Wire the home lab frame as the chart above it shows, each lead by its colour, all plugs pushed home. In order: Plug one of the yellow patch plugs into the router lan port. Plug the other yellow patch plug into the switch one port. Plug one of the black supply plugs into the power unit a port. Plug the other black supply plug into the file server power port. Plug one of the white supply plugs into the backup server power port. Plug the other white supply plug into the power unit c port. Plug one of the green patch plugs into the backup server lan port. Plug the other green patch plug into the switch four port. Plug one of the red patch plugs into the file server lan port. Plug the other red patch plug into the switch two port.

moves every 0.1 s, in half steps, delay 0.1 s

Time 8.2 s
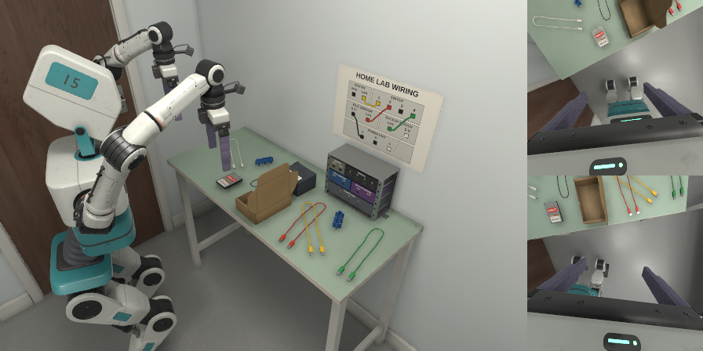C536 R464659488500600501538501408128e412622443 L419650551500600500538500408128e359618579

hold
R500494500 L500494500
R500482500e500482500 L500482500e500482500
R500466500e500464500 L500466500e499464502
R500454500e499456502 L500452500e501456498
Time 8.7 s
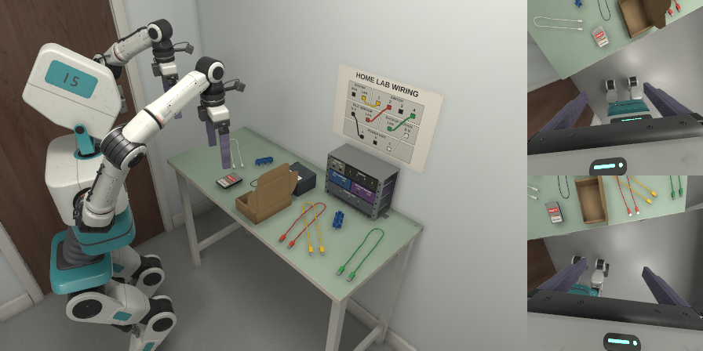C536 R464656488500600501538501408128e412620443 L419647551500600500538500408128e359617578

R500450500e501458504 L500450500e500456489
R500454500e501460503 L500456500e498458493
R500458500e500460500 L500460500e499458497
R500460500e500458500 L500460500e498458499
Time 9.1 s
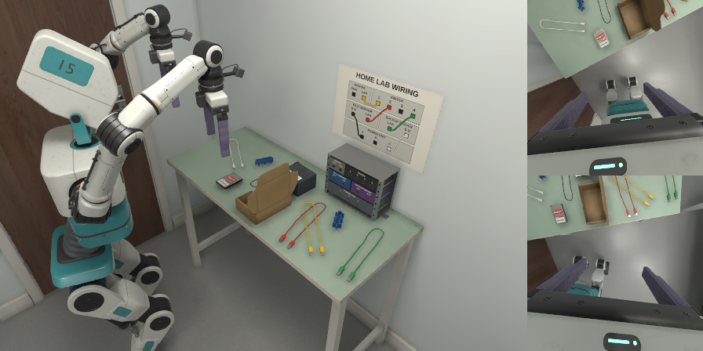C536 R464644488500600500538501408128e412609444 L419635551500600500538500408128e359605577

R500466500e499458496 L500466500e501460509
R500480500e499468491 L500480500e499470515
hold
hold
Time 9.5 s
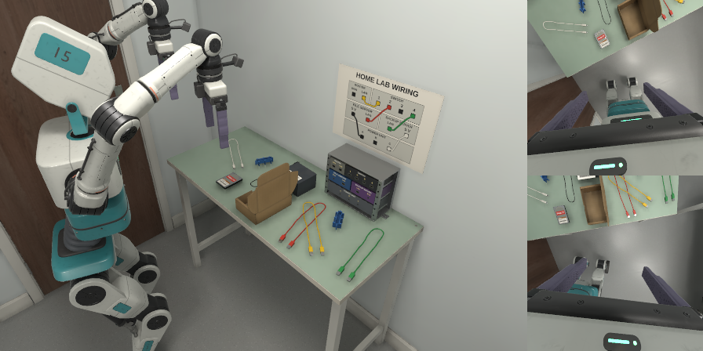C536 R463640488500600500538500408128e412602442 L419630551500600500538500408128e359598579

hold
hold
hold
B500500497
B500500490
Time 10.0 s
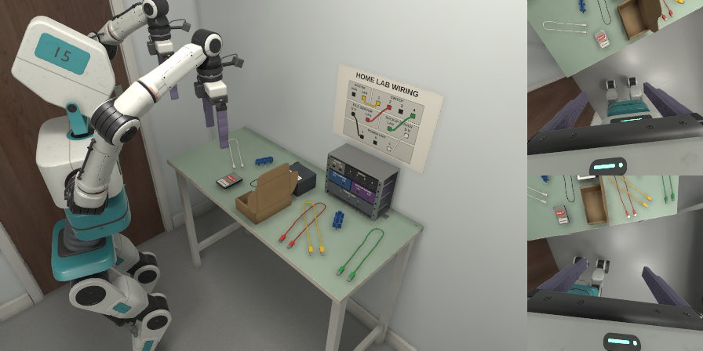C536 R463640488500600501538501408128e412603443 L419630551500600500538500408128e359599579

B500500479
L501500498 B500500468
B500500459
R499500498 L501500498 B500500450
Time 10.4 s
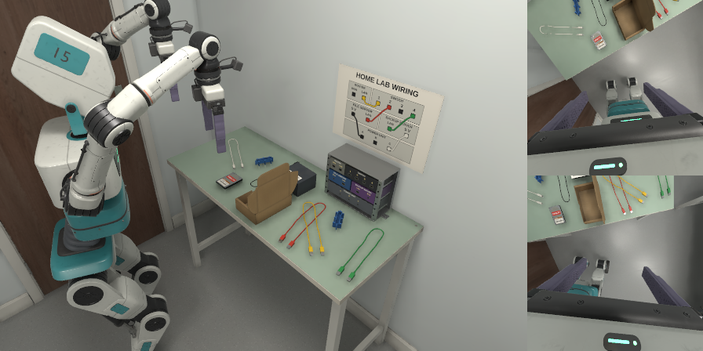C536 R462640479500600500531500405128e406603436 L422630545500600500531500405128e365599576

R499500498 B500500442
B500500436
R500500498 L500500498 B500500430
B500500426
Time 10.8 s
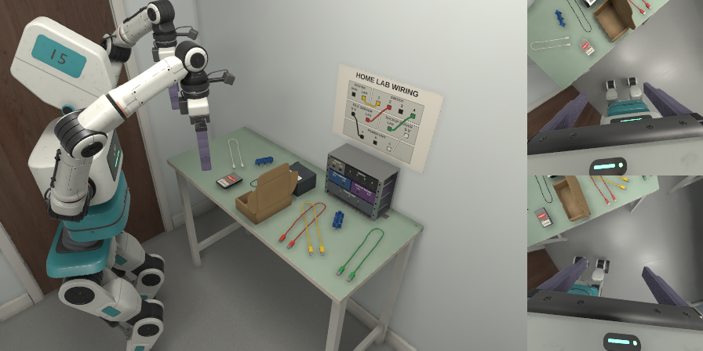C536 R456640460500600501516501401128e396603427 L427630531500600500516500401128e375599572

B500500423
B500500421
B500500421
B500500422
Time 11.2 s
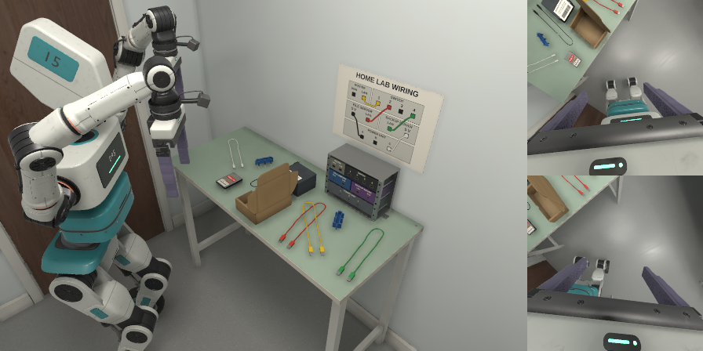C536 R442640433500600501493501400128e376603415 L431630510500600500493500400128e390599561

B500500425
B500500429
B500500435
B500500441
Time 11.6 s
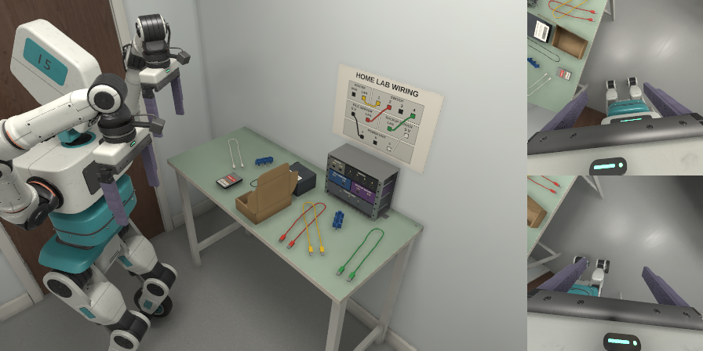C536 R423640411500600501470501405128e354603409 L429630488500600500470500405128e401599548

B500500449
B500500458
R501500502 B500500467
B500500477
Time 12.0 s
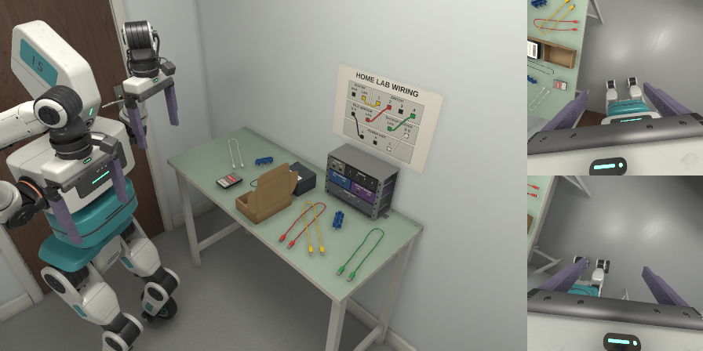C536 R406640398501600501454501411128e336603408 L425630473500600500454500411128e408599535

L501500502 B500500487
R503500501 B502500496
B507500500
L501500502 B516500501
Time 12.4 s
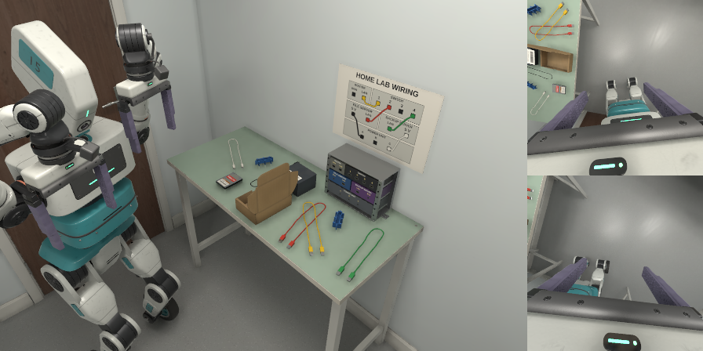C536 R403639396501600500451501413128e336603407 L424630470500600500451500413128e409599533

B526500500
R503502498 B535500500
B542500500
B549500500
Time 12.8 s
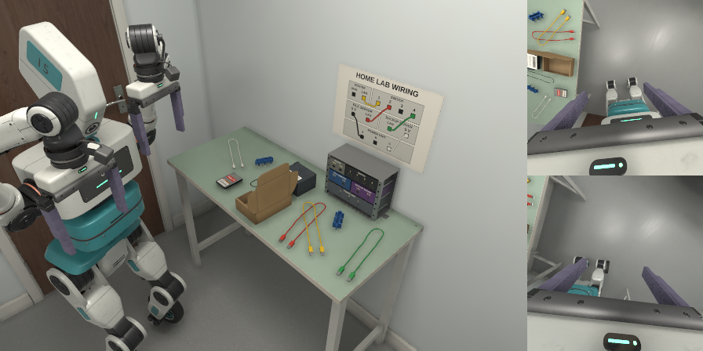C536 R413640390500600500451500413128e348603400 L435630464500600500451500413128e422599527

B555500499
B560500499
B564500499
L502500499 B567500500
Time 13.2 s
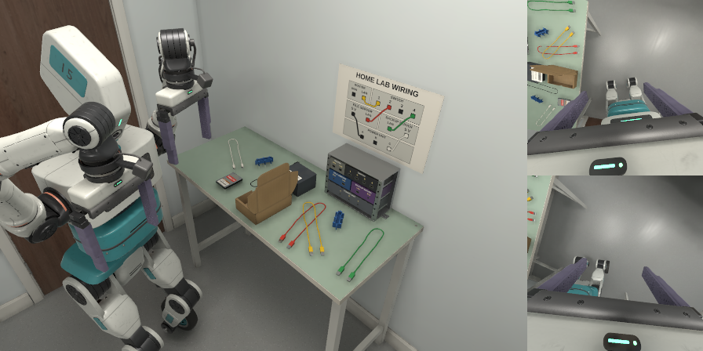C536 R435640378500600500451501413128e371603388 L457630452500600500451500413128e444599514

B568500500
B569500500
B568500499
B566500499
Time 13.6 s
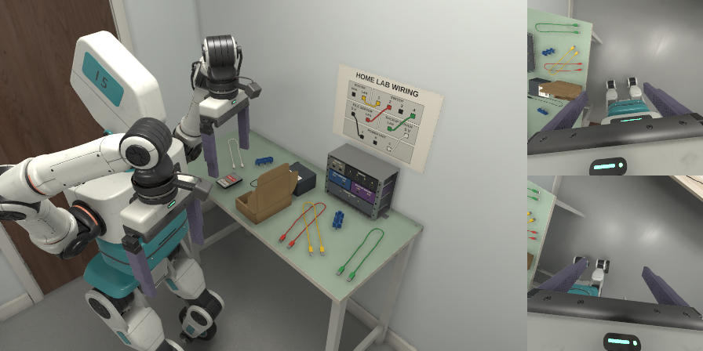C536 R458640365500600500451501413128e390603376 L480630439500600500451500413128e464599503

B563500500
B559500500
B553500500
B547500500
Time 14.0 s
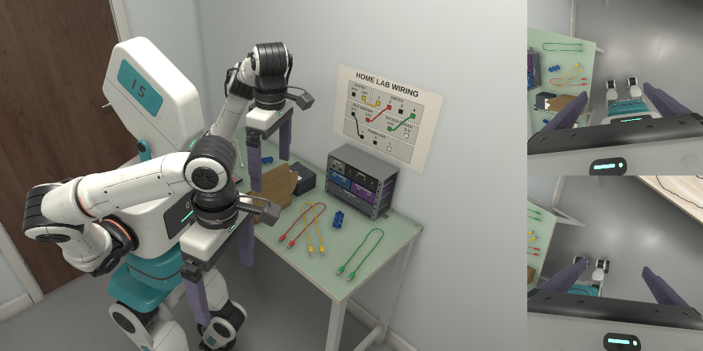C536 R483640351500600500451501413128e415603363 L504630425500600500451500413128e489599489

B540500500
B532500499
B523500499
B514500500
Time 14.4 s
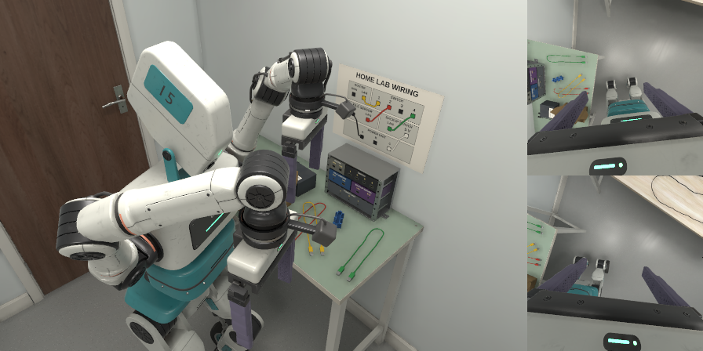C536 R498640342500600501451501413128e430603354 L520630416500600500451500413128e505599480

B506500501
B501500508
B499500521
R501500502 B499500536
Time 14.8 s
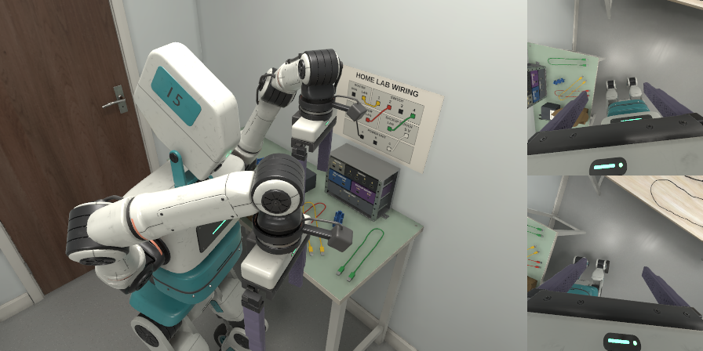C536 R502640340500600501452501412128e435603352 L523630414500600500451500413128e508599479

R504500502 B500500549
L502500504 B501500559
B501500566
R501500502 B500500570
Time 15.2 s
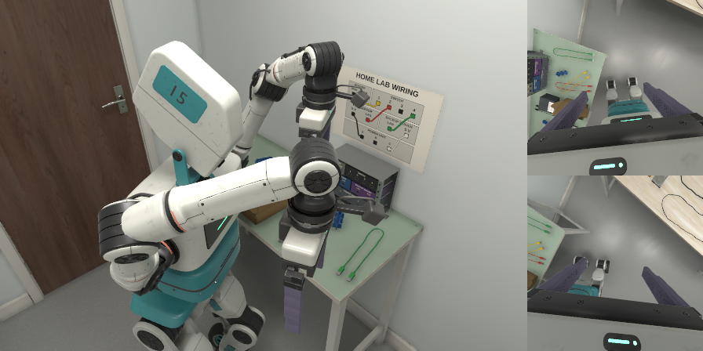C536 R519640353500600501467501406128e453603353 L528630430500600500467500406128e501599492

B500500571
B500500569
B500500563
B500500554
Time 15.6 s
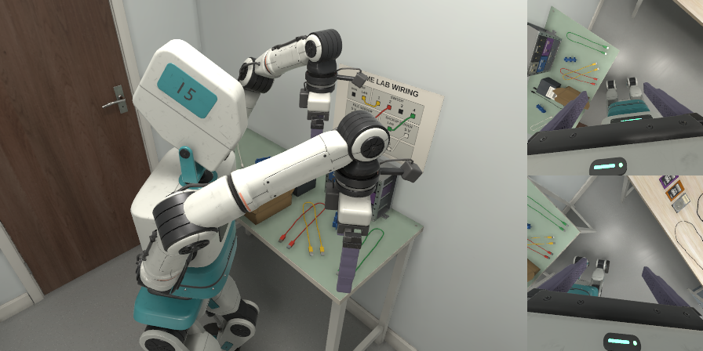C536 R538640373500600500487500401128e473603359 L530630449500600500487500401128e490599504

B500500542
L500500498 B500500529
R500500496 B500500514
R498500496 L500500496
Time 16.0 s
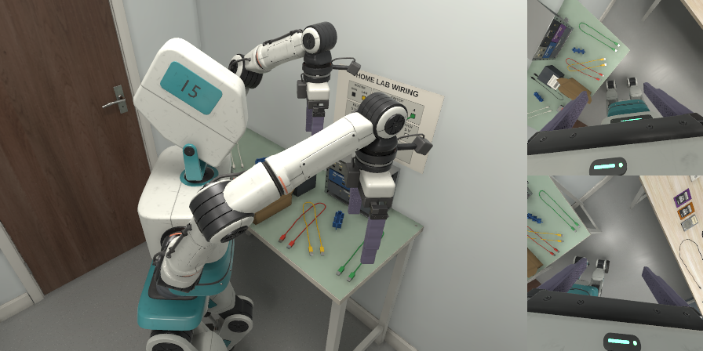C536 R546640385500600500499500400128e481603363 L530630460500600500499500400128e485599509

hold
hold
hold
hold
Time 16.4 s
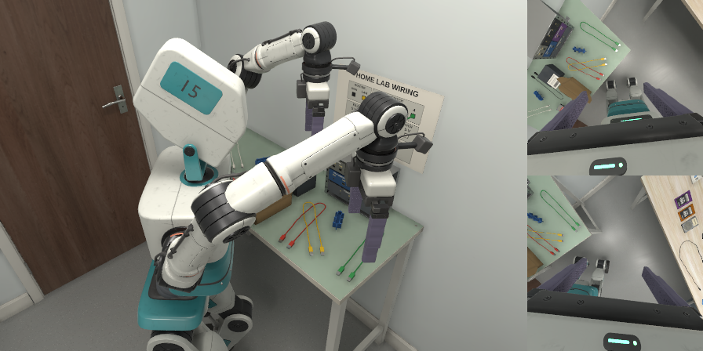C536 R546640385500600500499500400128e481603362 L529630460500600500499500400128e485599509

E512500
E537500
E571500
E601500
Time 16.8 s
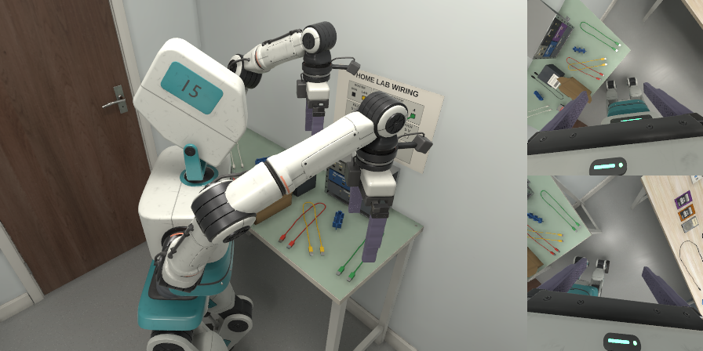C536 R546640385500600501499501400128e481603362 L529630460500600500499500400128e485599509

E618500
E617500
E599500
E567500
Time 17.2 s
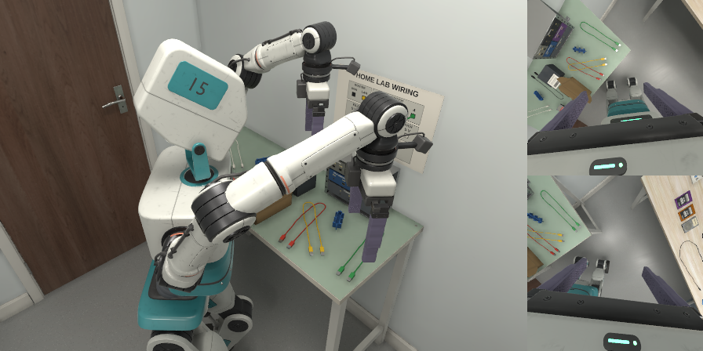C536 R546640385500600501499501400128e481603362 L529630460500600500499500400128e485599509

hold
hold
hold
hold
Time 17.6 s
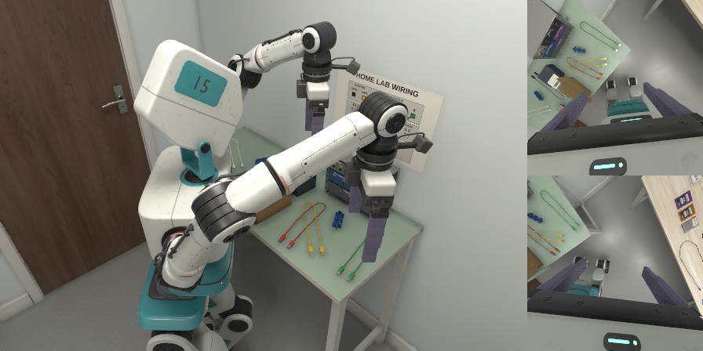C536 R546640385500600501499501400128e481603362 L529630460500600500499500400128e485599509

hold
hold
L503520503497510500460
L506542508494520501460e520512551
L511566515492530501460
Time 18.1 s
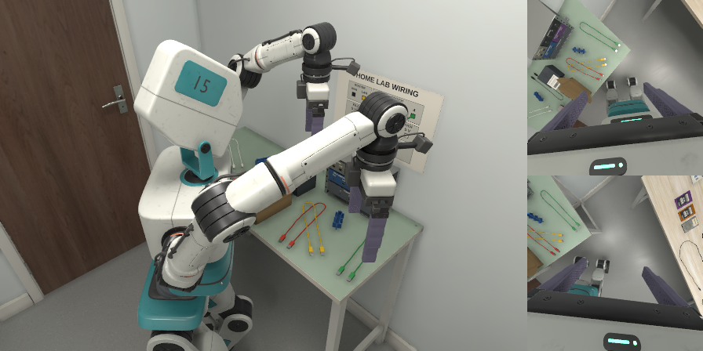C536 R546640384500600501499501400128e481603362 L530632460500600499496499400128e485599511

L516584518487540500500
L517602520484548500500e528538591
L518614522481554498460e530548592
L519618524481556495460e533560589
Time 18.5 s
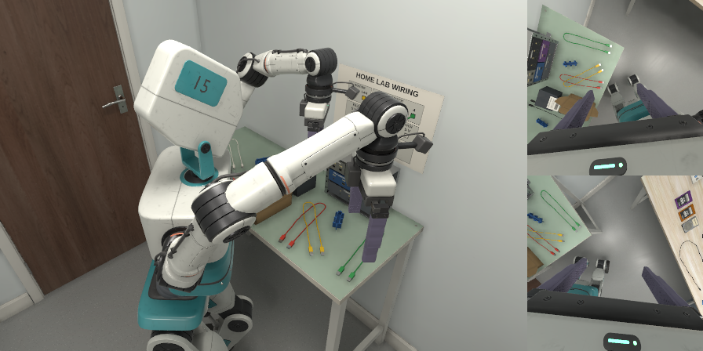C536 R546640385500600501499501400128e481603362 L533653464498599489462489408088e494608533

L521618525482556493460e532568581
L519618524481554492460e528572573
L519620524482554490460e524578569
L521620525482554488473e521582562
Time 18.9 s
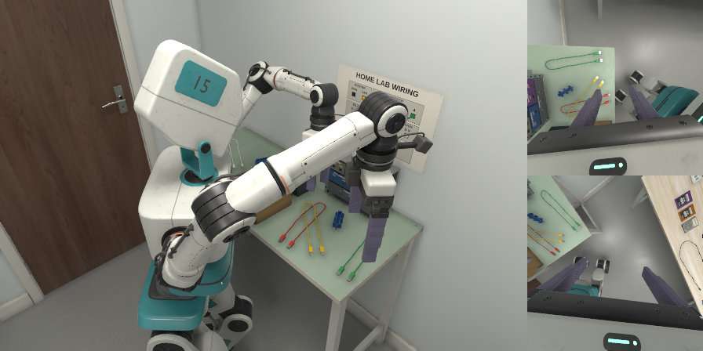C536 R546640385500600501499501400128e481603362 L538679469496597476428481434041e500624550

L521618522480554486500e515582557
L519618524480554483500e509580549
L519618524481554482500
L519618524480552481500
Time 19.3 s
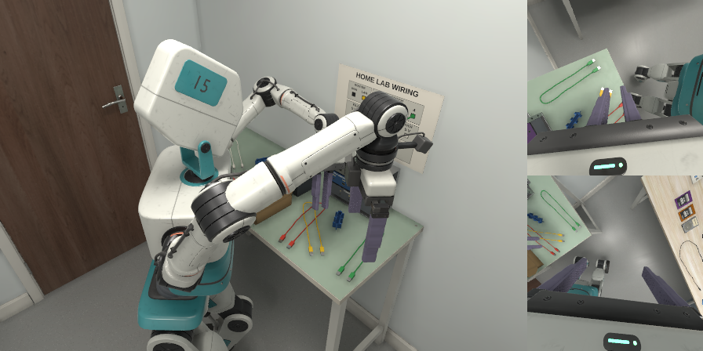C536 R546640385500600501499501400128e481602362 L542702474494593465407482467025e502638559

L521616522480550481500
L519606521483544480500e498566522
L514596517487534481500e496550515
L508580509490522487500
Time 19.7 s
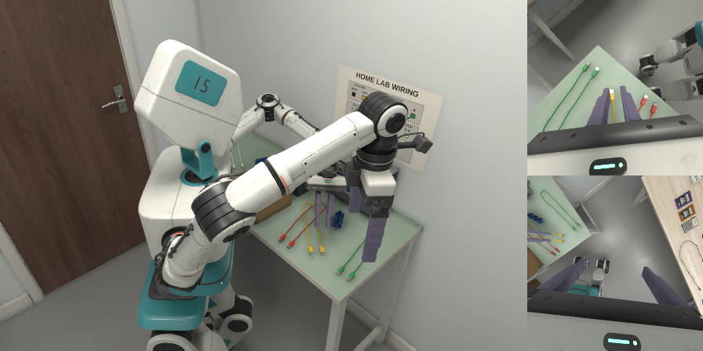C536 R546640385500600501499501400128e481603363 L546730479491588453400495508025e502658566

L505566504495512493500
L503550500
L500534497
L498518499
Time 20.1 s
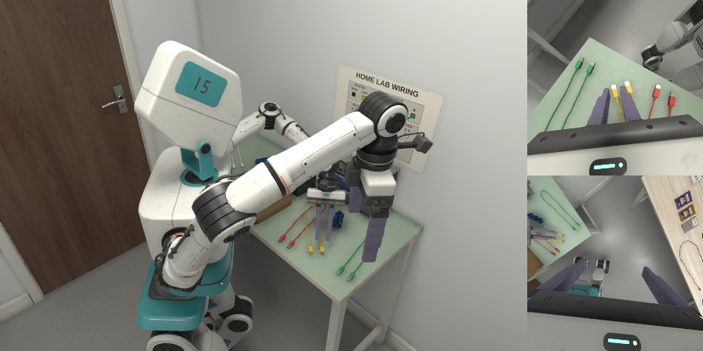C536 R546640385500600501499501400128e481603363 L547743480491587451401499516025e503664566

hold
L500500500
hold
hold
L501504498500494500500
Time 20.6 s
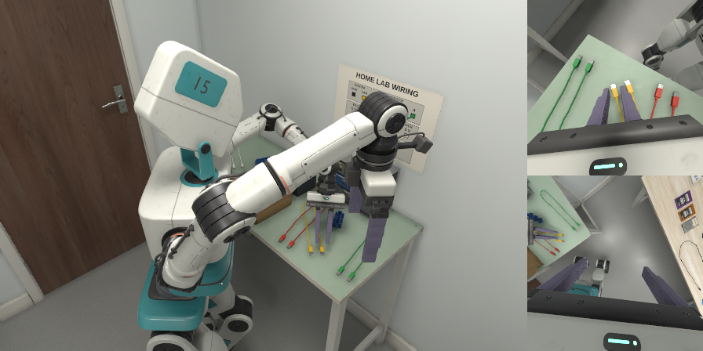C536 R546640385500600501499501400128e481603363 L547745480492587451401500516025e504665566

L503510497498488499500
L501512498498486499500
L500512497500486500500
L500510497500488500500
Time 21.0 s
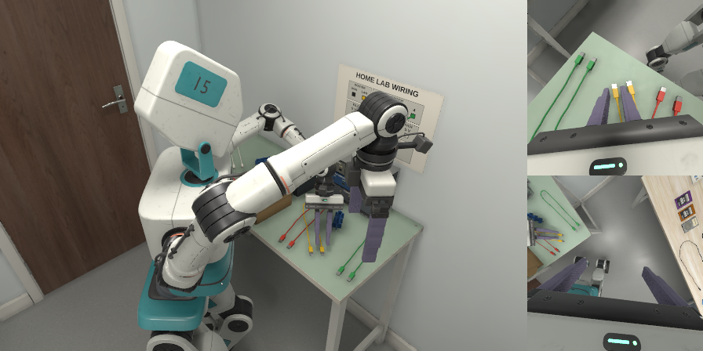C536 R546640385500600501499501400128e481603363 L547747479496586450400500508025e503665567

L501510498e500492500
L500512500e503498497
Re498498499 L500512500
L499510502
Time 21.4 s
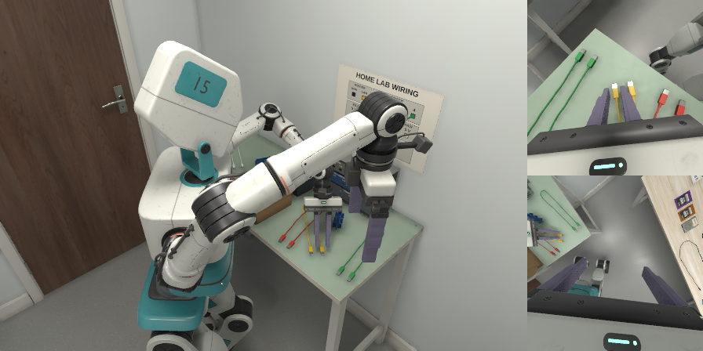C536 R546640385500600501499501400128e481603363 L547750479498586450400500504025e503665567

L500510500
L500514500
L500512500
L500510500
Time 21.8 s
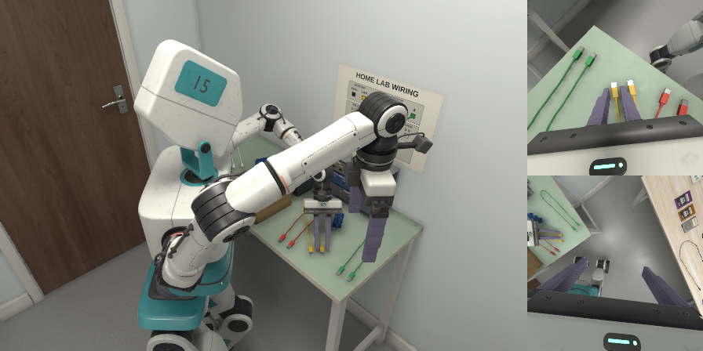C536 R546640385500600501499501400128e481602362 L547752479498586450400500504025e503666566

L500508500
L502508501
L500510500
L500510500
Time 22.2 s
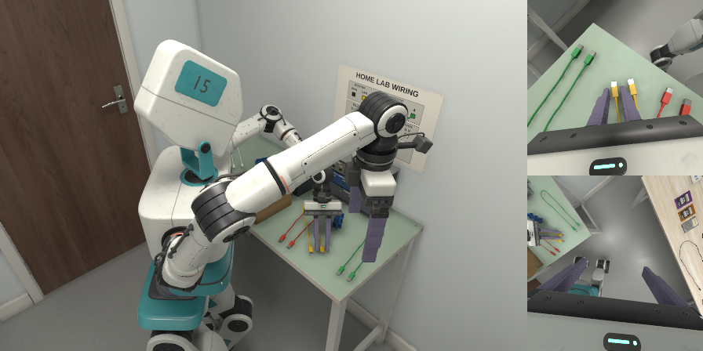C536 R546640385500600501499501400128e481602362 L547754479498586450400500504025e504666566

L500500500
hold
hold
hold
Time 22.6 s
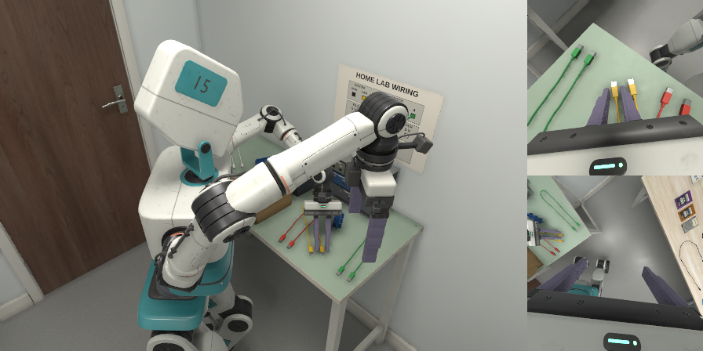C536 R546640385500600501499501400128e481603362 L547753479498586450400500504025e504667566

hold
hold
L500498500
L500498503500500500475
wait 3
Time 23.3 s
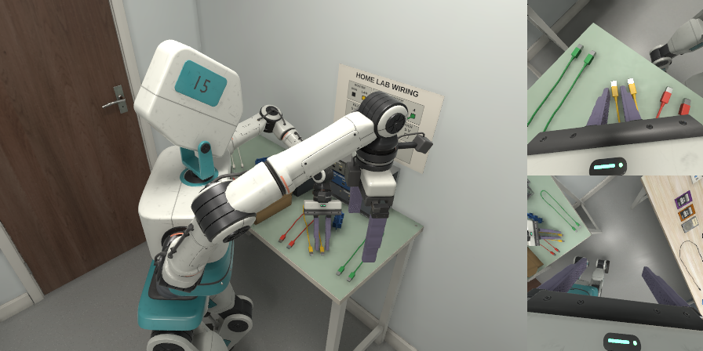C536 R546640385500600501499501400128e481602362 L547753479498586450400500504025e503667566

hold
hold
L500496500
L502480501
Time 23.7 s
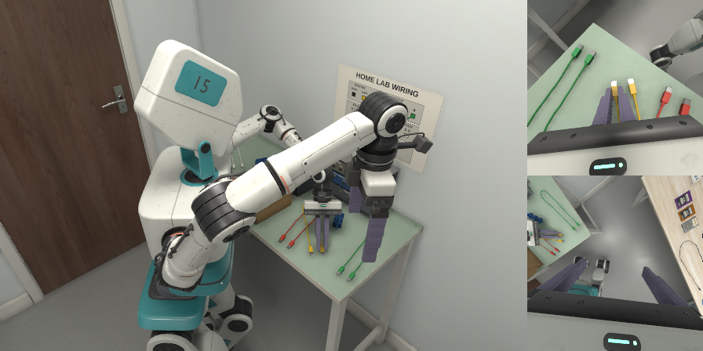C536 R546640385500600501499501400128e481602363 L547753479498586450400500504013e503666566

L500458503
L500434503
L501414506502498501500e484458510
L499396507503494503500
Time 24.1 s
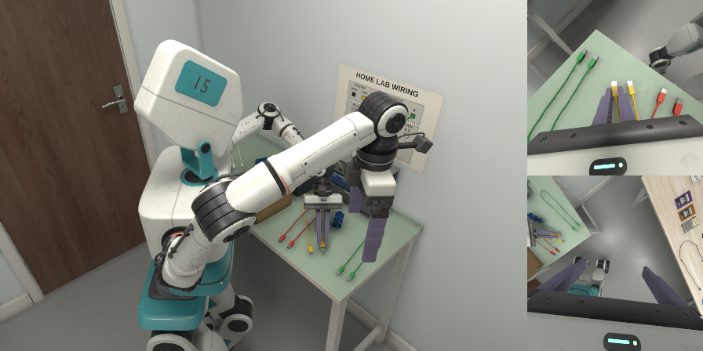C536 R546640385500600501499501400128e481602362 L547745480499586450400501504013e501664568

L500384510505490504500
L501378511506488505500
L501378511505488507500e486448499
L501378511505486507500e487444494
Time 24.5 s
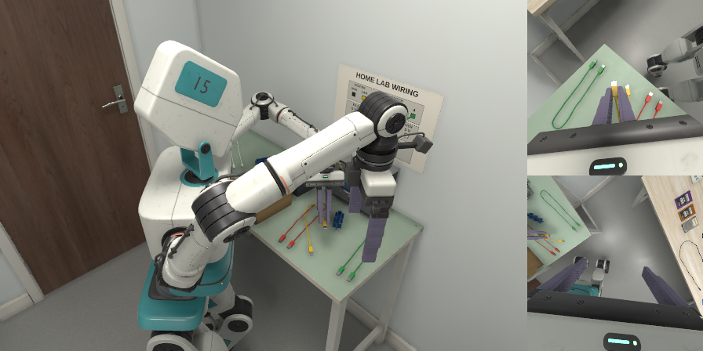C536 R546640385500600501499501400128e481603363 L547720482500588453400498497013e497653570

L501378511506486505500
L500380513506486505500
L502380517506480505500e493452484
L504388527511468509500e487442481
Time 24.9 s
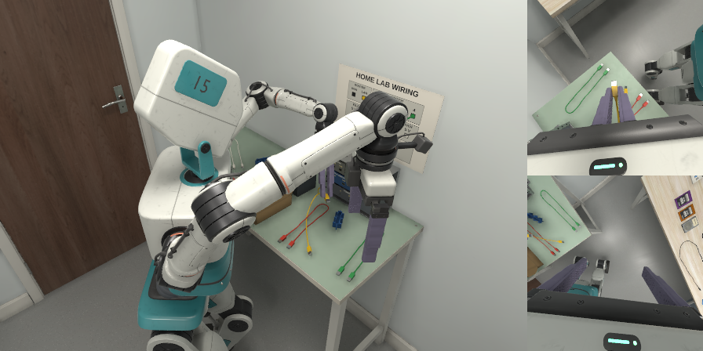C536 R546640385500600500499500400128e481603363 L548693485502590457401495486013e495642568

L503400537517454511500e485440477
L506432546518444510500e480452483
L506464552519438508500e476464491
L508486553518434507500e478472495
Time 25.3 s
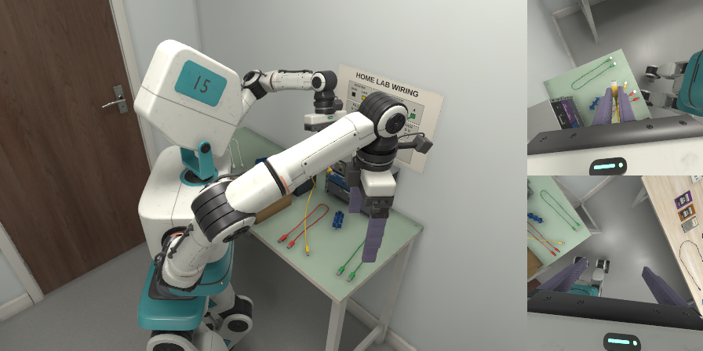C536 R546640384500600501499501400128e481603363 L548672492508594468412492454013e491631564

L508498553517432504500e478476498
L506502552516432500500e477480502
L505504554513432497500e476484504
L505514554511434493500e476488506
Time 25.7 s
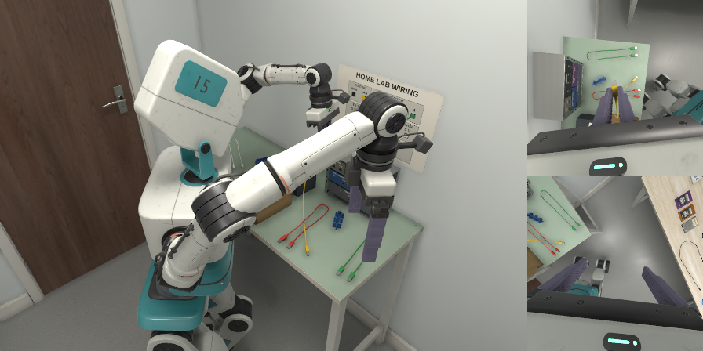C536 R546640385500600501499501400128e481602363 L550670506519598489451499413013e485624564

L505526554509434492500e479494506
L506542552509432489500e484504513
L506560552507432485500e495522519
L506578552505434481500e498532524
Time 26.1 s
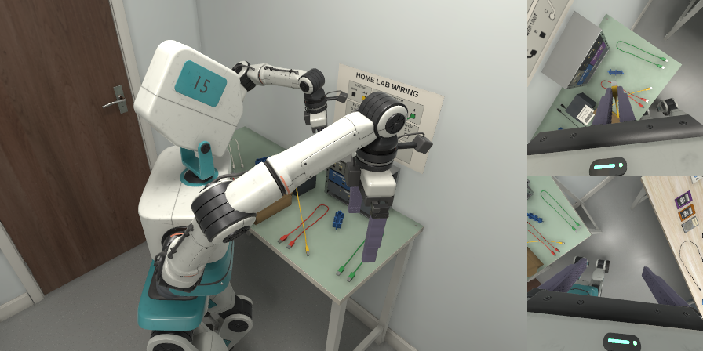C536 R546640385500600501499501400128e481603363 L551676516526596505494507400013e482624565

L507596555504436480500e504542527
L506604552502436476500e510548526
L508604550500440474500e516558524
L517590548501454477500e516554518
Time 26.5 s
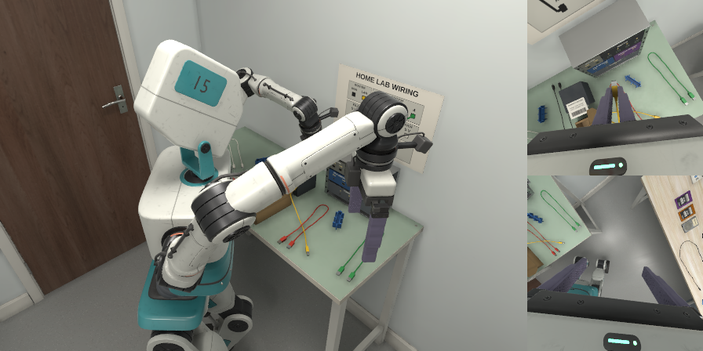C536 R546640385500600501499501400128e481602363 L553696528534591523543507410013e483633571

L529574547500468484500e514548514
L537554543499484492500e510544513
L539536540
L534520531
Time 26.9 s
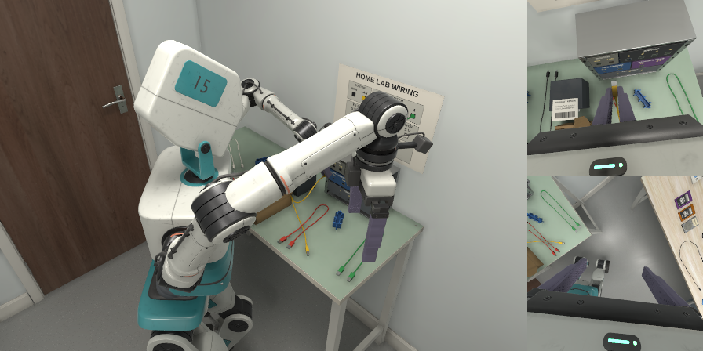C536 R546640385500600501499501400128e481603363 L558713538538587532565500424013e486644574

L525510520
L512504510
hold
hold
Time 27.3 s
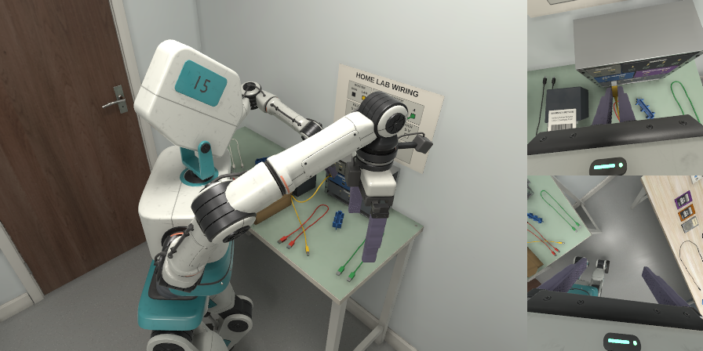C536 R546640385500600501499501400128e481602362 L564716543538587532565500424013e487646575

hold
L503500500
L507500504
L508500506
L508500506
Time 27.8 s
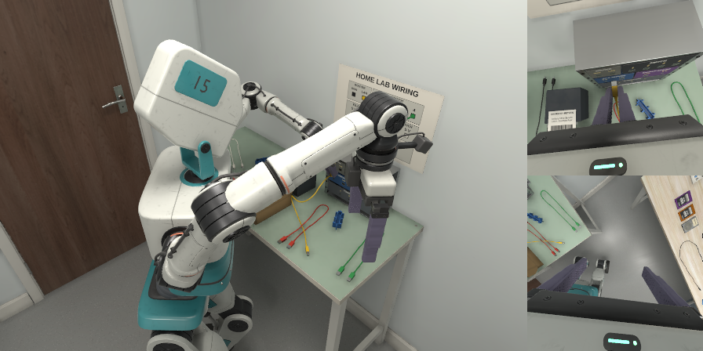C536 R546640385500600501499501400128e481602362 L564716543538587532565500424013e487646575

L509498508
L509498508
L511500506
L511500506
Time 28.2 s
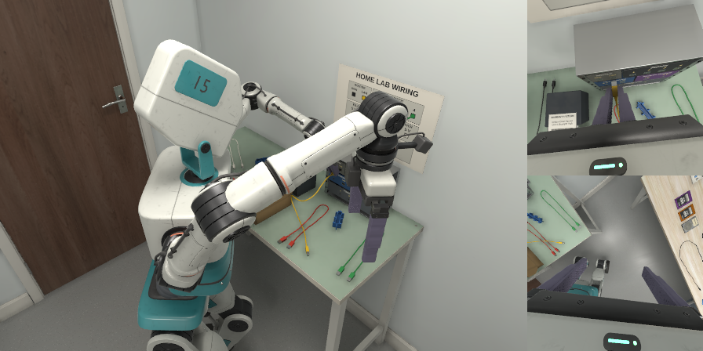C536 R546640385500600501499501400128e481602362 L567716545538587532565500424013e487647575

L509500508
L508500506
L508500506
L509500508
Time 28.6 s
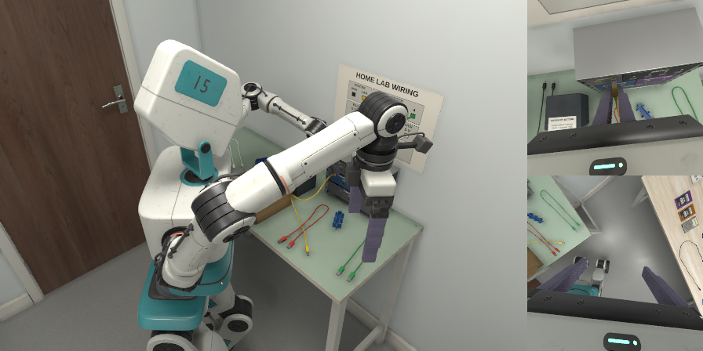C536 R546640385500600501499501400128e481602362 L568716546538587532565500424013e487647575

L514500509
L514500509
L514500509
L517500511
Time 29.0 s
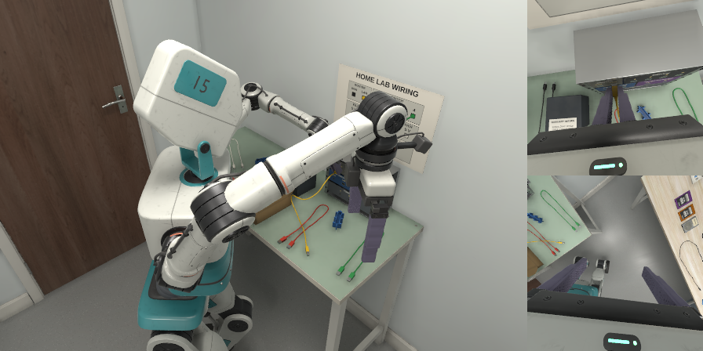C536 R546639384500600501499501400128e481602362 L569716547537587532565500424013e488647574

L518500515
L522500518
L520500514
hold
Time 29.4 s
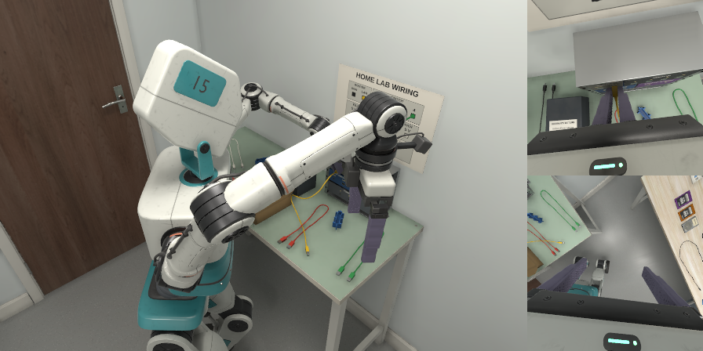C536 R546639384500600501499501400128e481602362 L570716548536588531564500424013e488647574

L517500511
L512500510
L508500506
L506500502
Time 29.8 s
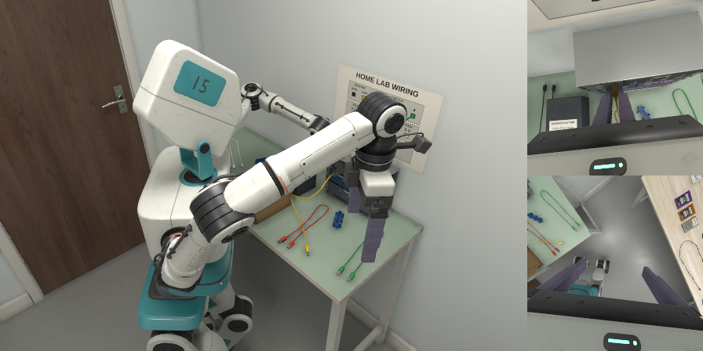C536 R546639384500600501499501400128e481602362 L570716548536588531565500424013e488647574

L503500500
hold
hold
L502500501501502498510
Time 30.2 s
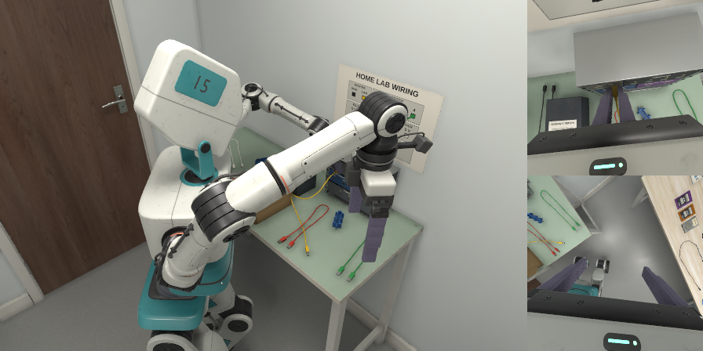C536 R546640385500600501499501400128e481602363 L570716548538587532565500424013e488647574

L502500501501502498508
hold
hold
hold
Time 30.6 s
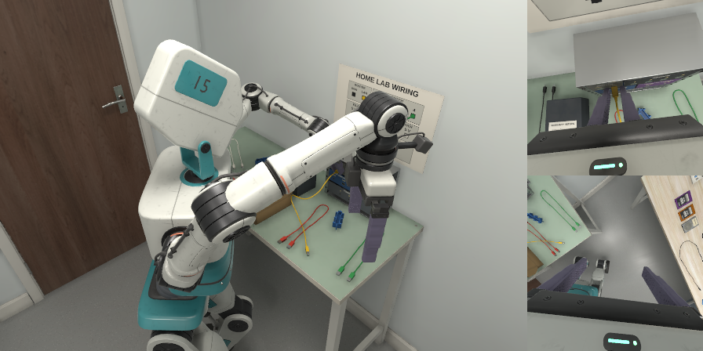C536 R546640385500600501499501400128e481602362 L571716548538587532564500423022e488647574

L495490496
L489474488500500500504
L480460481499502502500e491480498
L473454473499508504500
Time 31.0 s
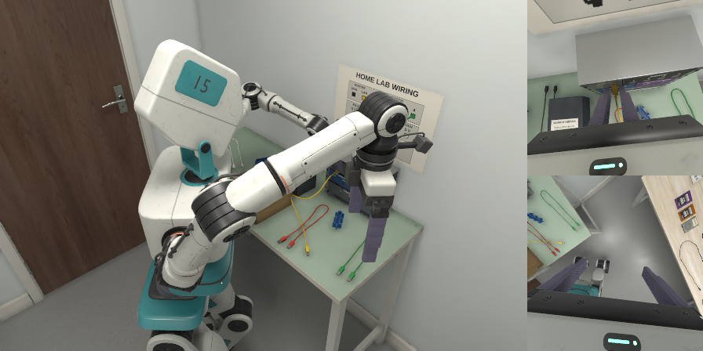C536 R546640385500600500499500400128e481602362 L568711546538587532563500423025e486645575

L469466459500524513500
L469486446499544520500
L469500438498558524500
L468504435496562523500
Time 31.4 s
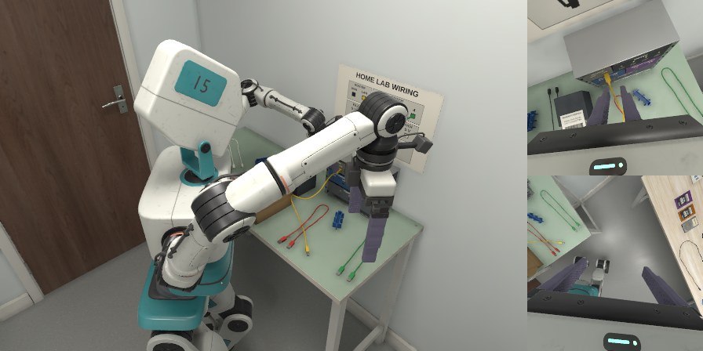C536 R546640385500600501499501400128e481602362 L562706537536591523543506410025e485644575

L468504435496562520500e498496499
L467504436496564517500
L467506436493564515500
L467512436493564512500
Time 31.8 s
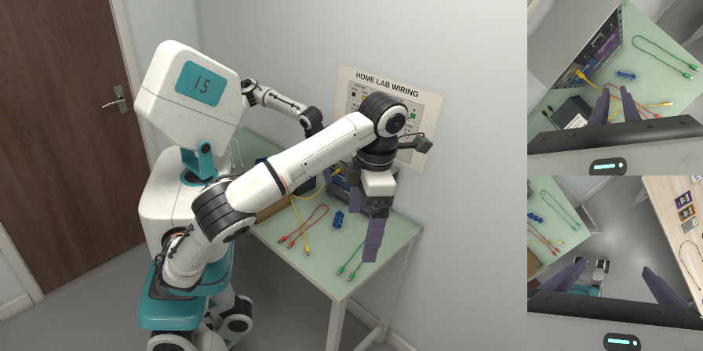C536 R546640385500600501499501400128e481603363 L555707522528596505496506400025e485643575

L468520435491566508500
L468526435489566507500e502512504
L469534438487564503500
L469544438487564500500
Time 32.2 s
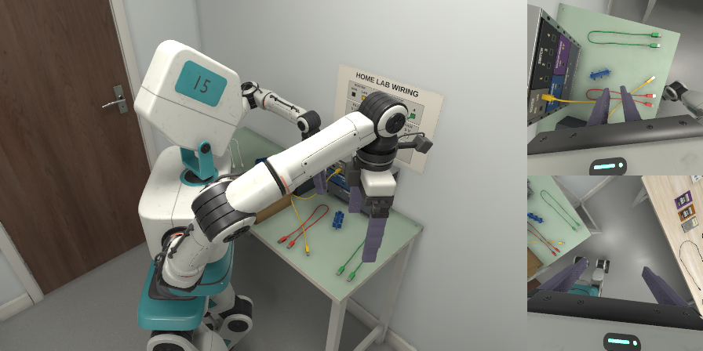C536 R546640385500600500499500400128e481603363 L548712508520597486449498414025e486646575

L467550436485564496500
L468552435484564492500
L470552436483562489500
L469552438482560488500e511528499
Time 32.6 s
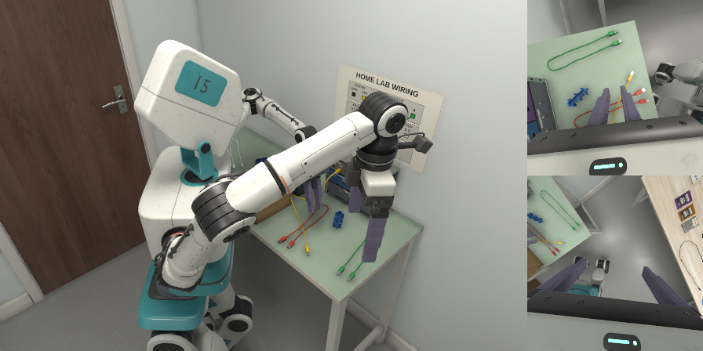C536 R546640385500600501499501400128e481603363 L540724492511593465412493454025e488654576

L470552442483556486500e513524497
L474552450483548486500e514528496
L482554462488536490500e514526496
L491554477492520494500
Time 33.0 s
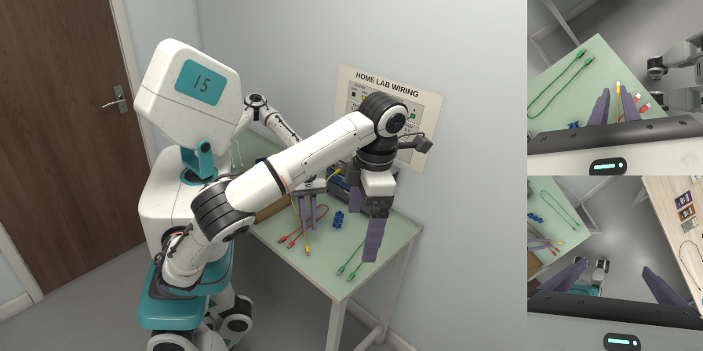C536 R546639385500600501499501400128e481602362 L535734482505588452401498486025e490659576

L496548489497508497500
L498536496
L500522500
L500508500
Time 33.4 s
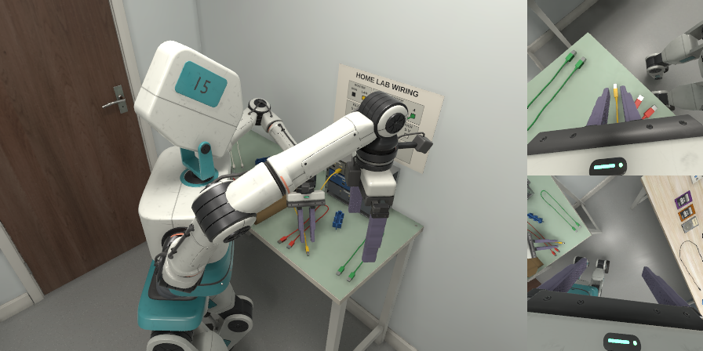C536 R546640385500600501499501400128e481603363 L534744480503587450400500492025e493663574

L500502500
hold
hold
L501510496500502497500
L505524488500508497500
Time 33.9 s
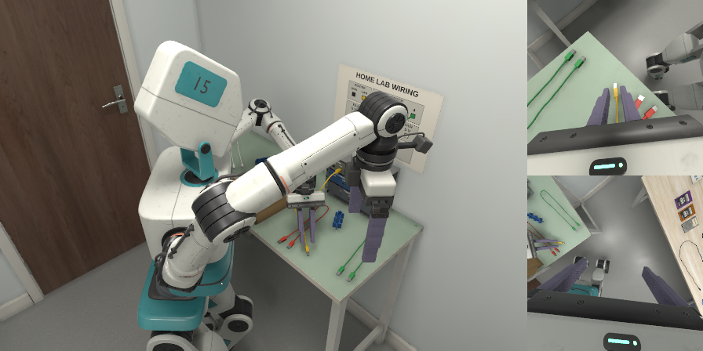C536 R546640385500600501499501400128e481603363 L534745480504587450400500492025e494664574

L504532485500508500500
L505528491
L503520497
L504508501
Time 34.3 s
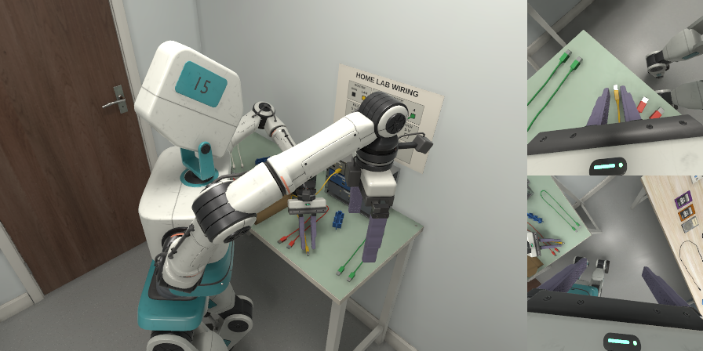C536 R546640385500600501499501400128e481603363 L535751477502587450400500496025e497666571

L509500502500500500500
L510496500
L508496499
L508496499
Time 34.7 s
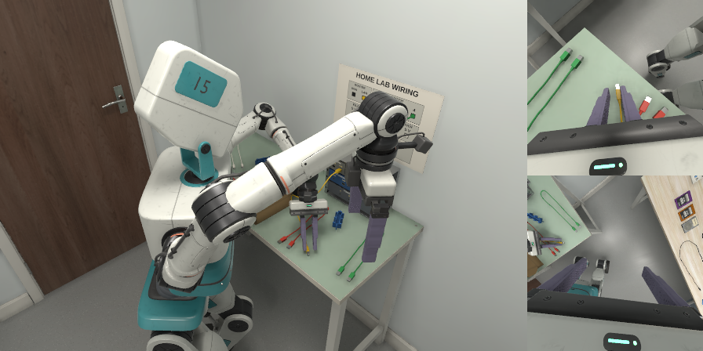C536 R546640385500600501499501400128e481603363 L536751477502587450400500496025e498666571

L510496500
L510498500
L510500500
L510500500
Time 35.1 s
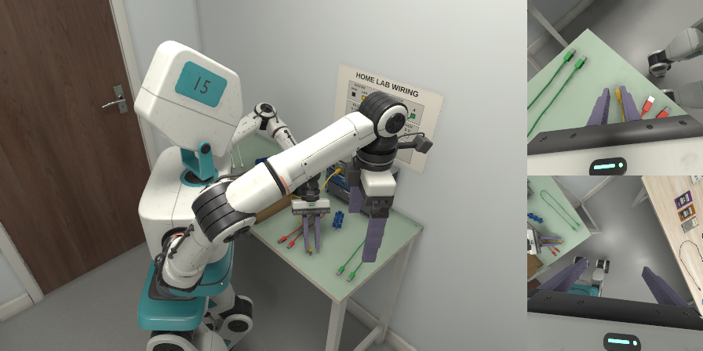C536 R546640385500600501499501400128e481603363 L538750477502587450400500496025e499666570

L510500500
L510502500
L505492504e500488500
L496476507e489484507
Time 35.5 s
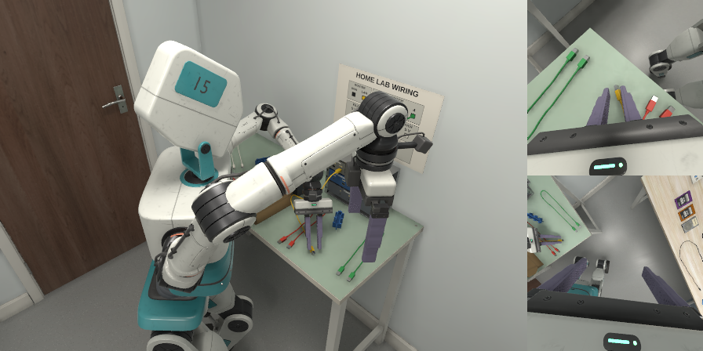C536 R546640385500600501499501400128e481602362 L540750478502587450400500496025e499665570

Re500500500 L488470511e481488513
L479476513
L484484510
L492496504
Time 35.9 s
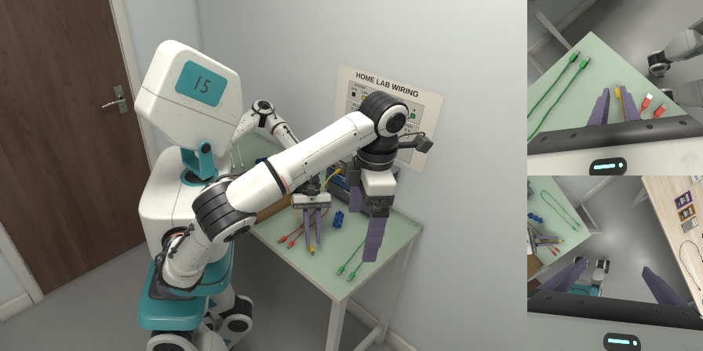C536 R546639385500600500499500400128e481602362 L537745480502587450400501496025e495663573

hold
hold
hold
R500498500
R500492500e500492500 L500502500e501494498
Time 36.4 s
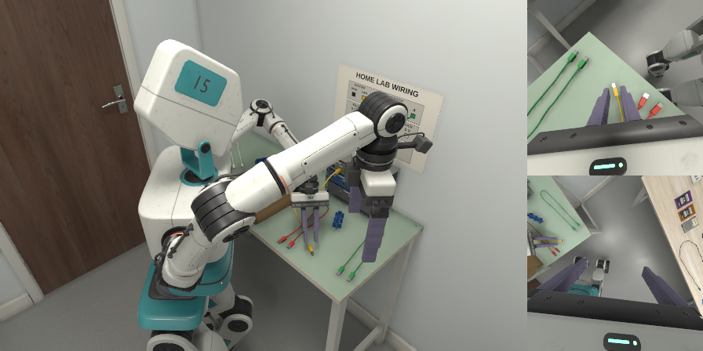C536 R546640385500600501499501400128e481602362 L537744480502587450400500496025e495663573

R500484500e500484500 Le504488498
R500476500e500476500 Le505484497
R500470500e500470500 Le507482495
R500466500e500464500 Le507480495
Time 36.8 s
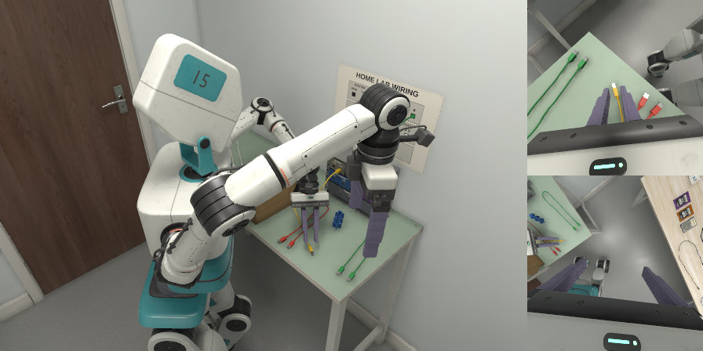C536 R546635385500600501499501400128e481599363 L537744480502587450400500496025e495661573

R500464500e498462499 Le508476494
R500462500e498460499 Le508476494
R500462500e500462497 Le508476494
R500466500e501464498 Le508478494
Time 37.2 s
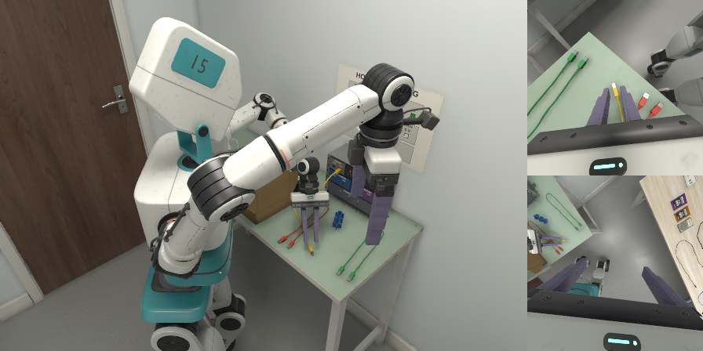C536 R546626385500600501499501400128e481589363 L537744480502587450400500497025e498655571

R500470500e500468500 Le507480495
R500474500e500474500 Le507484495
R500480500e500480500 L502498501e503488497
R500488500e500488500 Le501492498
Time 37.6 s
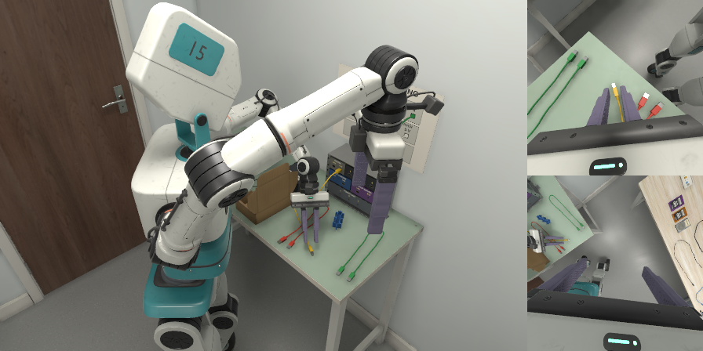C536 R546620385500600500499500400128e481583362 L537745480502587450400500496025e499652570

hold
hold
L500502500492508501500
L498504499483514502500
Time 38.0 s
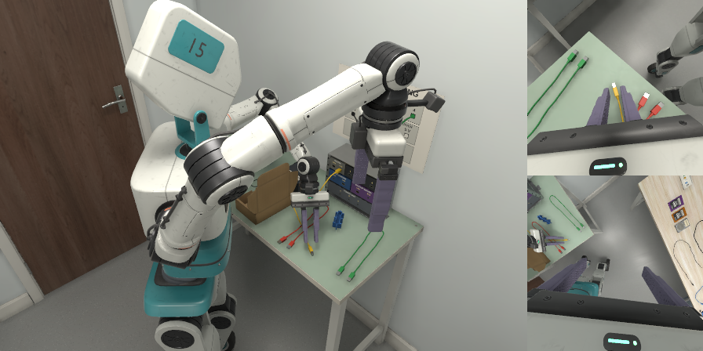C536 R546620385500600501499501400128e481583362 L537744480502586449400500497025e499651570

L500508500480518502500
L500510497477520502500
L501520496479516501500
L500528497484510500500
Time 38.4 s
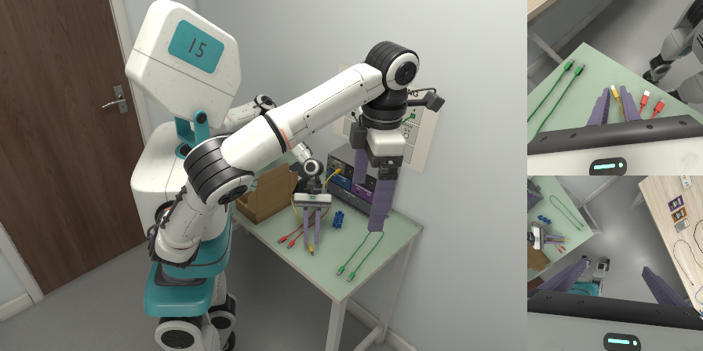C536 R546620385500600501499501400128e481583362 L537747480492577437401499511025e497658571

L498526496493506499500
L498522496498502499475
L500512497
L500504500
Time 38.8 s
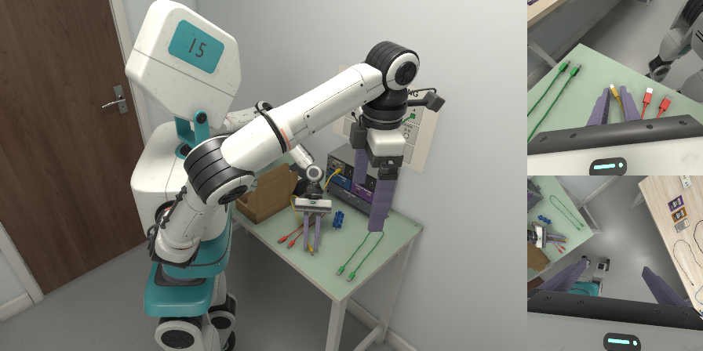C536 R546620385500600501499501400128e481583362 L537752479490574433401500514025e497664570

hold
hold
hold
L500496500
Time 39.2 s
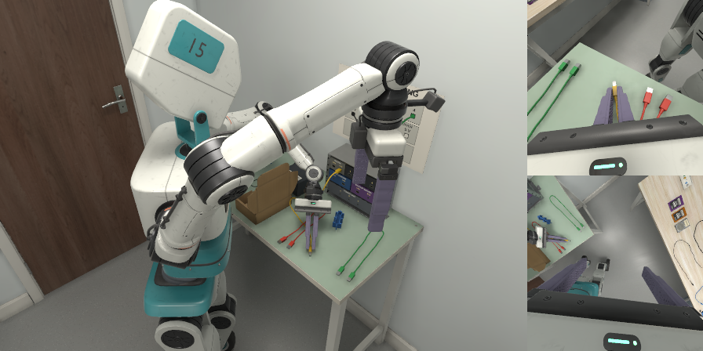C536 R546620385500600501499501400128e481583362 L537752479490574433401500514010e497664570

L500482500
L500462503
L502436507502496501500e490462515
L505418509506490502500e488448518
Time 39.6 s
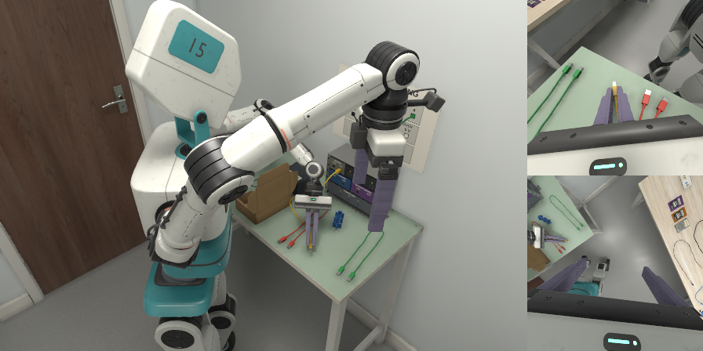C536 R546620385500600500499500400128e481582362 L537744480491574434401500513010e495660572

L510414516515472507500e479440522
L515420526522456511500e477436522
L520432529525444510500e476440516
Re502502501 L519444531524438509500e481450510
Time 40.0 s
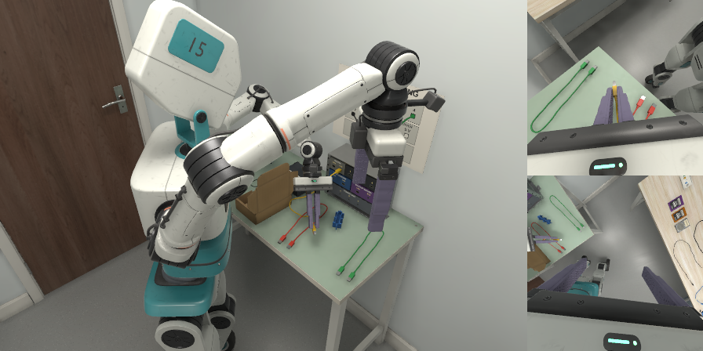C536 R546620385500600501499501400128e481582362 L540728484503582443401495488010e492649575

L521448531521436507500e482456509
L521448531516436503500e487460503
L520450532513434500500e489472504
L521450531508432496500e493478502
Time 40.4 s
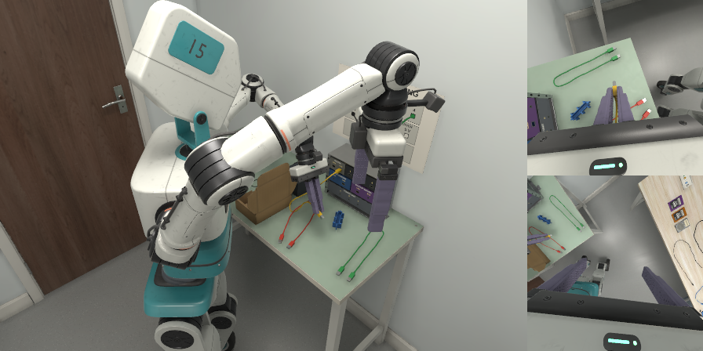C536 R546620385500600501499501400128e481583363 L544717491524589462418498443010e488640577

L521452531506432492500e500478497
L521450531503432490500e505480494
L523448532500434484500e508478491
L522450533498436480500
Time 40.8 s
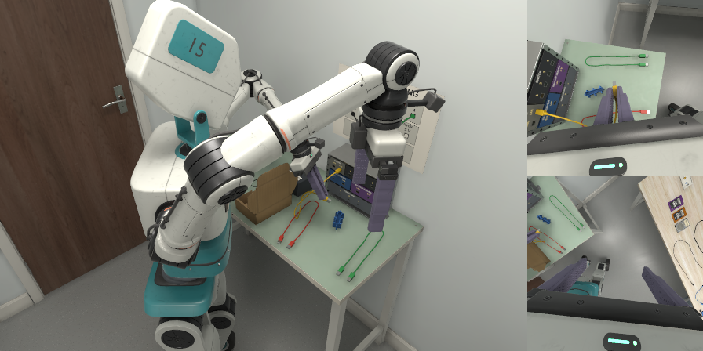C536 R546620385500600501499501400128e481582362 L550704499547587485461505408010e487634576

L523456538502438478500
L528464541513440477500
L528484544534452484500
L529502547552464494500e597462401
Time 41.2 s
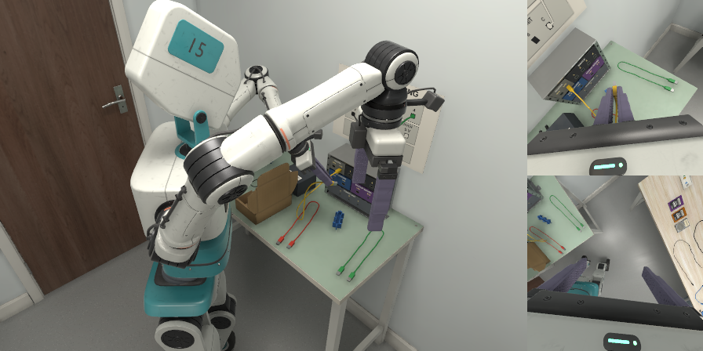C536 R546620385500600500499500400128e481583362 L554697506560579512500515401010e493630572

L525516544560476503500e592472389
L521522541564484511500e582490386
L519526539565486515500e572508388
L521528538564488517500e561524392
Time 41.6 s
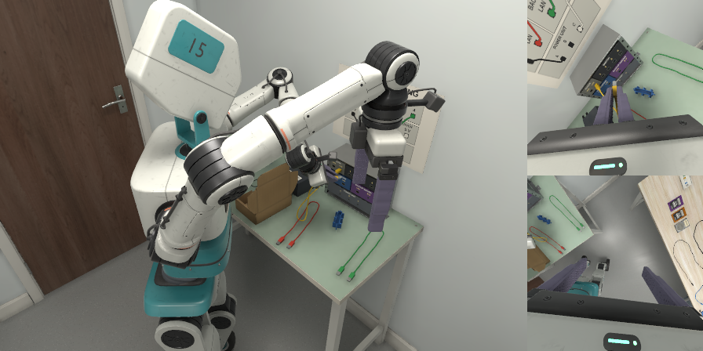C536 R546620385500600500499500400128e481583362 L560701517551562560515563423010e517625543

L519530537563488518500e551540394
L519530537563488518500
L519530537562488520500
L519528537560486518500e523574410
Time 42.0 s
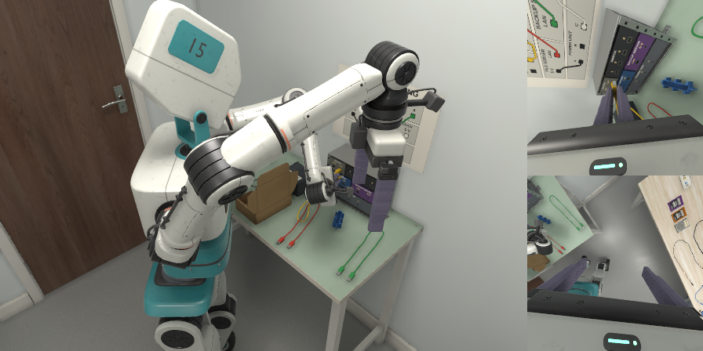C536 R546620385500600500499500400128e481583362 L565707525536531588509592463010e526637521

L520526535554486516500e513572415
Re502498501 L521524531545486514500e503572427
L527526530529482511500
L533526530513478506500
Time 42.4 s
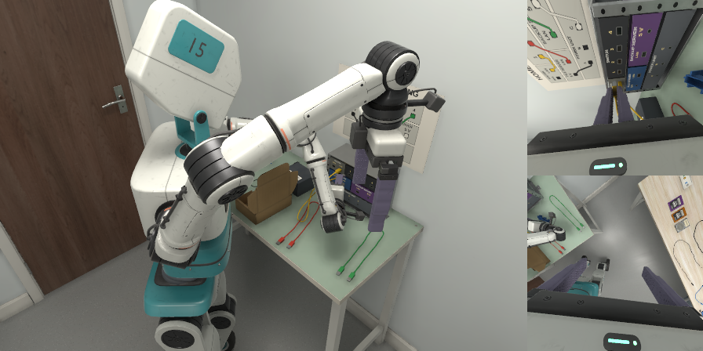C536 R546620385500600500499500400128e481582363 L570713532522502598501600498010e527653505

L531520526503480503500
L523514516502488501500
L512508510500494500500
hold
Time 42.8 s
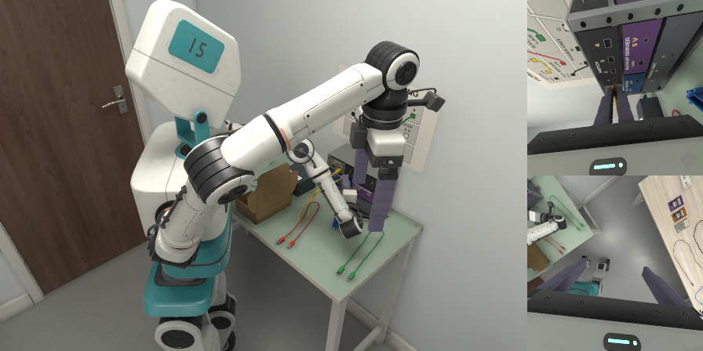C536 R546620385500600500499500400128e481582363 L574716535511500599500600500010e526662502

hold
hold
L503500503
L505500507e501508508
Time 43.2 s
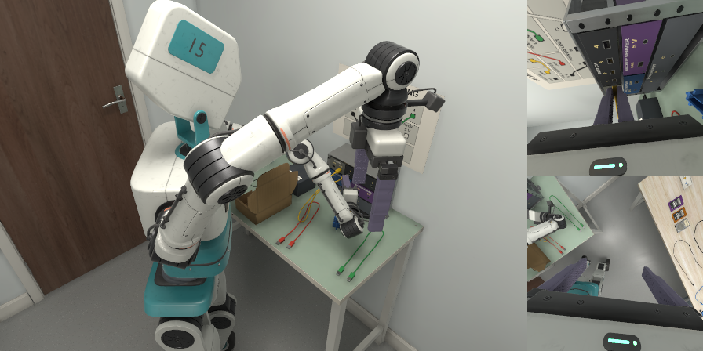C536 R546620385500600501499501400128e481582363 L575716536511500599500600500010e526663502

L506502508e499510514
L506502508e498508512
L508500509e499506507
L511500509e499506504
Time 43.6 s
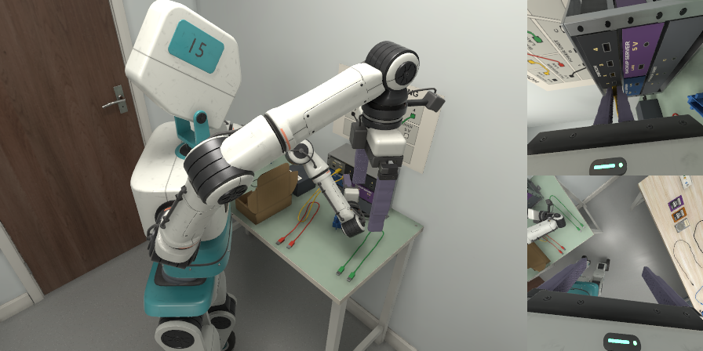C536 R546620385500600501499501400128e481583363 L576716537511500599500600500010e526665504

L512500510e498506509
L513500513
L513500513
L516500516
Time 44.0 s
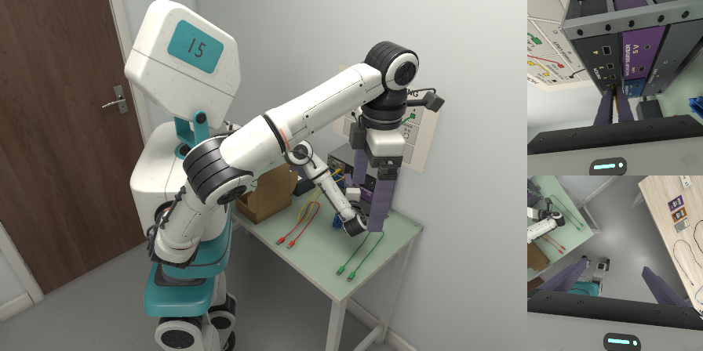C536 R546620384500600501499501400128e481582362 L577716538510500600500600500010e525666504

L519500518
L522500521e500506513
L523500522e499506517
hold
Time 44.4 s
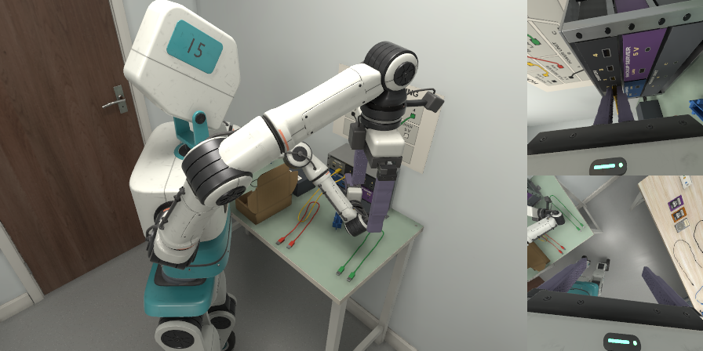C536 R545619384500600501499501400128e481582362 L578716538508500600500600500010e525669504

hold
L516500516
L513500513
L508500509
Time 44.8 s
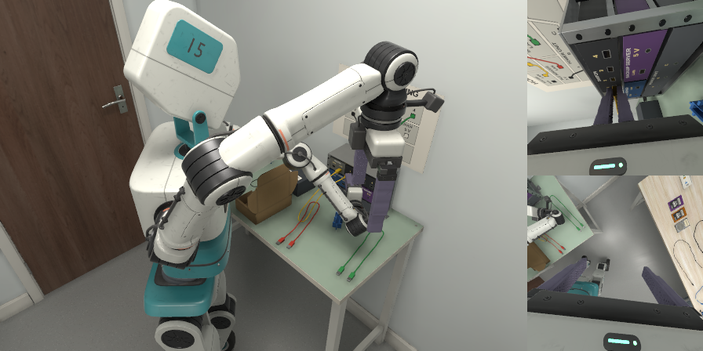C536 R546620384500600501499501400128e481582362 L578716538509500600500600500010e525669504

L505500507
L503500505
hold
hold
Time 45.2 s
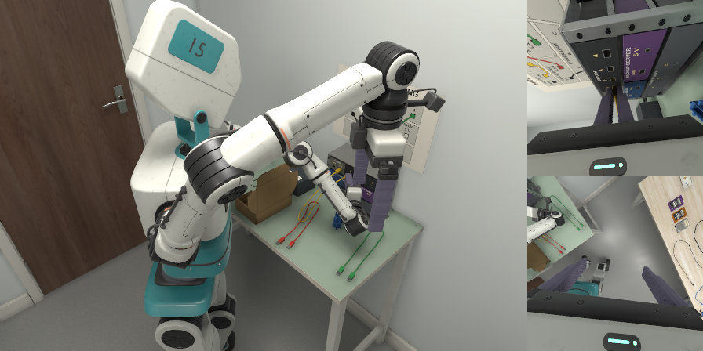C536 R546620385500600501499501400128e481582362 L578716538510500600500600500010e525668505

L500500500500500500500
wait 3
L500500500500500500510
L500500500500500500508
hold
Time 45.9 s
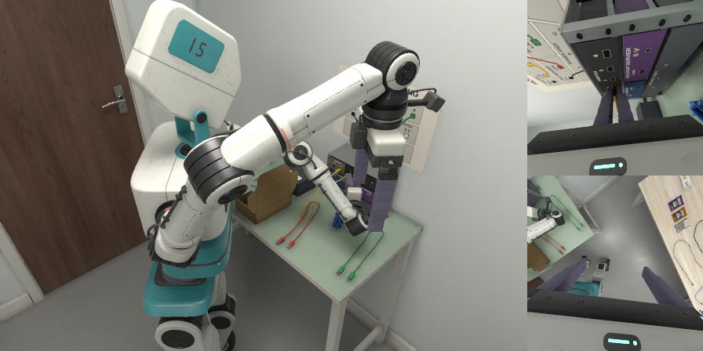C536 R546620385500600501499501400128e481582362 L578716538509500600500600500010e525668505

hold
hold
hold
L501500498500502500500
L500500484500510500500
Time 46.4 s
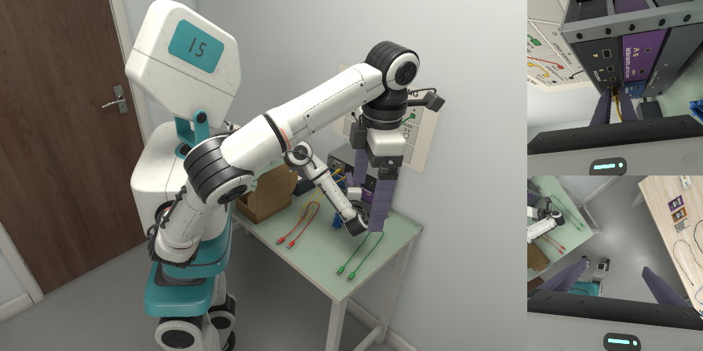C536 R546620385500600501499501400128e481582362 L578716538510500599500600500018e525668505

L497498469498516499500e506472502
L494490466485516490500e511442515
L493480471468514479500
L491470482453508469500
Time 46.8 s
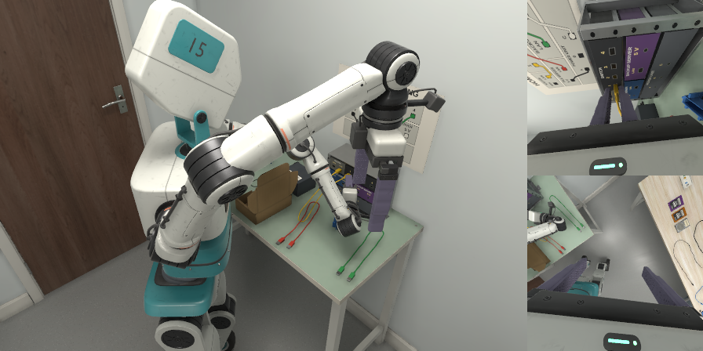C536 R546620385500600501499501400128e481582362 L577714532523510597507599488018e527656510

L492466491446502465507
L492462494441496464500
L491462492438494465500e475428596
L491462492439492467500
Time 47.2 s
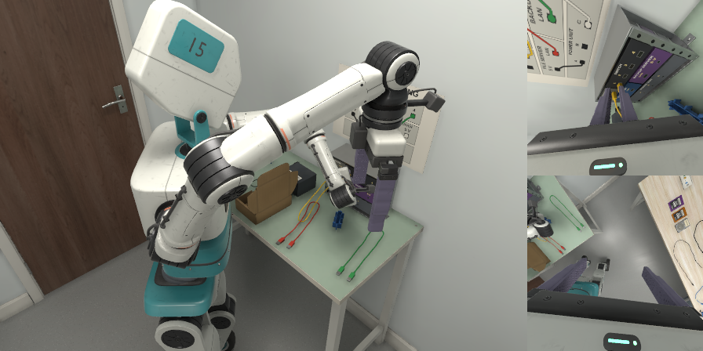C536 R546620385500600501499501400128e481582362 L575706530530544585532579448018e525639530

L492462494439488470500
L493462496439486470500
L490464500439484473500
L483464514438484477500e423486605
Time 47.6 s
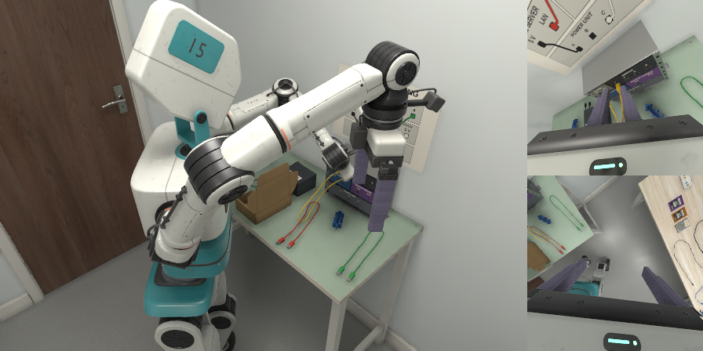C536 R546620385500600501499501400128e481583363 L573698528536571561552539424025e514632552

L475464534438484480500e403498614
L465470564450486485500e386516613
L456478594465492492500e373526600
L453488609481498498500e373532582
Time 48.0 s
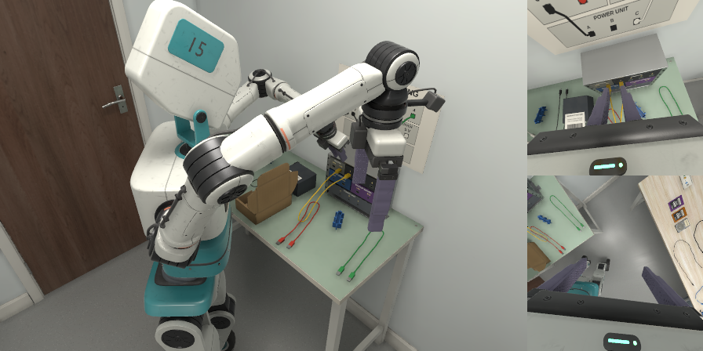C536 R546620385500600501499501400128e481582362 L566691542541585534561502421025e489634575

L451498615493502499500
L452510614499504502500
L452522614502504501500
L455536611502504501500
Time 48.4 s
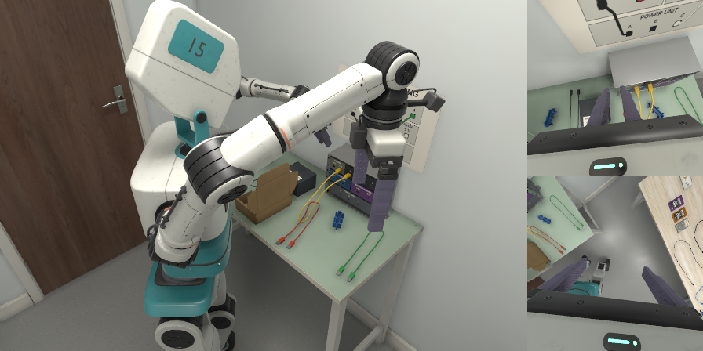C536 R546620385500600501499501400128e481582362 L557692563542586530559499419025e470641585

L457550605502504501500
L460564599502504501500
L462574593502504501500
L464580587500504500500e438528493
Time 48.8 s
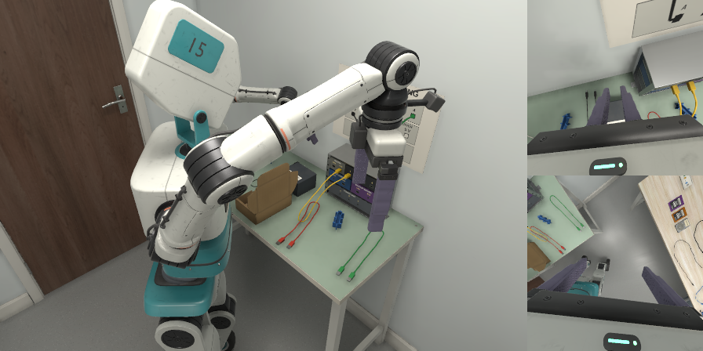C536 R546620385500600501499501400128e481582362 L547706588542586528556500417025e445651587

L464584584500504500500
L465584583500504500500
L465582583
L469578575500502500500
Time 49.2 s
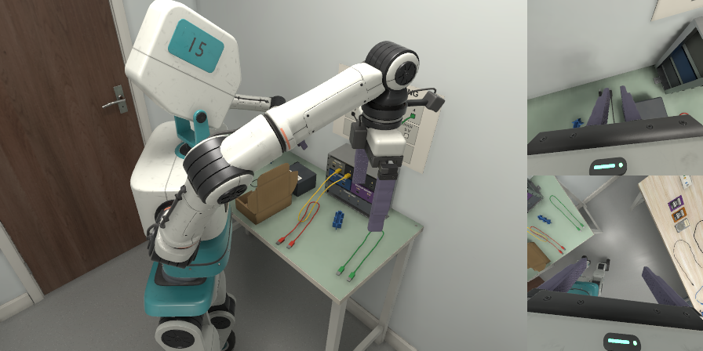C536 R546620385500600501499501400128e481582362 L539725607543586527554500416025e436654586

L473574564500504500500
L483568543
L492560525e516500503
L498548512e520498504
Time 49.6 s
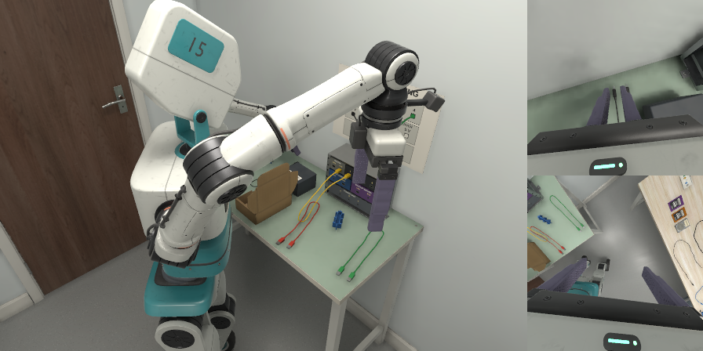C536 R546620385500600501499501400128e481582362 L535740617543587526552500415025e437654586

L502534504e525492505
L502518501
hold
L501500498
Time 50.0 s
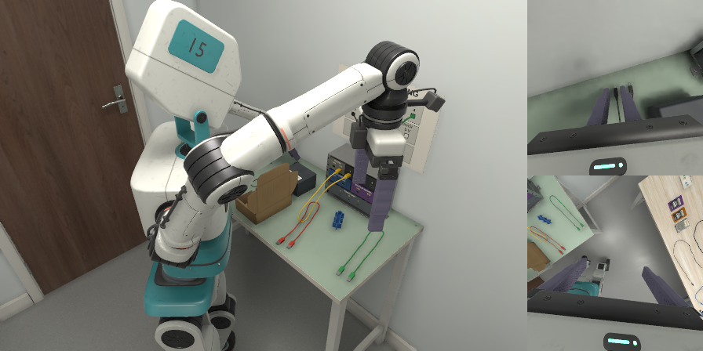C536 R546620385500600501499501400128e481582362 L535745618543586526552500415025e440652587

hold
L501502498
L500518500
L500538500499498502500
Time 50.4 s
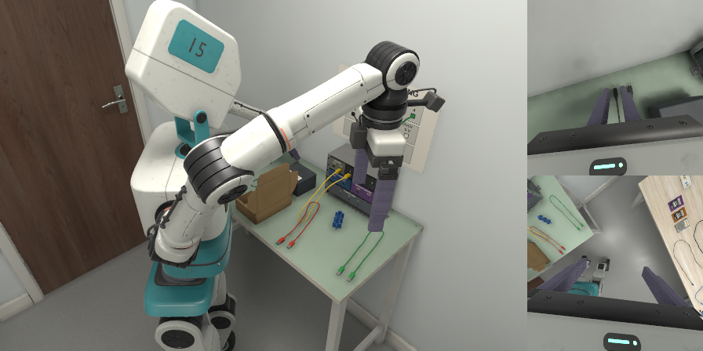C536 R546620385500600501499501400128e481582362 L536745617543586526552500415025e441652587

L502540501e536488507
L502532501500498500475e530488504
L500520500
hold
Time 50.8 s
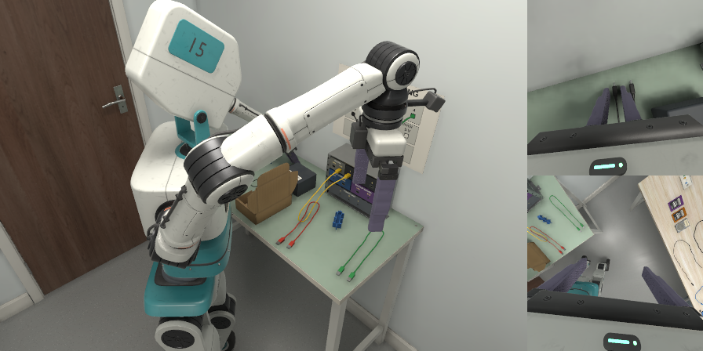C536 R546620385500600500499500400128e481582362 L536753618542587526553500415025e447650587

hold
L500496500
L498482499
L498462499
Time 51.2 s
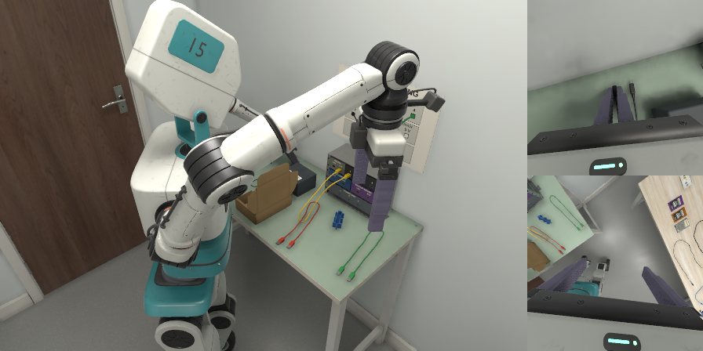C536 R546620385500600501499501400128e481582362 L536752617542587526553500415010e446650587

L500438497501500498500
L501418496503500497500
L506400492505500494500
L513388490507500488500
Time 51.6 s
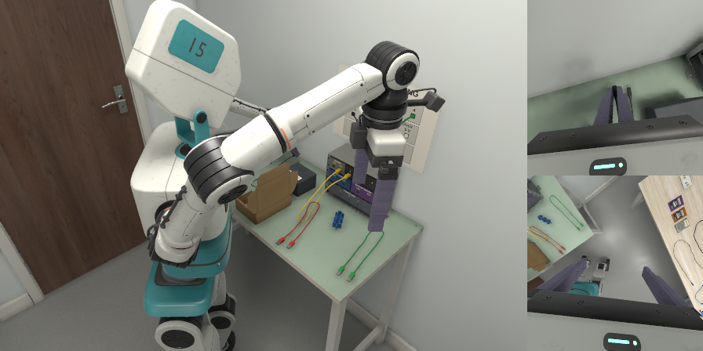C536 R546620385500600500499500400128e481582362 L536734616545585528554500416010e437650586

L517382488511500483500e452510489
L520382488512500482500
L523382488512498482500
L521382487511498481500
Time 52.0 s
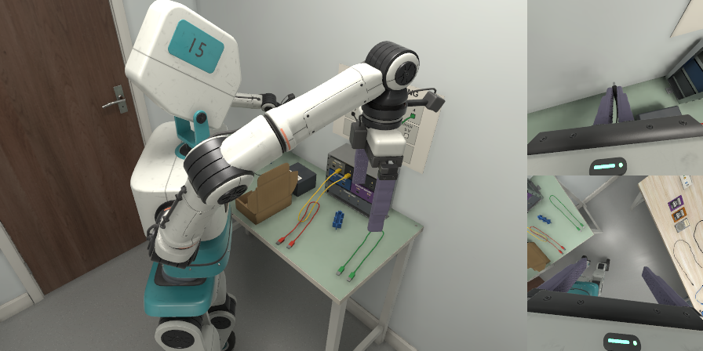C536 R546620385500600500499500400128e481582363 L540708614555576536554501416010e428651584

L523380485512500479500e484512494
L521382487514500480500
L521382487512500482500
L521382487512500482500
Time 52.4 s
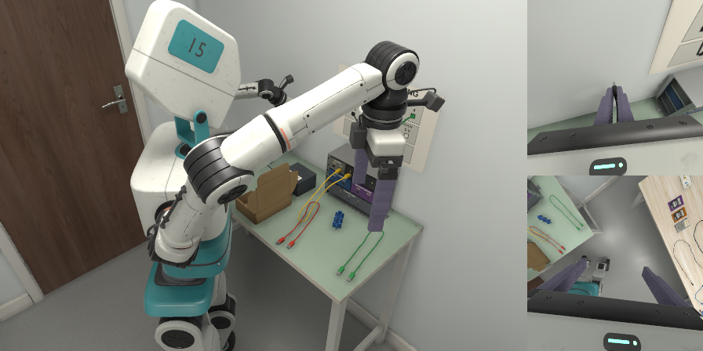C536 R546620385500600500499500400128e481582362 L544685611564565542554501416010e426653584

L521382487511500481500
L521384487511500481500e526504506
L520394488512500482500
L519404490511498483500
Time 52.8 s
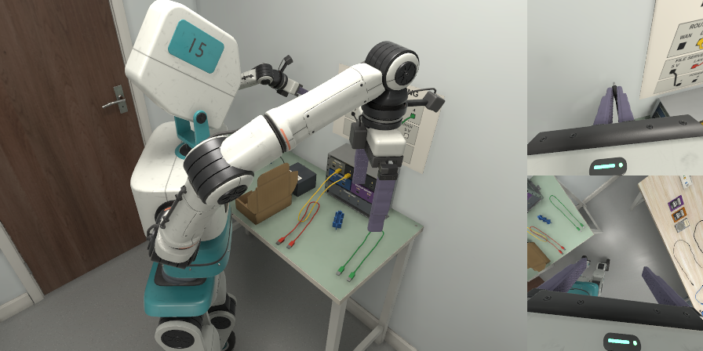C536 R546620385500600501499501400128e481582363 L549657608573550547554500416010e431653585

L515420491509498486500
L512434492506500489500
L509452495505500491500
L505466497505500494500
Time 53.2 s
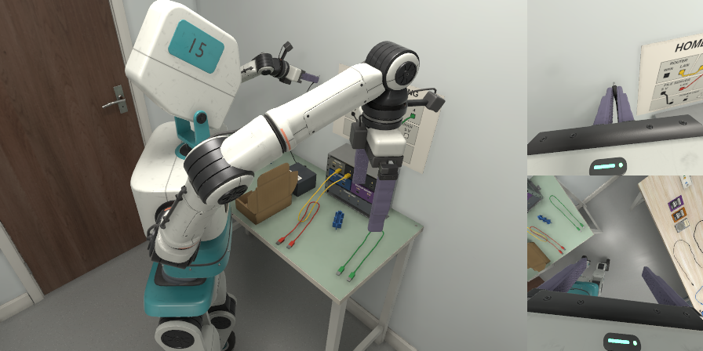C536 R546620385500600501499501400128e481582363 L552643606576542550555500416010e435651586

L503482500
L501494498
hold
hold
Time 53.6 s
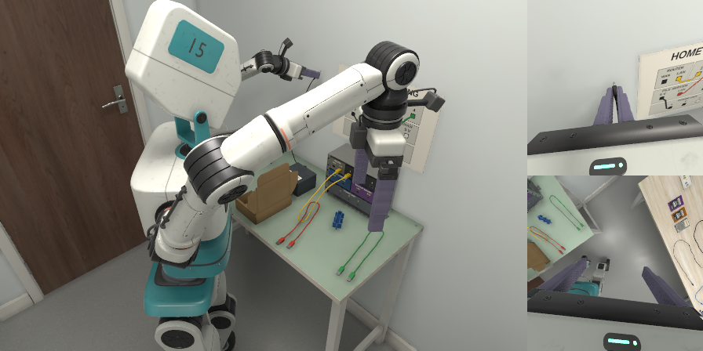C536 R546620385500600501499501400128e481582363 L552640606577539551555500416010e437651586

hold
hold
hold
hold
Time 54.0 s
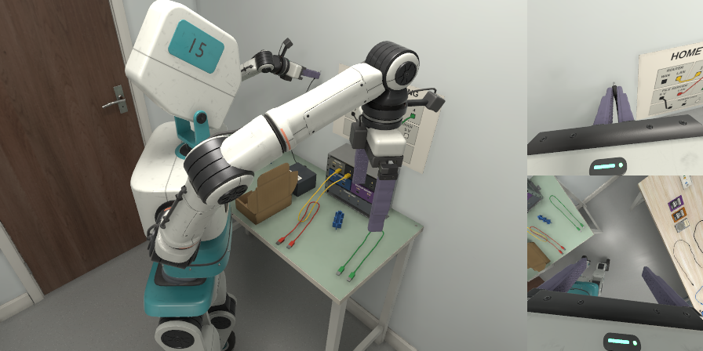C536 R546620385500600501499501400128e481582363 L552640606577539551555500416010e437651586

hold
hold
L499476502
L499450502
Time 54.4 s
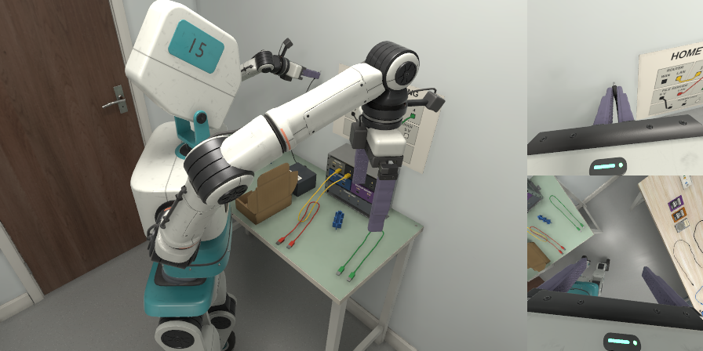C536 R546620385500600501499501400128e481582363 L552640606577539551555500417010e437651586

L499422492
L500400482500502500500
L499388470500504500500
L498388462500504500500
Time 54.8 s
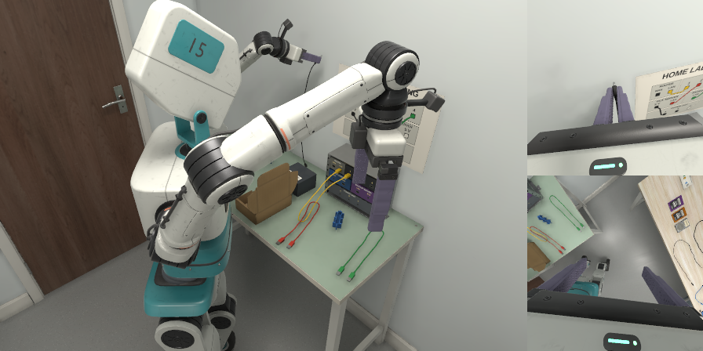C536 R546620385500600500499500400128e481582363 L552621603577540549554500416010e446647587

L497388451500504500500e587450489
L497388441502506501500e583436481
L498388431502508501500
L500390422500510503500
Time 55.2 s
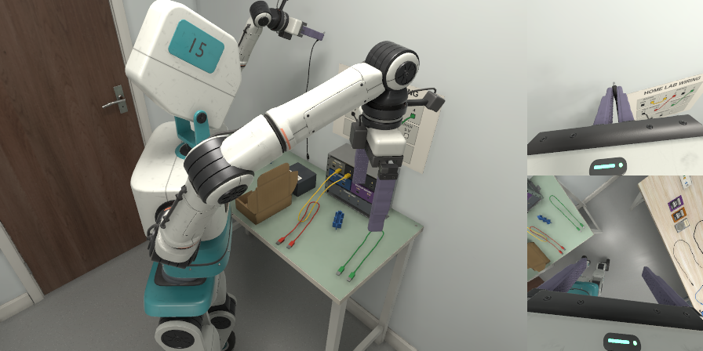C536 R546620385500600500499500400128e481582363 L551593590580541545549501413010e470632583

L502390413500510503500
L504388402500512503500e549396437
L507388391500514503500e519386430
L508392384499514502500e511388418
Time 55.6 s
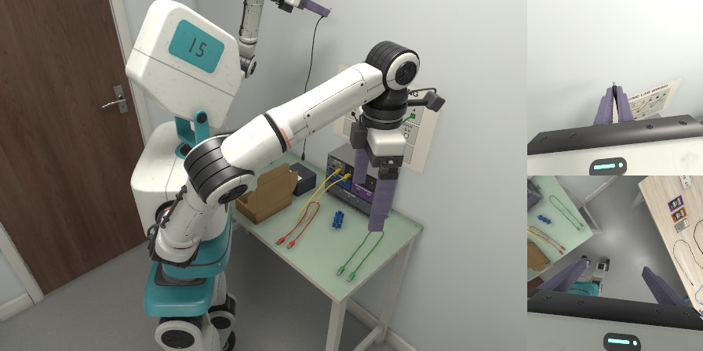C536 R546620385500600500499500400128e481582363 L552572572582544538542501409010e480615573

L514410374499516502500e517408413
L521440364500518503500e518432419
L527490364500518503500e514464449
L530536366499520502500e510492482
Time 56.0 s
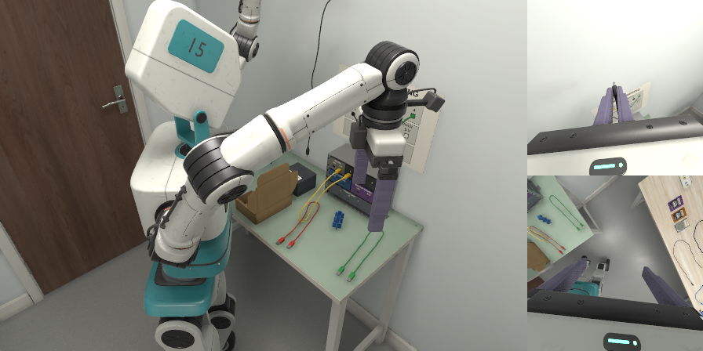C536 R546620384500600500499501400128e481582362 L555557540584546527529502404010e484593552

L532574376497520503500e505510507
L533602385496518505500e516522516
L534624393496516505500e532538521
L535638402498516506500e540548520
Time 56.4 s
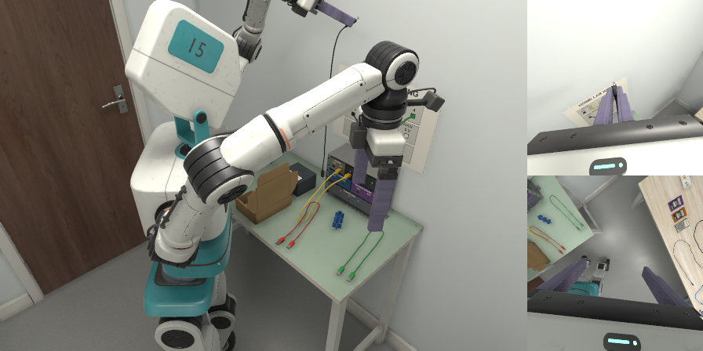C536 R546620385500600500499500400128e481582363 L561573517586548517518502402010e486595553

L532644415498516506500e539550519
L530644423496514505500e536550517
L526642434497512503500e534550512
L524642442499510504500e533548507
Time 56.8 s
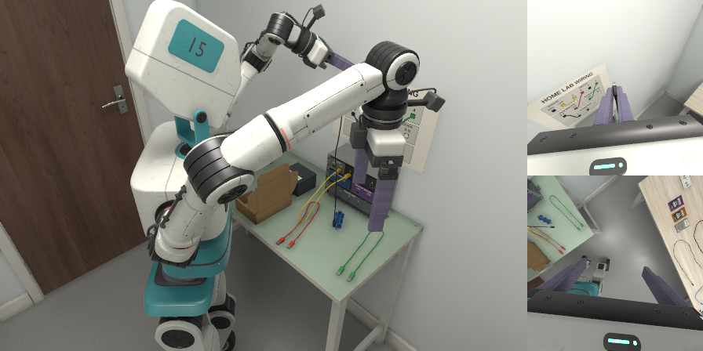C536 R546620385500600501499501400128e481582362 L568604498586550507508501400010e494605557

L521642455498506509500e533544501
L516640469499500514500e532540496
L510638485501494527500e534532484
L506638499503486537500e539526472
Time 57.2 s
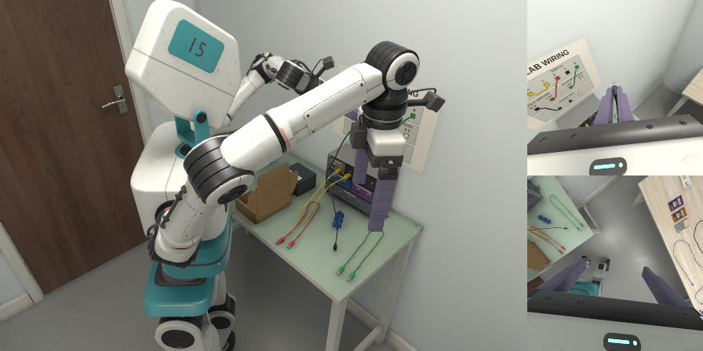C536 R546620385500600500499500400128e481582362 L572635489582557505506501400010e501614558

L500638516506476546500e543526463
L497636529510470550500e544526456
L494634539514466548500e544530453
L493632546520466542500e541528451
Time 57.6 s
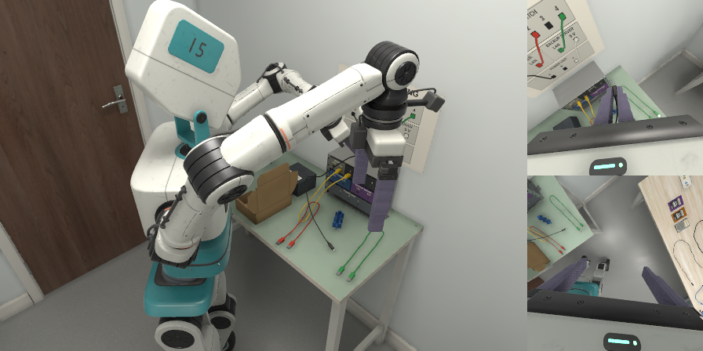C536 R546620385500600500499500400128e481582362 L572669495551582526526514404010e513622548

L492630550526466534500e535520448
L493626556531466528500e533516442
L494622560533468522500e535530438
L496620564534470518500e536552441
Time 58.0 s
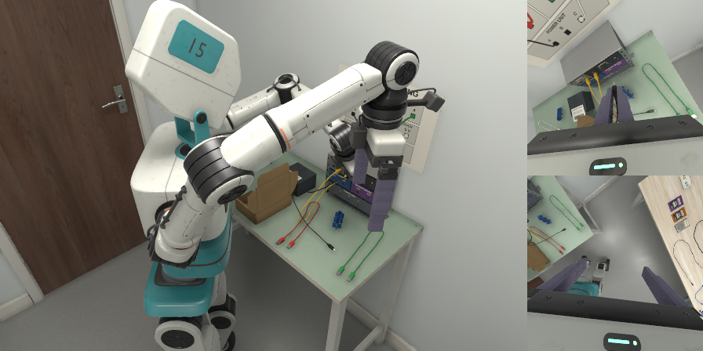C536 R546620385500600500499500400128e481582363 L571697507521581554543542420010e521628535

L494620567535474514500e532570446
L489618569531480510500e522578464
L487614572519488505500e509574495
L484606575509494502500
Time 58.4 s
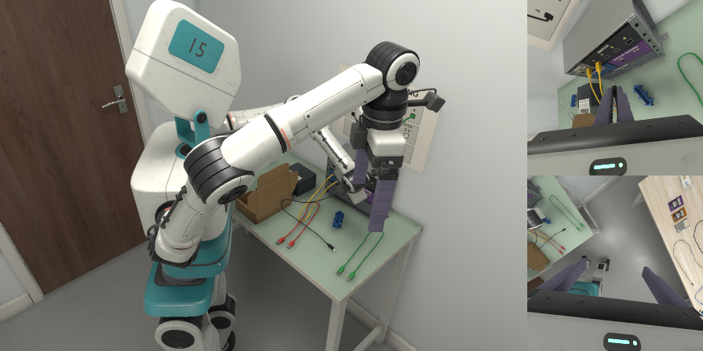C536 R546620385500600501499501400128e481582362 L569720520504569572549561438010e525640527

L484594570
L486582561
L495564553
L509546546
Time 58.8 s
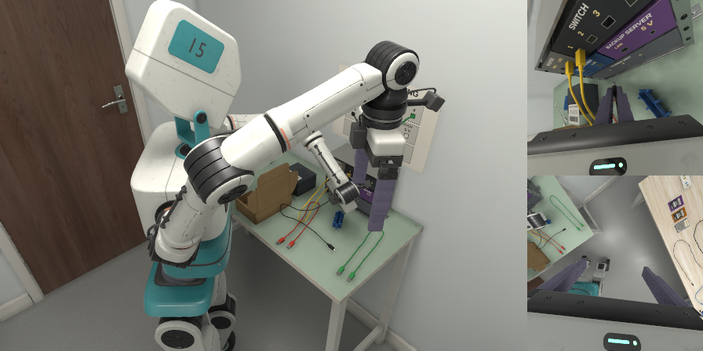C536 R546620385500600501499501400128e481582363 L566740535503567574550563441010e524652533

L516528537
L515514526
L510504513
hold
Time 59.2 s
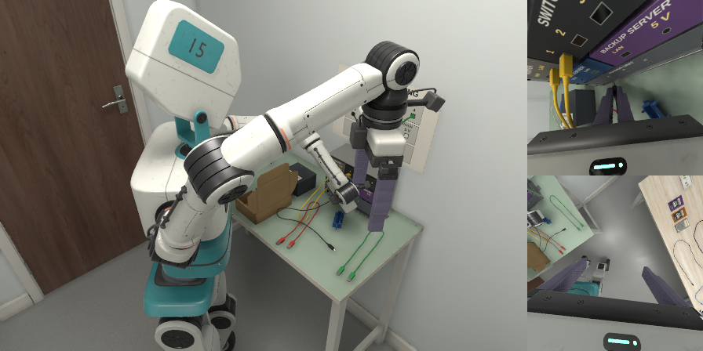C536 R546620385500600501499501400128e481582363 L569745542503568574550563441010e523656536

hold
hold
L503500500
L506500502
L507500504
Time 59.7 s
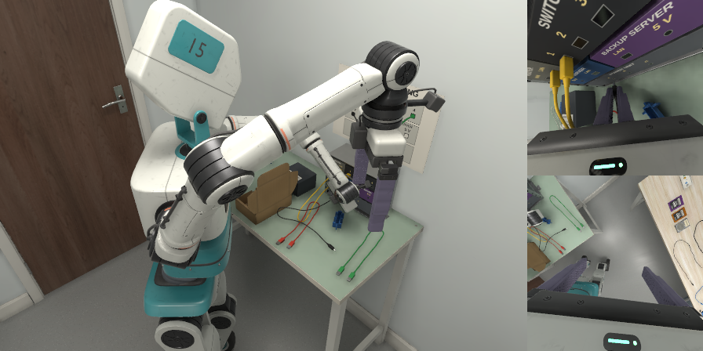C536 R546620385500600501499501400128e481582363 L569745543503567574550563440010e523656535

L509498505
L509498505
L509500508
L511500509
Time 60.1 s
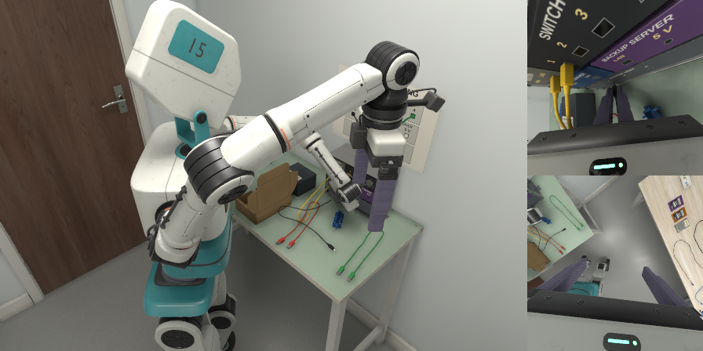C536 R546620385500600501499501400128e481582363 L571745543503568574550563440010e523657535

L512500507501502498500
L514500509
L517500511
L520500514
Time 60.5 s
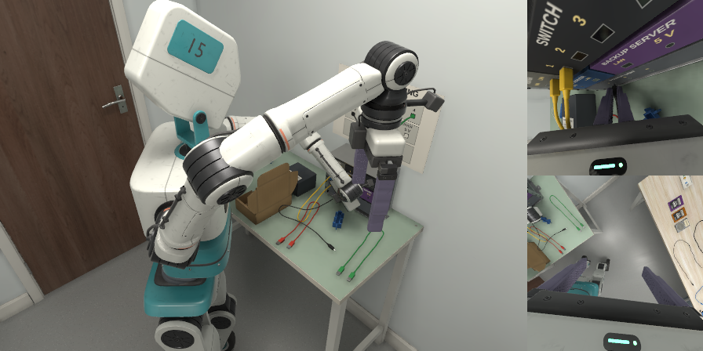C536 R546620384500600501499501400128e481582363 L572745544502568574550563441010e523657535

L521500515
L520498514
hold
hold
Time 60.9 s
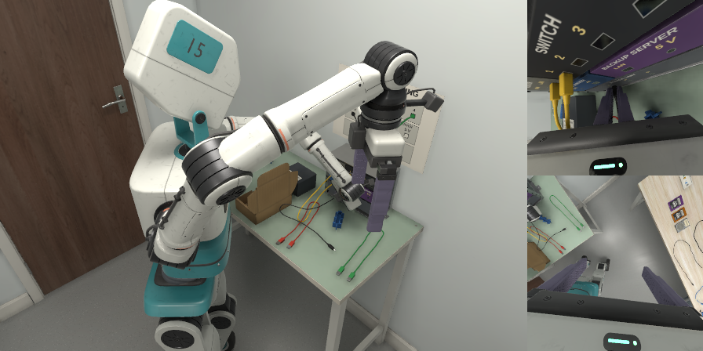C536 R545619384500600501499501400128e481582363 L572745545501568573549564441010e523658534

L517500511
L512500507
L509500505
L506498502
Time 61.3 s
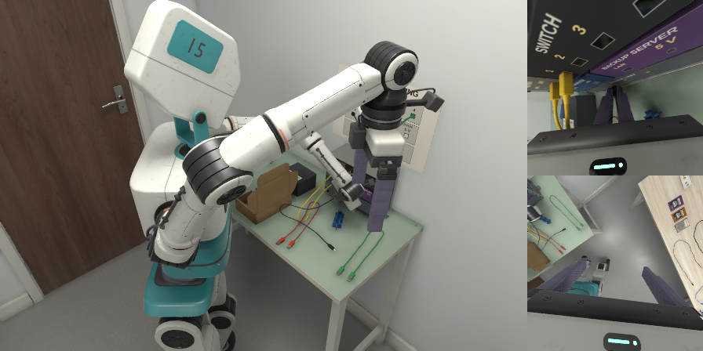C536 R546620385500600501499501400128e481582363 L572745545502568574550563441010e523657535

L504498501
hold
hold
L500500500500500500500
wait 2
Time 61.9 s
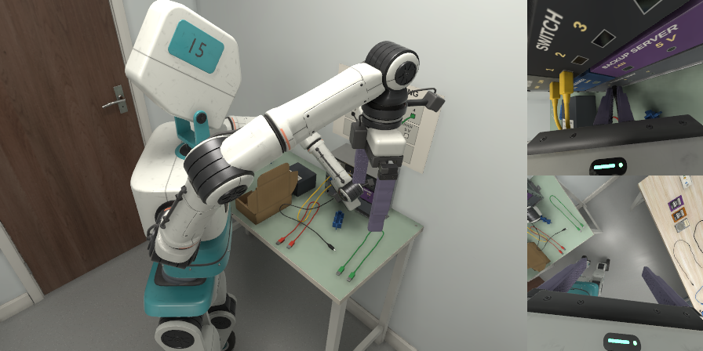C536 R546620385500600501499501400128e481582363 L572745545502567574550563441010e523657535

hold
L500500500500500500510
L500500500500500500508
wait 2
L500498497
L501486486501502498500
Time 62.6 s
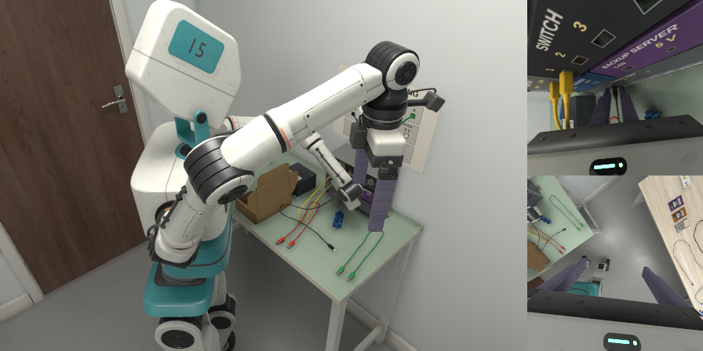C536 R546620385500600501499501400128e481582363 L572745545502567574550563441020e523657535

L503470468501502498505
L501454449
L498440433
L495428421496502502500
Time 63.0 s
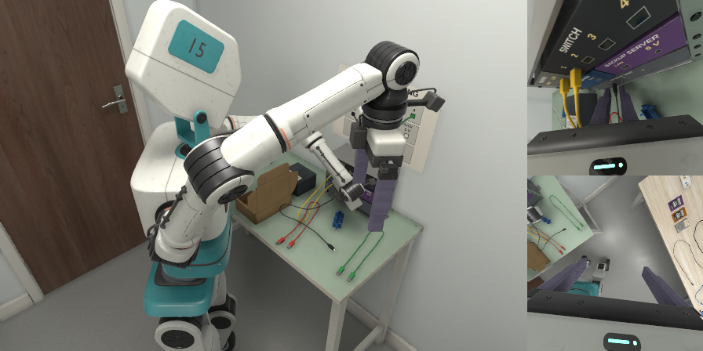C536 R546620385500600500499500400128e481582363 L572737537504567574550563440025e524653532

L492422416489508507500e505448481
L485428420476524516500
L481440432464538525500
L478452445458546525500
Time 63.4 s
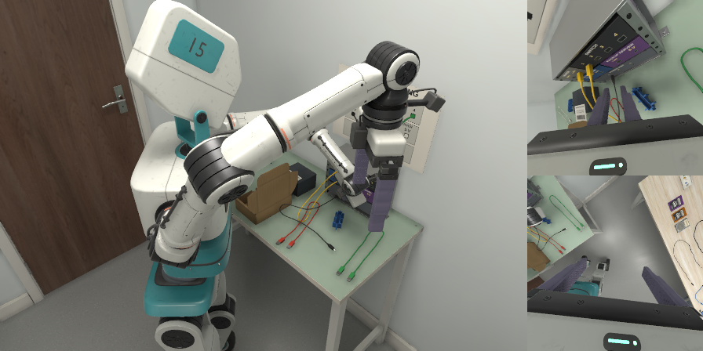C536 R546620384500600501499501400128e481582362 L571723521506574567540560431025e525644531

L477458450458552522500
L477468450460554517500
L478478448461556512500
L480494449462556508500e461500563
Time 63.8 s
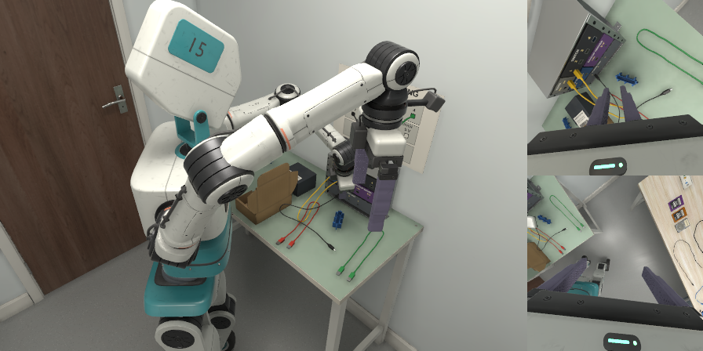C536 R546620385500600501499501400128e481582362 L566713509513592538500538408025e518636546

L478512451462558505500e459514562
L478534451463558498500e457530561
L478550451464558493500
L478562451466558488500
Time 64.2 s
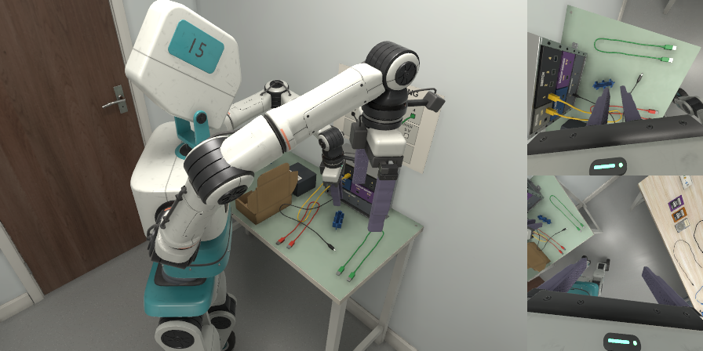C536 R546620385500600501499501400128e481582363 L560717497521598499453509412025e507642562

L478566451466558482500
L480566455470552480500
L483564460475544480500
L490562471482530485500
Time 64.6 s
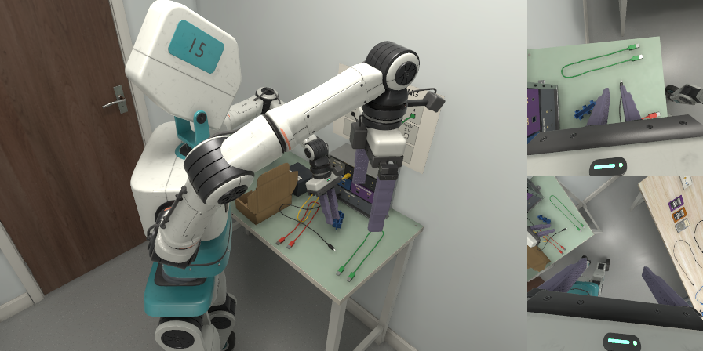C536 R546620385500600501499501400128e481582362 L556731486525591467422499437025e498653570

L496560483489514491500e494528501
L499550492495506496500e504516495
L501536496
L501518498
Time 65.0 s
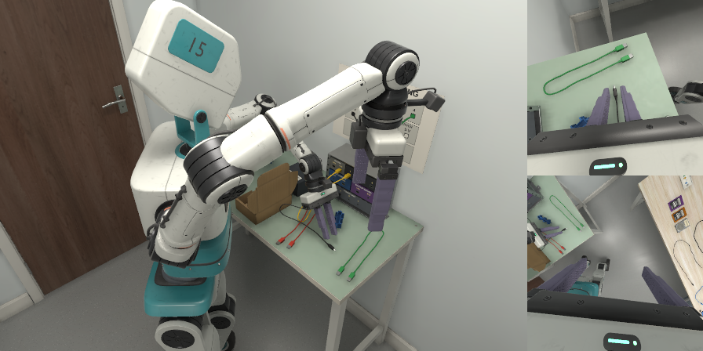C536 R546620385500600501499501400128e481582362 L555742483527587458416500446025e498657570

hold
hold
hold
L502522501500498500500
L503542500501496498500
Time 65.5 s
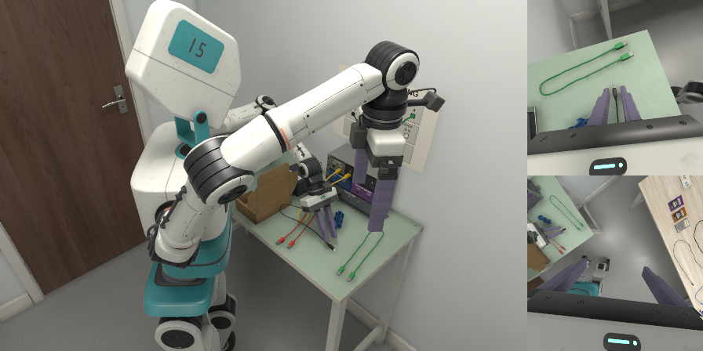C536 R546620385500600501499501400128e481582363 L555744483527587458416500446025e498658570

L503542500500496500500
L503530500500496500475
L502516501
hold
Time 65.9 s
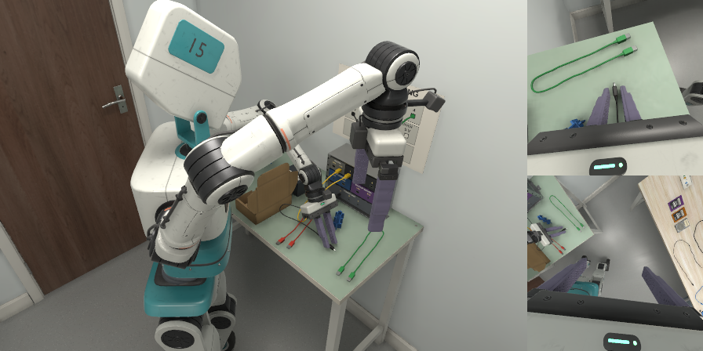C536 R546620385500600501499501400128e481582363 L555752483528587459417500444025e500662568

hold
hold
hold
hold
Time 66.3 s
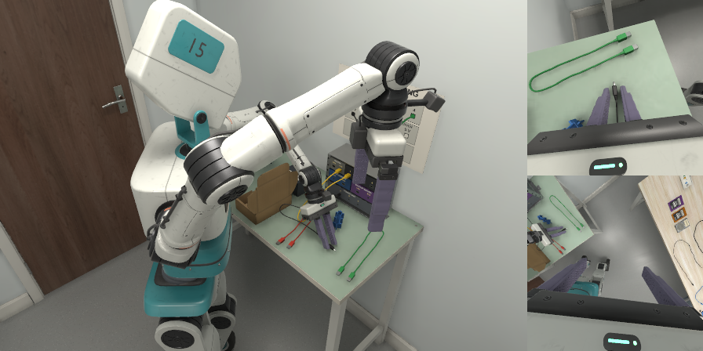C536 R546620385500600501499501400128e481582363 L556753483528587459417500444010e500663568

hold
L500498500
L500480500
L499458502
L497434503
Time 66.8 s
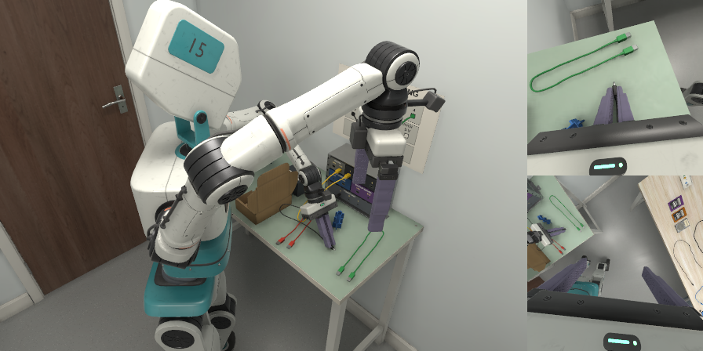C536 R546620385500600501499501400128e481582363 L556750483528587459417500444010e499661569

L498414506502498501500
L498394509500494503500e486450517
L498382512502492504500e486444517
L499376514502490504500e484450513
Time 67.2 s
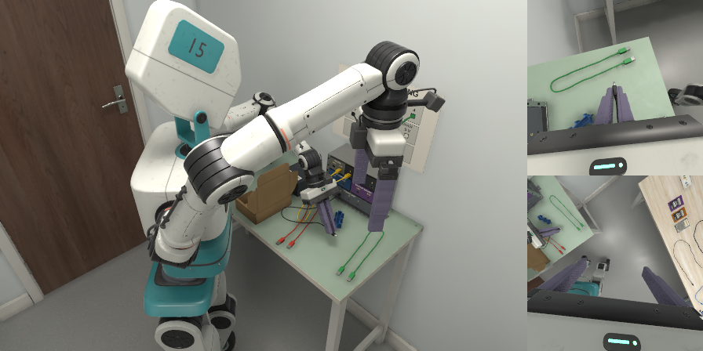C536 R546620385500600501499501400128e481583363 L555730485529587460419500441010e495651573

L499376514502488504500e484452510
L497376516501486506500
L498378519502486507500
L499382530504476508500
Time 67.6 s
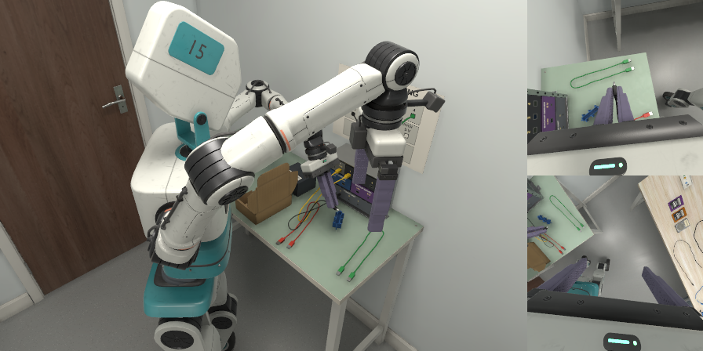C536 R546620385500600501499501400128e481583363 L555706487530588463424499435010e493643574

L496390543507464511500
L493418562508450512500
L494450576508438512500e483466504
L495478584509432508500
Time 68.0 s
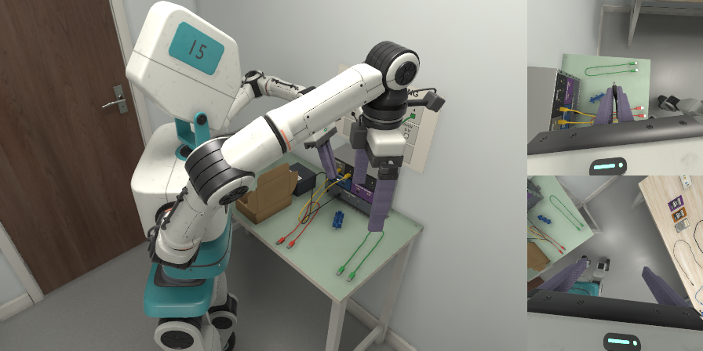C536 R546620385500600501499501400128e481583363 L553682499532592478449497414010e489633575

L492498585509430505500
L492514585507430501500
L494528583508430496500
L494548583506432492500
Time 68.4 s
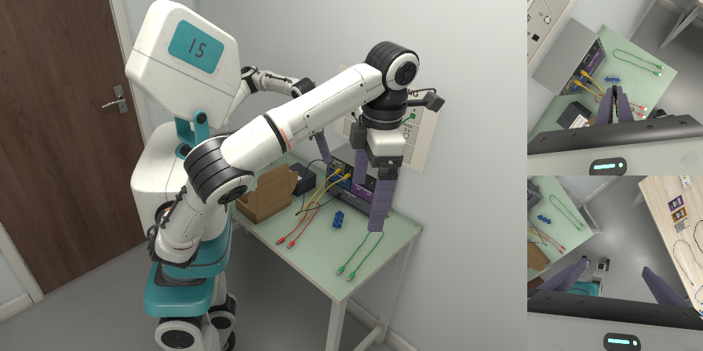C536 R546620385500600500499500400128e481583363 L552682518535594501500501400010e485633578

L492564582506432489500
L491582580506434487500
L494594576506440484500e481526513
L506604562503454484500
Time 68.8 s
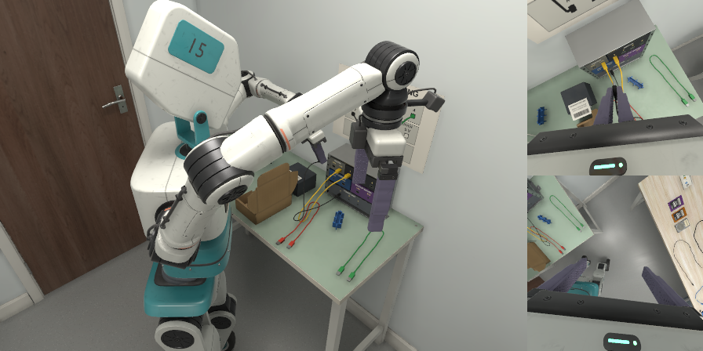C536 R546620385500600501499501400128e481583363 L550695533537590521543503410010e482638580

L517606548502470488500
L526602532502484494500
L532592521500496497500
L534572518
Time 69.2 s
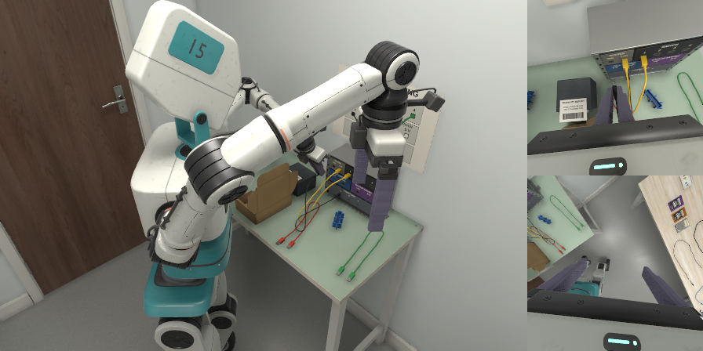C536 R546620385500600501499501400128e481583363 L553717544538587533565501424010e482644580

L535550521
L532528521
L526514519
L514504509
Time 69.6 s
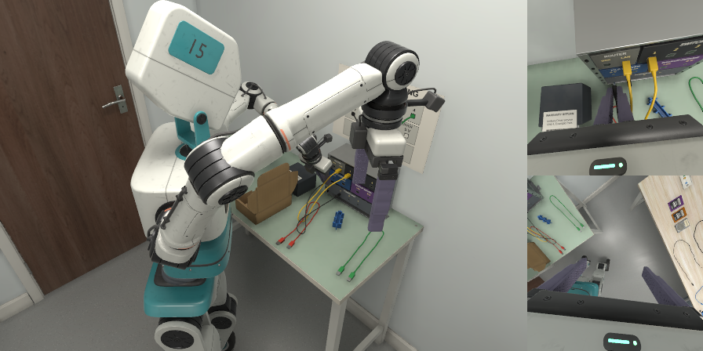C536 R546620385500600501499501400128e481583363 L561730549538587532565500424010e485648579

L504500501
hold
hold
hold
L503500503
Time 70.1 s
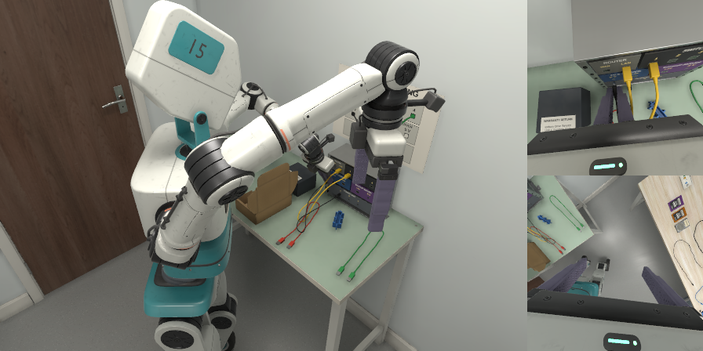C536 R546620385500600501499501400128e481583363 L562730550538587532564500423010e486648579

L506500505
L509500505
L508500506e507494495
L508500506
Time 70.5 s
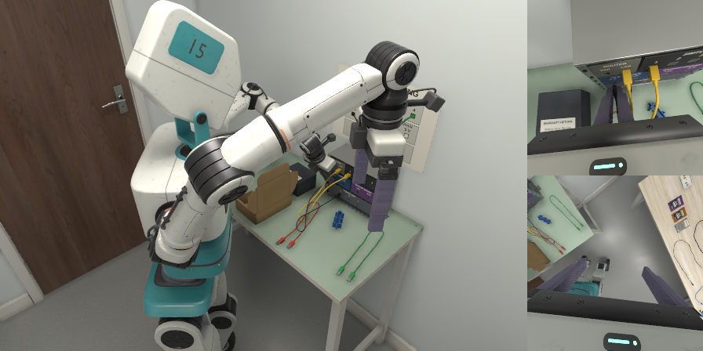C536 R546620385500600500499500400128e481583363 L564730551538587532564500424010e486648578

L511500506
L512500507
L514500511
L515500513
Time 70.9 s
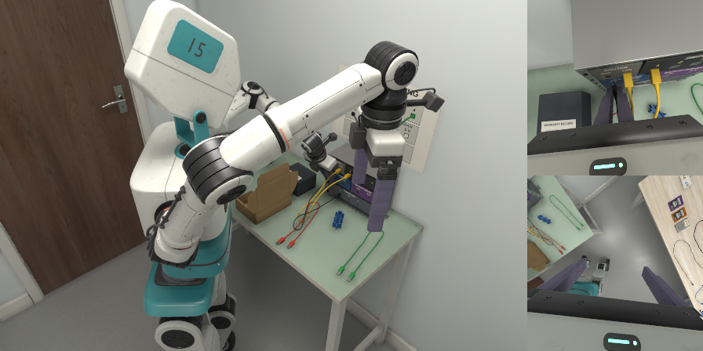C536 R546620384500600501499501400128e481582362 L565730552537587532564500423010e487647578

L517500514
L520500514
L521500515
hold
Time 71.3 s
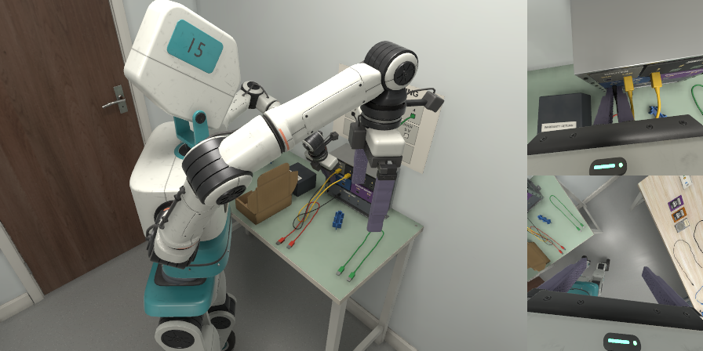C536 R545619384500600501499501400128e481582362 L566730553537588531564500424010e487647578

L520500517
L518500515
L514500511
L512500507
L509500505
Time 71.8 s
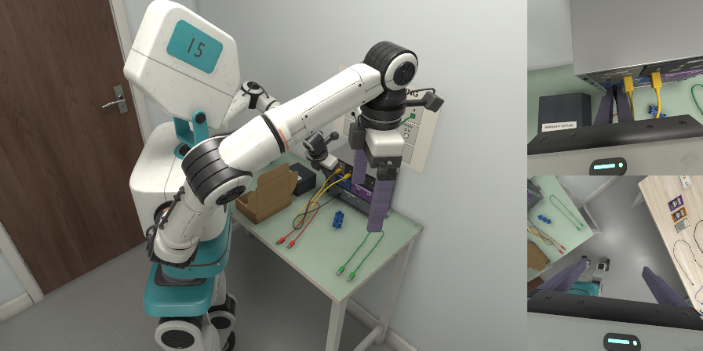C536 R546620384500600501499501400128e481582362 L566730553537588531564500423010e487647578

L506500502
hold
hold
L500500500500500500500
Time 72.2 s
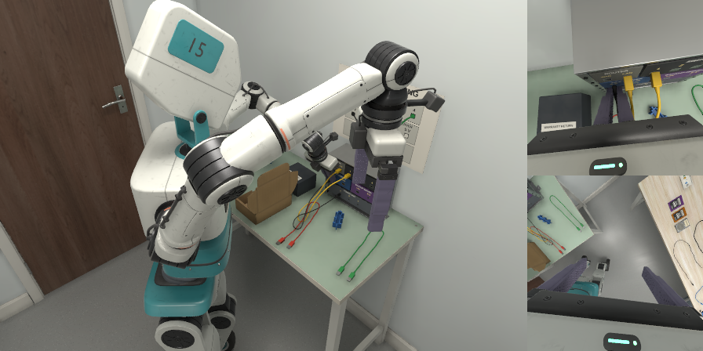C536 R546620385500600501499501400128e481582362 L566730553537587532564500424010e487648578

hold
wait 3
L500500500500500500510
L500500500500500500508
hold
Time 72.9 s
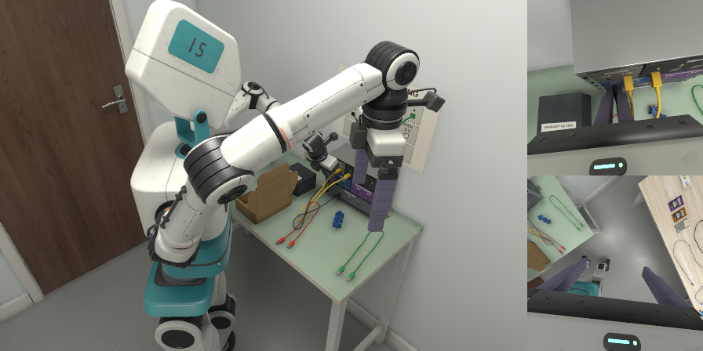C536 R546620385500600501499501400128e481582362 L566730553537587532565500424010e487648578

hold
hold
hold
L497492497
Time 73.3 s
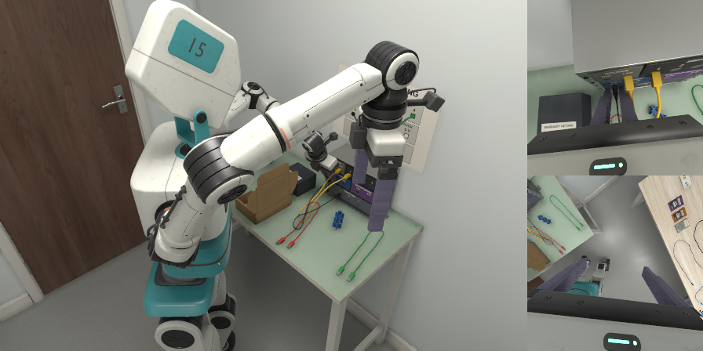C536 R546620385500600501499501400128e481582362 L566730553537587532564500424018e487648578

L494476492501500498500
L484454484
L475436477
L459422477500504503507
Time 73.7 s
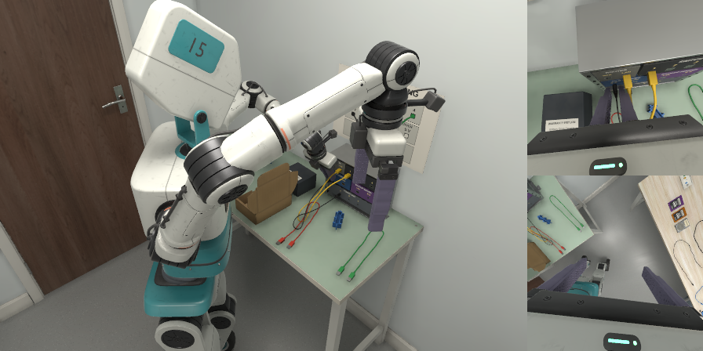C536 R546620385500600500499501400128e481582362 L563723550538587532564500424018e484646579

L445418485501512506500
L430434509500526513500
L418466546498544522500
L411492569496558523500
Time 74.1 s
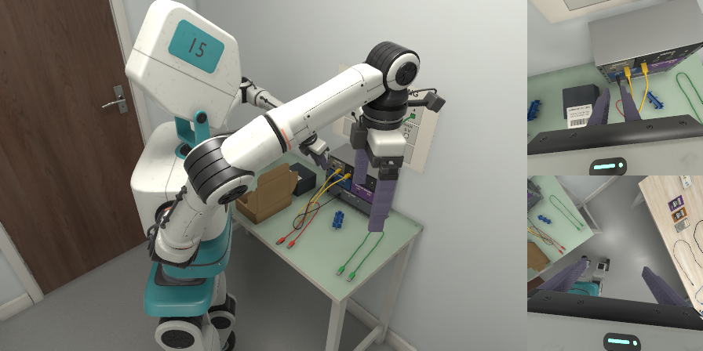C536 R546620384500600501499501400128e481582362 L552709549537588529556503417025e475644583

L409502578496562523500
L411500577496562520500e368544497
L412500575496564517500
L412506575494566513500
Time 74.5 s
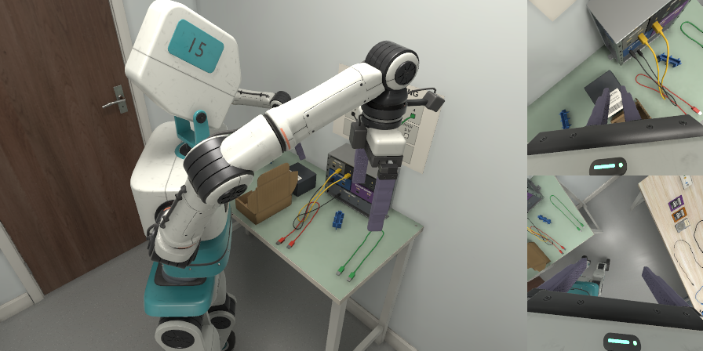C536 R546620385500600501499501400128e481582362 L533707565531594510514506401025e443652587

L409512578494566511500
L411520577494564508500e432526475
L413528574492564504500e453520479
L417538572492564501500e463516482
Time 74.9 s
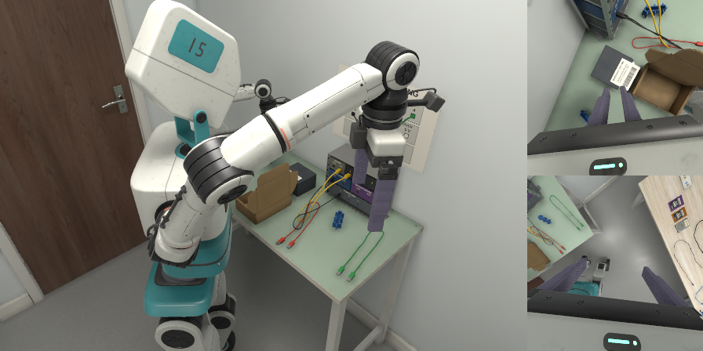C536 R546620385500600501499501400128e481582362 L513710581525597491466500406025e423659582

L419546570491562498500e476508488
L420550569490560497500e489506494
L419550570489558494500e504504501
L421550570488558490500e518502507
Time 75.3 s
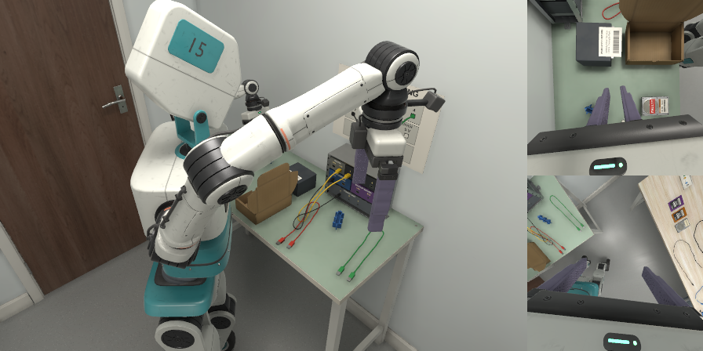C536 R546620385500600501499501400128e481582362 L495719597518594472427493432025e418662579

L423550568487556487500e533498514
L426550564489552488500e546494520
L436550556490546487500e559494523
L454550543493534489500e560500518
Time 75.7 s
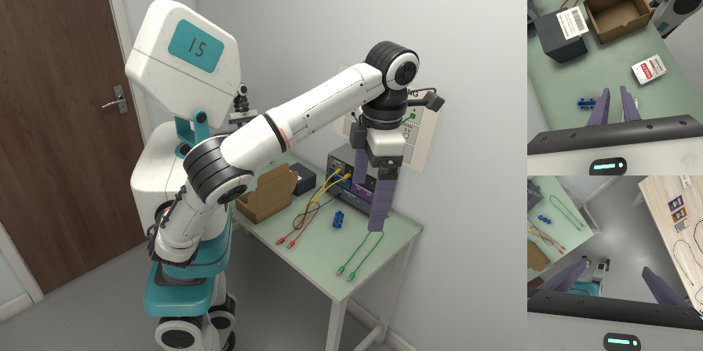C536 R546620385500600501499501400128e481583363 L476731613510588454404496471025e428661583

L475554524497520495500
L488550511
L496538505503502500500
L499524502
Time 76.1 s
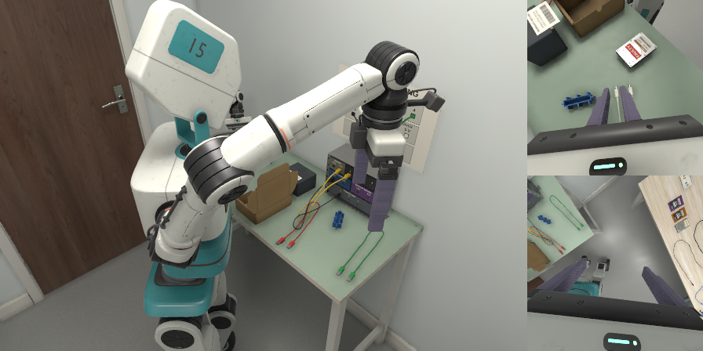C536 R546620385500600501499501400128e481583363 L471741617508586450401500484025e436662585

L500512500
hold
hold
hold
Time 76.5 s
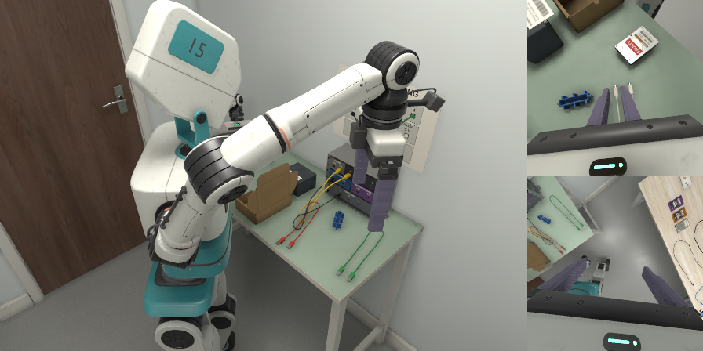C536 R546620385500600501499501400128e481583363 L471744617508587451401500484025e436664585

L500522497
L499542494e511530496
L501542496e512546492
L501532496500500500475e510544490
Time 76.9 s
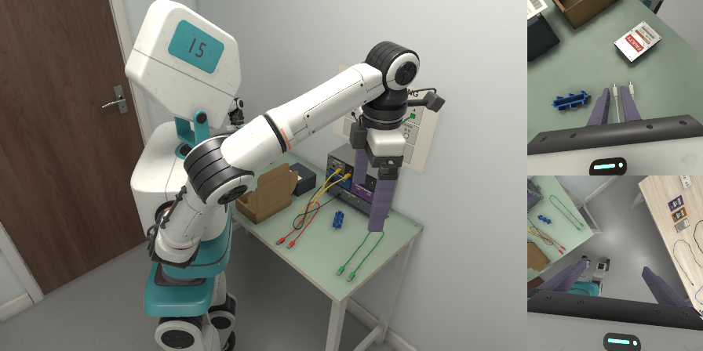C536 R546620385500600501499501400128e481582363 L471750616508587451401500484025e437666584

L500518497
L500506500
hold
hold
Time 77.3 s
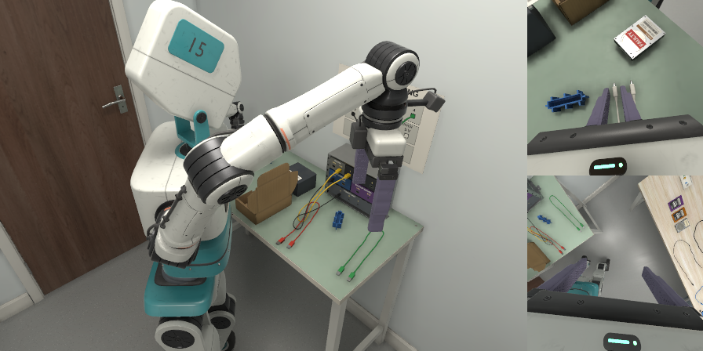C536 R546620385500600501499501400128e481582362 L471753616508587451401500484014e438672583

hold
L500496500
L499480502
L500462503
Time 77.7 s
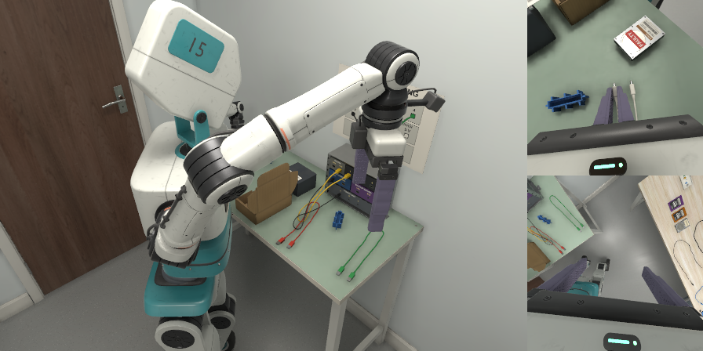C536 R546620385500600501499501400128e481582362 L471751616508587451401500484010e437671583

L502438501500496500500
L503418500501490498500
L507408498505478494500
L510406498509466492500
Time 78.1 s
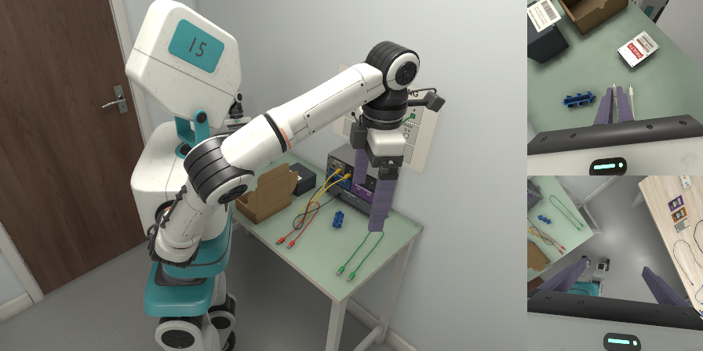C536 R546620385500600500499500400128e481582362 L472738616512588453402501478010e431667583

L513398497509456489500e417492468
L517388496507446485500e420496462
L519382495504442480500
L519380495499440476500
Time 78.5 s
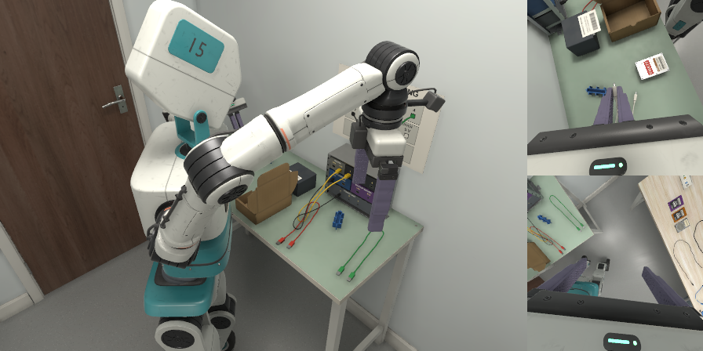C536 R546620385500600500499500400128e481582362 L475714616534589469417513446010e413665576

L519380495496440473500
L519380495493442471500
L521380494490444465500e471528466
L521380494485446462500e486538473
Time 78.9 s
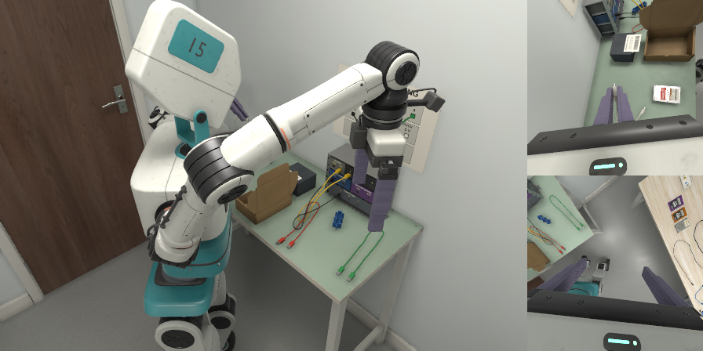C536 R546620385500600500499500400128e481582362 L479688615560579488452525416010e402667567

L521380497481450461500e494530482
L521382497478454458500e497526485
L519388495478460458500e515538494
L517398496479466459500e530544504
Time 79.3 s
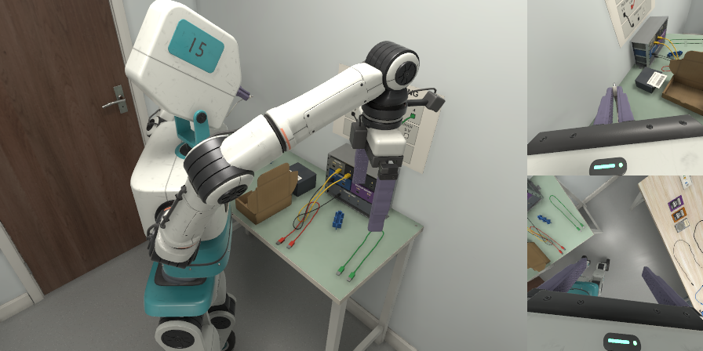C536 R546620385500600500499500400128e481582362 L483662614582557506493520402010e399673563

L515414497480474465500e532536508
L514430499483480470500e532526511
L510444500486486476500e528520510
L506460499488490483500e516512506
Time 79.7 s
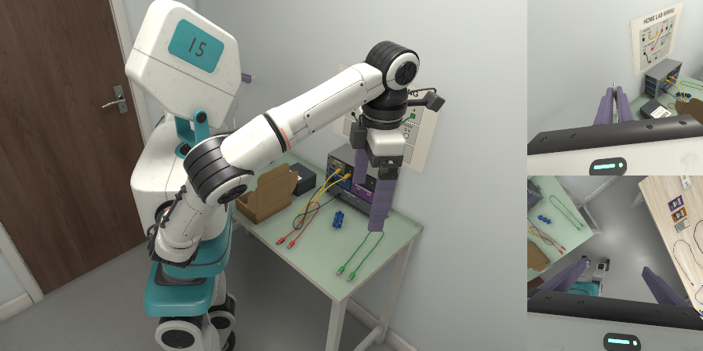C536 R546620385500600500499500400128e481582362 L486644613592537516515505401010e406681564

L504476498493494489500
L501490498
L500498500
hold
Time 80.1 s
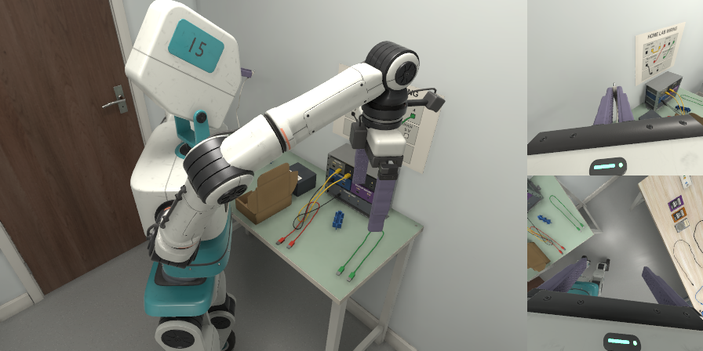C536 R546620385500600501499501400128e481582362 L487640613593531518519500402010e408683565

hold
hold
hold
hold
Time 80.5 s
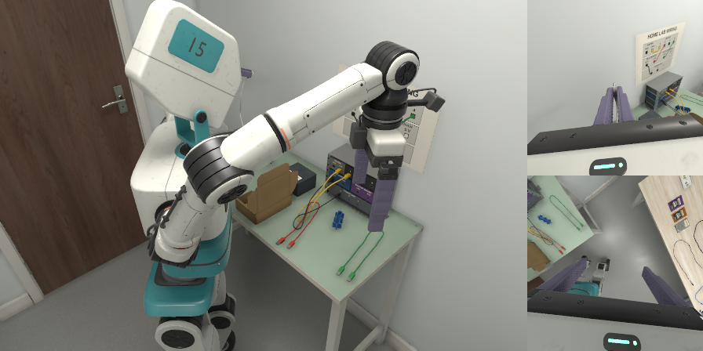C536 R546620385500600501499501400128e481582362 L487640613593531518519500402010e408683565

hold
hold
hold
hold
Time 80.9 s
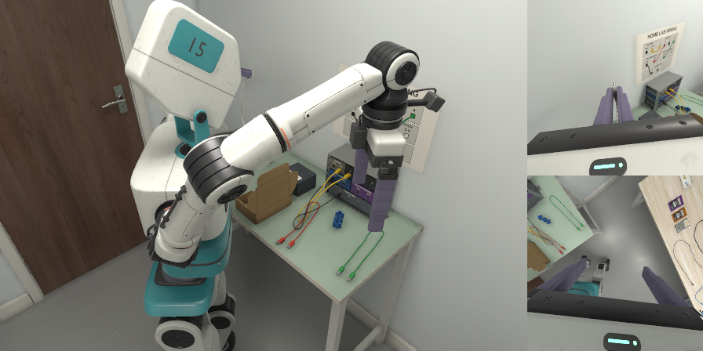C536 R546620385500600501499501400128e481582362 L487640613593531518519500402010e408683565

hold
hold
hold
hold
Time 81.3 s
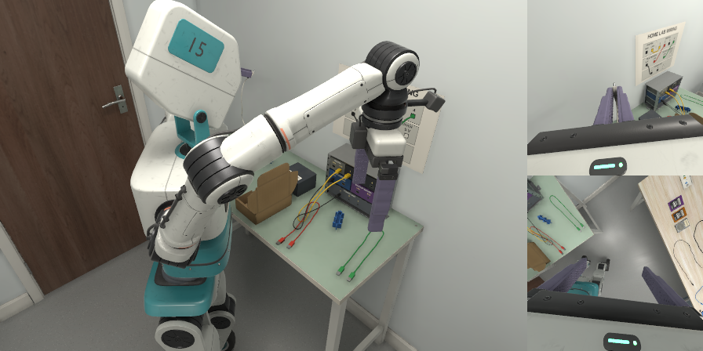C536 R546620385500600501499501400128e481582362 L487640613593532518519500402010e408683565

hold
hold
L510478498
L518452494500498500500
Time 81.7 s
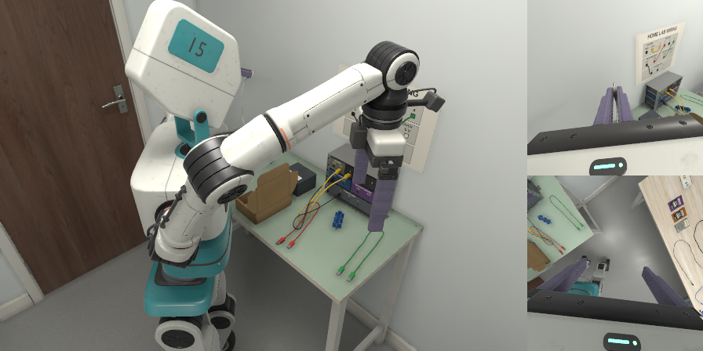C536 R546620385500600500499500400128e481582362 L487638613593531518519500402010e408681566

L527424489501498498500
L535402482
L545392477e538426552
L553392471501498496500e550426549
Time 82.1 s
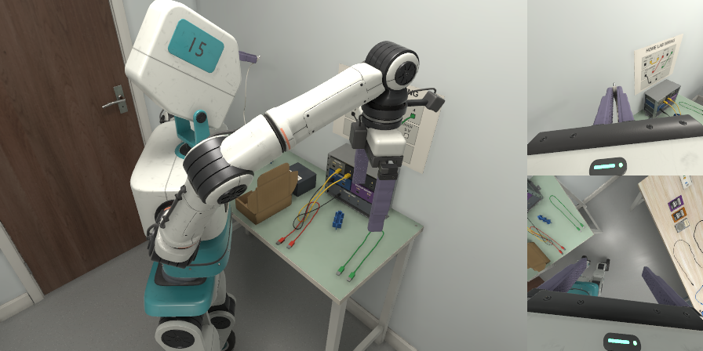C536 R546620385500600500499500400128e481582362 L493621610593531518519500402010e411671572

L562392466e561426545
L566394461502498494500e576424543
L563410461e584434536
L556422463501498496500
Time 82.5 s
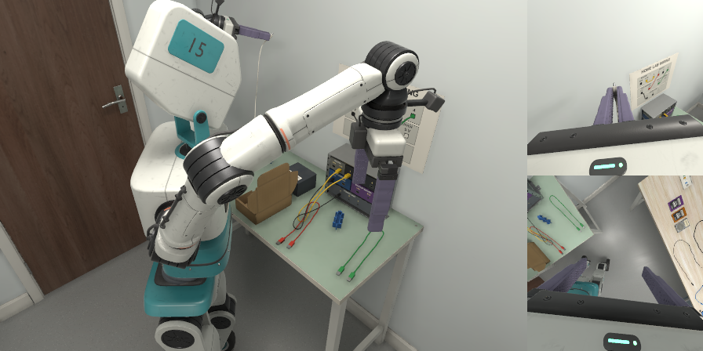C536 R546620385500600500499500400128e481582362 L507598602594529520521500402010e425654583

L552430465501498496500
L548438467e658456506
L545446467e653454491
L541446466503498497500e616446479
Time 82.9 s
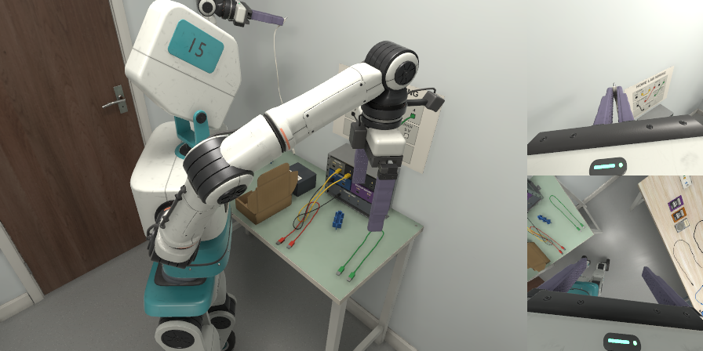C536 R546620385500600500499500400128e481582362 L518584595594527520521500402010e452642587

L539446465e576448477
L556430448501498496500e564434470
L575408425e558414458
L585410407501498496500e534414458
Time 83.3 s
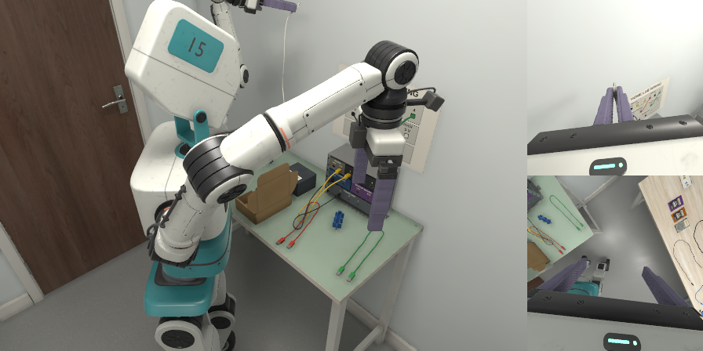C536 R546619385500600500499500400128e481582362 L529571585594526521522500402010e473630582

L579428402e525432461
L572458401501498496500e535454461
L567486400501498496500
L565500393e539478465
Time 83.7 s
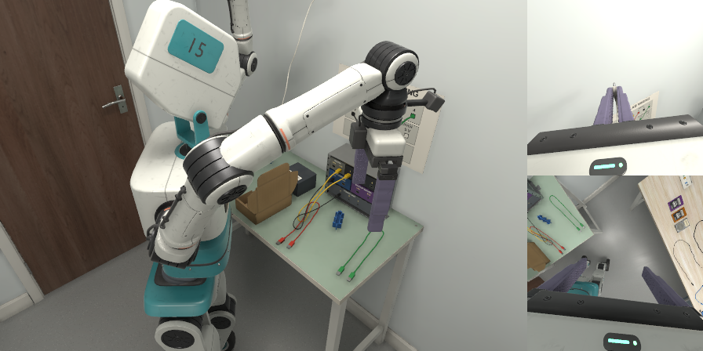C536 R546620385500600500499500400128e481582363 L548557561594523524525500403010e484612570

L556502388500498500500e528470463
L546514385e525470464
L540536380e524480468
L534564383500500500500e516488477
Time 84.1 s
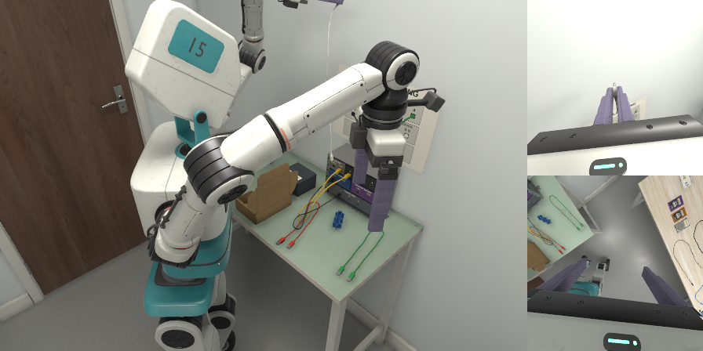C536 R546620385500600500499500400128e481582362 L558560538594523526526500404010e489607564

L528586388499498502500e507488485
L520606394e502488488
L515622401497500503500e505490488
L510632410e507488482
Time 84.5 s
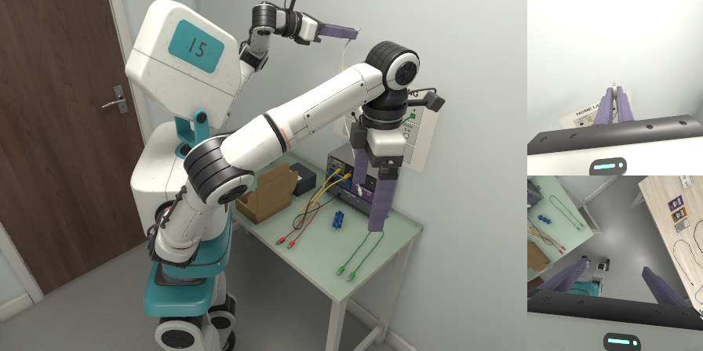C536 R546620385500600501499501400128e481582362 L563580514593523528528501404010e491604559

L506634417498500506500e512484473
L503634427e518482466
L501634433e520478457
L501634446496500505500e523482454
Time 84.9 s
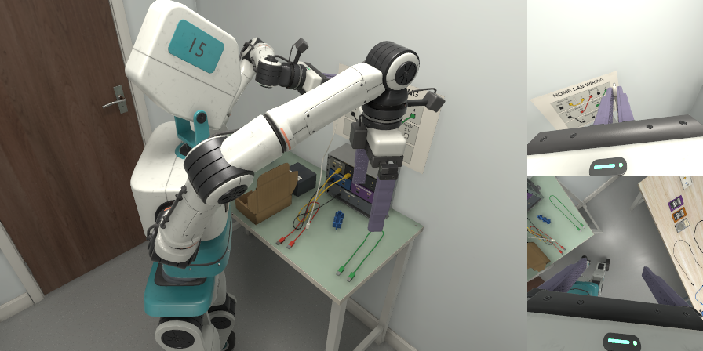C536 R546620385500600501499501400128e481582362 L564610497593525528529501404010e494601554

L503634461495498509500e530492452
L509634479491494514500e542514462
L515632494489492517500e546536479
L520628514485490521500e541550500
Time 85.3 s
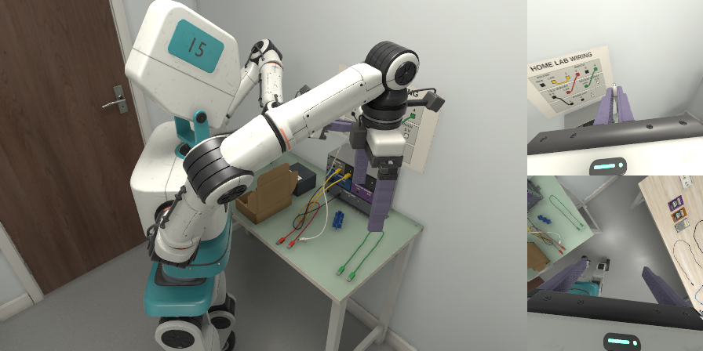C536 R546620384500600501499501400128e481582362 L566643490589534530533498405010e504602543

L523626529482488524500e532556518
L525626539481486529500e524558528
L527626540480484533500e518558528
L527624540481482536500e515558526
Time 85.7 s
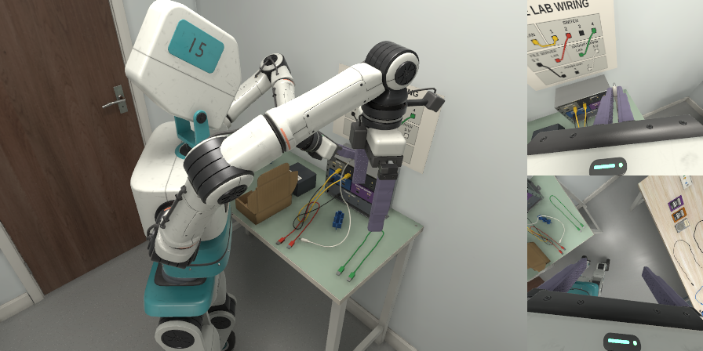C536 R546620385500600500499501400128e481582362 L572671497576556533544493410010e510615547

L525624539481480536500e516562521
L527624540481480539500e516568518
L527624540481480542500e517566511
L526622537485482534500e517560501
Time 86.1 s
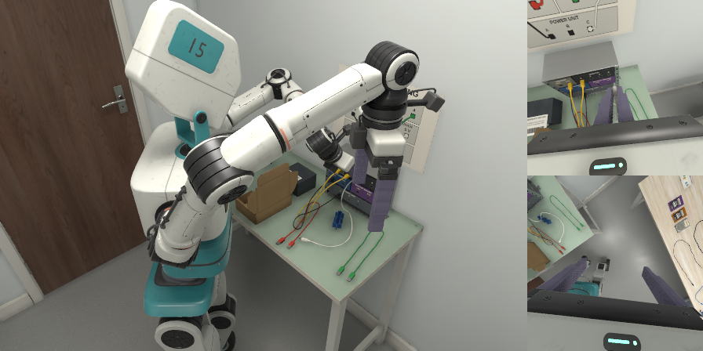C536 R546620385500600501499501400128e481582362 L577695505554577534557496418010e512625550

L527618533489486522500e517556496
L527606527495494512500e514548493
L525592523
L526572522
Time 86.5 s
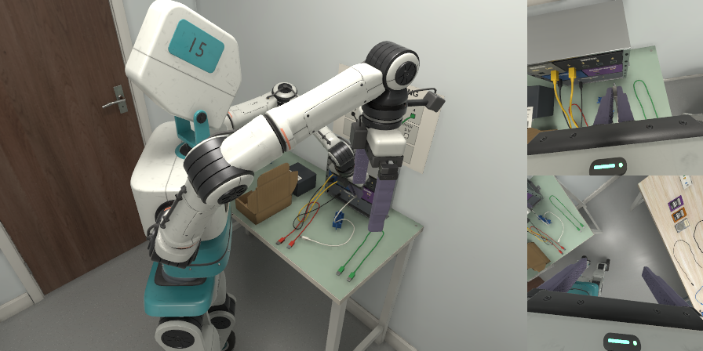C536 R546620385500600501499501400128e481582362 L583722513538587533564501424010e517640549

L531554523
L529534521
L523518519500500500500
L515506513
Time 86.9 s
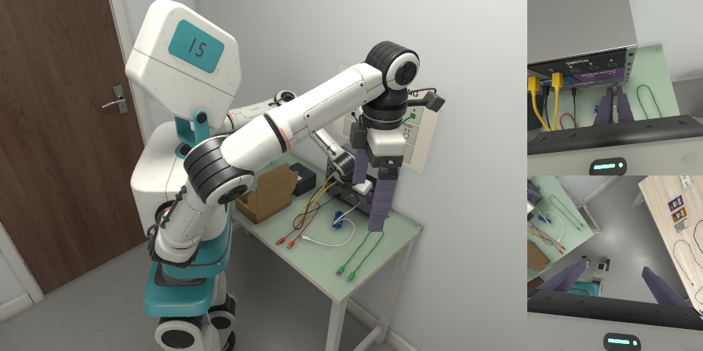C536 R546620385500600501499501400128e481582362 L589730517538587532564501423010e517645549

hold
hold
hold
L502496501
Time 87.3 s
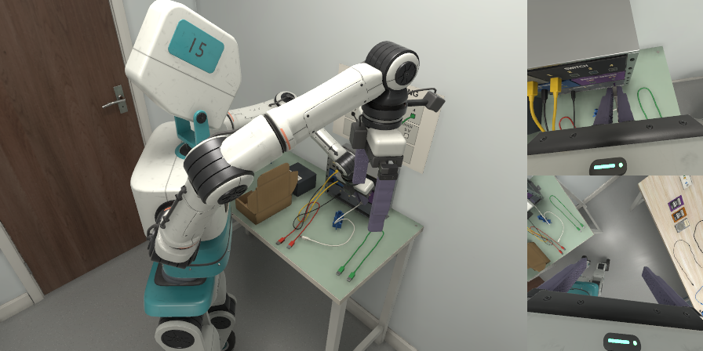C536 R546620385500600501499501400128e481582362 L590731518538587532564501423010e517646548

L503494503
L505496504498500499500
L506498505
L508500506
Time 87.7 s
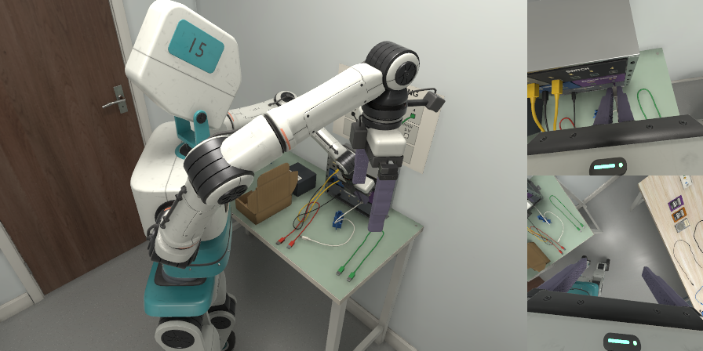C536 R546620385500600501499501400128e481582362 L591730519538587532564500423010e517645549

L509500508
L509500508
L509498508
L511498509
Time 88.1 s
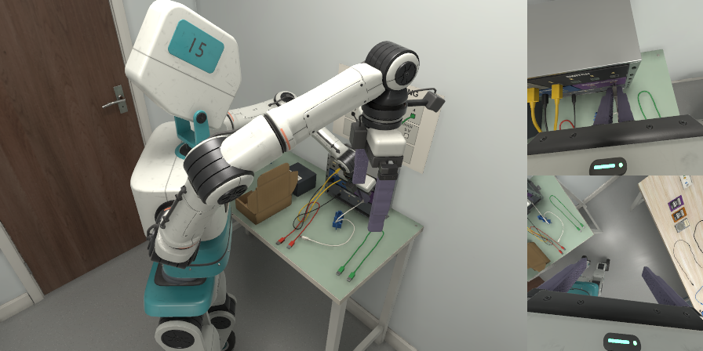C536 R546620385500600501499501400128e481582362 L592730520538587531564500423010e517646549

L514498511
L515498513
L518498515
L515498513
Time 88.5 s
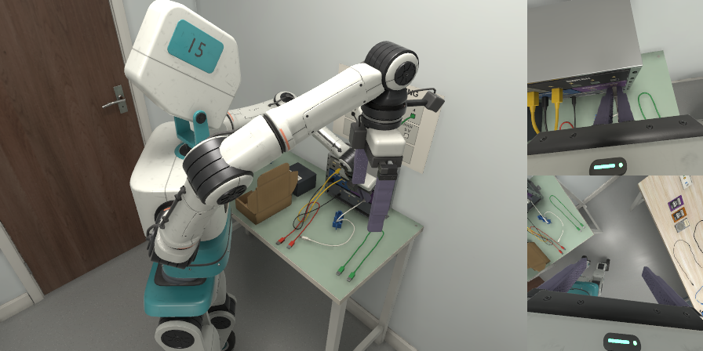C536 R546620385500600501499501400128e481582362 L593730521537588531564500423010e517646549

hold
L514498511
L511498509
L506498505
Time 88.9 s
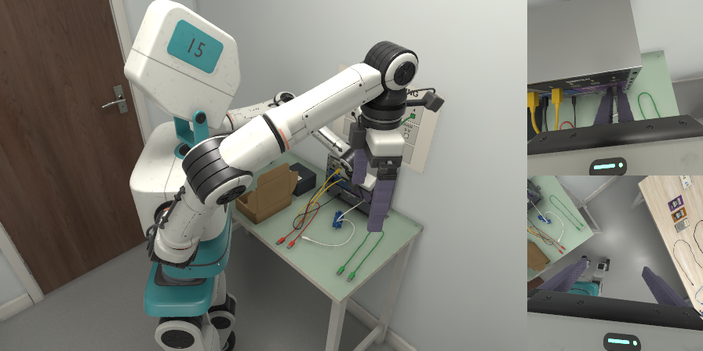C536 R546620384500600501499501400128e481582362 L593730521537588531564500423010e517646549

L503498503
L500498500
L498498499
hold
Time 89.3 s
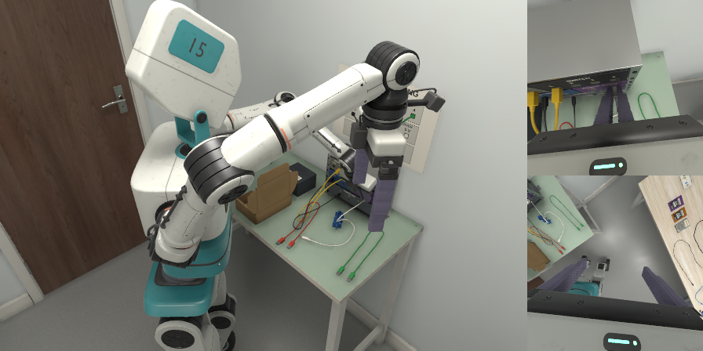C536 R546620385500600501499501400128e481582362 L593730521538587532564500423010e517646549

hold
L498498499500500500510
L498498499500500500508
hold
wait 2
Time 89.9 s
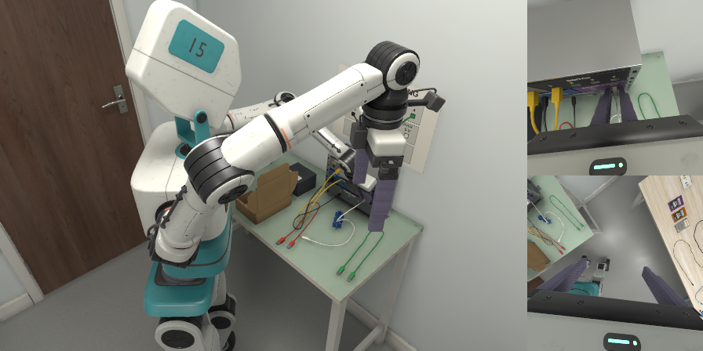C536 R546620385500600501499501400128e481582362 L593730521538587532564500423018e517646549

hold
L497494497e503492497
L491478492e500480500
Re502504501 L483456483500500500507
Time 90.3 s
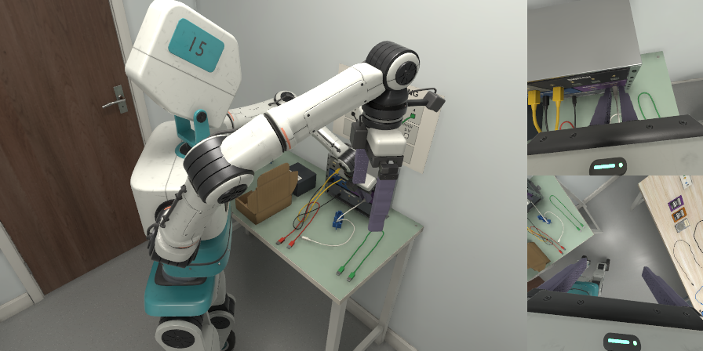C536 R546619385500600500499500400128e481582362 L593729520538587532564500423018e517645549

L471438476
L465424471503504503500
L457416467508514509500e493450499
L456430469513528519500e494450495
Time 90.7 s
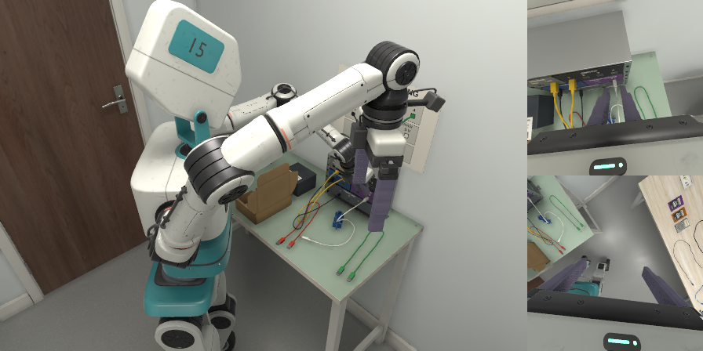C536 R546620385500600500499500400128e481582362 L585712514538587532560503420025e515636550

L464464478517544527500
L470492486519552534500
L474500491518556535500
L475500490516556534500
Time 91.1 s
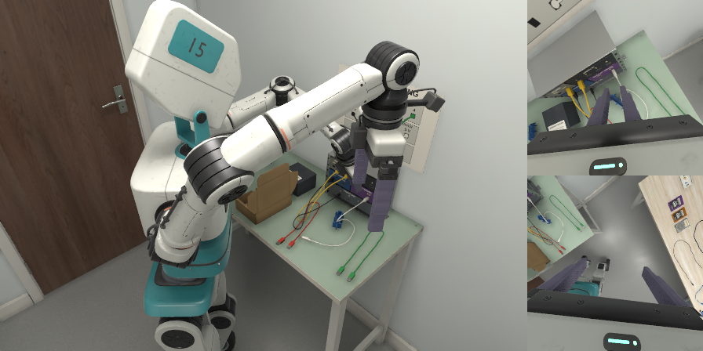C536 R546620385500600500499500400128e481582362 L578707510529590531524524406025e515631549

L475500490517556532500
L475500490516558534500e505490488
L476500491513560534500e503490490
L476500491512558533500e502496494
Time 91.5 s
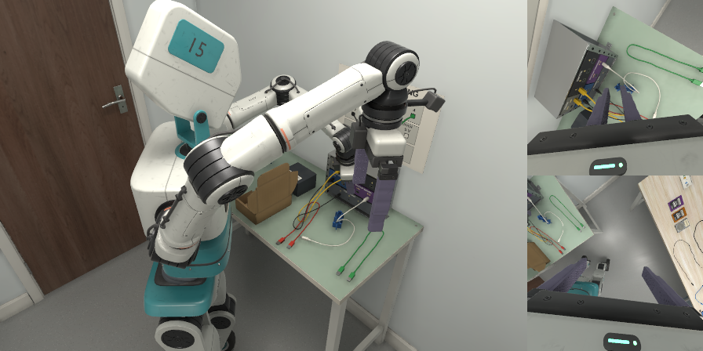C536 R546620385500600501499501400128e481582362 L573707508521593531481535408025e516630547

L475500490510558532500e504498493
L476500488507560532500e504498493
L475500490507560532500e504498493
L475500490504560532500e504500493
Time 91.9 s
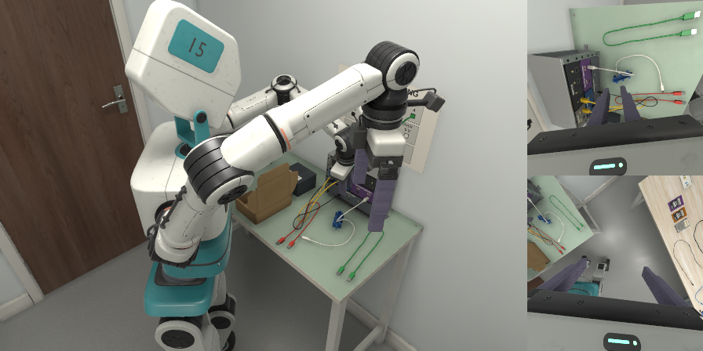C536 R546620385500600501499501400128e481582362 L567707506512595530436530430025e516630546

L475502490504560532500
L475504490502560533500
L475506490500560531500
L475508490499560530500
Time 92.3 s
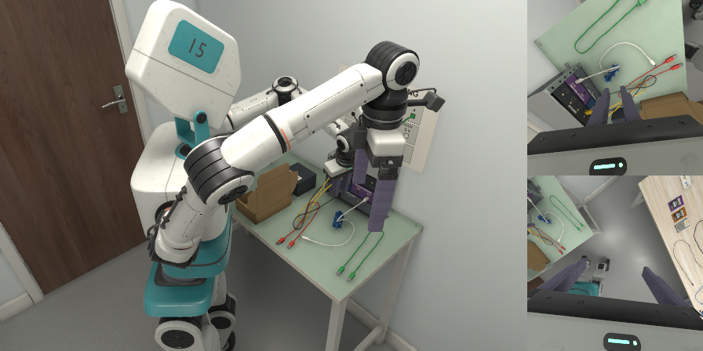C536 R546620385500600501499501400128e481583362 L561708503501596529404509472025e518631544

L475512490497560532500
L476518491496560533500e506510492
L475522490494560532500e506512492
L475524490491560529500e506512492
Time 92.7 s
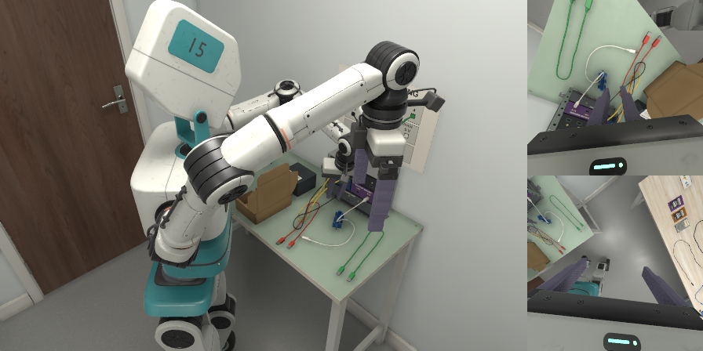C536 R546620385500600500499500400128e481582362 L556711501491596528403485518025e519634542

L475526490490560531500e506516492
L476526491489560529500e508526494
L475528490489560529500e505528497
L475528490486560530500e506522492
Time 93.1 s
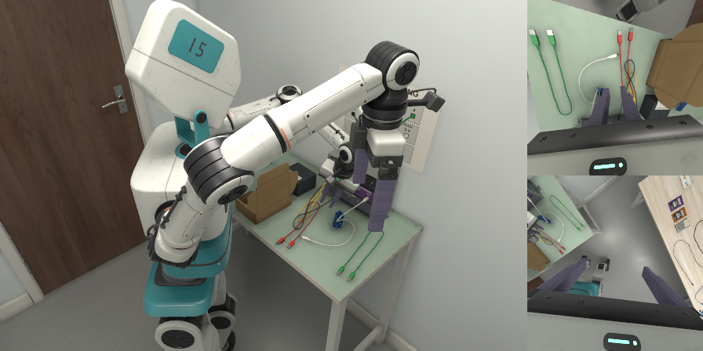C536 R546620385500600501499501400128e481582362 L551717499482595527422470555025e520637541

L475528490484560528500
L475528490484560528500
L475530490481560529500
L475528490480558530500
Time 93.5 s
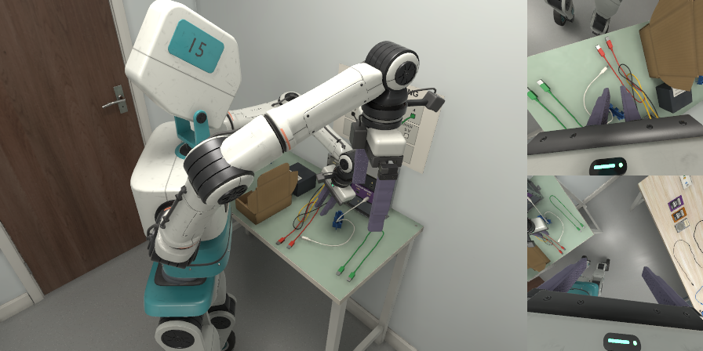C536 R546620385500600501499501400128e481582362 L545724496472593526468466588025e522644539

L475528490479556529500
L475528490477556528500e504522493
L476528491474556528500e503522490
Re500498500 L476528491476554526500
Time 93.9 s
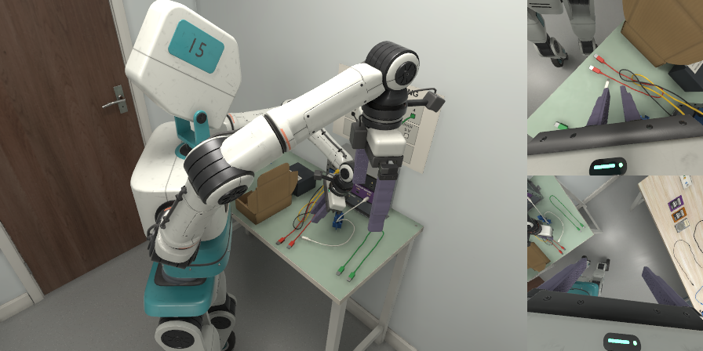C536 R546620385500600501499501400128e481582362 L540729495464590524509477597025e522648538

L478530492477548525500
L482536493481538520500
L488546495487526513500
L490550500492514506500
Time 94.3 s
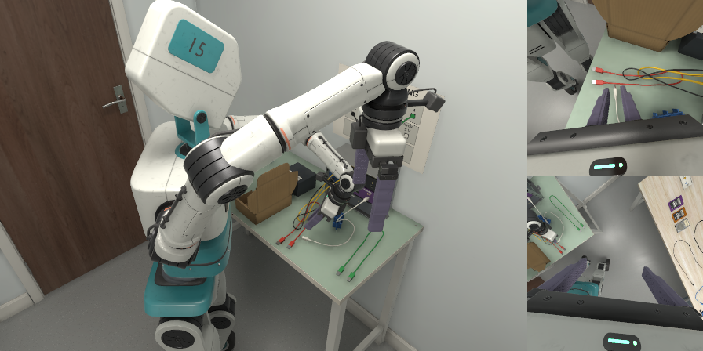C536 R546620385500600501499501400128e481582362 L535736493456587523543497590025e523655536

L494542501496506502500e501518493
L499528502
L500512500
hold
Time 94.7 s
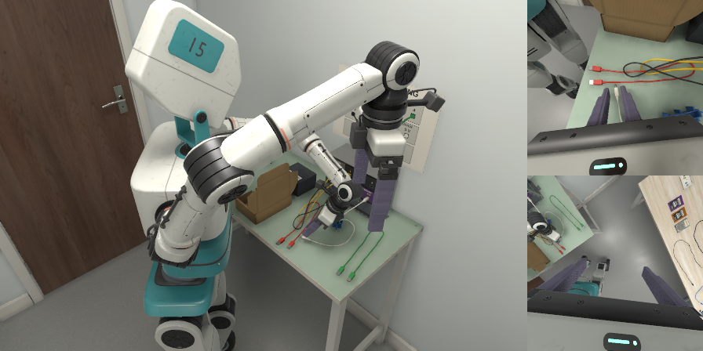C536 R546620385500600501499501400128e481582362 L534744493456587523547500588025e523660534

hold
L499520502
L499540504500498500500
L498544506
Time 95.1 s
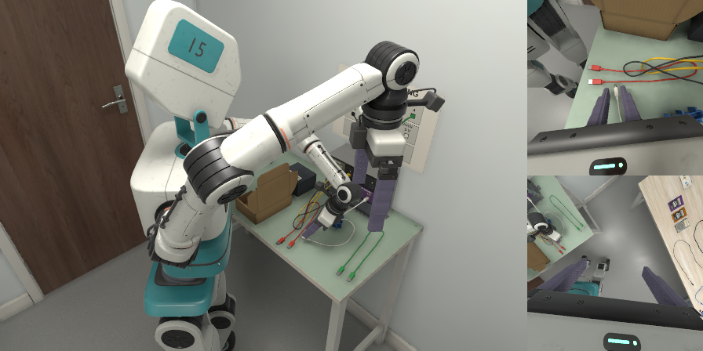C536 R546620385500600501499501400128e481582362 L534749493455587523546500589025e522662534

L499532504501498498475
L499516502
hold
hold
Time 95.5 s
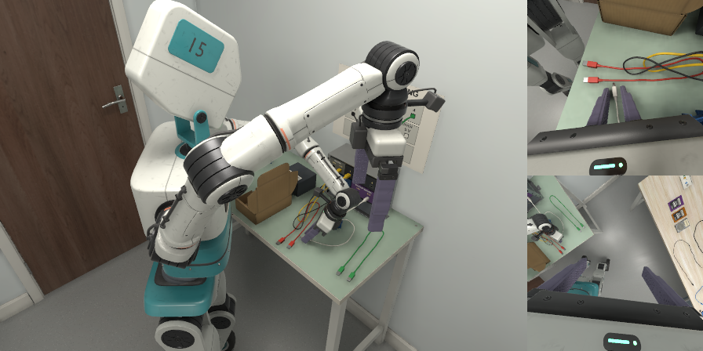C536 R546620385500600501499501400128e481582362 L534753494456587523545499589024e522664533

L500500500
hold
L500498500
L501482498
L501460498
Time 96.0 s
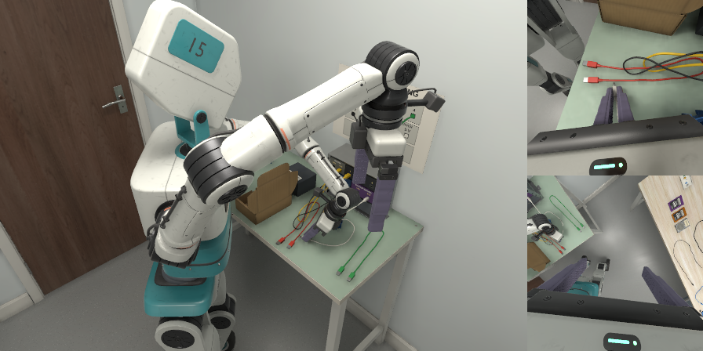C536 R546620385500600501499501400128e481582362 L534753494456587523545499589010e522664533

L503434497498494499500e503462515
L503416497500484497500e497448529
L502408494499464492500
L501410493500446487500
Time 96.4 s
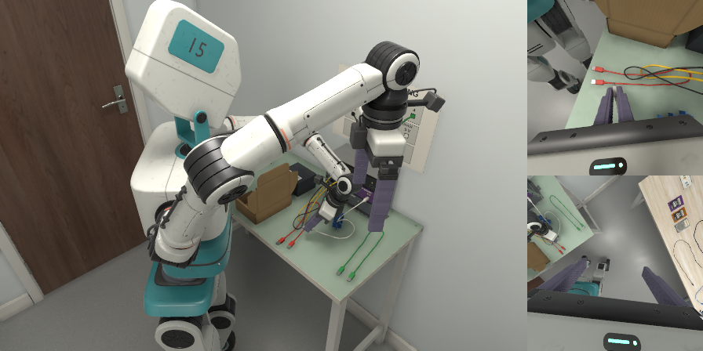C536 R546620385500600501499501400128e481582362 L535735493457589516533498595010e521654540

L501416493499436489500
L501422493498434493500
L502424491498432496500e467466553
L502424491498432499500e467460546
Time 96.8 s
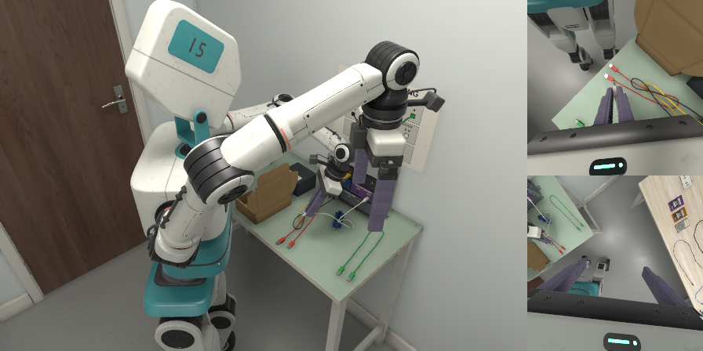C536 R546620385500600501499501400128e481582362 L535719491460592497490498599010e516648550

L504424493500432500500
L505426494500432500500
L509428495501432498500
L510430498505432497500
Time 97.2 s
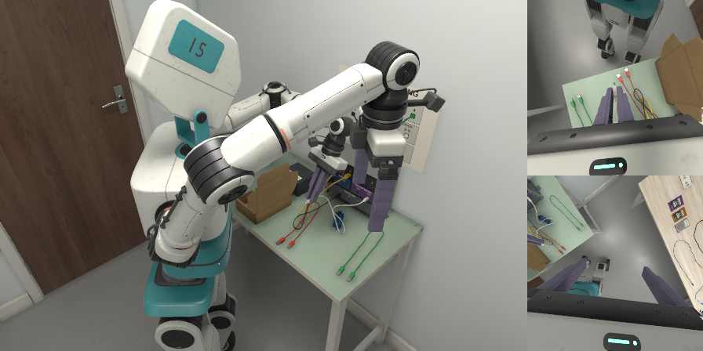C536 R546620385500600501499501400128e481582362 L536702490468592478442499581010e509641560

L513432497507432495500e464460528
L513432497507432495500
L514434499504432495500
L517436498499432494500
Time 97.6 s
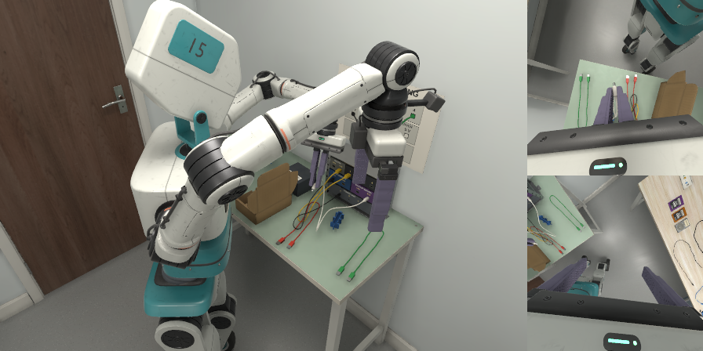C536 R546620385500600501499501400128e481582362 L539686489489594469407500536010e499632568

L517436498497432495500
L514436499495432496500
L514436499491432498500e469472513
L516438500488432498500
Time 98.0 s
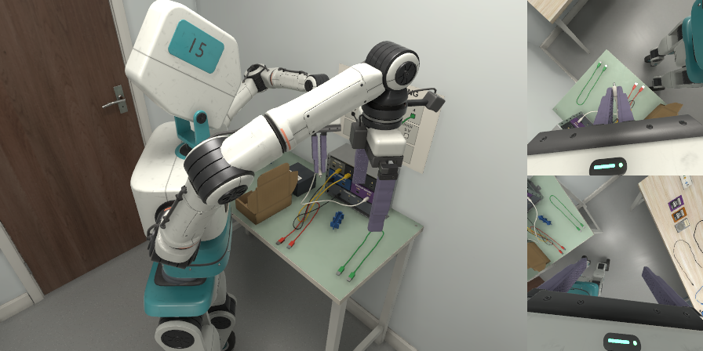C536 R546620385500600501499501400128e481582362 L542673489507594465400504491010e494628571

L519450505487434500500
L522466508487434503500
L527490515492432506500
L531512523496432507500e495484496
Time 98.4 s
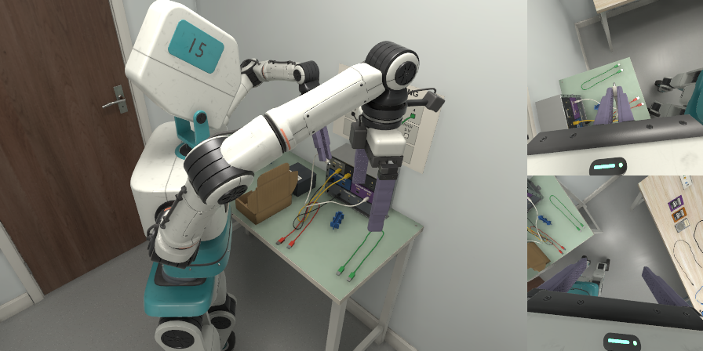C536 R546620385500600501499501400128e481582363 L547664491526591467422500438010e488624573

L533536530501432508500
L536554535505432509500
L539566538508432509500
L539570540508432506500
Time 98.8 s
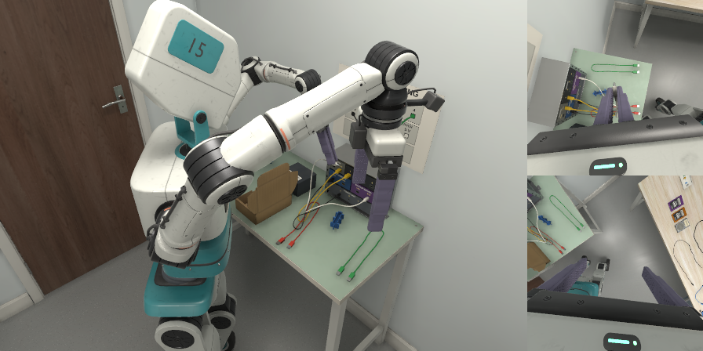C536 R546620385500600500499500400128e481582362 L555675498533593485462498407010e491622570

L538570539507432501500e528496479
L538570539505432497500e530494473
L538570539506432492500
L539570540506432489500
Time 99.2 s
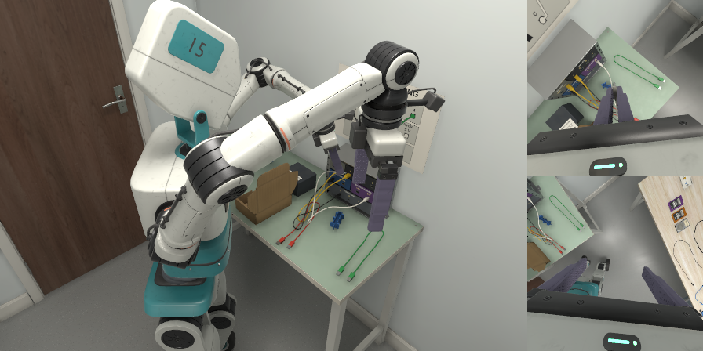C536 R546620385500600500499500400128e481582362 L563690507536593508513503401010e498621565

L539568540504432485500
L538570539504436483500
L536586535502446481500
L534602531503460484500e539540472
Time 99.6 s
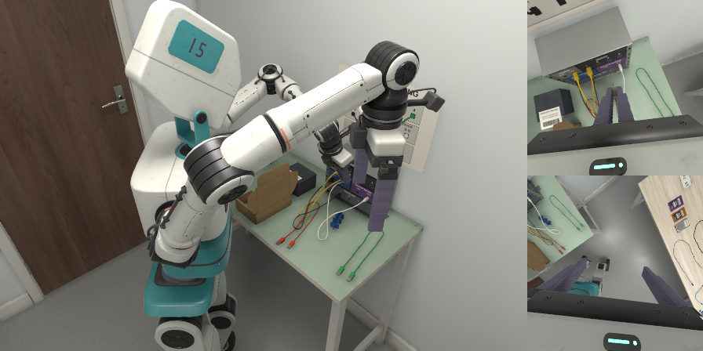C536 R546620385500600500499500400128e481582362 L571704514538589526553503415010e505625559

L528612526500478490500e531546479
L520614519e523556488
L516608516e518556491
L515596513e516546487
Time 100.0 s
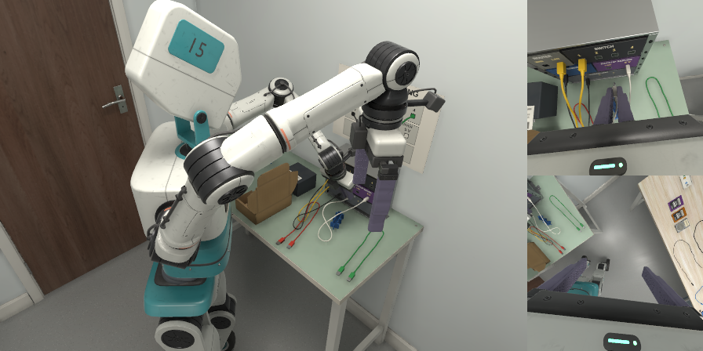C536 R546620385500600500499500400128e481582362 L576728520538586533565500424010e513635554

L521574515
L525552520e505540497
L525532520e498540509
L520516519
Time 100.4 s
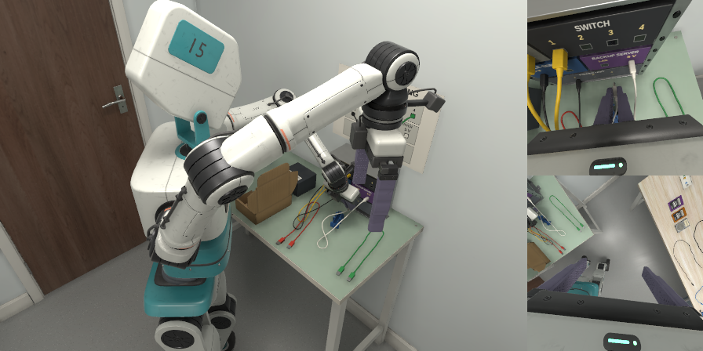C536 R546620385500600501499501400128e481582362 L582744524538587532564500424010e515647552

L513504513
hold
hold
hold
L500500500
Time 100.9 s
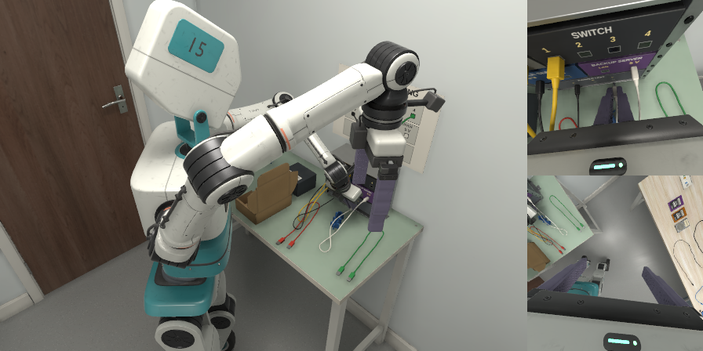C536 R546620385500600501499501400128e481582362 L584744526539586532564500424010e515648553

L502500501
L503502503
L506502505
L509500505
L511500506
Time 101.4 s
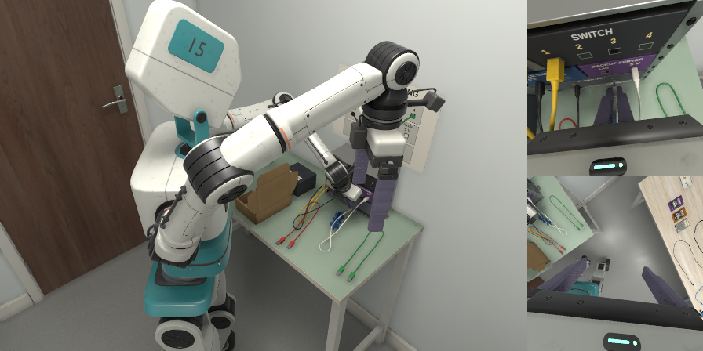C536 R546620385500600501499501400128e481582362 L585745526539586532564500424010e515648553

L509500508502500501500
L509500508
L511500509
L512500510
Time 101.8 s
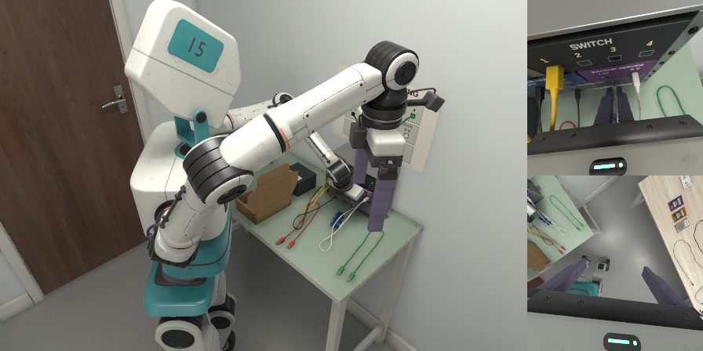C536 R546620385500600501499501400128e481582362 L586745527538587533565501424010e515648552

L514500511
L517500514
L518500515
L517500514
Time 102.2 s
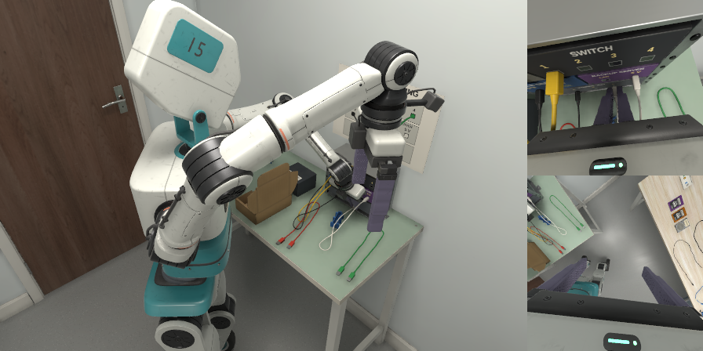C536 R546620384500600501499501400128e481582362 L587745528537587532565501424010e515649552

hold
L514500511
L511500509
L506500505
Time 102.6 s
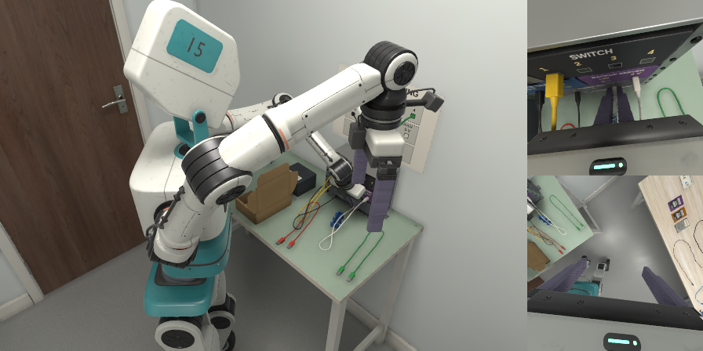C536 R545619384500600501499501400128e481582362 L587745528537587532564501424010e515649552

L503500503
L500500500
hold
hold
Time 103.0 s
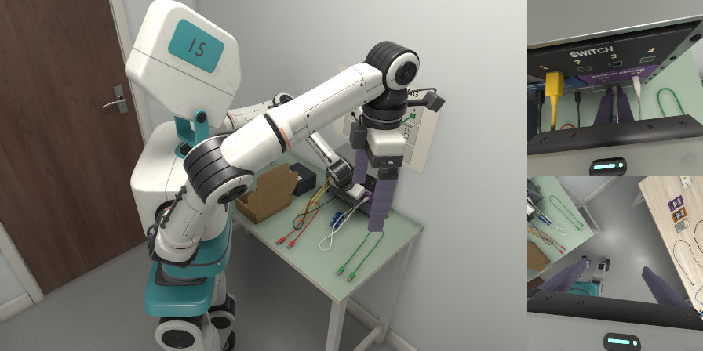C536 R546620385500600501499501400128e481582362 L587745528538587533565501424010e515649552

L500500500500500500510
L500500500500500500508
hold
hold
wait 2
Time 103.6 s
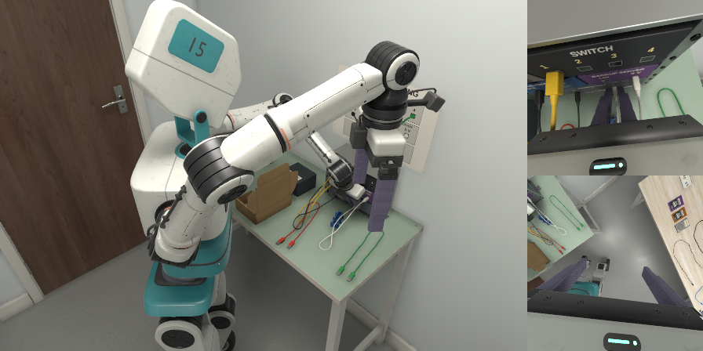C536 R546620385500600501499501400128e481582362 L587745528538587533565501424020e515649552

L497494497
L491478492
L483458483500500500507
L474436476e490462512
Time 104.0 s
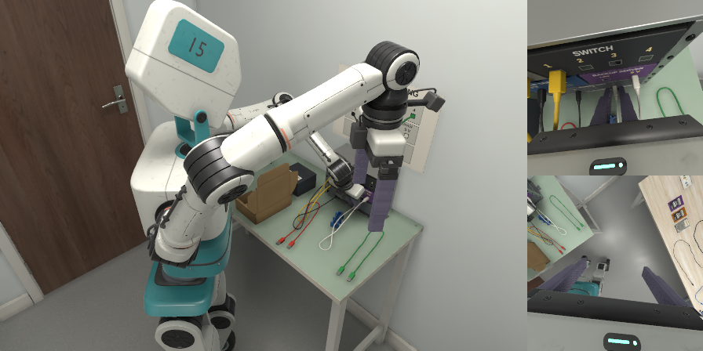C536 R546620385500600501499501400128e481582362 L586743528538587533564500424018e515648553

L464418468499502502500e488448511
L459406458501508506500
L460408448503520513500
L473434444505540525500
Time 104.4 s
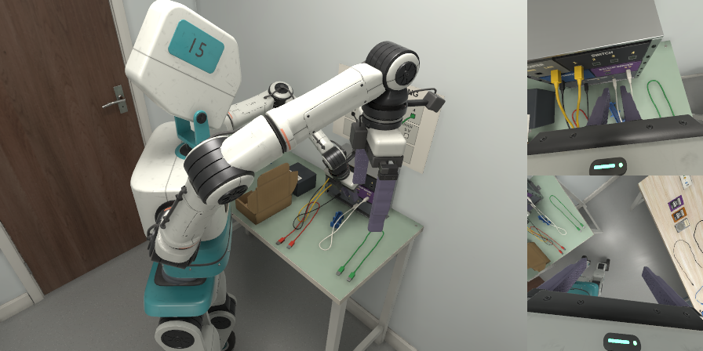C536 R546620385500600501499501400128e481582362 L579726521538587531562501422025e512638555

L485462443506556534500
L493478442503562534500
L496482445500564531500e512484476
L496482445500566528500e513486475
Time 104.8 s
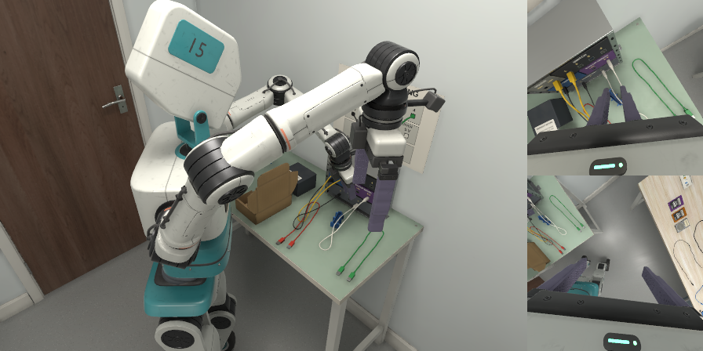C536 R546620385500600501499501400128e481582362 L574715508529593522528514405025e513632553

L495482446498566527500
L495484446495566525500
L495486446493568521500
L496490445492568519500
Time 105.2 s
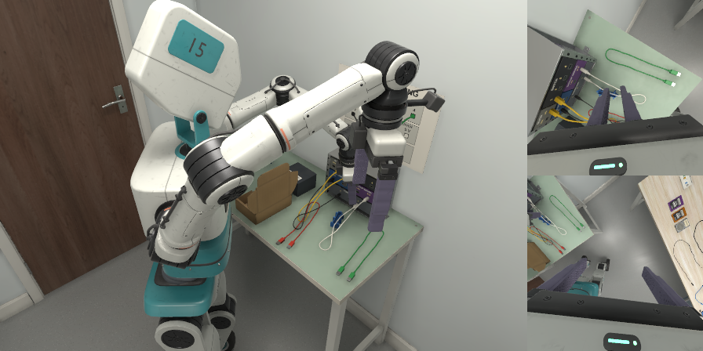C536 R546620385500600500499500400128e481582362 L573711496516598509476513404025e516631548

L496496445490568518500
L495506446487568515500
L495516446484568513500e516522474
L495526446482568509500
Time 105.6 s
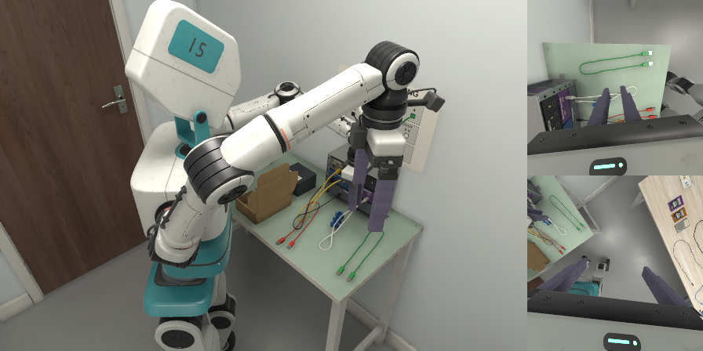C536 R546620385500600500499500400128e481582362 L572710484504600496431500428025e519635543

L496532445481568507500
L495540446478568505500
L497542448476568504500
L495544446474566500500
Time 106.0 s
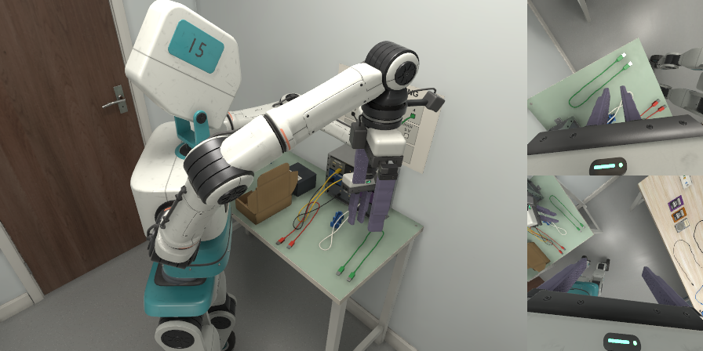C536 R546620385500600501499501400128e481582362 L571717472491598482405487472025e523644536

L496544445473566498500e509544461
L495542446470564496500e510546456
L497542448468562494500e507546454
L495544452470556493500
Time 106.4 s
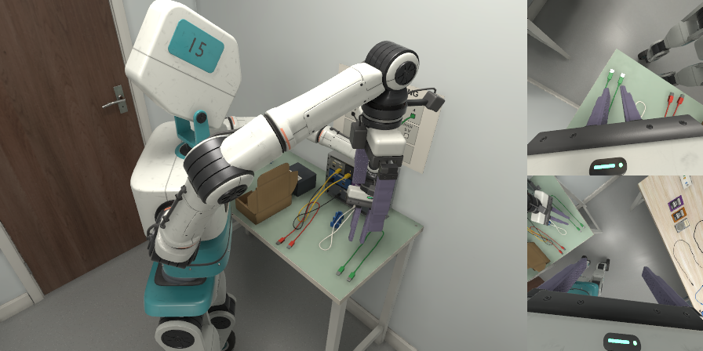C536 R546620385500600500499500400128e481582362 L570727461479593470404486524025e525654527

L496544458474546491500
L496550471482532493500
L497556482490518497500
L499548492494508498500
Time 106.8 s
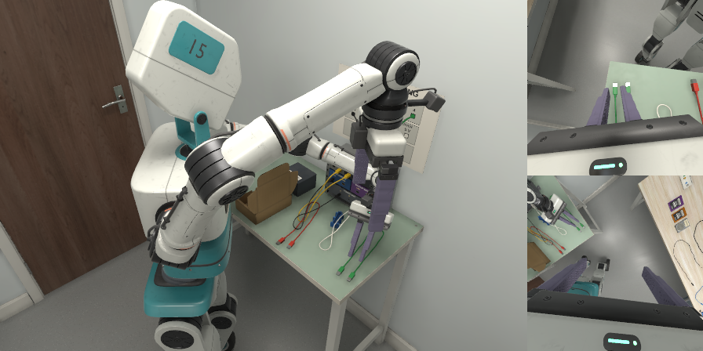C536 R546620385500600501499501400128e481583363 L569737452471587461418498557025e526664517

L500534497
L500516500
hold
hold
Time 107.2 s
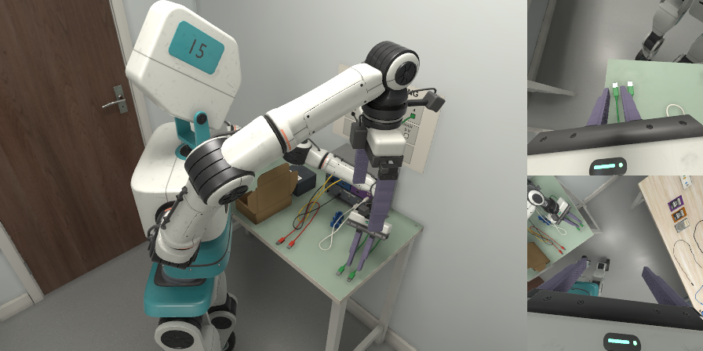C536 R546620385500600500499500400128e481583363 L569744450470586460420500560025e525669513

hold
L498520499500504500500
L495540496500506500500
L495544496500506500500
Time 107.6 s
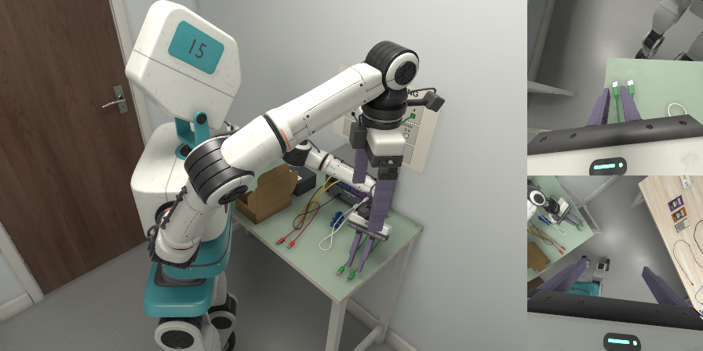C536 R546620385500600501499501400128e481583363 L568749450469586461421500562025e524671510

L497532497500506500475
L498516499
hold
hold
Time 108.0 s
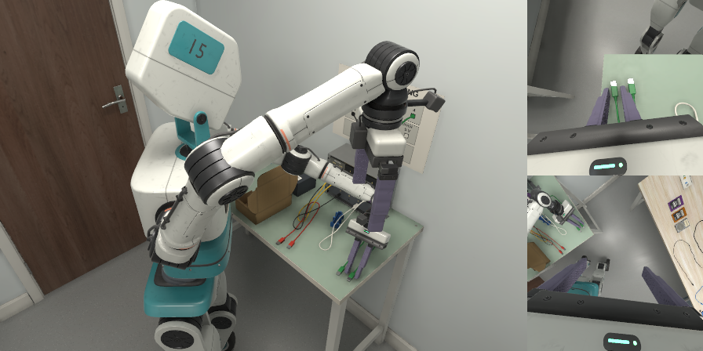C536 R546620385500600501499501400128e481583363 L568753450468586461423500564025e524673505

L500500500
hold
L500498500
L500480500
L502458501e507476526
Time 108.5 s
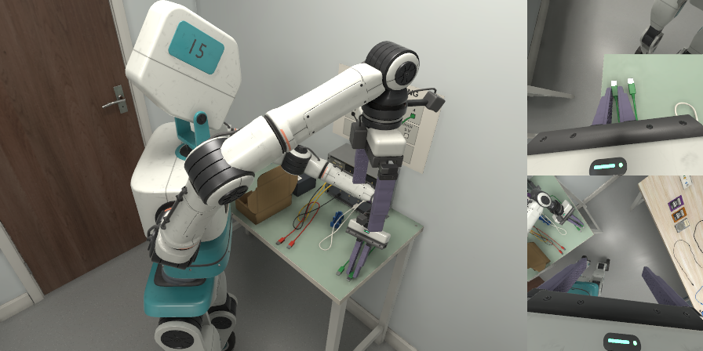C536 R546620385500600501499501400128e481583363 L568751450468586461423500564013e524672506

L500434503501496498500e511462546
L497414503503492500500e510452560
L493400505503480500500e506446580
L488394505506470499500
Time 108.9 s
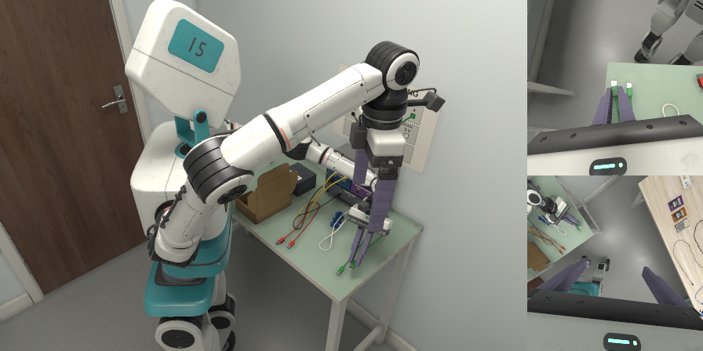C536 R546620385500600501499501400128e481582362 L568737450471588462420500560013e526665515

L481386505506462499500
L476380504504456498500
L476378504503452500500e479428569
L476380504502452501500e477424556
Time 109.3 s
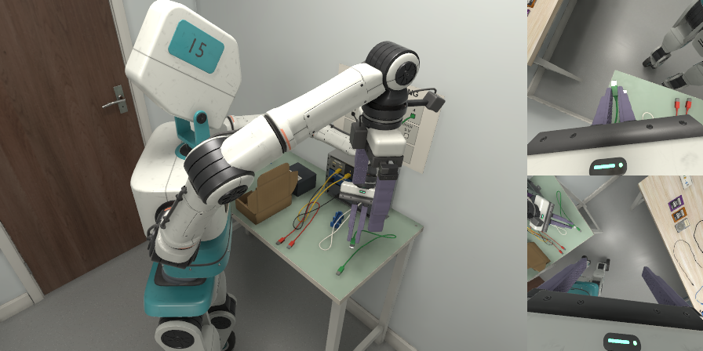C536 R546620385500600501499501400128e481583363 L564711452486590458405500532013e524652534

L478380505500452500500e476428545
L478380505497452500500e472432540
L477380509496450502500
L477384512496446502500
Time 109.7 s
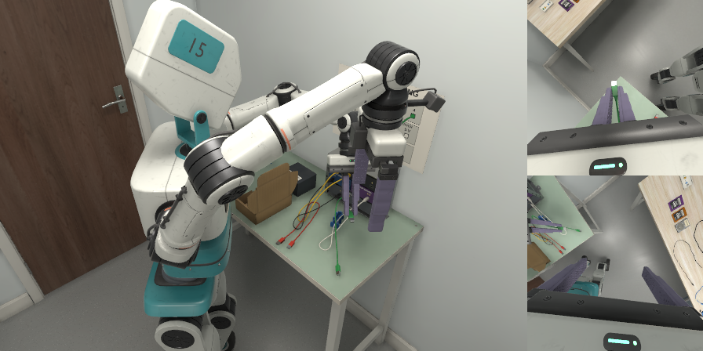C536 R546620385500600501499501400128e481582362 L559685453503589455400501496013e518636545

L479408522497440503500
L482438532502434507500
L487474544504432508500e466452519
L489502551506432508500
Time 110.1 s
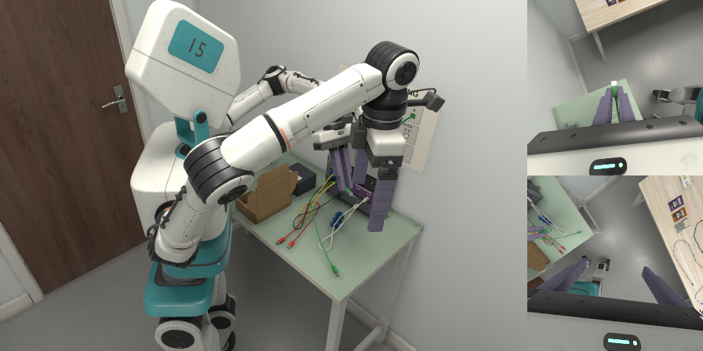C536 R546620385500600501499501400128e481582362 L555667460523590463416499445013e509620553

L491520555506430505500
L493528556506430502500
L493530556506430499500
L493532559504430495500
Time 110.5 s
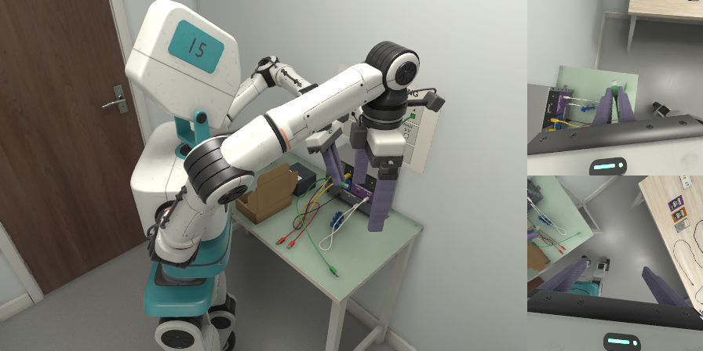C536 R546620385500600501499501400128e481582362 L553672471535591479449500414013e505617555

L496534561501432493500e486484504
L503538565498432490500e489488504
L514550574496432492500
L525562583498432493500
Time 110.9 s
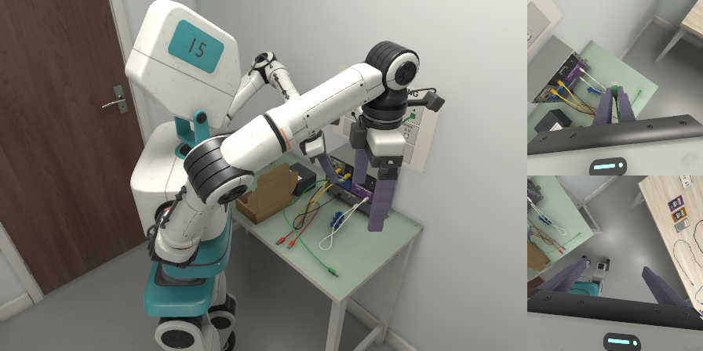C536 R546620385500600501499501400128e481582362 L553680485546589501499502400013e502614556

L538570586498438496500
L548570586498446499500
L552572587501452498500e513530503
L552574585503456497500
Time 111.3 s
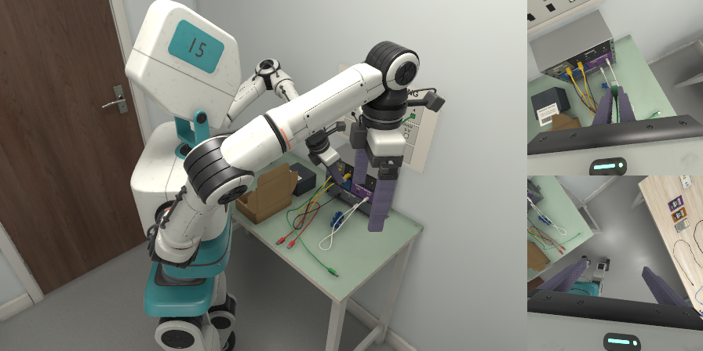C536 R546620385500600501499501400128e481582362 L563697506542588522546500411013e505621558

L551580573503462497500
L546590561501472498500
L538594545500484497500
L530592530e518540491
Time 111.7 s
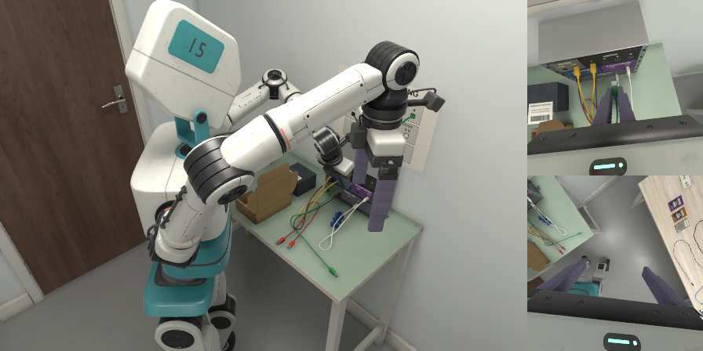C536 R546620385500600501499501400128e481582362 L572714519537587532564501423013e508629557

L528576523
L531556523
L529534521
L523516519
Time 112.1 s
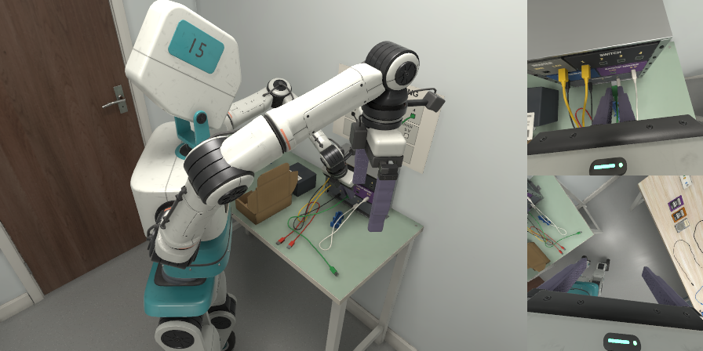C536 R546620385500600501499501400128e481583363 L579729525538587532565500424013e511637556

L514506511
L506500505501500498500
hold
hold
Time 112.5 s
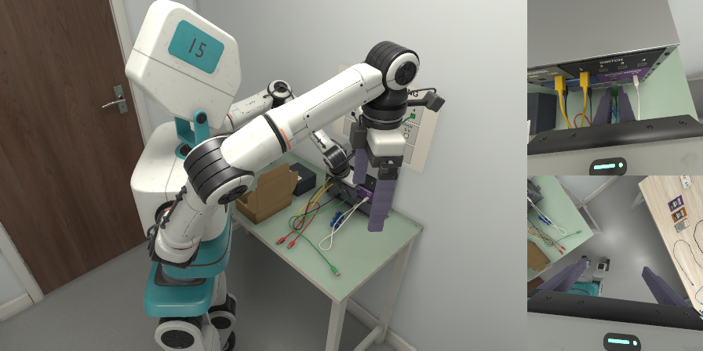C536 R546620385500600501499501400128e481583363 L582730527538586532564500424013e511638556

hold
hold
hold
hold
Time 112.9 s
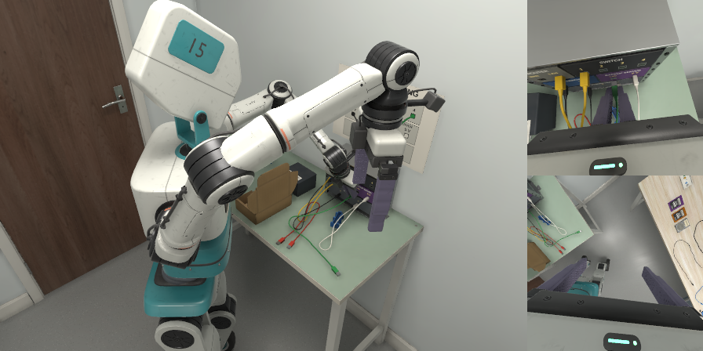C536 R546620385500600501499501400128e481583363 L581730527538586532564500424013e511638556

hold
hold
hold
L502500501
L505502504
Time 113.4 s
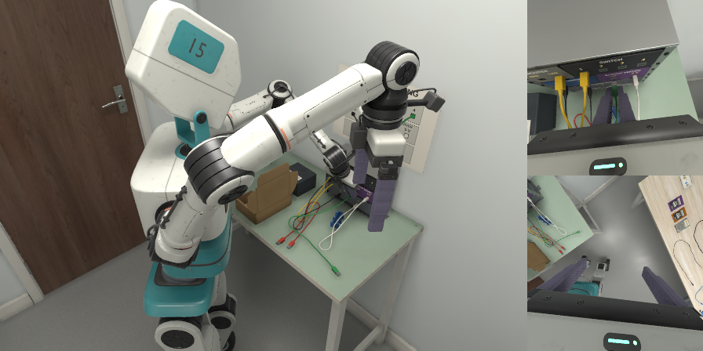C536 R546620385500600501499501400128e481583363 L581730527538586532564500424013e512638556

L509502505
L509502505
L508500506
L509500508
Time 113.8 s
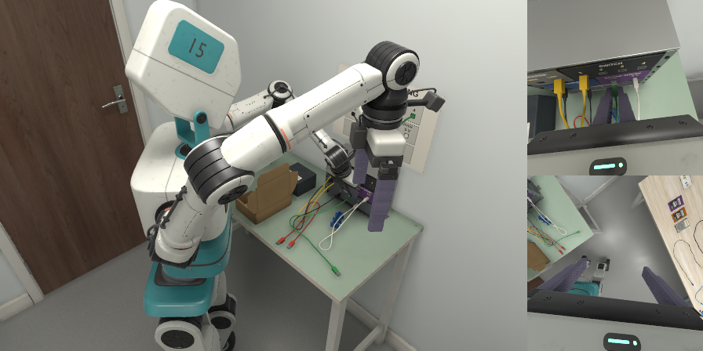C536 R546620385500600501499501400128e481583363 L583730528538587532565500424013e512639556

L511500509
L512500510
L515500510
L517500511
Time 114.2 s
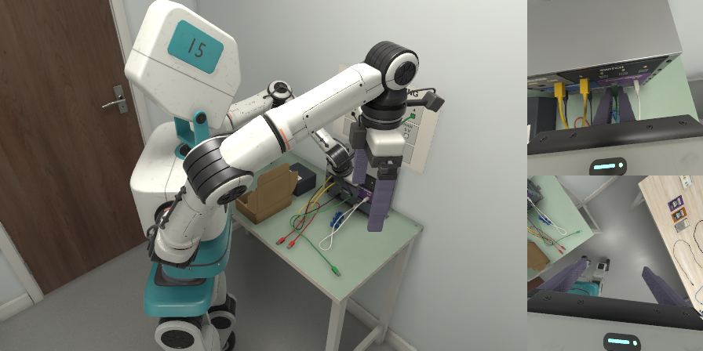C536 R546620385500600501499501400128e481583363 L584730529538587532564500424013e512639556

L520500514
L520500517
L523502519
hold
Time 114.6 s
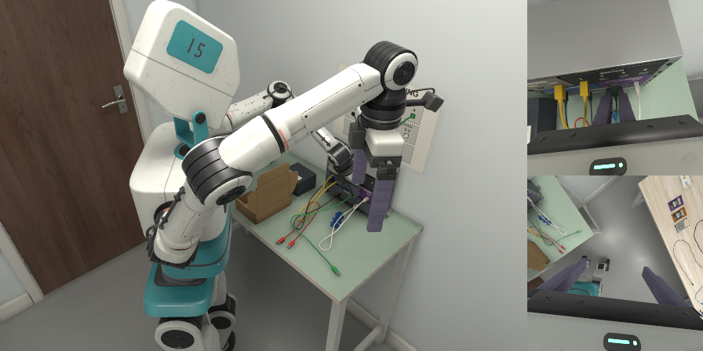C536 R545619384500600501499501400128e481583362 L585730530537588532565501424013e512639556

hold
L514500511
L511500509
L506500505
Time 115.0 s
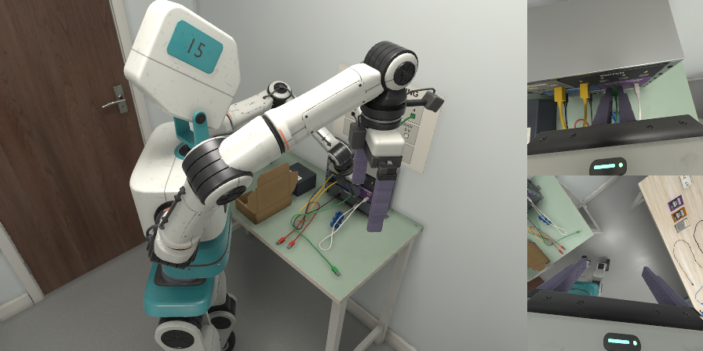C536 R546620384500600501499501400128e481583362 L585730530537587532565500424013e512639556

L503500503
L502500501
hold
hold
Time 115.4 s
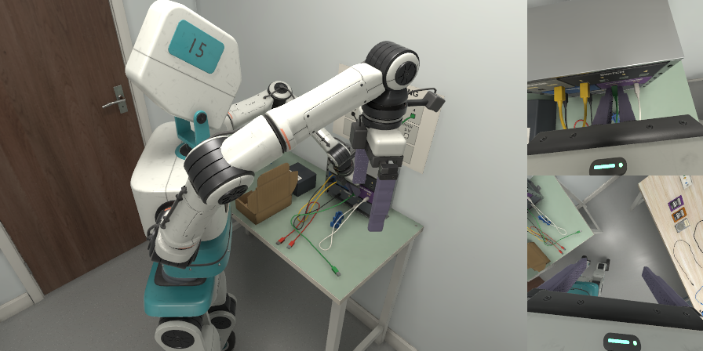C536 R546620385500600501499501400128e481583363 L585730530538587532565500424013e512639556

L502500501500500500510
L502500501500500500508
hold
hold
hold
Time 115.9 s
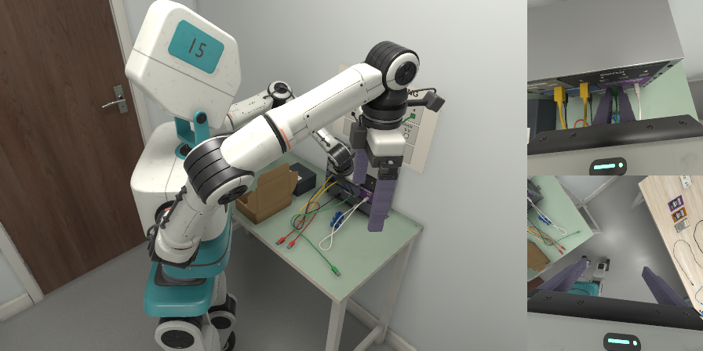C536 R546620385500600501499501400128e481583363 L585730530538587532565500424014e512639556

hold
L495492496
L488476490e496480502
L481454482500500500504
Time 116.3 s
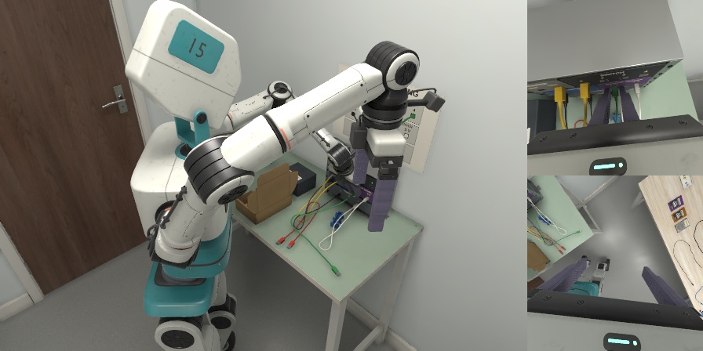C536 R546620385500600501499501400128e481583363 L585730530538587532564500424021e511639557

L472436474
L462424464500506503500
L457418451499514507500e483454504
L459434437498528512500e487460500
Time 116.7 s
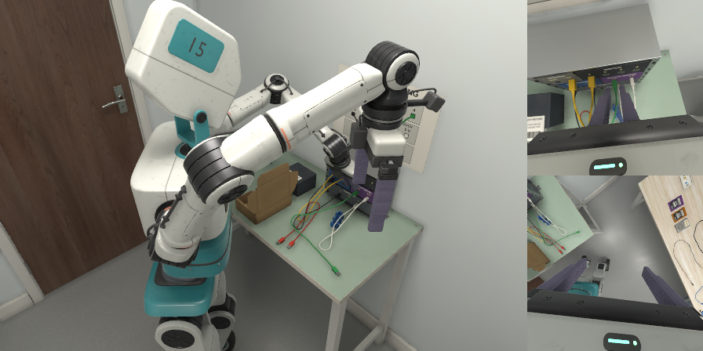C536 R546620385500600501499501400128e481582362 L578714523538587531562501421025e508629558

L464466424496548517500e494478498
L471490419496560520500
L474500419496564517500
L472506417494566513500
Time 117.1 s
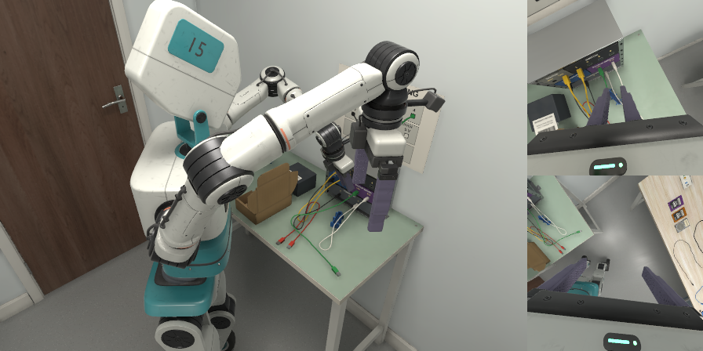C536 R546620385500600501499501400128e481582362 L571707509536592518535504406025e507626558

L472510417492566509500
L474520419492566506500e505510497
L474532419492568504500
L472544417492568501500
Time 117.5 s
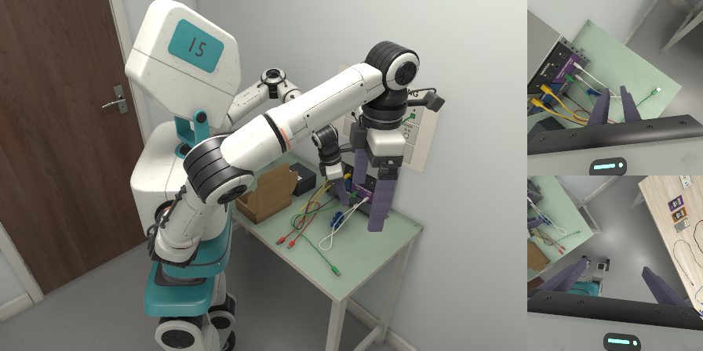C536 R546620385500600501499501400128e481582362 L564711489532595493479500402025e509629557

L472556417491566495500
L474562419489566491500
L474566419487564487500e516544490
L476564426489560485500e516542487
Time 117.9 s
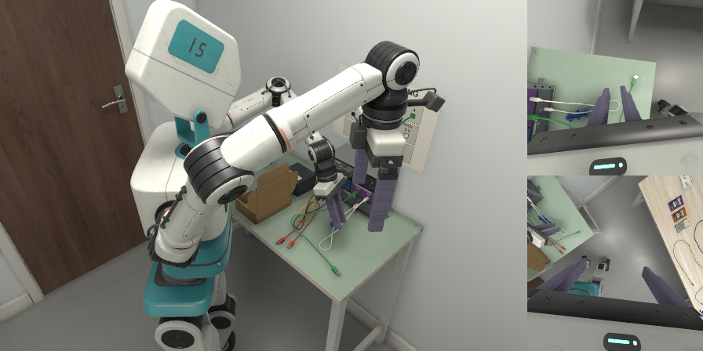C536 R546620385500600501499501400128e481582362 L559721473527593475439496421025e512637556

L477562434489552485500e516544484
L484560450492538488500e514544483
L493560471496522492500e514536483
L499552486498508496500
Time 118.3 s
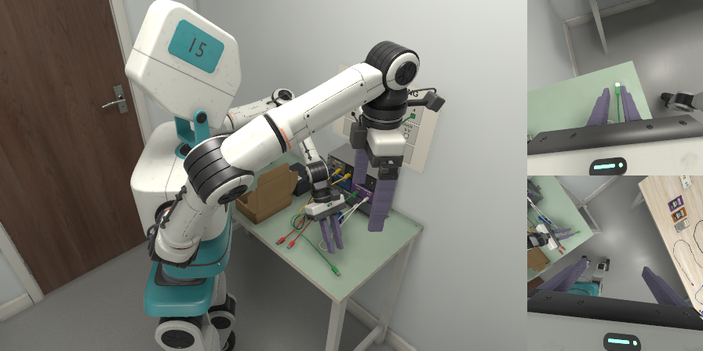C536 R546620385500600500499500400128e481583363 L554737458523587457412499452025e516648551

L501538493498502499500
L500524500
L500510503
L500502500
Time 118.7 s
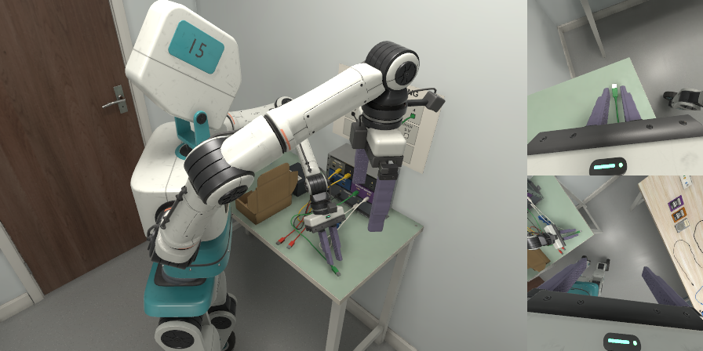C536 R546620385500600501499501400128e481583363 L554744456523587456411500454025e517651549

hold
L500500500
L502512501
L503532500498502499500
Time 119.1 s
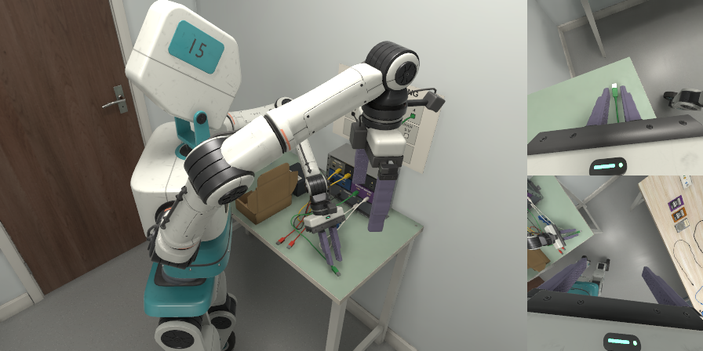C536 R546620385500600501499501400128e481583363 L554745456523587456411500454025e517652549

L503542497498504499500
L503536497
L503524497500502500475
hold
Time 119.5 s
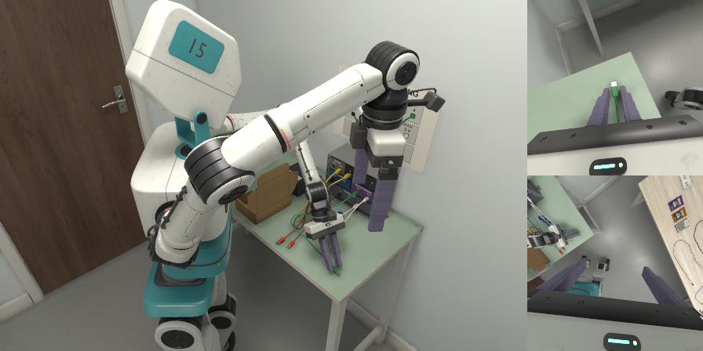C536 R546620385500600501499501400128e481583363 L555752456522586455410500456025e517656548

L502502501
hold
hold
hold
L500490500
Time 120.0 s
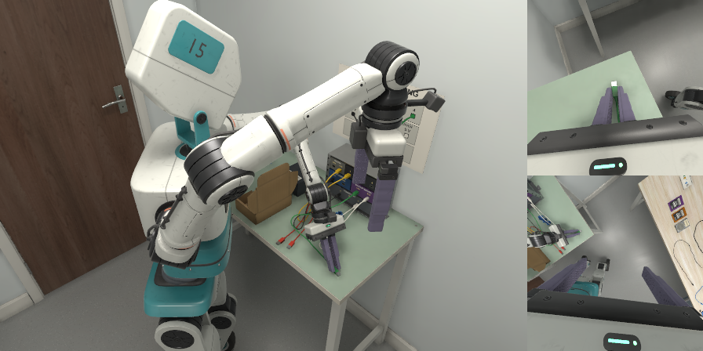C536 R546620385500600501499501400128e481583363 L555753456522587455410500456013e517657547

L499470502
L499446504500496500500e498460509
L502424507502492501500e494450516
L514408514503480503500e490448518
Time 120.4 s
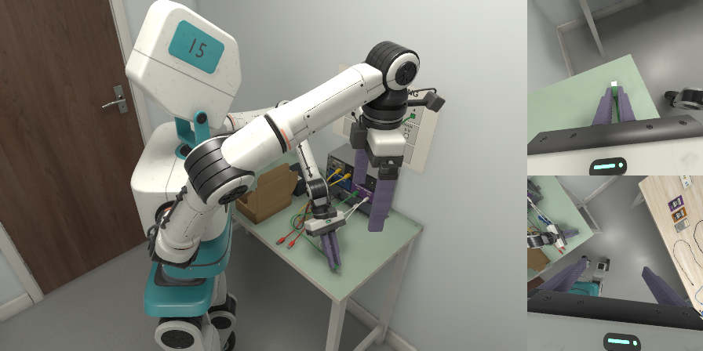C536 R546620385500600501499501400128e481583363 L555745457523586455411500454013e517650550

L528396523503462505500e491444511
L538390529503448503500e491436508
L543392533502438501500
L548400540502434501500
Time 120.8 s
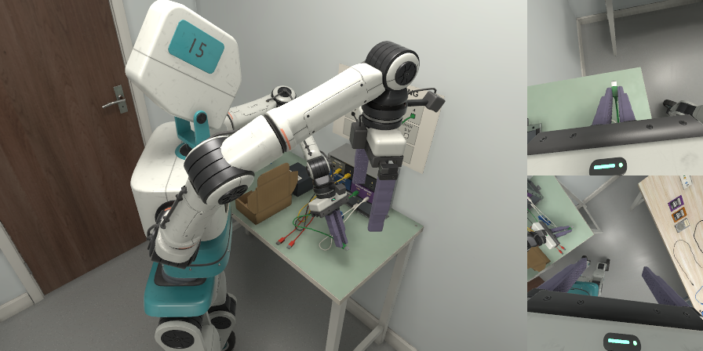C536 R546620385500600500499500400128e481582363 L560725461532588464426500433013e515640552

L547414544502432501500
L546432548502432501500
L543454551500432503500e505468478
L541472557500430503500e508474475
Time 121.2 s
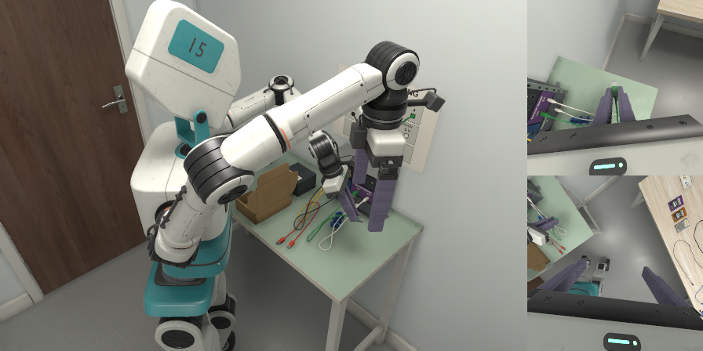C536 R546620385500600501499501400128e481582362 L570706471544588485468500405013e514631550

L538484560502430501500e511482471
L537494565501432498500e513492472
L534498569504432495500e512494473
L523510579502436494500e507504488
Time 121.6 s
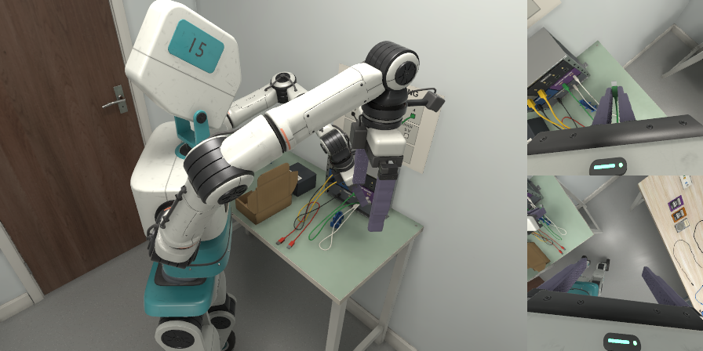C536 R546620385500600500499500400128e481582362 L580701486544589512526500403013e517626543

L507524594502442494500e497512513
L501538597501454496500e492518525
L507548586503470497500e492522525
L520548566501486498500
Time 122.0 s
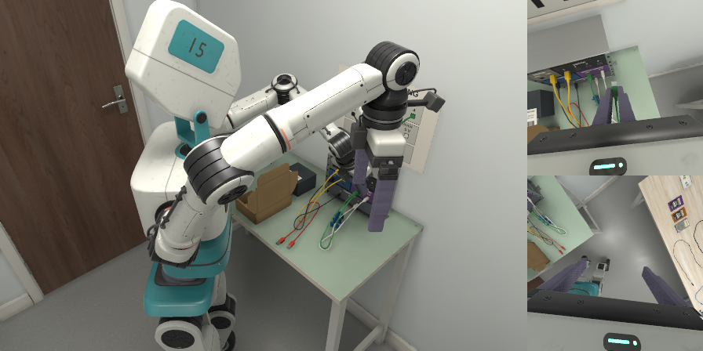C536 R546620385500600501499501400128e481582362 L582706503540587529559500419013e516629545

L533540548500494500500
L534528534
L529518524
L521508515
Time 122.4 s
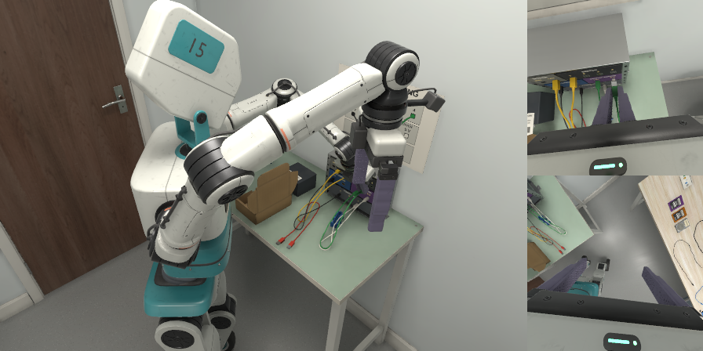C536 R546620385500600501499501400128e481582362 L588715515538587532565500424013e516634548

hold
hold
L498500499
hold
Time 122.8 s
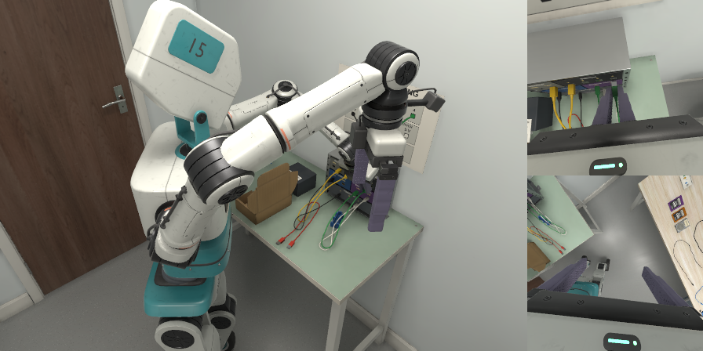C536 R546620385500600501499501400128e481582362 L590716517538587532565500424013e516635548

L502500501
L505500504
L506500505500502500500
L508500506
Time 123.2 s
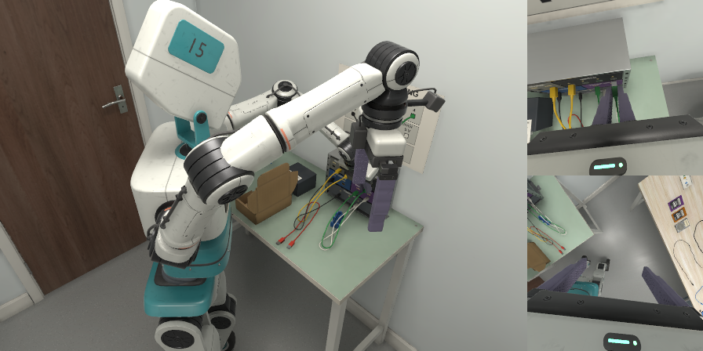C536 R546620385500600501499501400128e481582363 L591716517538587532564500423013e516635548

L509498508
L509498508
L509500508
L511500509
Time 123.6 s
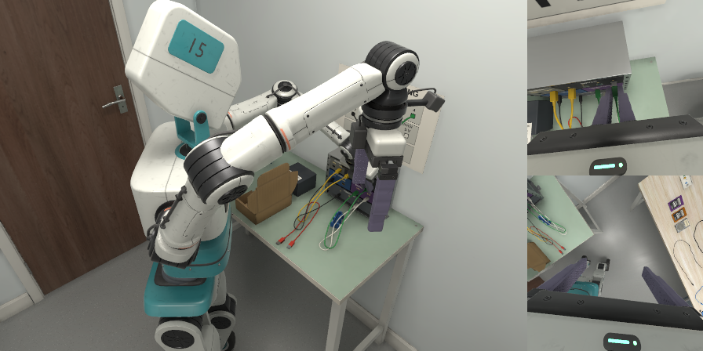C536 R546620385500600501499501400128e481582363 L592716518538587532564500423013e516636548

L512500510
L514500511
L515500513
L518500515
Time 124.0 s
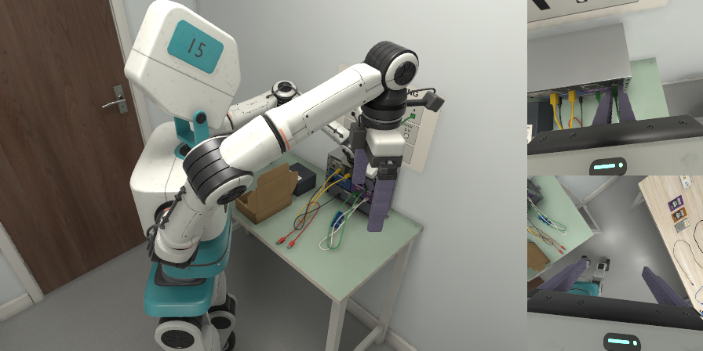C536 R545619384500600501499501400128e481582362 L594716519537587531564500423013e516636548

L518500515
L515500513
hold
L511500509
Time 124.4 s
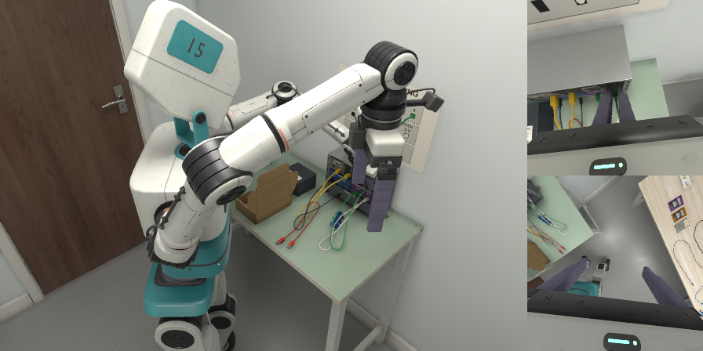C536 R545619384500600501499501400128e481582362 L594716520537588531564500423013e516636548

L508500506
L503500503
L500500500
L498500499
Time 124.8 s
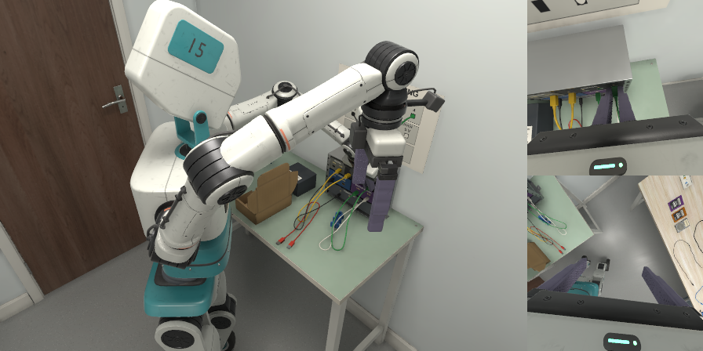C536 R546620385500600501499501400128e481583363 L594716520538587531564500423013e516636548

hold
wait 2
L498500499500500500510
L498500499500500500508
hold
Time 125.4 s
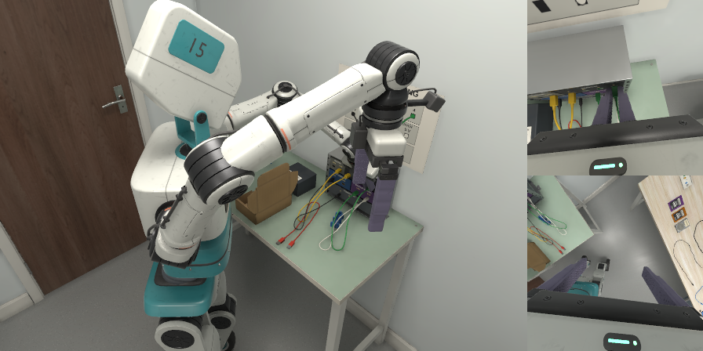C536 R546620385500600501499501400128e481582363 L594716520539587532564500423013e516636549

hold
hold
L495488496e500486497
L488470490500500500506
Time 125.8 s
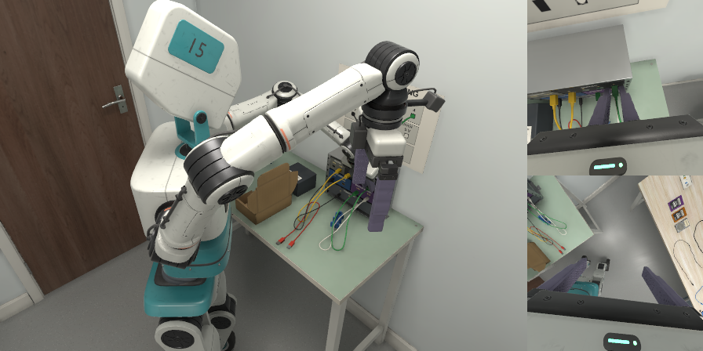C536 R546620385500600500499500400128e481582362 L594716520538587532564500423021e516635548

L477458481500506503500
L467454478502512510500
L459468477503528521500
L455488479504548529500
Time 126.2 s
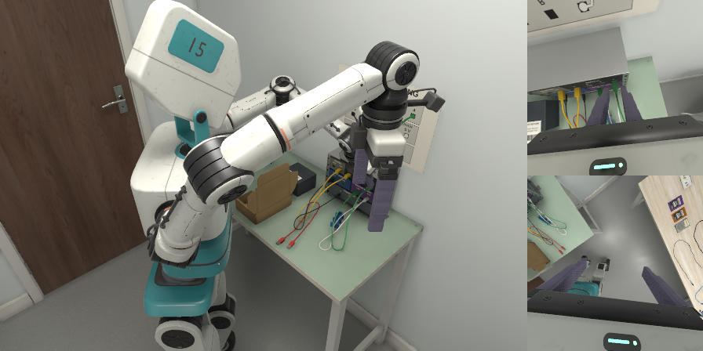C536 R546620385500600501499501400128e481582362 L589708516537588531560502420027e515631549

L450502482503558534500
L448502481500560534500e486494517
L450502479499562533500e487494515
L450502479496564530500
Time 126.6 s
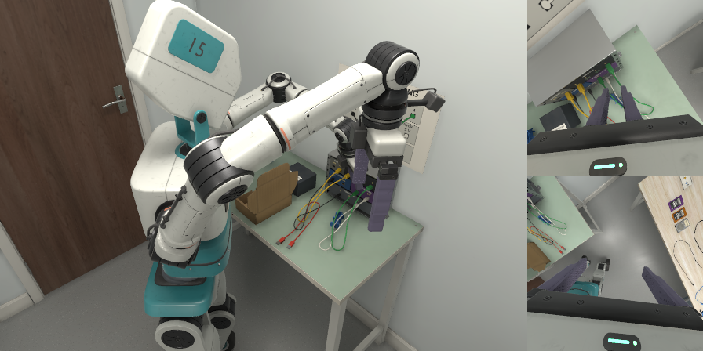C536 R546620385500600501499501400128e481582362 L577706511524595518516515402027e511629554

L450504479494564529500
L450504479492564525500
L450504479491564524500
L450504479488566521500
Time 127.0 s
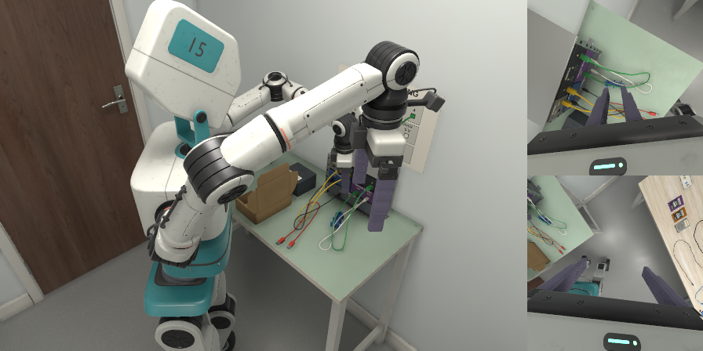C536 R546620385500600501499501400128e481582362 L566707506510599505466508406027e508632558

L448510481485566518500e489512517
L448514481483566517500
L450520479480566515500
L450526479479566513500
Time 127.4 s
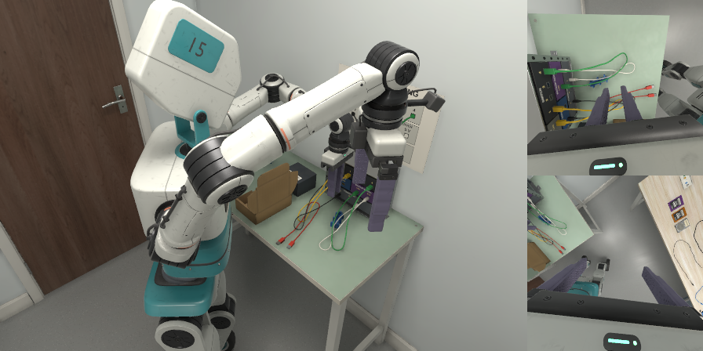C536 R546620385500600501499501400128e481582362 L556709503497600493429493430027e507634561

L450530479475564511500
L450534479472564508500
L448538481469564506500e487530515
L450540479469562503500
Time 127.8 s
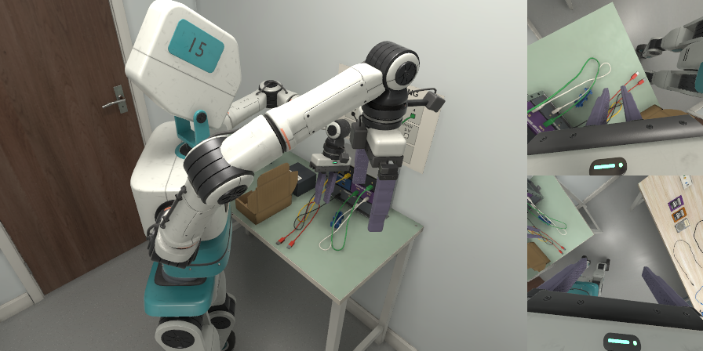C536 R546620385500600501499501400128e481583362 L544716497480596478405476481027e504643565

L451540480466560500500
L451540480464560499500
L450538479461558497500
L450538479460556495500
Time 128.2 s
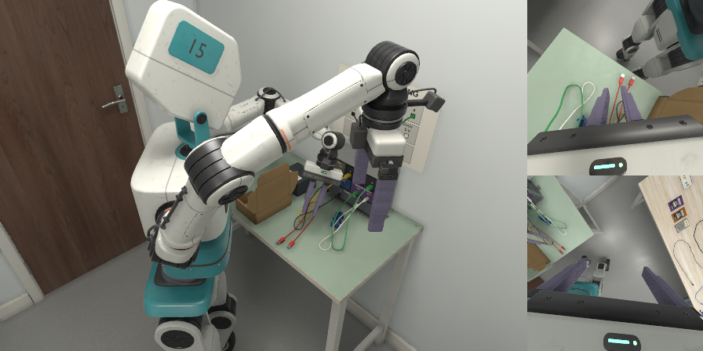C536 R546620385500600501499501400128e481583363 L534724494469589468406476525027e502650567

L453538482461552494500e493534502
L459540484464546493500
L467546486471534494500
L478554489481520498500
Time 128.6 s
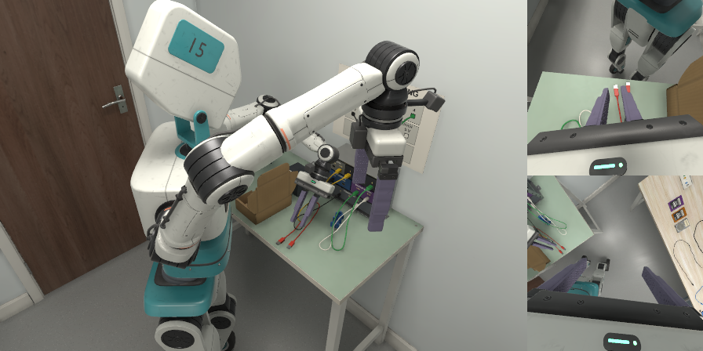C536 R546620385500600501499501400128e481582362 L523734489456579457425495566027e500660568

L489550494491510498500
L497540497
L498524499
hold
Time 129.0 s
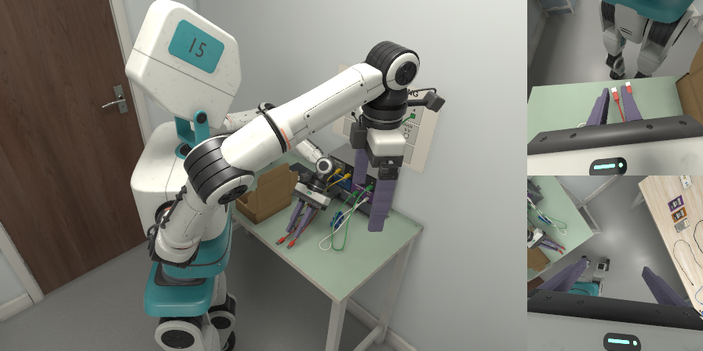C536 R546620385500600501499501400128e481582362 L521743488454576455430500572027e501664566

hold
hold
L501520498500498500500
L500540497
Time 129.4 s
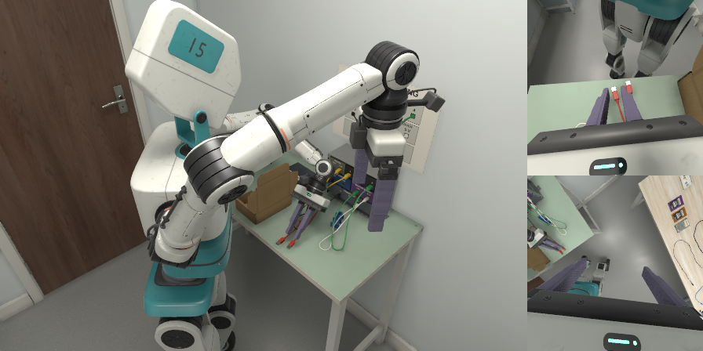C536 R546620385500600501499501400128e481582362 L521744488454577455430500571027e501666566

L498542496500498500500e504512493
L500532497500496500473
L501516498
hold
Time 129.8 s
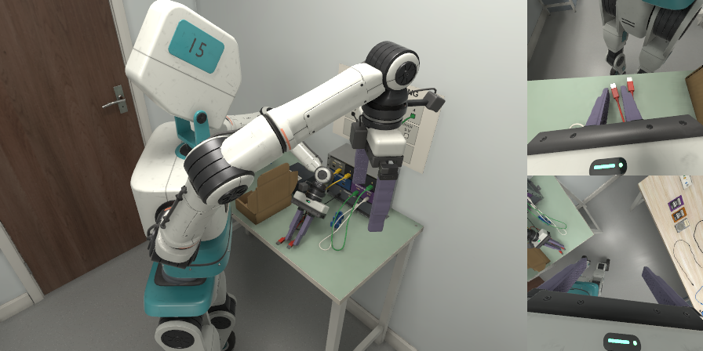C536 R546620385500600501499501400128e481582362 L520752487455576454428500570027e501668565

L500500500
hold
hold
hold
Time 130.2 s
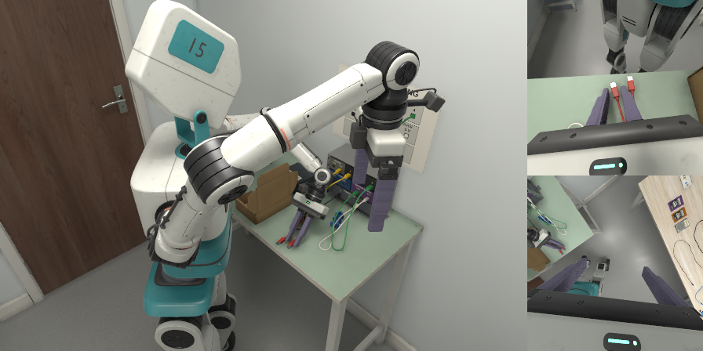C536 R546620385500600501499501400128e481582362 L520753487455576454428500570015e501668564

hold
L500496500
L502480501
L503460503
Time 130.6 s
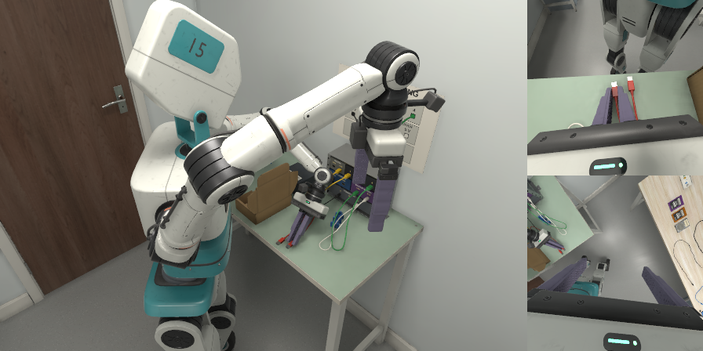C536 R546620385500600501499501400128e481582362 L520752487455576454428500570013e501668565

L510436503503492497500
L522420505505482497500
L543430507508462496500e476458529
L560448509509442495500e470462530
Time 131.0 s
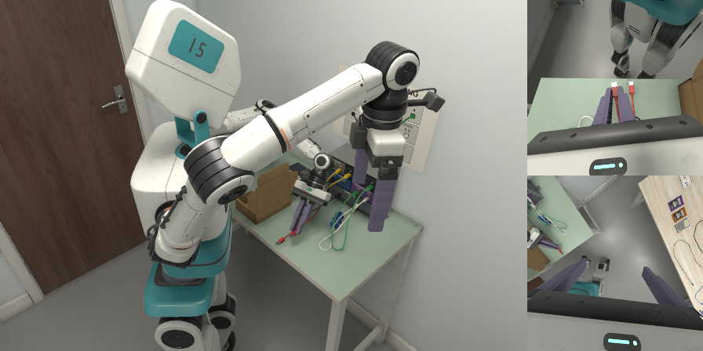C536 R546620385500600501499501400128e481582362 L524738488462579452421500562013e498662569

L570460509507432495500e465468530
L572464510503432497500
L570468509498432499500
L569468511496430499500
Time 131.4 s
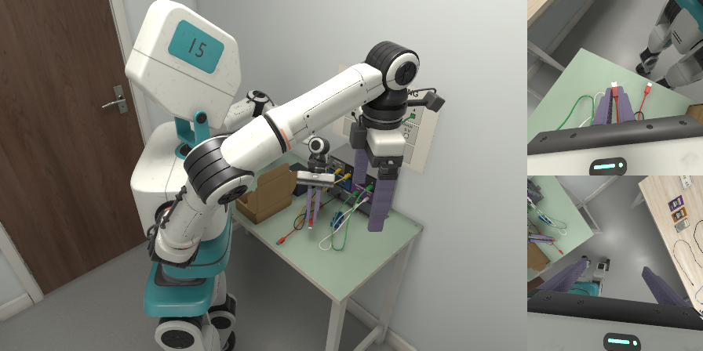C536 R546620385500600501499501400128e481583362 L539729490491582443401500516013e491655575

L561472514497430500500
L553476518499430504500
L544482519502430507500
L535488521505432507500
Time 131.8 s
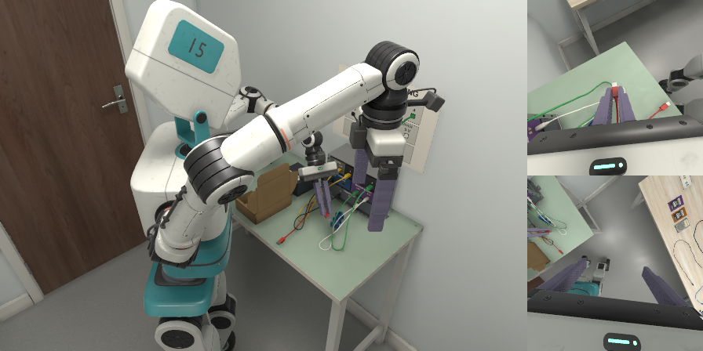C536 R546620385500600501499501400128e481583362 L552723493520581445407499464013e485652579

L525492523509432505500
L518496525509430505500e509488495
L518496525509430502500e516492493
L520496527504430498500e524498486
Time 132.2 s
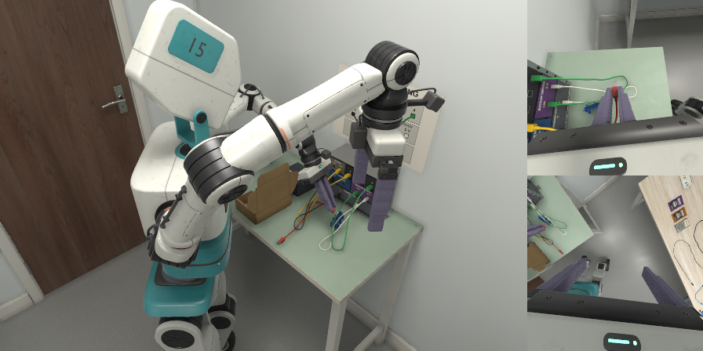C536 R546620385500600500499500400128e481582362 L557721498540585466437500423013e484650579

L518498528501430493500
L520496529499430489500
L517496532497430487500
L515502538497430487500
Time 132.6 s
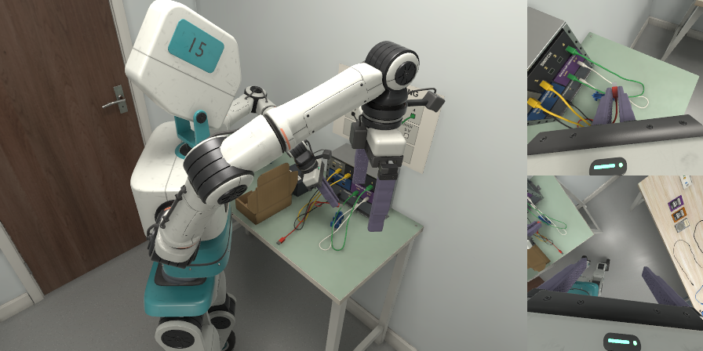C536 R546620385500600500499500400128e481582362 L561721504556582493484502401013e490651576

L514506546498430490500e543514470
L512510554498430493500
L509514562499430494500
L506520568501434496500
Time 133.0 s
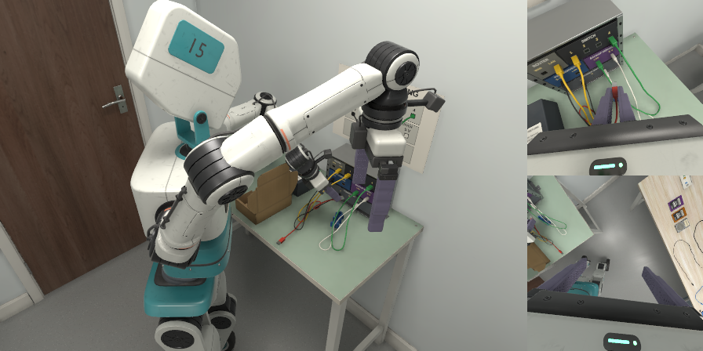C536 R546620385500600501499501400128e481583363 L564722515558578522535500406013e498655570

L507526579503450497500
L508528584503470497500e483502514
L513524578500486497500
L519518562
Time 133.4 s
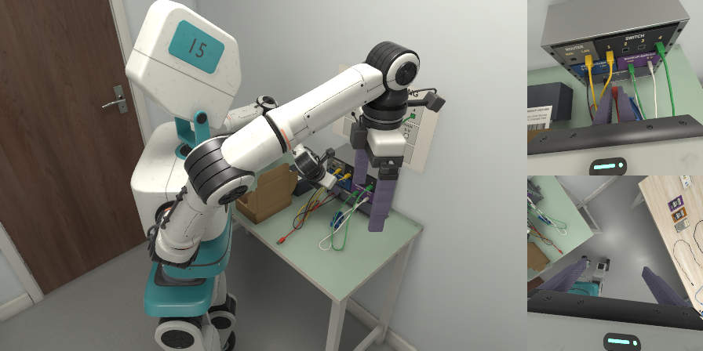C536 R546620385500600501499501400128e481583363 L566728532550576541564500423013e500658569

L521512543500500500500
L521504528
L511500515
L503500505
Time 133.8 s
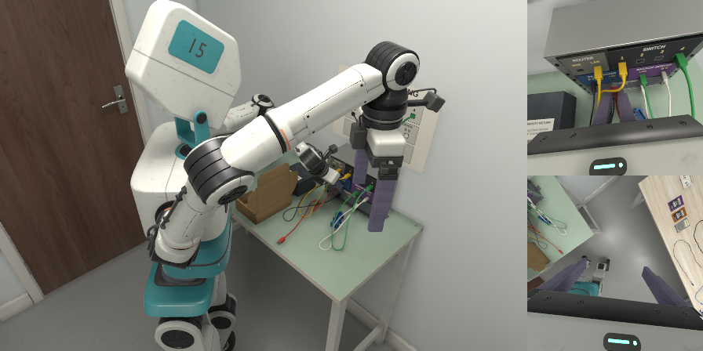C536 R546620385500600501499501400128e481583363 L570730540550577541564500423013e495658572

hold
hold
L503502503
L506504505
L506504508502500501500
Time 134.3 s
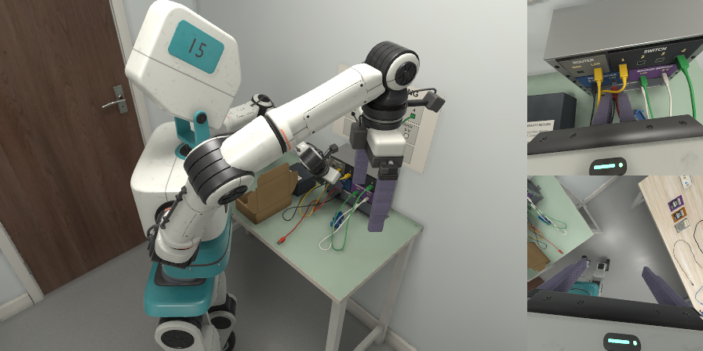C536 R546620385500600501499501400128e481583363 L571730541550576541564499423013e495658572

L508502509
L509500508
L509500508
L512500510
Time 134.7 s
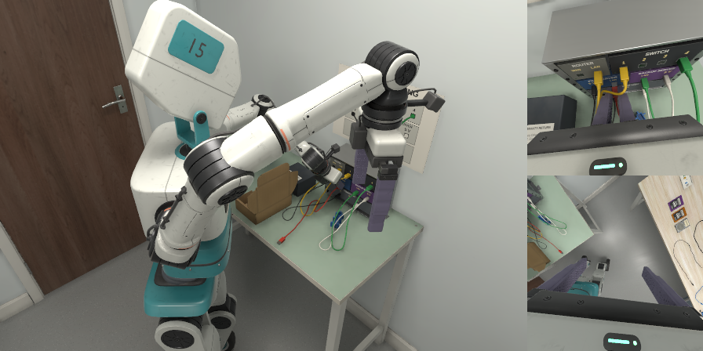C536 R546620384500600501499501400128e481583363 L572730542549577542564501423013e496658572

L514500511
L515500513
L518500515
L522500518
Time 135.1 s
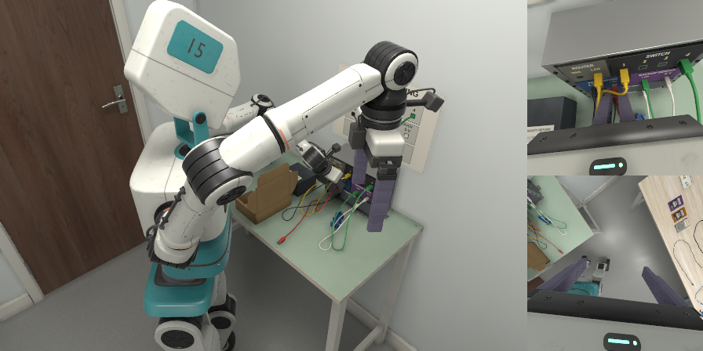C536 R545619384500600501499501400128e481583363 L573730543549577541564501423013e495658572

L525500520
L526500522
L526500522
hold
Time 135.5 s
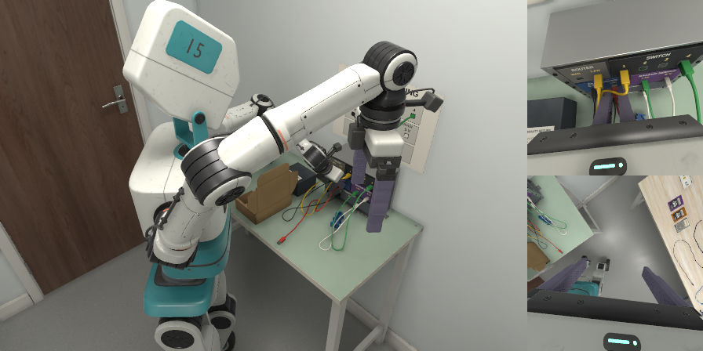C536 R545619384500600501499501400128e481583363 L573730543548578541564501423013e495658572

L503502503501500498500
hold
hold
hold
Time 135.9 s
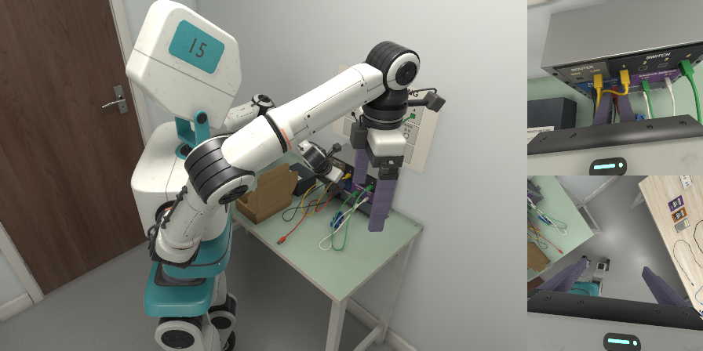C536 R546620385500600501499501400128e481583363 L573730543549577541564501423013e495658572

hold
hold
L506500505500500497500
L511500509
L514500511
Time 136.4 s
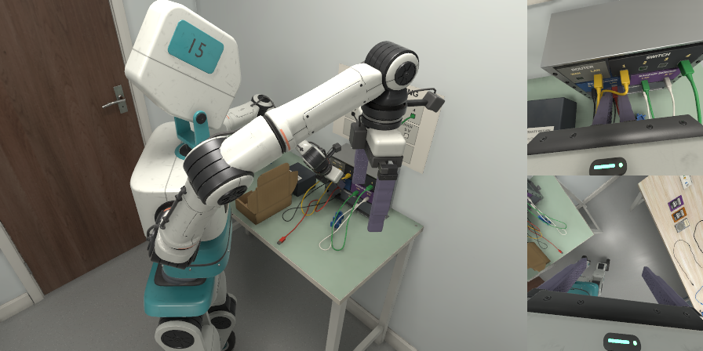C536 R546620384500600501499501400128e481583363 L573730543549577541564501423013e495658572

L517500514
L522500518
L525500520
L529500524
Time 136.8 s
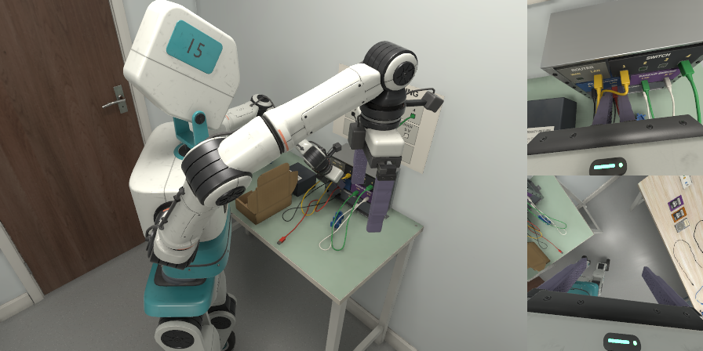C536 R545619384500600501499501400128e481583363 L573730543548577541564501423013e495658572

L532500527
L535500529
L535500529
hold
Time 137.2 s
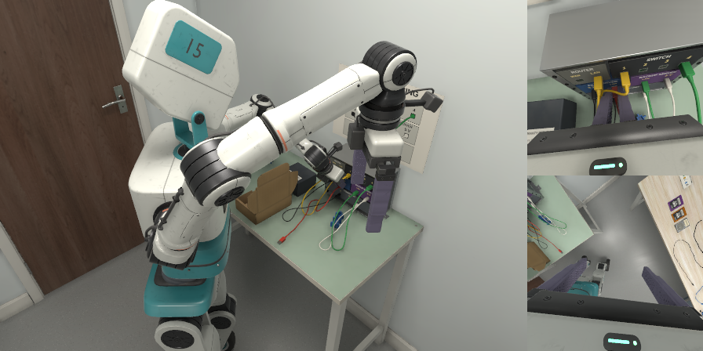C536 R545619384501600501499501400128e481583363 L574730544548578540563501423013e495658572

L532500527
L529500524
L525500520
L522500518
L517500514
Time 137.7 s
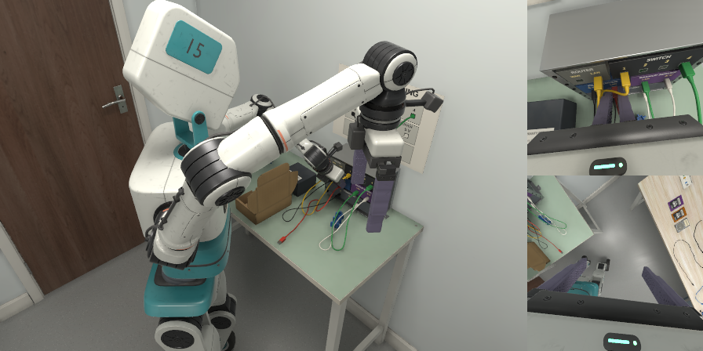C536 R545619384500600501499501400128e481583363 L574730544548578541564501423013e495658572

L514500511
L509500508
L508500506
hold
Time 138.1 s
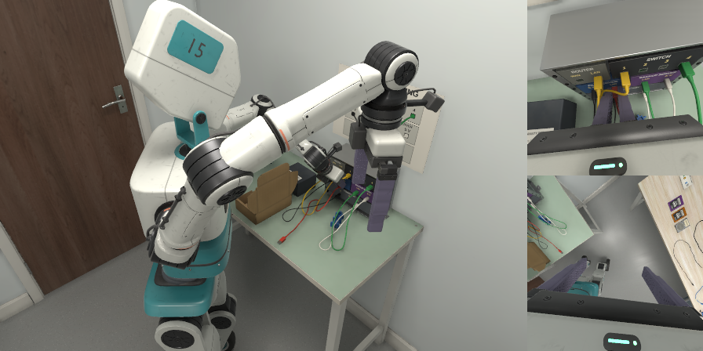C536 R546620384500600501499501400128e481583363 L574730544549577541564500423013e495658572

hold
L502502501500500500500
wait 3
L500500500500500500500
hold
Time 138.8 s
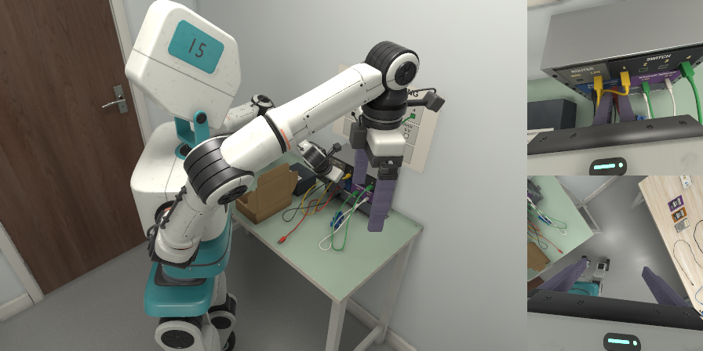C536 R546620385500600501499501400128e481583363 L574730544550576541564500423013e495658572

hold
hold
L500500500500500500510
L500500500500500500508
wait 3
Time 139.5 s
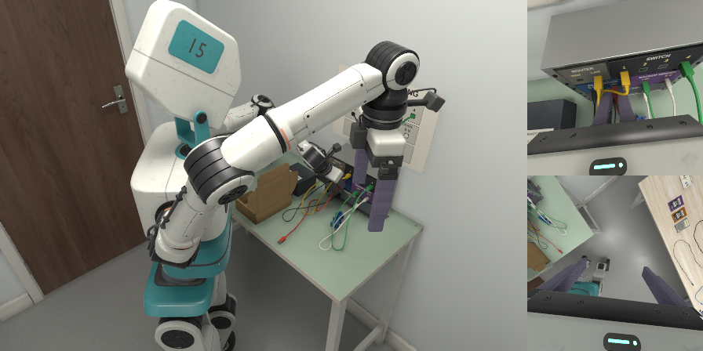C536 R546620385500600501499501400128e481583363 L574730543550576541563500422020e495658572

hold
L499498502
L494486498
L485470490497496500506
L472446477498496499500
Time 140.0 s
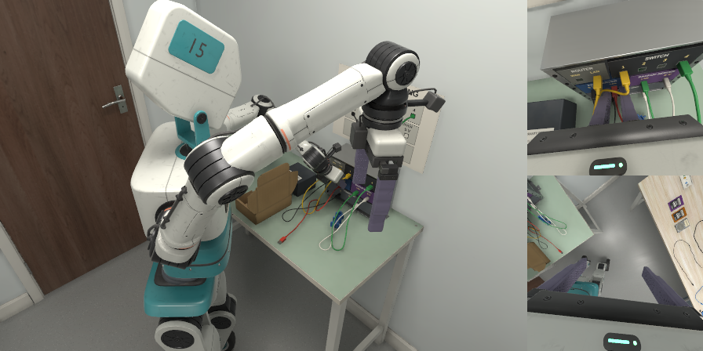C536 R546620385500600501499501400128e481583363 L574729543550576541563501422019e495658572

L457426464500500500500
L443414456503508505500
L440424450507520516500
L448454457510534529500e504466501
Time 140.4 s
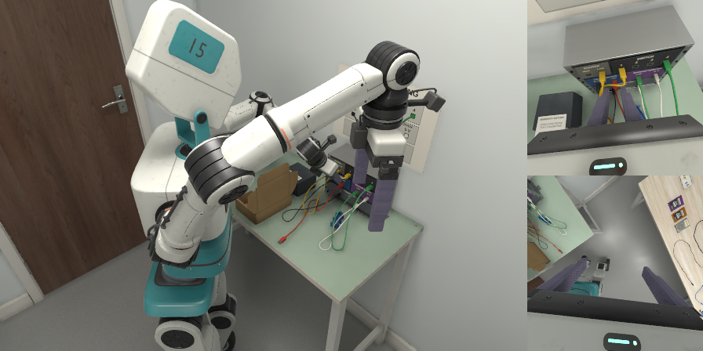C536 R546620385500600501499501400128e481583363 L565716536549577540562502421025e494654573

L457482464511546537500
L463496469511552540500
L465498471509554539500
L465496471508556538500
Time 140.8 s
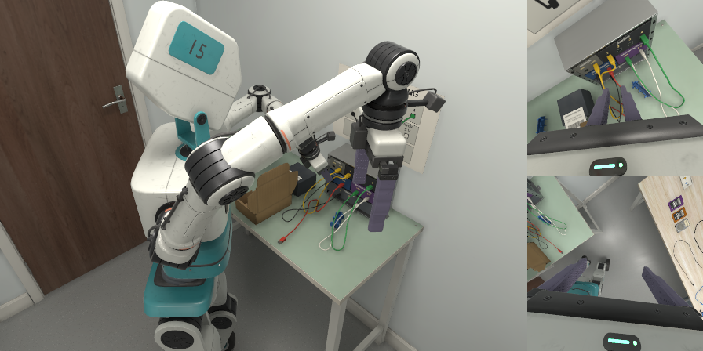C536 R546620385500600501499501400128e481583363 L555709528541586532531520407025e494649574

L465496471505558535500
L465498471504560532500
L465498471503560531500
L466498472500560528500e496488502
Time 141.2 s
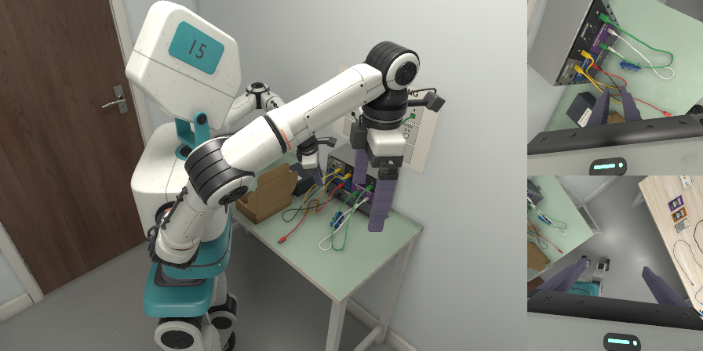C536 R546620385500600501499501400128e481583363 L546709521527594520476527407025e493646574

L466502472497562529500
L466508472495562525500
L465514471494564523500
L463522472492564522500
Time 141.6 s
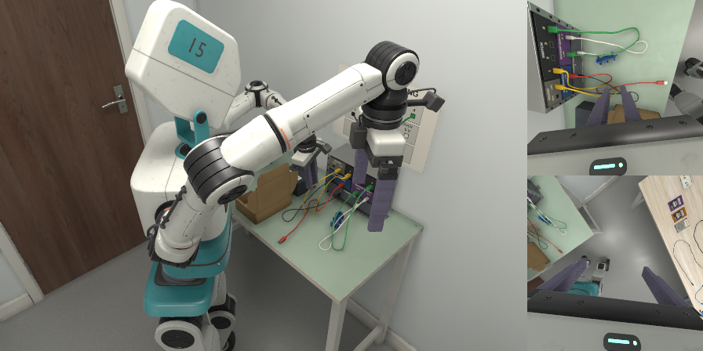C536 R546620385500600500499500400128e481582362 L540709515516598509437518424025e493645575

L466526472489564519500
L466532472486564517500
L465536471484564516500
L465540471484564513500e497510503
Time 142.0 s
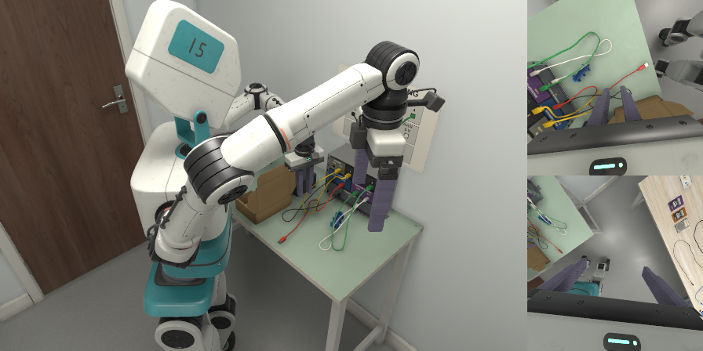C536 R546620385500600501499501400128e481582362 L531716508501600496405499468025e491649576

L466540472481564510500
L466538472478564508500
L463540472476562506500
L465540473475562505500
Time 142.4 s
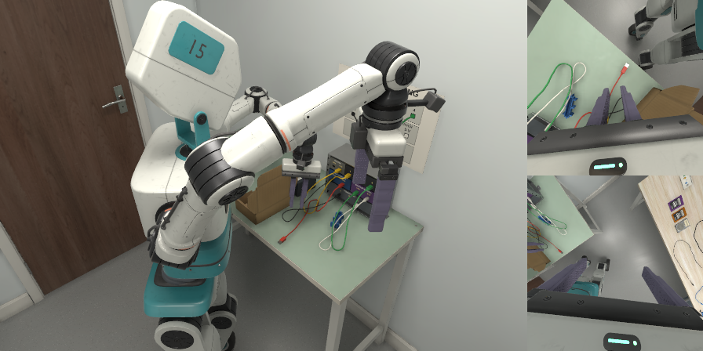C536 R546620385500600501499501400128e481583363 L524723503489598485401491511025e491652576

L466538472473560504500
L469538474475554502500
L472542477477546499500
L482550485483532499500
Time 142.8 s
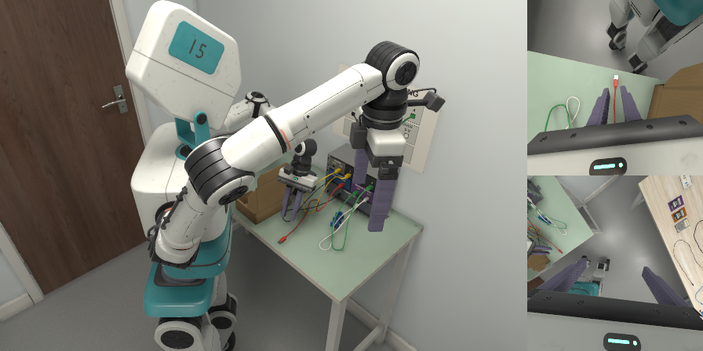C536 R546620385500600501499501400128e481583363 L516733496476593473418495557025e490658575

L488554490490518500500
L494546495496508499500
L497532497
L500516500e501500498
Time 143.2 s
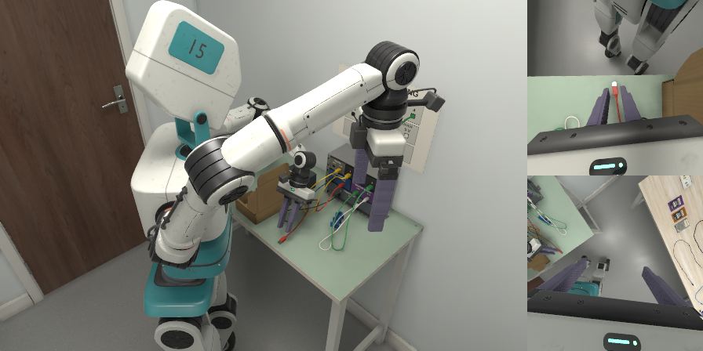C536 R546620385500600501499501400128e481583363 L513744494472591470426500568025e491663574

Le504492498
hold
hold
hold
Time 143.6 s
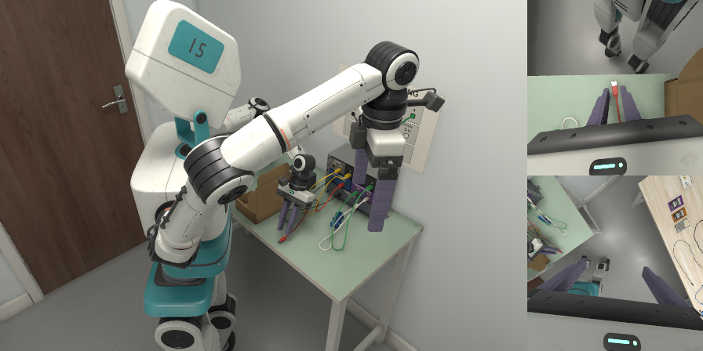C536 R546620385500600501499501400128e481583363 L514745494473591470426500567025e491662574

L500500500
L498512499
L497532497
L498540496500498500500
L500536497
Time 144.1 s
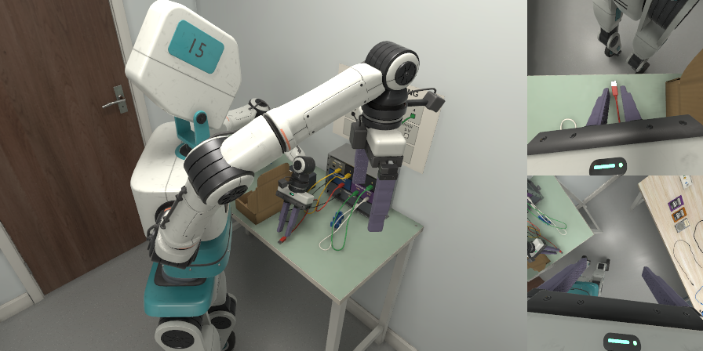C536 R546620385500600501499501400128e481583363 L513748494473591470426500567025e492663573

L500524497500498500475
L498510499
hold
hold
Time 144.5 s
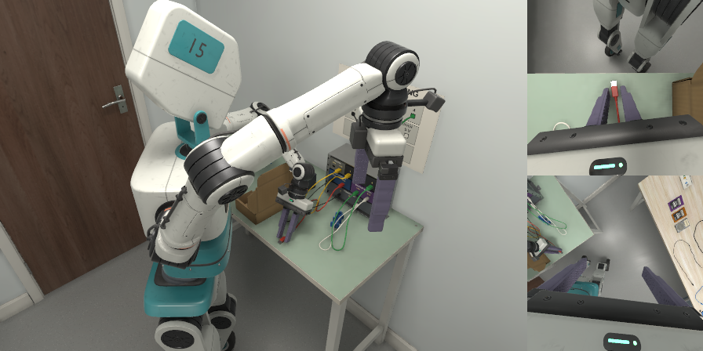C536 R546620385500600501499501400128e481583363 L513754493473591470425500566019e492666572

hold
hold
L500490500
L502472501
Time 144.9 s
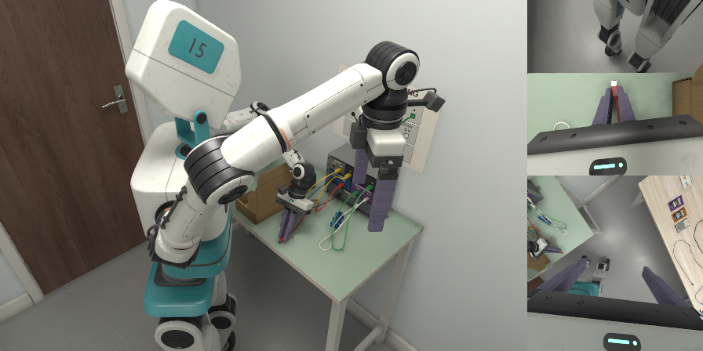C536 R546620385500600501499501400128e481583363 L513753493473591470425500566013e492665573

L506448502500496500500
L512426502503490500500
L525422498506474499500
L542434496508452496500
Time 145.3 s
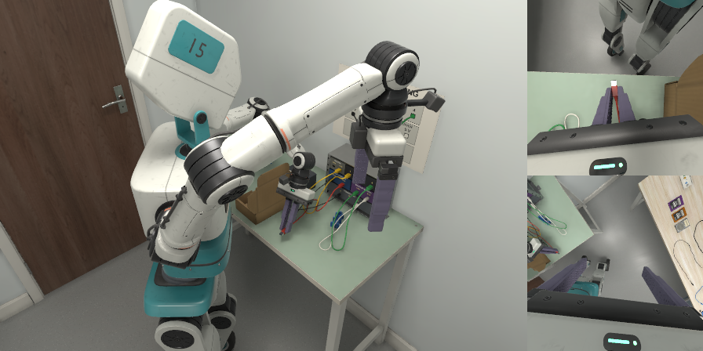C536 R546620385500600501499501400128e481583363 L515741494476592469421500561013e491662574

L555450493508438496500
L558458493505432497500e497480503
L559460492503432497500e500478503
L559462492500432497500
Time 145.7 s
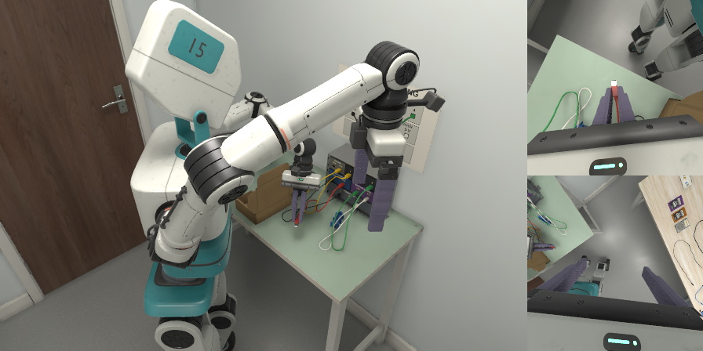C536 R546620385500600501499501400128e481583363 L527729492493594467402500519013e490657576

L558462493497432497500
L557462498496432499500
L552466499496432499500
L549468504497432503500
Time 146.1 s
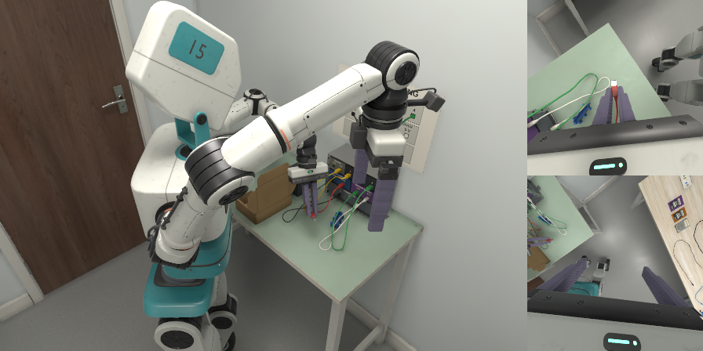C536 R546620385500600501499501400128e481583363 L539721491512593466405501468013e490654576

L542470512499432504500
L537474518502430504500
L532476521503430505500
L529478524505432504500e527484480
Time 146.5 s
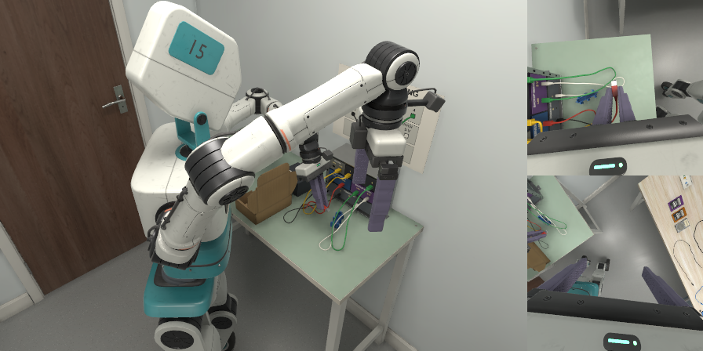C536 R546620385500600500499500400128e481583363 L548715494525594476434499425013e492652575

L530480527506432502500e527480483
L527480527504432501500
L525480529503432497500
L527480530502432494500
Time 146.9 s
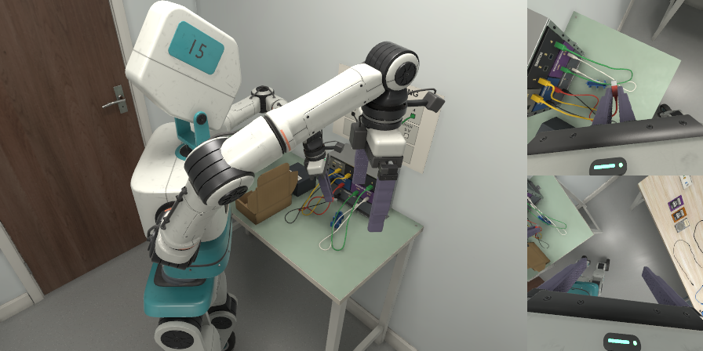C536 R546620385500600501499501400128e481583363 L555710500531595494479501402013e498649571

L529482531501432493500
L530484535500432490500
L536490548500432490500
L540498564501432493500e513496487
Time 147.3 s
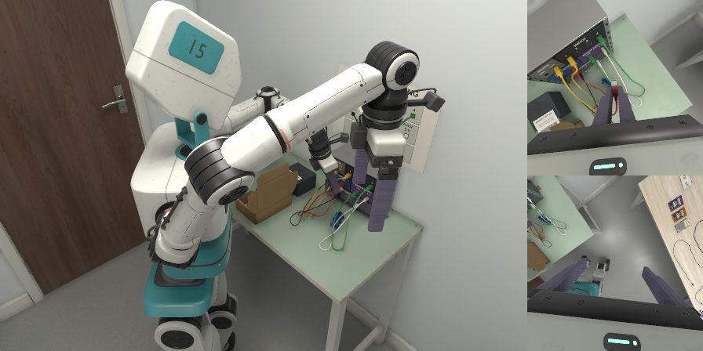C536 R546620385500600500499500400128e481583363 L561707507536593512530501405013e503648567

L545512571499444494500e508500494
L549528569501462496500e501508498
L548540561501478498500
L545536545
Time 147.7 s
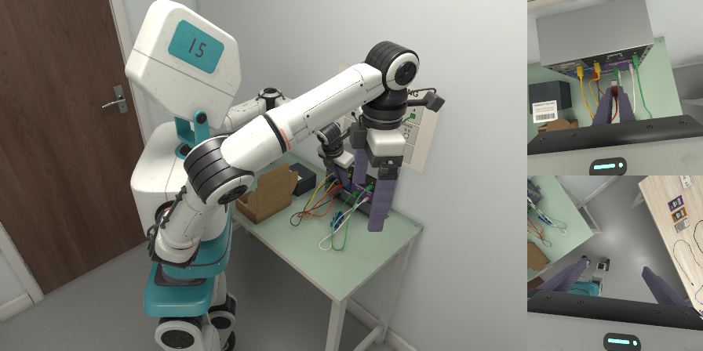C536 R546620385500600500499500400128e481583363 L573712524531592526564500423013e505649565

L539526532
L529516524
L518508515
L508502506501500498500
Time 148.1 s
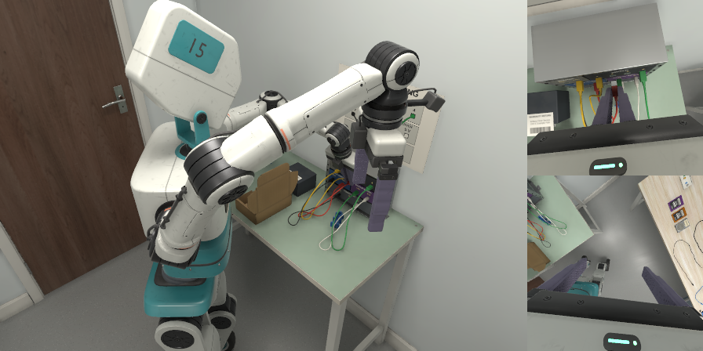C536 R546620385500600501499501400128e481583363 L579716529531592526564500423013e505651565

hold
hold
L500500500
L505500504
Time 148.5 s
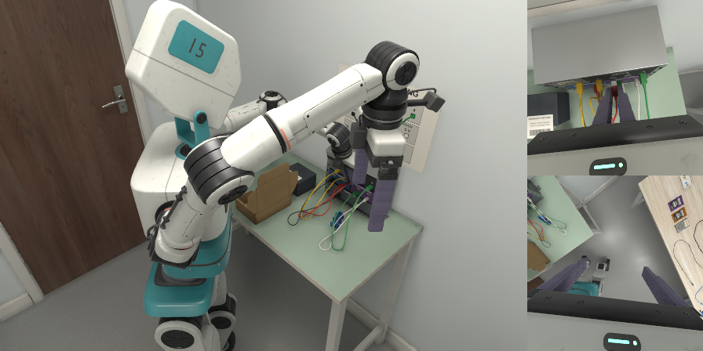C536 R546620385500600501499501400128e481583363 L579716530532591526564500423013e505651565

L508500506
L508500506
L508500506
L508500506
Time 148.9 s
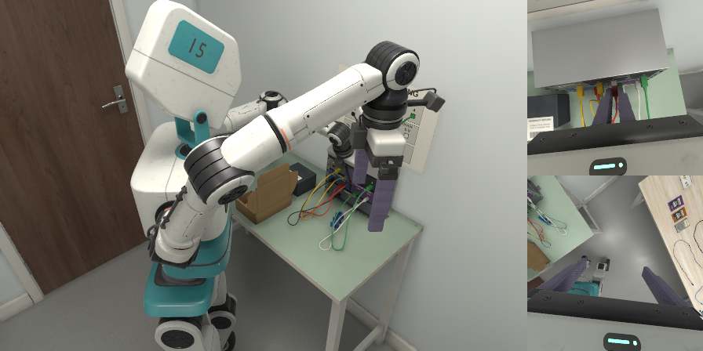C536 R546620385500600501499501400128e481583363 L581716531531591526564500423013e505651565

L509500508500498500500
L512500510
L514500511
L514500511
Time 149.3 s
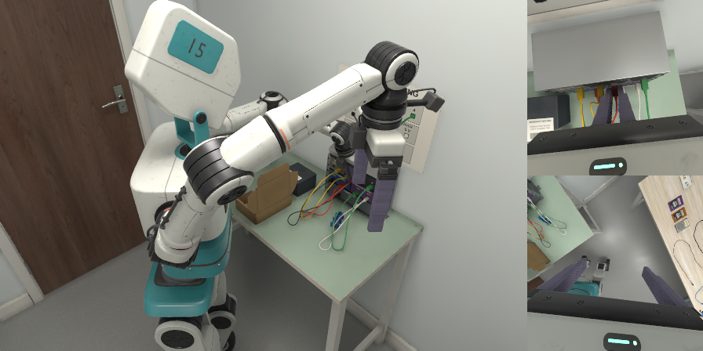C536 R546620384500600501499501400128e481583363 L582716532530592526564500424013e505651564

L517500514
L520500517501500496500
L522500518
hold
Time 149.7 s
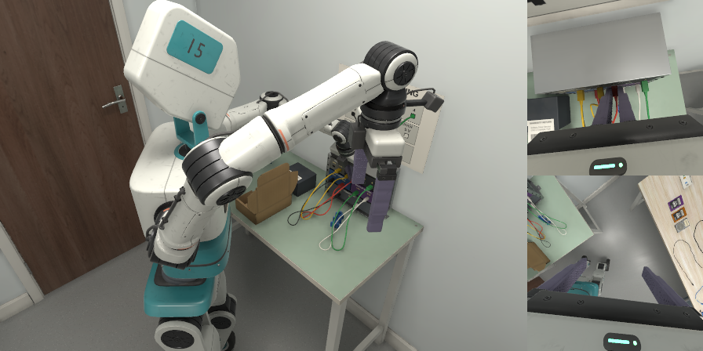C536 R545619384500600501499501400128e481583363 L583716533530592525564500423013e506651564

hold
L512500510
L508500506
L505500504
L500500500
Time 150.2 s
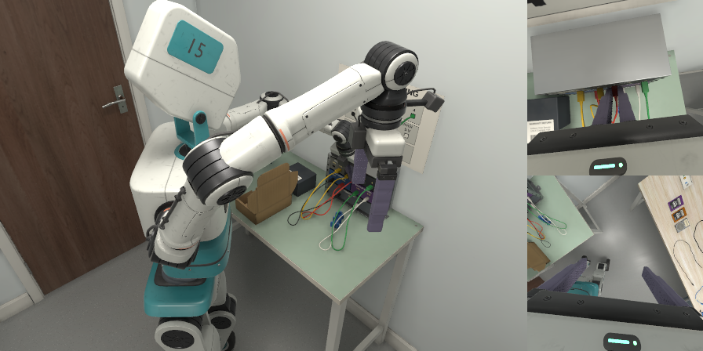C536 R546620385500600501499501400128e481583363 L583716533530592526564500423013e505651564

hold
hold
hold
L500500500500500500510
L500500500500500500508
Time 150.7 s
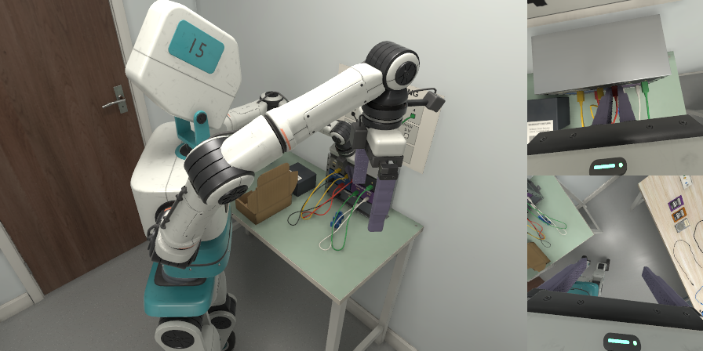C536 R546620385500600501499501400128e481583363 L583716533531591526564500423013e505652564

hold
hold
hold
hold
L497494497
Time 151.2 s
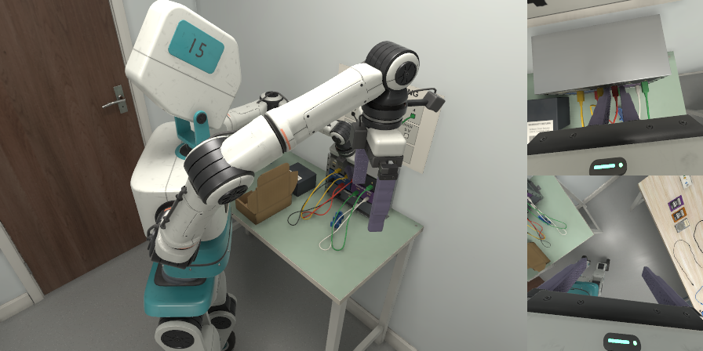C536 R546620385500600501499501400128e481583363 L583716533531591526564500423021e505652564

L492478494
L485456487500500500519
Re498500499 L477434481e499468502
L469418474
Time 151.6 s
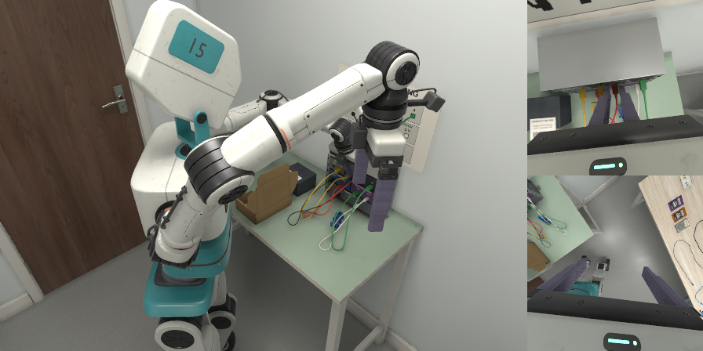C536 R546620385500600500499501400128e481583363 L581711531531591526564500423021e505650565

L455410463
L446410453
L443422450
L444436451e506464489
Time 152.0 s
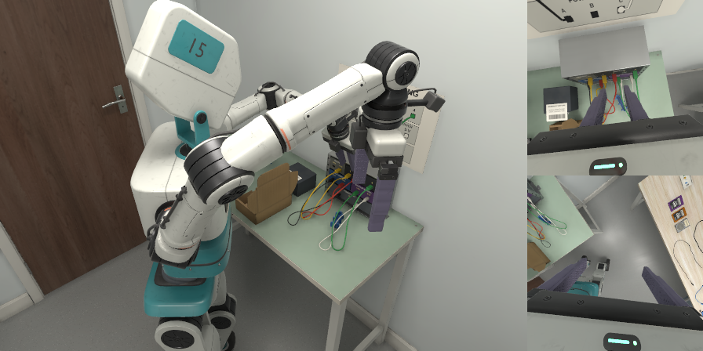C536 R546620385500600501499501400128e481583363 L571690522532591526564499423040e505641564

L450450456e503450487
L460462467e497444487
L471472476e496454489
L481480482e498466490
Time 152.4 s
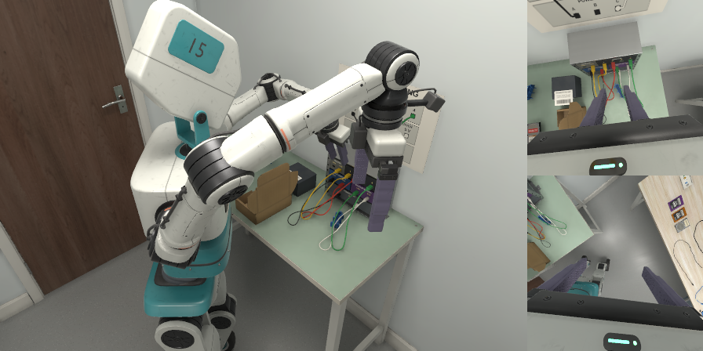C536 R546620385500600501499501400128e481583363 L561681514532591526564500423040e505632562

L491492492
hold
L500500500
hold
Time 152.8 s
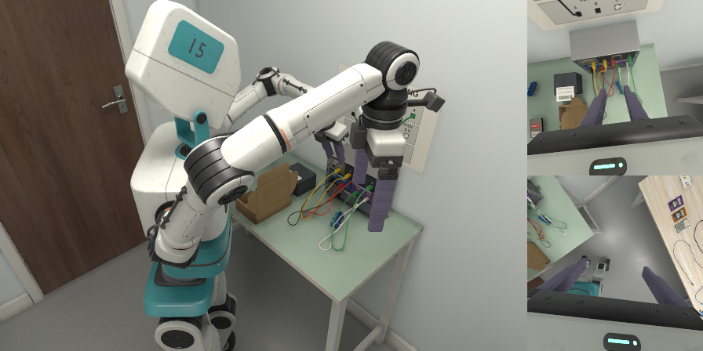C536 R546620385500600500499500400128e481583363 L559678512531591526564500423040e505628561

hold
hold
hold
hold
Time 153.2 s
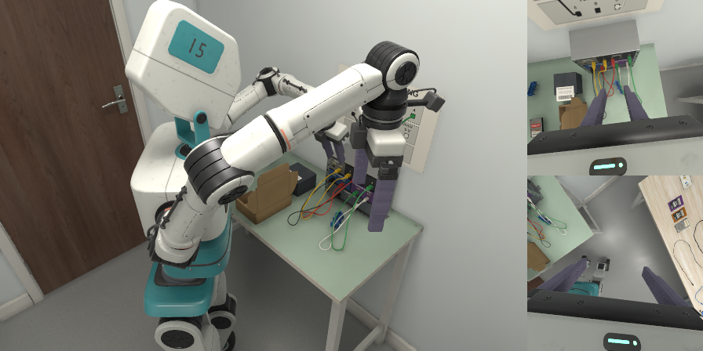C536 R546620385500600501499501400128e481583363 L559678512531591526564500423040e505628561

hold
hold
hold
hold
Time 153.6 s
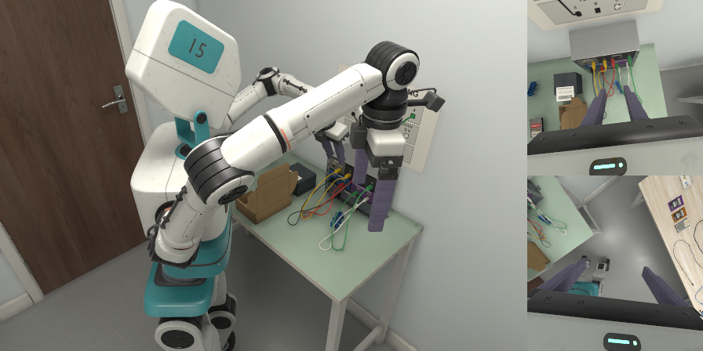C536 R546620385500600501499501400128e481583363 L559678512531591526564500423040e505628561

done
